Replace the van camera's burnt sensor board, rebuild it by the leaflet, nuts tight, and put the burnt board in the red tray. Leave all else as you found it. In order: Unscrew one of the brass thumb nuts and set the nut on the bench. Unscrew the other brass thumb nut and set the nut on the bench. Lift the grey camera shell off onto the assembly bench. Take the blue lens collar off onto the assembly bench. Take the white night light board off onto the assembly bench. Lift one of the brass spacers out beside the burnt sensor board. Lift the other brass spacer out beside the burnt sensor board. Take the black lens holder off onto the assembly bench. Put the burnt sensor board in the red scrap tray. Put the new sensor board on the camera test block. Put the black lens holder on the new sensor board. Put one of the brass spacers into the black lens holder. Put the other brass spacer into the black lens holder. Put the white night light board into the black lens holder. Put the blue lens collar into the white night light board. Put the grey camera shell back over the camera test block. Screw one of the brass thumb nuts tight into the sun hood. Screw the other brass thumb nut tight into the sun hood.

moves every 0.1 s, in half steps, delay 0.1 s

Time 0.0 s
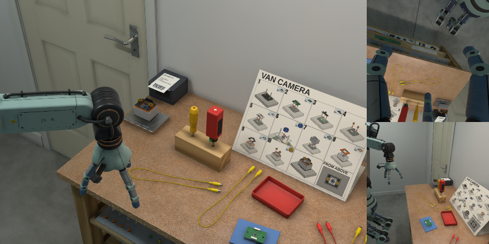C540 R460725460500600500432500573142t500418647i571541647m429541647e376660436

hold
R500496500
R500484500e499486499
R500470500e500468497
R500458500e500458497
R501450501e500460497
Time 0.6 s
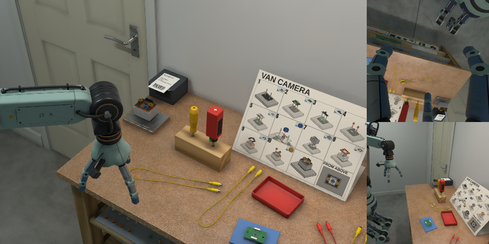C540 R460719460500600500432500573142t500418647i571541647m429541647e376657436

R501450501e501462499
R500456500e501462499
R500462500e499462499
R500462500e499460499
R500460500e500458500
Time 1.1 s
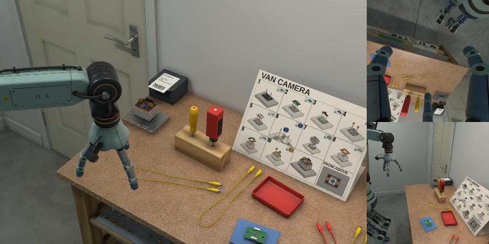C540 R460707460500600500432500573142t500418647i571541647m429541647e376646435

R501458501e500456500
R501458501e500456500
R500460500e499454499
R500470500e499454499
R500484500e500464497
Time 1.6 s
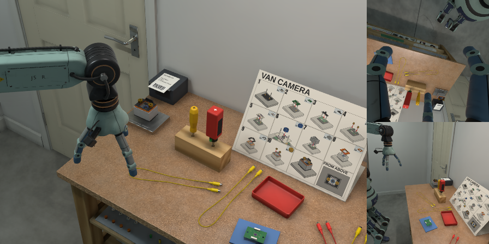C540 R460696460500600500432500573142t500418647i571541647m429541647e376634435

hold
R499502499
hold
hold
hold
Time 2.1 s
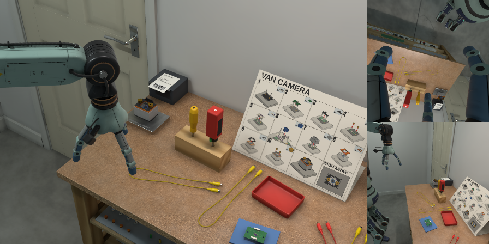C540 R460695460500600500432500573142t500418647i571541647m429541647e377629435

B504500503
B515498511
B527496521
B533496526
B527497521
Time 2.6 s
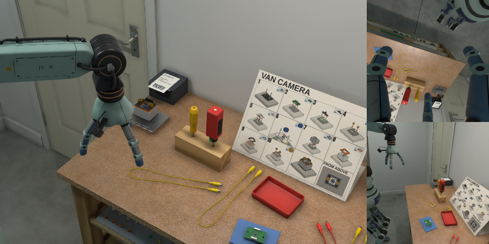C540 R465694468500600500428500570142t500418647i571541647m429541647e381629438

B512499509
hold
B499500500
B501500501
B503499503
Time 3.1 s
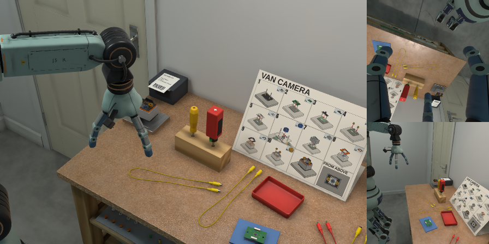C540 R467694473500600500426500568142t500418647i571541647m429541647e387629443

B505499503
B505499504
B506499505
B507499505
B507499505
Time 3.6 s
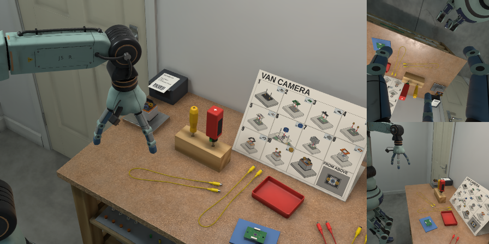C540 R470694477500600500425500567142t500418647i571541647m429541647e389629444

B508499506
B509499507
B509499507
B509499507
B510499508
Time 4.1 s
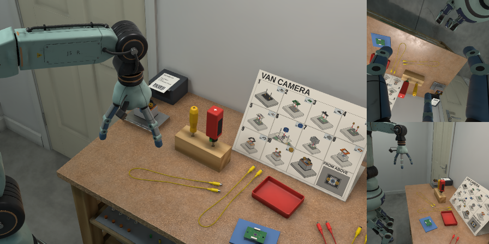C540 R473695482500600500424500565142t500418647i571541647m429541647e392629447

B510499508
B510499508
B510498508
B511498509
B511499509
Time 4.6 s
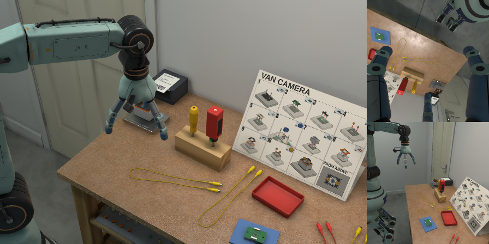C540 R476695488500600500422500562142t500418647i571541647m429541647e396629451

B510499508
B510499508
B510499507
B510499507
B509498507
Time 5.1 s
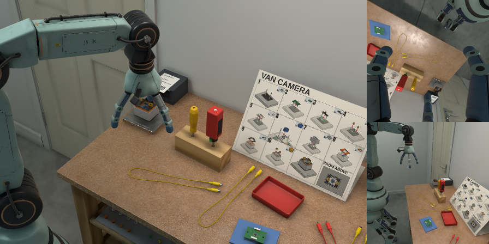C540 R478695494500600500420500560142t500418647i571541647m429541647e400629455

B509498507
B508499507
B507499506
B507499505
B506499505
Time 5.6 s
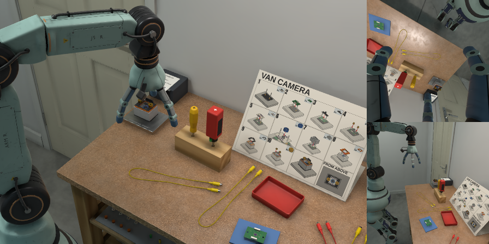C540 R481695500500600500419500558142t500418647i571541647m429541647e404629458

B506500505
B505500504
B504499502
B502499502
B502500502
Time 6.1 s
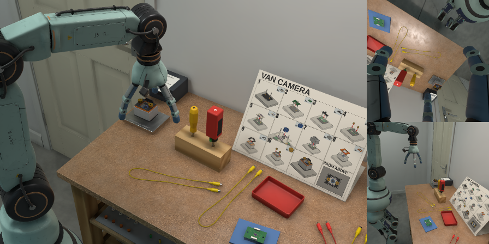C540 R482695503500600500418500557142t500418647i571541647m429541647e406629460

hold
hold
hold
hold
hold
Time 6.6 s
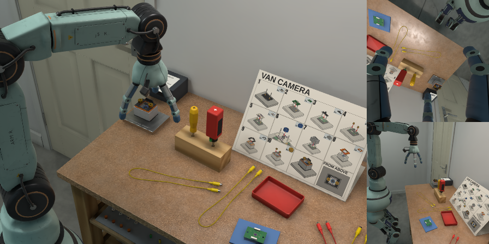C540 R482695503500600500418500557142t500418647i571541647m429541647e406629461

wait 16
E498501
E482508
E452520
E420534
E397543
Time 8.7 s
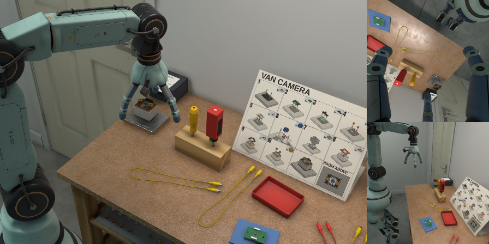C540 R482695503500600500418500557142t500418647i571541647m429541647e406629461

E392546
E407540
E438527
hold
hold
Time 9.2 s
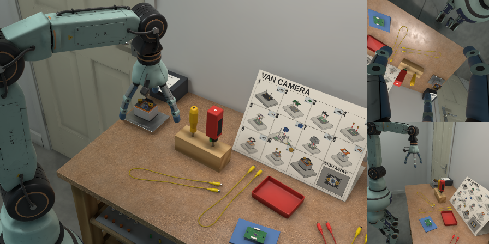C540 R482695503500600500418500557142t500418647i571541647m429541647e406629461

hold
hold
hold
hold
R497520531500532500500t500503500i497498500m503498500
R494542562500566500500t500512500i490494500m510494500
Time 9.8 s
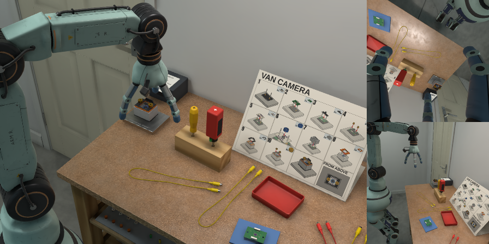C540 R482695504500600500420500560142t500418647i571541647m429541647e406629461

R493556581500586500500i490494500m510494500
R492560589500596500500t500510499i491495499m509495499
R491560591502598501500t500506500i491495500m509495500
R493562593503600499500t500505500i490495500m510495500
R493564593503600499500t500505500i490494500m510494500
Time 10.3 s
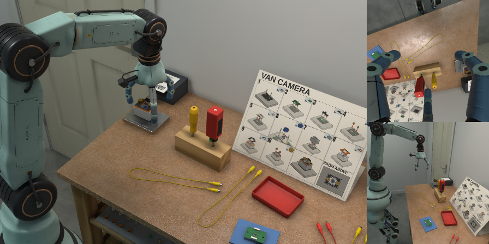C540 R480711527500600499492501600113t500434647i555532647m445532647e416631468

R490564595503600499500t500507500i490494500m510494500
R490562595503602499500t500508500i490494500m510494500
R491562593503600499500t500508500i490494500m510494500
R491562593502600501500t500508500i490494500m510494500
R493562592502598501500t500509500i489494500m510494500
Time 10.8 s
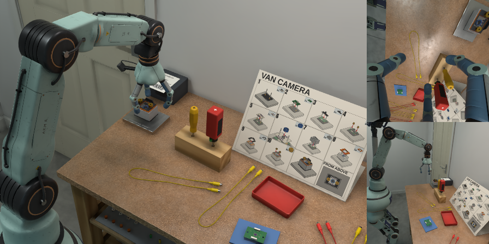C540 R478728552500600499577501563082t500445647i540523647m460523647e427637485

R493562593503600499500t500509500i489494500m511494500
R491562593503600499500t500511500i489494500m511494500
R491562591503598499500t500512500i489494500m511494500
R493564593503600499500t500512500i489494500m511494500
R492564595503600499500t500512500i495497500m505497500
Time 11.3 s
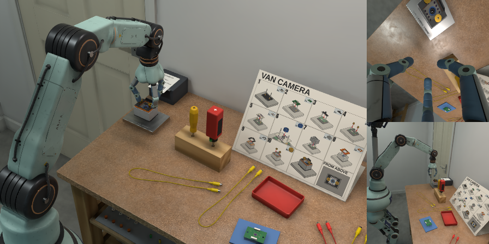C540 R475745578499600499597500474047t500462647i524514647m476514647e435650505

R493562592503598499500t500513500i495497500m505497500
R494556583503590499500t500513500m504498500
R495546571503576499500t500504498i493496497m507496497
R497526542503544499500t500513494i481489490m519489490
R500510513503516499500t500506498i494496497m506496497
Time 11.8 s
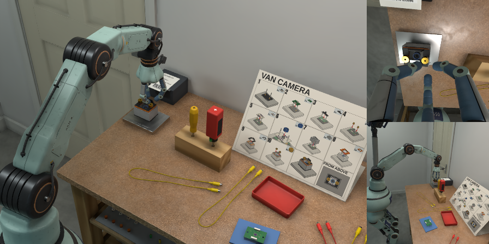C540 R474760600499600499548500412021t500478646i515509645m485509645e439670524

R500500500t500513496i487493493m513493493
Rt500496504i510506505m490506505
R500502500
R497516503
R494528504500502500500
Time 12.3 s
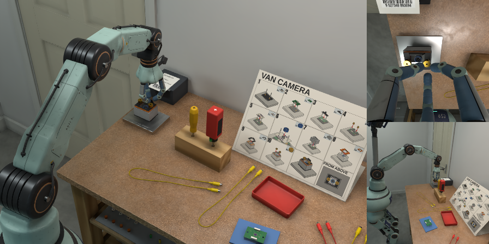C540 R473761600500600500545500411018t500482646i514508646m486508646e439672524

R497530503t500499500
R500524500
R501512498
R500504500
hold
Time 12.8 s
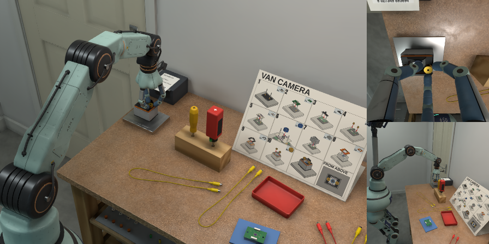C540 R473767601500600500544500410023t500480647i517509646m483509646e439674526

Rt500505500i496498500m504498500
hold
Rt500505500i496498500m504498500
Rt500505500i499500500m504498500
Rt500502499i498499499m502499499
Rt500504497i493496496m506497496
Rt500503498i494497497m504497497
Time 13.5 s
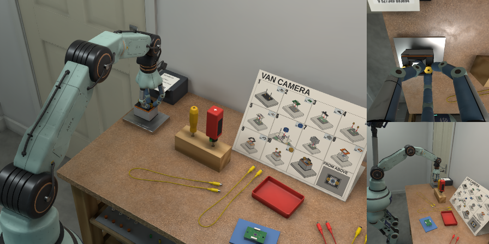C540 R473767601500600500544500410015t500486647i514508647m487508647e439674526

Ri495497498m504498498
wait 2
R500500500501454498500t500505498i494496497m506497497
R498500499501408498500i493496497m507497497
R498500499500392500500t500506497i493495496
R499500497500390500500i492494496m509497496
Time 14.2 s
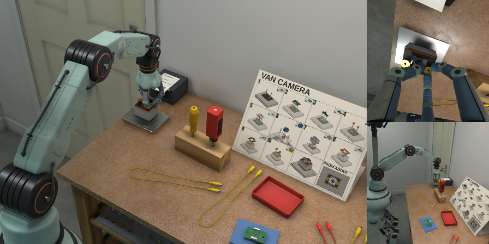C540 R473767601501600501578500438014t500486646i513508647m487507646e439673526

R501500498498390499500t500506497i491494495m510496495
R501500498498390499500
R500500500500390500500t500507497i490494495
R500500500500392500500
R500500500498390499500
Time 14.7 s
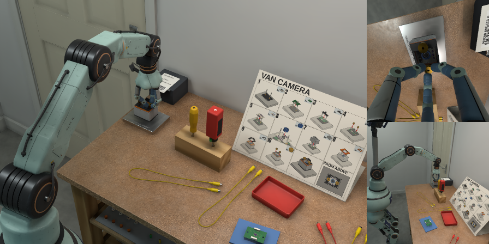C540 R473767600500600501593499536013t500486646i513508646m487507646e439673526

R500500500498392499500
R501500498500392500500
R501500498500392500500
R500500500498392499500
R500500500498390499500
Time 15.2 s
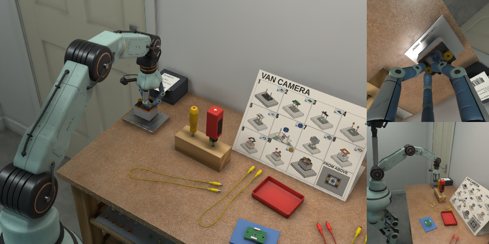C540 R473767600500600501518499598013t500487646i513508646m487507646e439673525

R500500500500390500500
R500500500500390500500
R500500500500390500500
R500500500498390499500
R500500500499392497500
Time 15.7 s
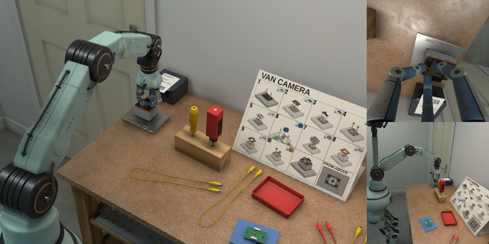C540 R473767600500600501424499565013t500487646i513508646m487507646e440673526

R499500502501390498500
R500500500500390500500
R500500500500392500500
R499500502498392499500
R498500499498398499500
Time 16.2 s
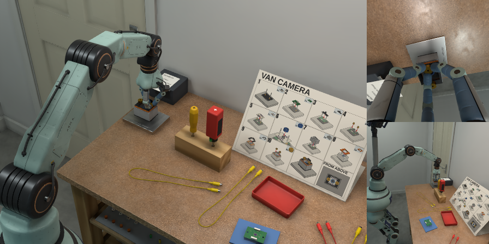C540 R473767601500600501406500467013t500486646i513508646m487507646e439674526

R498500499500438500500
R500500500502478501500
hold
hold
R500492500500524500500t500505498i494496497m508498497
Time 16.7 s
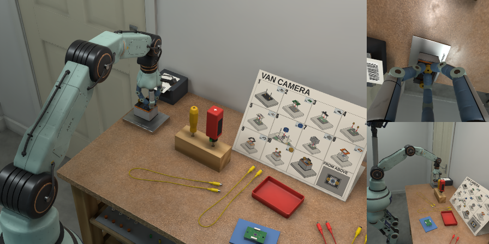C540 R473767601500600501425500434013t500486647i513507646m487507646e440674526

R500484500500550500500t500502499i498499499m503499499
R500486500500578500500t500499500i501501500m499500500
R499494497500598500500t500492501i506504501m493503501
R501498498500608500500m494503501
R500498500500606500500m496502501
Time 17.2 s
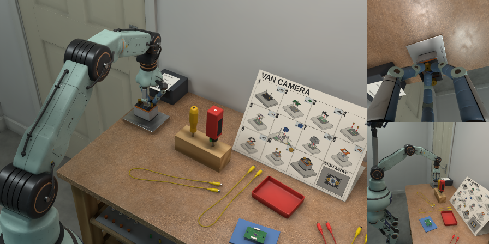C540 R473764600500600501400500494017t500483646i514508646m486508646e439673525

R500500500500606500500m498501501
R500502500500610500500
R498502499501610503500
R498500499501608503500
R500498500500608500500
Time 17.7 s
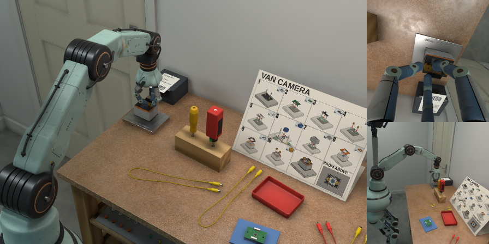C540 R473764600500600501444499583022t500481647i517509646m483509647e439672525

R500500500500608500500
R498500499502608501500
R500500500502610501500
R500500500500608500500
R500502500499608502500
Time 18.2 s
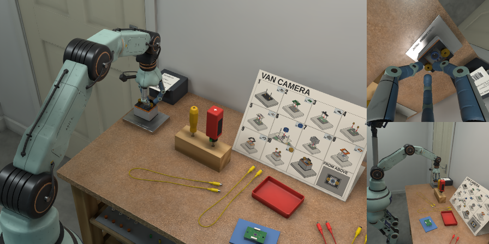C540 R473764600501600501542499591022t500481647i517509646m483509647e439672525

R499500502501610503500
R500500500502608501500
R500500500500608500500
R499500502500608500500
R499500502500608500500
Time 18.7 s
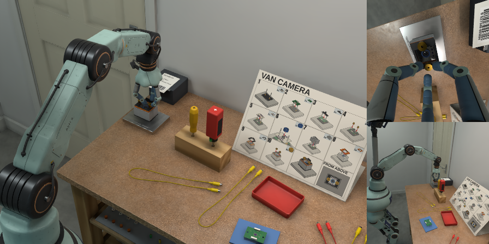C540 R473764600500600500600500510022t500481647i517509646m483509647e439672525

R500500500500608500500
R500502500502610501500
R500504500502604501500
R502510501500584500500
R502516501500562500500t500505500i496498500m505498500
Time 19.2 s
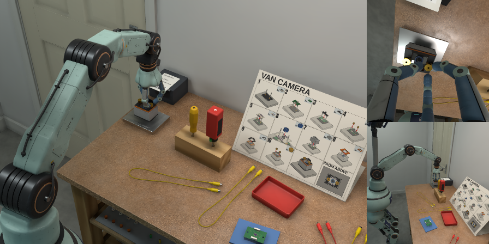C540 R473765601500600501562501422022t500481647i517509646m483509647e439673525

R499510502500534500500
Rt500505500i496498500m505497500
R500500500t500505500i501500500m501499500
R500502500500500500500t500502499i497498499m503498498
Rt500504497i493496496m507496496
R500500500500492500500t500503498i494497497m505497497
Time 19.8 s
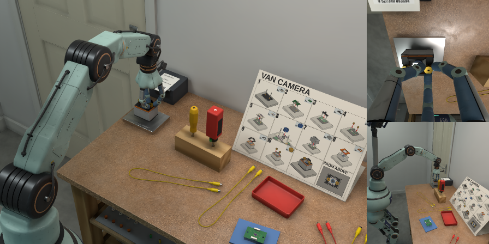C540 R473767601500600501544500410015t500486647i515509647m487508647e439674526

R500500500500454500500
R498500499500412500500i496498498
R498500499500394500500i496497498
R500500500500392500500i496496498m506498498
R501500498500392500500i495495497m507498497
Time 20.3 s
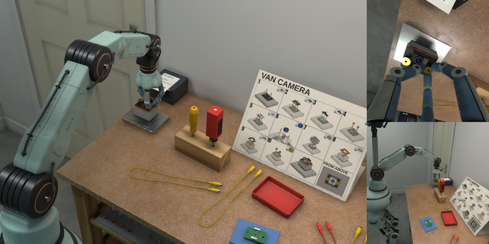C540 R473767601500600501585500447014t500486646i514509646m487507647e439674526

R501500498500392500500t500503498
R500500500499392497500
R500500500499390497500
R498500499500392500500
R500500500499390502500
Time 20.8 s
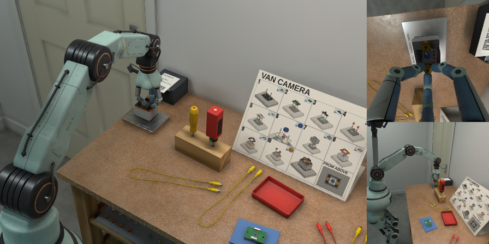C540 R473767600501600501589499545014t500486646i513508646m487507647e439673526

R500500500498394499500
R500500500498392499500
R500500500500392500500
R500500500500392500500
R500500500500392500500
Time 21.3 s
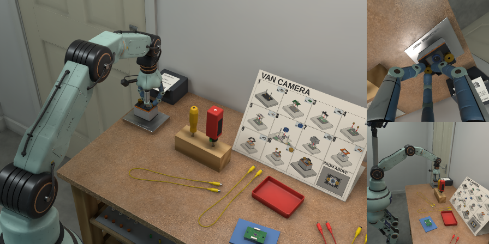C540 R473767600500600501506499600014t500486646i513508646m487507647e439673526

R500500500498392499500
R500500500499392497500
R500500500501392498500
R500500500500390500500i496496498m508499497
R500500500498390499500
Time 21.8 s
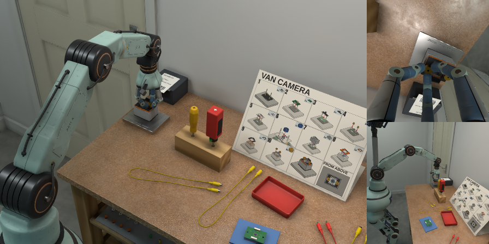C540 R473767600501600501418500557014t500486646i513508646m487506646e439673526

R500500500498390499500
R500500500500392500500
R500500500500392500500
R500500500500398500500
R500500500500436500500
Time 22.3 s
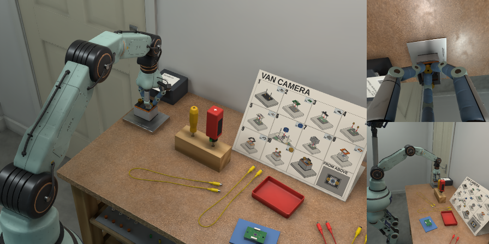C540 R473767601500600501409500458014t500486646i514507646m487508646e439674526

R500500500501478498500
R500500500501496498500
hold
R501498498500504500500t500503499i496498498m505499498
R501492498500524500500t500501500i499499500m502500500
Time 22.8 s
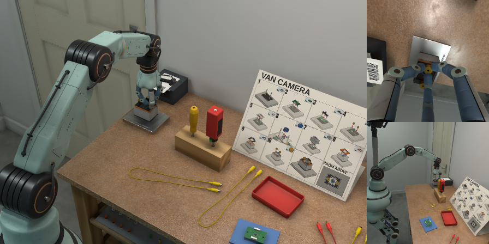C540 R473767601500600501425501434014t500486646i514507646m488508646e439674526

R501484498500548500500t500499500i501501500m499501500
R500484500500576500500t500497500i503502500m497501500
R500492500502598501500i502501500m496501500
R500500500501606503500t500497500i502501500
R500500500499610502500
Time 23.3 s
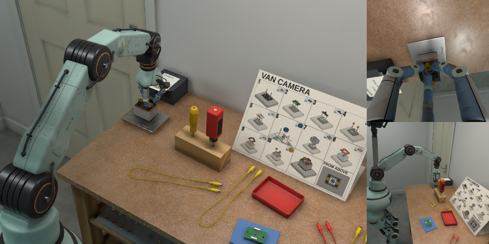C540 R473764601501600501401501483019t500483646i516509646m485509647e439672525

R500500500500608500500t500499500i501501500
R500500500500608500500
R499500497500610500500
R499500497502608501500t500499500
R500500500502608501500
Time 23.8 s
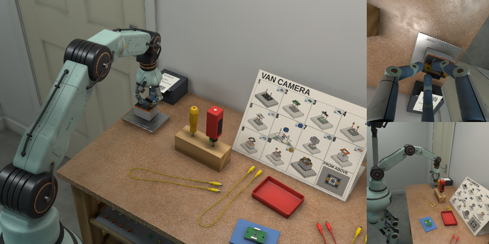C540 R473764600501600500435500576022t500481646i517509646m483509647e439672525

R500500500499610502500
R498502499499608502500
R499500502502608501500
R499500502502610501500
R500500500500608500500
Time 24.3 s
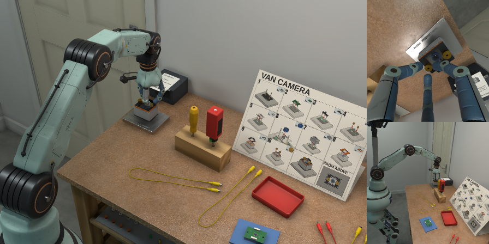C540 R473764600500600501533499594023t500480646i517509646m483509647e439672525

R500500500500608500500
R499500502502608501500
R500500500502608501500
R500500500500608500500
R500500500500608500500
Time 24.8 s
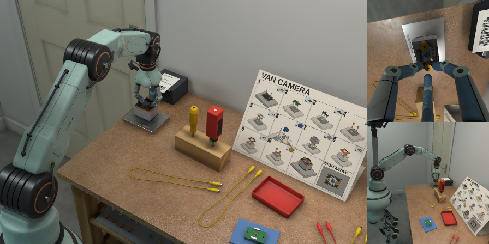C540 R473764600500600501598499520023t500480646i517509646m483509647e439672525

R499500502502608501500
R499500502502608501500
R500504500500604500500
R500512500500586500500
R500516500502562501500t500504500i496498500m505497499
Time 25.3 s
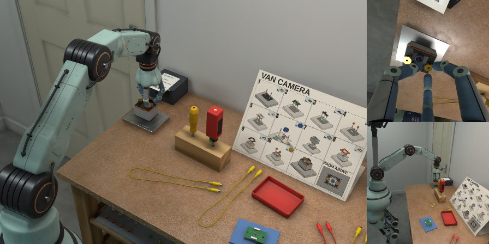C540 R473765601501600500568500427023t500480646i517509646m483509647e439673525

R502510501502534501500
Rt500504500m505497500
R500500500t500504500m500501500
Rt500504500i500501500
Rt500501499i497499499m504498498
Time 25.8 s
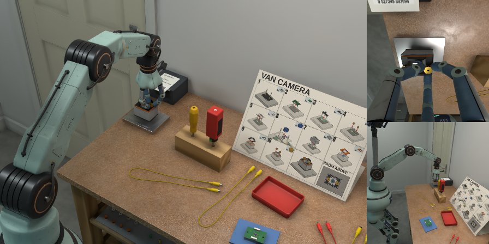C540 R473767601500600501544501410016t500486647i515508647m486508647e439673526

Rt500502498i494497497m507495497
Ri495497498m507496498
R500500500500492500500m505497498
R500500500498454499500
R500500500498414499500
R498500499500394500500m506499498
R498500499500392500500i496497498
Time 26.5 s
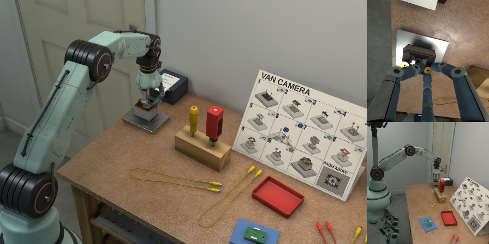C540 R473767601500600500572500430014t500485646i514508646m487506647e439674526

R500500500500390500500t500503499i495496497m507498497
R500500500500392500500
R500500500498392499500
R500500500498390499500
R498500499500392500500
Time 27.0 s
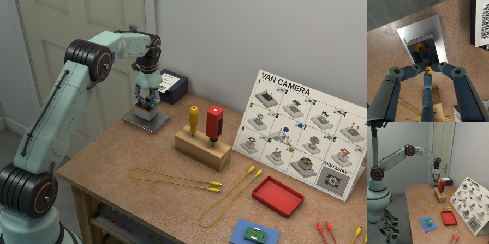C540 R473767600500600501597500526014t500485646i513508646m487507647e439673526

R500502500500394500500
R500500500500390500500
R500500500500392500500
R500500500498392499500
R500500500498390499500
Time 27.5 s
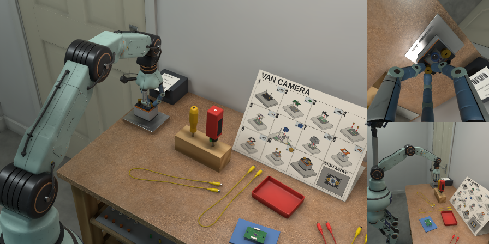C540 R473767600500600501527499596014t500486646i513508646m487507647e439673526

R500500500500390500500
R500500500500392500500
R500500500501392498500i496495498m508499497
R500502500501392498500
R500500500498392499500
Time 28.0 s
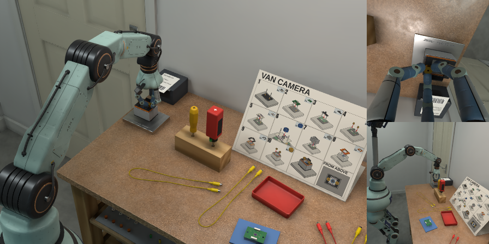C540 R473767601500600501431499572014t500485646i513508646m487507647e439673526

R500502500498390499500
R500502500500392500500
R500500500500392500500
R500500500499392497500
R500502500501400498500
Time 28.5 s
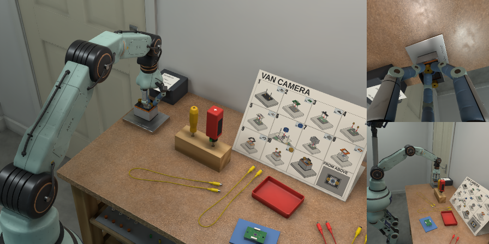C540 R473767601500600501403500477014t500485646i514507646m487507647e440674526

R500500500500438500500
hold
R500502500500496500500i495497498m506498498
Rt500502499i496498498m505498498
hold
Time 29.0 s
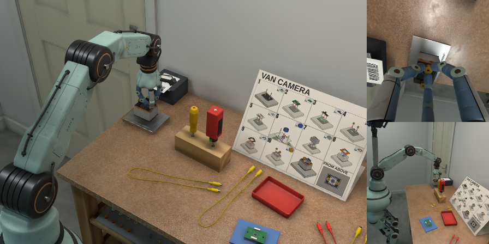C540 R473767601500600501425501434014t500485646i514507646m488507647e439674526

R501500498500504500500i497498498m504499498
R501492498500524500500t500501500i499499500m501500500
R502484501500548500500t500499500i501501500m499501500
R500486500500576500500t500497500i503502500m498502500
R501492498500598500500m496502500
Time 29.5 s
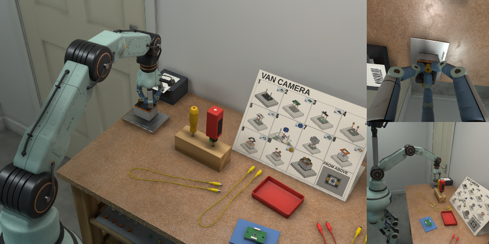C540 R473765601500600501414500449015t500485646i514507646m487508647e439673526

R500498500500606500500t500497500
R500500500502608501500i501501500
R498500499502610501500
R500500500499608502500
R500500500499608502500m500500499
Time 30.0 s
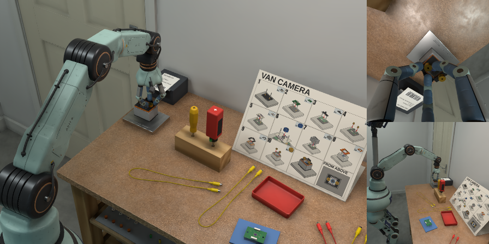C540 R473764600501600501410500544023t500481646i517509646m483510647e439672525

R500500500500608500500
R498500499500608500500
R498500499502608501500
R500500500502608501500
R500500500500608500500
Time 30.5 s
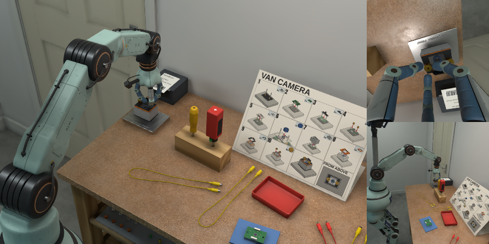C540 R473764600500600501492499600023t500481646i517509646m483510646e439672525

R500502500499608502500
R500500500502610501500
R500500500502608501500
R497500501502608501500
R499500502500610500500
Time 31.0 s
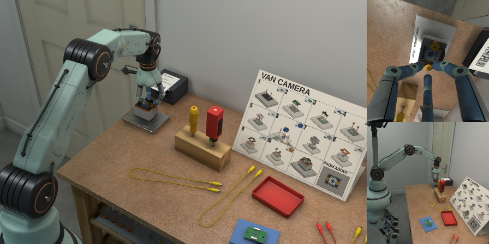C540 R473764600500600501581499558023t500481646i517509646m483510646e439672525

R500500500500610500500
R500500500502608501500
R500500500502608501500
R500502500499608502500
R501504503499604502500
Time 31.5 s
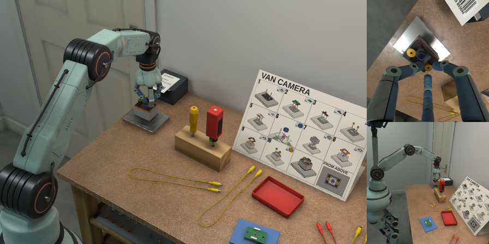C540 R473764601500600501591500459023t500481646i517509646m483510646e439672525

R501510503500586500500
R500516500501560498500t500504500i496498500m504498500
R500512500500534500500
Rt500504500i496498500m504498500
R500500500t500504500i500501500m504498500
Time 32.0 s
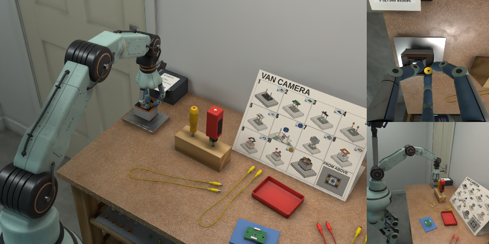C540 R473767601500600500544500410018t500484646i515508647m486508646e439674526

Rt500504500m499500500
Rt500501499i496498498m503498498
R500500500500492500500t500502498i493496497m505497497
R501500498500454500500
R500500500501412498500t500503499i495497498
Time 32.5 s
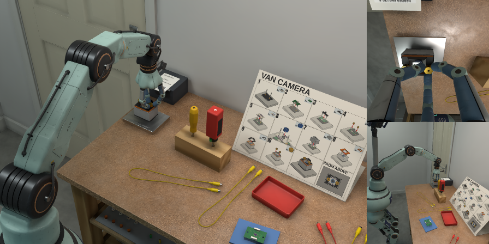C540 R473767601500600500550500414015t500486646i514508646m486507646e439674526

R498500499501396498500m505499498
R498500499500390500500m506499498
R500500500498390499500t500504499i495496498m507499498
R501500498498392499500i494495497
R501500498500392500500t500504498
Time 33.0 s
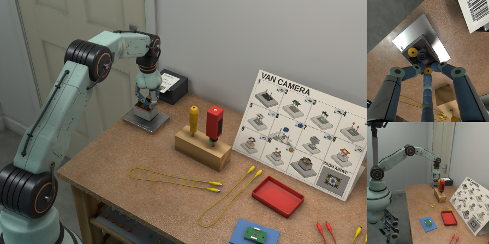C540 R473767601501600501600499495014t500486646i513508646m486507647e439673526

R500500500500390500500i495495497
R500500500498390499500
R500500500498390499500
R500500500500390500500
R500500500500392500500
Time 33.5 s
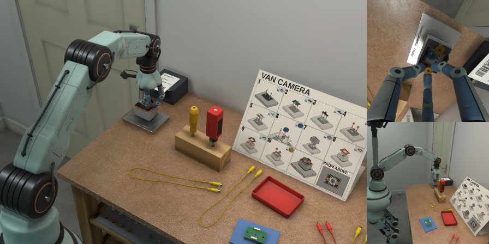C540 R473767600500600501555499584014t500486646i513507646m486507647e439673526

R500500500498392499500
R500500500498390499500
R500500500500390500500
R500500500500392500500
R500500500498392499500i495496498m508499497
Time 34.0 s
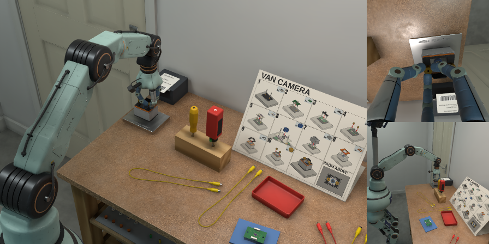C540 R473767600500600501457499590014t500486646i513507646m486507647e439673526

R500500500498390499500
R500500500500390500500
R499502502500392500500
R499500502501390498500
R500500500501392498500
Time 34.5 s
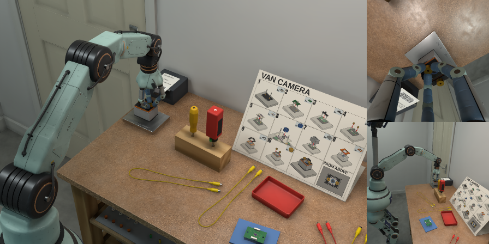C540 R473767601500600501400500509014t500486646i514507647m487507647e440674526

R500500500498390499500
R500500500498398499500
R500502500500436500500
hold
R500500500
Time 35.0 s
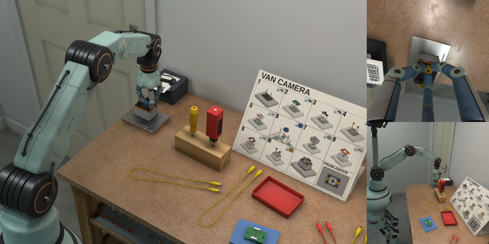C540 R473767601500600500425500434014t500486646i514507647m487507647e439674526

R500500500500500500500
hold
R500500500500504500500t500503499i496497498m505499498
R500492500500524500500t500501499i499499499m502500499
R500486500500548500500t500499500i501501500m499501500
R501486498500576500500t500497500i502502500m497501500
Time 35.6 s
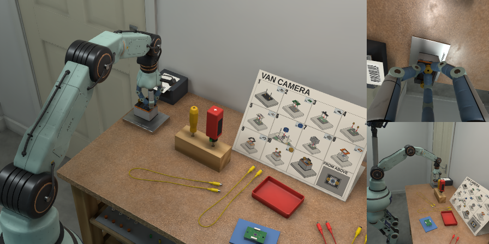C540 R473766601500600500420500440015t500485647i514507647m487508647e439674526

R501492498500598500500t500496500i503502500m496501500
R500496500502606501500
R500498500502608501500t500498500i501501500
R501500498500608500500
R500502500500608500500
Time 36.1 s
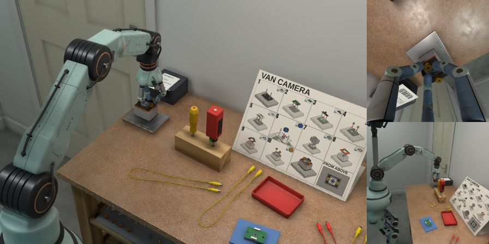C540 R473764601500600501403500525022t500481646i517509647m483509647e439672525

R498500499500608500500
R498500499499608502500
R498500499501610503500
R500502500502610501500
R500500500500608500500
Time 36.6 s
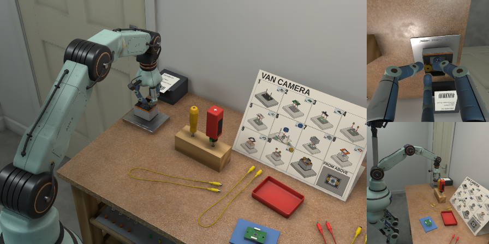C540 R473764600500600501472499596022t500481646i517509647m483509647e439672525

R500500500500608500500
R499500502500610500500
R497500501502608501500
R498500499502606501500
R500498500502608501500
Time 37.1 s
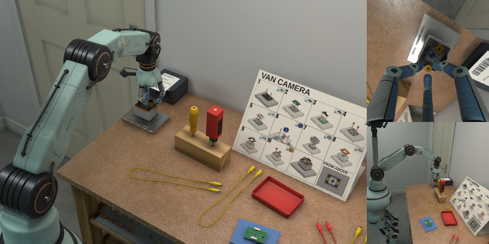C540 R473764600500600501568499573022t500481646i517509647m483509647e439672525

R500500500500610500500
R499500502499610502500
R499500502502608501500
R502500501502608501500
R502502501500608500500
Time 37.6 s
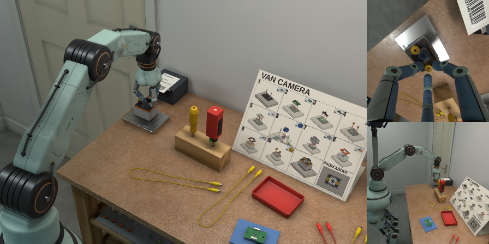C540 R473764601500600501598500479022t500481646i517509647m483509647e439673525

R502504501500606500500
R500510500500588500500
R500514500500562500500t500505500i495497500m505498500
R500512500500534500500
Rt500505500i495497500m505498500
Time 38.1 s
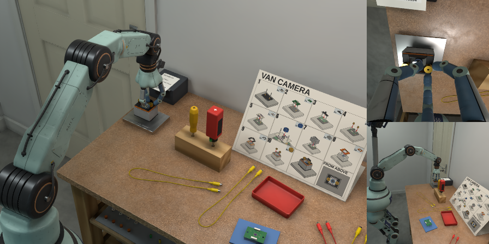C540 R473766601500600500548500412021t500482646i516509647m484509647e439674526

Rt500505500i499500499m500500499
Rt500502498i495498497m504497497
Rt500504498i492496496m507496497
R500500500500492500500t500503498
R500500500500454500500i493496497
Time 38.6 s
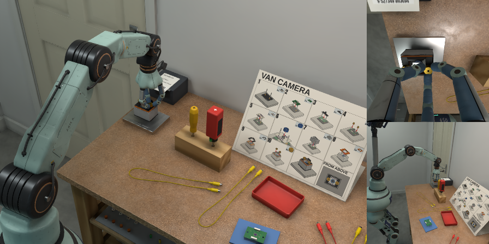C540 R473767601500600500545500411014t500486646i513507647m487507647e439674526

R498500499500414500500m506497497
R498500499500394500500
R498500499500390500500
R498500499500392500500
R500500500500392500500
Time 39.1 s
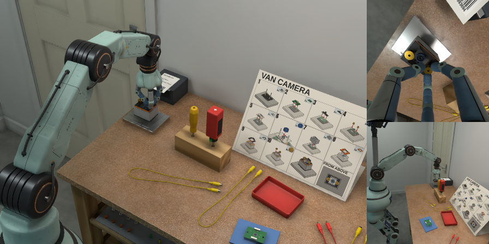C540 R473767601500600501597500474014t500486646i513508647m487507647e439673526

R500500500500390500500
R500500500498392499500
R501500498498390499500
R501500498500392500500i495495497m507499497
R500500500500392500500
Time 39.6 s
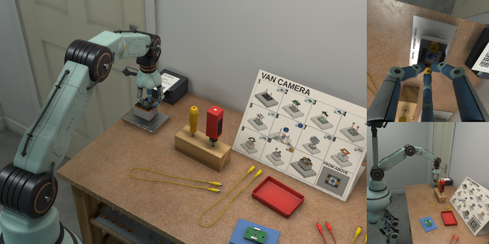C540 R473767600500600500571500570014t500486646i513508647m486507647e439674526

R500500500500390500500
R500500500500392500500
R500500500499392497500
R500500500499390497500
R500500500500392500500
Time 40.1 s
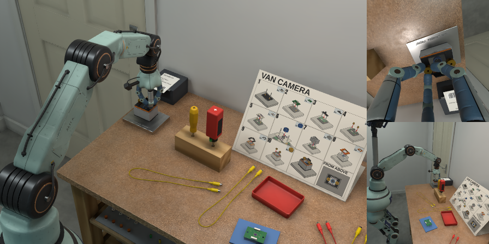C540 R473767600501600501476500597014t500486646i513507647m487508647e439673526

R500500500500392500500
R500500500498390499500
R500500500498390499500
R500500500500392500500
R500500500500392500500
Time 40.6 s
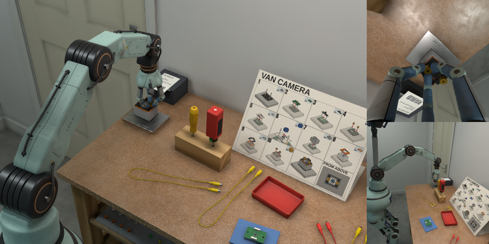C540 R473767601500600500404500529014t500485646i513507647m487508647e439674526

R499500502501390498500
R499500502501390498500
R500500500500398500500
R500500500498438499500
R500500500500478500500
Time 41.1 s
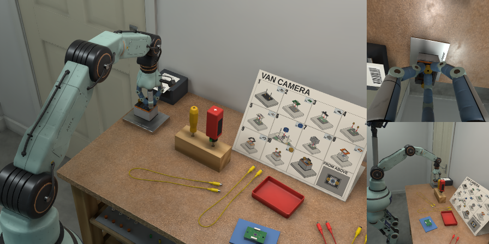C540 R473767601500600501422500437014t500485646i513507647m487508646e439674526

hold
hold
R500492500500524500500i496498498m504498498
R500486500500552500500t500501499i498499499m501499499
R500486500500578500500t500499500i501501500m499501500
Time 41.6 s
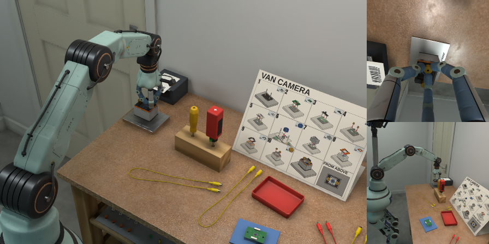C540 R473766601500600501417500444014t500485647i514506647m487508646e439673526

R500490500500598500500t500496500i503502500m497502500
R500498500500608500500t500495501i504503501m496502501
R500500500500610500500i503502500
R501500498500610500500i501502500
R501500498502608501500t500499500
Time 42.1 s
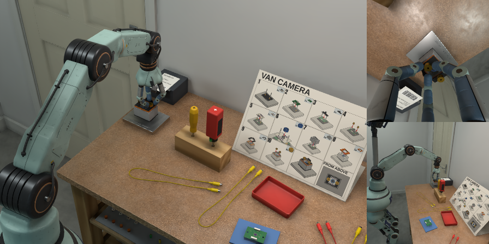C540 R473764601501600501407500536021t500481647i517509647m484509647e439673525

R498500499502608501500
R498500499499610502500
R500502500499610502500
R500502500502608501500m499500500
R500500500502608501500
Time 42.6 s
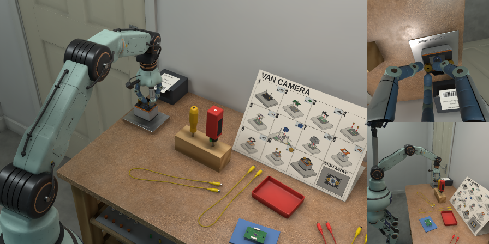C540 R473764600500600500483500599022t500481647i517510647m484509647e439673525

R498498499500612500500
R500500500499610502500
R499500502502610501500
R499500502502608501500
R497500501500610500500
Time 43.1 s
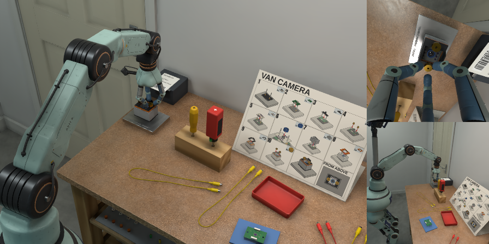C540 R473764601500600501577499564023t500481647i517510647m483509647e439672525

R500502500500610500500
R500504500502606501500
R500510500502586501500
R500514500500562500500t500505500i495497500m505498500
R500510500500534500500
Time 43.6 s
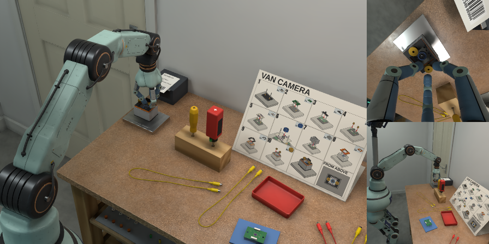C540 R473766601500600501597500477023t500481647i517510647m483509647e439673525

Rt500505500i495497500m505497500
R500500500t500505500i500500499m501500500
Rt500501499i497498498m503498498
Rt500504497i492496496m507496496
R500500500500492500500t500503498
R500500500500454500500i494497498m505497498
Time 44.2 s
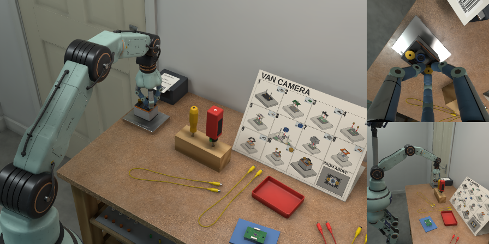C540 R473767601501600501595500468015t500486646i514508647m486508647e439673526

R500500500500412500500
R500500500498394499500i495496498m506498498
R501500498498390499500i495495497m508498497
R501500498500388500500t500504498
R500500500500390500500i494495497
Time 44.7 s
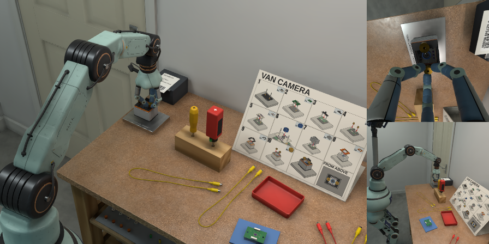C540 R473767601500600501591499542014t500486647i513508647m486507647e439673526

R500500500498390499500
R500500500498388499500
R500500500500390500500
R500500500500390500500
R500500500500390500500
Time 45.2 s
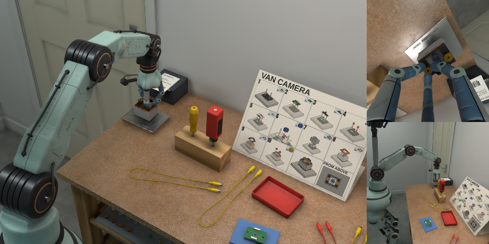C540 R473767600500600501509499600014t500486646i513507647m487508647e439673526

R502500501498390499500
R502500501499390497500
R500500500501390498500
R500500500500390500500i493497497
R500500500500390500500
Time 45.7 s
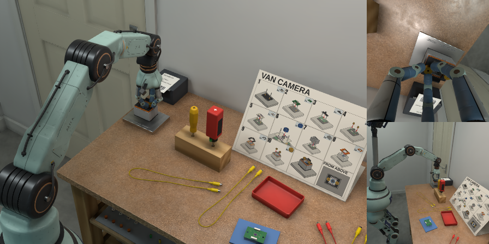C540 R473767601500600501418500557014t500486646i513507647m487508647e439673526

R499500502500390500500
R499500502498390499500
R500500500499390497500
R500500500501396498500
R500500500500438500500
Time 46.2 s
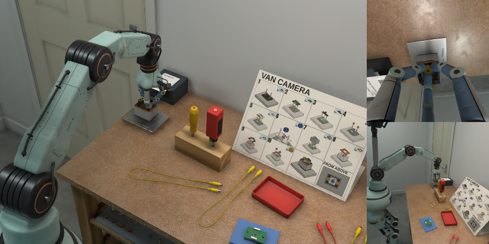C540 R473767601500600500409501458014t500486646i513507647m487508647e439674526

R500500500500480500500
hold
hold
R500496500
R500488500
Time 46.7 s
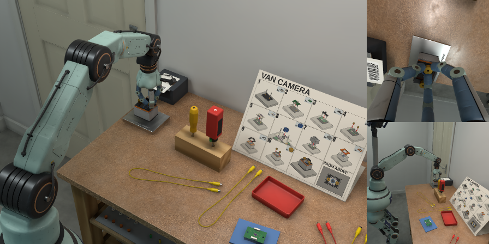C540 R473767601500600501425501434014t500486646i513507647m487508647e439673526

R500482500
R500480500
R500486500
hold
Ri493498497m506496497
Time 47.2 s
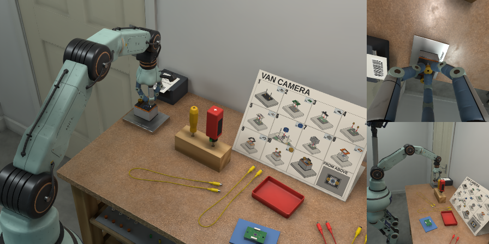C540 R473763601501600501425501434014t500486646i513507647m487508647e439672525

hold
R499500497500504500500
R498500478500524500500
R494500453500548500500t500503499i495497498m505498498
R491500433500572500500
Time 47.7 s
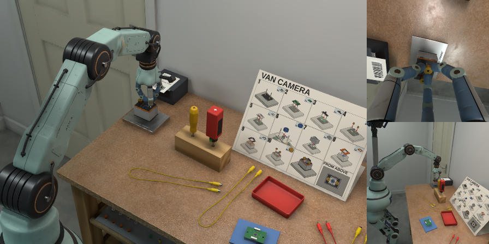C540 R473763599501600501420501441014t500486646i513508647m486507647e439670524

R488500419499588502500i494496497m506498497
R488500414499590502500t500504498
R489500417500590500500t500505498m507497497
R490510424500582500500i493497497
R490522436499568502500
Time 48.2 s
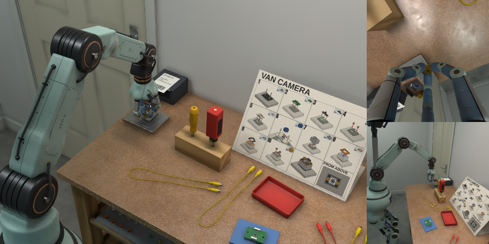C540 R470763577501600501401500516014t500486646i513508647m487507647e435655510

R492536452499550502500
R497550469497534501500
R499566485497518501500
R500574496500506500500
R498566499
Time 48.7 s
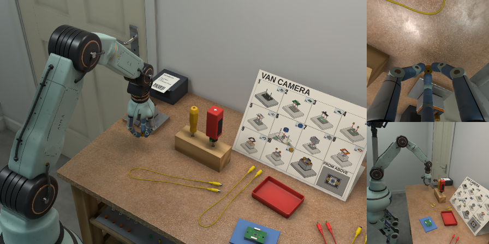C540 R468775566500600500417500555014t500486646i513508647m487508647e437654509

R500550500
R500532500
R500520500
R500510500
hold
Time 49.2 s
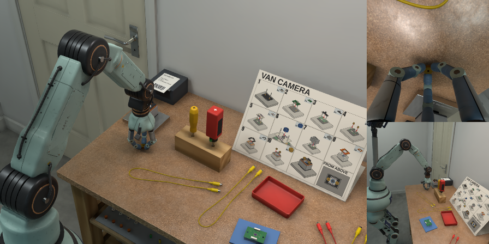C540 R468787566500600501417500556014t500486646i513508647m487507647e440660514

hold
Rt500502499i497498498m504499498
Rt500499500i500499500m501500500
Rt500498500i502501500m498501500
Rt500496500i504502500m496502500
Rt500496500i504503500m496502500
hold
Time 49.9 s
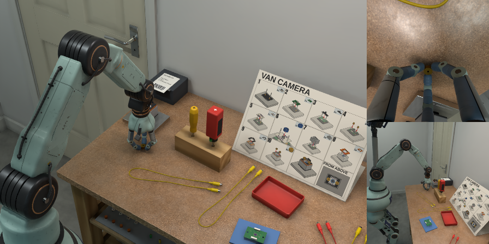C540 R468787566500600501417500556019t500483647i515509647m484509647e440660514

hold
Ri502502501m498501500
R499494502m498501500
R500484500i502501501
R500474500i501500500m501500500
R500472500i500499499
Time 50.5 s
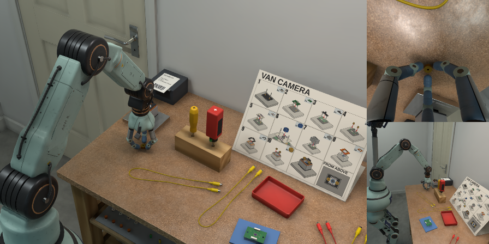C540 R468785566500600501417500556026t500481647i518511648m481511647e439659513

R500478500i499499499
hold
hold
hold
R499476502500516500500
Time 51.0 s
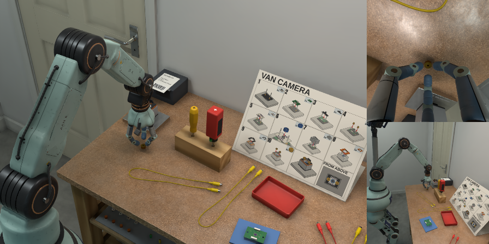C540 R468782566500600501417500556024t500481647i518510647m482510647e438657511

R501454503500536500500
R500446506500552500500
R500448513500566500500
R497454520499578502500
R495464524499584502500
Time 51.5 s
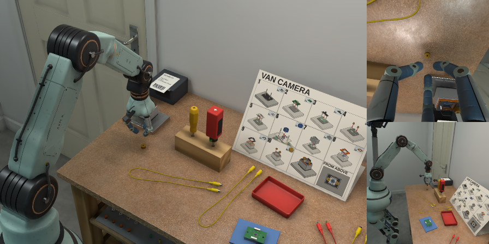C540 R468769568500600501450500586024t500481647i518510647m482510647e435652507

R496474526500588500500
R498482529500590500500
R496486533500594500500
R495490535500596500500
R495494537502598501500
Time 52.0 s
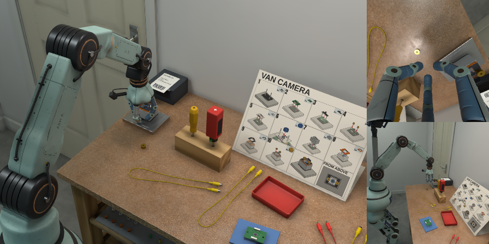C540 R467763576500600500533500594024t500481647i518510647m482510647e434653509

R497496537502602501500
R496498539502602501500
R494500538502600501500
R495500537500600500500
R497498537500602500500
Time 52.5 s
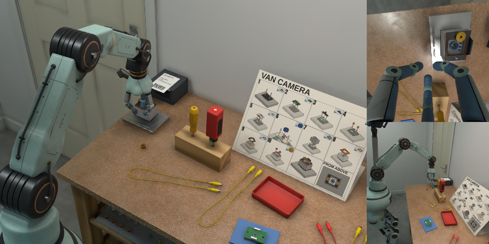C540 R465762586500600500596500527024t500481647i518510647m482510647e434658515

R496498539502600501500
R494498538502602501500
R494498538502602501500
R494500538500602500500
R496500539500602500500
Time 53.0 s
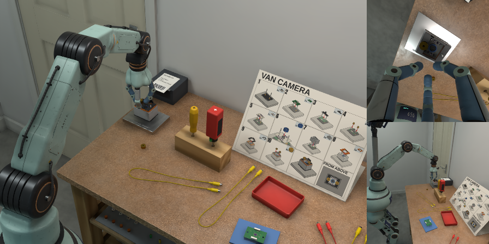C540 R464762597500600500577500436024t500481647i518510647m482510647e435665521

R496498539501602498500
R494498538500602500500
R495500535502594501500
R498500523503560499500
hold
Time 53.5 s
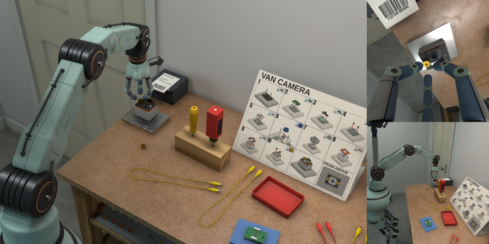C540 R463761607500600500497500400024t500481647i518510647m482510647e435674528

R500500500500502500500
R500500500
hold
R500502500500500500500
R500514500500504500500
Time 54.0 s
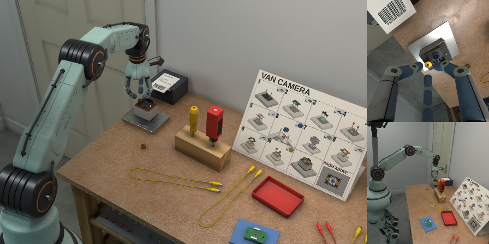C540 R463761607500600500493500400024t500481647i518510647m482510647e434674528

R499526502500506500500
R499526502500504500500
R500520500
R500512500
R500504500
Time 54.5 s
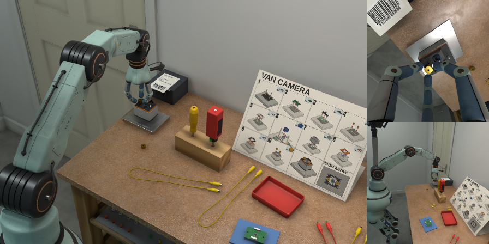C540 R463767607500600500490500401024t500481647i518510647m482510647e435676530

hold
Rt500505500i496497500m505497500
hold
Rt500505500i496497500m505497500
Rt500505500i495497500m505497500
Rt500501500i498499499m503498499
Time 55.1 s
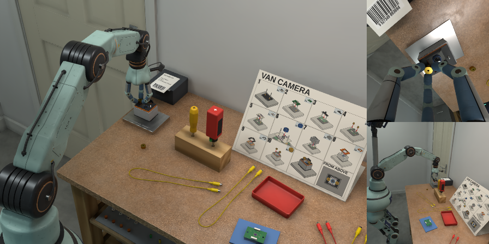C540 R463767607500600500490500400016t500485647i515508647m486508647e435676530

Rt500504497i493497496m507496496
hold
Ri494497497
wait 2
R500500500500452500500t500506498i491495496m509495495
R500500500500404500500t500507497i490495495m510494494
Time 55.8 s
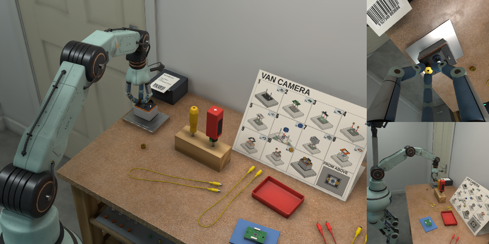C540 R463767607500600500495500400014t500486646i514508647m487507647e435676530

R500500500500388500500i491494495
R498500499500388500500m511496494
R498498499500386500500
R498498499500386500500
R500500500500386500500
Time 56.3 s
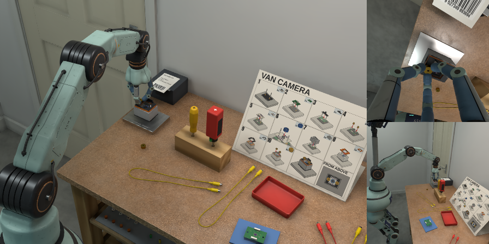C540 R463767607500600501585500447013t500486646i512508646m487506646e435676530

R500500500500388500500
R500498500500386500500
R500500500500388500500
R500500500500388500500i492493496m512497495
R500500500501386498500
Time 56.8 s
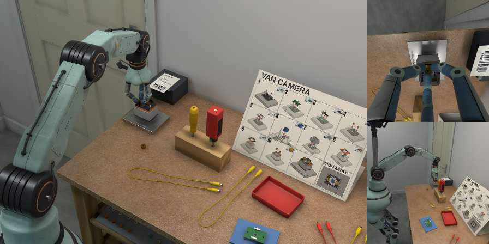C540 R463767607500600501587500549013t500486646i513508646m487506646e435676529

R500500500501386498500
R500500500498386499500
R500500500498386499500
R500500500500388500500
R500500500500388500500
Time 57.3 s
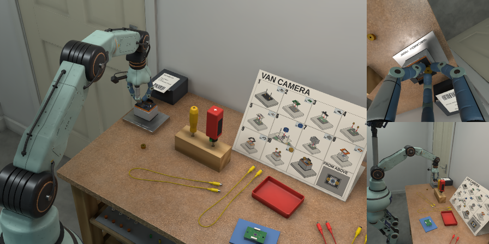C540 R463767607500600501498499600013t500486646i513507647m487507647e435676529

R500500500498386499500
R500500500498386499500
R500500500500386500500
R500500500500386500500
R499500502501394498500
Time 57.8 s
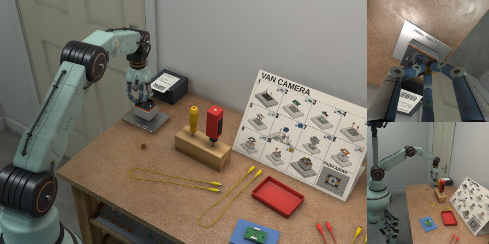C540 R463767607500600501411499545013t500486646i513507647m487507647e435676529

R499500502501434498500
R500500500500476500500
Rt500505498i492495496m509497496
Rt500504498i494496496m508498496
R500498500500504500500t500503498i495497497m506498497
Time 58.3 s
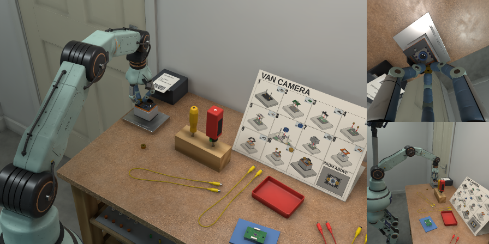C540 R463767607500600501400500506013t500486646i514507647m487507647e435676529

R500492500500524500500t500501499i498499499m502499499
R500484500500548500500t500499500i501500500m499500500
R500484500500578500500t500497500i502502500m497501500
R499492497500602500500t500496500i503502500m496502500
R498498499500612500500i503502500
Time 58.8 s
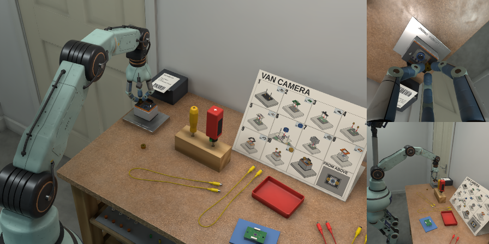C540 R463765607500600500414500551017t500484646i515508646m486508647e435675529

R500500500500612500500t500498500i501502500
R500500500502614501500
R500500500502614501500
R500500500499614502500
R498500499499614502500
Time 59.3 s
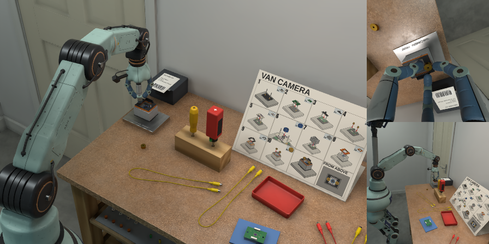C540 R463764607500600501504499600022t500481646i517510646m483509647e435675529

R500500500500612500500
R500500500500614500500
R499500502502614501500
R499500502502616501500
R500500500500616500500
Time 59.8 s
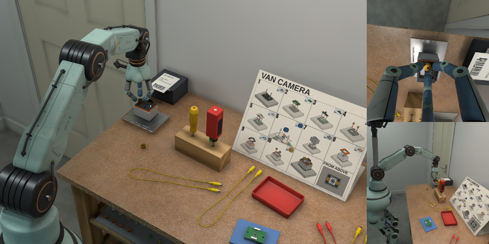C540 R463764607500600501590500544022t500481646i517510646m483509647e435675529

R500500500500614500500
R499500502500612500500
R499500502502614501500
R500500500502614501500
R500500500500612500500
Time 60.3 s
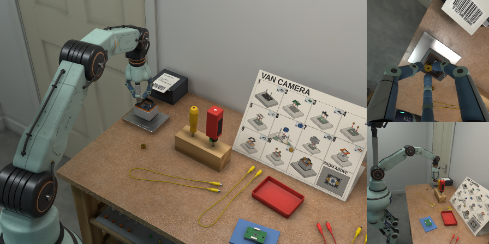C540 R463765607500600501581500441022t500481646i517510646m483509647e435675529

R502502501500614500500
R502504501500610500500
R500510500500588500500
R500516500500562500500t500504501i496497500m504498500
R500512500500532500500
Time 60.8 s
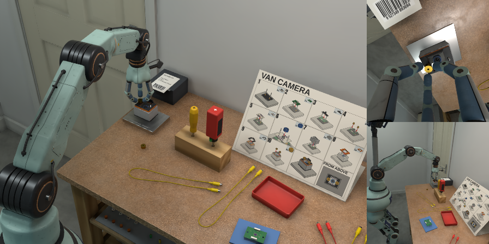C540 R463766607500600500498500400022t500481646i517510646m484509647e435676529

Rt500505500i496497500m504498500
Rt500506500i499500500m501500500
Rt500502499i499500499m501499499
Rt500504498i494497497m506497497
R500500500500492500500t500504497i492496496m507496496
R500500500500452500500i493496497m507496497
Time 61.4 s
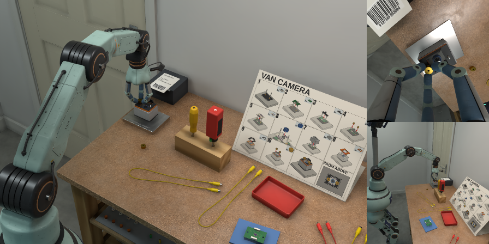C540 R463767608500600500490500401015t500486647i514508647m486508647e435677530

R498500499500410500500
R498500499500392500500m507498497
R498500499500388500500i495496497
R500500500500388500500
R500500500500388500500
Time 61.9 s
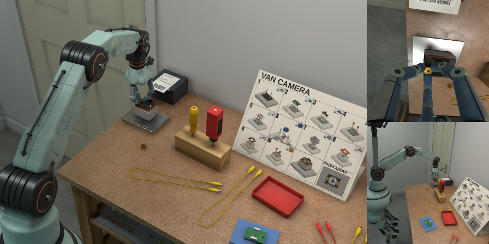C540 R463767607500600501563500422014t500486646i513508646m487507646e435676530

R500500500500386500500
R500500500500386500500
R500500500500386500500
R501500498500386500500
R501500498498386499500
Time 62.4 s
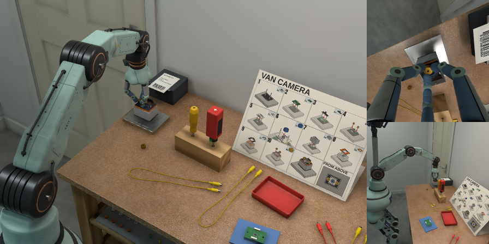C540 R463767607500600501598500518014t500486646i513508646m486507647e435676529

R500500500498388499500
R500500500500386500500
R500500500500386500500
R500500500500386500500
R502500501500388500500
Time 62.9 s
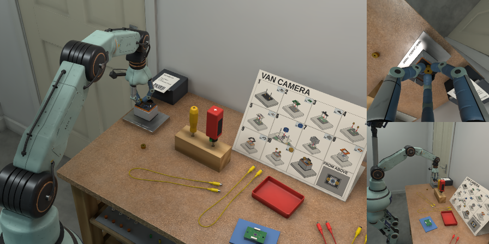C540 R463767607500600501529500596014t500486646i513508646m486507646e435676529

R502500501501388498500i495496498m507499497
R500500500501384498500
R500500500498386499500
R501500503498386499500
R499500502500388500500
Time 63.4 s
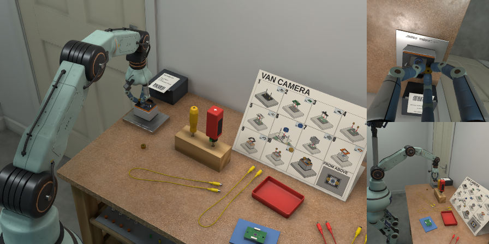C540 R463767607500600501430500571014t500486646i513507646m487508646e435676529

R499500502500394500500
R500500500500434500500
R500500500500476500500
hold
hold
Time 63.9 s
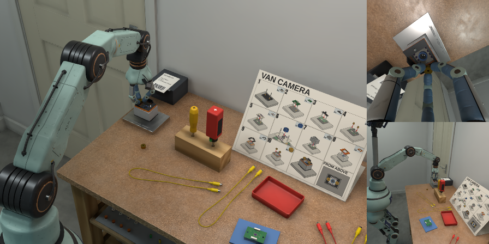C540 R463767607500600500400500507014t500486646i514507646m487508646e435676529

R500492500500524500500t500503499i496497498m505499498
R500484500500552500500t500501500i498499500m502500500
R500484500500580500500t500499500i501501500m499500500
R498492499500600500500t500496500i503503500m496501500
R498498499500612500500t500495500i504503500
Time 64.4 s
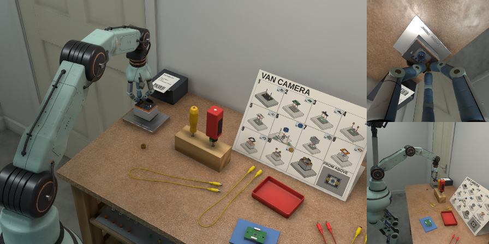C540 R463765607500600500409500541012t500486646i513506646m488508646e435675529

R500500500500614500500t500496500m497501500
R500500500500614500500
R500500500500614500500
R498500499502614501500
R498500499502616501500
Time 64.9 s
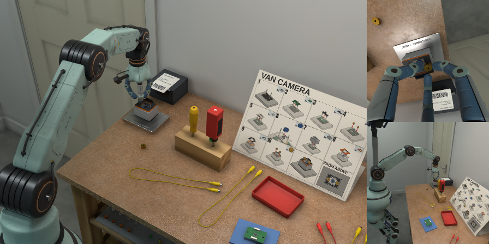C540 R463764607500600500492500600022t500481646i517509646m484509646e435675529

R500500500500616500500
R500500500499614502500
R499500502502614501500
R499500502502614501500
R500500500500612500500
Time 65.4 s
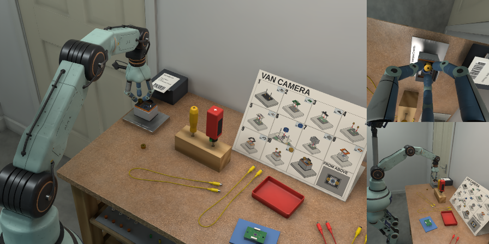C540 R463764607500600501585499552022t500481646i517509646m484509646e435675529

R500500500500612500500
R499500502502614501500
R499500502502614501500
R502500501499616502500
R502500501499612502500
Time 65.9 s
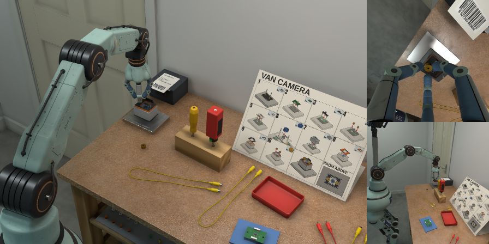C540 R463764607500600501586500449022t500481646i517509646m484509646e434675529

R500502500500612500500
R500504500500610500500
R500510500500588500500
R500516500500562500500t500505500i496498500m503498500
R500512500500534500500
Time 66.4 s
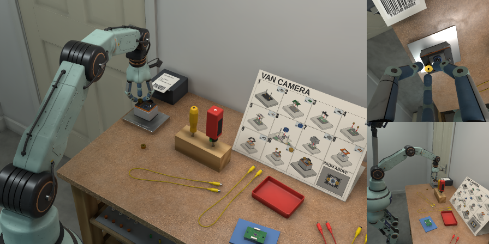C540 R463766608500600500504501400022t500481646i517509646m484509646e435676529

Rt500505500i496498500m503498500
Rt500505500i500501500m501500500
Rt500501500i498499499
Rt500504497i493496496m506497497
R500500500500492500500t500502498i494497497m504497498
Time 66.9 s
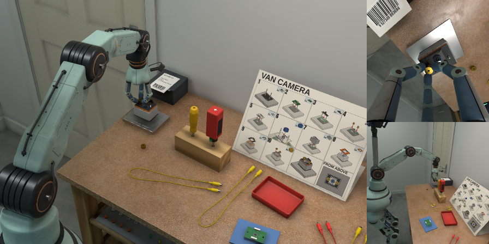C540 R463767608500600501489501401016t500486647i515508647m486508647e435676530

R500500500500452500500i495497498
R500500500500408500500m504498498
R498500499500390500500m504499498
R498500499501388498500t500503499m505499498
R500500500501388498500m506499498
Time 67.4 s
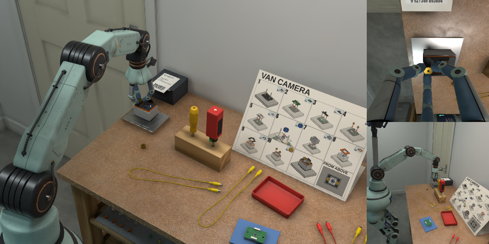C540 R463767607500600500554500416014t500486646i513508646m486507646e435677530

R500500500500388500500i495496498
R500500500500386500500
R500500500498386499500t500504498i497495498
R501500498498388499500
R501500498500388500500
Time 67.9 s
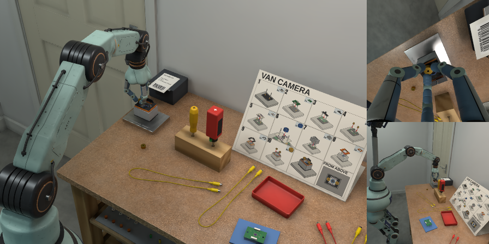C540 R463767607500600500600500508014t500486646i513508647m486507646e435676530

R500500500500386500500
R500500500500386500500
R500500500500386500500
R500500500500388500500
R502500501498388499500
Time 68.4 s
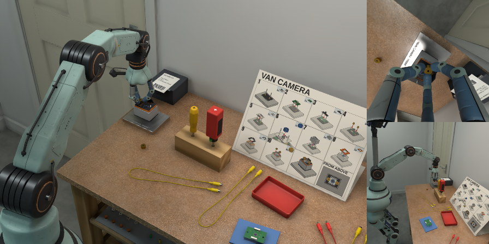C540 R463767607500600501540499592014t500486646i513507646m486507646e435676529

R502500501499386497500
R500500500500384500500
R500500500500386500500
R502500501500388500500
R499500502500386500500
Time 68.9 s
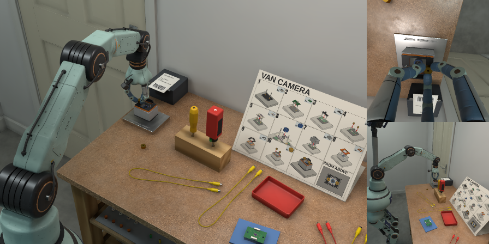C540 R463767607500600501438499579014t500486646i514507647m486507646e435676529

R499502502501386498500
R499500502501394498500
R500500500498434499500
Ri495498498m506500498
R500500500500496500500t500503499m505500498
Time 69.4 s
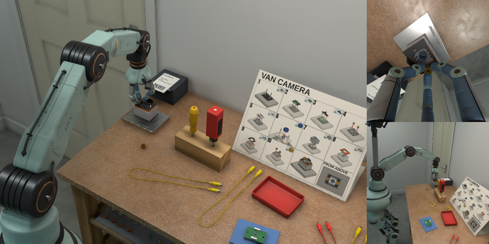C540 R463767607500600500400500507014t500486646i514507647m487507646e435676529

Ri496498498m504500498
hold
R500500500500506500500t500502499i497498499m503500499
R500492500500524500500t500501500i499499500m501500500
R500484500500548500500t500499500i501501500m499500500
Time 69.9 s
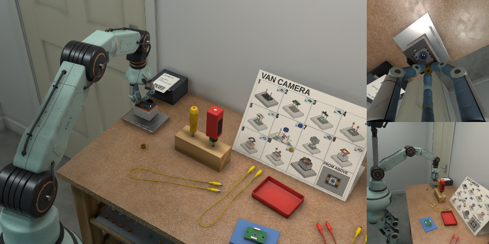C540 R463767607500600500401500511015t500486646i514507647m486508646e435676529

R500486500500578500500t500497500i502502500m497501500
R498492499500602500500t500496500i503502500m498501500
R498498499500610500500t500496500m498501500
R500500500500614500500m499501500
R500500500502614501500
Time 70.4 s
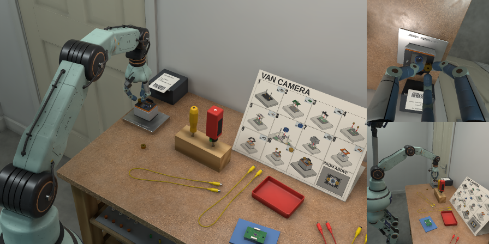C540 R463764607500600500443500582022t500481647i517509647m484509646e435675529

R500500500502614501500
R500500500500614500500
R498502499499614502500
R497500501501614503500
R500500500500614500500
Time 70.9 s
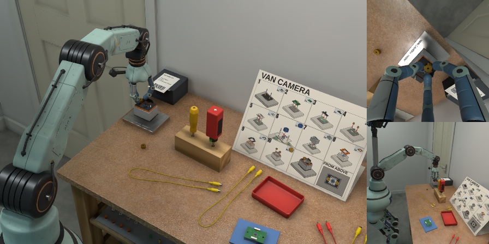C540 R463765607500600500545500589023t500481647i517509647m483509646e435675529

R500500500500614500500
R499500502500614500500
R499498502500616500500
R500500500502614501500
R500500500502612501500
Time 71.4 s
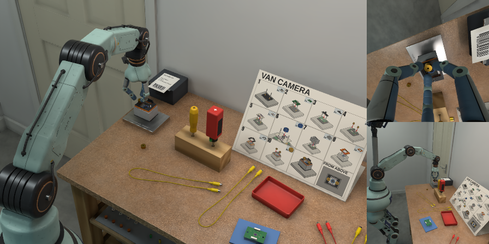C540 R463764607500600500600500501023t500481647i517509647m483509646e435675529

R500500500500614500500
R501500503500614500500
R501500503500612500500
R500502500500614500500
R501504498502610501500
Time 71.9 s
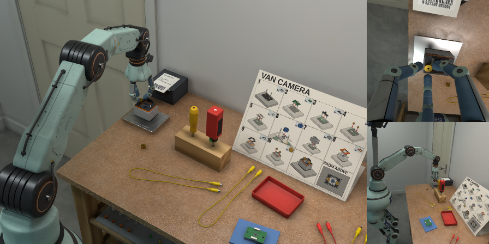C540 R463764608500600500548500412023t500481647i517509647m483509646e435676529

R500510500502588501500
R500516500500564500500t500505500i495497499m504498500
R500512500500534500500
Rt500505500i495498500m504498500
R500500500t500505500i500501500m502499500
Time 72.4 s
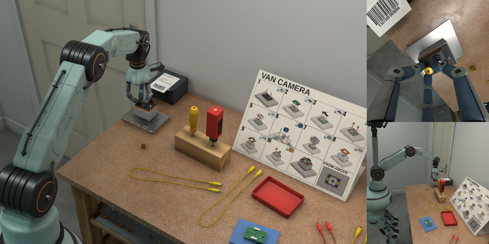C540 R463767608500600501488501401016t500485647i514508647m486508647e435676529

Rt500501499i498499499m502499499
Rt500504497i493496496m506496496
R500500500500492500500t500502498i494497497m505497497
R500500500500452500500m504498498
R500500500498410499500
R500500500498390499500i496497498
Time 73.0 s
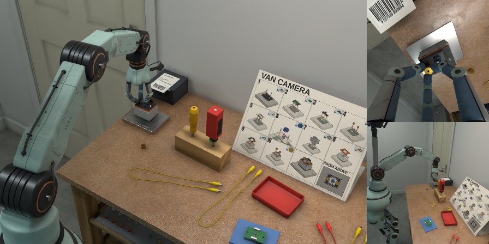C540 R463767607500600501504501400014t500486646i513508646m486507646e435676529

R498500499500386500500t500503499m505499498
R498500499500386500500i495496498m506499498
R500500500500386500500t500504499
R500500500500386500500
R500500500500388500500t500503499i497496498
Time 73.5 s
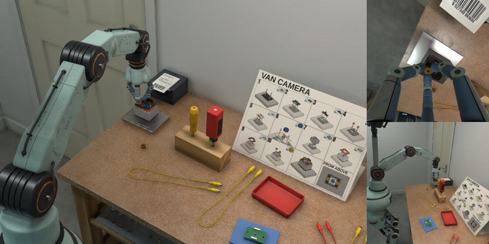C540 R463767607500600501590500456014t500486646i512508646m486507646e435676530

R500500500500388500500t500503498m507499497
R501500498500386500500i496496497
R501500498500386500500
R500500500500386500500
R500500500501384498500
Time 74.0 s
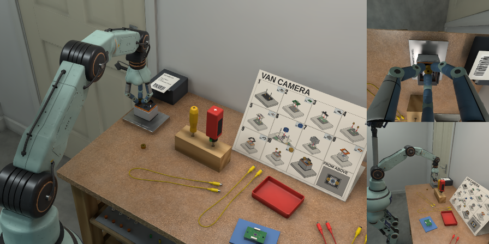C540 R463767607500600501582500557014t500486646i513507646m487508646e435676529

R500500500499386497500
R502500501498386499500
R502500501500388500500
R500500500500386500500
R500500500498386499500
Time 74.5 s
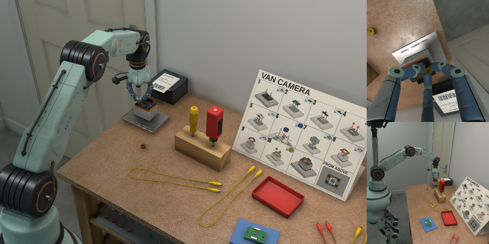C540 R463767607500600501488499599014t500486646i514507646m487507646e435676529

R499500502498386499500
R499500502500386500500
R500500500500386500500
R500500500501392498500
R500500500500434500500
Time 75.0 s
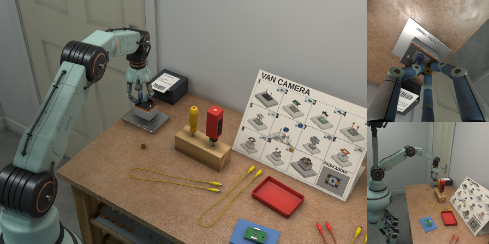C540 R463767607500600500407500536014t500486646i514507646m487508646e435676530

R500500500500478500500
Ri495498499m505499499
Rt500503499i496498499m504499499
R500498500500504500500t500502499i497498499m503499499
R500492500500524500500t500501500i499499499m501500499
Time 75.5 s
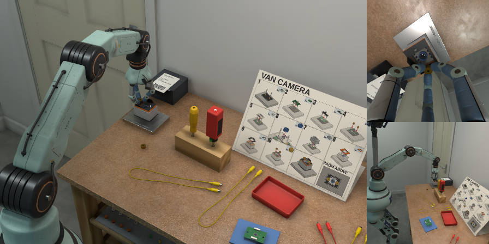C540 R463767607500600501400500507014t500486646i514507647m487508646e435676529

R500484500500548500500t500499500i501500500m499500500
R500484500500578500500t500497500i502502500m498501500
R500492500500602500500i502502500m498501500
R500500500500612500500t500497500m498501500
R500500500502612501500t500498500i501501500
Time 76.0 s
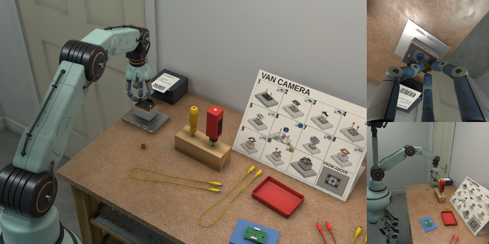C540 R463764607500600500420500560019t500483646i516508647m485509646e435675529

R498500499502614501500m499501500
R498500499499614502500
R498500499499614502500
R500500500500614500500m499500500
R500500500500614500500
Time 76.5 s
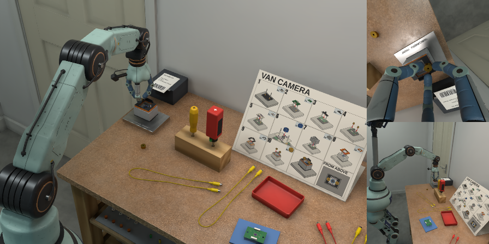C540 R463764607500600500515500599022t500481646i517509647m484510646e435675529

R499500502502614501500
R499500502502616501500
R500500500500612500500
R500500500500612500500
R499500502502612501500
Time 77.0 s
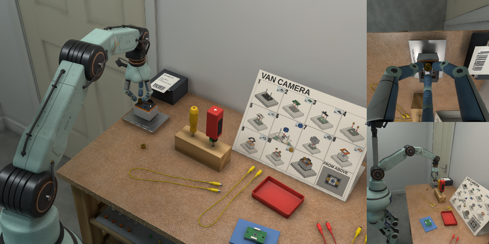C540 R463764607500600500594500533022t500481646i517509647m483510646e435675529

R499500502502612501500
R500500500500614500500
R500500500500614500500
R502500501500612500500
R502502501502614501500
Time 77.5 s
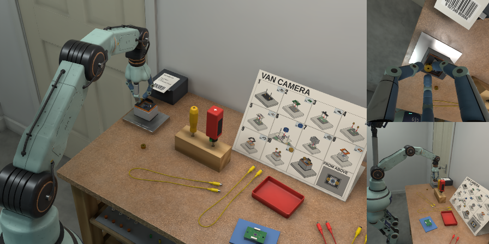C540 R463764607500600500573500432022t500481646i517509647m483510646e434675529

R500504500502608501500
R500510500500588500500
R500514500500564500500t500504500i495498500m504498500
R500510500500534500500
R500504500t500504500i495498500m504498500
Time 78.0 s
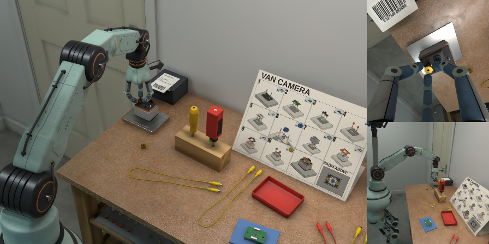C540 R463766608500600501493501400021t500482646i516509647m484509646e435676529

Rt500504500i500500499m504498500
Rt500504500m500500499
Rt500502499i495497498m504498498
R500502500500492500500t500502498i492496497m505497497
R500500500500452500500i493496498
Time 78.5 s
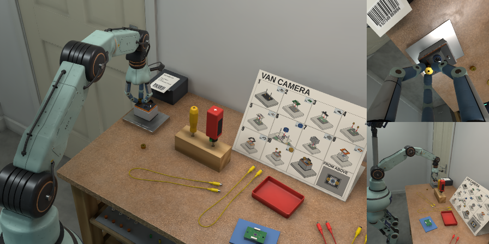C540 R463767608500600501490501401015t500486647i514508647m486508646e435676530

R500500500500410500500i494497498
R498500499500390500500m505499498
R498500499500386500500m506499498
R498500499500386500500t500503499i494496497m507499498
R500500500498386499500
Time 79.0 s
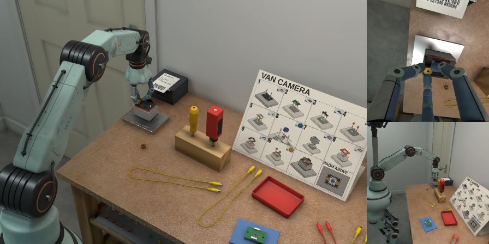C540 R463767607500600501570501429014t500486646i513508647m486507646e435676529

R500500500498386499500
R500502500500386500500
R500500500500386500500
R501500498500388500500
R501502498500388500500
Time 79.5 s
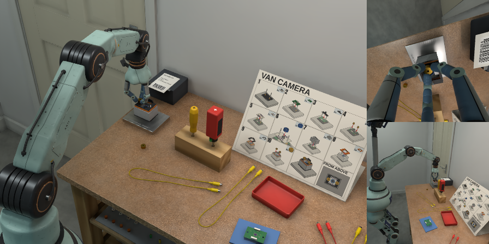C540 R463767607500600500596500529014t500486646i513508647m486507647e435676529

R500500500500388500500
R500500500500388500500
R502502501500386500500
R502502501498386499500
R502500501499386497500
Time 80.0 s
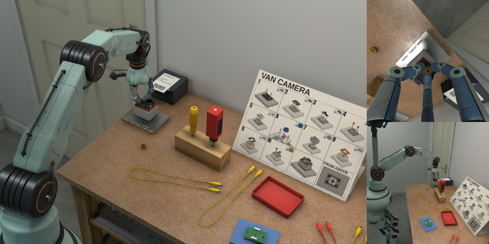C540 R463767607500600501520499598014t500486646i513507647m486507647e435676529

R502500501501386498500
R502502501500386500500
R502502501500388500500
R502502501500386500500
R501500503498388499500
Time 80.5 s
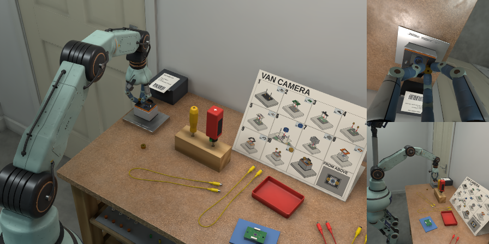C540 R463767607500600501422499563014t500486646i513507647m487507647e435676529

R501500503499396497500
R499502502501434498500
hold
R500502500500496500500
hold
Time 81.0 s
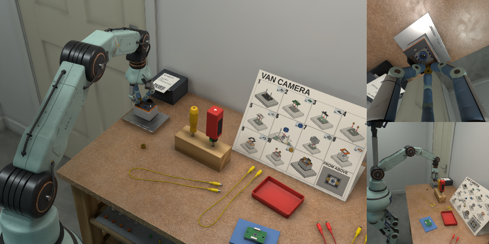C540 R463767607500600501400500507014t500486646i513507647m487507647e435676529

hold
R500492500500524500500i496497498m505499498
R500486500500552500500t500501499i498499499m502500499
R500486500500578500500t500499500i501501500m499500500
R500490500502598501500t500496500i502502500m497501500
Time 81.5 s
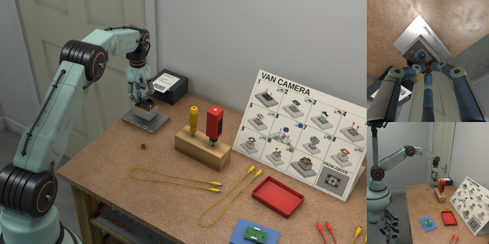C540 R463765607500600500406500533013t500486646i514507647m488508647e435676529

R500498500502608501500i504503500m495502500
R500500500499610502500t500496500
R498500499499610502500m498501500
R500500500500612500500
R500500500500610500500
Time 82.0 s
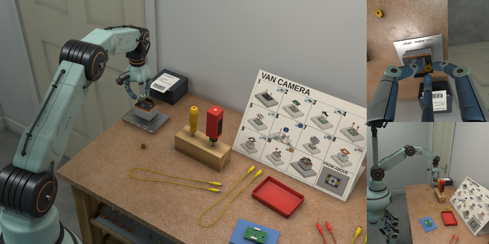C540 R463764607500600500479500598023t500481646i517510647m483510646e435675529

R498502499502612501500
R498500499502610501500
R499498502500610500500
R499500502499610502500
R499502502501612503500
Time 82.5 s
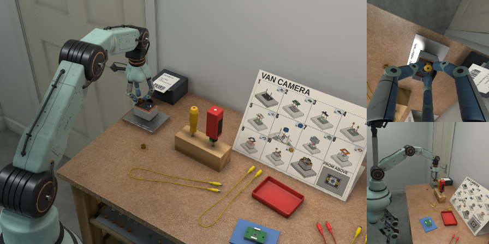C540 R463764607500600500575500567023t500481646i517510647m483510647e434675529

R500500500502612501500
R500500500500610500500
R500500500500610500500
R499500502500610500500
R499500502500612500500
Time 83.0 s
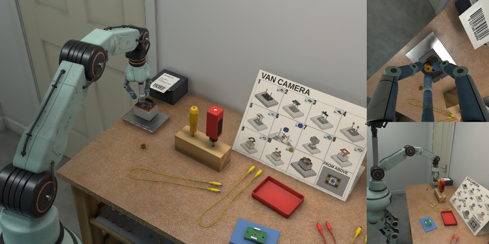C540 R463765607500600501595500468023t500481646i517510647m483510647e435675529

R502504501500606500500
R502510501500588500500
R500514500500562500500t500504500i496498500m504498500
R500510500500532500500
Rt500504501i495497500m504498500
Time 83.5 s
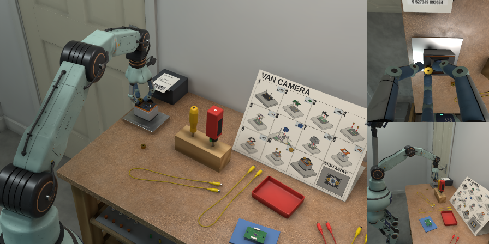C540 R463767608500600500544500410020t500483646i516509647m485509647e435676530

Rt500504501i495497500m501500500
Rt500505500i499500499
Rt500501499i498499499m502499499
Rt500504498i493496497m507496497
Rt500504497i492495496m508495496
R500502500500492500500t500503498i494496497m506497497
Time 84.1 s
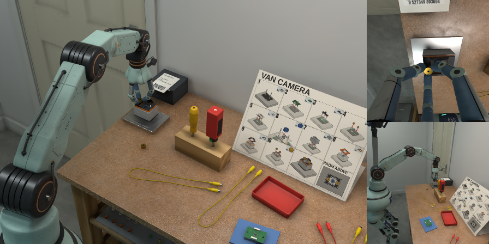C540 R463767608500600500542500409014t500486647i513508647m486508647e435677530

R498500499500454500500
R498500499500412500500t500503499i495497498m505498498
R498500499500394500500
R498500499500390500500t500504499m506498498
R500500500500388500500i494496497
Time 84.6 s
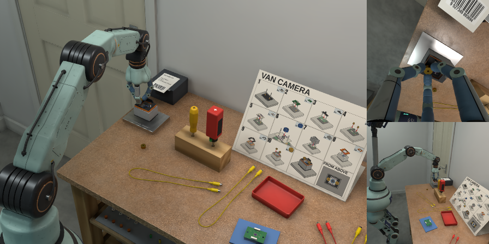C540 R463767607500600500588500453014t500486647i513508647m486508647e435676530

R500500500500388500500t500505498i493495496m507497497
R501500498500390500500t500504498
R501500498500390500500i494496497
R501500498500390500500
R501500498500390500500
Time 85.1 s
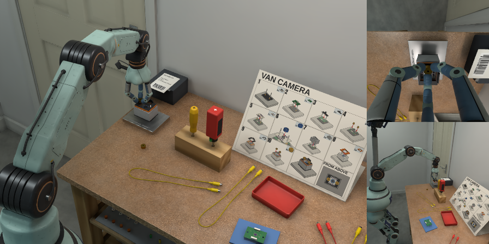C540 R463767607500600501584500555014t500486647i513507647m486508647e435676529

R502500501498390499500
R502500501499388497500
R500502500500390500500
R500500500500390500500
R502500501500388500500
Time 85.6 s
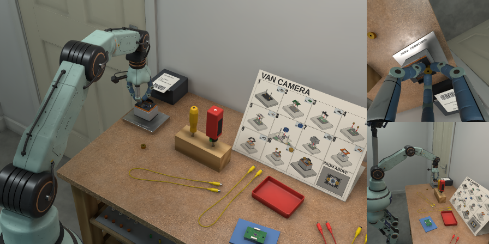C540 R463767607500600501494499600014t500486647i513507647m486508647e435676529

R502502501500390500500
R502500501500388500500
R502500501501390498500
R501502503501392498500
R499500502499396497500
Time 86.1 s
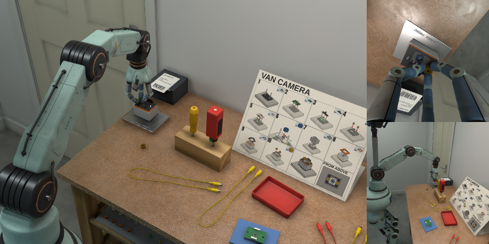C540 R463767607500600501411499545014t500486647i513507647m487508647e435676529

R499500502498436499500t500505498i492498497
R500500500500478500500
hold
hold
R499496502500500500500t500503498i494498497m504497498
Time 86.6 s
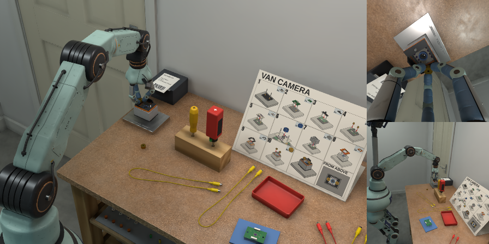C540 R463767607500600501400500507014t500486646i513507647m487508647e435676529

R499490502
R500482500
R500478500t500503499
R500486500
hold
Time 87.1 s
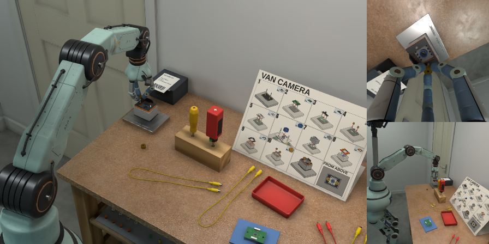C540 R463763607500600501400500507014t500486646i513508647m486508647e435675529

hold
R499500474500532500500
R494500447500566500500
R493498429500586500500
R494500421499596502500t500504499i494497498m506498498
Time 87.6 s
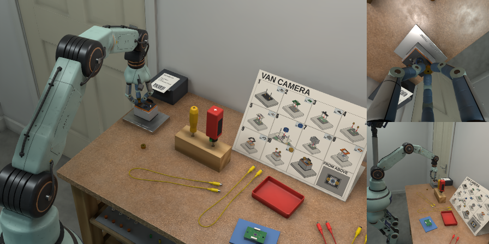C540 R462763600500600501408500538014t500486646i513508647m486508647e434669525

R494500419499600502500t500505498i494497497m507498497
R494500419499602502500
R492506424499594502500i493497497m507497497
R494514431499584502500
R496530447498566499500
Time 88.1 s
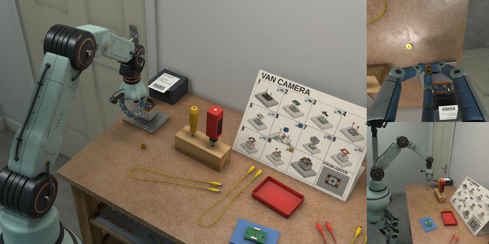C540 R460764578500600501475499597014t500487646i513508647m486509647e432654512

R497546463498548499500
R498564478499528502500
R499574491499512502500t500503498i494497497m506497497
R501570498500504500500t500503499m505497498
R500558500
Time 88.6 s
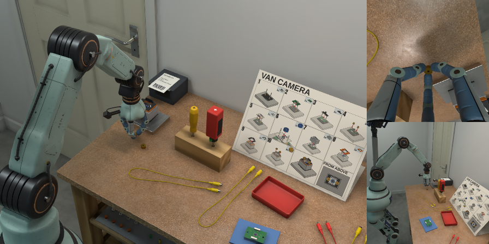C540 R460780571499600500507500600014t500486646i513508647m486509647e434656512

R498540499m506497497
R498524499
R500510500
Ri494498498m505498498
hold
Rt500504498m506497497
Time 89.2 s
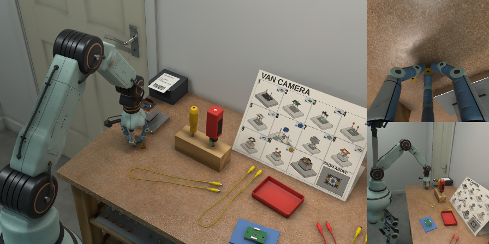C540 R460787571500600501507499600014t500486647i513508647m486508647e436660517

Rt500503499i495498498m505498498
Rt500501499i498499499m502499499
Rt500499500i501500500m499501500
Rt500496500i503502500m497502500
Rt500495500i504503500m496502500
R500502500
hold
Rt500498500i503502500
R500500500t500498501
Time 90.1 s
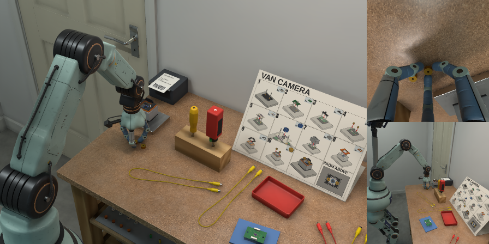C540 R460788571500600501507499600023t500482646i516510646m482510646e436661517

R500490500i503501501m499501500
R500478500i501500501
R500472500i500499500m501500500
R500474500i499499499m501499500
R500484500t500500499
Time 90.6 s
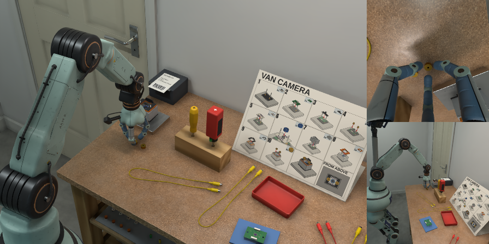C540 R460783571500600501507499600026t500480647i519510647m482511646e435658515

Ri499500500
hold
hold
R500480500500496500500t500493500i505503500m494503500
R499458502500492500500t500482500i516509500m484509500
R502442507500486500500t500476500i521512500m479512500
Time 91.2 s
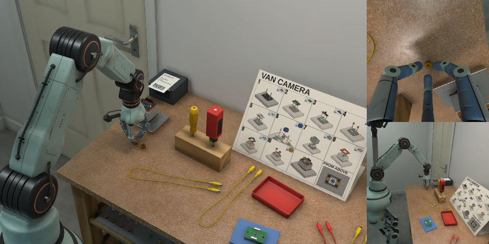C540 R460780571500600501506499600027t500478646i519511647m482511646e434657513

R504438517498476499500
R510444531498466499500t500491500
R512456547500454500500
R519472569500440500500
R523486586500428500500
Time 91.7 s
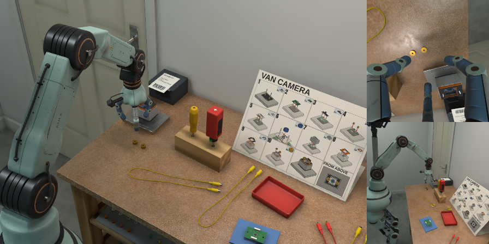C540 R461765578500600501478499598075t500454646i539522647m461522646e432654511

R525496593500422500500
R524500590500424500500
R520504572501440498500
R514506548503460499500
R506504524503480499500
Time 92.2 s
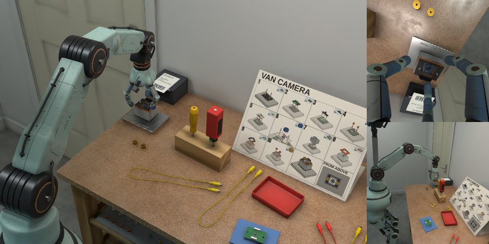C540 R468763600500600499422500563075t500454647i539523647m461523646e437671525

hold
hold
hold
R502516501500500500500
R502534501
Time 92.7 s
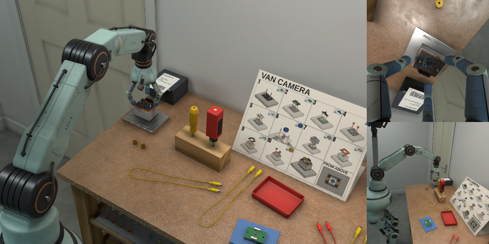C540 R469764603500600501417500556075t500454647i539523647m461523646e437673527

R499544502
R499542502
R500534500
R501524498
R500512500
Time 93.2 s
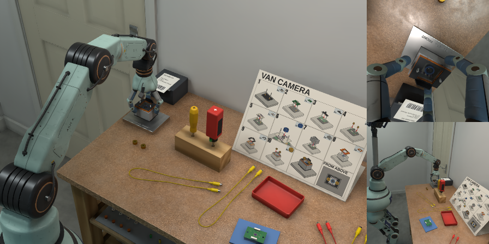C540 R469774604500600500417500556075t500454647i539523647m461523646e438678529

hold
R500500500
Rt500505500i496498500m504498500
hold
Rt500505500i496497500m504498500
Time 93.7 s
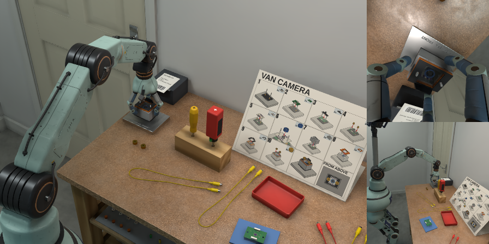C540 R469775604500600500417500556071t500457647i538522647m462522646e438678529

Rt500505500i496497500m504498500
Rt500505500i495497500m504497500
Rt500505500i495498500m504497500
Rt500501500i498499500m501499500
Rt500504499i494497498m505497499
Rt500507498i490495497m509496498
Ri491495497
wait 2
R500484500
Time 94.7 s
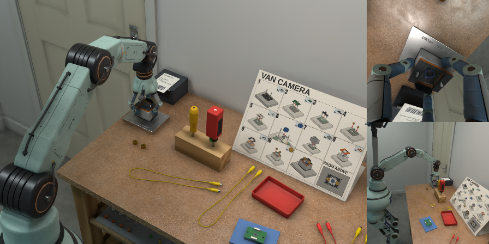C540 R469775603500600500417500556059t500463646i533518646m467519647e438678529

R500468500i492496498
R500458500
R498452499
R498450499
R500456500
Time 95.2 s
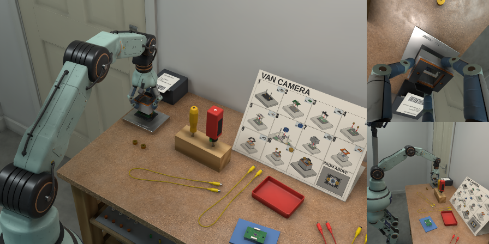C540 R469767603500600501417500556059t500463646i533518646m467519647e437675527

R500474500
hold
hold
R500500500
R499498497
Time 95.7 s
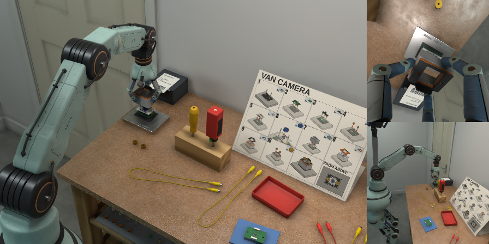C540 R469761604500600500417500556059t500463646i533518646m467519647e437673526

R489498479
R474496456
R455494432
R443496412
R437498399
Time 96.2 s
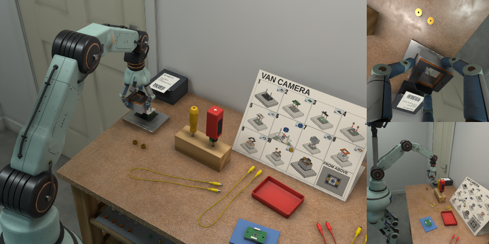C540 R461760592500600501417500556059t500463646i533518646m467519647e434663520

R434500396
R436500397
R436500397
R438504404
R444510410
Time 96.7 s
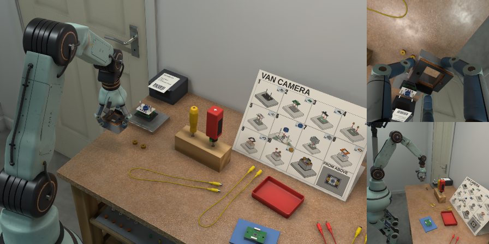C540 R444761564501600501417500556059t500463646i533518646m467519647e424644501

R457528433
R472548455
R487568478
R494576493
R498568499
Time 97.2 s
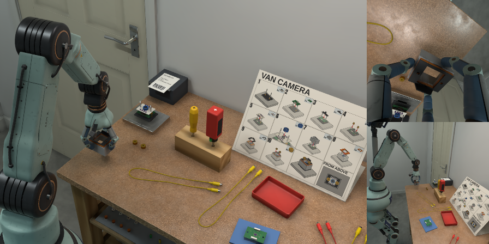C540 R435773551500600500417500556059t500463646i533518646m467519647e421641497

R500552500
R501534498
R500520500
R500510500
hold
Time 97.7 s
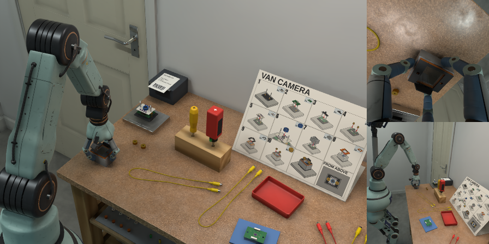C540 R435784551500600500417500556059t500463646i533518646m467519646e424647506

Ri491497499m509497498
hold
Rt500504499i493498499m507498498
Rt500501500i498499500m502499500
Rt500499500i501500500m499500500
Rt500497500i503502500m497501500
Rt500495500i504503500m496503500
Rt500492500i506505500m494504500
Ri504503500
R500500500
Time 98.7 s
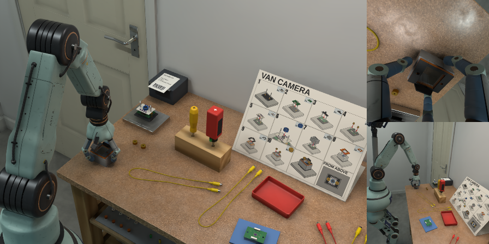C540 R435784551500600500417500556072t500456646i539522647m462522646e424647506

R500496500
R500478500
R500456500
R500446500
R500450500
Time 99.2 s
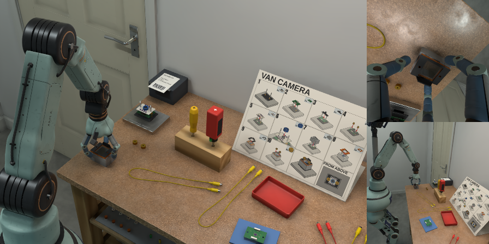C540 R435778551500600501417500556076t500454646i540523647m460523646e423645503

R500470500
hold
hold
hold
hold
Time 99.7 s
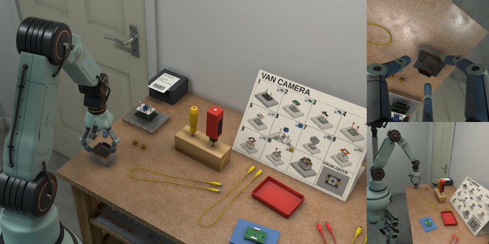C540 R435772551500600500417500556076t500454646i540523647m460523646e421642498

Rt500495502i505503502m496503502
Rt500484504i515509503m485509503
Rt500474502i524514501m476514501
Rt500470498i525515498m475514498
Rt500481497
hold
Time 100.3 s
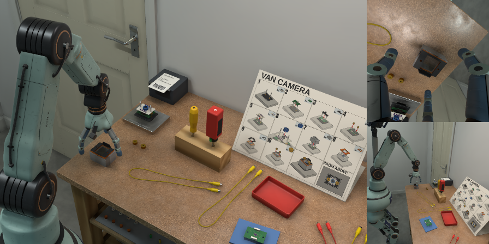C540 R435772551500600500417500556138t500422648i566538648m434538648e421642498

Rt500498499m497502499
hold
R499496502500502500500t500505500i495497500m505497500
R502480505500514500500t500513500i490494500m510494500
R507466511502530501500m510494500
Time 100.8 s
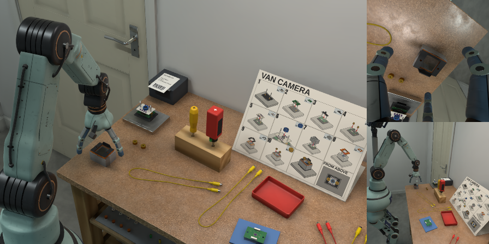C540 R435772551500600500418500558140t500422647i567539647m433539647e421642498

R521468534502548501500t500509499i492495499m509495499
R538478559499560502500t500506499i491495499m509495499
R549492580499566502500t500505500i491495500m510494500
R555498591500570500500t500506500i490494500m511494500
R556500594500572500500t500507500i490494500m511494500
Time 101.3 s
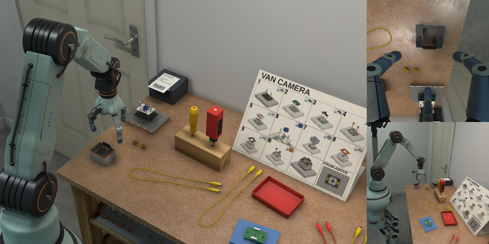C540 R444766566499600500458499591106t500436647i552530647m449529646e424644501

R556500594500572500500t500508500i490494500m510494500
R558500597501572498500t500508500i490494499m511494497
R556500594503570499500t500508500i490494495m510494493
R555500591503568499500t500508500i490494490m512493487
R552502584503564499500t500508500i489494487m510494489
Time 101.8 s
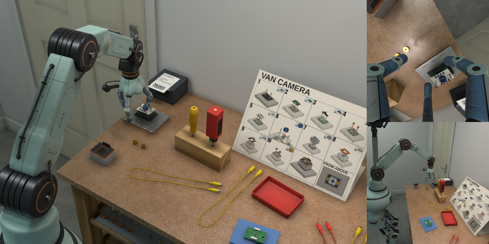C540 R460765591499600500524500597072t500449647i536520644m466520641e432660518

R539506566503550499500t500512494i490495491m509494494
R524510543503532499500t500512491i490495496m509495498
R511508521503516499500t500512488i492495499m505497499
R504502506t500511492i495497500m504498500
R500500500500500500500t500509495i497498500m502499500
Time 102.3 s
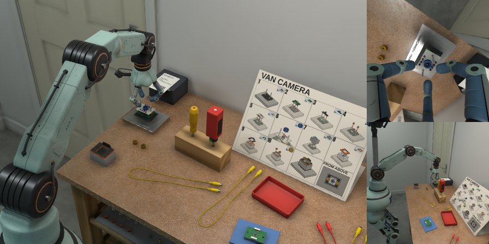C540 R468767604500600501556500583038t500467636i521512633m479512633e437675528

Rt500507498
R500500500t500505500
Rt500499501i499499499
R500504500t500503500i500500499
R502524501
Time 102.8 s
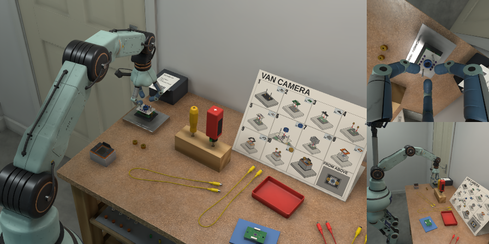C540 R468767604500600500555500583030t500475633i519511632m481511633e437675528

R502540501
R502538501i500500501
R501528498
R501514498
hold
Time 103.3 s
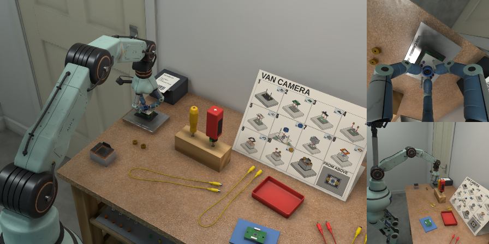C540 R468775604500600500555500583028t500478633i519511633m481511633e438678529

Rt500501500i499499500m501499500
Rt500505500i495497500m504498500
Rm504498500
Rt500504500i495497500m505498500
Rt500504500i496498500m504497500
Rt500504500m504497500
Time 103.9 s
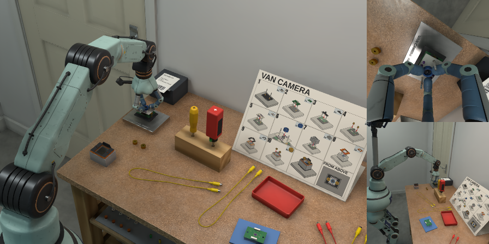C540 R468775604500600500555500583018t500483633i514508633m485509633e438678529

Rt500500499i497499498m501499499
Rt500500498i497498497m502499498
hold
hold
R500498500i498499499
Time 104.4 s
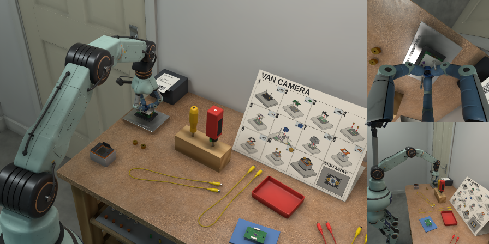C540 R468775604500600500555500583015t500484632i513507632m486507632e438678529

R500488500
R500474500
R498462499
R498460499
R500474500
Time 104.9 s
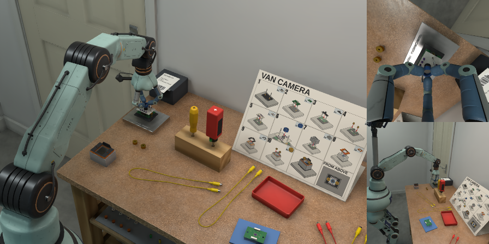C540 R468770604500600501555500583015t500484632i513507633m486508632e437676528

hold
hold
hold
R501496481
R502492456
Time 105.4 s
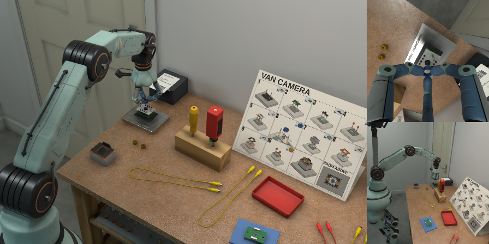C540 R468767604500600500555500583015t500484632i513507633m486508632e437675528

R502494426
R504498405
R503500390500500500500
R503500384
R503500384
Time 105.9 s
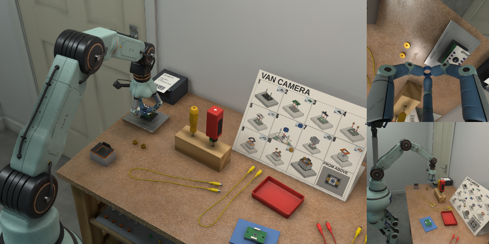C540 R469766583500600501555499583015t500484632i513507632m486508632e436659515

R505502384
R505508395
R502516409
R501534434t500501500
R501552458
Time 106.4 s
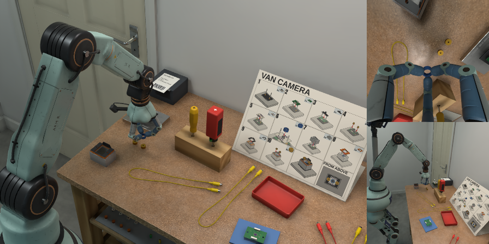C540 R469768553500600502555499583015t500483632i513507632m486508632e434646499

R501568479
R500576494m502499498
R500566500
R499548502
R500532500
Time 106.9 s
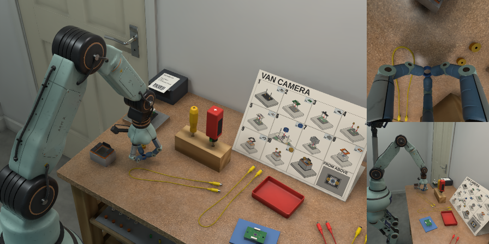C540 R469785547500600501555500583015t500483632i513507632m486508632e440652504

R500520500
Ri498498499m501499499
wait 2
Ri499499500
R500502500t500501500i500500501m501500500
Rt500498500i502501500m498501500
Rt500495500i504502500m496502500
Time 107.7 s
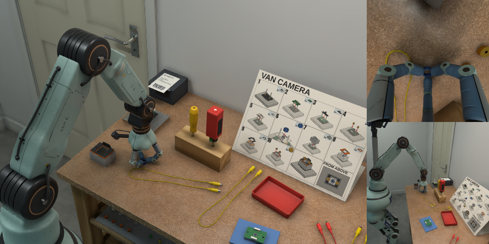C540 R469790547500600501555499583016t500483632i513507632m486508632e442655507

Rt500495500i505503500m496502500
Ri504503500m497502500
Ri503502500
hold
R500494500
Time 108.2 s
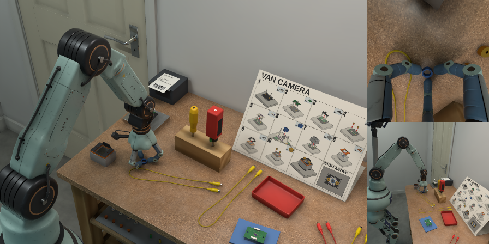C540 R469790547500600501555499583027t500478632i518511632m482510632e442655507

R500482500
R500474500m499500500
R500472500
R500480500
hold
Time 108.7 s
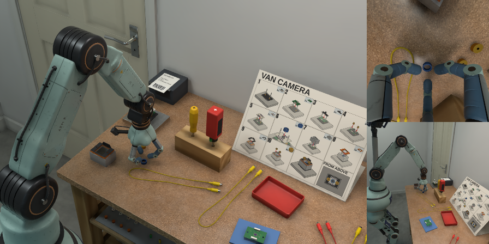C540 R469784547500600501555499583028t500478632i519511632m481511632e440652504

hold
R500500500
hold
R500486500500496500500t500489502i511506503m490507503
R500464500500490500500t500488503m489507503
R500444506500482500500m491505503
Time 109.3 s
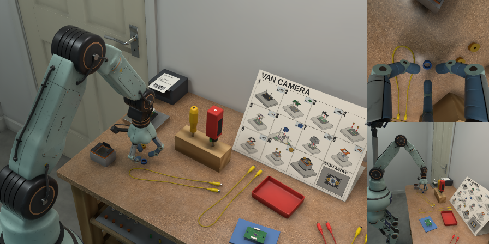C540 R469782547500600501553499585039t500472633i524514634m476514634e439651503

R500436517500472500500
R499438536500460500500t500498501
R498452555498448499500t500499500
R499470581498434499500
R499486604500422500500
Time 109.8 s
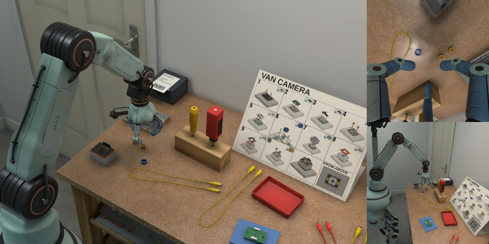C540 R469766557500600501519499598052t500466635i530517635m470517636e434647500

R500496618500414500500
R498500623500412500500
R496500623502410501500
R499500617503414499500
R499504600503428499500
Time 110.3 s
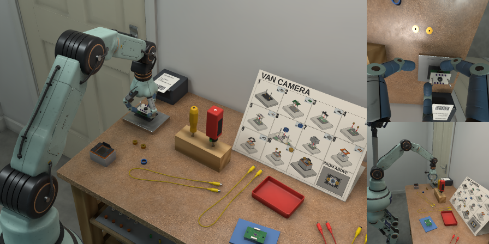C540 R469765590500600500440500580053t500466635i530517635m470517636e437661517

R499512570503450499500
R500512540502470501500
R501506515502488501500
hold
R500500500501500498500
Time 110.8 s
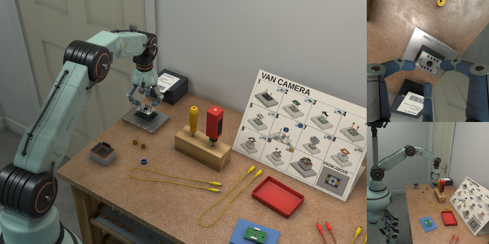C540 R469767603499600500417499556053t500466635i530517635m470517636e438675527

R500500500
hold
R500508500
R500522500
R500534500
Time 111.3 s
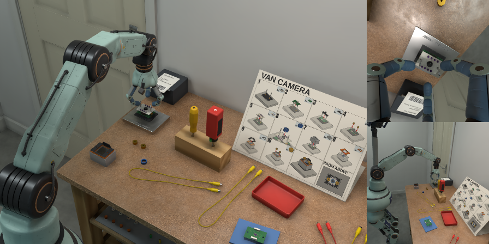C540 R469768603500600501417500556053t500466635i530517635m470517636e438675527

R500538500
R500536500
R500526500
R502514501
hold
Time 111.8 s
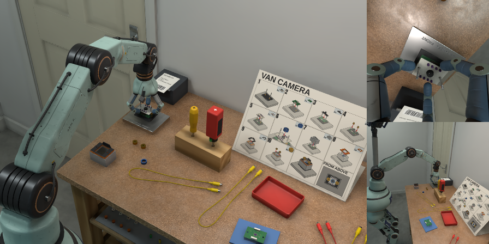C540 R469777603500600500417500556053t500466635i530517635m470517636e439679529

hold
Rt500505498i495497497m505498497
Rt500506497i491495497m509495497
Ri496498498
Rt500501500i502502500m498502500
Rt500498502i496499498m503499498
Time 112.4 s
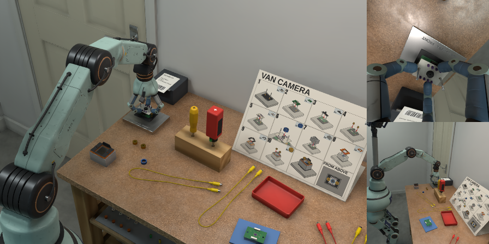C540 R469777603500600501417500556042t500470633i526514633m475514634e439679529

Rt500500501i494497497m505497497
hold
hold
hold
R500486500
R500472500
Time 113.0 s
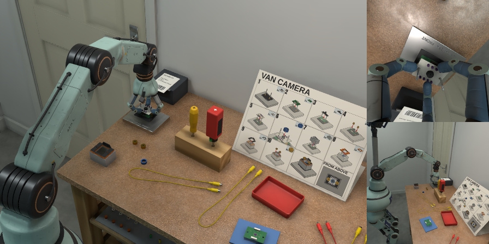C540 R469777603500600501417500556043t500469634i526514632m475513633e439679530

R501460498t500504497i492496497m509497497
R501458498i491496497m509496497
R500474500
R500492500
R500500500
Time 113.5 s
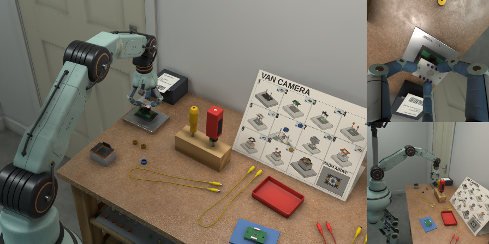C540 R469769603500600501417500556042t500469633i525513633m475513633e438675527

hold
R499500497
R498492482
R497486463
R492490431
R487496403
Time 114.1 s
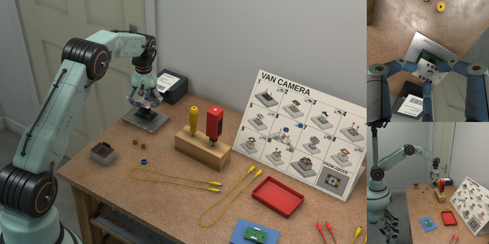C540 R469767599500600501417500556042t500469633i525513633m475513633e437671525

R486500390
R487506393
R490522413t500502499i490498496m510498496
R494538438i490498497
R498530471t500501500
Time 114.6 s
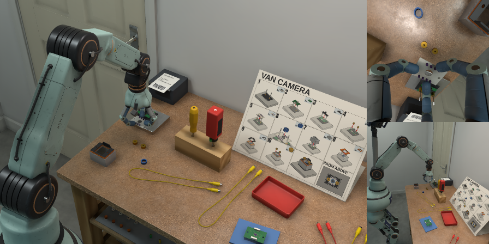C540 R465769572500600501417500556038t500474631i525511633m475511633e434653510

R498510493
Rt500501500i490498496
hold
R500500500
R501512498
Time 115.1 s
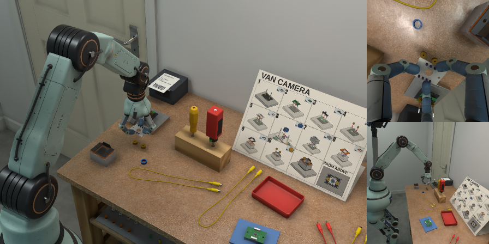C540 R465773569500600501417500556037t500475631i525510634m475510633e435653509

R500542496
R500564496
R499562497
R501548498m510498496
R500530500
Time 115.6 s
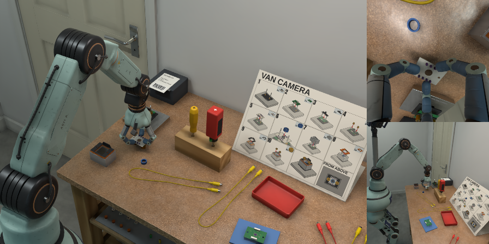C540 R465785568500600500417500556037t500475631i525510634m475510633e437658514

R500516500
R500506500
hold
R500502500
hold
Ri491498497m509498497
Rt500497502i496501499m504501499
Rt500493504i502504501m498504501
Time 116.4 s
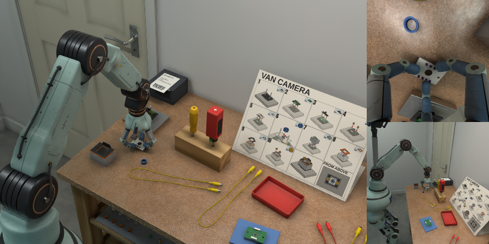C540 R465788568500600501417500556036t500475631i525510633m475510633e438661515

Rt500491504i505506502m495506502
Rt500491504i506507503m494507503
Rt500492503i505507502m495507502
Rt500494502m498504501
Rt500499500i500501500m500501500
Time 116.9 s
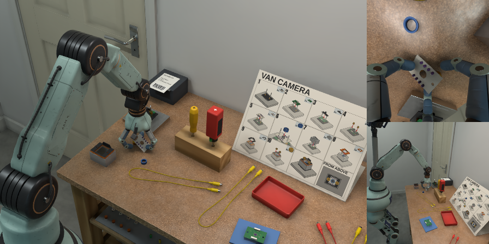C540 R465789568500600500417500556055t500464636i531518636m469518636e438661516

R500494500t500502500i499499500m501499500
R500482500
R500470500
R500466500
R500470500
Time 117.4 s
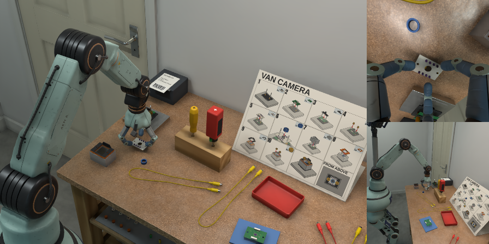C540 R465784568500600501417500556053t500466636i530518636m470518636e438659514

R500486500
hold
hold
hold
R500480500t500509497i492495497m508495497
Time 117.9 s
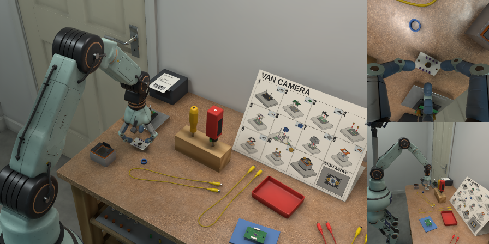C540 R465781568500600501417500556053t500466636i530518636m470518636e437657512

R499460502t500511497i490494497m510494497
R501448509
R506446519t500504499i494496499m506497499
R510452536t500502499i495497499m505497499
R513462556t500503500i498498500m502498500
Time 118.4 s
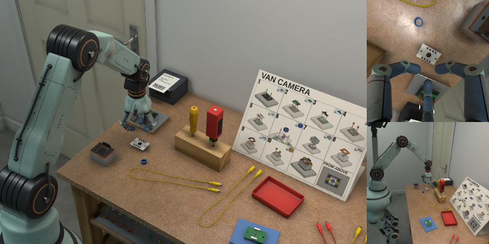C540 R465769571500600501417500556030t500476633i519511633m481511633e435653509

R518480577t500504499i498499498m502499498
R521494591t500503500i498499500m502499500
R522500594t500499500i498499500m502499500
R521502587t500501499i496498498m504498498
R516508564t500501500i499500500m501499500
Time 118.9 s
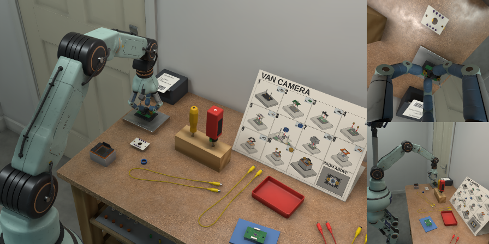C540 R471765593500600500417500556022t500479632i516509632m484509632e437664519

R511512538t500503499i497498498m503498498
R506508519502500501500t500500501i500500501m500500501
Rt500502499i497498499m503498499
R500500500t500501501i502501502m498501502
hold
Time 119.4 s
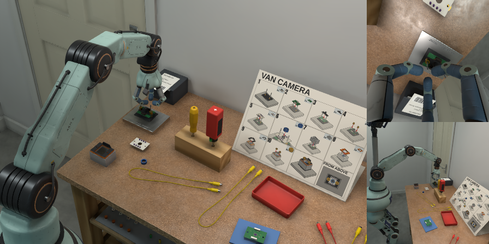C540 R473767601500600500417499556016t500482631i513508631m487507631e440674526

R500504500t500500501
R500518500
R500534500
R502544501
R502546501
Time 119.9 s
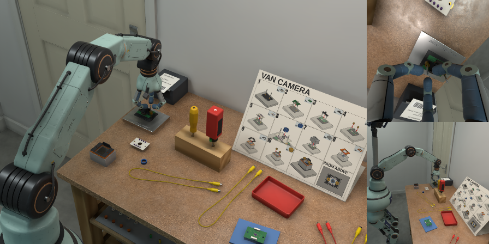C540 R473772601500600500417499556020t500482633i515509633m485509633e440675527

R501536498
R501524498
R500512500
hold
hold
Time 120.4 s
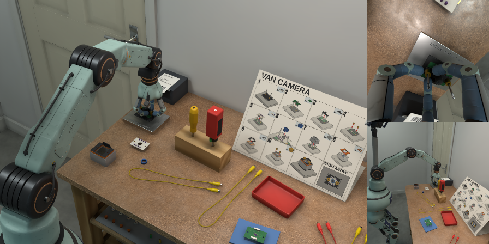C540 R473779601500600501417499556020t500482633i515509633m484509633e441679529

Rt500505500i495497500m505497500
hold
Rt500505500i495497500m505497500
Rt500504500i495497499m505497499
Rt500500499i499499499m501499499
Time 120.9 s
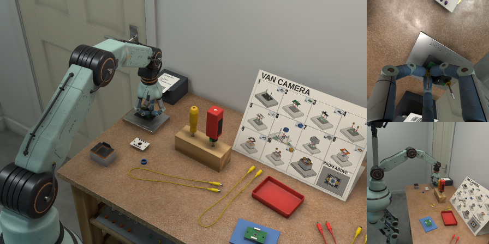C540 R473779601500600501417499556010t500487633i511506633m489506633e441679529

Rt500501498i497498497m503498497
hold
Rm503499498
hold
hold
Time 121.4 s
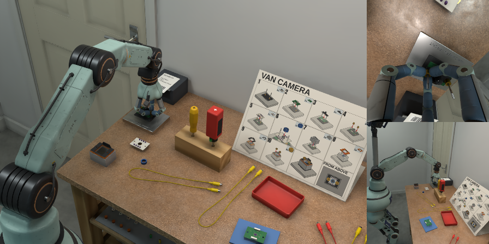C540 R473779601500600501417499556009t500487632i511506632m490506632e441679529

R500490500
R500478500
R500466500
R500460500
R501462498
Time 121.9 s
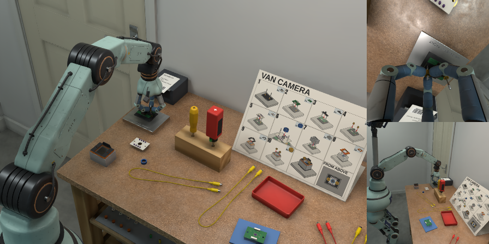C540 R473774601500600501417499556009t500487632i511506632m490506632e440677528

R501466498
R500478500
hold
hold
hold
R501494485500524500500
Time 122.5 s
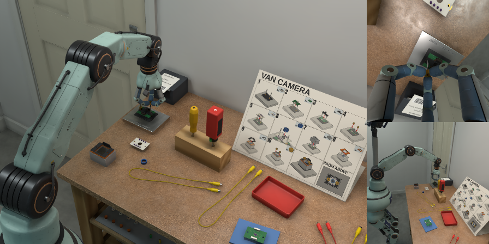C540 R473768601500600501417499556009t500487632i511506632m490506632e440674526

R503490469500550500500
R505496453500566500500
R504508444500570500500
R503526452500556500500
R503544469499534502500
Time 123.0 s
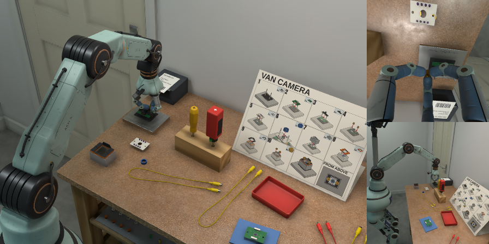C540 R474768591500600501450499587009t500487632i511506632m490506632e439667520

R502560488499518502500i498499499m502498499
R501566498
R498558499
R500540500
R500526500
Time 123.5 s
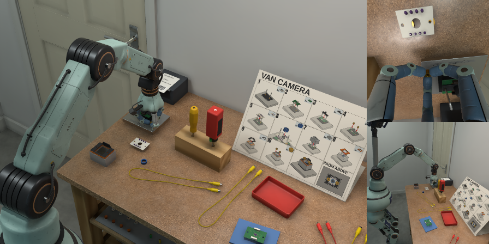C540 R474783587499600501465499594009t500487632i511506633m489505633e442671523

R500516500
R500508500
hold
hold
Ri499499499m501499499
Rt500500501i499500500m501500500
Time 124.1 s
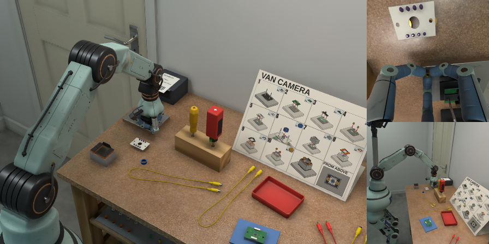C540 R474787587499600501465499594009t500487632i511506633m489505633e442673524

Rt500498500i502501500m498501500
Rt500495500i504502500m496502500
Ri504502500m496502500
Rt500498500i503502500m496502500
Rm498502500
hold
R500490500
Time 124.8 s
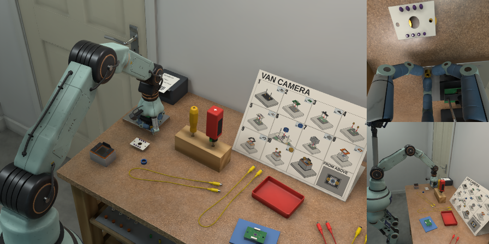C540 R474787587499600501465499594019t500482632i515508633m485508633e442673524

R500468500
R500454500t500499500
R498452499
R500464500
R500482500
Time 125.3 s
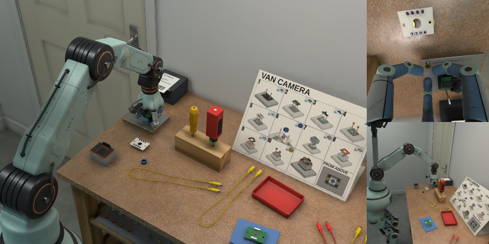C540 R474778587500600501465499594020t500482632i515509633m484509633e441669521

hold
hold
hold
R499480502500488500500
R499460504501472498500
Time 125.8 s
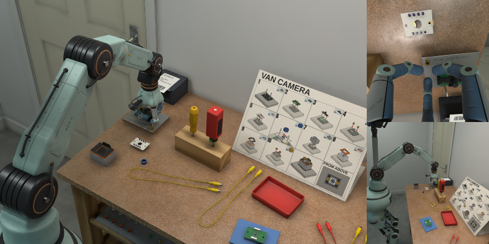C540 R474775587499600501464499593020t500482632i515509633m484509633e441667520

R493458512501454498500
R488462521498436499500
R482474530498424499500
R480488537500416500500
R476496540500408500500
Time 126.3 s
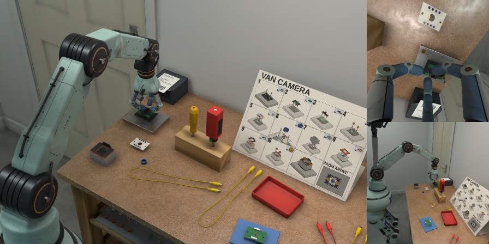C540 R471766593500600501420500560020t500482632i515509633m484509633e438666520

R475498544500404500500
R475500544500404500500
R476502542500408500500
R478506536501420498500
R483512528501438498500
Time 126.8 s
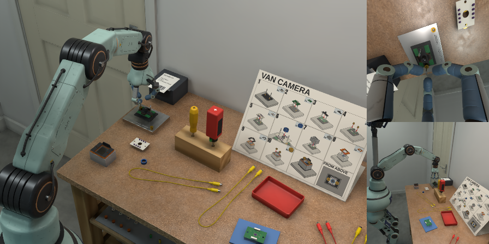C540 R465766604500600500403500476020t500482632i515509633m484509633e436673527

R492508516500466500500
R498504506502488501500
R500500500
hold
R500502500
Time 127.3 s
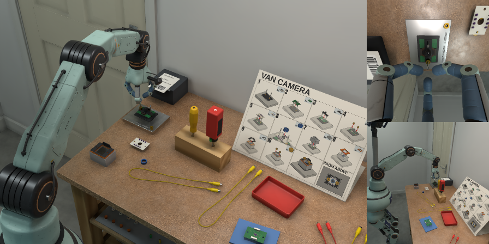C540 R463767607500600501411501455020t500482632i515509633m484509633e435676529

R500518500
R500536500
R500544500
R501544498
R502536501
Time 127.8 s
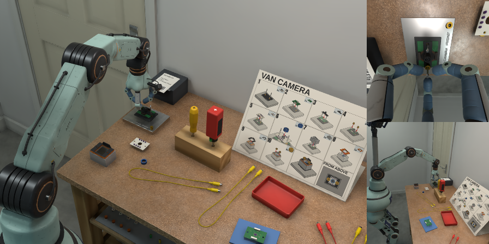C540 R463775607500600501411500455020t500482632i515509633m484509633e435678531

R500526500
R500512500
hold
hold
Rt500505500i495498500m504498500
hold
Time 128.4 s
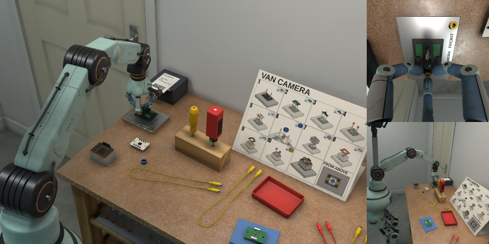C540 R463779607500600501411501455020t500482632i515509633m485509633e436681532

Ri495497500m505497500
Rt500504501i496497500m505497500
Ri496497500m505497500
Rt500500499i498499498m502499498
Rt500500498i497498497m503498497
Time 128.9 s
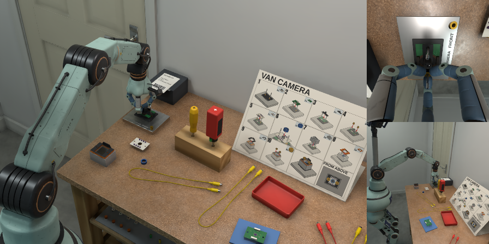C540 R463779607500600501411501455008t500487634i510506634m489506634e436681532

hold
Ri498499498m502499498
hold
hold
R500490500
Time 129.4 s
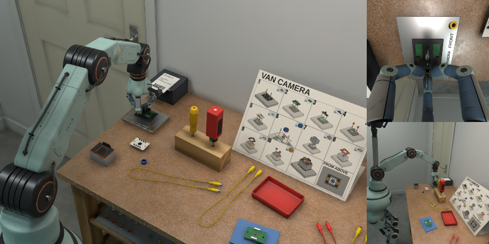C540 R463779607500600501411501455009t500486632i510506632m489506633e436681532

R500478500
R500468500
R500462500
R500460500
R500464500
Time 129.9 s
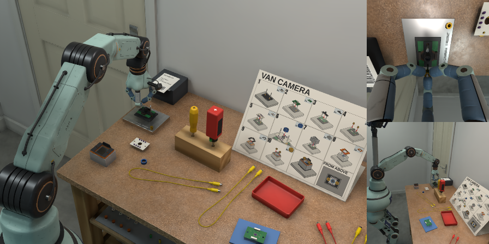C540 R463772607500600501411501455009t500486632i510506632m489506632e435678530

R500480500
R500494500
hold
hold
R518494498499514502500
R540490496499528502500
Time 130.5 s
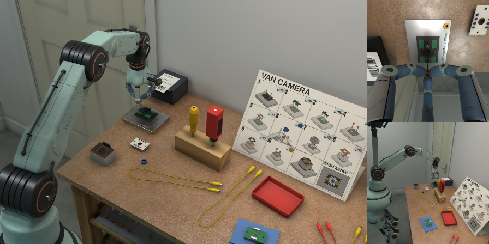C540 R463768607500600501411501455009t500486632i510506632m489506632e435676529

R567494493500538500500
R585504491498542499500
R582520492498538499500
R564538494500530500500
R537556497501518498500
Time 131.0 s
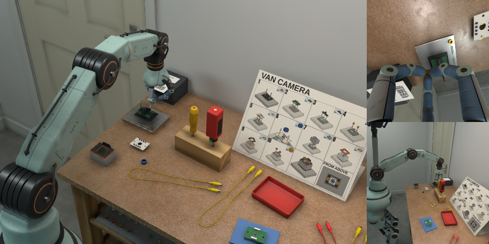C540 R480768605500600500401500487009t500486632i510506632m489506632e444683530

R515568499501508498500
R503564499
R500548500
R500532500
R500520500t500502499m502498499
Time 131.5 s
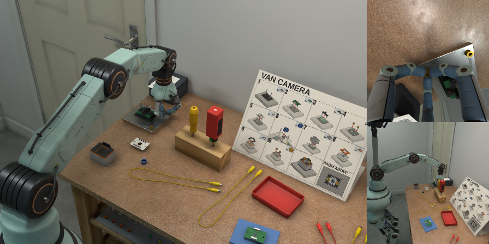C540 R486784605500600500400500496009t500486632i510506632m489506632e447692532

R500510500
R500504500
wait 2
Rt500501499i499499500m501499499
Rt500500501i500500501m501500500
Rt500498500i502501500m498501500
Rt500495500i504502500m496502500
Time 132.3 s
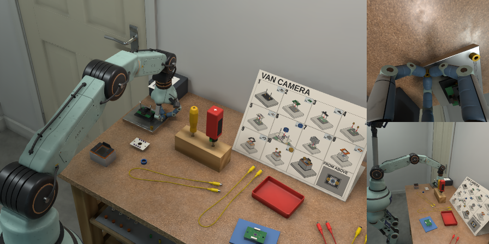C540 R486787605500600500400500496010t500486632i510506633m489506633e447694532

Rm496502500
Rt500498500i503502500m497502500
Ri502502500
Rm499501500
R500488500
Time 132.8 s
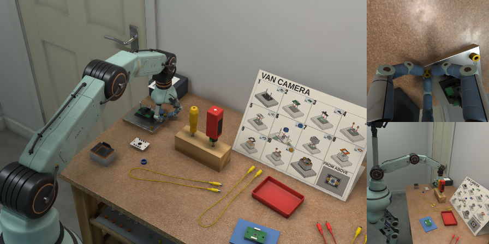C540 R486787605500600500400500496019t500482632i515509633m485508633e447694532

R500468500
R500454500
R500452500
R500462500
R500482500
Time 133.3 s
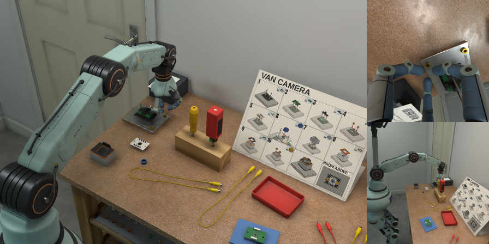C540 R486777605500600501400500496020t500482632i515509633m484509633e447689531

hold
hold
R498480499500516500500t500499501i501500500m499501500
R496460500500536500500
R490458498500558500500t500499500
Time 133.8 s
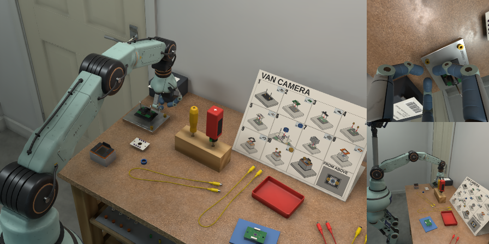C540 R485773605500600501400500505021t500482633i516509633m484509633e446687530

R484466498499574502500
R477478500499584502500
R474486501500592500500
R473492498500594500500
R471494498500596500500
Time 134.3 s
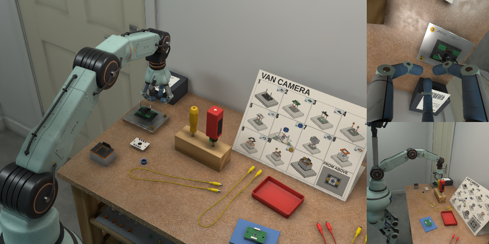C540 R480766604500600500431500572022t500481633i516509633m483509633e443681529

R471496498500598500500
R470500499501598503500
R468500499501600503500
R469502497499598502500
R475506499500586500500
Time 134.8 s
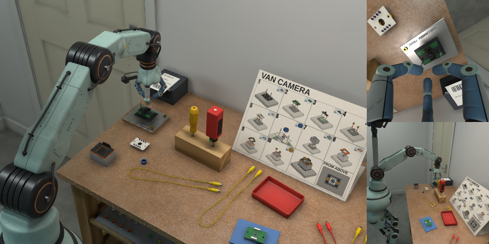C540 R471765604500600501518499598022t500481633i516509633m483509633e439676528

R481510499500566500500
R488510498500536500500
R496504500500512500500
R500500500
hold
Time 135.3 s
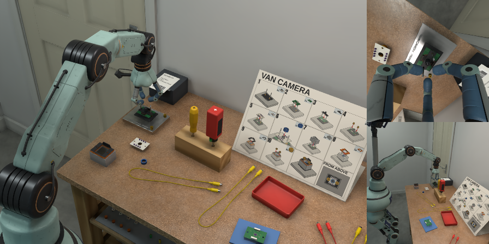C540 R468767604500600500556500583022t500481633i516509633m483509633e437675528

R500502500
R500516500
R500532500
R502538501
R502538501
R500532500
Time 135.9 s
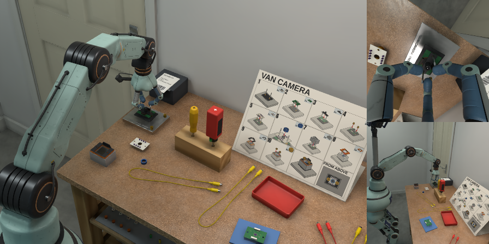C540 R468773604500600500556500583022t500481633i516509633m483509633e438677529

R500520500
R500510500
hold
hold
Rt500505500i495497500m505498500
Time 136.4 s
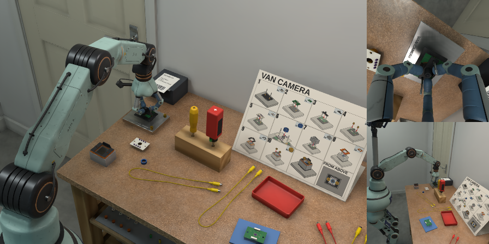C540 R468778604500600500556500583022t500481633i516509633m483509633e438679530

hold
Rt500505500i495497500m505497500
Rt500504500i497498500m504497500
Rt500501499i497498498m503498498
Rt500501498i496498497m503498497
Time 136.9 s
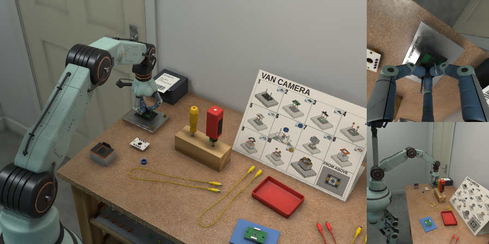C540 R468778604500600500556500583011t500487633i512506634m488507634e438679530

hold
hold
Ri497499498
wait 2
R500488500
R500476500
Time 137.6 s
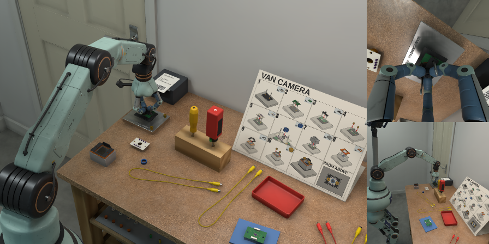C540 R468778604500600500556500583011t500486632i511506632m488507632e438679530

R500464500
R500458500
R500458500
R500464500
R500478500
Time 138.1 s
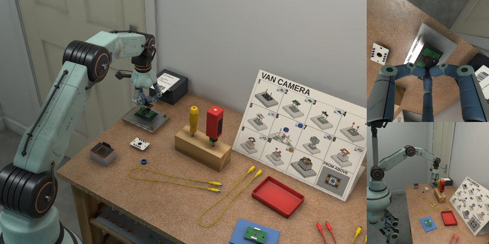C540 R468767604500600501556499583011t500486632i511506632m488507632e437675528

hold
hold
R482498485
R463496467
R440494450
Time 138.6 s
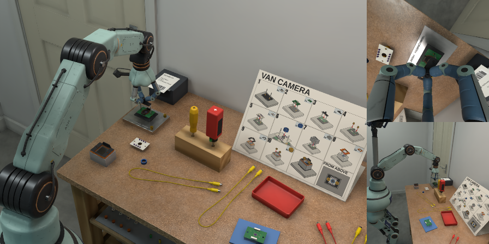C540 R466765602500600501556500583011t500486632i511506632m488507632e436672526

R422498434
R418504428
R421510432
R439528447
R461548466
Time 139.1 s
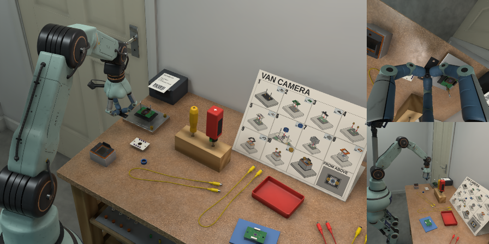C540 R445767585501600501556499583011t500486632i511506632m488507632e427656515

R480568484
R491578495i498498498m503499498
R498570499
R500554500
R500536500
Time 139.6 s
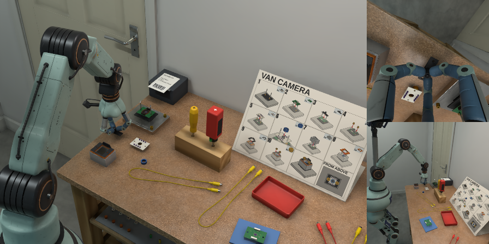C540 R441785581500600500556500583011t500486632i511506632m489507632e426660520

R500522500
R500510500
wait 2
Rt500501500i499499500m501499500
Rt500500501i499500500m500499500
Rt500498500i502501500m498501500
Rt500496500i504502500m496502500
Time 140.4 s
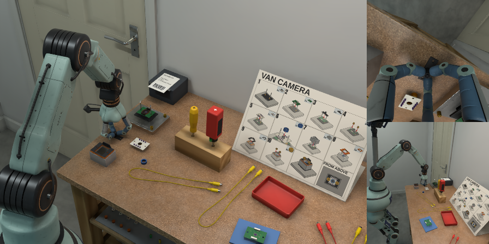C540 R441789581500600500556500583011t500486632i512506632m488507632e427663523

hold
Ri503502500
Rt500499500i502502500m499501500
Rm499501500
R500490500
R500474500
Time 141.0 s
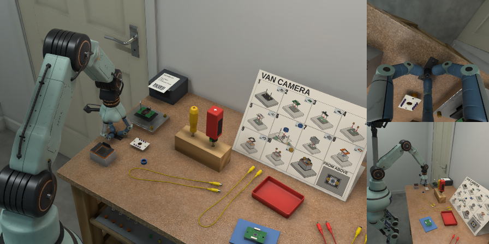C540 R441789581500600500556500583020t500482632i516509632m484509632e427663523

R500464500
R500464500
R500470500
hold
hold
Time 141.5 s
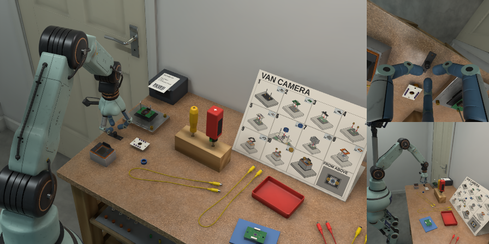C540 R441781581500600501556499583021t500482632i516509632m484509632e426659519

R502500501
hold
R500500500
R500496500500502500500t500493500i505503500m495503500
R500476500500508500500t500485503i513508503m486508503
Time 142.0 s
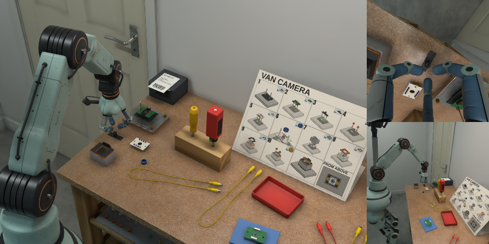C540 R441781581500600500556500583021t500482632i516509632m484509632e426659519

R503456503500518500500t500486503
R509446510500532500500t500491503
R519444518499548502500
R534456530499564502500
R547472541500578500500
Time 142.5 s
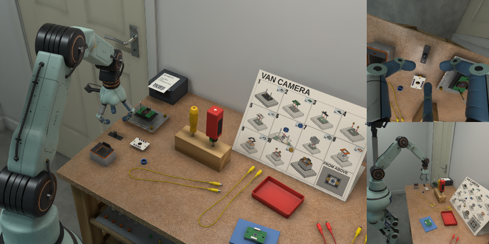C540 R443769583500600501574500567052t500466636i529516635m470517635e426655515

R554488550500590500500
R562496557500598500500
R563500560500602500500
R562502557500598500500
R551508547501580498500
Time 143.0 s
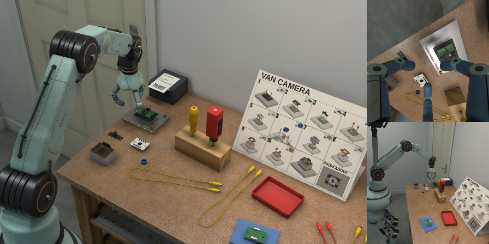C540 R458765597499600500599501487052t500466636i529517635m470517635e432666523

R537514533501558498500
R517510517503532499500
R505502504
R500498500
R500500500
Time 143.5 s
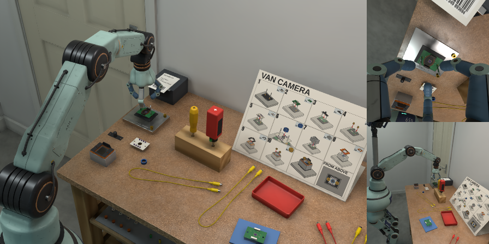C540 R467767605500600501583501444052t500466636i529517635m470517635e437675528

R500504500
R500520500
R500540500
R500550500
R501552498
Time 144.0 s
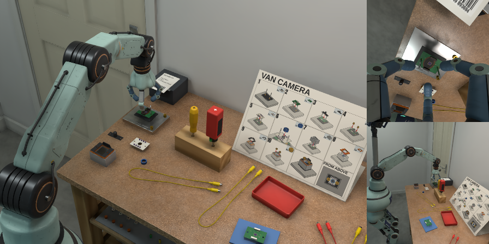C540 R467771605500600501583501444052t500466636i529517635m470517635e437677529

R499542497
R500526500
R500514500
hold
hold
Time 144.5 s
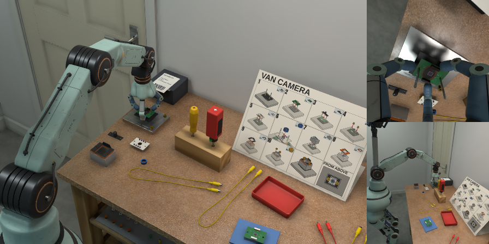C540 R467781604500600501583501445052t500466636i529517635m470517635e438681531

Rt500505497i495497497m505497497
Rt500506497i492495498m509495498
Ri497498498m504498498
Rt500498501i501501500m499501500
Rt500499500i498500498m502499498
Rt500502500i495498498m505498498
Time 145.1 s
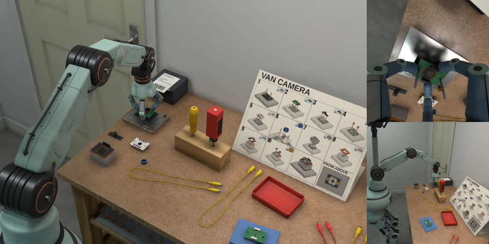C540 R467781604500600501583501445046t500469634i527515634m473515634e438681531

Rt500503499
Rt500504497i494497497m506497497
hold
hold
R500490500t500502499m505498498
R500476500i495499498
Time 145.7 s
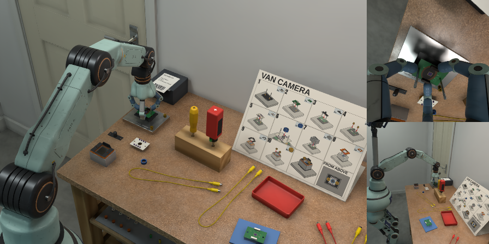C540 R467781604500600501583501445043t500470632i526514633m474514632e438681531

R500464500
R500458500
R500456500
R500462500
R498478499
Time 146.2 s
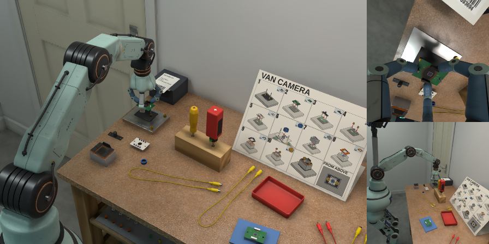C540 R467771604500600501583501445043t500470632i526514633m474514632e437676529

hold
R500500500
hold
R501498496500504500500
R500492483500522500500
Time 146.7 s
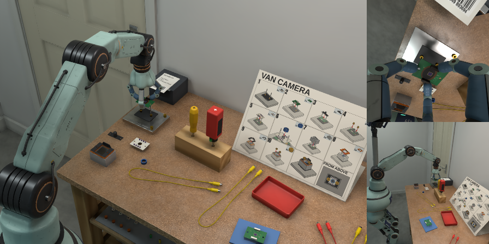C540 R467769604500600501583501444043t500470632i526514633m474514632e437675528

R501486462500542500500
R503490429500542500500
R505496397499534502500
R504500382499528502500
R502500375498528499500i493499497m506498497
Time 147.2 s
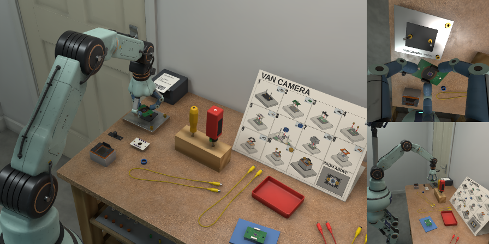C540 R467767586500600501561501421043t500470632i526514633m474514632e436663519

R503500373498530499500
R504500375497530501500
R506500376497530501500
R511500380497528501500
R523500387497528501500
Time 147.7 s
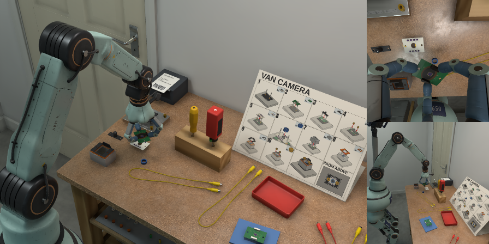C540 R468767552500600501536501407043t500471632i526515632m474514632e434646499

R538500393498530499500
R555500405498530499500
R573500414497530501500
R590502421498530499500i494498497m507499497
R600502427498530499500
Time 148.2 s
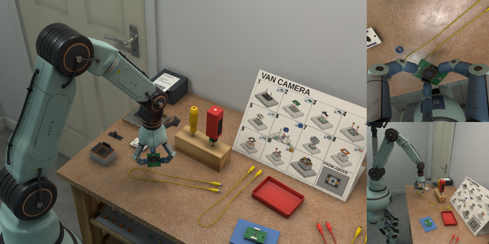C540 R482767524499600501509501400043t500471632i526515632m474514632e436641486

R607500431498530499500
R608500434498530499500
R608500440498528499500
R612500448498528499500
R618502459499530497500
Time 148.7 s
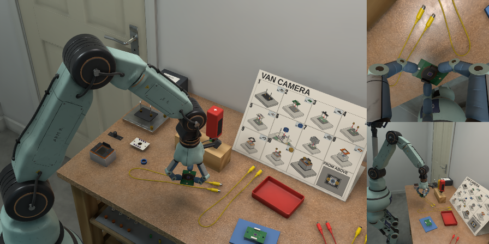C540 R511767506499600501480501402043t500471632i526514632m474514632e449645481

R619502472499532497500
R622500484498532499500
R624500493498530499500t500501500m507500498
R626502500499530497500
R627504503501532498500
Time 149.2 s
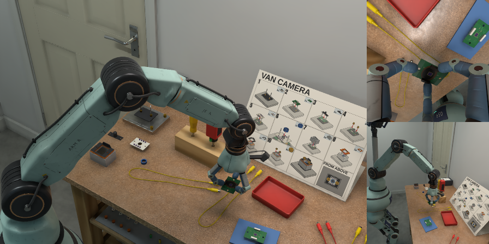C540 R544767499499600500452500412043t500471632i526514632m474514632e469660479

R621508503501530496500
R610514503505526493500i493499498
R585532506511520489500
R560548506514512486500
R538554506517506483500m507499497
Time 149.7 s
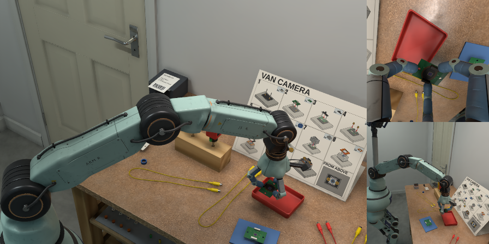C540 R572772500504600505433506426043t500471632i526514632m475515632e487685478

R524548505515502482500
R512530502509500488500
hold
R499502502
hold
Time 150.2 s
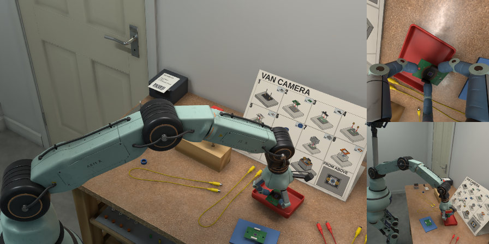C540 R577780501513598513433518428043t500471632i526514632m475514632e489688476

hold
hold
R504500512502502501500i493500497
R507498522502504501500t500499500
R510500525500504500500
R508498524500504500500
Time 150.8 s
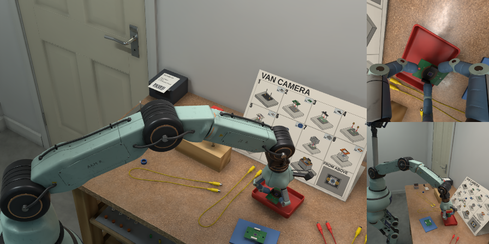C540 R577781503513598514432519430043t500471632i526514632m475514632e489690477

R505500515t500502498i494498498m505497498
R502500505
hold
Rt500502499
R498502499m506499498
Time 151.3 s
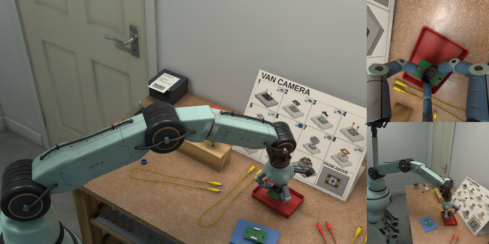C540 R579780506513598514430519431043t500471632i526514632m474514632e490692479

R497516497500496500500
R496528494500492500500
R498530495500492500500
R499526497
R499522497500498500500
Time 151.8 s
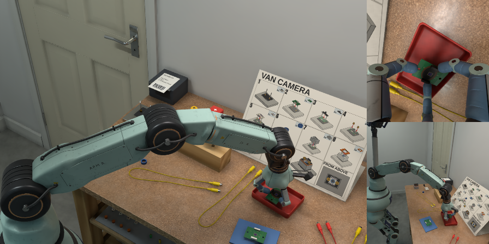C540 R578785505512598514433519428043t500471632i526514632m474514632e490694478

R498516499
R500510500
hold
hold
hold
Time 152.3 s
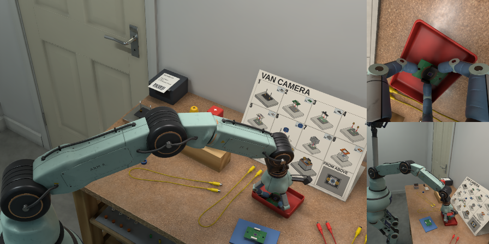C540 R578789505512598514434519427043t500471632i526514632m474514632e491696478

Rt500501500i497499499m503500499
Rt500499500i499500500m501500500
Rt500498500i502501501m498501501
Rt500496502i504502504m496502503
Rm497502503
Ri501501502
R500490500
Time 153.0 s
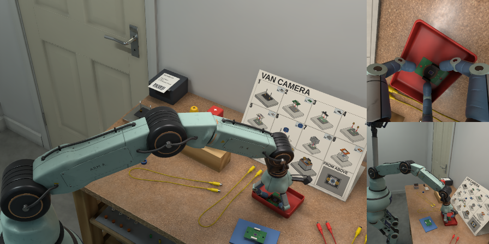C540 R578789505512598514434519427050t500467633i529516635m471516635e491696478

R500472500i501501500
R500458500m500501500
R500454500
R500466500t500499501i500501500
R500484500t500499502
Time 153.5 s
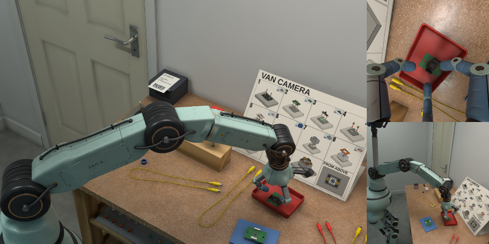C540 R578780505513598514434519427052t500467634i530516635m470516635e490691478

hold
R500500500
hold
R493500489496484499500
R482500470491458496500
R472500451489436496500
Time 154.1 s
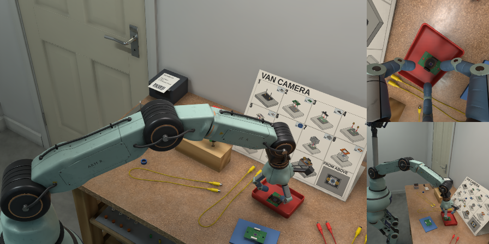C540 R577779503512598513441518421052t500466636i530517635m470517635e489690478

R464500437487422495500
R462500432486412497500
R461500434485410499500
R462500432485410499500
R461500434487412500500
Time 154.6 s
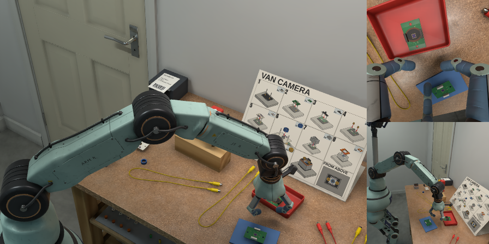C540 R566779486507599508515507401052t500466636i530517635m470517635e485678472

R460500431489410502500
R461500434488412504500
R466500438490418505500
R468500443492424503500
R476500461494446504500
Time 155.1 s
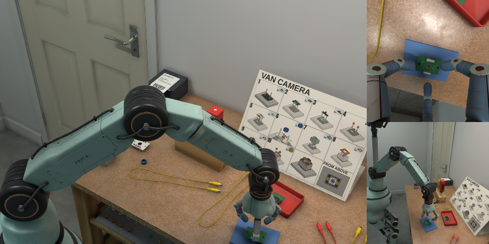C540 R556779468502600502582500443052t500466636i530517635m470517635e481670466

R489500483497476503500
hold
hold
R500500500500500500500
hold
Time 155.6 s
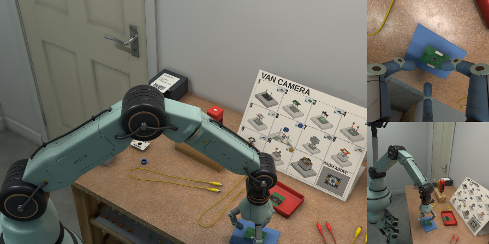C540 R553779465500600500591500458052t500466636i530517635m470517635e480669464

hold
R505500508500498500500
R509500516
R511500521500496500500
R512500519500496500500
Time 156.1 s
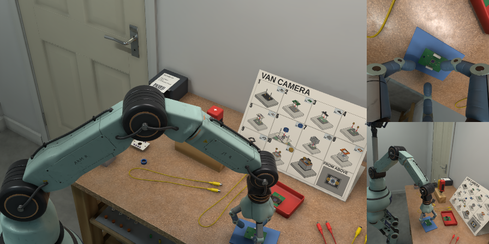C540 R555779467500600500591500459052t500466636i530517635m470517635e481669465

R507500511
hold
hold
R499522502
R499540502
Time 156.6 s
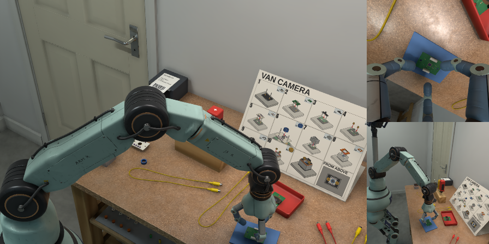C540 R556780469500600500592500461052t500466636i530517635m470517635e482671466

R500542500
R500530500
R498516499
R500504500
hold
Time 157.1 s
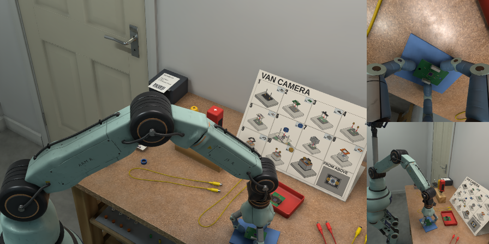C540 R556788469500600500592500461052t500466636i530517635m470517635e484675466

Rt500505497i495497497m505497497
Rt500506497i491495498m509495498
Ri496498498m504498498
Rt500499500
Ri495498497m505498497
Rt500501500i492496496m508496496
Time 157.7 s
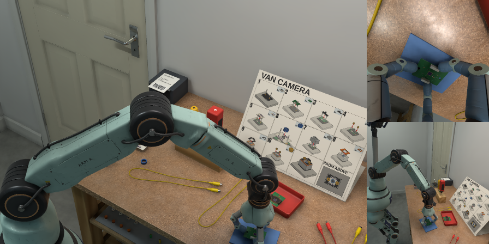C540 R556788469500600500592500461045t500469633i526515633m474514633e484675466

hold
Ri493497497m507498497
Rt500503499
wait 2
R500496500
R500490500
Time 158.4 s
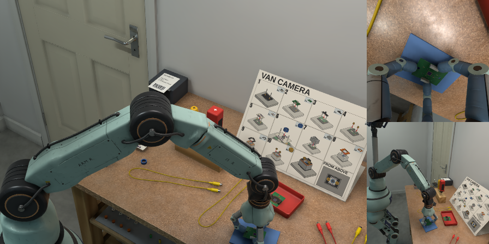C540 R556788469500600500592500461044t500469634i526514633m474513633e484675466

R500484500
R500482500
R501488498
hold
R500500500
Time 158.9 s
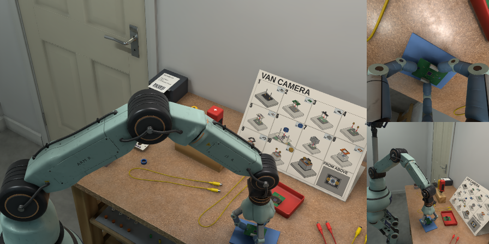C540 R556784469500600500592500461043t500469634i526514633m474513633e483673466

hold
R499496502
R499476502
R497454501
R489440507
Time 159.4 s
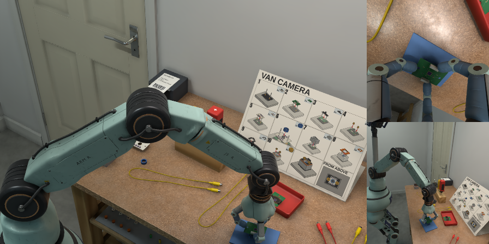C540 R556781469500600500592500461043t500469634i526514633m474513633e482672466

R477438515
R461448530
R441464542499502502500
R421480556499504502500
R406492567500504500500
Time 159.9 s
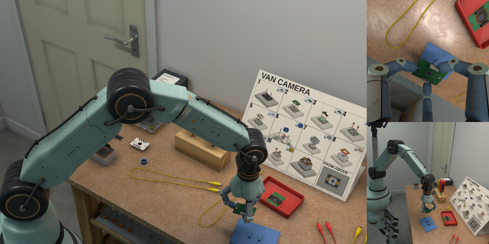C540 R545767477500600500592500460043t500469634i526514633m474513633e473660469

R400498571502504501500
R400500571501504503500
R401500570499504502500
R400500573
R400500571502504501500
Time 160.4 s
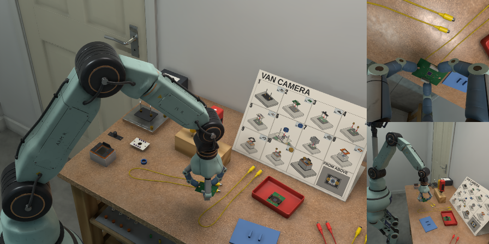C540 R518767497501600500590499456043t500469634i526514633m474513632e456648477

R400500571
R400498571501504503500
R400498571501504503500i493498498m506498498
R402500574501504503500
R403500575
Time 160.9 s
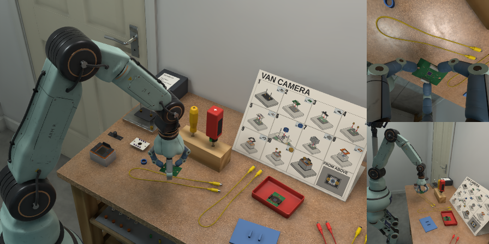C540 R490767517501600500588500453043t500469634i526514633m474513632e441641483

R414500581502504501500t500503498
R429500586502504501500
R442500598501504503500
R459500604
R477500613501504503500
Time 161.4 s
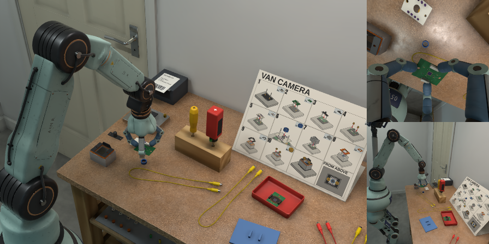C540 R470767541500600500587500450043t500469633i526514633m474513633e433641491

R488500622502504501500
R495500622502504501500
R498498625502504501500
R500500626502504501500
R498500623
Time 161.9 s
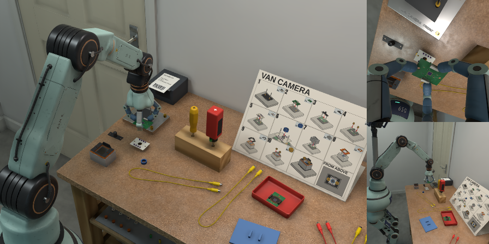C540 R467766575500600500585500447043t500469633i525514633m474513633e435653508

R497500621502502501500
R498502613503504499500
R501510584
R499518553
R502512524
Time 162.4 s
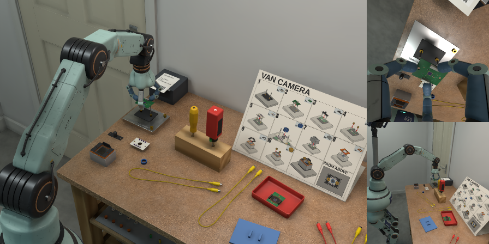C540 R467768602500600500583500445043t500469633i525514633m474513633e437672526

R502504507
hold
hold
R500500500500502500500
R500502500
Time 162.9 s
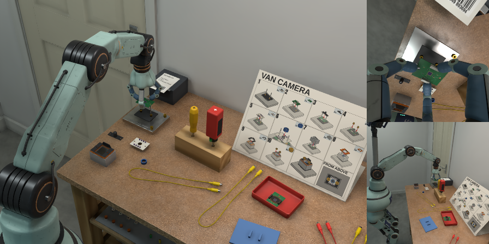C540 R467769604500600501583500445043t500469633i525514633m474513633e437675528

R500506500
R500506500
R500506500
R500506500
hold
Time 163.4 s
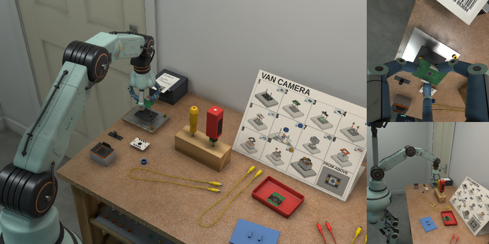C540 R467770604500600501583500444043t500469633i525514633m474513633e437676528

hold
hold
R500504500
R500508500
R502508501
R501504503
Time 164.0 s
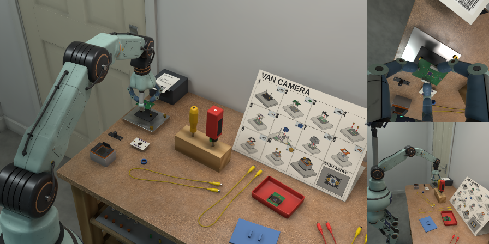C540 R467771604500600501583500444043t500469633i525514633m474513633e437676529

R500504500
R496504499
R499504497i494497497
R503502499
R502502501
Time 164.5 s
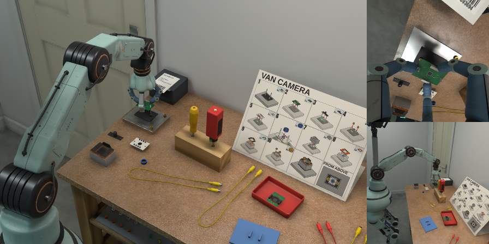C540 R467772604500600501583500444043t500469633i525514633m474513633e437677529

R499502504
R497502501
R501502498
R501502498
hold
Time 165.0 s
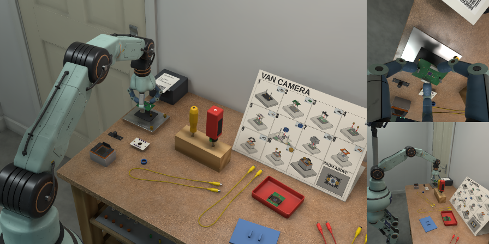C540 R467773604500600501583500444043t500469633i525514633m474513633e437677529

hold
hold
R500518500
R500536500
R499538502
R500528500
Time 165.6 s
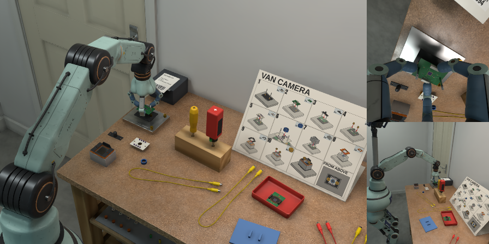C540 R467778604500600501583500444043t500469633i525514633m474513633e438679530

R500514500
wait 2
R500500500t500502499i495498498m504499499
Rt500501500i498499499m502500500
Rt500499501i501501500m499501500
Rt500497504i503502500m497502500
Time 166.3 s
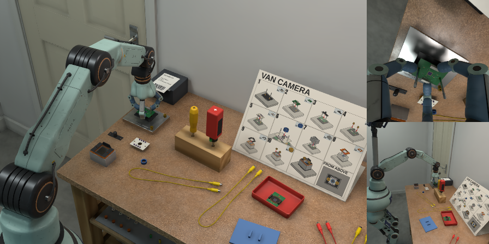C540 R467781604500600501583500444043t500469633i526514633m474513633e438681531

Rt500496504
Rt500498502
Rt500501499i503502503m498502503
Rt500501498
R500498500t500500499i501501502
R500484500t500499500m500501500
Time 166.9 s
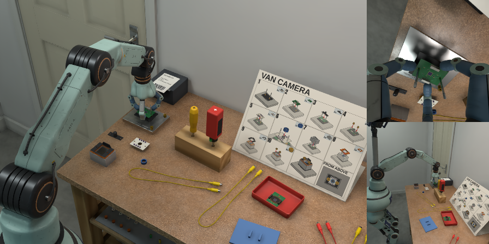C540 R467781604500600501583500444052t500467635i530517635m470516635e438681531

R500468500
R500458500t500499500
R500454500
R500454500
R500464500
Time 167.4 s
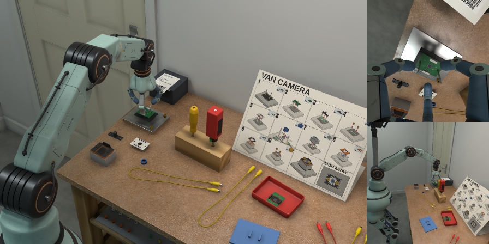C540 R467772605500600501583500444053t500466635i530517636m470517635e437677529

R500480500
R500494500
hold
hold
R487494489500462500500t500505498i495498497m505497497
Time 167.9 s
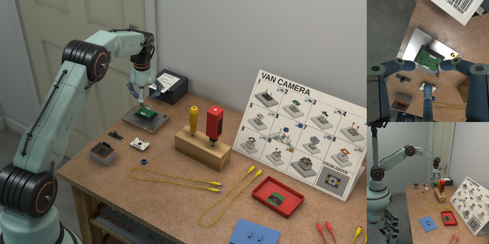C540 R467767605500600501583500444053t500466635i530517636m470517635e437675528

R473488475500424500500t500512497i490495497m511494497
R455490460498408499500i490495498
R443498448498400499500i494497499m505497499
R436500442500396500500i495497499m504497500
R435500439500394500500t500504500i499499499m501499500
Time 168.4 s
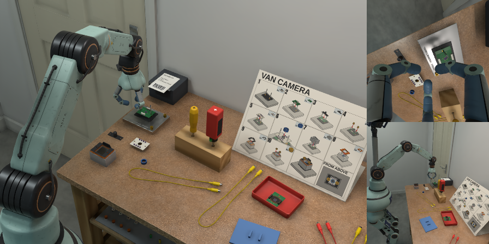C540 R456766595500600501599500517030t500477632i520512633m480512632e432665522

R442508444498404499500t500505499i497498498m503498498
R449518453497418501500t500499500i499499500m501499500
R460534466497436501500t500500499i496498498m504498498
R472550477499454502500t500499500i500500501m501500500
R486556486500474500500t500503499i498499499m503499499
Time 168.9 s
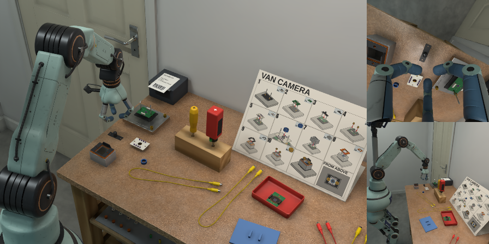C540 R442771582500600501559499581023t500480632i516509631m484509631e425655515

R496554494500490500500t500499501i501501501m499501501
R498532499t500501500i498499499m502499500
R500510500t500499501i501501501m499501501
Rt500502499i498499499m502499499
Rt500501501i501500501m499500501
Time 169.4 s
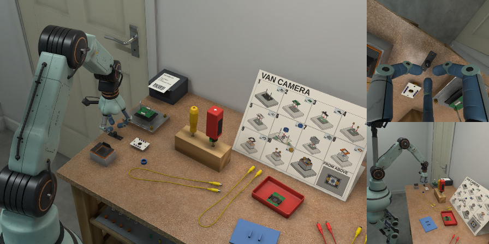C540 R441780581500600501552499585022t500480632i516509632m484509632e426658519

R500502500
R500520500
R500538500
R500540500
R500530500
R500514500
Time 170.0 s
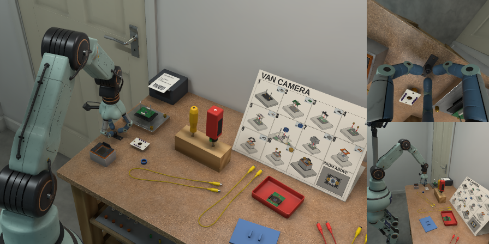C540 R441787581500600501552500585022t500481633i517509632m484509632e427662521

hold
hold
R500500500t500505499i496498500m504498500
hold
Rt500505500i496498500m504498500
Rt500504500i496498500m504498500
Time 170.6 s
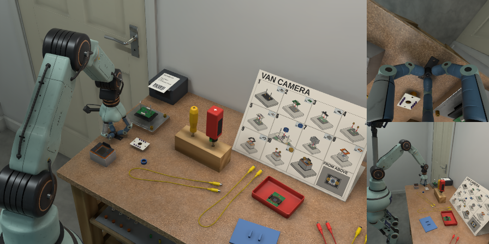C540 R441788581500600501552499585015t500485632i514508632m486508633e427663522

Rt500500499i498499499m502499499
Rt500500498i497498497m503498497
hold
Rt500503499i496498498m504498498
Ri497499499m503499499
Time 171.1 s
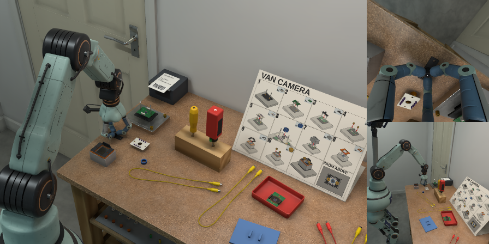C540 R441788581500600501552499585011t500486631i512506631m489506632e427663522

hold
hold
R500494500m503498498
R500490500
R500484500
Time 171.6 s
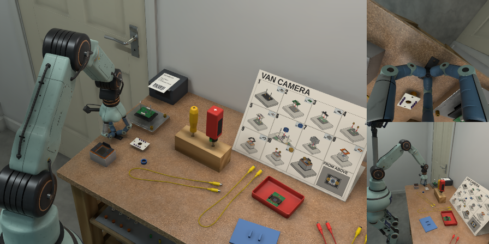C540 R441788581500600501552499585010t500487632i512507632m489507632e427662522

R500484500
R500490500
R500496500
hold
hold
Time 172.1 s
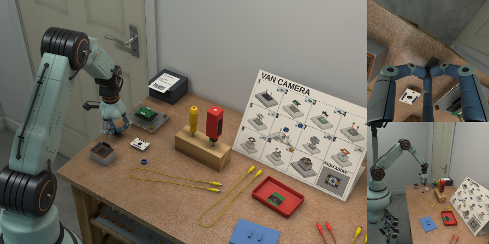C540 R441785581500600501552499585010t500487632i512507632m489506632e426661521

R500478500
R502452501
R505436504
R511430511
R524436522
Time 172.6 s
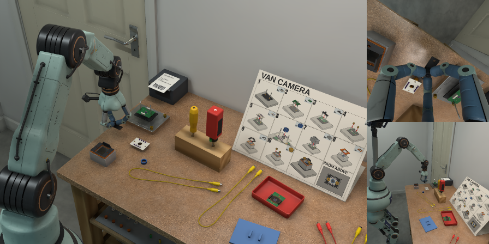C540 R442774582500600501552499585010t500487632i512507632m489506632e426657517

R537448531498502499500
R557468547498504499500
R572482564
R583494570500504500500
R580502566
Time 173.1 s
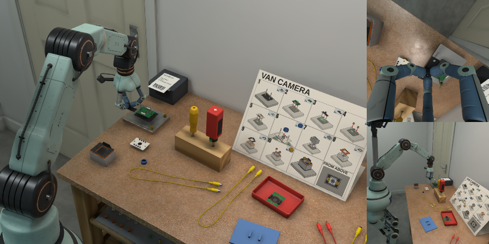C540 R456764594500600500554500584010t500487632i512507632m489506632e430660519

R560512550
R537518531
R516512515503502499500
hold
hold
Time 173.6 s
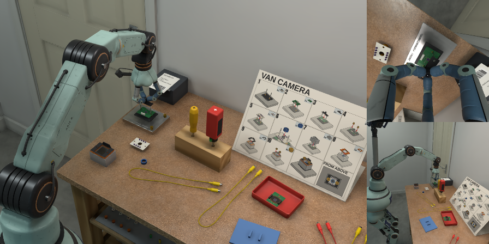C540 R468766604500600500556500583010t500487632i512507632m488506632e437674527

hold
R499502502
R497504501
R498508499
R500508500
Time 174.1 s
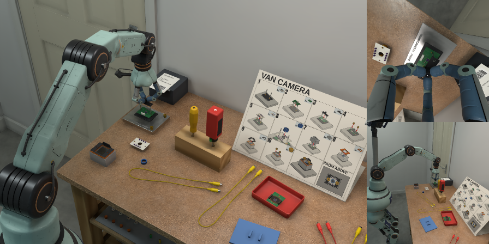C540 R468767604500600501556499583010t500487632i512507632m488506632e437674527

R500506500
R500504500
Ri497497498
hold
hold
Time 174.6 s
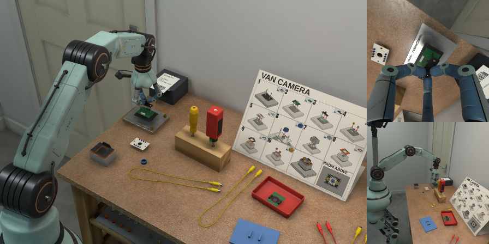C540 R468768604500600501556499583010t500487632i512506632m489506632e437675528

R500504500
R503508499500502500500
R502508501
R501504503
R500502500
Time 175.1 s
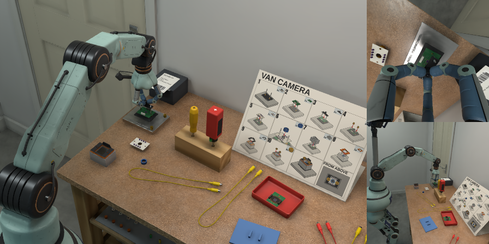C540 R468770604500600501556499583010t500487632i512506632m489506632e437675528

R499502497
R501502498
R502504501
hold
R499502502
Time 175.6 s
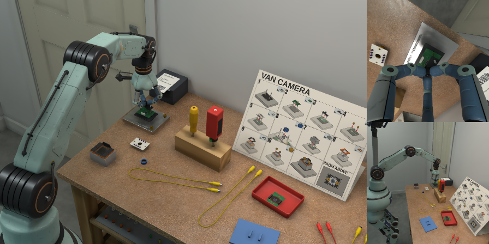C540 R468770604500600501556499583010t500487632i512506632m489506632e438676528

R497502501
R500502500
R501502498
hold
hold
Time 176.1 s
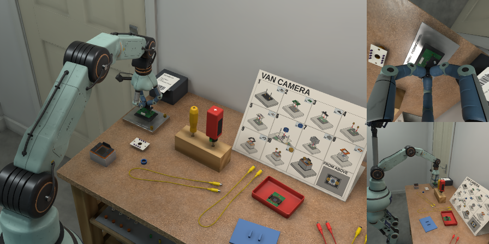C540 R468771604500600501556499583010t500487632i512506632m489506632e438676528

hold
R500516500
R500532500
R500536500
R500528500
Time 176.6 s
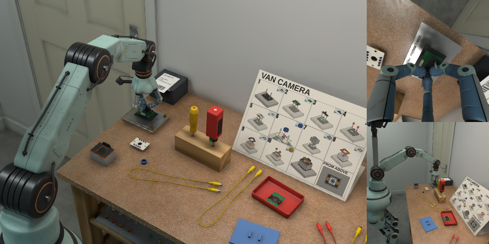C540 R468775604500600501556499583010t500487632i512506632m489506632e438677529

R500514500
hold
hold
Rt500501500i498499499m502499499
Rt500500501i499500500m501500500
Rt500498500i502501500m498501500
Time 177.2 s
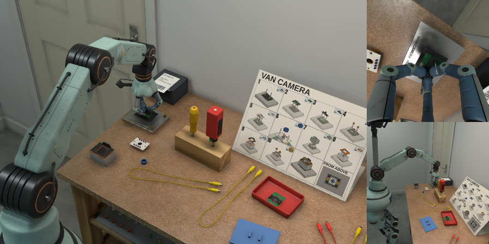C540 R468778604500600501556499583011t500487632i512506632m489507632e438679530

Rt500496500i504502500m496502500
Rt500496500
Rt500497500
Rt500498500i501501500m498501500
hold
R500488500
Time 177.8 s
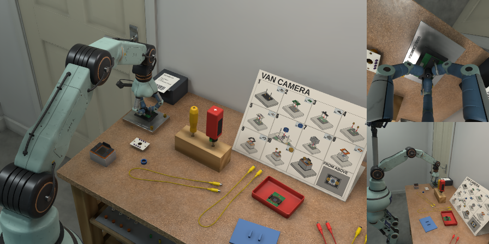C540 R468778604500600501556499583020t500482632i516508632m484509632e438679530

R500468500i500501500
R500454500
R500450500
R500462500
R500480500
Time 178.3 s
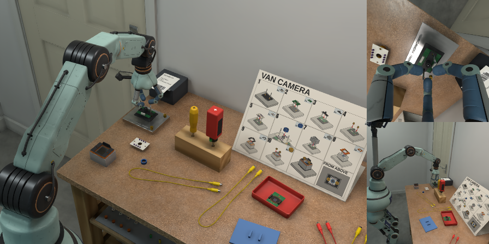C540 R468768604500600501556499583021t500482632i516509632m484509632e437675528

hold
hold
R504494489498470499500
R510488474498440499500m501500500
R517490460500426500500
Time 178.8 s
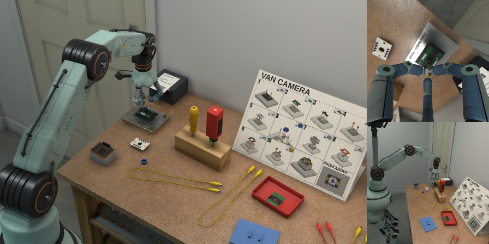C540 R469766602500600500542500591021t500482632i516509632m484509632e437673527

R520500448500420500500
R519508449500422500500
R517518455498432499500
R512532468498450499500
R508544479500466500500
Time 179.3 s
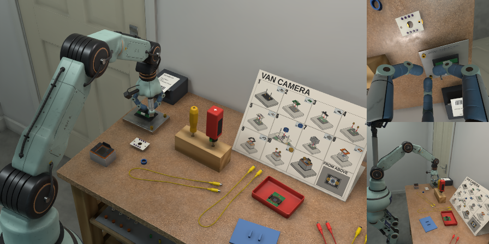C540 R473768589500600501476500597021t500481632i516509632m485509632e439666520

R504548489499482502500
R501542496
R500526500
hold
hold
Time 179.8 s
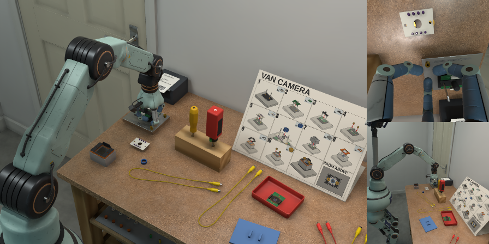C540 R474778587499600500465499594021t500481632i516509632m485509632e441669521

R500520500
R500540500
R500542500
R500530500501500498500
R500516500
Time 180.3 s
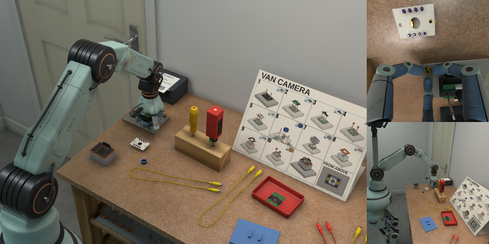C540 R474785587500600500465500594021t500481632i516509632m485509632e442672523

hold
hold
Rt500505500i496498500m504498500
hold
Rt500504500i496498500m504498500
Rt500504500i496497500m504498500
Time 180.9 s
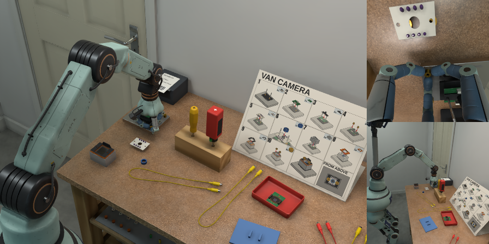C540 R474786587500600501465500594013t500486632i513508632m488507632e442673524

Rt500504500i496497500m504498500
Rt500499500i500499500m500499500
Rt500501499i498499498m502498498
Rt500501498
Rt500503498i497499498m503499498
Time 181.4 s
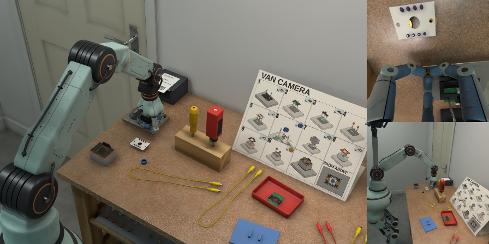C540 R474786587500600501465500594009t500487633i511506632m490506632e442673524

Rt500502499
hold
hold
R500494500
R500488500
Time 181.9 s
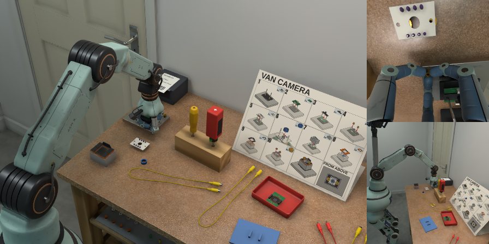C540 R474786587500600501465500594009t500487632i511507632m490506632e442673524

R500484500
R500484500
R500490500
hold
hold
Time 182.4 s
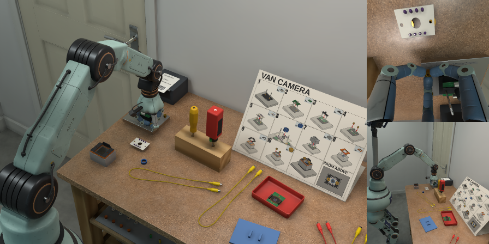C540 R474783587500600501465500594009t500488632i511507632m490506632e442671523

R500480500
R500460500
R500444500
R499438504500494500500
R498446516500478500500
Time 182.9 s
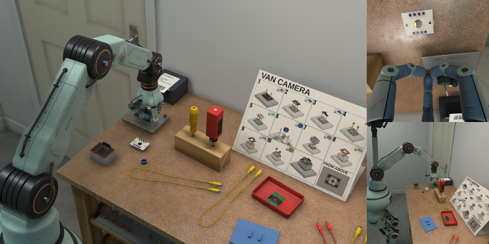C540 R474773587500600501464499593009t500488632i511507632m490506632e440667520

R498462529497460501500
R496478545497440501500
R495494554500430500500
R496510545500440500500
R498516529500460500500
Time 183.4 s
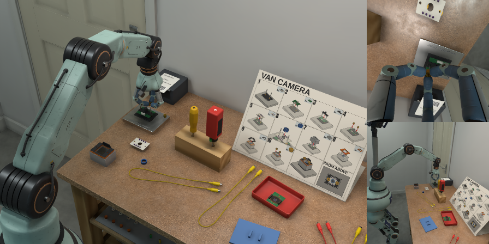C540 R473767598500600500425500566009t500488632i511507632m490506632e439670523

R499512515500480500500
R500504504503494499500
hold
hold
R500502500
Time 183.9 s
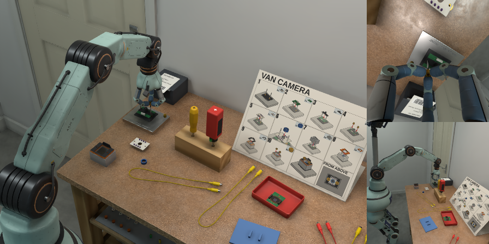C540 R473768601500600501416500555009t500488632i511507632m490506632e440674526

hold
R500504500
R500506500
R500506500i498497499m502498499
R500506500
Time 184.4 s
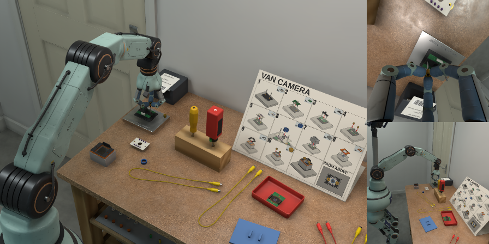C540 R473770601500600501417500555009t500488632i511507632m490506632e440675526

hold
hold
hold
R500504500
R500508500
R500508500
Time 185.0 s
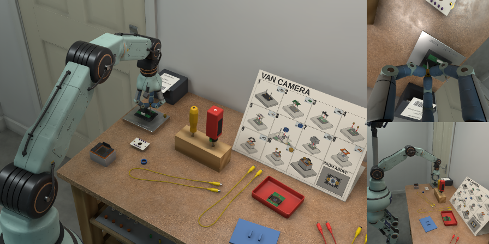C540 R473770601500600501417500555009t500487632i511506633m490506632e440675527

R502506501
R500504500
R498502499
Ri497499498
R503502499
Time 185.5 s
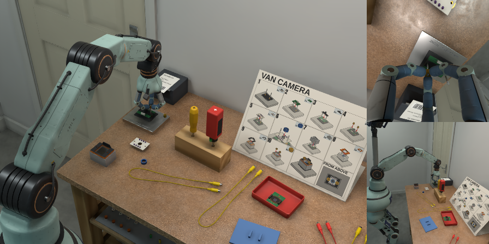C540 R473772601500600501417500555009t500487632i511506633m490506632e440676527

hold
R500502500
hold
hold
hold
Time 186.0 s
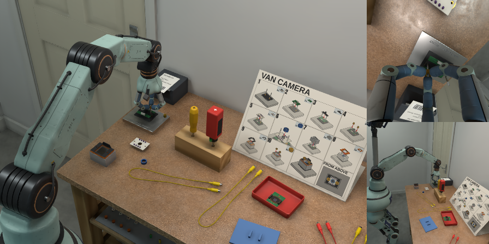C540 R473772601500600501417500555009t500487632i511506632m490506632e440676527

R500516500
R500532500
R500534500
R500526500
R500514500
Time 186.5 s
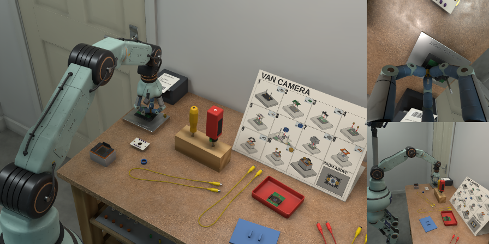C540 R473778601500600501417500555009t500487632i511506632m490506632e441678528

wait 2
Ri498499499m502499499
Rt500501500i499499500m501500500
Rt500499500i501501500m499501500
Rt500496500i503502500m497502500
Rt500495500i504502500m496502500
hold
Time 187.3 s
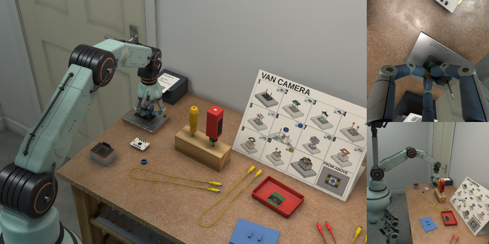C540 R473779601500600501417500555013t500485632i512508632m488507632e441679529

Rm497501500
hold
R500496500
R500476500
R500454500
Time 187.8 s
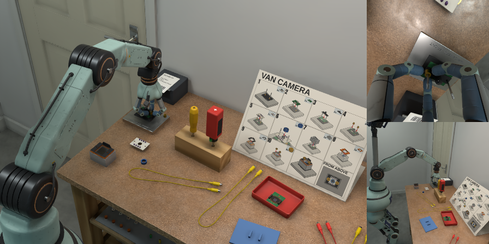C540 R473779600500600501417500555019t500482633i515509633m484508633e441679528

R500444500
R498448499
R500468500
R500490500m500501500
hold
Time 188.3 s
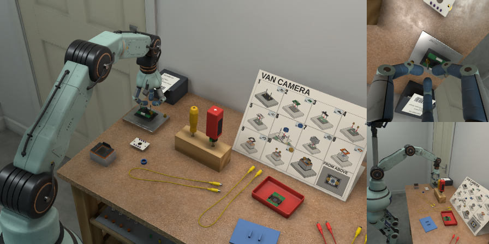C540 R473767600500600501417500555019t500482633i515509633m484508633e439673526

hold
R515494506500476500500
R531490509498450499500
R547496516498434499500
R554510520500428500500
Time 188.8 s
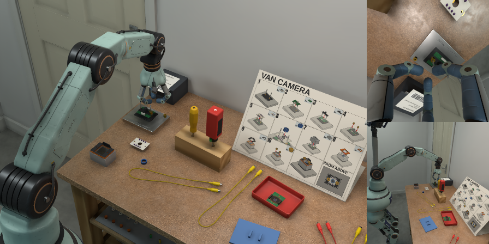C540 R477765602500600500406500533020t500482633i515509633m484509633e441676526

R546532515500442500500
R527548508500464500500
R511552504500484500500
R504546501
R500528500
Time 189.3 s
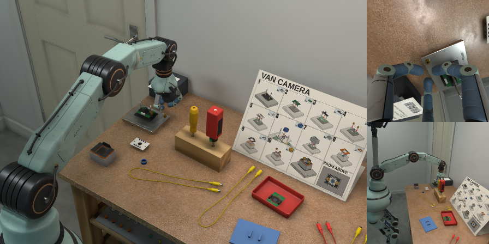C540 R486776605500600500400499496020t500482633i515509633m484509633e447689531

hold
R500500500
hold
R500504500
R500522500
R500538500
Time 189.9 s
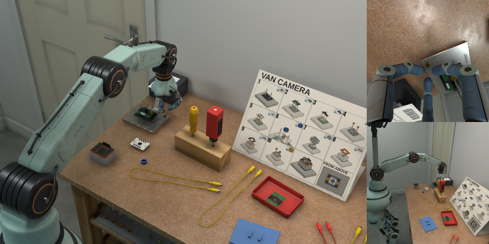C540 R486778605500600500400500496020t500482633i515509633m484509633e447690531

R500538500
R500528500
R500516500
R500506500
hold
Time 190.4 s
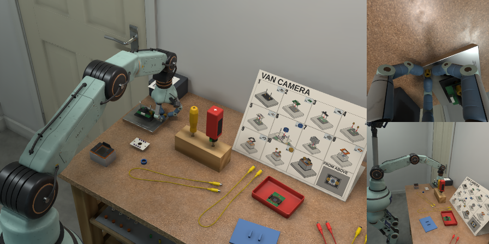C540 R486786605500600500400500496020t500482633i515509633m484509633e448694532

Rt500505500i496497500m504497500
hold
Rt500505500i495498500m504497500
Rt500504500i495498500m505498500
Rt500504500i498499500m505498500
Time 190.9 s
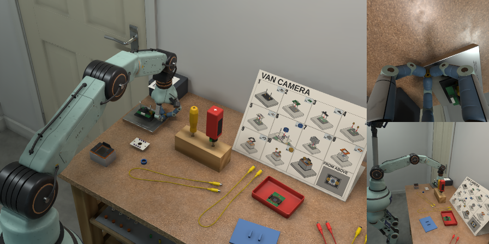C540 R486786605500600500400500496010t500487633i511506633m488507633e448694532

Rt500501499i498498498m503499498
Ri497498497m502498497
hold
hold
hold
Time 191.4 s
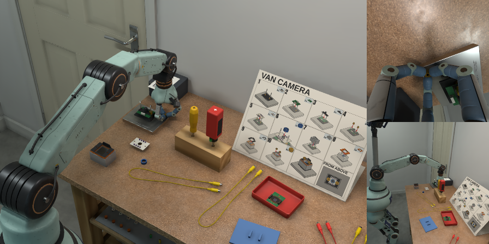C540 R486786605500600500400500496009t500487633i510505633m489506633e448694532

R500494500
R500488500
R500484500
R500484500
R500490500
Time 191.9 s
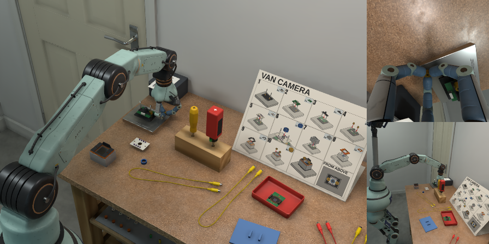C540 R486784605500600500400500496009t500487633i510505633m489506632e447693532

hold
hold
R500478500
R498456499
R493442502502496501500
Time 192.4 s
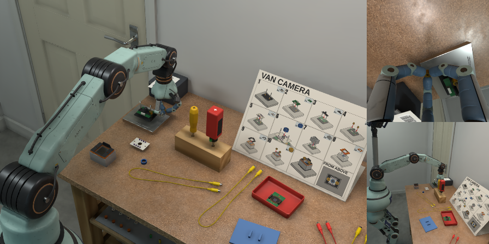C540 R486780605500600500400500496009t500487633i510505633m489506632e447692531

R482440502500490500500
R463446503500480500500
R440462505500470500500
R423478507500460500500
R415494509498454499500
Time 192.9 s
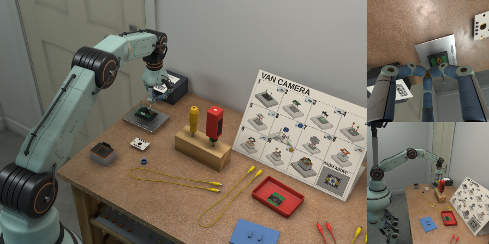C540 R476767606500600501402500478009t500487633i510505633m489506632e442681529

R433508507498464499500
R458516503499478502500
R483514500
R496506500500498500500
hold
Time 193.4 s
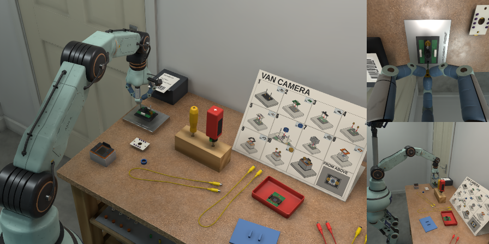C540 R463769607500600500410500456009t500487633i510505633m489506632e435677530

hold
hold
R500502500t500502498i498499499m502499499
R500504500
R500506500
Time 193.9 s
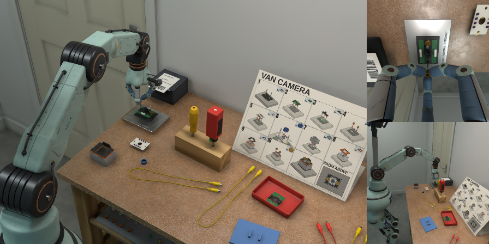C540 R463769607500600500410500456009t500488632i510505633m489506633e435677530

R500506500
R500506500
hold
hold
hold
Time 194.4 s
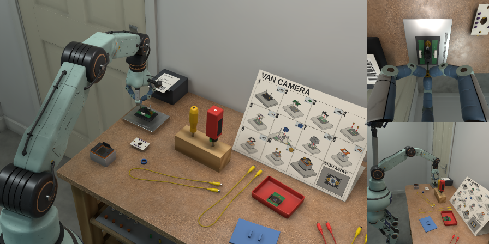C540 R463770607500600500410500456009t500488632i510505633m489506633e435677530

R500504500
R500508500
R502508501
R502506501
R500504500
R498502499
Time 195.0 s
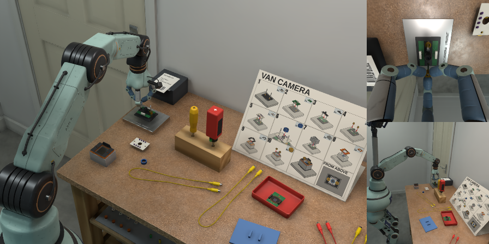C540 R463772607500600500410500456009t500488632i510506633m489506633e435678531

R501502498
R503502499
hold
R499502502
hold
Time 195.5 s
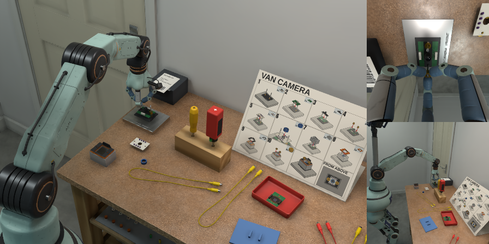C540 R463772607500600500410500456009t500488632i510506633m489506633e435678531

hold
hold
R500516500
R500532500
R500534500
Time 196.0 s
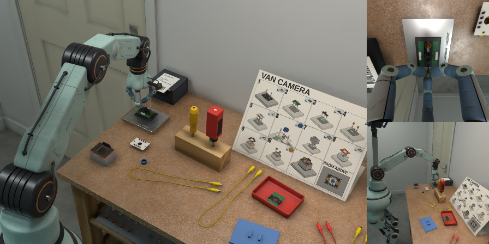C540 R463774607500600500410500456009t500488632i510506633m489506633e435679531

R500526500
R500514500t500501500m502498498
R500504500502500501500
hold
hold
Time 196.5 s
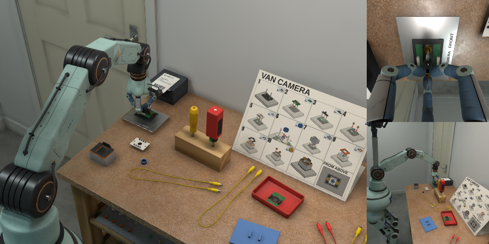C540 R463779607500600501410500456009t500487632i510506633m489506632e436681532

Rm502499499
Rt500501500i499500500m501500500
Rt500499500i501501500m499501500
Rt500496500i503502500m497502500
Rt500495500i504502500m496502500
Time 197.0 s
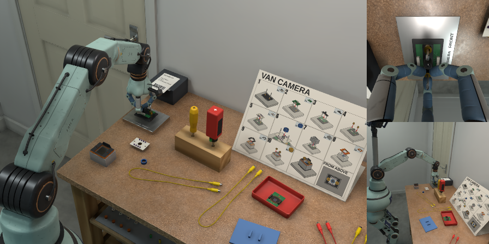C540 R463779607500600501410500456010t500487633i511506633m488506633e436681532

Ri504502500
Ri503502500
hold
R500496500
R500476500
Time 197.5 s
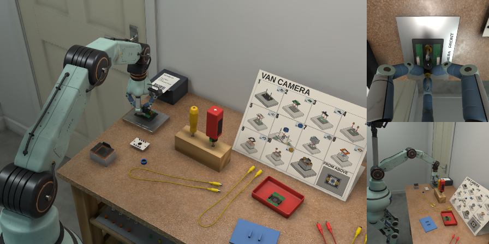C540 R463779607500600501410500456019t500482633i515509633m484508633e436681532

R500454500
R500444500m500501500
R500448500
R500468500
R500490500
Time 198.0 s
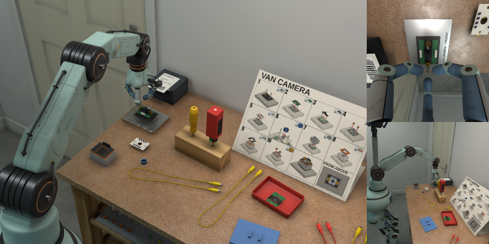C540 R463768607500600501410500456020t500482633i516509633m484509633e435676529

hold
hold
R500494483500522500500t500494500i505503500m495503500
R503488463500546500500t500485502i514508503m486508503
R506490434500560500500t500485503
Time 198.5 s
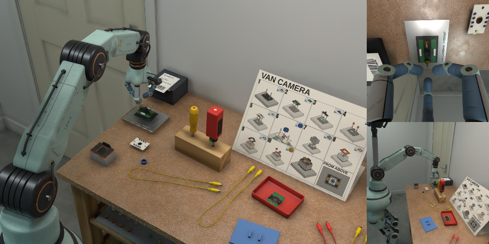C540 R463767606500600501408500462023t500480633i517510633m483510633e435674528

R507498408499566502500m491505502
R508500394499570502500
R509500392498572499500
R507508402498566499500
R506522417497556501500
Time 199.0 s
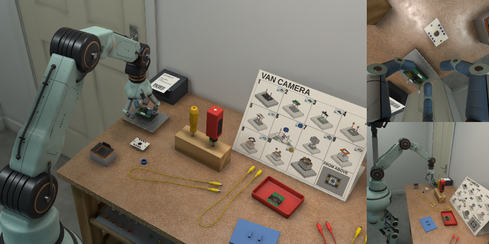C540 R465765582500600501403500524052t500466636i529517636m471517636e434657513

R506540440497540501500
R505552465498524499500
R502554484500512500500
R500546494
R499530497
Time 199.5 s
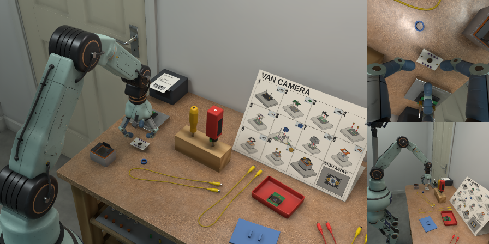C540 R466776567500600501416500555052t500466636i529517636m470517636e436654510

hold
hold
hold
R502520501
R502540501
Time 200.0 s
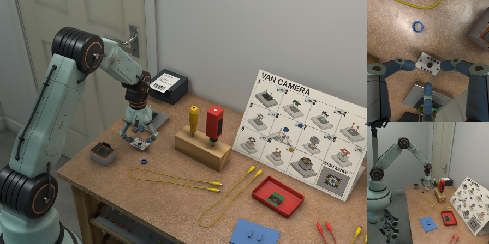C540 R466780567500600501416500555052t500466636i529517636m470517636e437656511

R500540500
R500530500500502500500
R500516500
hold
hold
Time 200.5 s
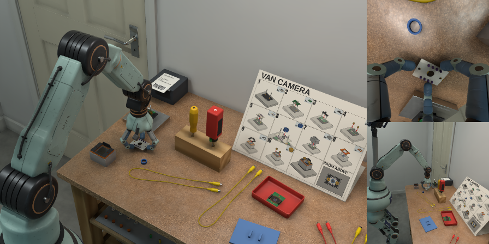C540 R466788567500600501417500555052t500466636i529517636m470517636e439661515

Rt500506497i491495497m509495497
hold
hold
Rt500498501i502502500m498502500
Rt500500501i500501499m501500499
Rt500502499i496498496m504498496
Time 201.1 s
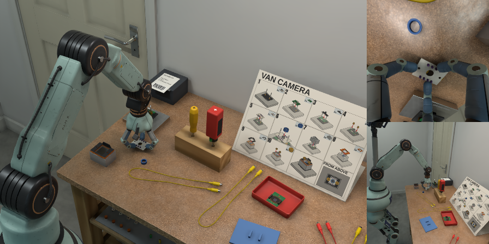C540 R466788567500600501417499555044t500469634i525514634m474514634e439660515

Rt500505497
Rt500507497i494497497m506497497
Rt500506498i494498498
hold
hold
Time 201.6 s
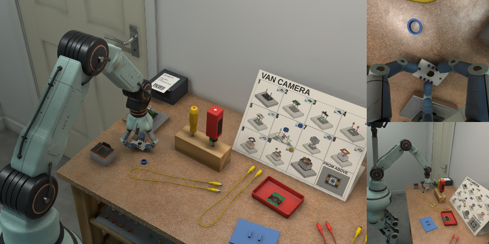C540 R466788567500600501417500555042t500471633i525514632m475514632e439661515

R500496500
R500490500
R500484500
R500482500
hold
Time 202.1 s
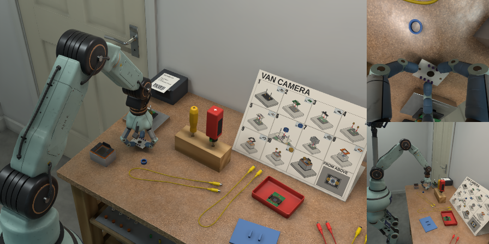C540 R466786567500600501417500555041t500472633i525514633m475514633e438660514

hold
R500500500
hold
R500496500
R500478500
R499458502
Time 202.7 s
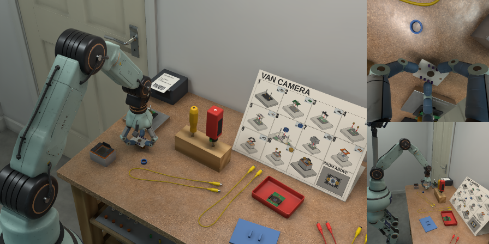C540 R466784567500600501417500555041t500472633i525514633m475514633e438659513

R501442509
R503436520
R503444537
R504456557
R506476579
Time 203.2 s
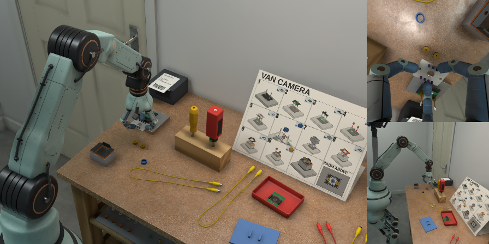C540 R466769573500600501417500555041t500472633i525514633m475514633e435654510

R509488600
R509496606
R508502597500500500500
R507512573
R505518544
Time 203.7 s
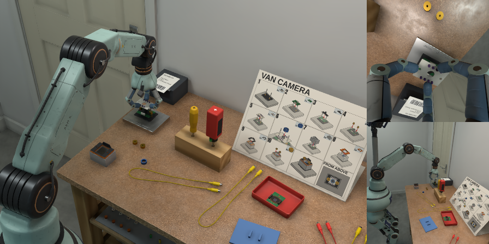C540 R469767599500600499417500555041t500472633i525514633m475514633e437669524

R501512520
R500504506
hold
hold
hold
R501502498500498500500
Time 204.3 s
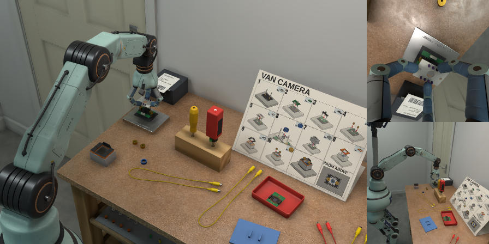C540 R469769603500600500417500555041t500472633i525514633m475514633e438675528

R501504498
R500506500
R500506500
R500506500
hold
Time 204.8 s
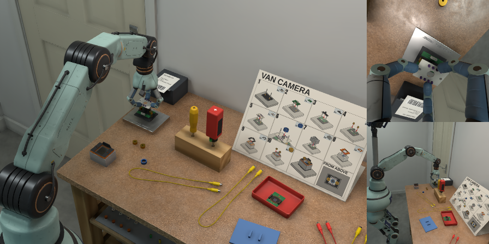C540 R469770603500600500416500555041t500472633i525514633m475514633e438676528

hold
hold
R500504500
R500508500
R502508501
hold
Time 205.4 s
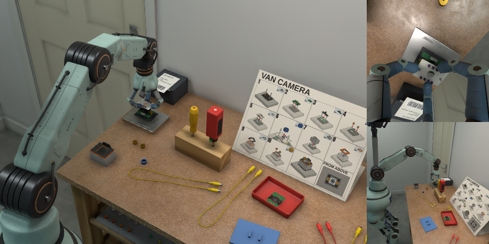C540 R469771603500600500416500555041t500472633i525514633m475514633e438676528

R498504499
hold
R500502500m507498498
R503504499
R500504500
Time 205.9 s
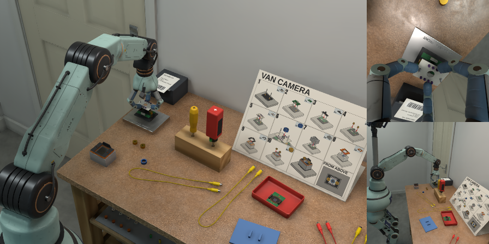C540 R469772603500600500416500555041t500472633i525514632m475514632e438676528

R497506501
hold
R500506500
hold
hold
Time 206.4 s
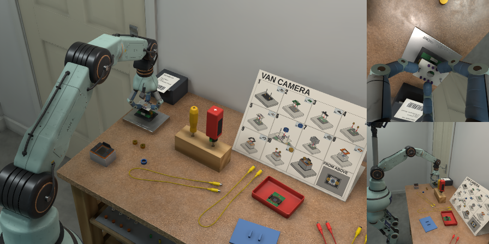C540 R469772603500600501416499555041t500472633i525513632m475514632e438677528

R501498498
R501492498
hold
hold
hold
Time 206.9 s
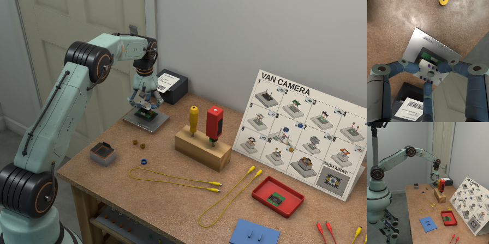C540 R469771603500600500416500555041t500473633i525514633m475514633e438676528

Rt500504498i493497497m507496497
R500500500
R499502502
R499504502
R498504499
R500504496
R503502499
R502502501
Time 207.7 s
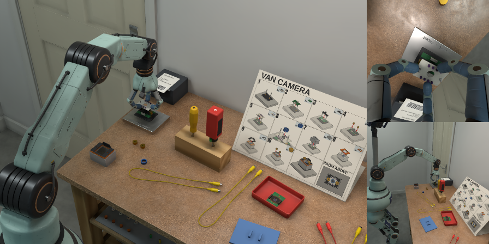C540 R469772603500600500416500555040t500473633i525514632m474514633e438676528

R500504500
R498504499
hold
R500502500
hold
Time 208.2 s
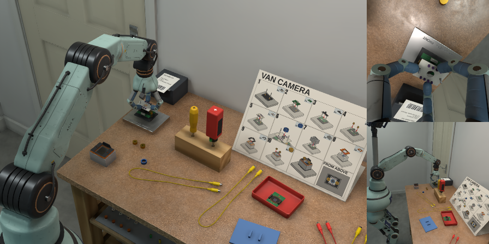C540 R469773603500600500416500555040t500473633i525514632m474514633e438677528

hold
hold
R500510500
R500520500
R500520500
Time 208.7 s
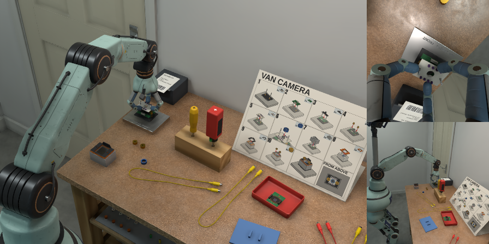C540 R469775603500600500416500555040t500473633i525514632m474514633e438677529

R500514500
hold
R500502500
hold
hold
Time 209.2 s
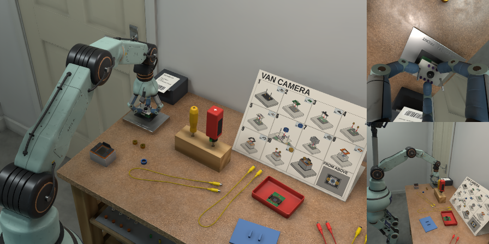C540 R469777603500600500416500555040t500473633i525514632m474514633e439679529

Rt500503498i494497498m507497497
Rt500499500i498500500m502500500
Rt500496500i503502502m497503502
Rt500493502i505504503m496504503
Rt500493502i506504503m495504503
Rt500497501i503502501
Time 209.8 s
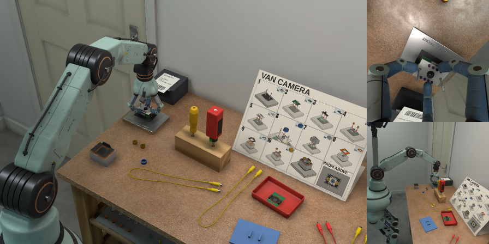C540 R469777603500600500416500555047t500469634i527515634m472516634e439679529

R500490500m499501500
R500470500
R500456500t500500501
R500454500
R500466500
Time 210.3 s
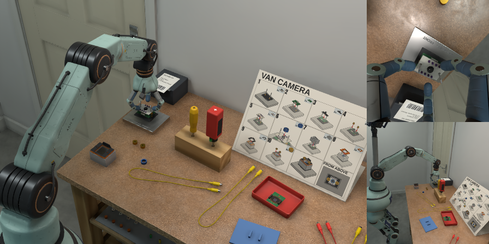C540 R469772603500600500416500555053t500466635i530517635m470518636e438676528

R500482500
hold
hold
hold
R500494483500530500500t500512497i489494497m510494497
R501490462500560500500
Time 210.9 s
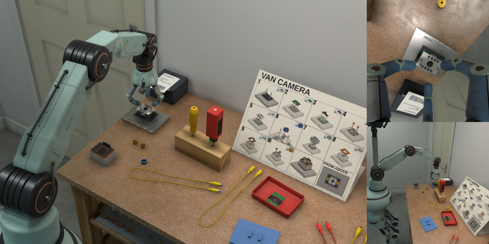C540 R469767603500600500416500555053t500466636i530517635m470518636e438674527

R501490430500574500500m509495498
R502496404500578500500m504497499
R502498387500582500500i500499500m501499500
R502500381499586502500i499499500m501499500
R501500379499590502500
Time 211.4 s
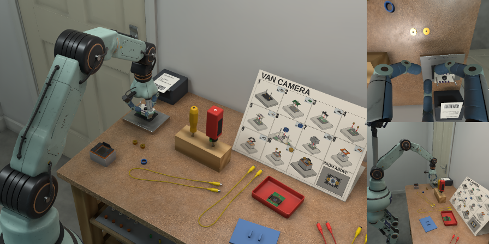C540 R469766582500600501470499595029t500478633i520511633m480511633e436658514

R502502381499588502500
R502512394497578501500
R501524413497564501500
R501542441498544499500
R501556464498528499500
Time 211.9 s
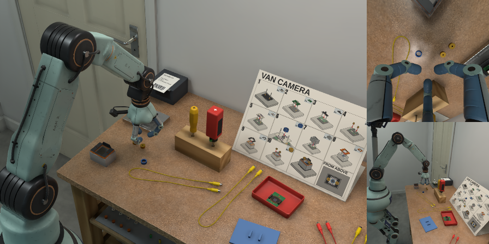C540 R469768552500600501544499590028t500478633i519511633m481511633e435646498

R501560481497514501500
R498552493500504500500
R498530499
R500508500500500500500
hold
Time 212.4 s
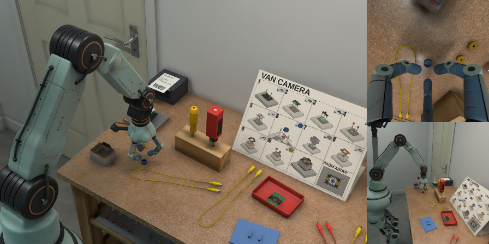C540 R469781547500600501556499583028t500478633i519511633m481511633e438650502

hold
R500522500
R500542500
R502540501
R502528501
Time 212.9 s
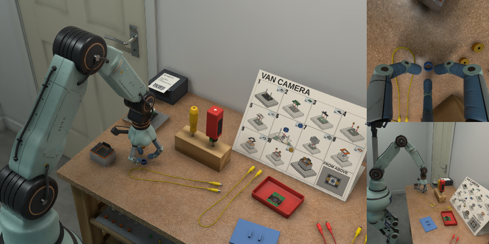C540 R469786547500600500556500583028t500478633i519511633m481511633e440653505

R500516500
hold
hold
Rt500505500i496498500m505497500
hold
Rt500504500i496498500m505497500
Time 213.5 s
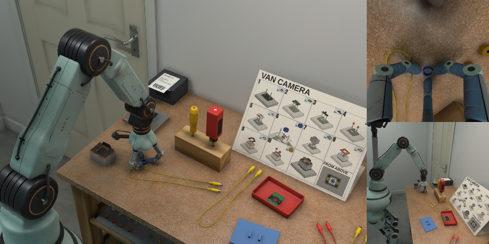C540 R470790547500600500556500583026t500479633i518510633m482510633e442655507

Rt500504500i496498500m504498500
Rt500504500i496498500
Rt500500499i499499499m502499498
Rt500500498i497498497m503498497
hold
Rm502499499
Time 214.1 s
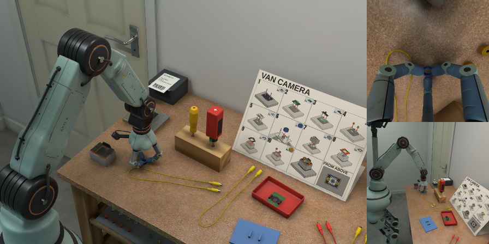C540 R470790547500600501556500583016t500483632i514508632m487507632e442655507

Ri498499499
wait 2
R500496500
R500490500
R500484500
R500484500
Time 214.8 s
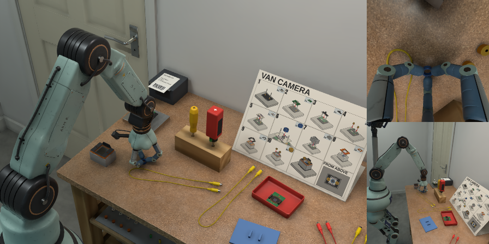C540 R470789547500600501556500583016t500483632i514508632m487507632e441654506

R500490500
R500496500
hold
hold
R500478500i499499499
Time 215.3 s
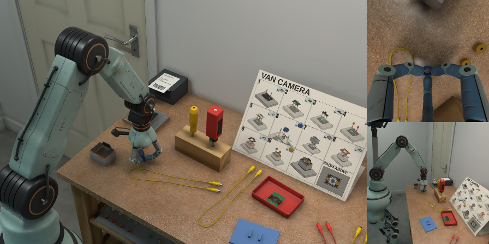C540 R470787547500600501556500583016t500483632i514508632m487507632e441653505

R500456500m501499499
R499440504
R500434513
R499436525
R498448540
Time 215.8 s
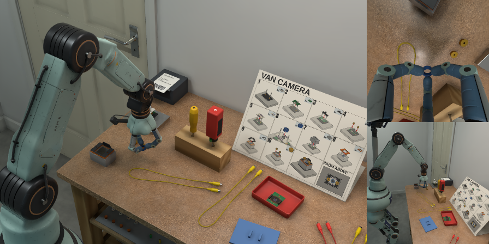C540 R469772549500600501556499583016t500483632i514508632m487507632e436647499

R498464563
R498478585
R498490602
R496496612i499499499
R497500616
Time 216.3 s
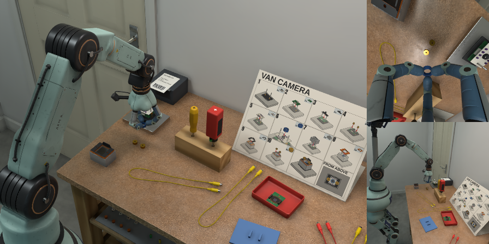C540 R469765571500600500556500583016t500483632i514508632m487507632e435651506

R496502614
R495502609
R496502601
R498510574
R498518544
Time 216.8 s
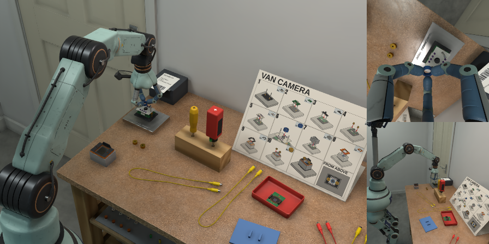C540 R468765600500600500556501583016t500483632i514507632m487507632e437669524

R500512522
hold
hold
hold
R502510501
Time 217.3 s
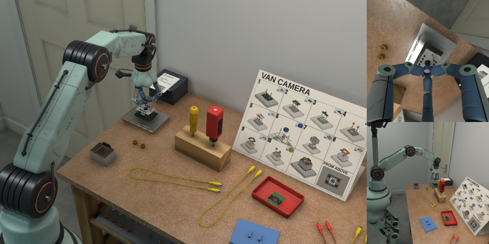C540 R468767604500600500556500583016t500483632i514507632m487507632e437675528

R502520501
R500524500
R500522500
R500516500
hold
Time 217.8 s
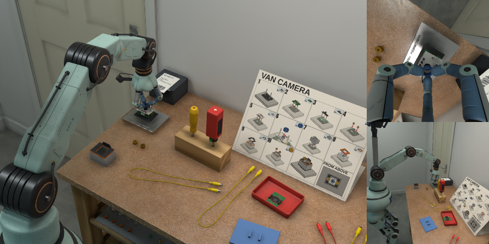C540 R468772604500600500556500583016t500483632i514507632m487507632e438677529

hold
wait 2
R500502500
R500506500
R500510500
R500510500
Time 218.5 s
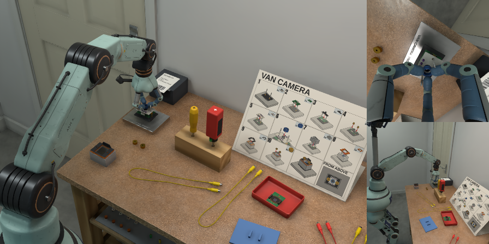C540 R468774604500600501556500583016t500483632i514507632m487507632e438678529

R500508500
hold
R500502500
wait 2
Rm500499500
Ri500499500
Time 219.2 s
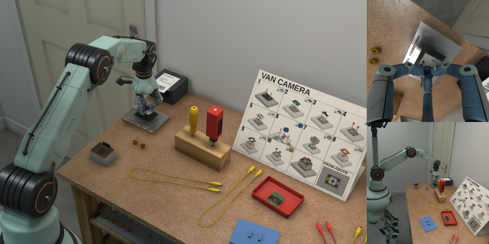C540 R468775604500600501556500583016t500483632i514507632m487507632e438678529

Rt500499500i501501500m499501500
Rt500496500i503502500m497502500
Rt500495500i504503500m495503500
Rm495503500
Rt500499501i503502501
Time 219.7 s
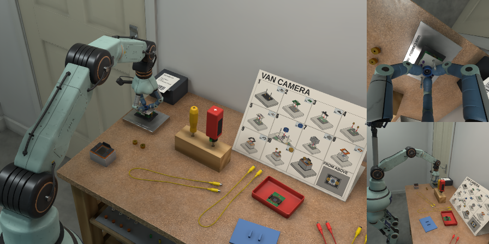C540 R468775604500600501556500583022t500479632i516509632m485508632e438678529

hold
R500498500
R500484500
R500470500
R500464500
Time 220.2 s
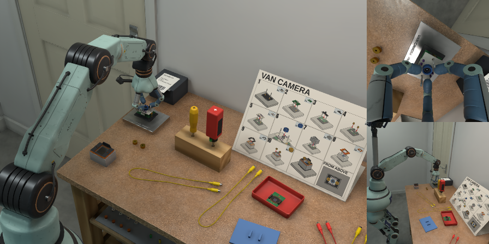C540 R468773604500600501556500583027t500478633i519511633m481510632e438678529

R500466500
R500478500
hold
hold
hold
Rt500497502i502501502m498502503
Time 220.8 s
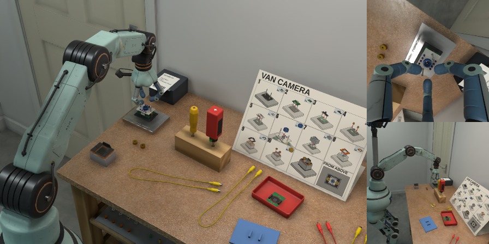C540 R468767604500600501556500583027t500478633i519511633m481510632e437675528

Rt500485510i513508511m487508511
Rt500466515i532519516m468519516
Rt500455512i544526511m456526511
Rt500462504i538522503m462522503
Rt500473498
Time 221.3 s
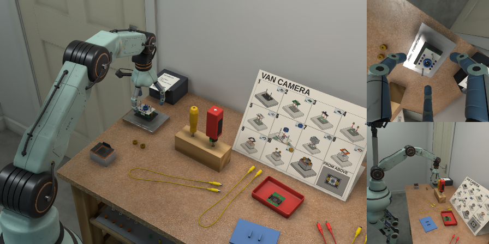C540 R468767604500600501556500583113t500437649i557533650m444533649e437675528

Ri508505497
Ri502501499
hold
R498492495500486500500t500512500i490494500m510494500
R492476486500464500500t500513500m510494499
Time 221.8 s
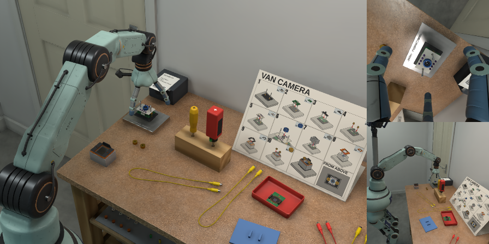C540 R468767604500600500554500584142t500418647i570541647m430540647e437675528

R477474464501446498500t500511499i491495499m508495499
R459486433501436498500t500507499i492495499m508496499
R444496410498428499500t500505500i491495500m510495500
R437498399497424501500t500505500i490494500m510494500
R436500397497424501500t500506500i490494500m510494500
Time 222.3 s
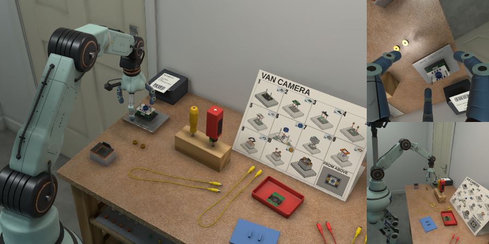C540 R458763588501600501500499600109t500435647i553531647m447531647e432660518

R438500398498422499500t500507500i490494500m510494500
R438500398498422499500t500508500i491495500m509495500
R437500399497424501500t500508500i496498500m504498500
R445508409497432501500t500508500i497498500m503498500
R454520425497444501500t500508500
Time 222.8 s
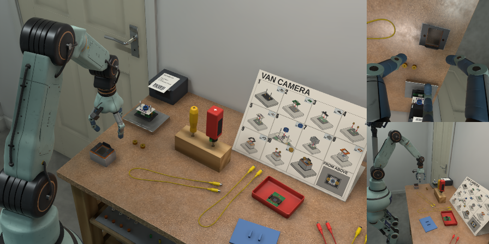C540 R441763560501600502433499575083t500447647i542524647m459524647e423643499

R468534449497460501500t500501500i494496499m506496499
R485544477498480499500t500503500i499500500m501500500
R495538492t500504500i496498500m503498500
R499518497t500503500i502501500m498501500
Ri502501500
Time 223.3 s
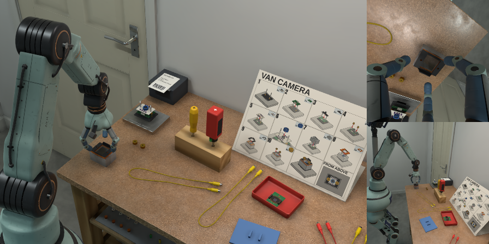C540 R435772551501600501417500556072t500454647i537522647m462522647e421641497

hold
hold
R499518502
R499534502499500502500
R499542502
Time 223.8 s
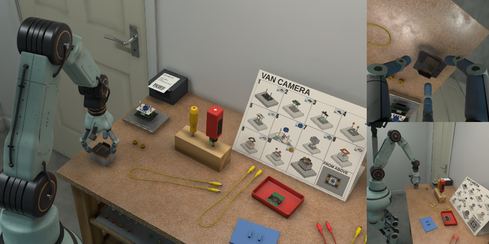C540 R435775551500600500417500556075t500454647i540523647m460523646e421642499

R500542500
R500534500
R500524500
hold
R500502500
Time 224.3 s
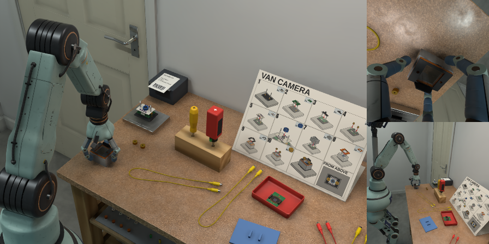C540 R435784551500600500417500556075t500454647i540523647m460523646e424647506

hold
Rt500505500i496498500m504498500
hold
Rt500505500i496498500m504498500
Rt500505500i496498500m504497500
Rt500505500i496497500m504497500
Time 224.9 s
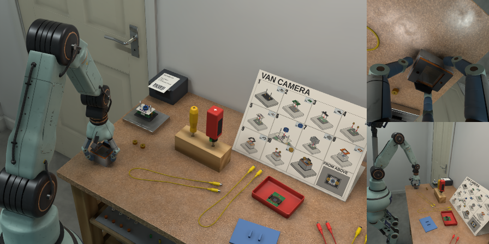C540 R435784551500600500417500556067t500459647i536521647m464521646e424647506

Rt500505500i496497500m504498500
Rt500499500i499500500m501500500
Rt500503499i496498499m504498499
Rt500507498i491496498m509495498
Ri491495498
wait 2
R500494500
R500488500
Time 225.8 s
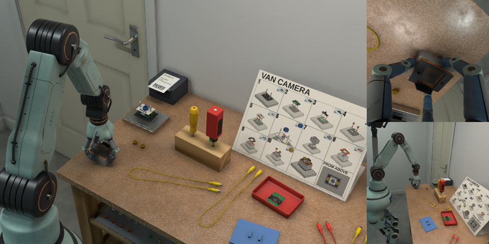C540 R435784551500600500417500556059t500464646i533519646m467519646e424647506

R500484500
R500484500
R500490500
R500496500
hold
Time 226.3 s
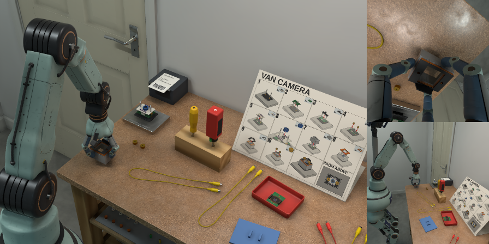C540 R435780551500600500417500556059t500464646i533519646m467519646e423645504

hold
R500476500
R500452500
R503434503
R508430512
R515434527
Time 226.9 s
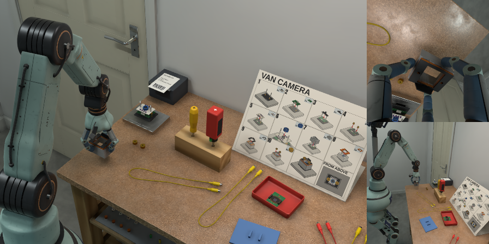C540 R435771551500600501417500556058t500464646i533519646m467519646e421641497

R525448541
R541466562
R553482580
R562494596i491497498m509497498
R566498602
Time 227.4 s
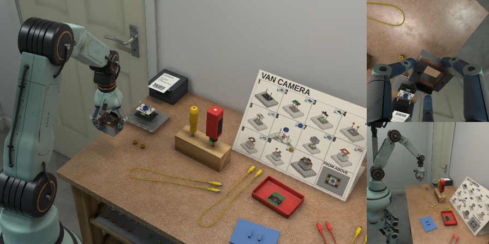C540 R444759565500600500417500556058t500464646i533518646m467519646e423643499

R566500602
R566500602503498499500
R563500599
R559502593
R543512567
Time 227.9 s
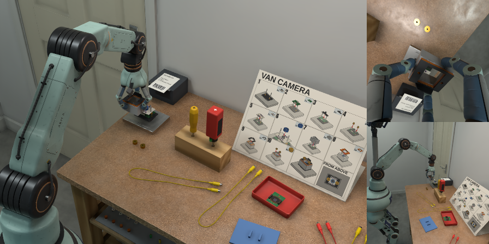C540 R462758593499600500416499555058t500464646i533519646m467519646e433661518

R527518542
R512512519
hold
hold
R500498500
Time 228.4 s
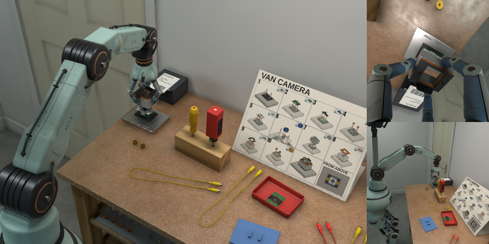C540 R469761603500600500416499555058t500464646i533519646m467519646e437673526

R502502501
R502516501
R503532499
R500538500
R500536500
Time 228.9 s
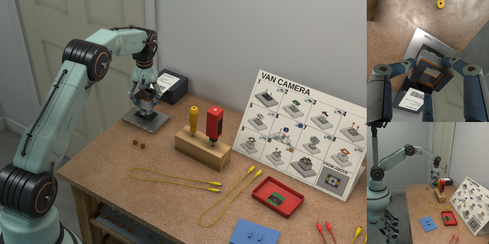C540 R469765603500600501416499555058t500464646i533519646m467519646e438674527

R500522500
hold
hold
R498500499
R498502499
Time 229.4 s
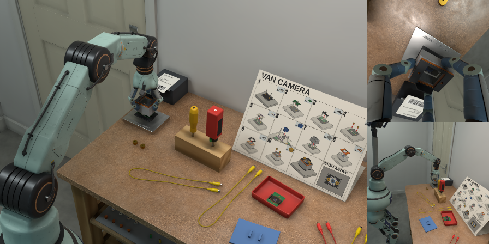C540 R469770603500600501417499555058t500464646i533519646m467519646e438676528

R500504500
R500504500
R500506500
R500506500
hold
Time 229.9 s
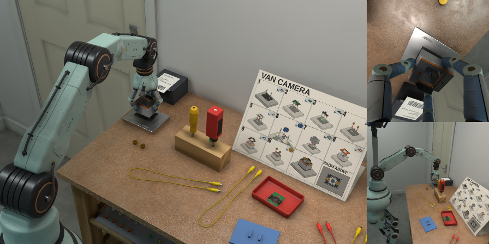C540 R469771603500600501417499555058t500464646i533519646m467519646e438676528

hold
hold
R500504500
R500508500
R500506500
R500504500
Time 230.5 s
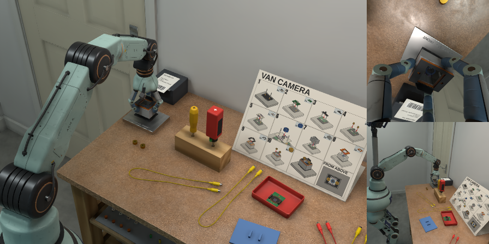C540 R469773603500600501417499555058t500464646i533519646m467519646e438677528

hold
R498502499
R499502497
R503502499
R502502501
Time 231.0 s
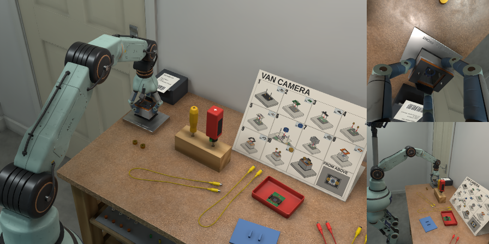C540 R469773603500600501417499555058t500465646i533519646m467519646e438677528

R500502500
hold
hold
R500506500
R500512500
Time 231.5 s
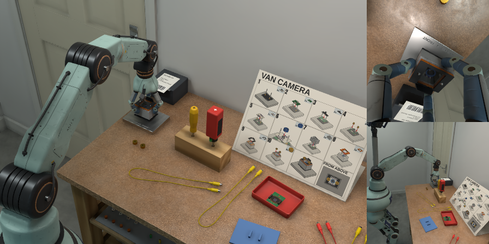C540 R469774603500600501417499555058t500465646i533519646m467519646e439677528

hold
Rt500504499i490497497m510497497
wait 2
R500500500t500502499i495498499m505498499
Rt500499500i500500501m500500501
Rt500498500i502501500m498501500
Rt500496500i503502500m497502500
Rt500491500i507504500m493504500
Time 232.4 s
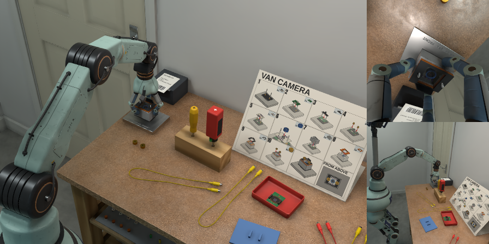C540 R469775603500600501417499555061t500463646i534520647m466520647e439678529

Ri506503500
Ri503502500m497502500
hold
R500488500
R500466500
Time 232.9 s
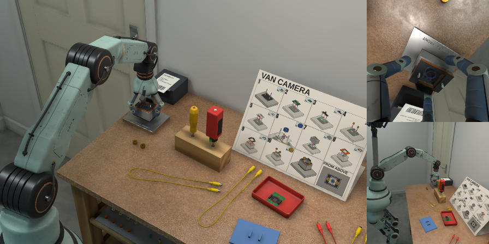C540 R469775603500600501417499555076t500454646i540523647m460523647e439678529

R498450499
R498446499
R500458500
R500480500
hold
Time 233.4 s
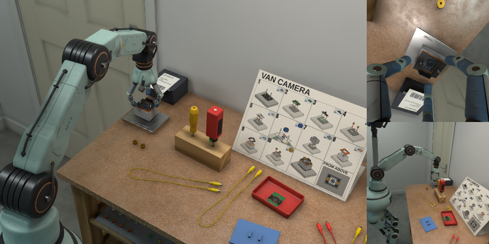C540 R469764603500600501417499555076t500454646i540523647m460523647e437673526

hold
R501500481t500506500i495497500m505497500
R498496459t500512500i490494500m510494500
R498496433t500512500i490494500m510494500
R496498413t500511500i490494500m510494500
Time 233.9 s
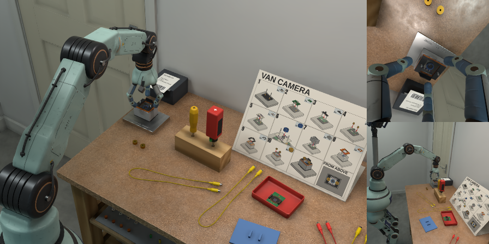C540 R469763598500600501417499555065t500460646i536521647m464521647e437669523

R497500401t500511500i490494500m511494500
R498504399t500511500i490494500m510494500
R497516411t500501500i497498499m503498499
R497530428498502499500t500505498i493496497m507496497
R498544454t500501500i498499500m502499500
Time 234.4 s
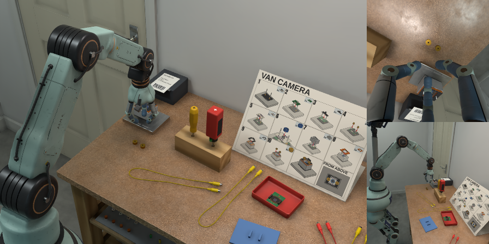C540 R468765573500600502417499555033t500476646i522513647m479512647e435653508

R500556472t500505499i495497499m505497499
R500556487t500505499i494496498m506496498
R500546496t500501501i499500501m500500501
R498526499t500500501i499500500m501500500
Rt500497501i503502502m497502502
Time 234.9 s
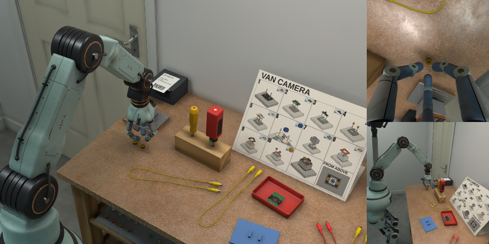C540 R468778566500600501417500556021t500481645i516509645m485509645e437655510

R500500500t500499500i502501501
hold
R500502500m500499500
R499514502499496502500t500503499i496497498m505497498
R499526504499494502500t500499500i501500500m501500500
R501528503500494500500t500502500i497498499m503498499
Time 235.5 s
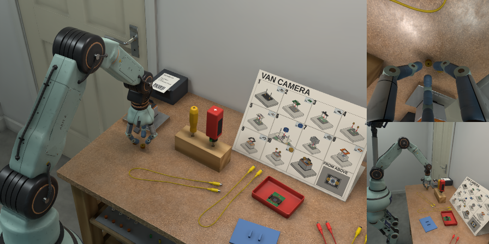C540 R467780566500600501416500555024t500479646i517510646m483509646e438656511

R499524502t500499501i501501501m498501501
R498522499t500500501i501501501m498501501
R500518500
R502512501
R500504500
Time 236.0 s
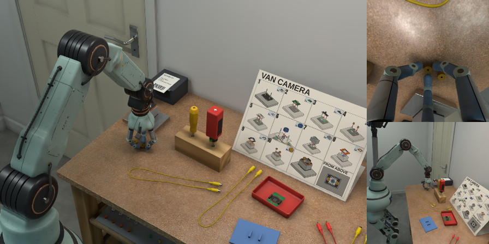C540 R467787566500600500415500553024t500479647i517510646m483510646e439660514

hold
Rt500505500i496498500m504498500
hold
Rt500506500i496497500m505497500
Rt500506500i496497500m505497500
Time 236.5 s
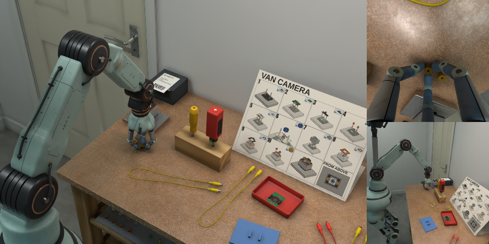C540 R467787566500600501415500553017t500484647i515509647m486508647e440660514

Rt500501500i500499500m502499500
Rt500504497i495497497m504497497
Rt500505497i493496496m506496496
Ri494497497
Rm505497497
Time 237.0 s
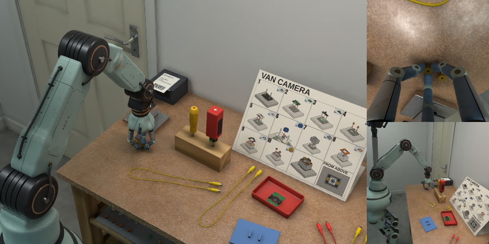C540 R467787566500600501415500553014t500485647i513508646m487507646e440660514

hold
hold
R500488500
R500476500
R500472500
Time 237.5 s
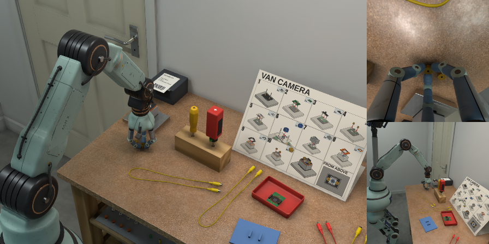C540 R467786566500600500415500553014t500486647i513508647m487507646e439660514

R500474500
R500484500
hold
hold
hold
R500476500500496500500
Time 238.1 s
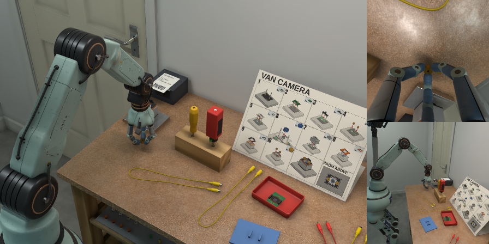C540 R467781566500600501415500553014t500486647i513508647m487507646e438657512

R501452503500488500500
R501438509500478500500
R503436520500468500500
R505446538500454500500i495496497m505498498
R509458555498440499500
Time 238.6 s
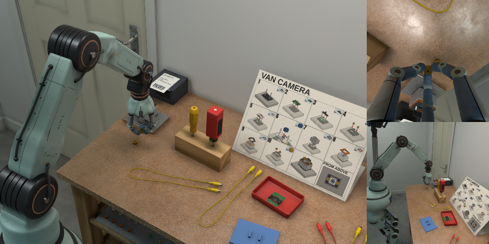C540 R468769569500600501408500538014t500486647i513508647m487507646e435652508

R513476573498424499500
R514488589500412500500
R515496597500408500500
R515500596500408500500
R511512573502428501500
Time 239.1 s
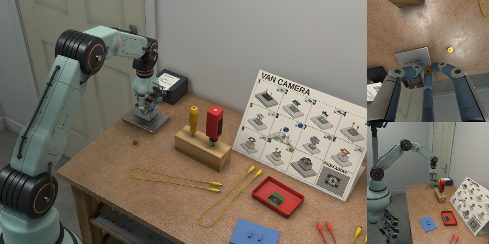C540 R471762589500600500406500467014t500486647i514508646m487508646e437663518

R506518545503456499500
R503512520503480499500
hold
hold
hold
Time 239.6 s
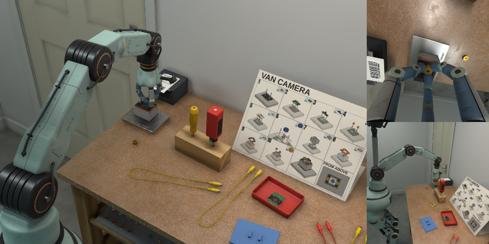C540 R473765601500600500425500434014t500486647i514508646m487508646e439673526

R502502501
hold
R502506501
R500508500
R500510500
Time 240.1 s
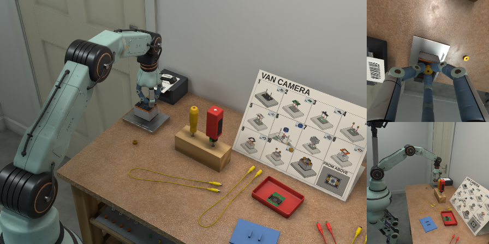C540 R473766601500600500425500434014t500486647i514508646m487508646e439674526

R500510500
hold
hold
hold
R502502501500546500500
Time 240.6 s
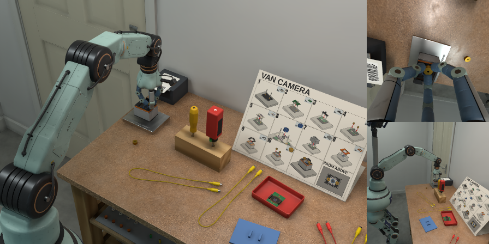C540 R473767601500600501425500434014t500486647i513508646m487508647e440674526

R502500501500592500500
R501500498500606500500
R501502498500608500500
R501500498500610500500t500504498i494498497m504495497
R501500498502610501500
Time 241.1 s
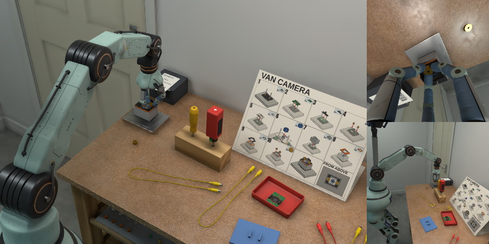C540 R473767601500600501401500514014t500486646i514508646m488509646e440674526

R500502500502608501500
R500500500499608502500
R500500500499610502500
R500502500499610502500
R500500500500610500500
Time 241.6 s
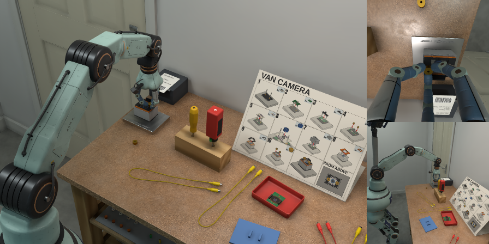C540 R473767600500600501462499592014t500486646i514508646m487508646e440674526

R500500500500608500500
R500500500500608500500
R500500500502608501500
R499500502502608501500
R499500502499610502500
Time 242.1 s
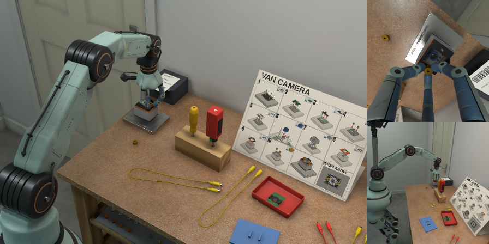C540 R473767600500600501560499580014t500486646i514508646m487508646e439674526

R499500502499610502500
R502500501500610500500
R502500501500608500500i495499499m504496498
R500502500500608500500
R500500500500608500500
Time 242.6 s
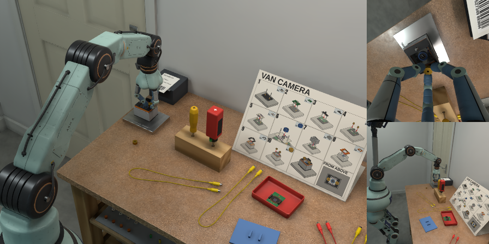C540 R473767601500600500599500489014t500485647i513508646m487508646e440674526

R502500501500610500500
R502500501500608500500
R502500501500602500500
R500500500500564500500
R500500500500522500500
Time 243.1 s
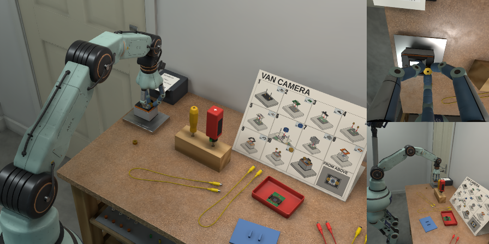C540 R473767601500600500547500412014t500485647i513508646m486508646e440674526

hold
hold
R500490500500476500500t500504498i496499498m504497498
R500482500500450500500t500501499i499500499m501499499
R500484500501424498500t500499500i501500500m499501500
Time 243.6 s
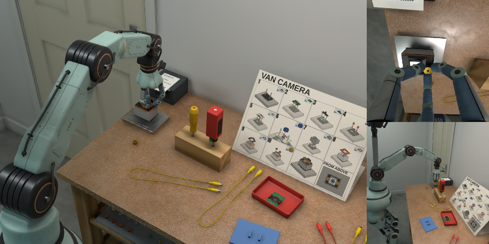C540 R473766601500600500554500416015t500485646i513509646m486507646e440674526

R500490500501402498500t500496500i504501500m497502500
R500498500500392500500t500495501
R500500500500390500500m498502500
R501500498500390500500t500498500
R501500498500392500500
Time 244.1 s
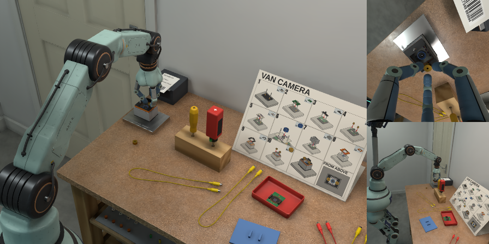C540 R473764601500600501600500495021t500481647i516509646m484509646e439673525

R500500500498392499500i501500501
R500500500498390499500
R500500500500390500500
R501500498500390500500
R501500498500392500500
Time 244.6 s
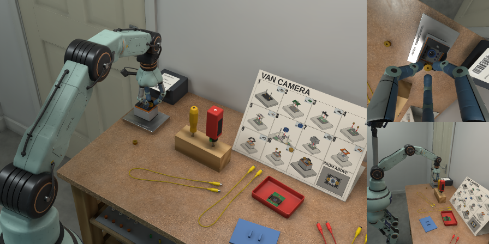C540 R473764600500600501555499584023t500481646i517510647m484510646e439673525

R500500500500392500500
R502500501500392500500
R502500501501392498500
R500500500501392498500
R500500500498392499500
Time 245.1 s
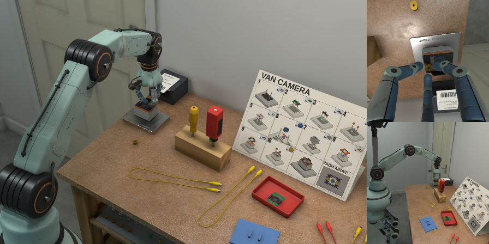C540 R473764600500600501456499590023t500481646i517510647m484510646e439673525

R500500500498392499500
R499500502500390500500
R499500502500392500500
R500502500501392498500
R500502500501392498500
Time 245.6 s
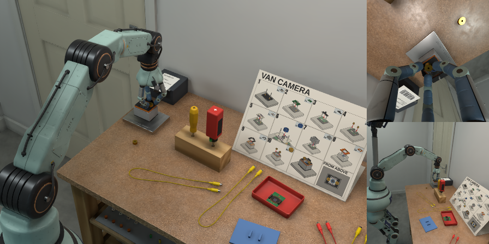C540 R473764601500600500400500509023t500481646i517510647m484510646e440673526

R500502500500394500500
R500510500500414500500
R500516500500438500500t500505500i495497499m503498500
R500512500500466500500
Rt500505500i495497499m503498500
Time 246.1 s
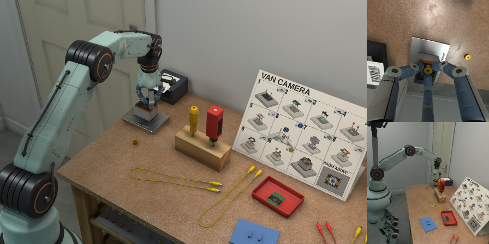C540 R473767601500600500423500436018t500483646i515508647m485509646e440674526

Rt500505500i499500500m499500500
Rt500501499i498499499m502499499
Rt500504498i494497497m506497497
R500500500500508500500t500503498i494496497
R500500500500546500500
R500500500500586500500
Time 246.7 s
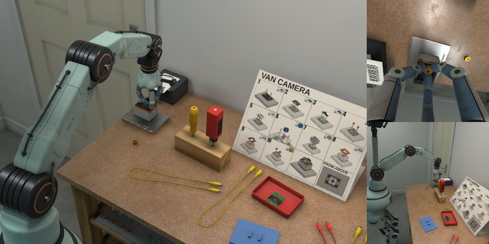C540 R473767601500600501423500436014t500486646i513507646m486508646e440674526

R500500500500606500500i494498497
R500500500500608500500
R500500500500608500500
R500500500500610500500
R500498500500608500500
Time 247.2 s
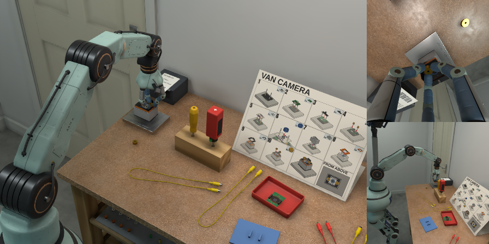C540 R473767600500600501403500525014t500486646i514507646m487509646e440674526

R500498500501608503500
R500500500501608503500i493499497m503496498
R500500500500608500500
R500500500500608500500
R500500500500610500500
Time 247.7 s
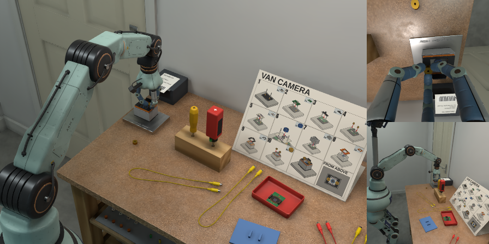C540 R473767600500600501471499596014t500486646i514507646m487508646e439674526

R502498501500610500500
R502498501499610502500
R500500500501608503500
R500500500502608501500
R500498500500610500500
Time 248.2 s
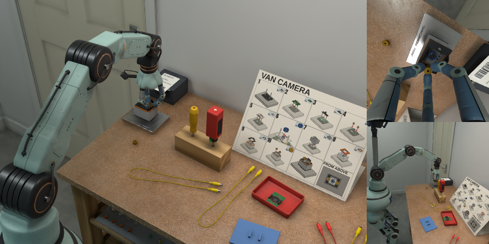C540 R473767601499600501568500573014t500486646i513507646m486508646e440674526

R502498501500608500500
R502500501500608500500
R500500500500610500500
R500498500500610500500
R502498501500608500500
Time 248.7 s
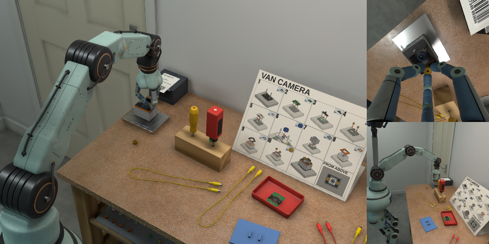C540 R473767601500600501598500479014t500485646i513507646m486507646e439674526

R502500501500608500500
R500500500502602501500
R500498500502564501500t500504497i495499498
R500498500500522500500
hold
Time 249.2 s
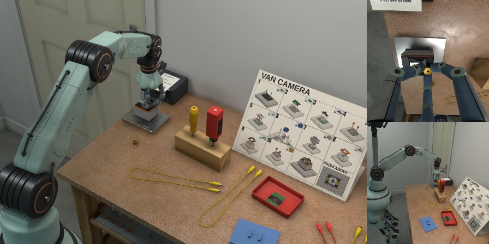C540 R473767601500600501545501411014t500486646i513507646m486508646e440674526

hold
hold
hold
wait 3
R500488500500476500500t500502500i497499499m503499499
R500482500500450500500t500501500i499500500m501500500
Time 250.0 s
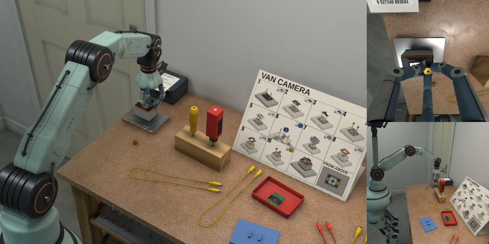C540 R473767601500600501546501411014t500486645i513508646m486508646e439674526

R500484500500424500500t500498500i502501500m498501500
R499494497500402500500t500496500i505502500m497501500
R499498497500392500500t500496501m497502501
R500500500500392500500t500497501i503501501
R500502500500392500500t500498501
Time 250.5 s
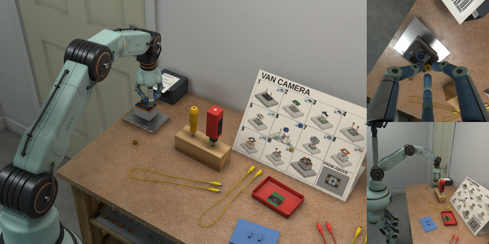C540 R473764601500600501597501475020t500483646i516509646m484509646e439673525

R501502498499392497500
R501500498501390498500t500499500
R500498500500392500500
R502500501498392499500
R500502500498392499500
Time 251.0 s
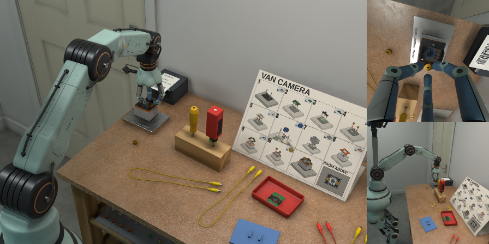C540 R473764600500600501571499570022t500481646i517509647m483509647e439672525

R500500500500390500500
R501498498500390500500
R503500499500392500500
R502500501500392500500
R499500502500392500500
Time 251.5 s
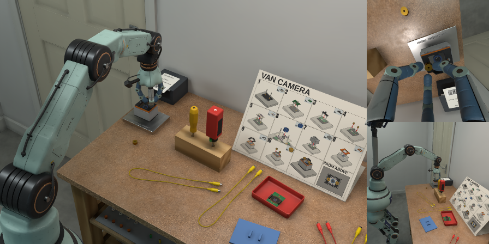C540 R473764600500600501476499597022t500481646i517509647m483509647e439673525

R500500500501390498500
R500500500501392498500
R500500500498392499500
R501500503498392499500
R501500503500392500500
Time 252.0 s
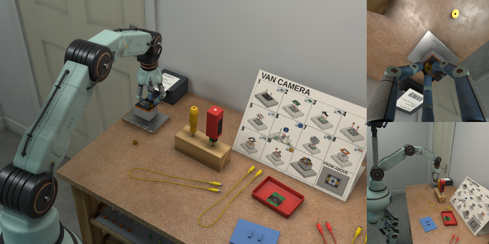C540 R473764601500600500404500529022t500481646i517509647m483509647e439673525

R500502500500392500500
R500504500501396498500
R500510500501414498500
R498516499500438500500t500504500i495497500m505497500
R500512500500466500500
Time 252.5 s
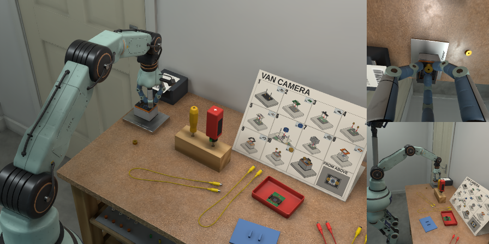C540 R473766601500600500419500442022t500481646i517509647m483509647e439674526

Rt500504501i495497500m505497500
R500500500t500504500i499500499m501500499
Rt500505500
Rt500502499i495497498m505497498
Rt500504497i491495496m509495496
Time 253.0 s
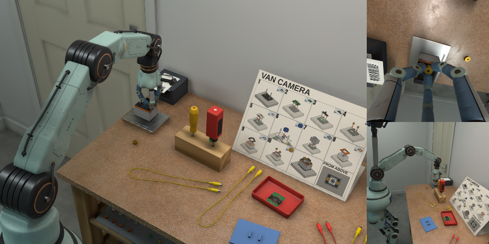C540 R473767601500600501424501434015t500487647i514508647m485509647e440674526

hold
R500500500500508500500t500504498
R502500501500546500500i492496497m508496497
R502500501500586500500
R500500500500604500500i492497497m507496497
R500500500502608501500m507495496
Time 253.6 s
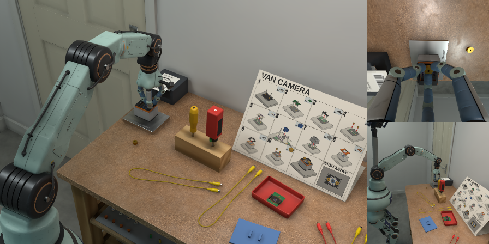C540 R473767601500600500407500463014t500486646i514507647m487508647e440674526

R500500500502610501500i491497496
R500500500499608502500
R500500500499608502500
R500500500500608500500
R500500500500610500500
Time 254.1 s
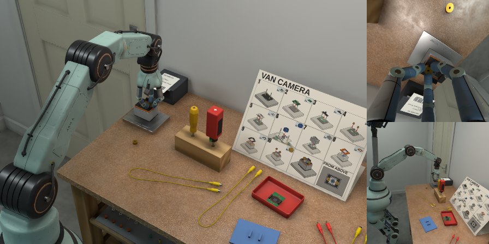C540 R473767600500600501421499561014t500486647i514507647m487508647e440674526

R500500500500610500500
R500500500500610500500
R500500500500608500500
R500500500502610501500i491498496m506495497
R500500500502606501500
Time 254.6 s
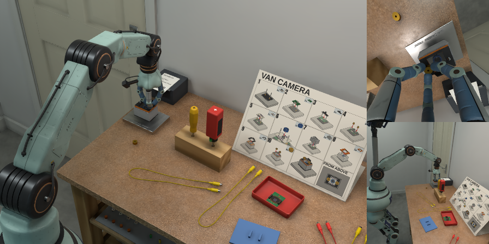C540 R473767600500600500514500599014t500486647i514507647m487508647e439674526

R500500500499608502500
R502500501499608502500
R502500501500608500500
R500500500500610500500
R500500500500610500500
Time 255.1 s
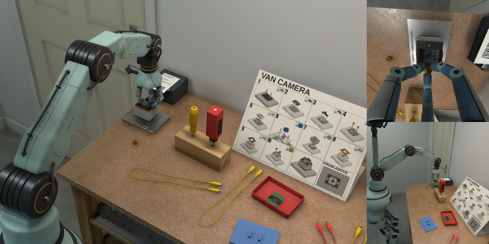C540 R473767601500600500592500540014t500486647i513507647m487507647e439674526

R502500501500608500500
R502500501500608500500
R500500500500608500500
R500500500500608500500
R502500501500600500500
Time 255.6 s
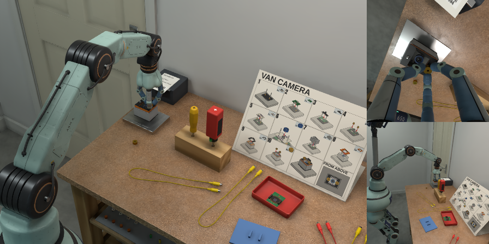C540 R473767601500600500580500441014t500486647i513507647m486507647e440674526

R502500501500562500500
R500500500501522498500
hold
hold
R500492500500476500500i494498498m506498498
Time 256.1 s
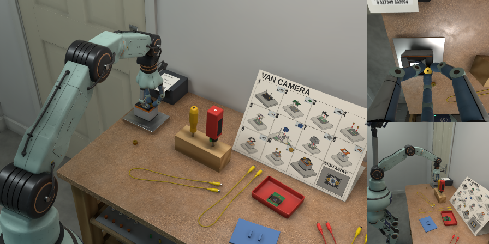C540 R473767601500600501543500410014t500486647i512507647m486507647e439674526

R500484500500448500500t500501499i498499499m502499499
R500484500500422500500t500499500i501500500m499501500
R500490500500402500500t500495501i504502500m497502500
R500498500500394500500t500494501i506503500m495503500
R500500500500392500500t500496500m497502500
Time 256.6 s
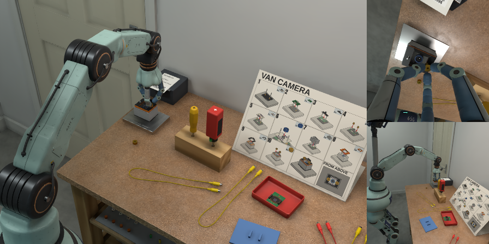C540 R473764601500600501584500446015t500485647i513508647m485507647e439673525

R499500497500390500500
R499500497498390499500m500501500
R501500498498392499500
R502500501500390500500
R502500501500392500500
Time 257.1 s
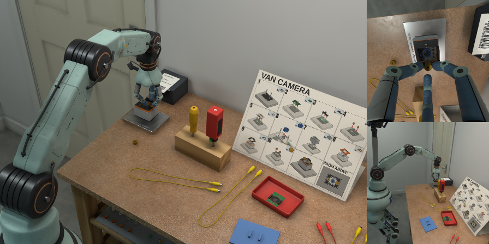C540 R473764600500600500589500545023t500481647i517510647m483509647e439673525

R500500500500392500500
R500500500500392500500
R501500498500392500500
R501500498501390498500
R502500501501390498500
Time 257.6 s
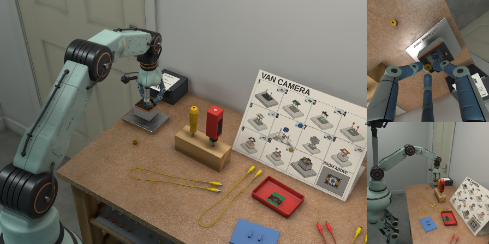C540 R473764600500600501507499600023t500481647i517510647m483510647e439673525

R501500503498392499500
R502502501498392499500
R500500500500392500500
R500500500500392500500
R500500500501392498500
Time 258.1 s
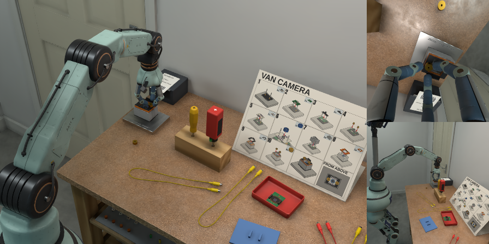C540 R474764601500600501418499557023t500481647i517510647m483510647e440673525

R499500502501390498500
R499500502500390500500
R500504500500396500500
R500512500500414500500
R500516500501438498500t500505500i496498500m505497499
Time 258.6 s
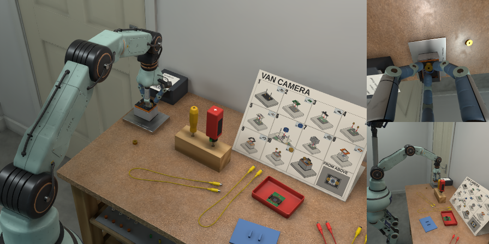C540 R473765601500600501409500459023t500481647i517510647m483510647e440673525

R500512500501466498500
Rt500505500i496497500m505497500
R500500500t500505500i496497500m500501500
Rt500501500i499499500m502500500
Rt500503498i495497497m506497497
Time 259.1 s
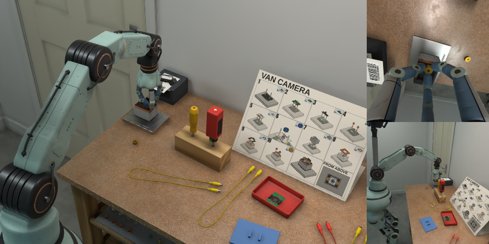C540 R473767601500600501425501434015t500486647i514508648m485508647e440674526

R500500500500508500500
R500500500500546500500i495498497
R500500500499586502500
R500500500499604502500
R501500498500610500500i494499498m505496498
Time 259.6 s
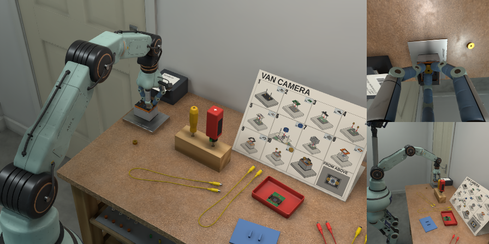C540 R473767601500600501404500473014t500486646i514507647m487508647e440674526

R501500498500610500500i493499497m505495497
R500500500500610500500t500503498
R500500500500608500500
R500500500500608500500
R500500500500608500500
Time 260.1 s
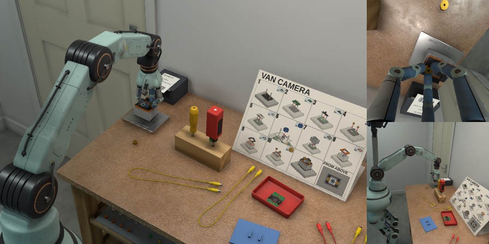C540 R473767600500600501428500569014t500486646i514507646m487507646e439674526

R500498500501610503500
R500498500501608503500
R500500500500608500500
R499500502500608500500
R499498502500608500500
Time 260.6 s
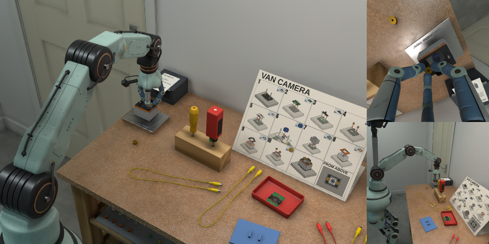C540 R473767600500600501523499597014t500486646i514507646m487507646e439674526

R500498500500608500500
R500500500500608500500
R499500502502608501500
R499498502502608501500
R502498501500610500500
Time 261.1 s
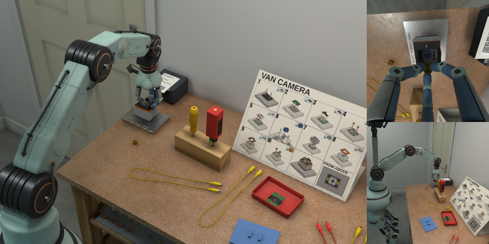C540 R473767601500600501595500530014t500486646i513507646m486507646e439674526

R502500501500608500500
R501500503502608501500
R502498501502608501500
R502500501500608500500
R501500503500600500500
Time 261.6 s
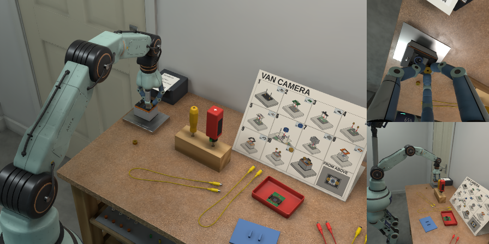C540 R473767601500600501574501433014t500485646i513507646m486506647e439674526

R500500500500562500500
R500500500500522500500
R500500500500504500500
Rt500503499i497499499m505497497
R500498500500496500500t500502499i498500499m504498498
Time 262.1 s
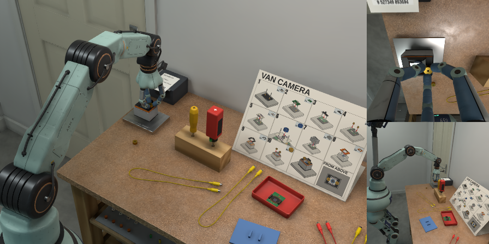C540 R473767601500600501544500410014t500486646i512508646m486507647e439674526

R500490500500476500500t500501500i499500500m501499500
R500484500500452500500t500499500i501500500m499501500
R500486500500424500500t500497500i503501500m497502500
R500494500500402500500t500496500
R500498500500394500500t500496500m498502500
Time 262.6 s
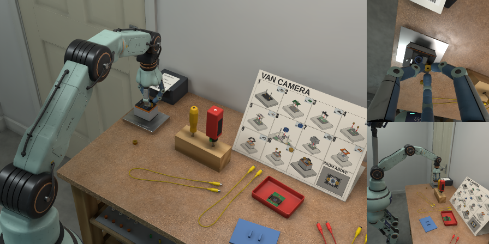C540 R473764601500600501579500439018t500484646i514508646m484508647e439673525

R501500498500394500500i502501500
R501500498498392499500t500499501
R501500498498390499500t500499501
R498500499500392500500
R500500500500394500500
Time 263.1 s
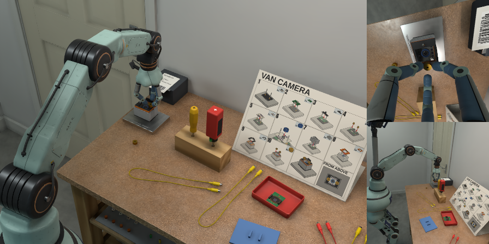C540 R473764601500600500593500536023t500481647i516510646m483509647e439673525

R501500498500392500500
R501500498500390500500
R500500500500392500500
R502500501500394500500
R502500501501390498500
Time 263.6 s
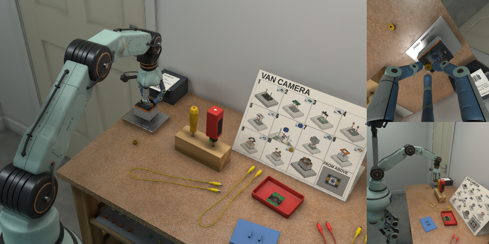C540 R473764600500600501517499599023t500481647i517510646m483509647e439673525

R502500501501392498500
R500500500498392499500
R500500500498390499500
R499500502500392500500
R500500500500392500500
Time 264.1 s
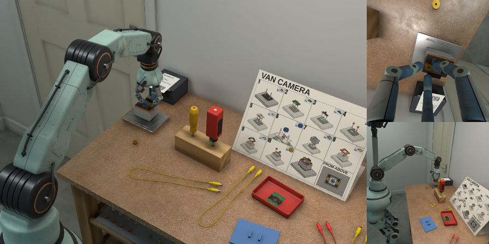C540 R473764601500600500424500565023t500481647i517510646m483509647e439673525

R500500500501392498500
R500500500501392498500
R499502502500392500500
R499504502500396500500
R500510500500416500500
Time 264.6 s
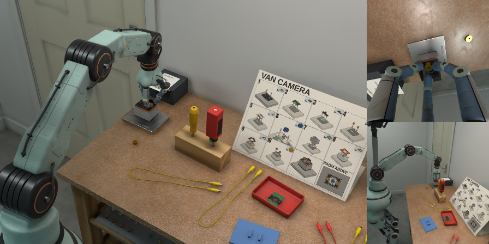C540 R473765601500600501405500467023t500481647i517510646m483509647e439673525

R500516500500440500500t500505500i497498501m504498500
R500512500500466500500
Rt500506500i496498500m505498500
Rt500506500i495497500m505498500
R502500501501500498500t500502499i498499499m501500499
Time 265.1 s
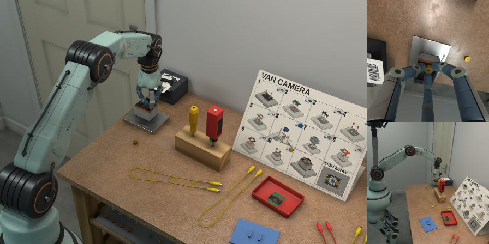C540 R473767601499600501425500434015t500486647i514508647m486508647e440674526

Rt500504498i494497497m505497497
R500502500500508500500t500504497i493496496m507496496
R500502500500546500500
R500500500500586500500
R500500500499606502500m506496497
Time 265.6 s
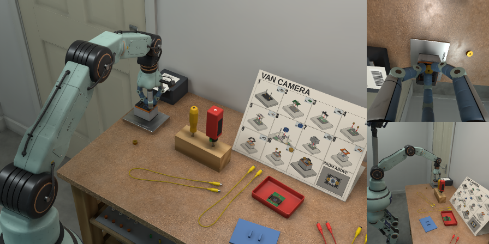C540 R473767601500600501411501454014t500487646i514508647m486508647e440674526

R500500500499608502500
R500500500500610500500
R500500500500610500500
R500500500500608500500
R500500500500610500500
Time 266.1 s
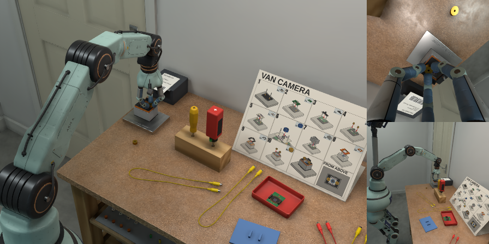C540 R473767601500600500415500553014t500486646i514507647m487508646e440674526

R500500500502610501500
R500500500502608501500i492498497m504496498
R500500500500610500500
R499500502499608502500
R499500502499610502500
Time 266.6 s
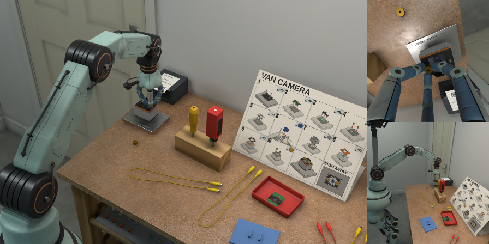C540 R473767600500600501502499600014t500486647i514507647m487507646e439674526

R500500500500608500500
R500500500500610500500
R499500502500608500500
R501500503500610500500
R502500501502608501500
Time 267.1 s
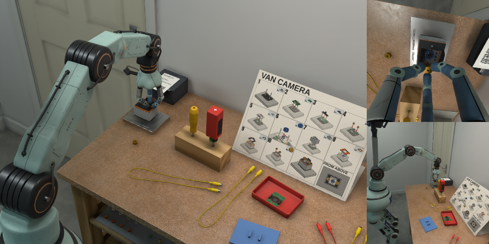C540 R473767601500600500587500549014t500486647i513507647m486506647e439674526

R502500501502608501500i494499497m506498497
R502500501500608500500
R501500503500610500500
R501500503500608500500
R502500501500610500500
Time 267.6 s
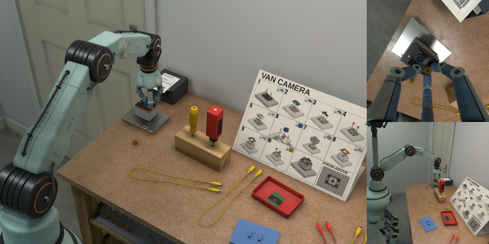C540 R473767601500600501586500450014t500486647i512508646m486507647e439674526

R502500501500600500500
R500500500500562500500
hold
R500500500500504500500i495497497m507497497
hold
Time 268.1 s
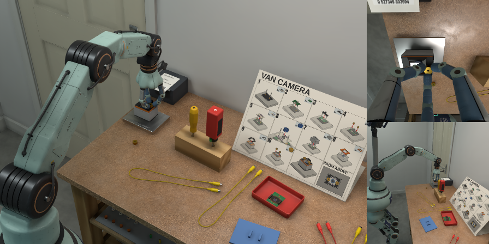C540 R473767601500600500544500410014t500486646i513508647m486507647e439674526

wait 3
R502500501
hold
hold
R502492501500476500500t500502499i497499499m503499499
R502484501500450500500t500501500i500500501m501500500
R501486498500422500500t500498500i502501500m498501500
R499494497500402500500t500493500i505502500m496502500
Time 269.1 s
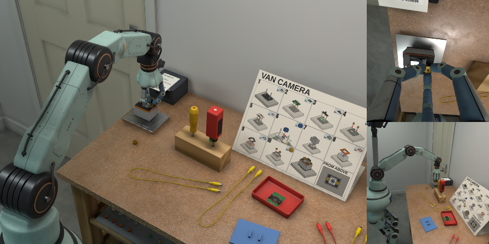C540 R473765601500600500559500420012t500488646i512507646m487507646e439674526

R498498499500394500500t500494500i504502500m497502500
R500498500500392500500
R500500500500390500500
R501500498500392500500
R501500498500392500500
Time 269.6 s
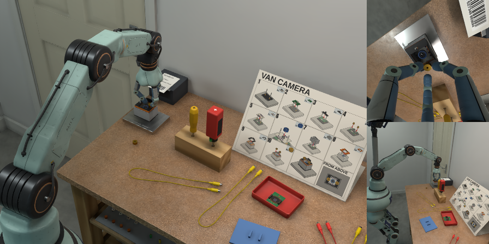C540 R473764601500600501600500505022t500481646i516510646m483509647e439673526

R501500498501390498500
R500500500501392498500
R500500500500392500500
R502500501498390499500
R502500501498390499500
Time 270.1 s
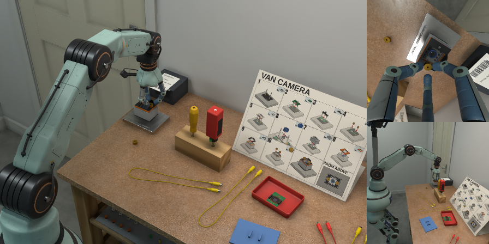C540 R473764600500600501547499588022t500481646i516510646m483509647e439673525

R500500500500392500500
R500500500500392500500
R500500500500392500500
R500500500500392500500
R502500501501390498500
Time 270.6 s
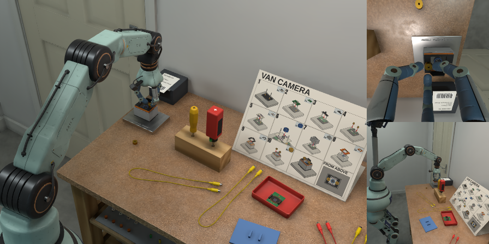C540 R473764601500600501448499585022t500481646i516510646m483509647e439673525

R502500501501392498500
R500500500498392499500
R499500502498392499500
R499502502500392500500
R500504500500394500500
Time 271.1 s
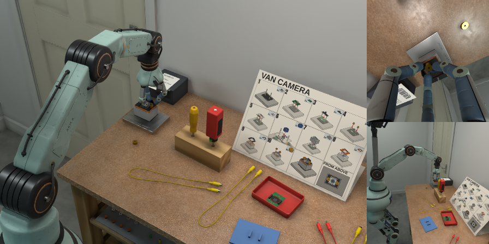C540 R474764601500600500400500499022t500481646i516510646m483509647e440674526

R500510500501416498500
R499516502501438498500t500504500i496498500m504498500
R500512500500466500500
R500504500t500504500i496497500m505498500
Rt500504501i501500500m501500500
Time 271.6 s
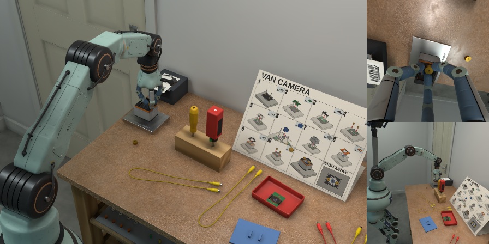C540 R474767601500600500424500435017t500484646i515509647m485508647e440674526

R500502500500500500500t500504500m500500499
Rt500505500i500500499
Rt500502499i494497498m506497498
Rt500504497i491495496m510494496
R500500500500508500500t500504497m510495496
R500500500500546500500t500504498i494497498m508496497
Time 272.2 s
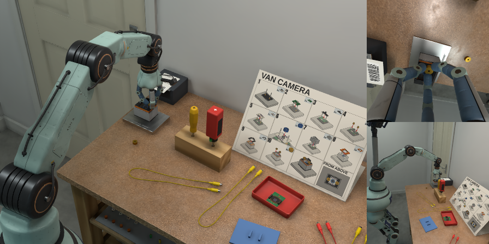C540 R474767601500600500425500434014t500487647i514508646m486507647e440674526

R501500498500586500500t500503499i494498498m506498498
R501500498500604500500m506496497
R500500500502608501500t500504498i492498497
R500500500502608501500m507495496
R500500500499610502500t500505497i491498496
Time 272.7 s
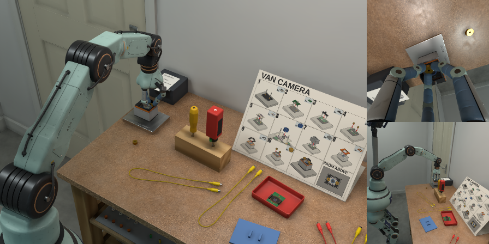C540 R474767601500600501400500503014t500487646i515507647m487508647e440674526

R500500500499610502500m506494497
R500500500500608500500i490499496
R500500500500608500500t500505498
R499500502500610500500
R499500502500610500500
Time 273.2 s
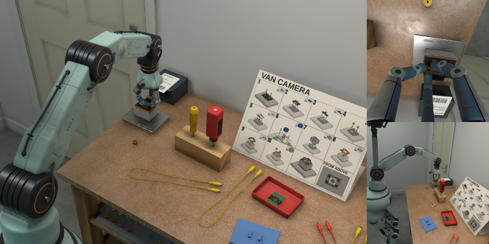C540 R473767600500600500452500588013t500487646i515506647m487508647e440674526

R499500502502610501500
R499500502502608501500
R499500502500610500500
R501502503499610502500i490501497m505494497
R501500503502608501500
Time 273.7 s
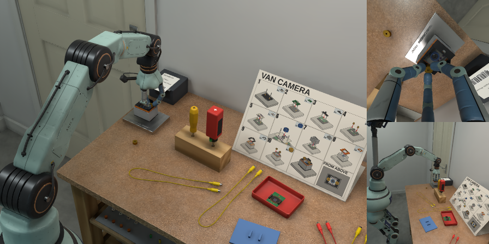C540 R473767600500600500552500586013t500487647i515506647m488507647e439674526

R501500503502610501500
R501500503500610500500
R501502503500610500500i491501497m504492497
R501502503500610500500
R501504503500608500500
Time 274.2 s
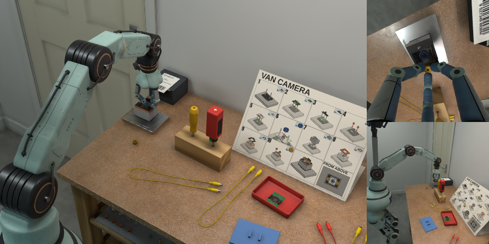C540 R473767601500600500600500499013t500486647i512507646m487508647e439674526

R501504503500608500500i495499497
R501506503502608501500
R502506501502600501500i498498499
R500506500500562500500
Ri497496499m507497496
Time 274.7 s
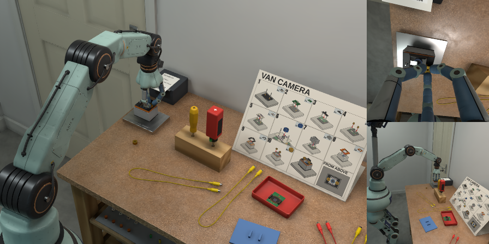C540 R473766601500600501553501415009t500489645i509507644m487507647e440674526

R501508503500504500500
hold
Rt500501499
Rt500498500i500499499m503499498
Rt500493502i504502501m498502501
Rt500490503i507504502m495504502
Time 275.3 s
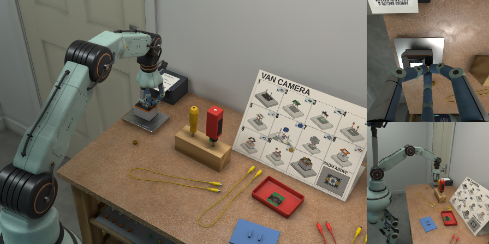C540 R473766601500600501543501410006t500491644i509506645m489506645e440674526

R499508502t500489503i508504502m494504502
Ri505502501m493504502
R500506500t500498500m492504503
R500496500
R500482500m498501501
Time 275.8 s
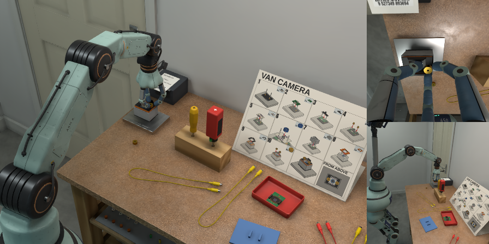C540 R473767601500600501543501410023t500480647i517509646m483510646e440674526

R500476500m501499500
R500480500
R500488500
Rm501500500
hold
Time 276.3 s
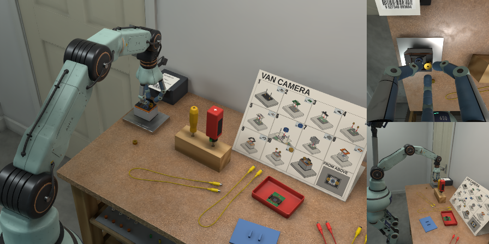C540 R473762601500600501544501410024t500480647i517509646m482510647e439672525

hold
R494500487498456499500t500499500i501501500m499500500
R488500474498412499500
R486500469500398500500
R486500469500398500500
R486500469500396500500
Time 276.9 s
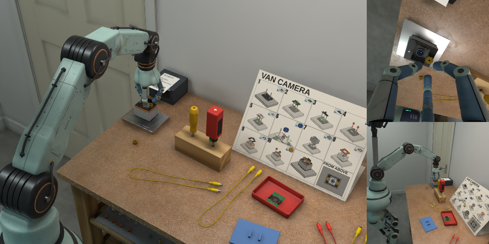C540 R471762597500600501582500443025t500479647i518510646m482510647e438668522

R488502470500398500500
R488502470498396499500
R488500470498396499500
R486500469498398499500
R486500469500396500500
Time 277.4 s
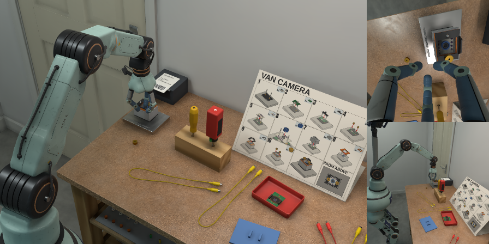C540 R468762588500600501593499537026t500479647i518510646m482510647e435661517

R486502469499396502500
R488502470498398499500
R489502472498402499500
R486506474498402499500
R488510474500408500500
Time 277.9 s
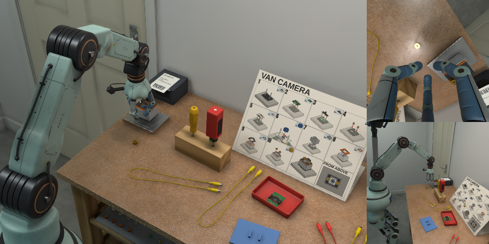C540 R464763580500600501521499598026t500479647i518510646m482510647e433655512

R488514474500412500500
R490518475498418499500
R491524479498426499500
R492534482500438500500
R493544485500450500500
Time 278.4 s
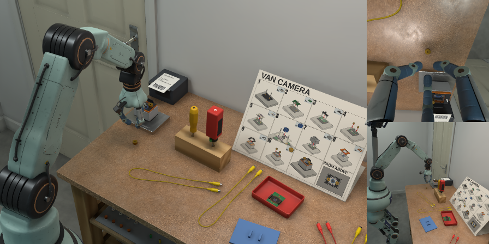C540 R461767573500600500444500583026t500479647i518510646m482510647e432652509

R497548490500470500500
R499548497500486500500
R500532500
hold
hold
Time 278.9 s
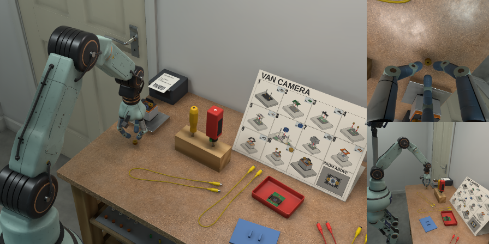C540 R460779571500600501424500565026t500479647i518510646m482510647e434656513

hold
R500514500
R500528500
R500528500
R500524500
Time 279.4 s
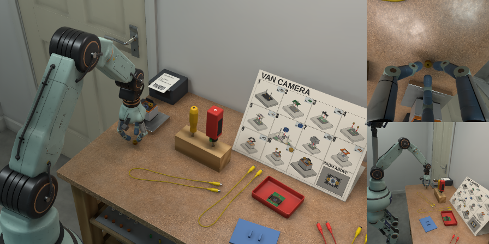C540 R460782571500600501424500565026t500479647i518510646m482510647e435658514

R500522500
R500518500
R502510501
R500504500
hold
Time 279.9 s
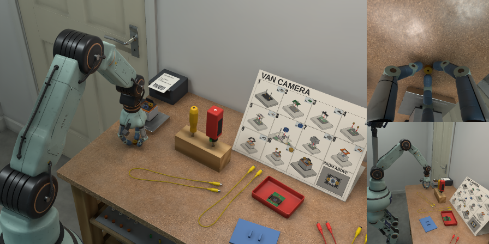C540 R460787571500600501424500565026t500479647i518510646m482510647e436660517

Rt500505500i496498500m505497500
hold
Rt500505500i496498500m505497500
Rt500505500i496497500m506497499
Rt500505500i496497500m503498499
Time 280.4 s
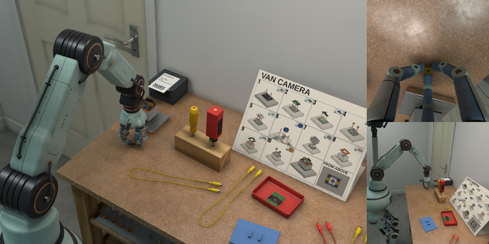C540 R460787571500600501424500565016t500484647i514508647m486508647e436660517

Rt500502499i497498499m504498498
Rt500504497i494497496m507496496
hold
Rt500504498i495497497m505497497
hold
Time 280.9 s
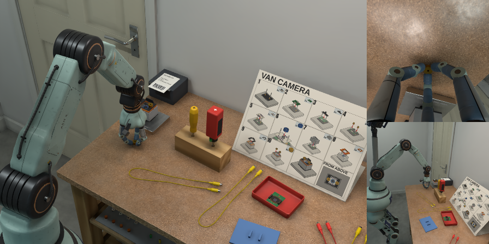C540 R460787571500600501424500565014t500485646i514508646m488507647e436661517

hold
R500488500
R500476500
R500472500
R500474500
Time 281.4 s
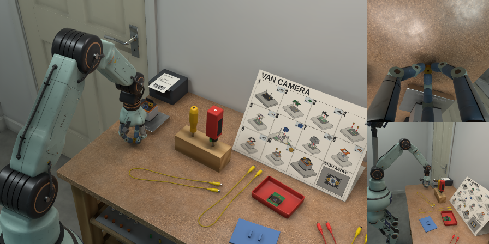C540 R460784571500600501424500566014t500485646i514508646m487507647e435659515

R500482500
hold
hold
hold
R500478500
R501456503499496502500
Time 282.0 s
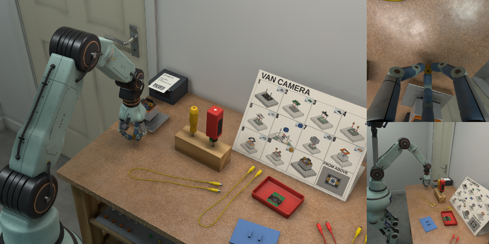C540 R460781571500600501424500565014t500485646i514508646m487507647e435657514

R501440509500490500500
R501436520500484500500
R503444537498476499500
R506456558498470499500
R508474582500462500500
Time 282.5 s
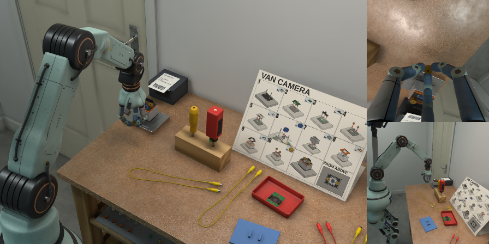C540 R460766576500600500417500556014t500485646i514508646m487507647e432653510

R508490597500454500500
R508498603500452500500
R508502599502454501500
R506510575502464501500
R504518546502478501500
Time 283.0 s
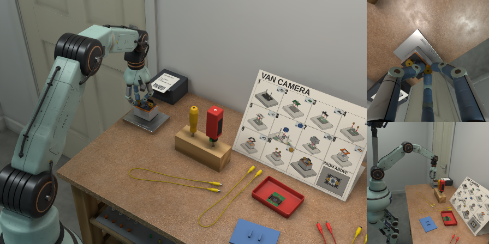C540 R463762601500600500402500517014t500485646i514508646m487507646e434669525

R503512520
R500504504
R500500500503500499500
hold
hold
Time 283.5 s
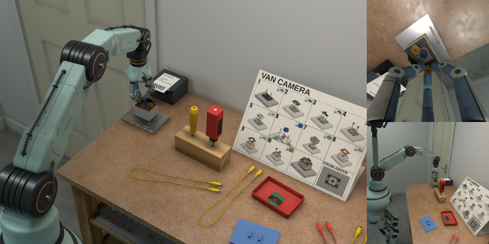C540 R463765607499600501400499507014t500485646i514508646m487507646e435676529

R498500499
hold
R498504499
R500508500
R500510500
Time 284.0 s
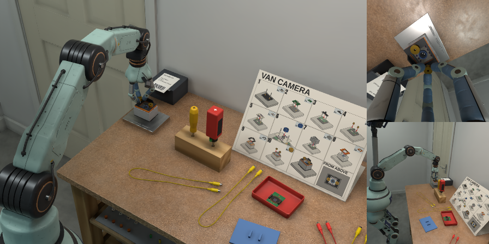C540 R463765607500600501400500507014t500485646i514508646m487507646e435675529

R500510500
hold
hold
hold
hold
R501500498498548499500
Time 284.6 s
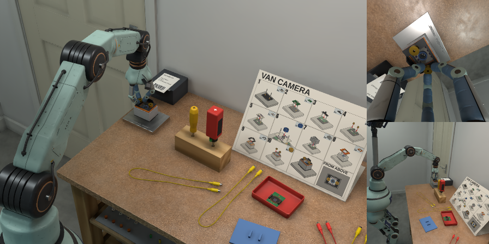C540 R463767607500600501400500507014t500485646i513508646m487507647e435676529

R501500498500596500500
R499500497500612500500
R499500497500612500500
R500500500500612500500
R498500499499612502500
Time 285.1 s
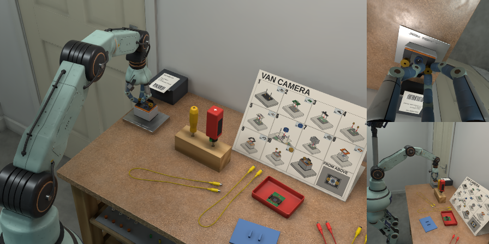C540 R463767607500600500435500576014t500486646i513507646m487508647e435676529

R498500499499614502500
R498500499500614500500
R498500499500612500500t500504498m504494498
R498500499502614501500
R500500500502612501500
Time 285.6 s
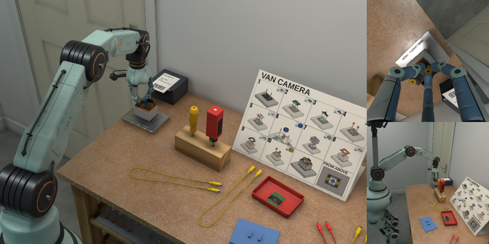C540 R463767607500600500536500593014t500486646i513507646m487508647e435676529

R500500500500614500500
R500500500500614500500i494498497m505494497
R498500499500614500500
R500500500500614500500
R500500500500612500500
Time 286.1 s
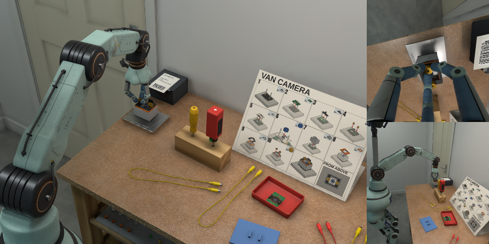C540 R463767607500600500599500512014t500486646i514507646m487507647e435676529

R500500500502612501500
R500500500502612501500
R500500500500614500500i494500498m505496498
R500500500500616500500
R500498500500614500500
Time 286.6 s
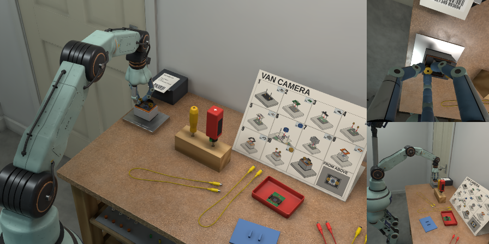C540 R463767607500600500558500419014t500485646i514507646m487507647e435676529

R500498500500604500500
R500500500500566500500
hold
hold
Rt500503499i495500499m504497498
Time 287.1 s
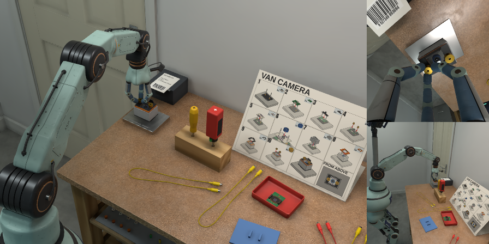C540 R463767607500600500489500401014t500485646i514508646m487507647e435676530

R500498500500496500500t500502499i496500499m503498498
R500490500500478500500t500501500i499500500m501499500
R500484500500452500500t500499500i501500500m499500500
R500486500500422500500t500497500i503501500m498502500
R500494500500398500500m496503500
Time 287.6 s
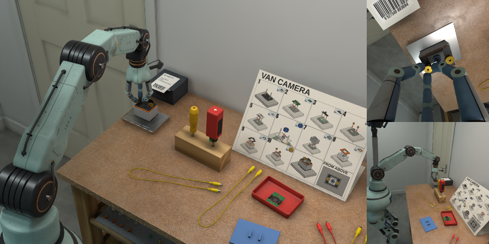C540 R463765607500600500508500400015t500485647i514508647m486507648e435676529

R498498499500388500500t500497500m497503500
R498498499500386500500
R500500500500386500500m500501499
R500500500500386500500
R501500498500386500500
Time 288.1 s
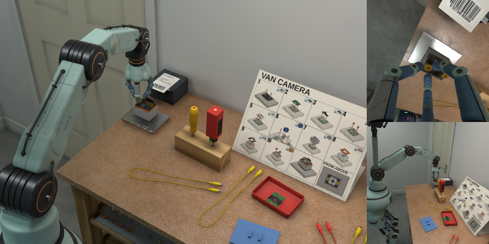C540 R463764607500600500589500455022t500481646i516509647m483510647e435675529

R501500498500386500500
R500500500500386500500
R500500500500386500500
R500500500500386500500
R501500498500386500500
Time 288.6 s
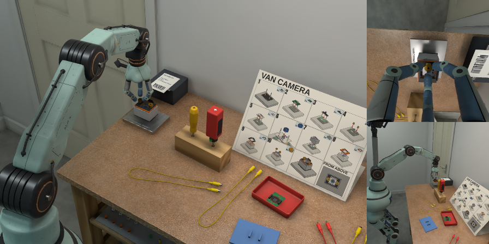C540 R463764607500600501582500558022t500481646i516509647m483510646e435675529

R501502498498388499500
R502502501498388499500
R502500501500386500500
R500498500500384500500
R500500500500386500500
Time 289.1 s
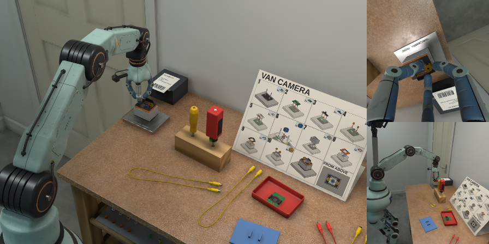C540 R463764607500600500486500599022t500481646i516509647m483510646e435675529

R500502500500386500500
R502502501500388500500
R501502503500392500500
R499510502501410498500
R500514500501438498500t500505500i495497500m504497500
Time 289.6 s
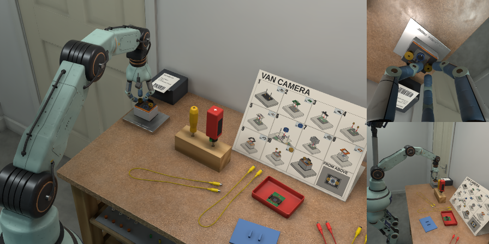C540 R463765607499600500406499535022t500481646i516509647m483510646e435676529

R500510500500468500500
R500504500500490500500t500505500i495497500m504497500
R500500500500498500500t500501500i498499499m501500500
Rt500503498i494497496m505498497
Rt500504497i493496496m506497496
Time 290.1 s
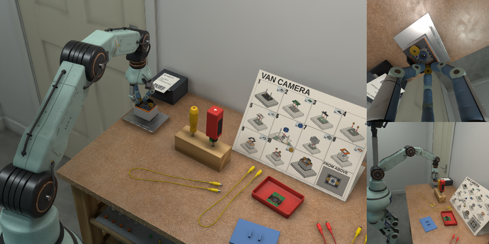C540 R463767607500600500400500506015t500485647i513508648m486508647e435676529

R500502500500508500500t500504498m506497497
R500500500500548500500
R500500500500590500500m505497498
R500500500500610500500t500503499i494498498m504497498
R501500498500614500500m505496498
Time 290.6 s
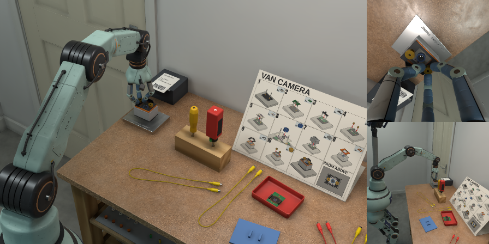C540 R463767607500600500408500540014t500486646i513507646m487508646e435676529

R501500498500616500500i493498497
R500500500500612500500
R498500499500614500500
R498500499502614501500
R500500500502614501500
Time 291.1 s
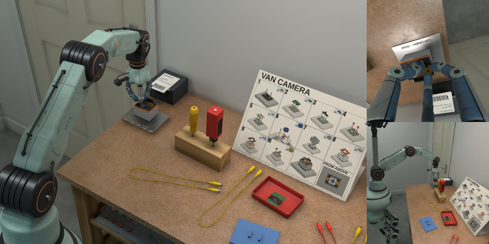C540 R463767607500600500492500600014t500486646i513507647m487508647e435676529

R500500500500612500500
R500500500499612502500
R498500499500614500500
R500500500500614500500
R500500500502614501500
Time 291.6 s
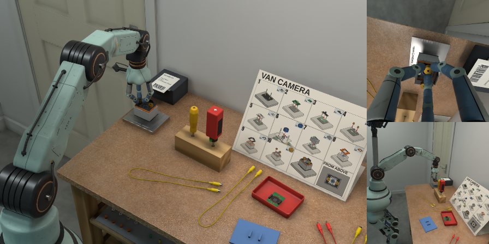C540 R463767607500600500585500553014t500486646i513507647m487508647e435676529

R500500500502614501500
R500500500500614500500
R500500500500614500500
R500500500500612500500
R500500500500614500500
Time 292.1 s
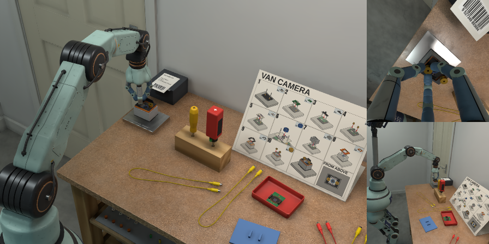C540 R463767607500600500587500451014t500485646i513507647m487508647e435676529

R500500500500612500500
R500500500500614500500
R500500500500606500500
R500500500500564500500
R500500500500522500500
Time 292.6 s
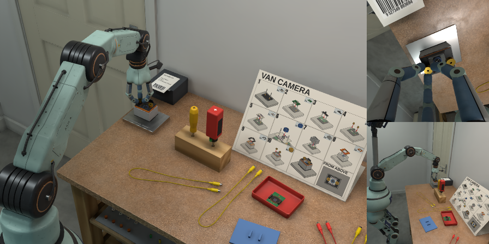C540 R463767607500600500500500400014t500485646i513507647m487508647e435676530

Ri494500498m503497498
hold
R500498500500496500500t500502499i496500499m502498499
R500492500500478500500t500501500i499499500m501499500
R500484500500452500500t500499500i501500500m500501500
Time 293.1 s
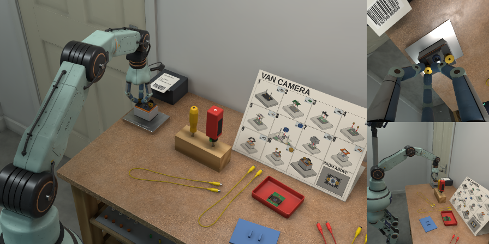C540 R463767607500600500491500400015t500485646i513507647m486508647e435676530

R498486499500422500500t500497500i503501500m498502500
R498492499500398500500t500496500i504502500
R498498499500388500500i503502500
R500500500500384500500
R500500500500386500500t500499500
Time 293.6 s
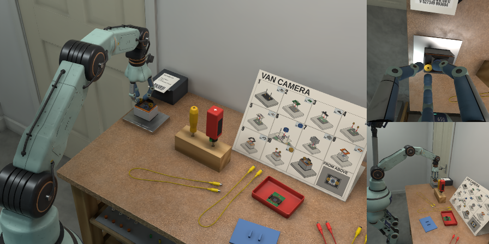C540 R463764607500600500563500422021t500481647i517509647m484509647e435675529

R500500500500386500500
R500500500500386500500
R501500498500386500500
R501500498500386500500
R500500500500388500500
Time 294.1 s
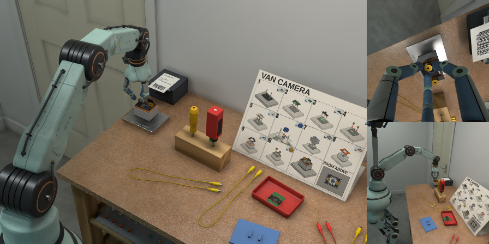C540 R463764607500600500598500520023t500481647i517510647m484509647e435675529

R500500500500386500500
R500500500500386500500
R501500498498388499500
R503500499498386499500
R502500501500386500500
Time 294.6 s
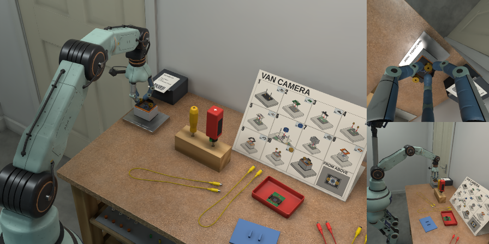C540 R463764607500600500529500596023t500481647i517510647m484509647e435675529

R500500500500384500500
R500500500500388500500
R500500500500386500500
R502502501500386500500
R501504503501390498500
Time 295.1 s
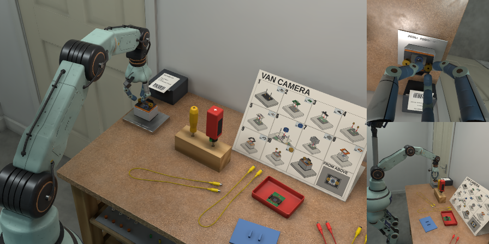C540 R463764607500600500429499571023t500481647i517510647m484509647e435675529

R499510502501412498500
R500516500500436500500t500505500i495497500m505497500
R500512500500466500500
Rt500505500i494497500m505497500
Rt500505500i498499499m501500499
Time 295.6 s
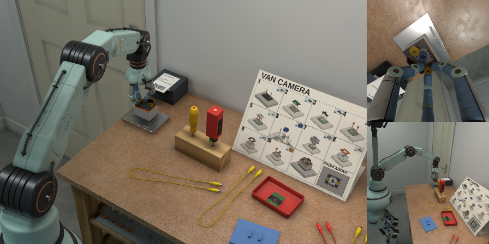C540 R463767607500600501400500507016t500484647i514508647m486508647e435676529

R500500500500500500500t500502499i495498498m505497498
Rt500504497i492496495m509495495
R500502500500508500500i492496496
R501500498500548500500m508496496
R501500498500590500500
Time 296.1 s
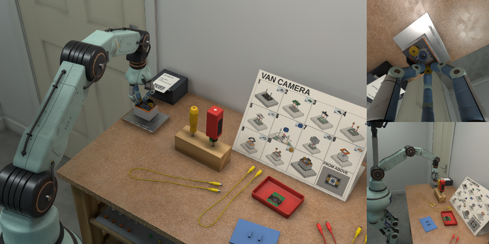C540 R463767607500600501401500514014t500486646i513507647m487507647e435676529

R501500498500610500500m507496497
R499500497499614502500
R498500499499614502500
R500500500500614500500
R498500499500612500500
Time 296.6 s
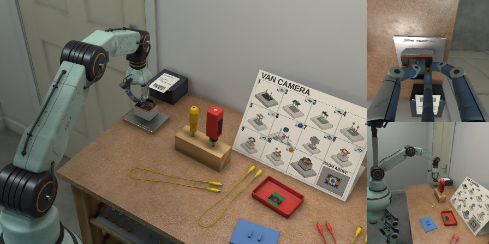C540 R463767607500600500461500592014t500486646i513507647m487508647e435676529

R498500499500614500500
R498500499500614500500
R498500499500614500500
R500500500500614500500i492499497m507494496
R500500500502612501500
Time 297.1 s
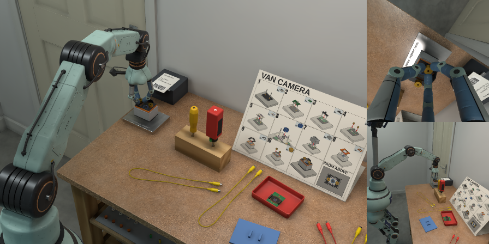C540 R463767607500600500563500578014t500486646i514506647m487508647e435676529

R500500500502614501500
R500500500499614502500
R500500500499612502500
R499500502500614500500
R499498502501614498500
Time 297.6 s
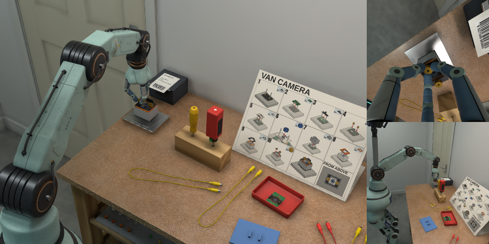C540 R463767607500600500598500481014t500486646i513507647m487507647e435676530

R500500500500614500500
R500500500502614501500
R500500500500612500500
R500500500500614500500
R500500500500606500500
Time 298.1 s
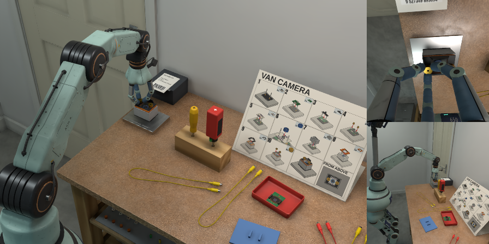C540 R463767607500600500529500404014t500485646i513507647m487507647e435676530

R500498500500566500500
hold
hold
hold
R500490500500476500500t500502499i496499498m503498498
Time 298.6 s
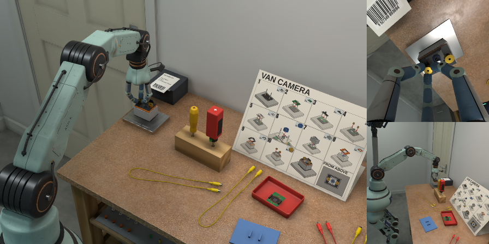C540 R463767607500600500490500401014t500485646i513507647m487507647e435676530

R500484500500450500500t500501500i499500500m501500500
R500484500500422500500t500498500i502501500m498501500
R498492499500398500500t500495500i505502500m496503500
R498498499500388500500
R500500500500386500500
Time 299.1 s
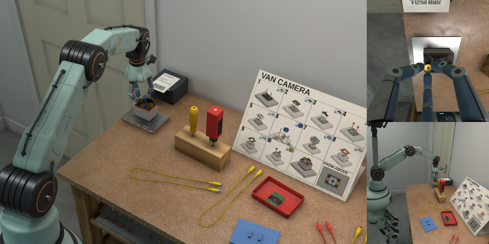C540 R463764607500600500554500416019t500482646i516509647m485508647e435675529

R500500500500386500500t500499501i501501500
R500500500500386500500
R501500498500386500500
R501500498500386500500
R500500500500386500500
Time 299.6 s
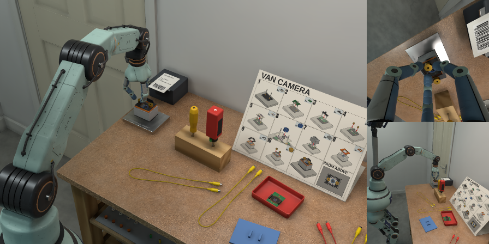C540 R463764607500600500600500508023t500481647i517510647m483510647e435675529

R500500500500386500500
R500500500500386500500
R501500498500388500500
R501500498500386500500
R502500501500386500500
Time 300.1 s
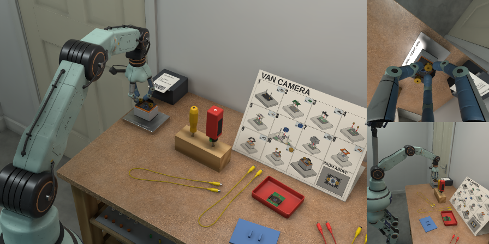C540 R463764607500600501539500592023t500481647i517510647m483510647e435675529

R502500501500388500500
R500502500499386497500
R500500500501384498500
R500500500500384500500
R502502501500388500500
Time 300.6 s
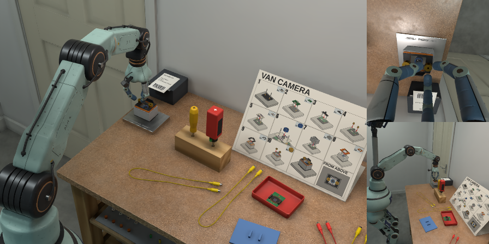C540 R463764607500600501437499578023t500481647i517510647m483510647e435675529

R501504503500390500500
R499510502500410500500
R500516500501438498500t500506500i495497500m505497500
R500512500501466498500
Rt500506500i495497500m506497500
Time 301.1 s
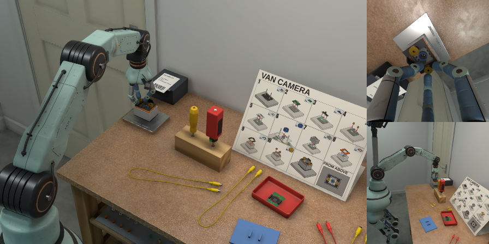C540 R463767607500600501400500508018t500484647i515509647m485509647e435676529

Rt500502499i498499499m502499499
Rt500504498i494497497m506497497
Rt500505497i493496496m507496496
R500500500500508500500
R500500500500548500500
R501500498499590502500
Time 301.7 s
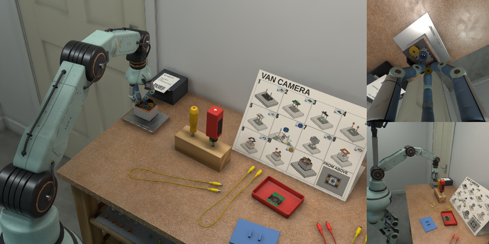C540 R463767607500600501401500514014t500486647i514507647m487507647e435676529

R499500497499608502500
R498500499500614500500
R498498499500616500500
R498498499500614500500
R500500500500614500500
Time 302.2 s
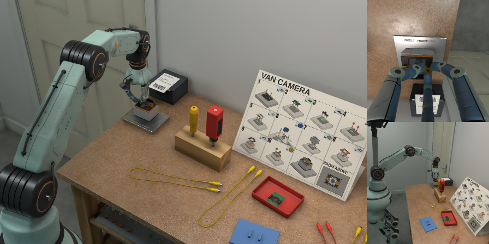C540 R463767607500600501461500592014t500486647i514507647m487508647e435676529

R498500499500614500500
R498500499499614502500i493499497m504495497
R498500499501614503500
R500498500500614500500
R500498500500614500500
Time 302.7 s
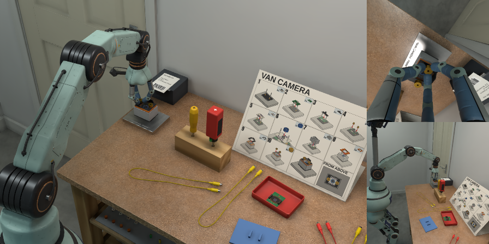C540 R463767607500600500563500577014t500486646i513508647m487507647e435676529

R499500502500612500500
R500498500500614500500
R500498500500614500500
R500500500500614500500
R500498500500614500500
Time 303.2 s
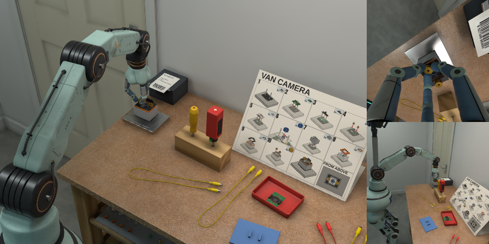C540 R463767607500600500598500481014t500486646i514508647m487507647e435676530

R500498500501614498500
R502500501501614498500
R502500501502614501500
R500498500502614501500
R500498500500604500500
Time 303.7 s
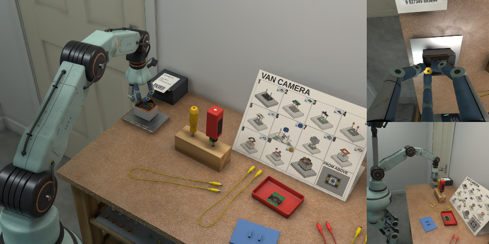C540 R463767607500600501529501404014t500486646i513508647m486507647e435676530

R500498500500566500500i493497497m507497497
hold
hold
hold
hold
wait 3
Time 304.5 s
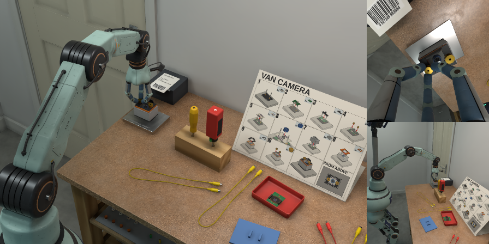C540 R463767607500600501490501401014t500486646i514507647m487508647e435676529

R501488498500478500500t500502499i496499498m503498498
R498482499500450500500t500499500i499500500m501500500
R498482499500420500500t500498500i502501500m498502500
R500492500498398499500t500494501i505502501m495503501
R500498500498388499500t500495500
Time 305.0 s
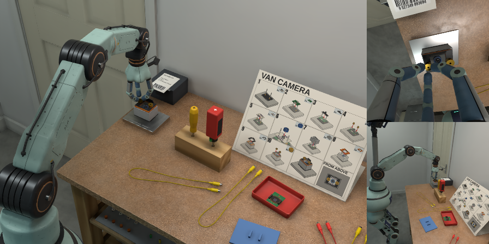C540 R463764607500600501535501406015t500485646i514508647m486508647e435675529

R498502499500386500500
R499502497500386500500
R501500498500388500500
R500500500500386500500
R500500500500386500500
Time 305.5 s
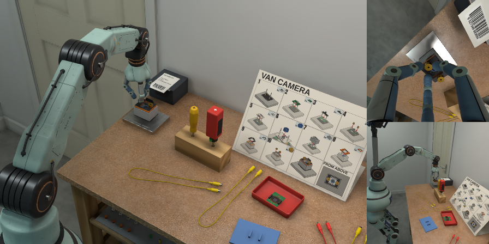C540 R463764607500600501599500486023t500481646i517509647m483510647e434675529

R500500500500386500500
R501500498500386500500
R501500498498386499500
R502500501498386499500
R502502501500388500500
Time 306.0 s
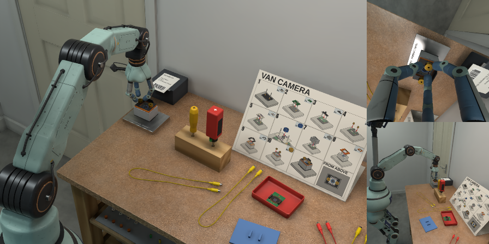C540 R463764607500600500558500581023t500481646i517509647m483510647e434675529

R500500500500386500500
R500498500500388500500
R500500500500386500500
R502500501500386500500
R502500501500386500500
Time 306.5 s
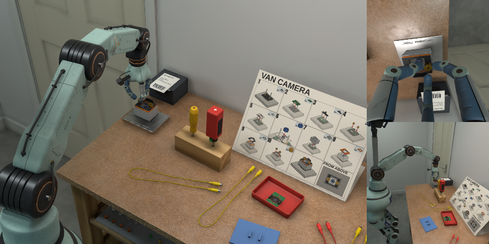C540 R463764607500600501456499590023t500480646i517509647m483510647e435675529

R500502500501384498500
R500504500501390498500
R500510500498412499500
R500516500498438499500t500504500i494497499m505497499
R499512502500468500500
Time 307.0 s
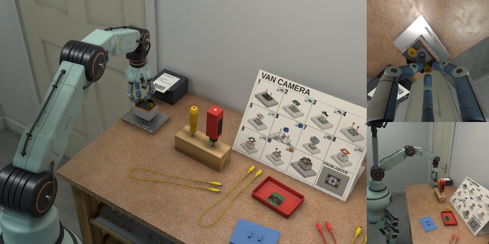C540 R463766607500600500401500515023t500481646i517509647m483510647e435676529

Rt500505501m505497500
Rt500504500i499500500m500501500
R502500501500500500500t500501499i497499499m503499499
Rt500504497i493496496m507496496
R500500500500508500500t500503498
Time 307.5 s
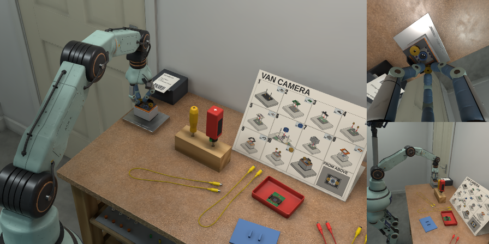C540 R463767607500600500400500506015t500485647i513508647m486508647e435676529

R500500500500548500500t500502499i494497497m505497497
R500500500500590500500i495498498
R501500498500610500500t500503499i494498498
R501500498500614500500i493498497m506496497
R501500498500614500500
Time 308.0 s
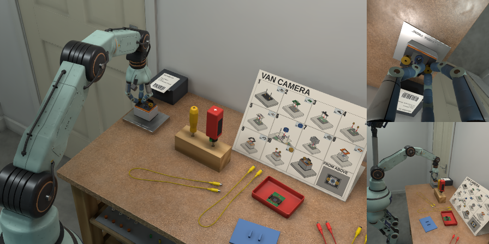C540 R463767607500600500426500568014t500485646i513507647m487508646e435676529

R498500499500612500500
R498500499500614500500
R500500500500614500500
R500500500500614500500
R498500499500614500500
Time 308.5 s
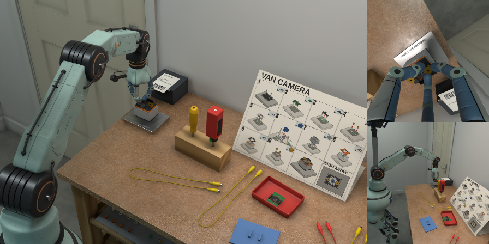C540 R463767607500600500525500597014t500485646i513507647m487508646e435676529

R498500499502612501500
R500500500502614501500
R500500500500614500500
R498500499500614500500
R498500499500614500500
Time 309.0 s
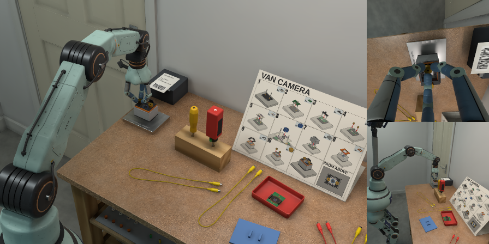C540 R463767607500600500597500523014t500485646i513507647m487508646e435676529

R500500500500612500500
R500500500500612500500
R500500500502616501500
R500500500502616501500
R500498500500614500500
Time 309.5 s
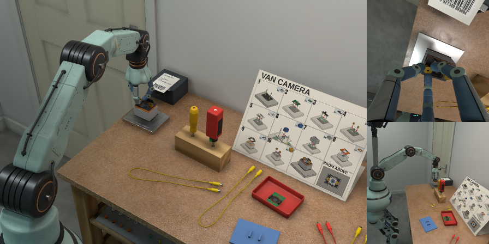C540 R463767607500600501566500425014t500485646i513507647m487508646e435676529

R500500500500612500500i492499497m505496498
R500500500500606500500
R500498500500568500500
hold
hold
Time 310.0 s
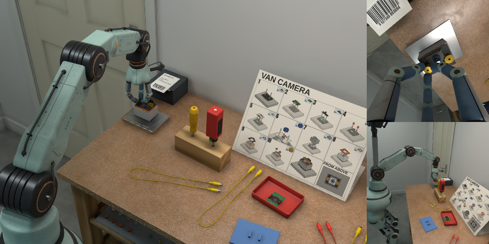C540 R463767607500600500490500401014t500485646i513508647m487507647e435676529

hold
R500492500500476500500t500502499i496499499m503499499
R498484499500450500500t500500499i500499500m501500500
R498486499500422500500t500497500i503501500m498501500
R500494500500398500500t500495501i506503500m495503500
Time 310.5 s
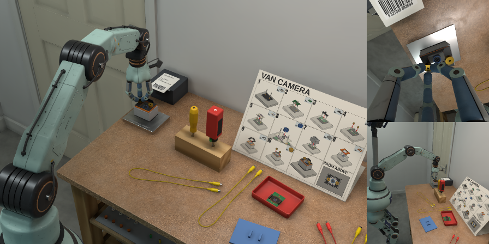C540 R463765607500600500516500401012t500486646i511507646m488507646e435675529

R500498500500388500500t500496501
R500498500500386500500
R498500499500386500500
R500500500500386500500
R500500500500386500500
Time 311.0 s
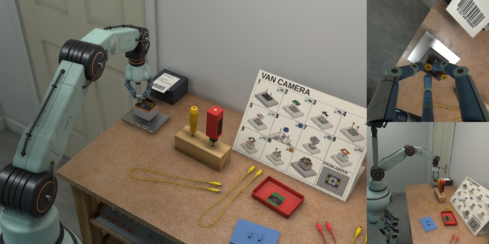C540 R463764607500600501594500465023t500481647i517510646m483510646e435675529

R501500498500386500500
R501500498500386500500
R500500500498386499500
R500502500498386499500
R500502500500386500500
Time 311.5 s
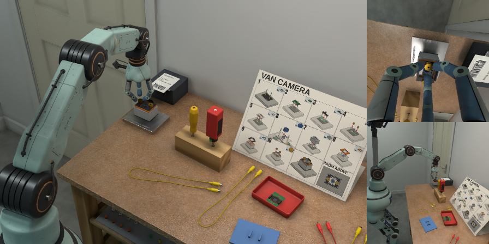C540 R463764607500600500574500568023t500481647i517510646m483510646e435675529

R501500498500388500500
R503498499500388500500
R502500501500386500500
R500500500500388500500
R500500500500386500500
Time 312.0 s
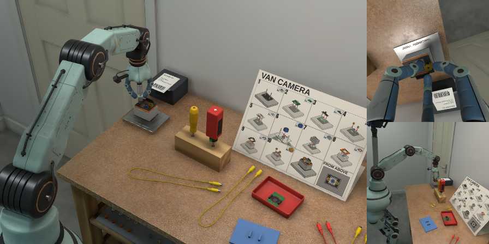C540 R463764607500600501476499597023t500481647i517510646m483510646e435675529

R502500501500386500500
R502502501501386498500
R499504502501390498500
R499510502500412500500
R500516500498438499500t500505500i496498500m504498500
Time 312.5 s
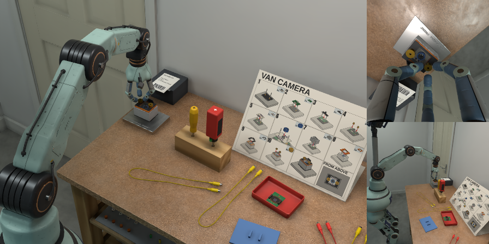C540 R463765607500600501404500528023t500481647i517510646m483510646e435675529

R500512500500466500500
Rt500505500i496498500m504498500
Rt500501500i496497500m504497500
Ri498499500m500500499
R500500500t500505498i497498498m505497498
R500500500500508500500t500508497i494496496m508496496
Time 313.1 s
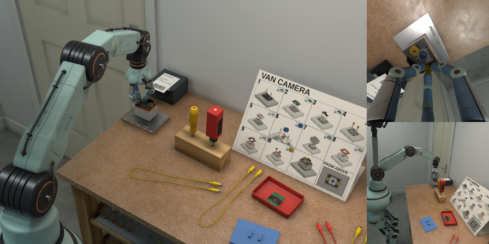C540 R463767607499600501400499506015t500485647i513508647m486508647e435676529

R500500500500548500500t500505498i496497498m505497498
R500500500500590500500i496498498
R498500499500608500500i495498498
R498500499500612500500t500505498i494498497m505496497
R498500499500614500500t500506497
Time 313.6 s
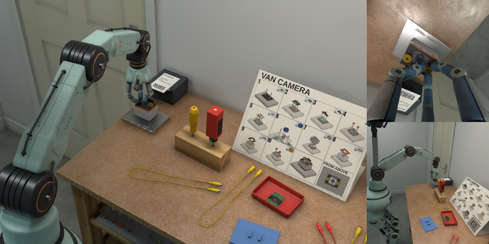C540 R463767607500600501419500559014t500486647i513507647m487508647e435676529

R498500499500612500500i493497496m506495496
R500500500499614502500
R500500500499614502500i494497497
R500500500500614500500
R498500499500614500500
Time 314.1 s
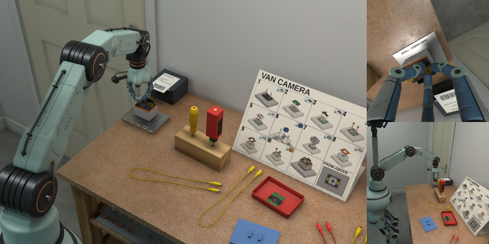C540 R463767607500600500514500599013t500487647i513508646m487508646e435676529

R498500499500614500500
R500500500500614500500
R500500500500612500500
R500500500502612501500
R500500500502614501500
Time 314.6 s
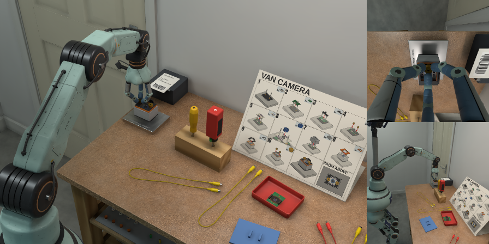C540 R463767607500600500594500535013t500487646i513508646m487508646e435676530

R500498500500614500500
R500500500500614500500i492498497
R500500500500612500500
R500500500500614500500
R502500501500614500500m504495498
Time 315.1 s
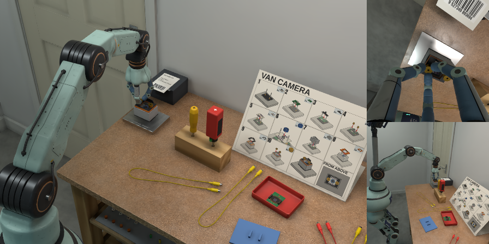C540 R463767607500600501575501434013t500487646i514507646m488508646e435676529

R502500501500614500500
R500500500500606500500
R500502500500566500500
Ri491501497m503494498
hold
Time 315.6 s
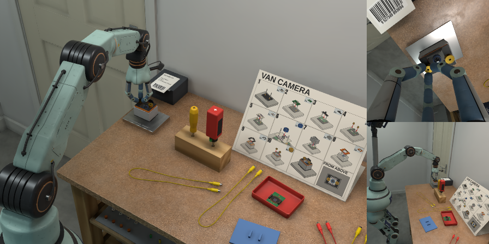C540 R463766607500600501491501400011t500487646i513506646m489508646e435676529

hold
R500496500500476500500t500502499i497500499m502497499
R500488500500448500500t500499500i501499500m500501500
R498488499500420500500t500496501i505500501m498503501
R498492499500398500500t500493501i507502501m496504501
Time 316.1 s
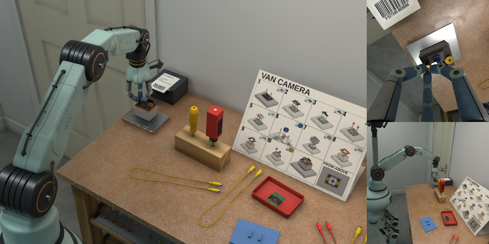C540 R463765607500600500509500400007t500489645i509507645m489505645e435676529

R500498500500388500500t500494501i505503501m495503501
R500500500500386500500
R500500500500386500500
R500500500500386500500
R500500500500388500500i501501500
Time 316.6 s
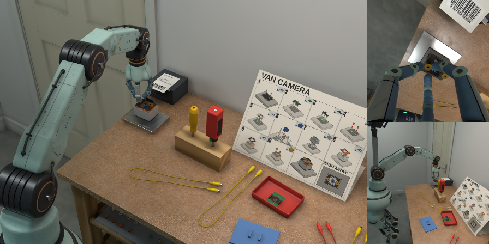C540 R463764607500600501590500457021t500481647i516509646m484510647e435675529

R500500500500386500500
R501500498500386500500
R501500498500386500500
R500500500500386500500
R500500500501386498500
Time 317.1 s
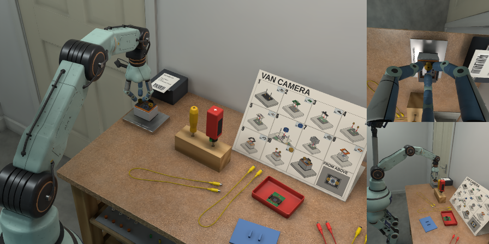C540 R463764607500600501581500559022t500481647i517510646m484510647e435675529

R500500500501384498500
R500500500498386499500
R500502500498386499500
R502500501500388500500
R502498501500386500500
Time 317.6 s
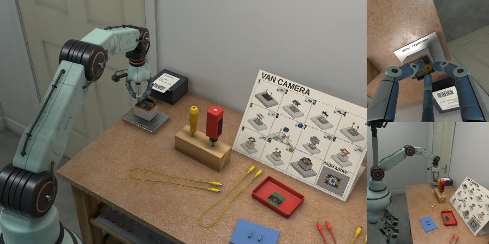C540 R463764607500600500486500599022t500481647i517510646m484510647e435675529

R500500500500386500500
R500502500500386500500
R500504500500392500500
R500510500501412498500
R502516501501436498500t500505500i497498500m504497500
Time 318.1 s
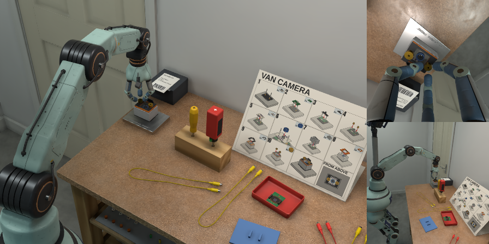C540 R463765607499600500407499536022t500481647i517510646m484510647e435675529

R500512500500466500500
R500504500t500505500i497498500m504497500
Rt500503500i496498501m500500499
Rt500500499i496498500m500500499
Rt500503499i499499499m503498499
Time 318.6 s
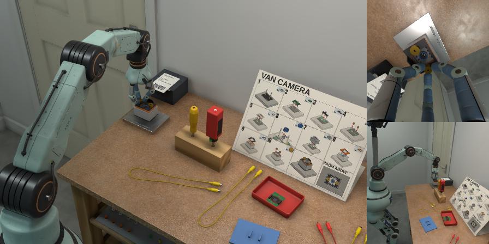C540 R463767607500600501400500506015t500485647i514508647m486508647e435676529

Rt500506498i496497497m507496498
Rm507496497
R500500500500508500500
R500500500500548500500
R498500499500590500500
R498500499500610500500i495499497
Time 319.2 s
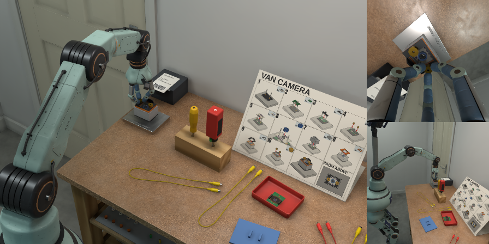C540 R463767607500600501402500521013t500487647i514507646m487508647e435676529

R498502499500614500500t500505497i493500497m505494497
R498502499499612502500t500506497i493500497m504493497
R498502499499614502500i493501498m504492498
R500504500500614500500
R500506500500614500500i496501499
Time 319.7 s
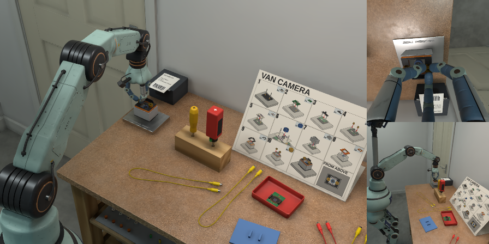C540 R463766607500600501471499596009t500488646i511505644m490508645e435676529

R498508499499614502500i497498499m504496498
R499508497499614502500
R498508499499614502500
R498508499500614500500
R498508499500614500500
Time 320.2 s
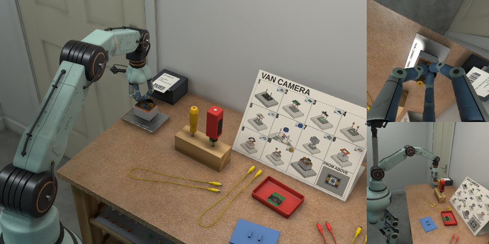C540 R463766607500600501571500570005t500492644i511504645m493509645e435676529

R497508501499614502500
R497508501499612502500
R499508502500614500500
R499508502500614500500
R499508502500614500500
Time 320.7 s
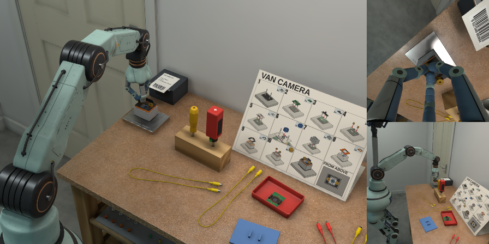C540 R463766607500600500596500471006t500492644i512503645m493510645e435676529

R499508502500614500500
R499508502500612500500
R501508503500614500500
R502508501500606500500
R502508501500568500500
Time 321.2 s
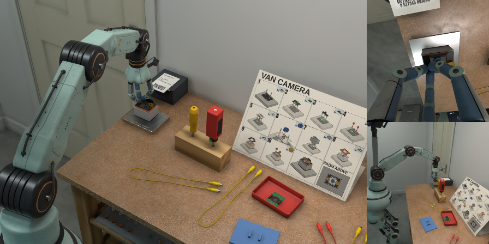C540 R463766607500600500520500402006t500492644i512502645m493510645e435676529

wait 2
R501508503500500500500
hold
Rm502495498
Rt500498500i498502499m499497499
Rt500493502i502505501m494500501
Rt500489503i505507502m491501502
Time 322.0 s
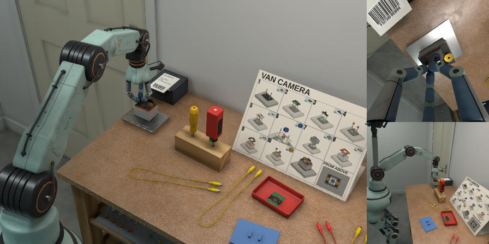C540 R463766607500600500490500401006t500491644i512503644m493510645e435676529

Rt500489503m491501502
Rt500490502m493500501
R500500500t500497500m497500500
hold
R500498500t500501500
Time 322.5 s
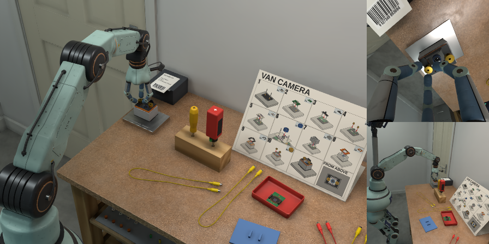C540 R463767607500600500490500401024t500479647i516509647m483510646e435676530

R500490500t500501500
R500482500
R500478500
R500478500
R500488500
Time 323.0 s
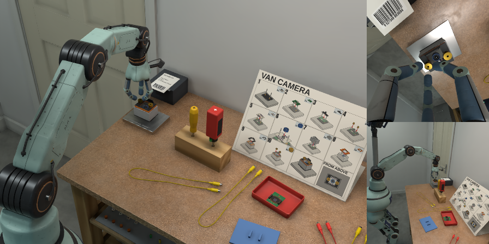C540 R463763607500600501490501401023t500480647i517509647m483510646e435675529

hold
hold
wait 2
R500502500
hold
hold
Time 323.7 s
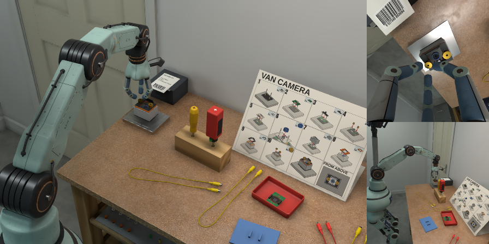C540 R463762607500600500490500401023t500480647i517509647m483510646e434675529

hold
R500476500
R499452497500496500500
R493442491500480500500
R487442482500462500500t500494500i506503500m495503500
R481452471500442500500t500482500i516509500m484509500
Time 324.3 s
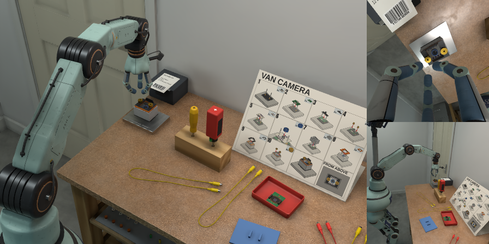C540 R462754607500600501497501400023t500480647i517509647m483510646e434671526

R475464463500424500500t500478500i519511500m480511500
R471474457498410499500i515509500
R471478453498402499500
R472482455497406501500
R474484460499416502500
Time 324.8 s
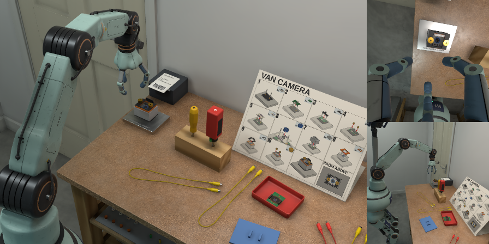C540 R455744596501600501565500424068t500457647i536521647m463521646e429657516

R483492477500448500500
R495498492498482499500
hold
hold
hold
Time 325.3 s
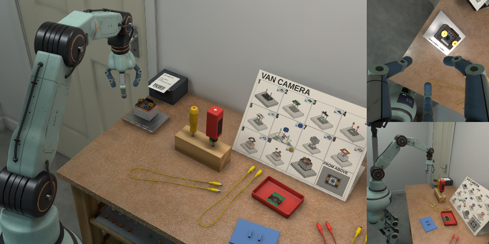C540 R452742591500600500590500457070t500457647i537521647m462522646e426652512

hold
hold
hold
hold
hold
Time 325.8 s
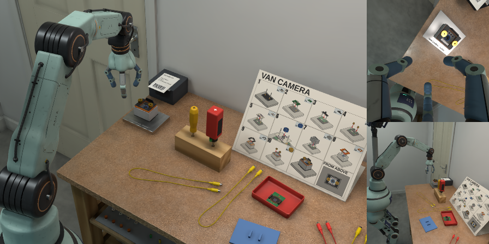C540 R452742591500600500590500457070t500457647i537521647m462522646e427652512

hold
hold
hold
hold
hold
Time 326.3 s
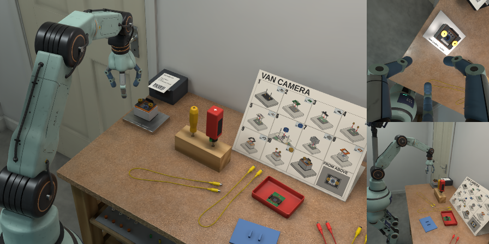C540 R452742591500600500590500457070t500457647i537521647m462522646e427652512

done
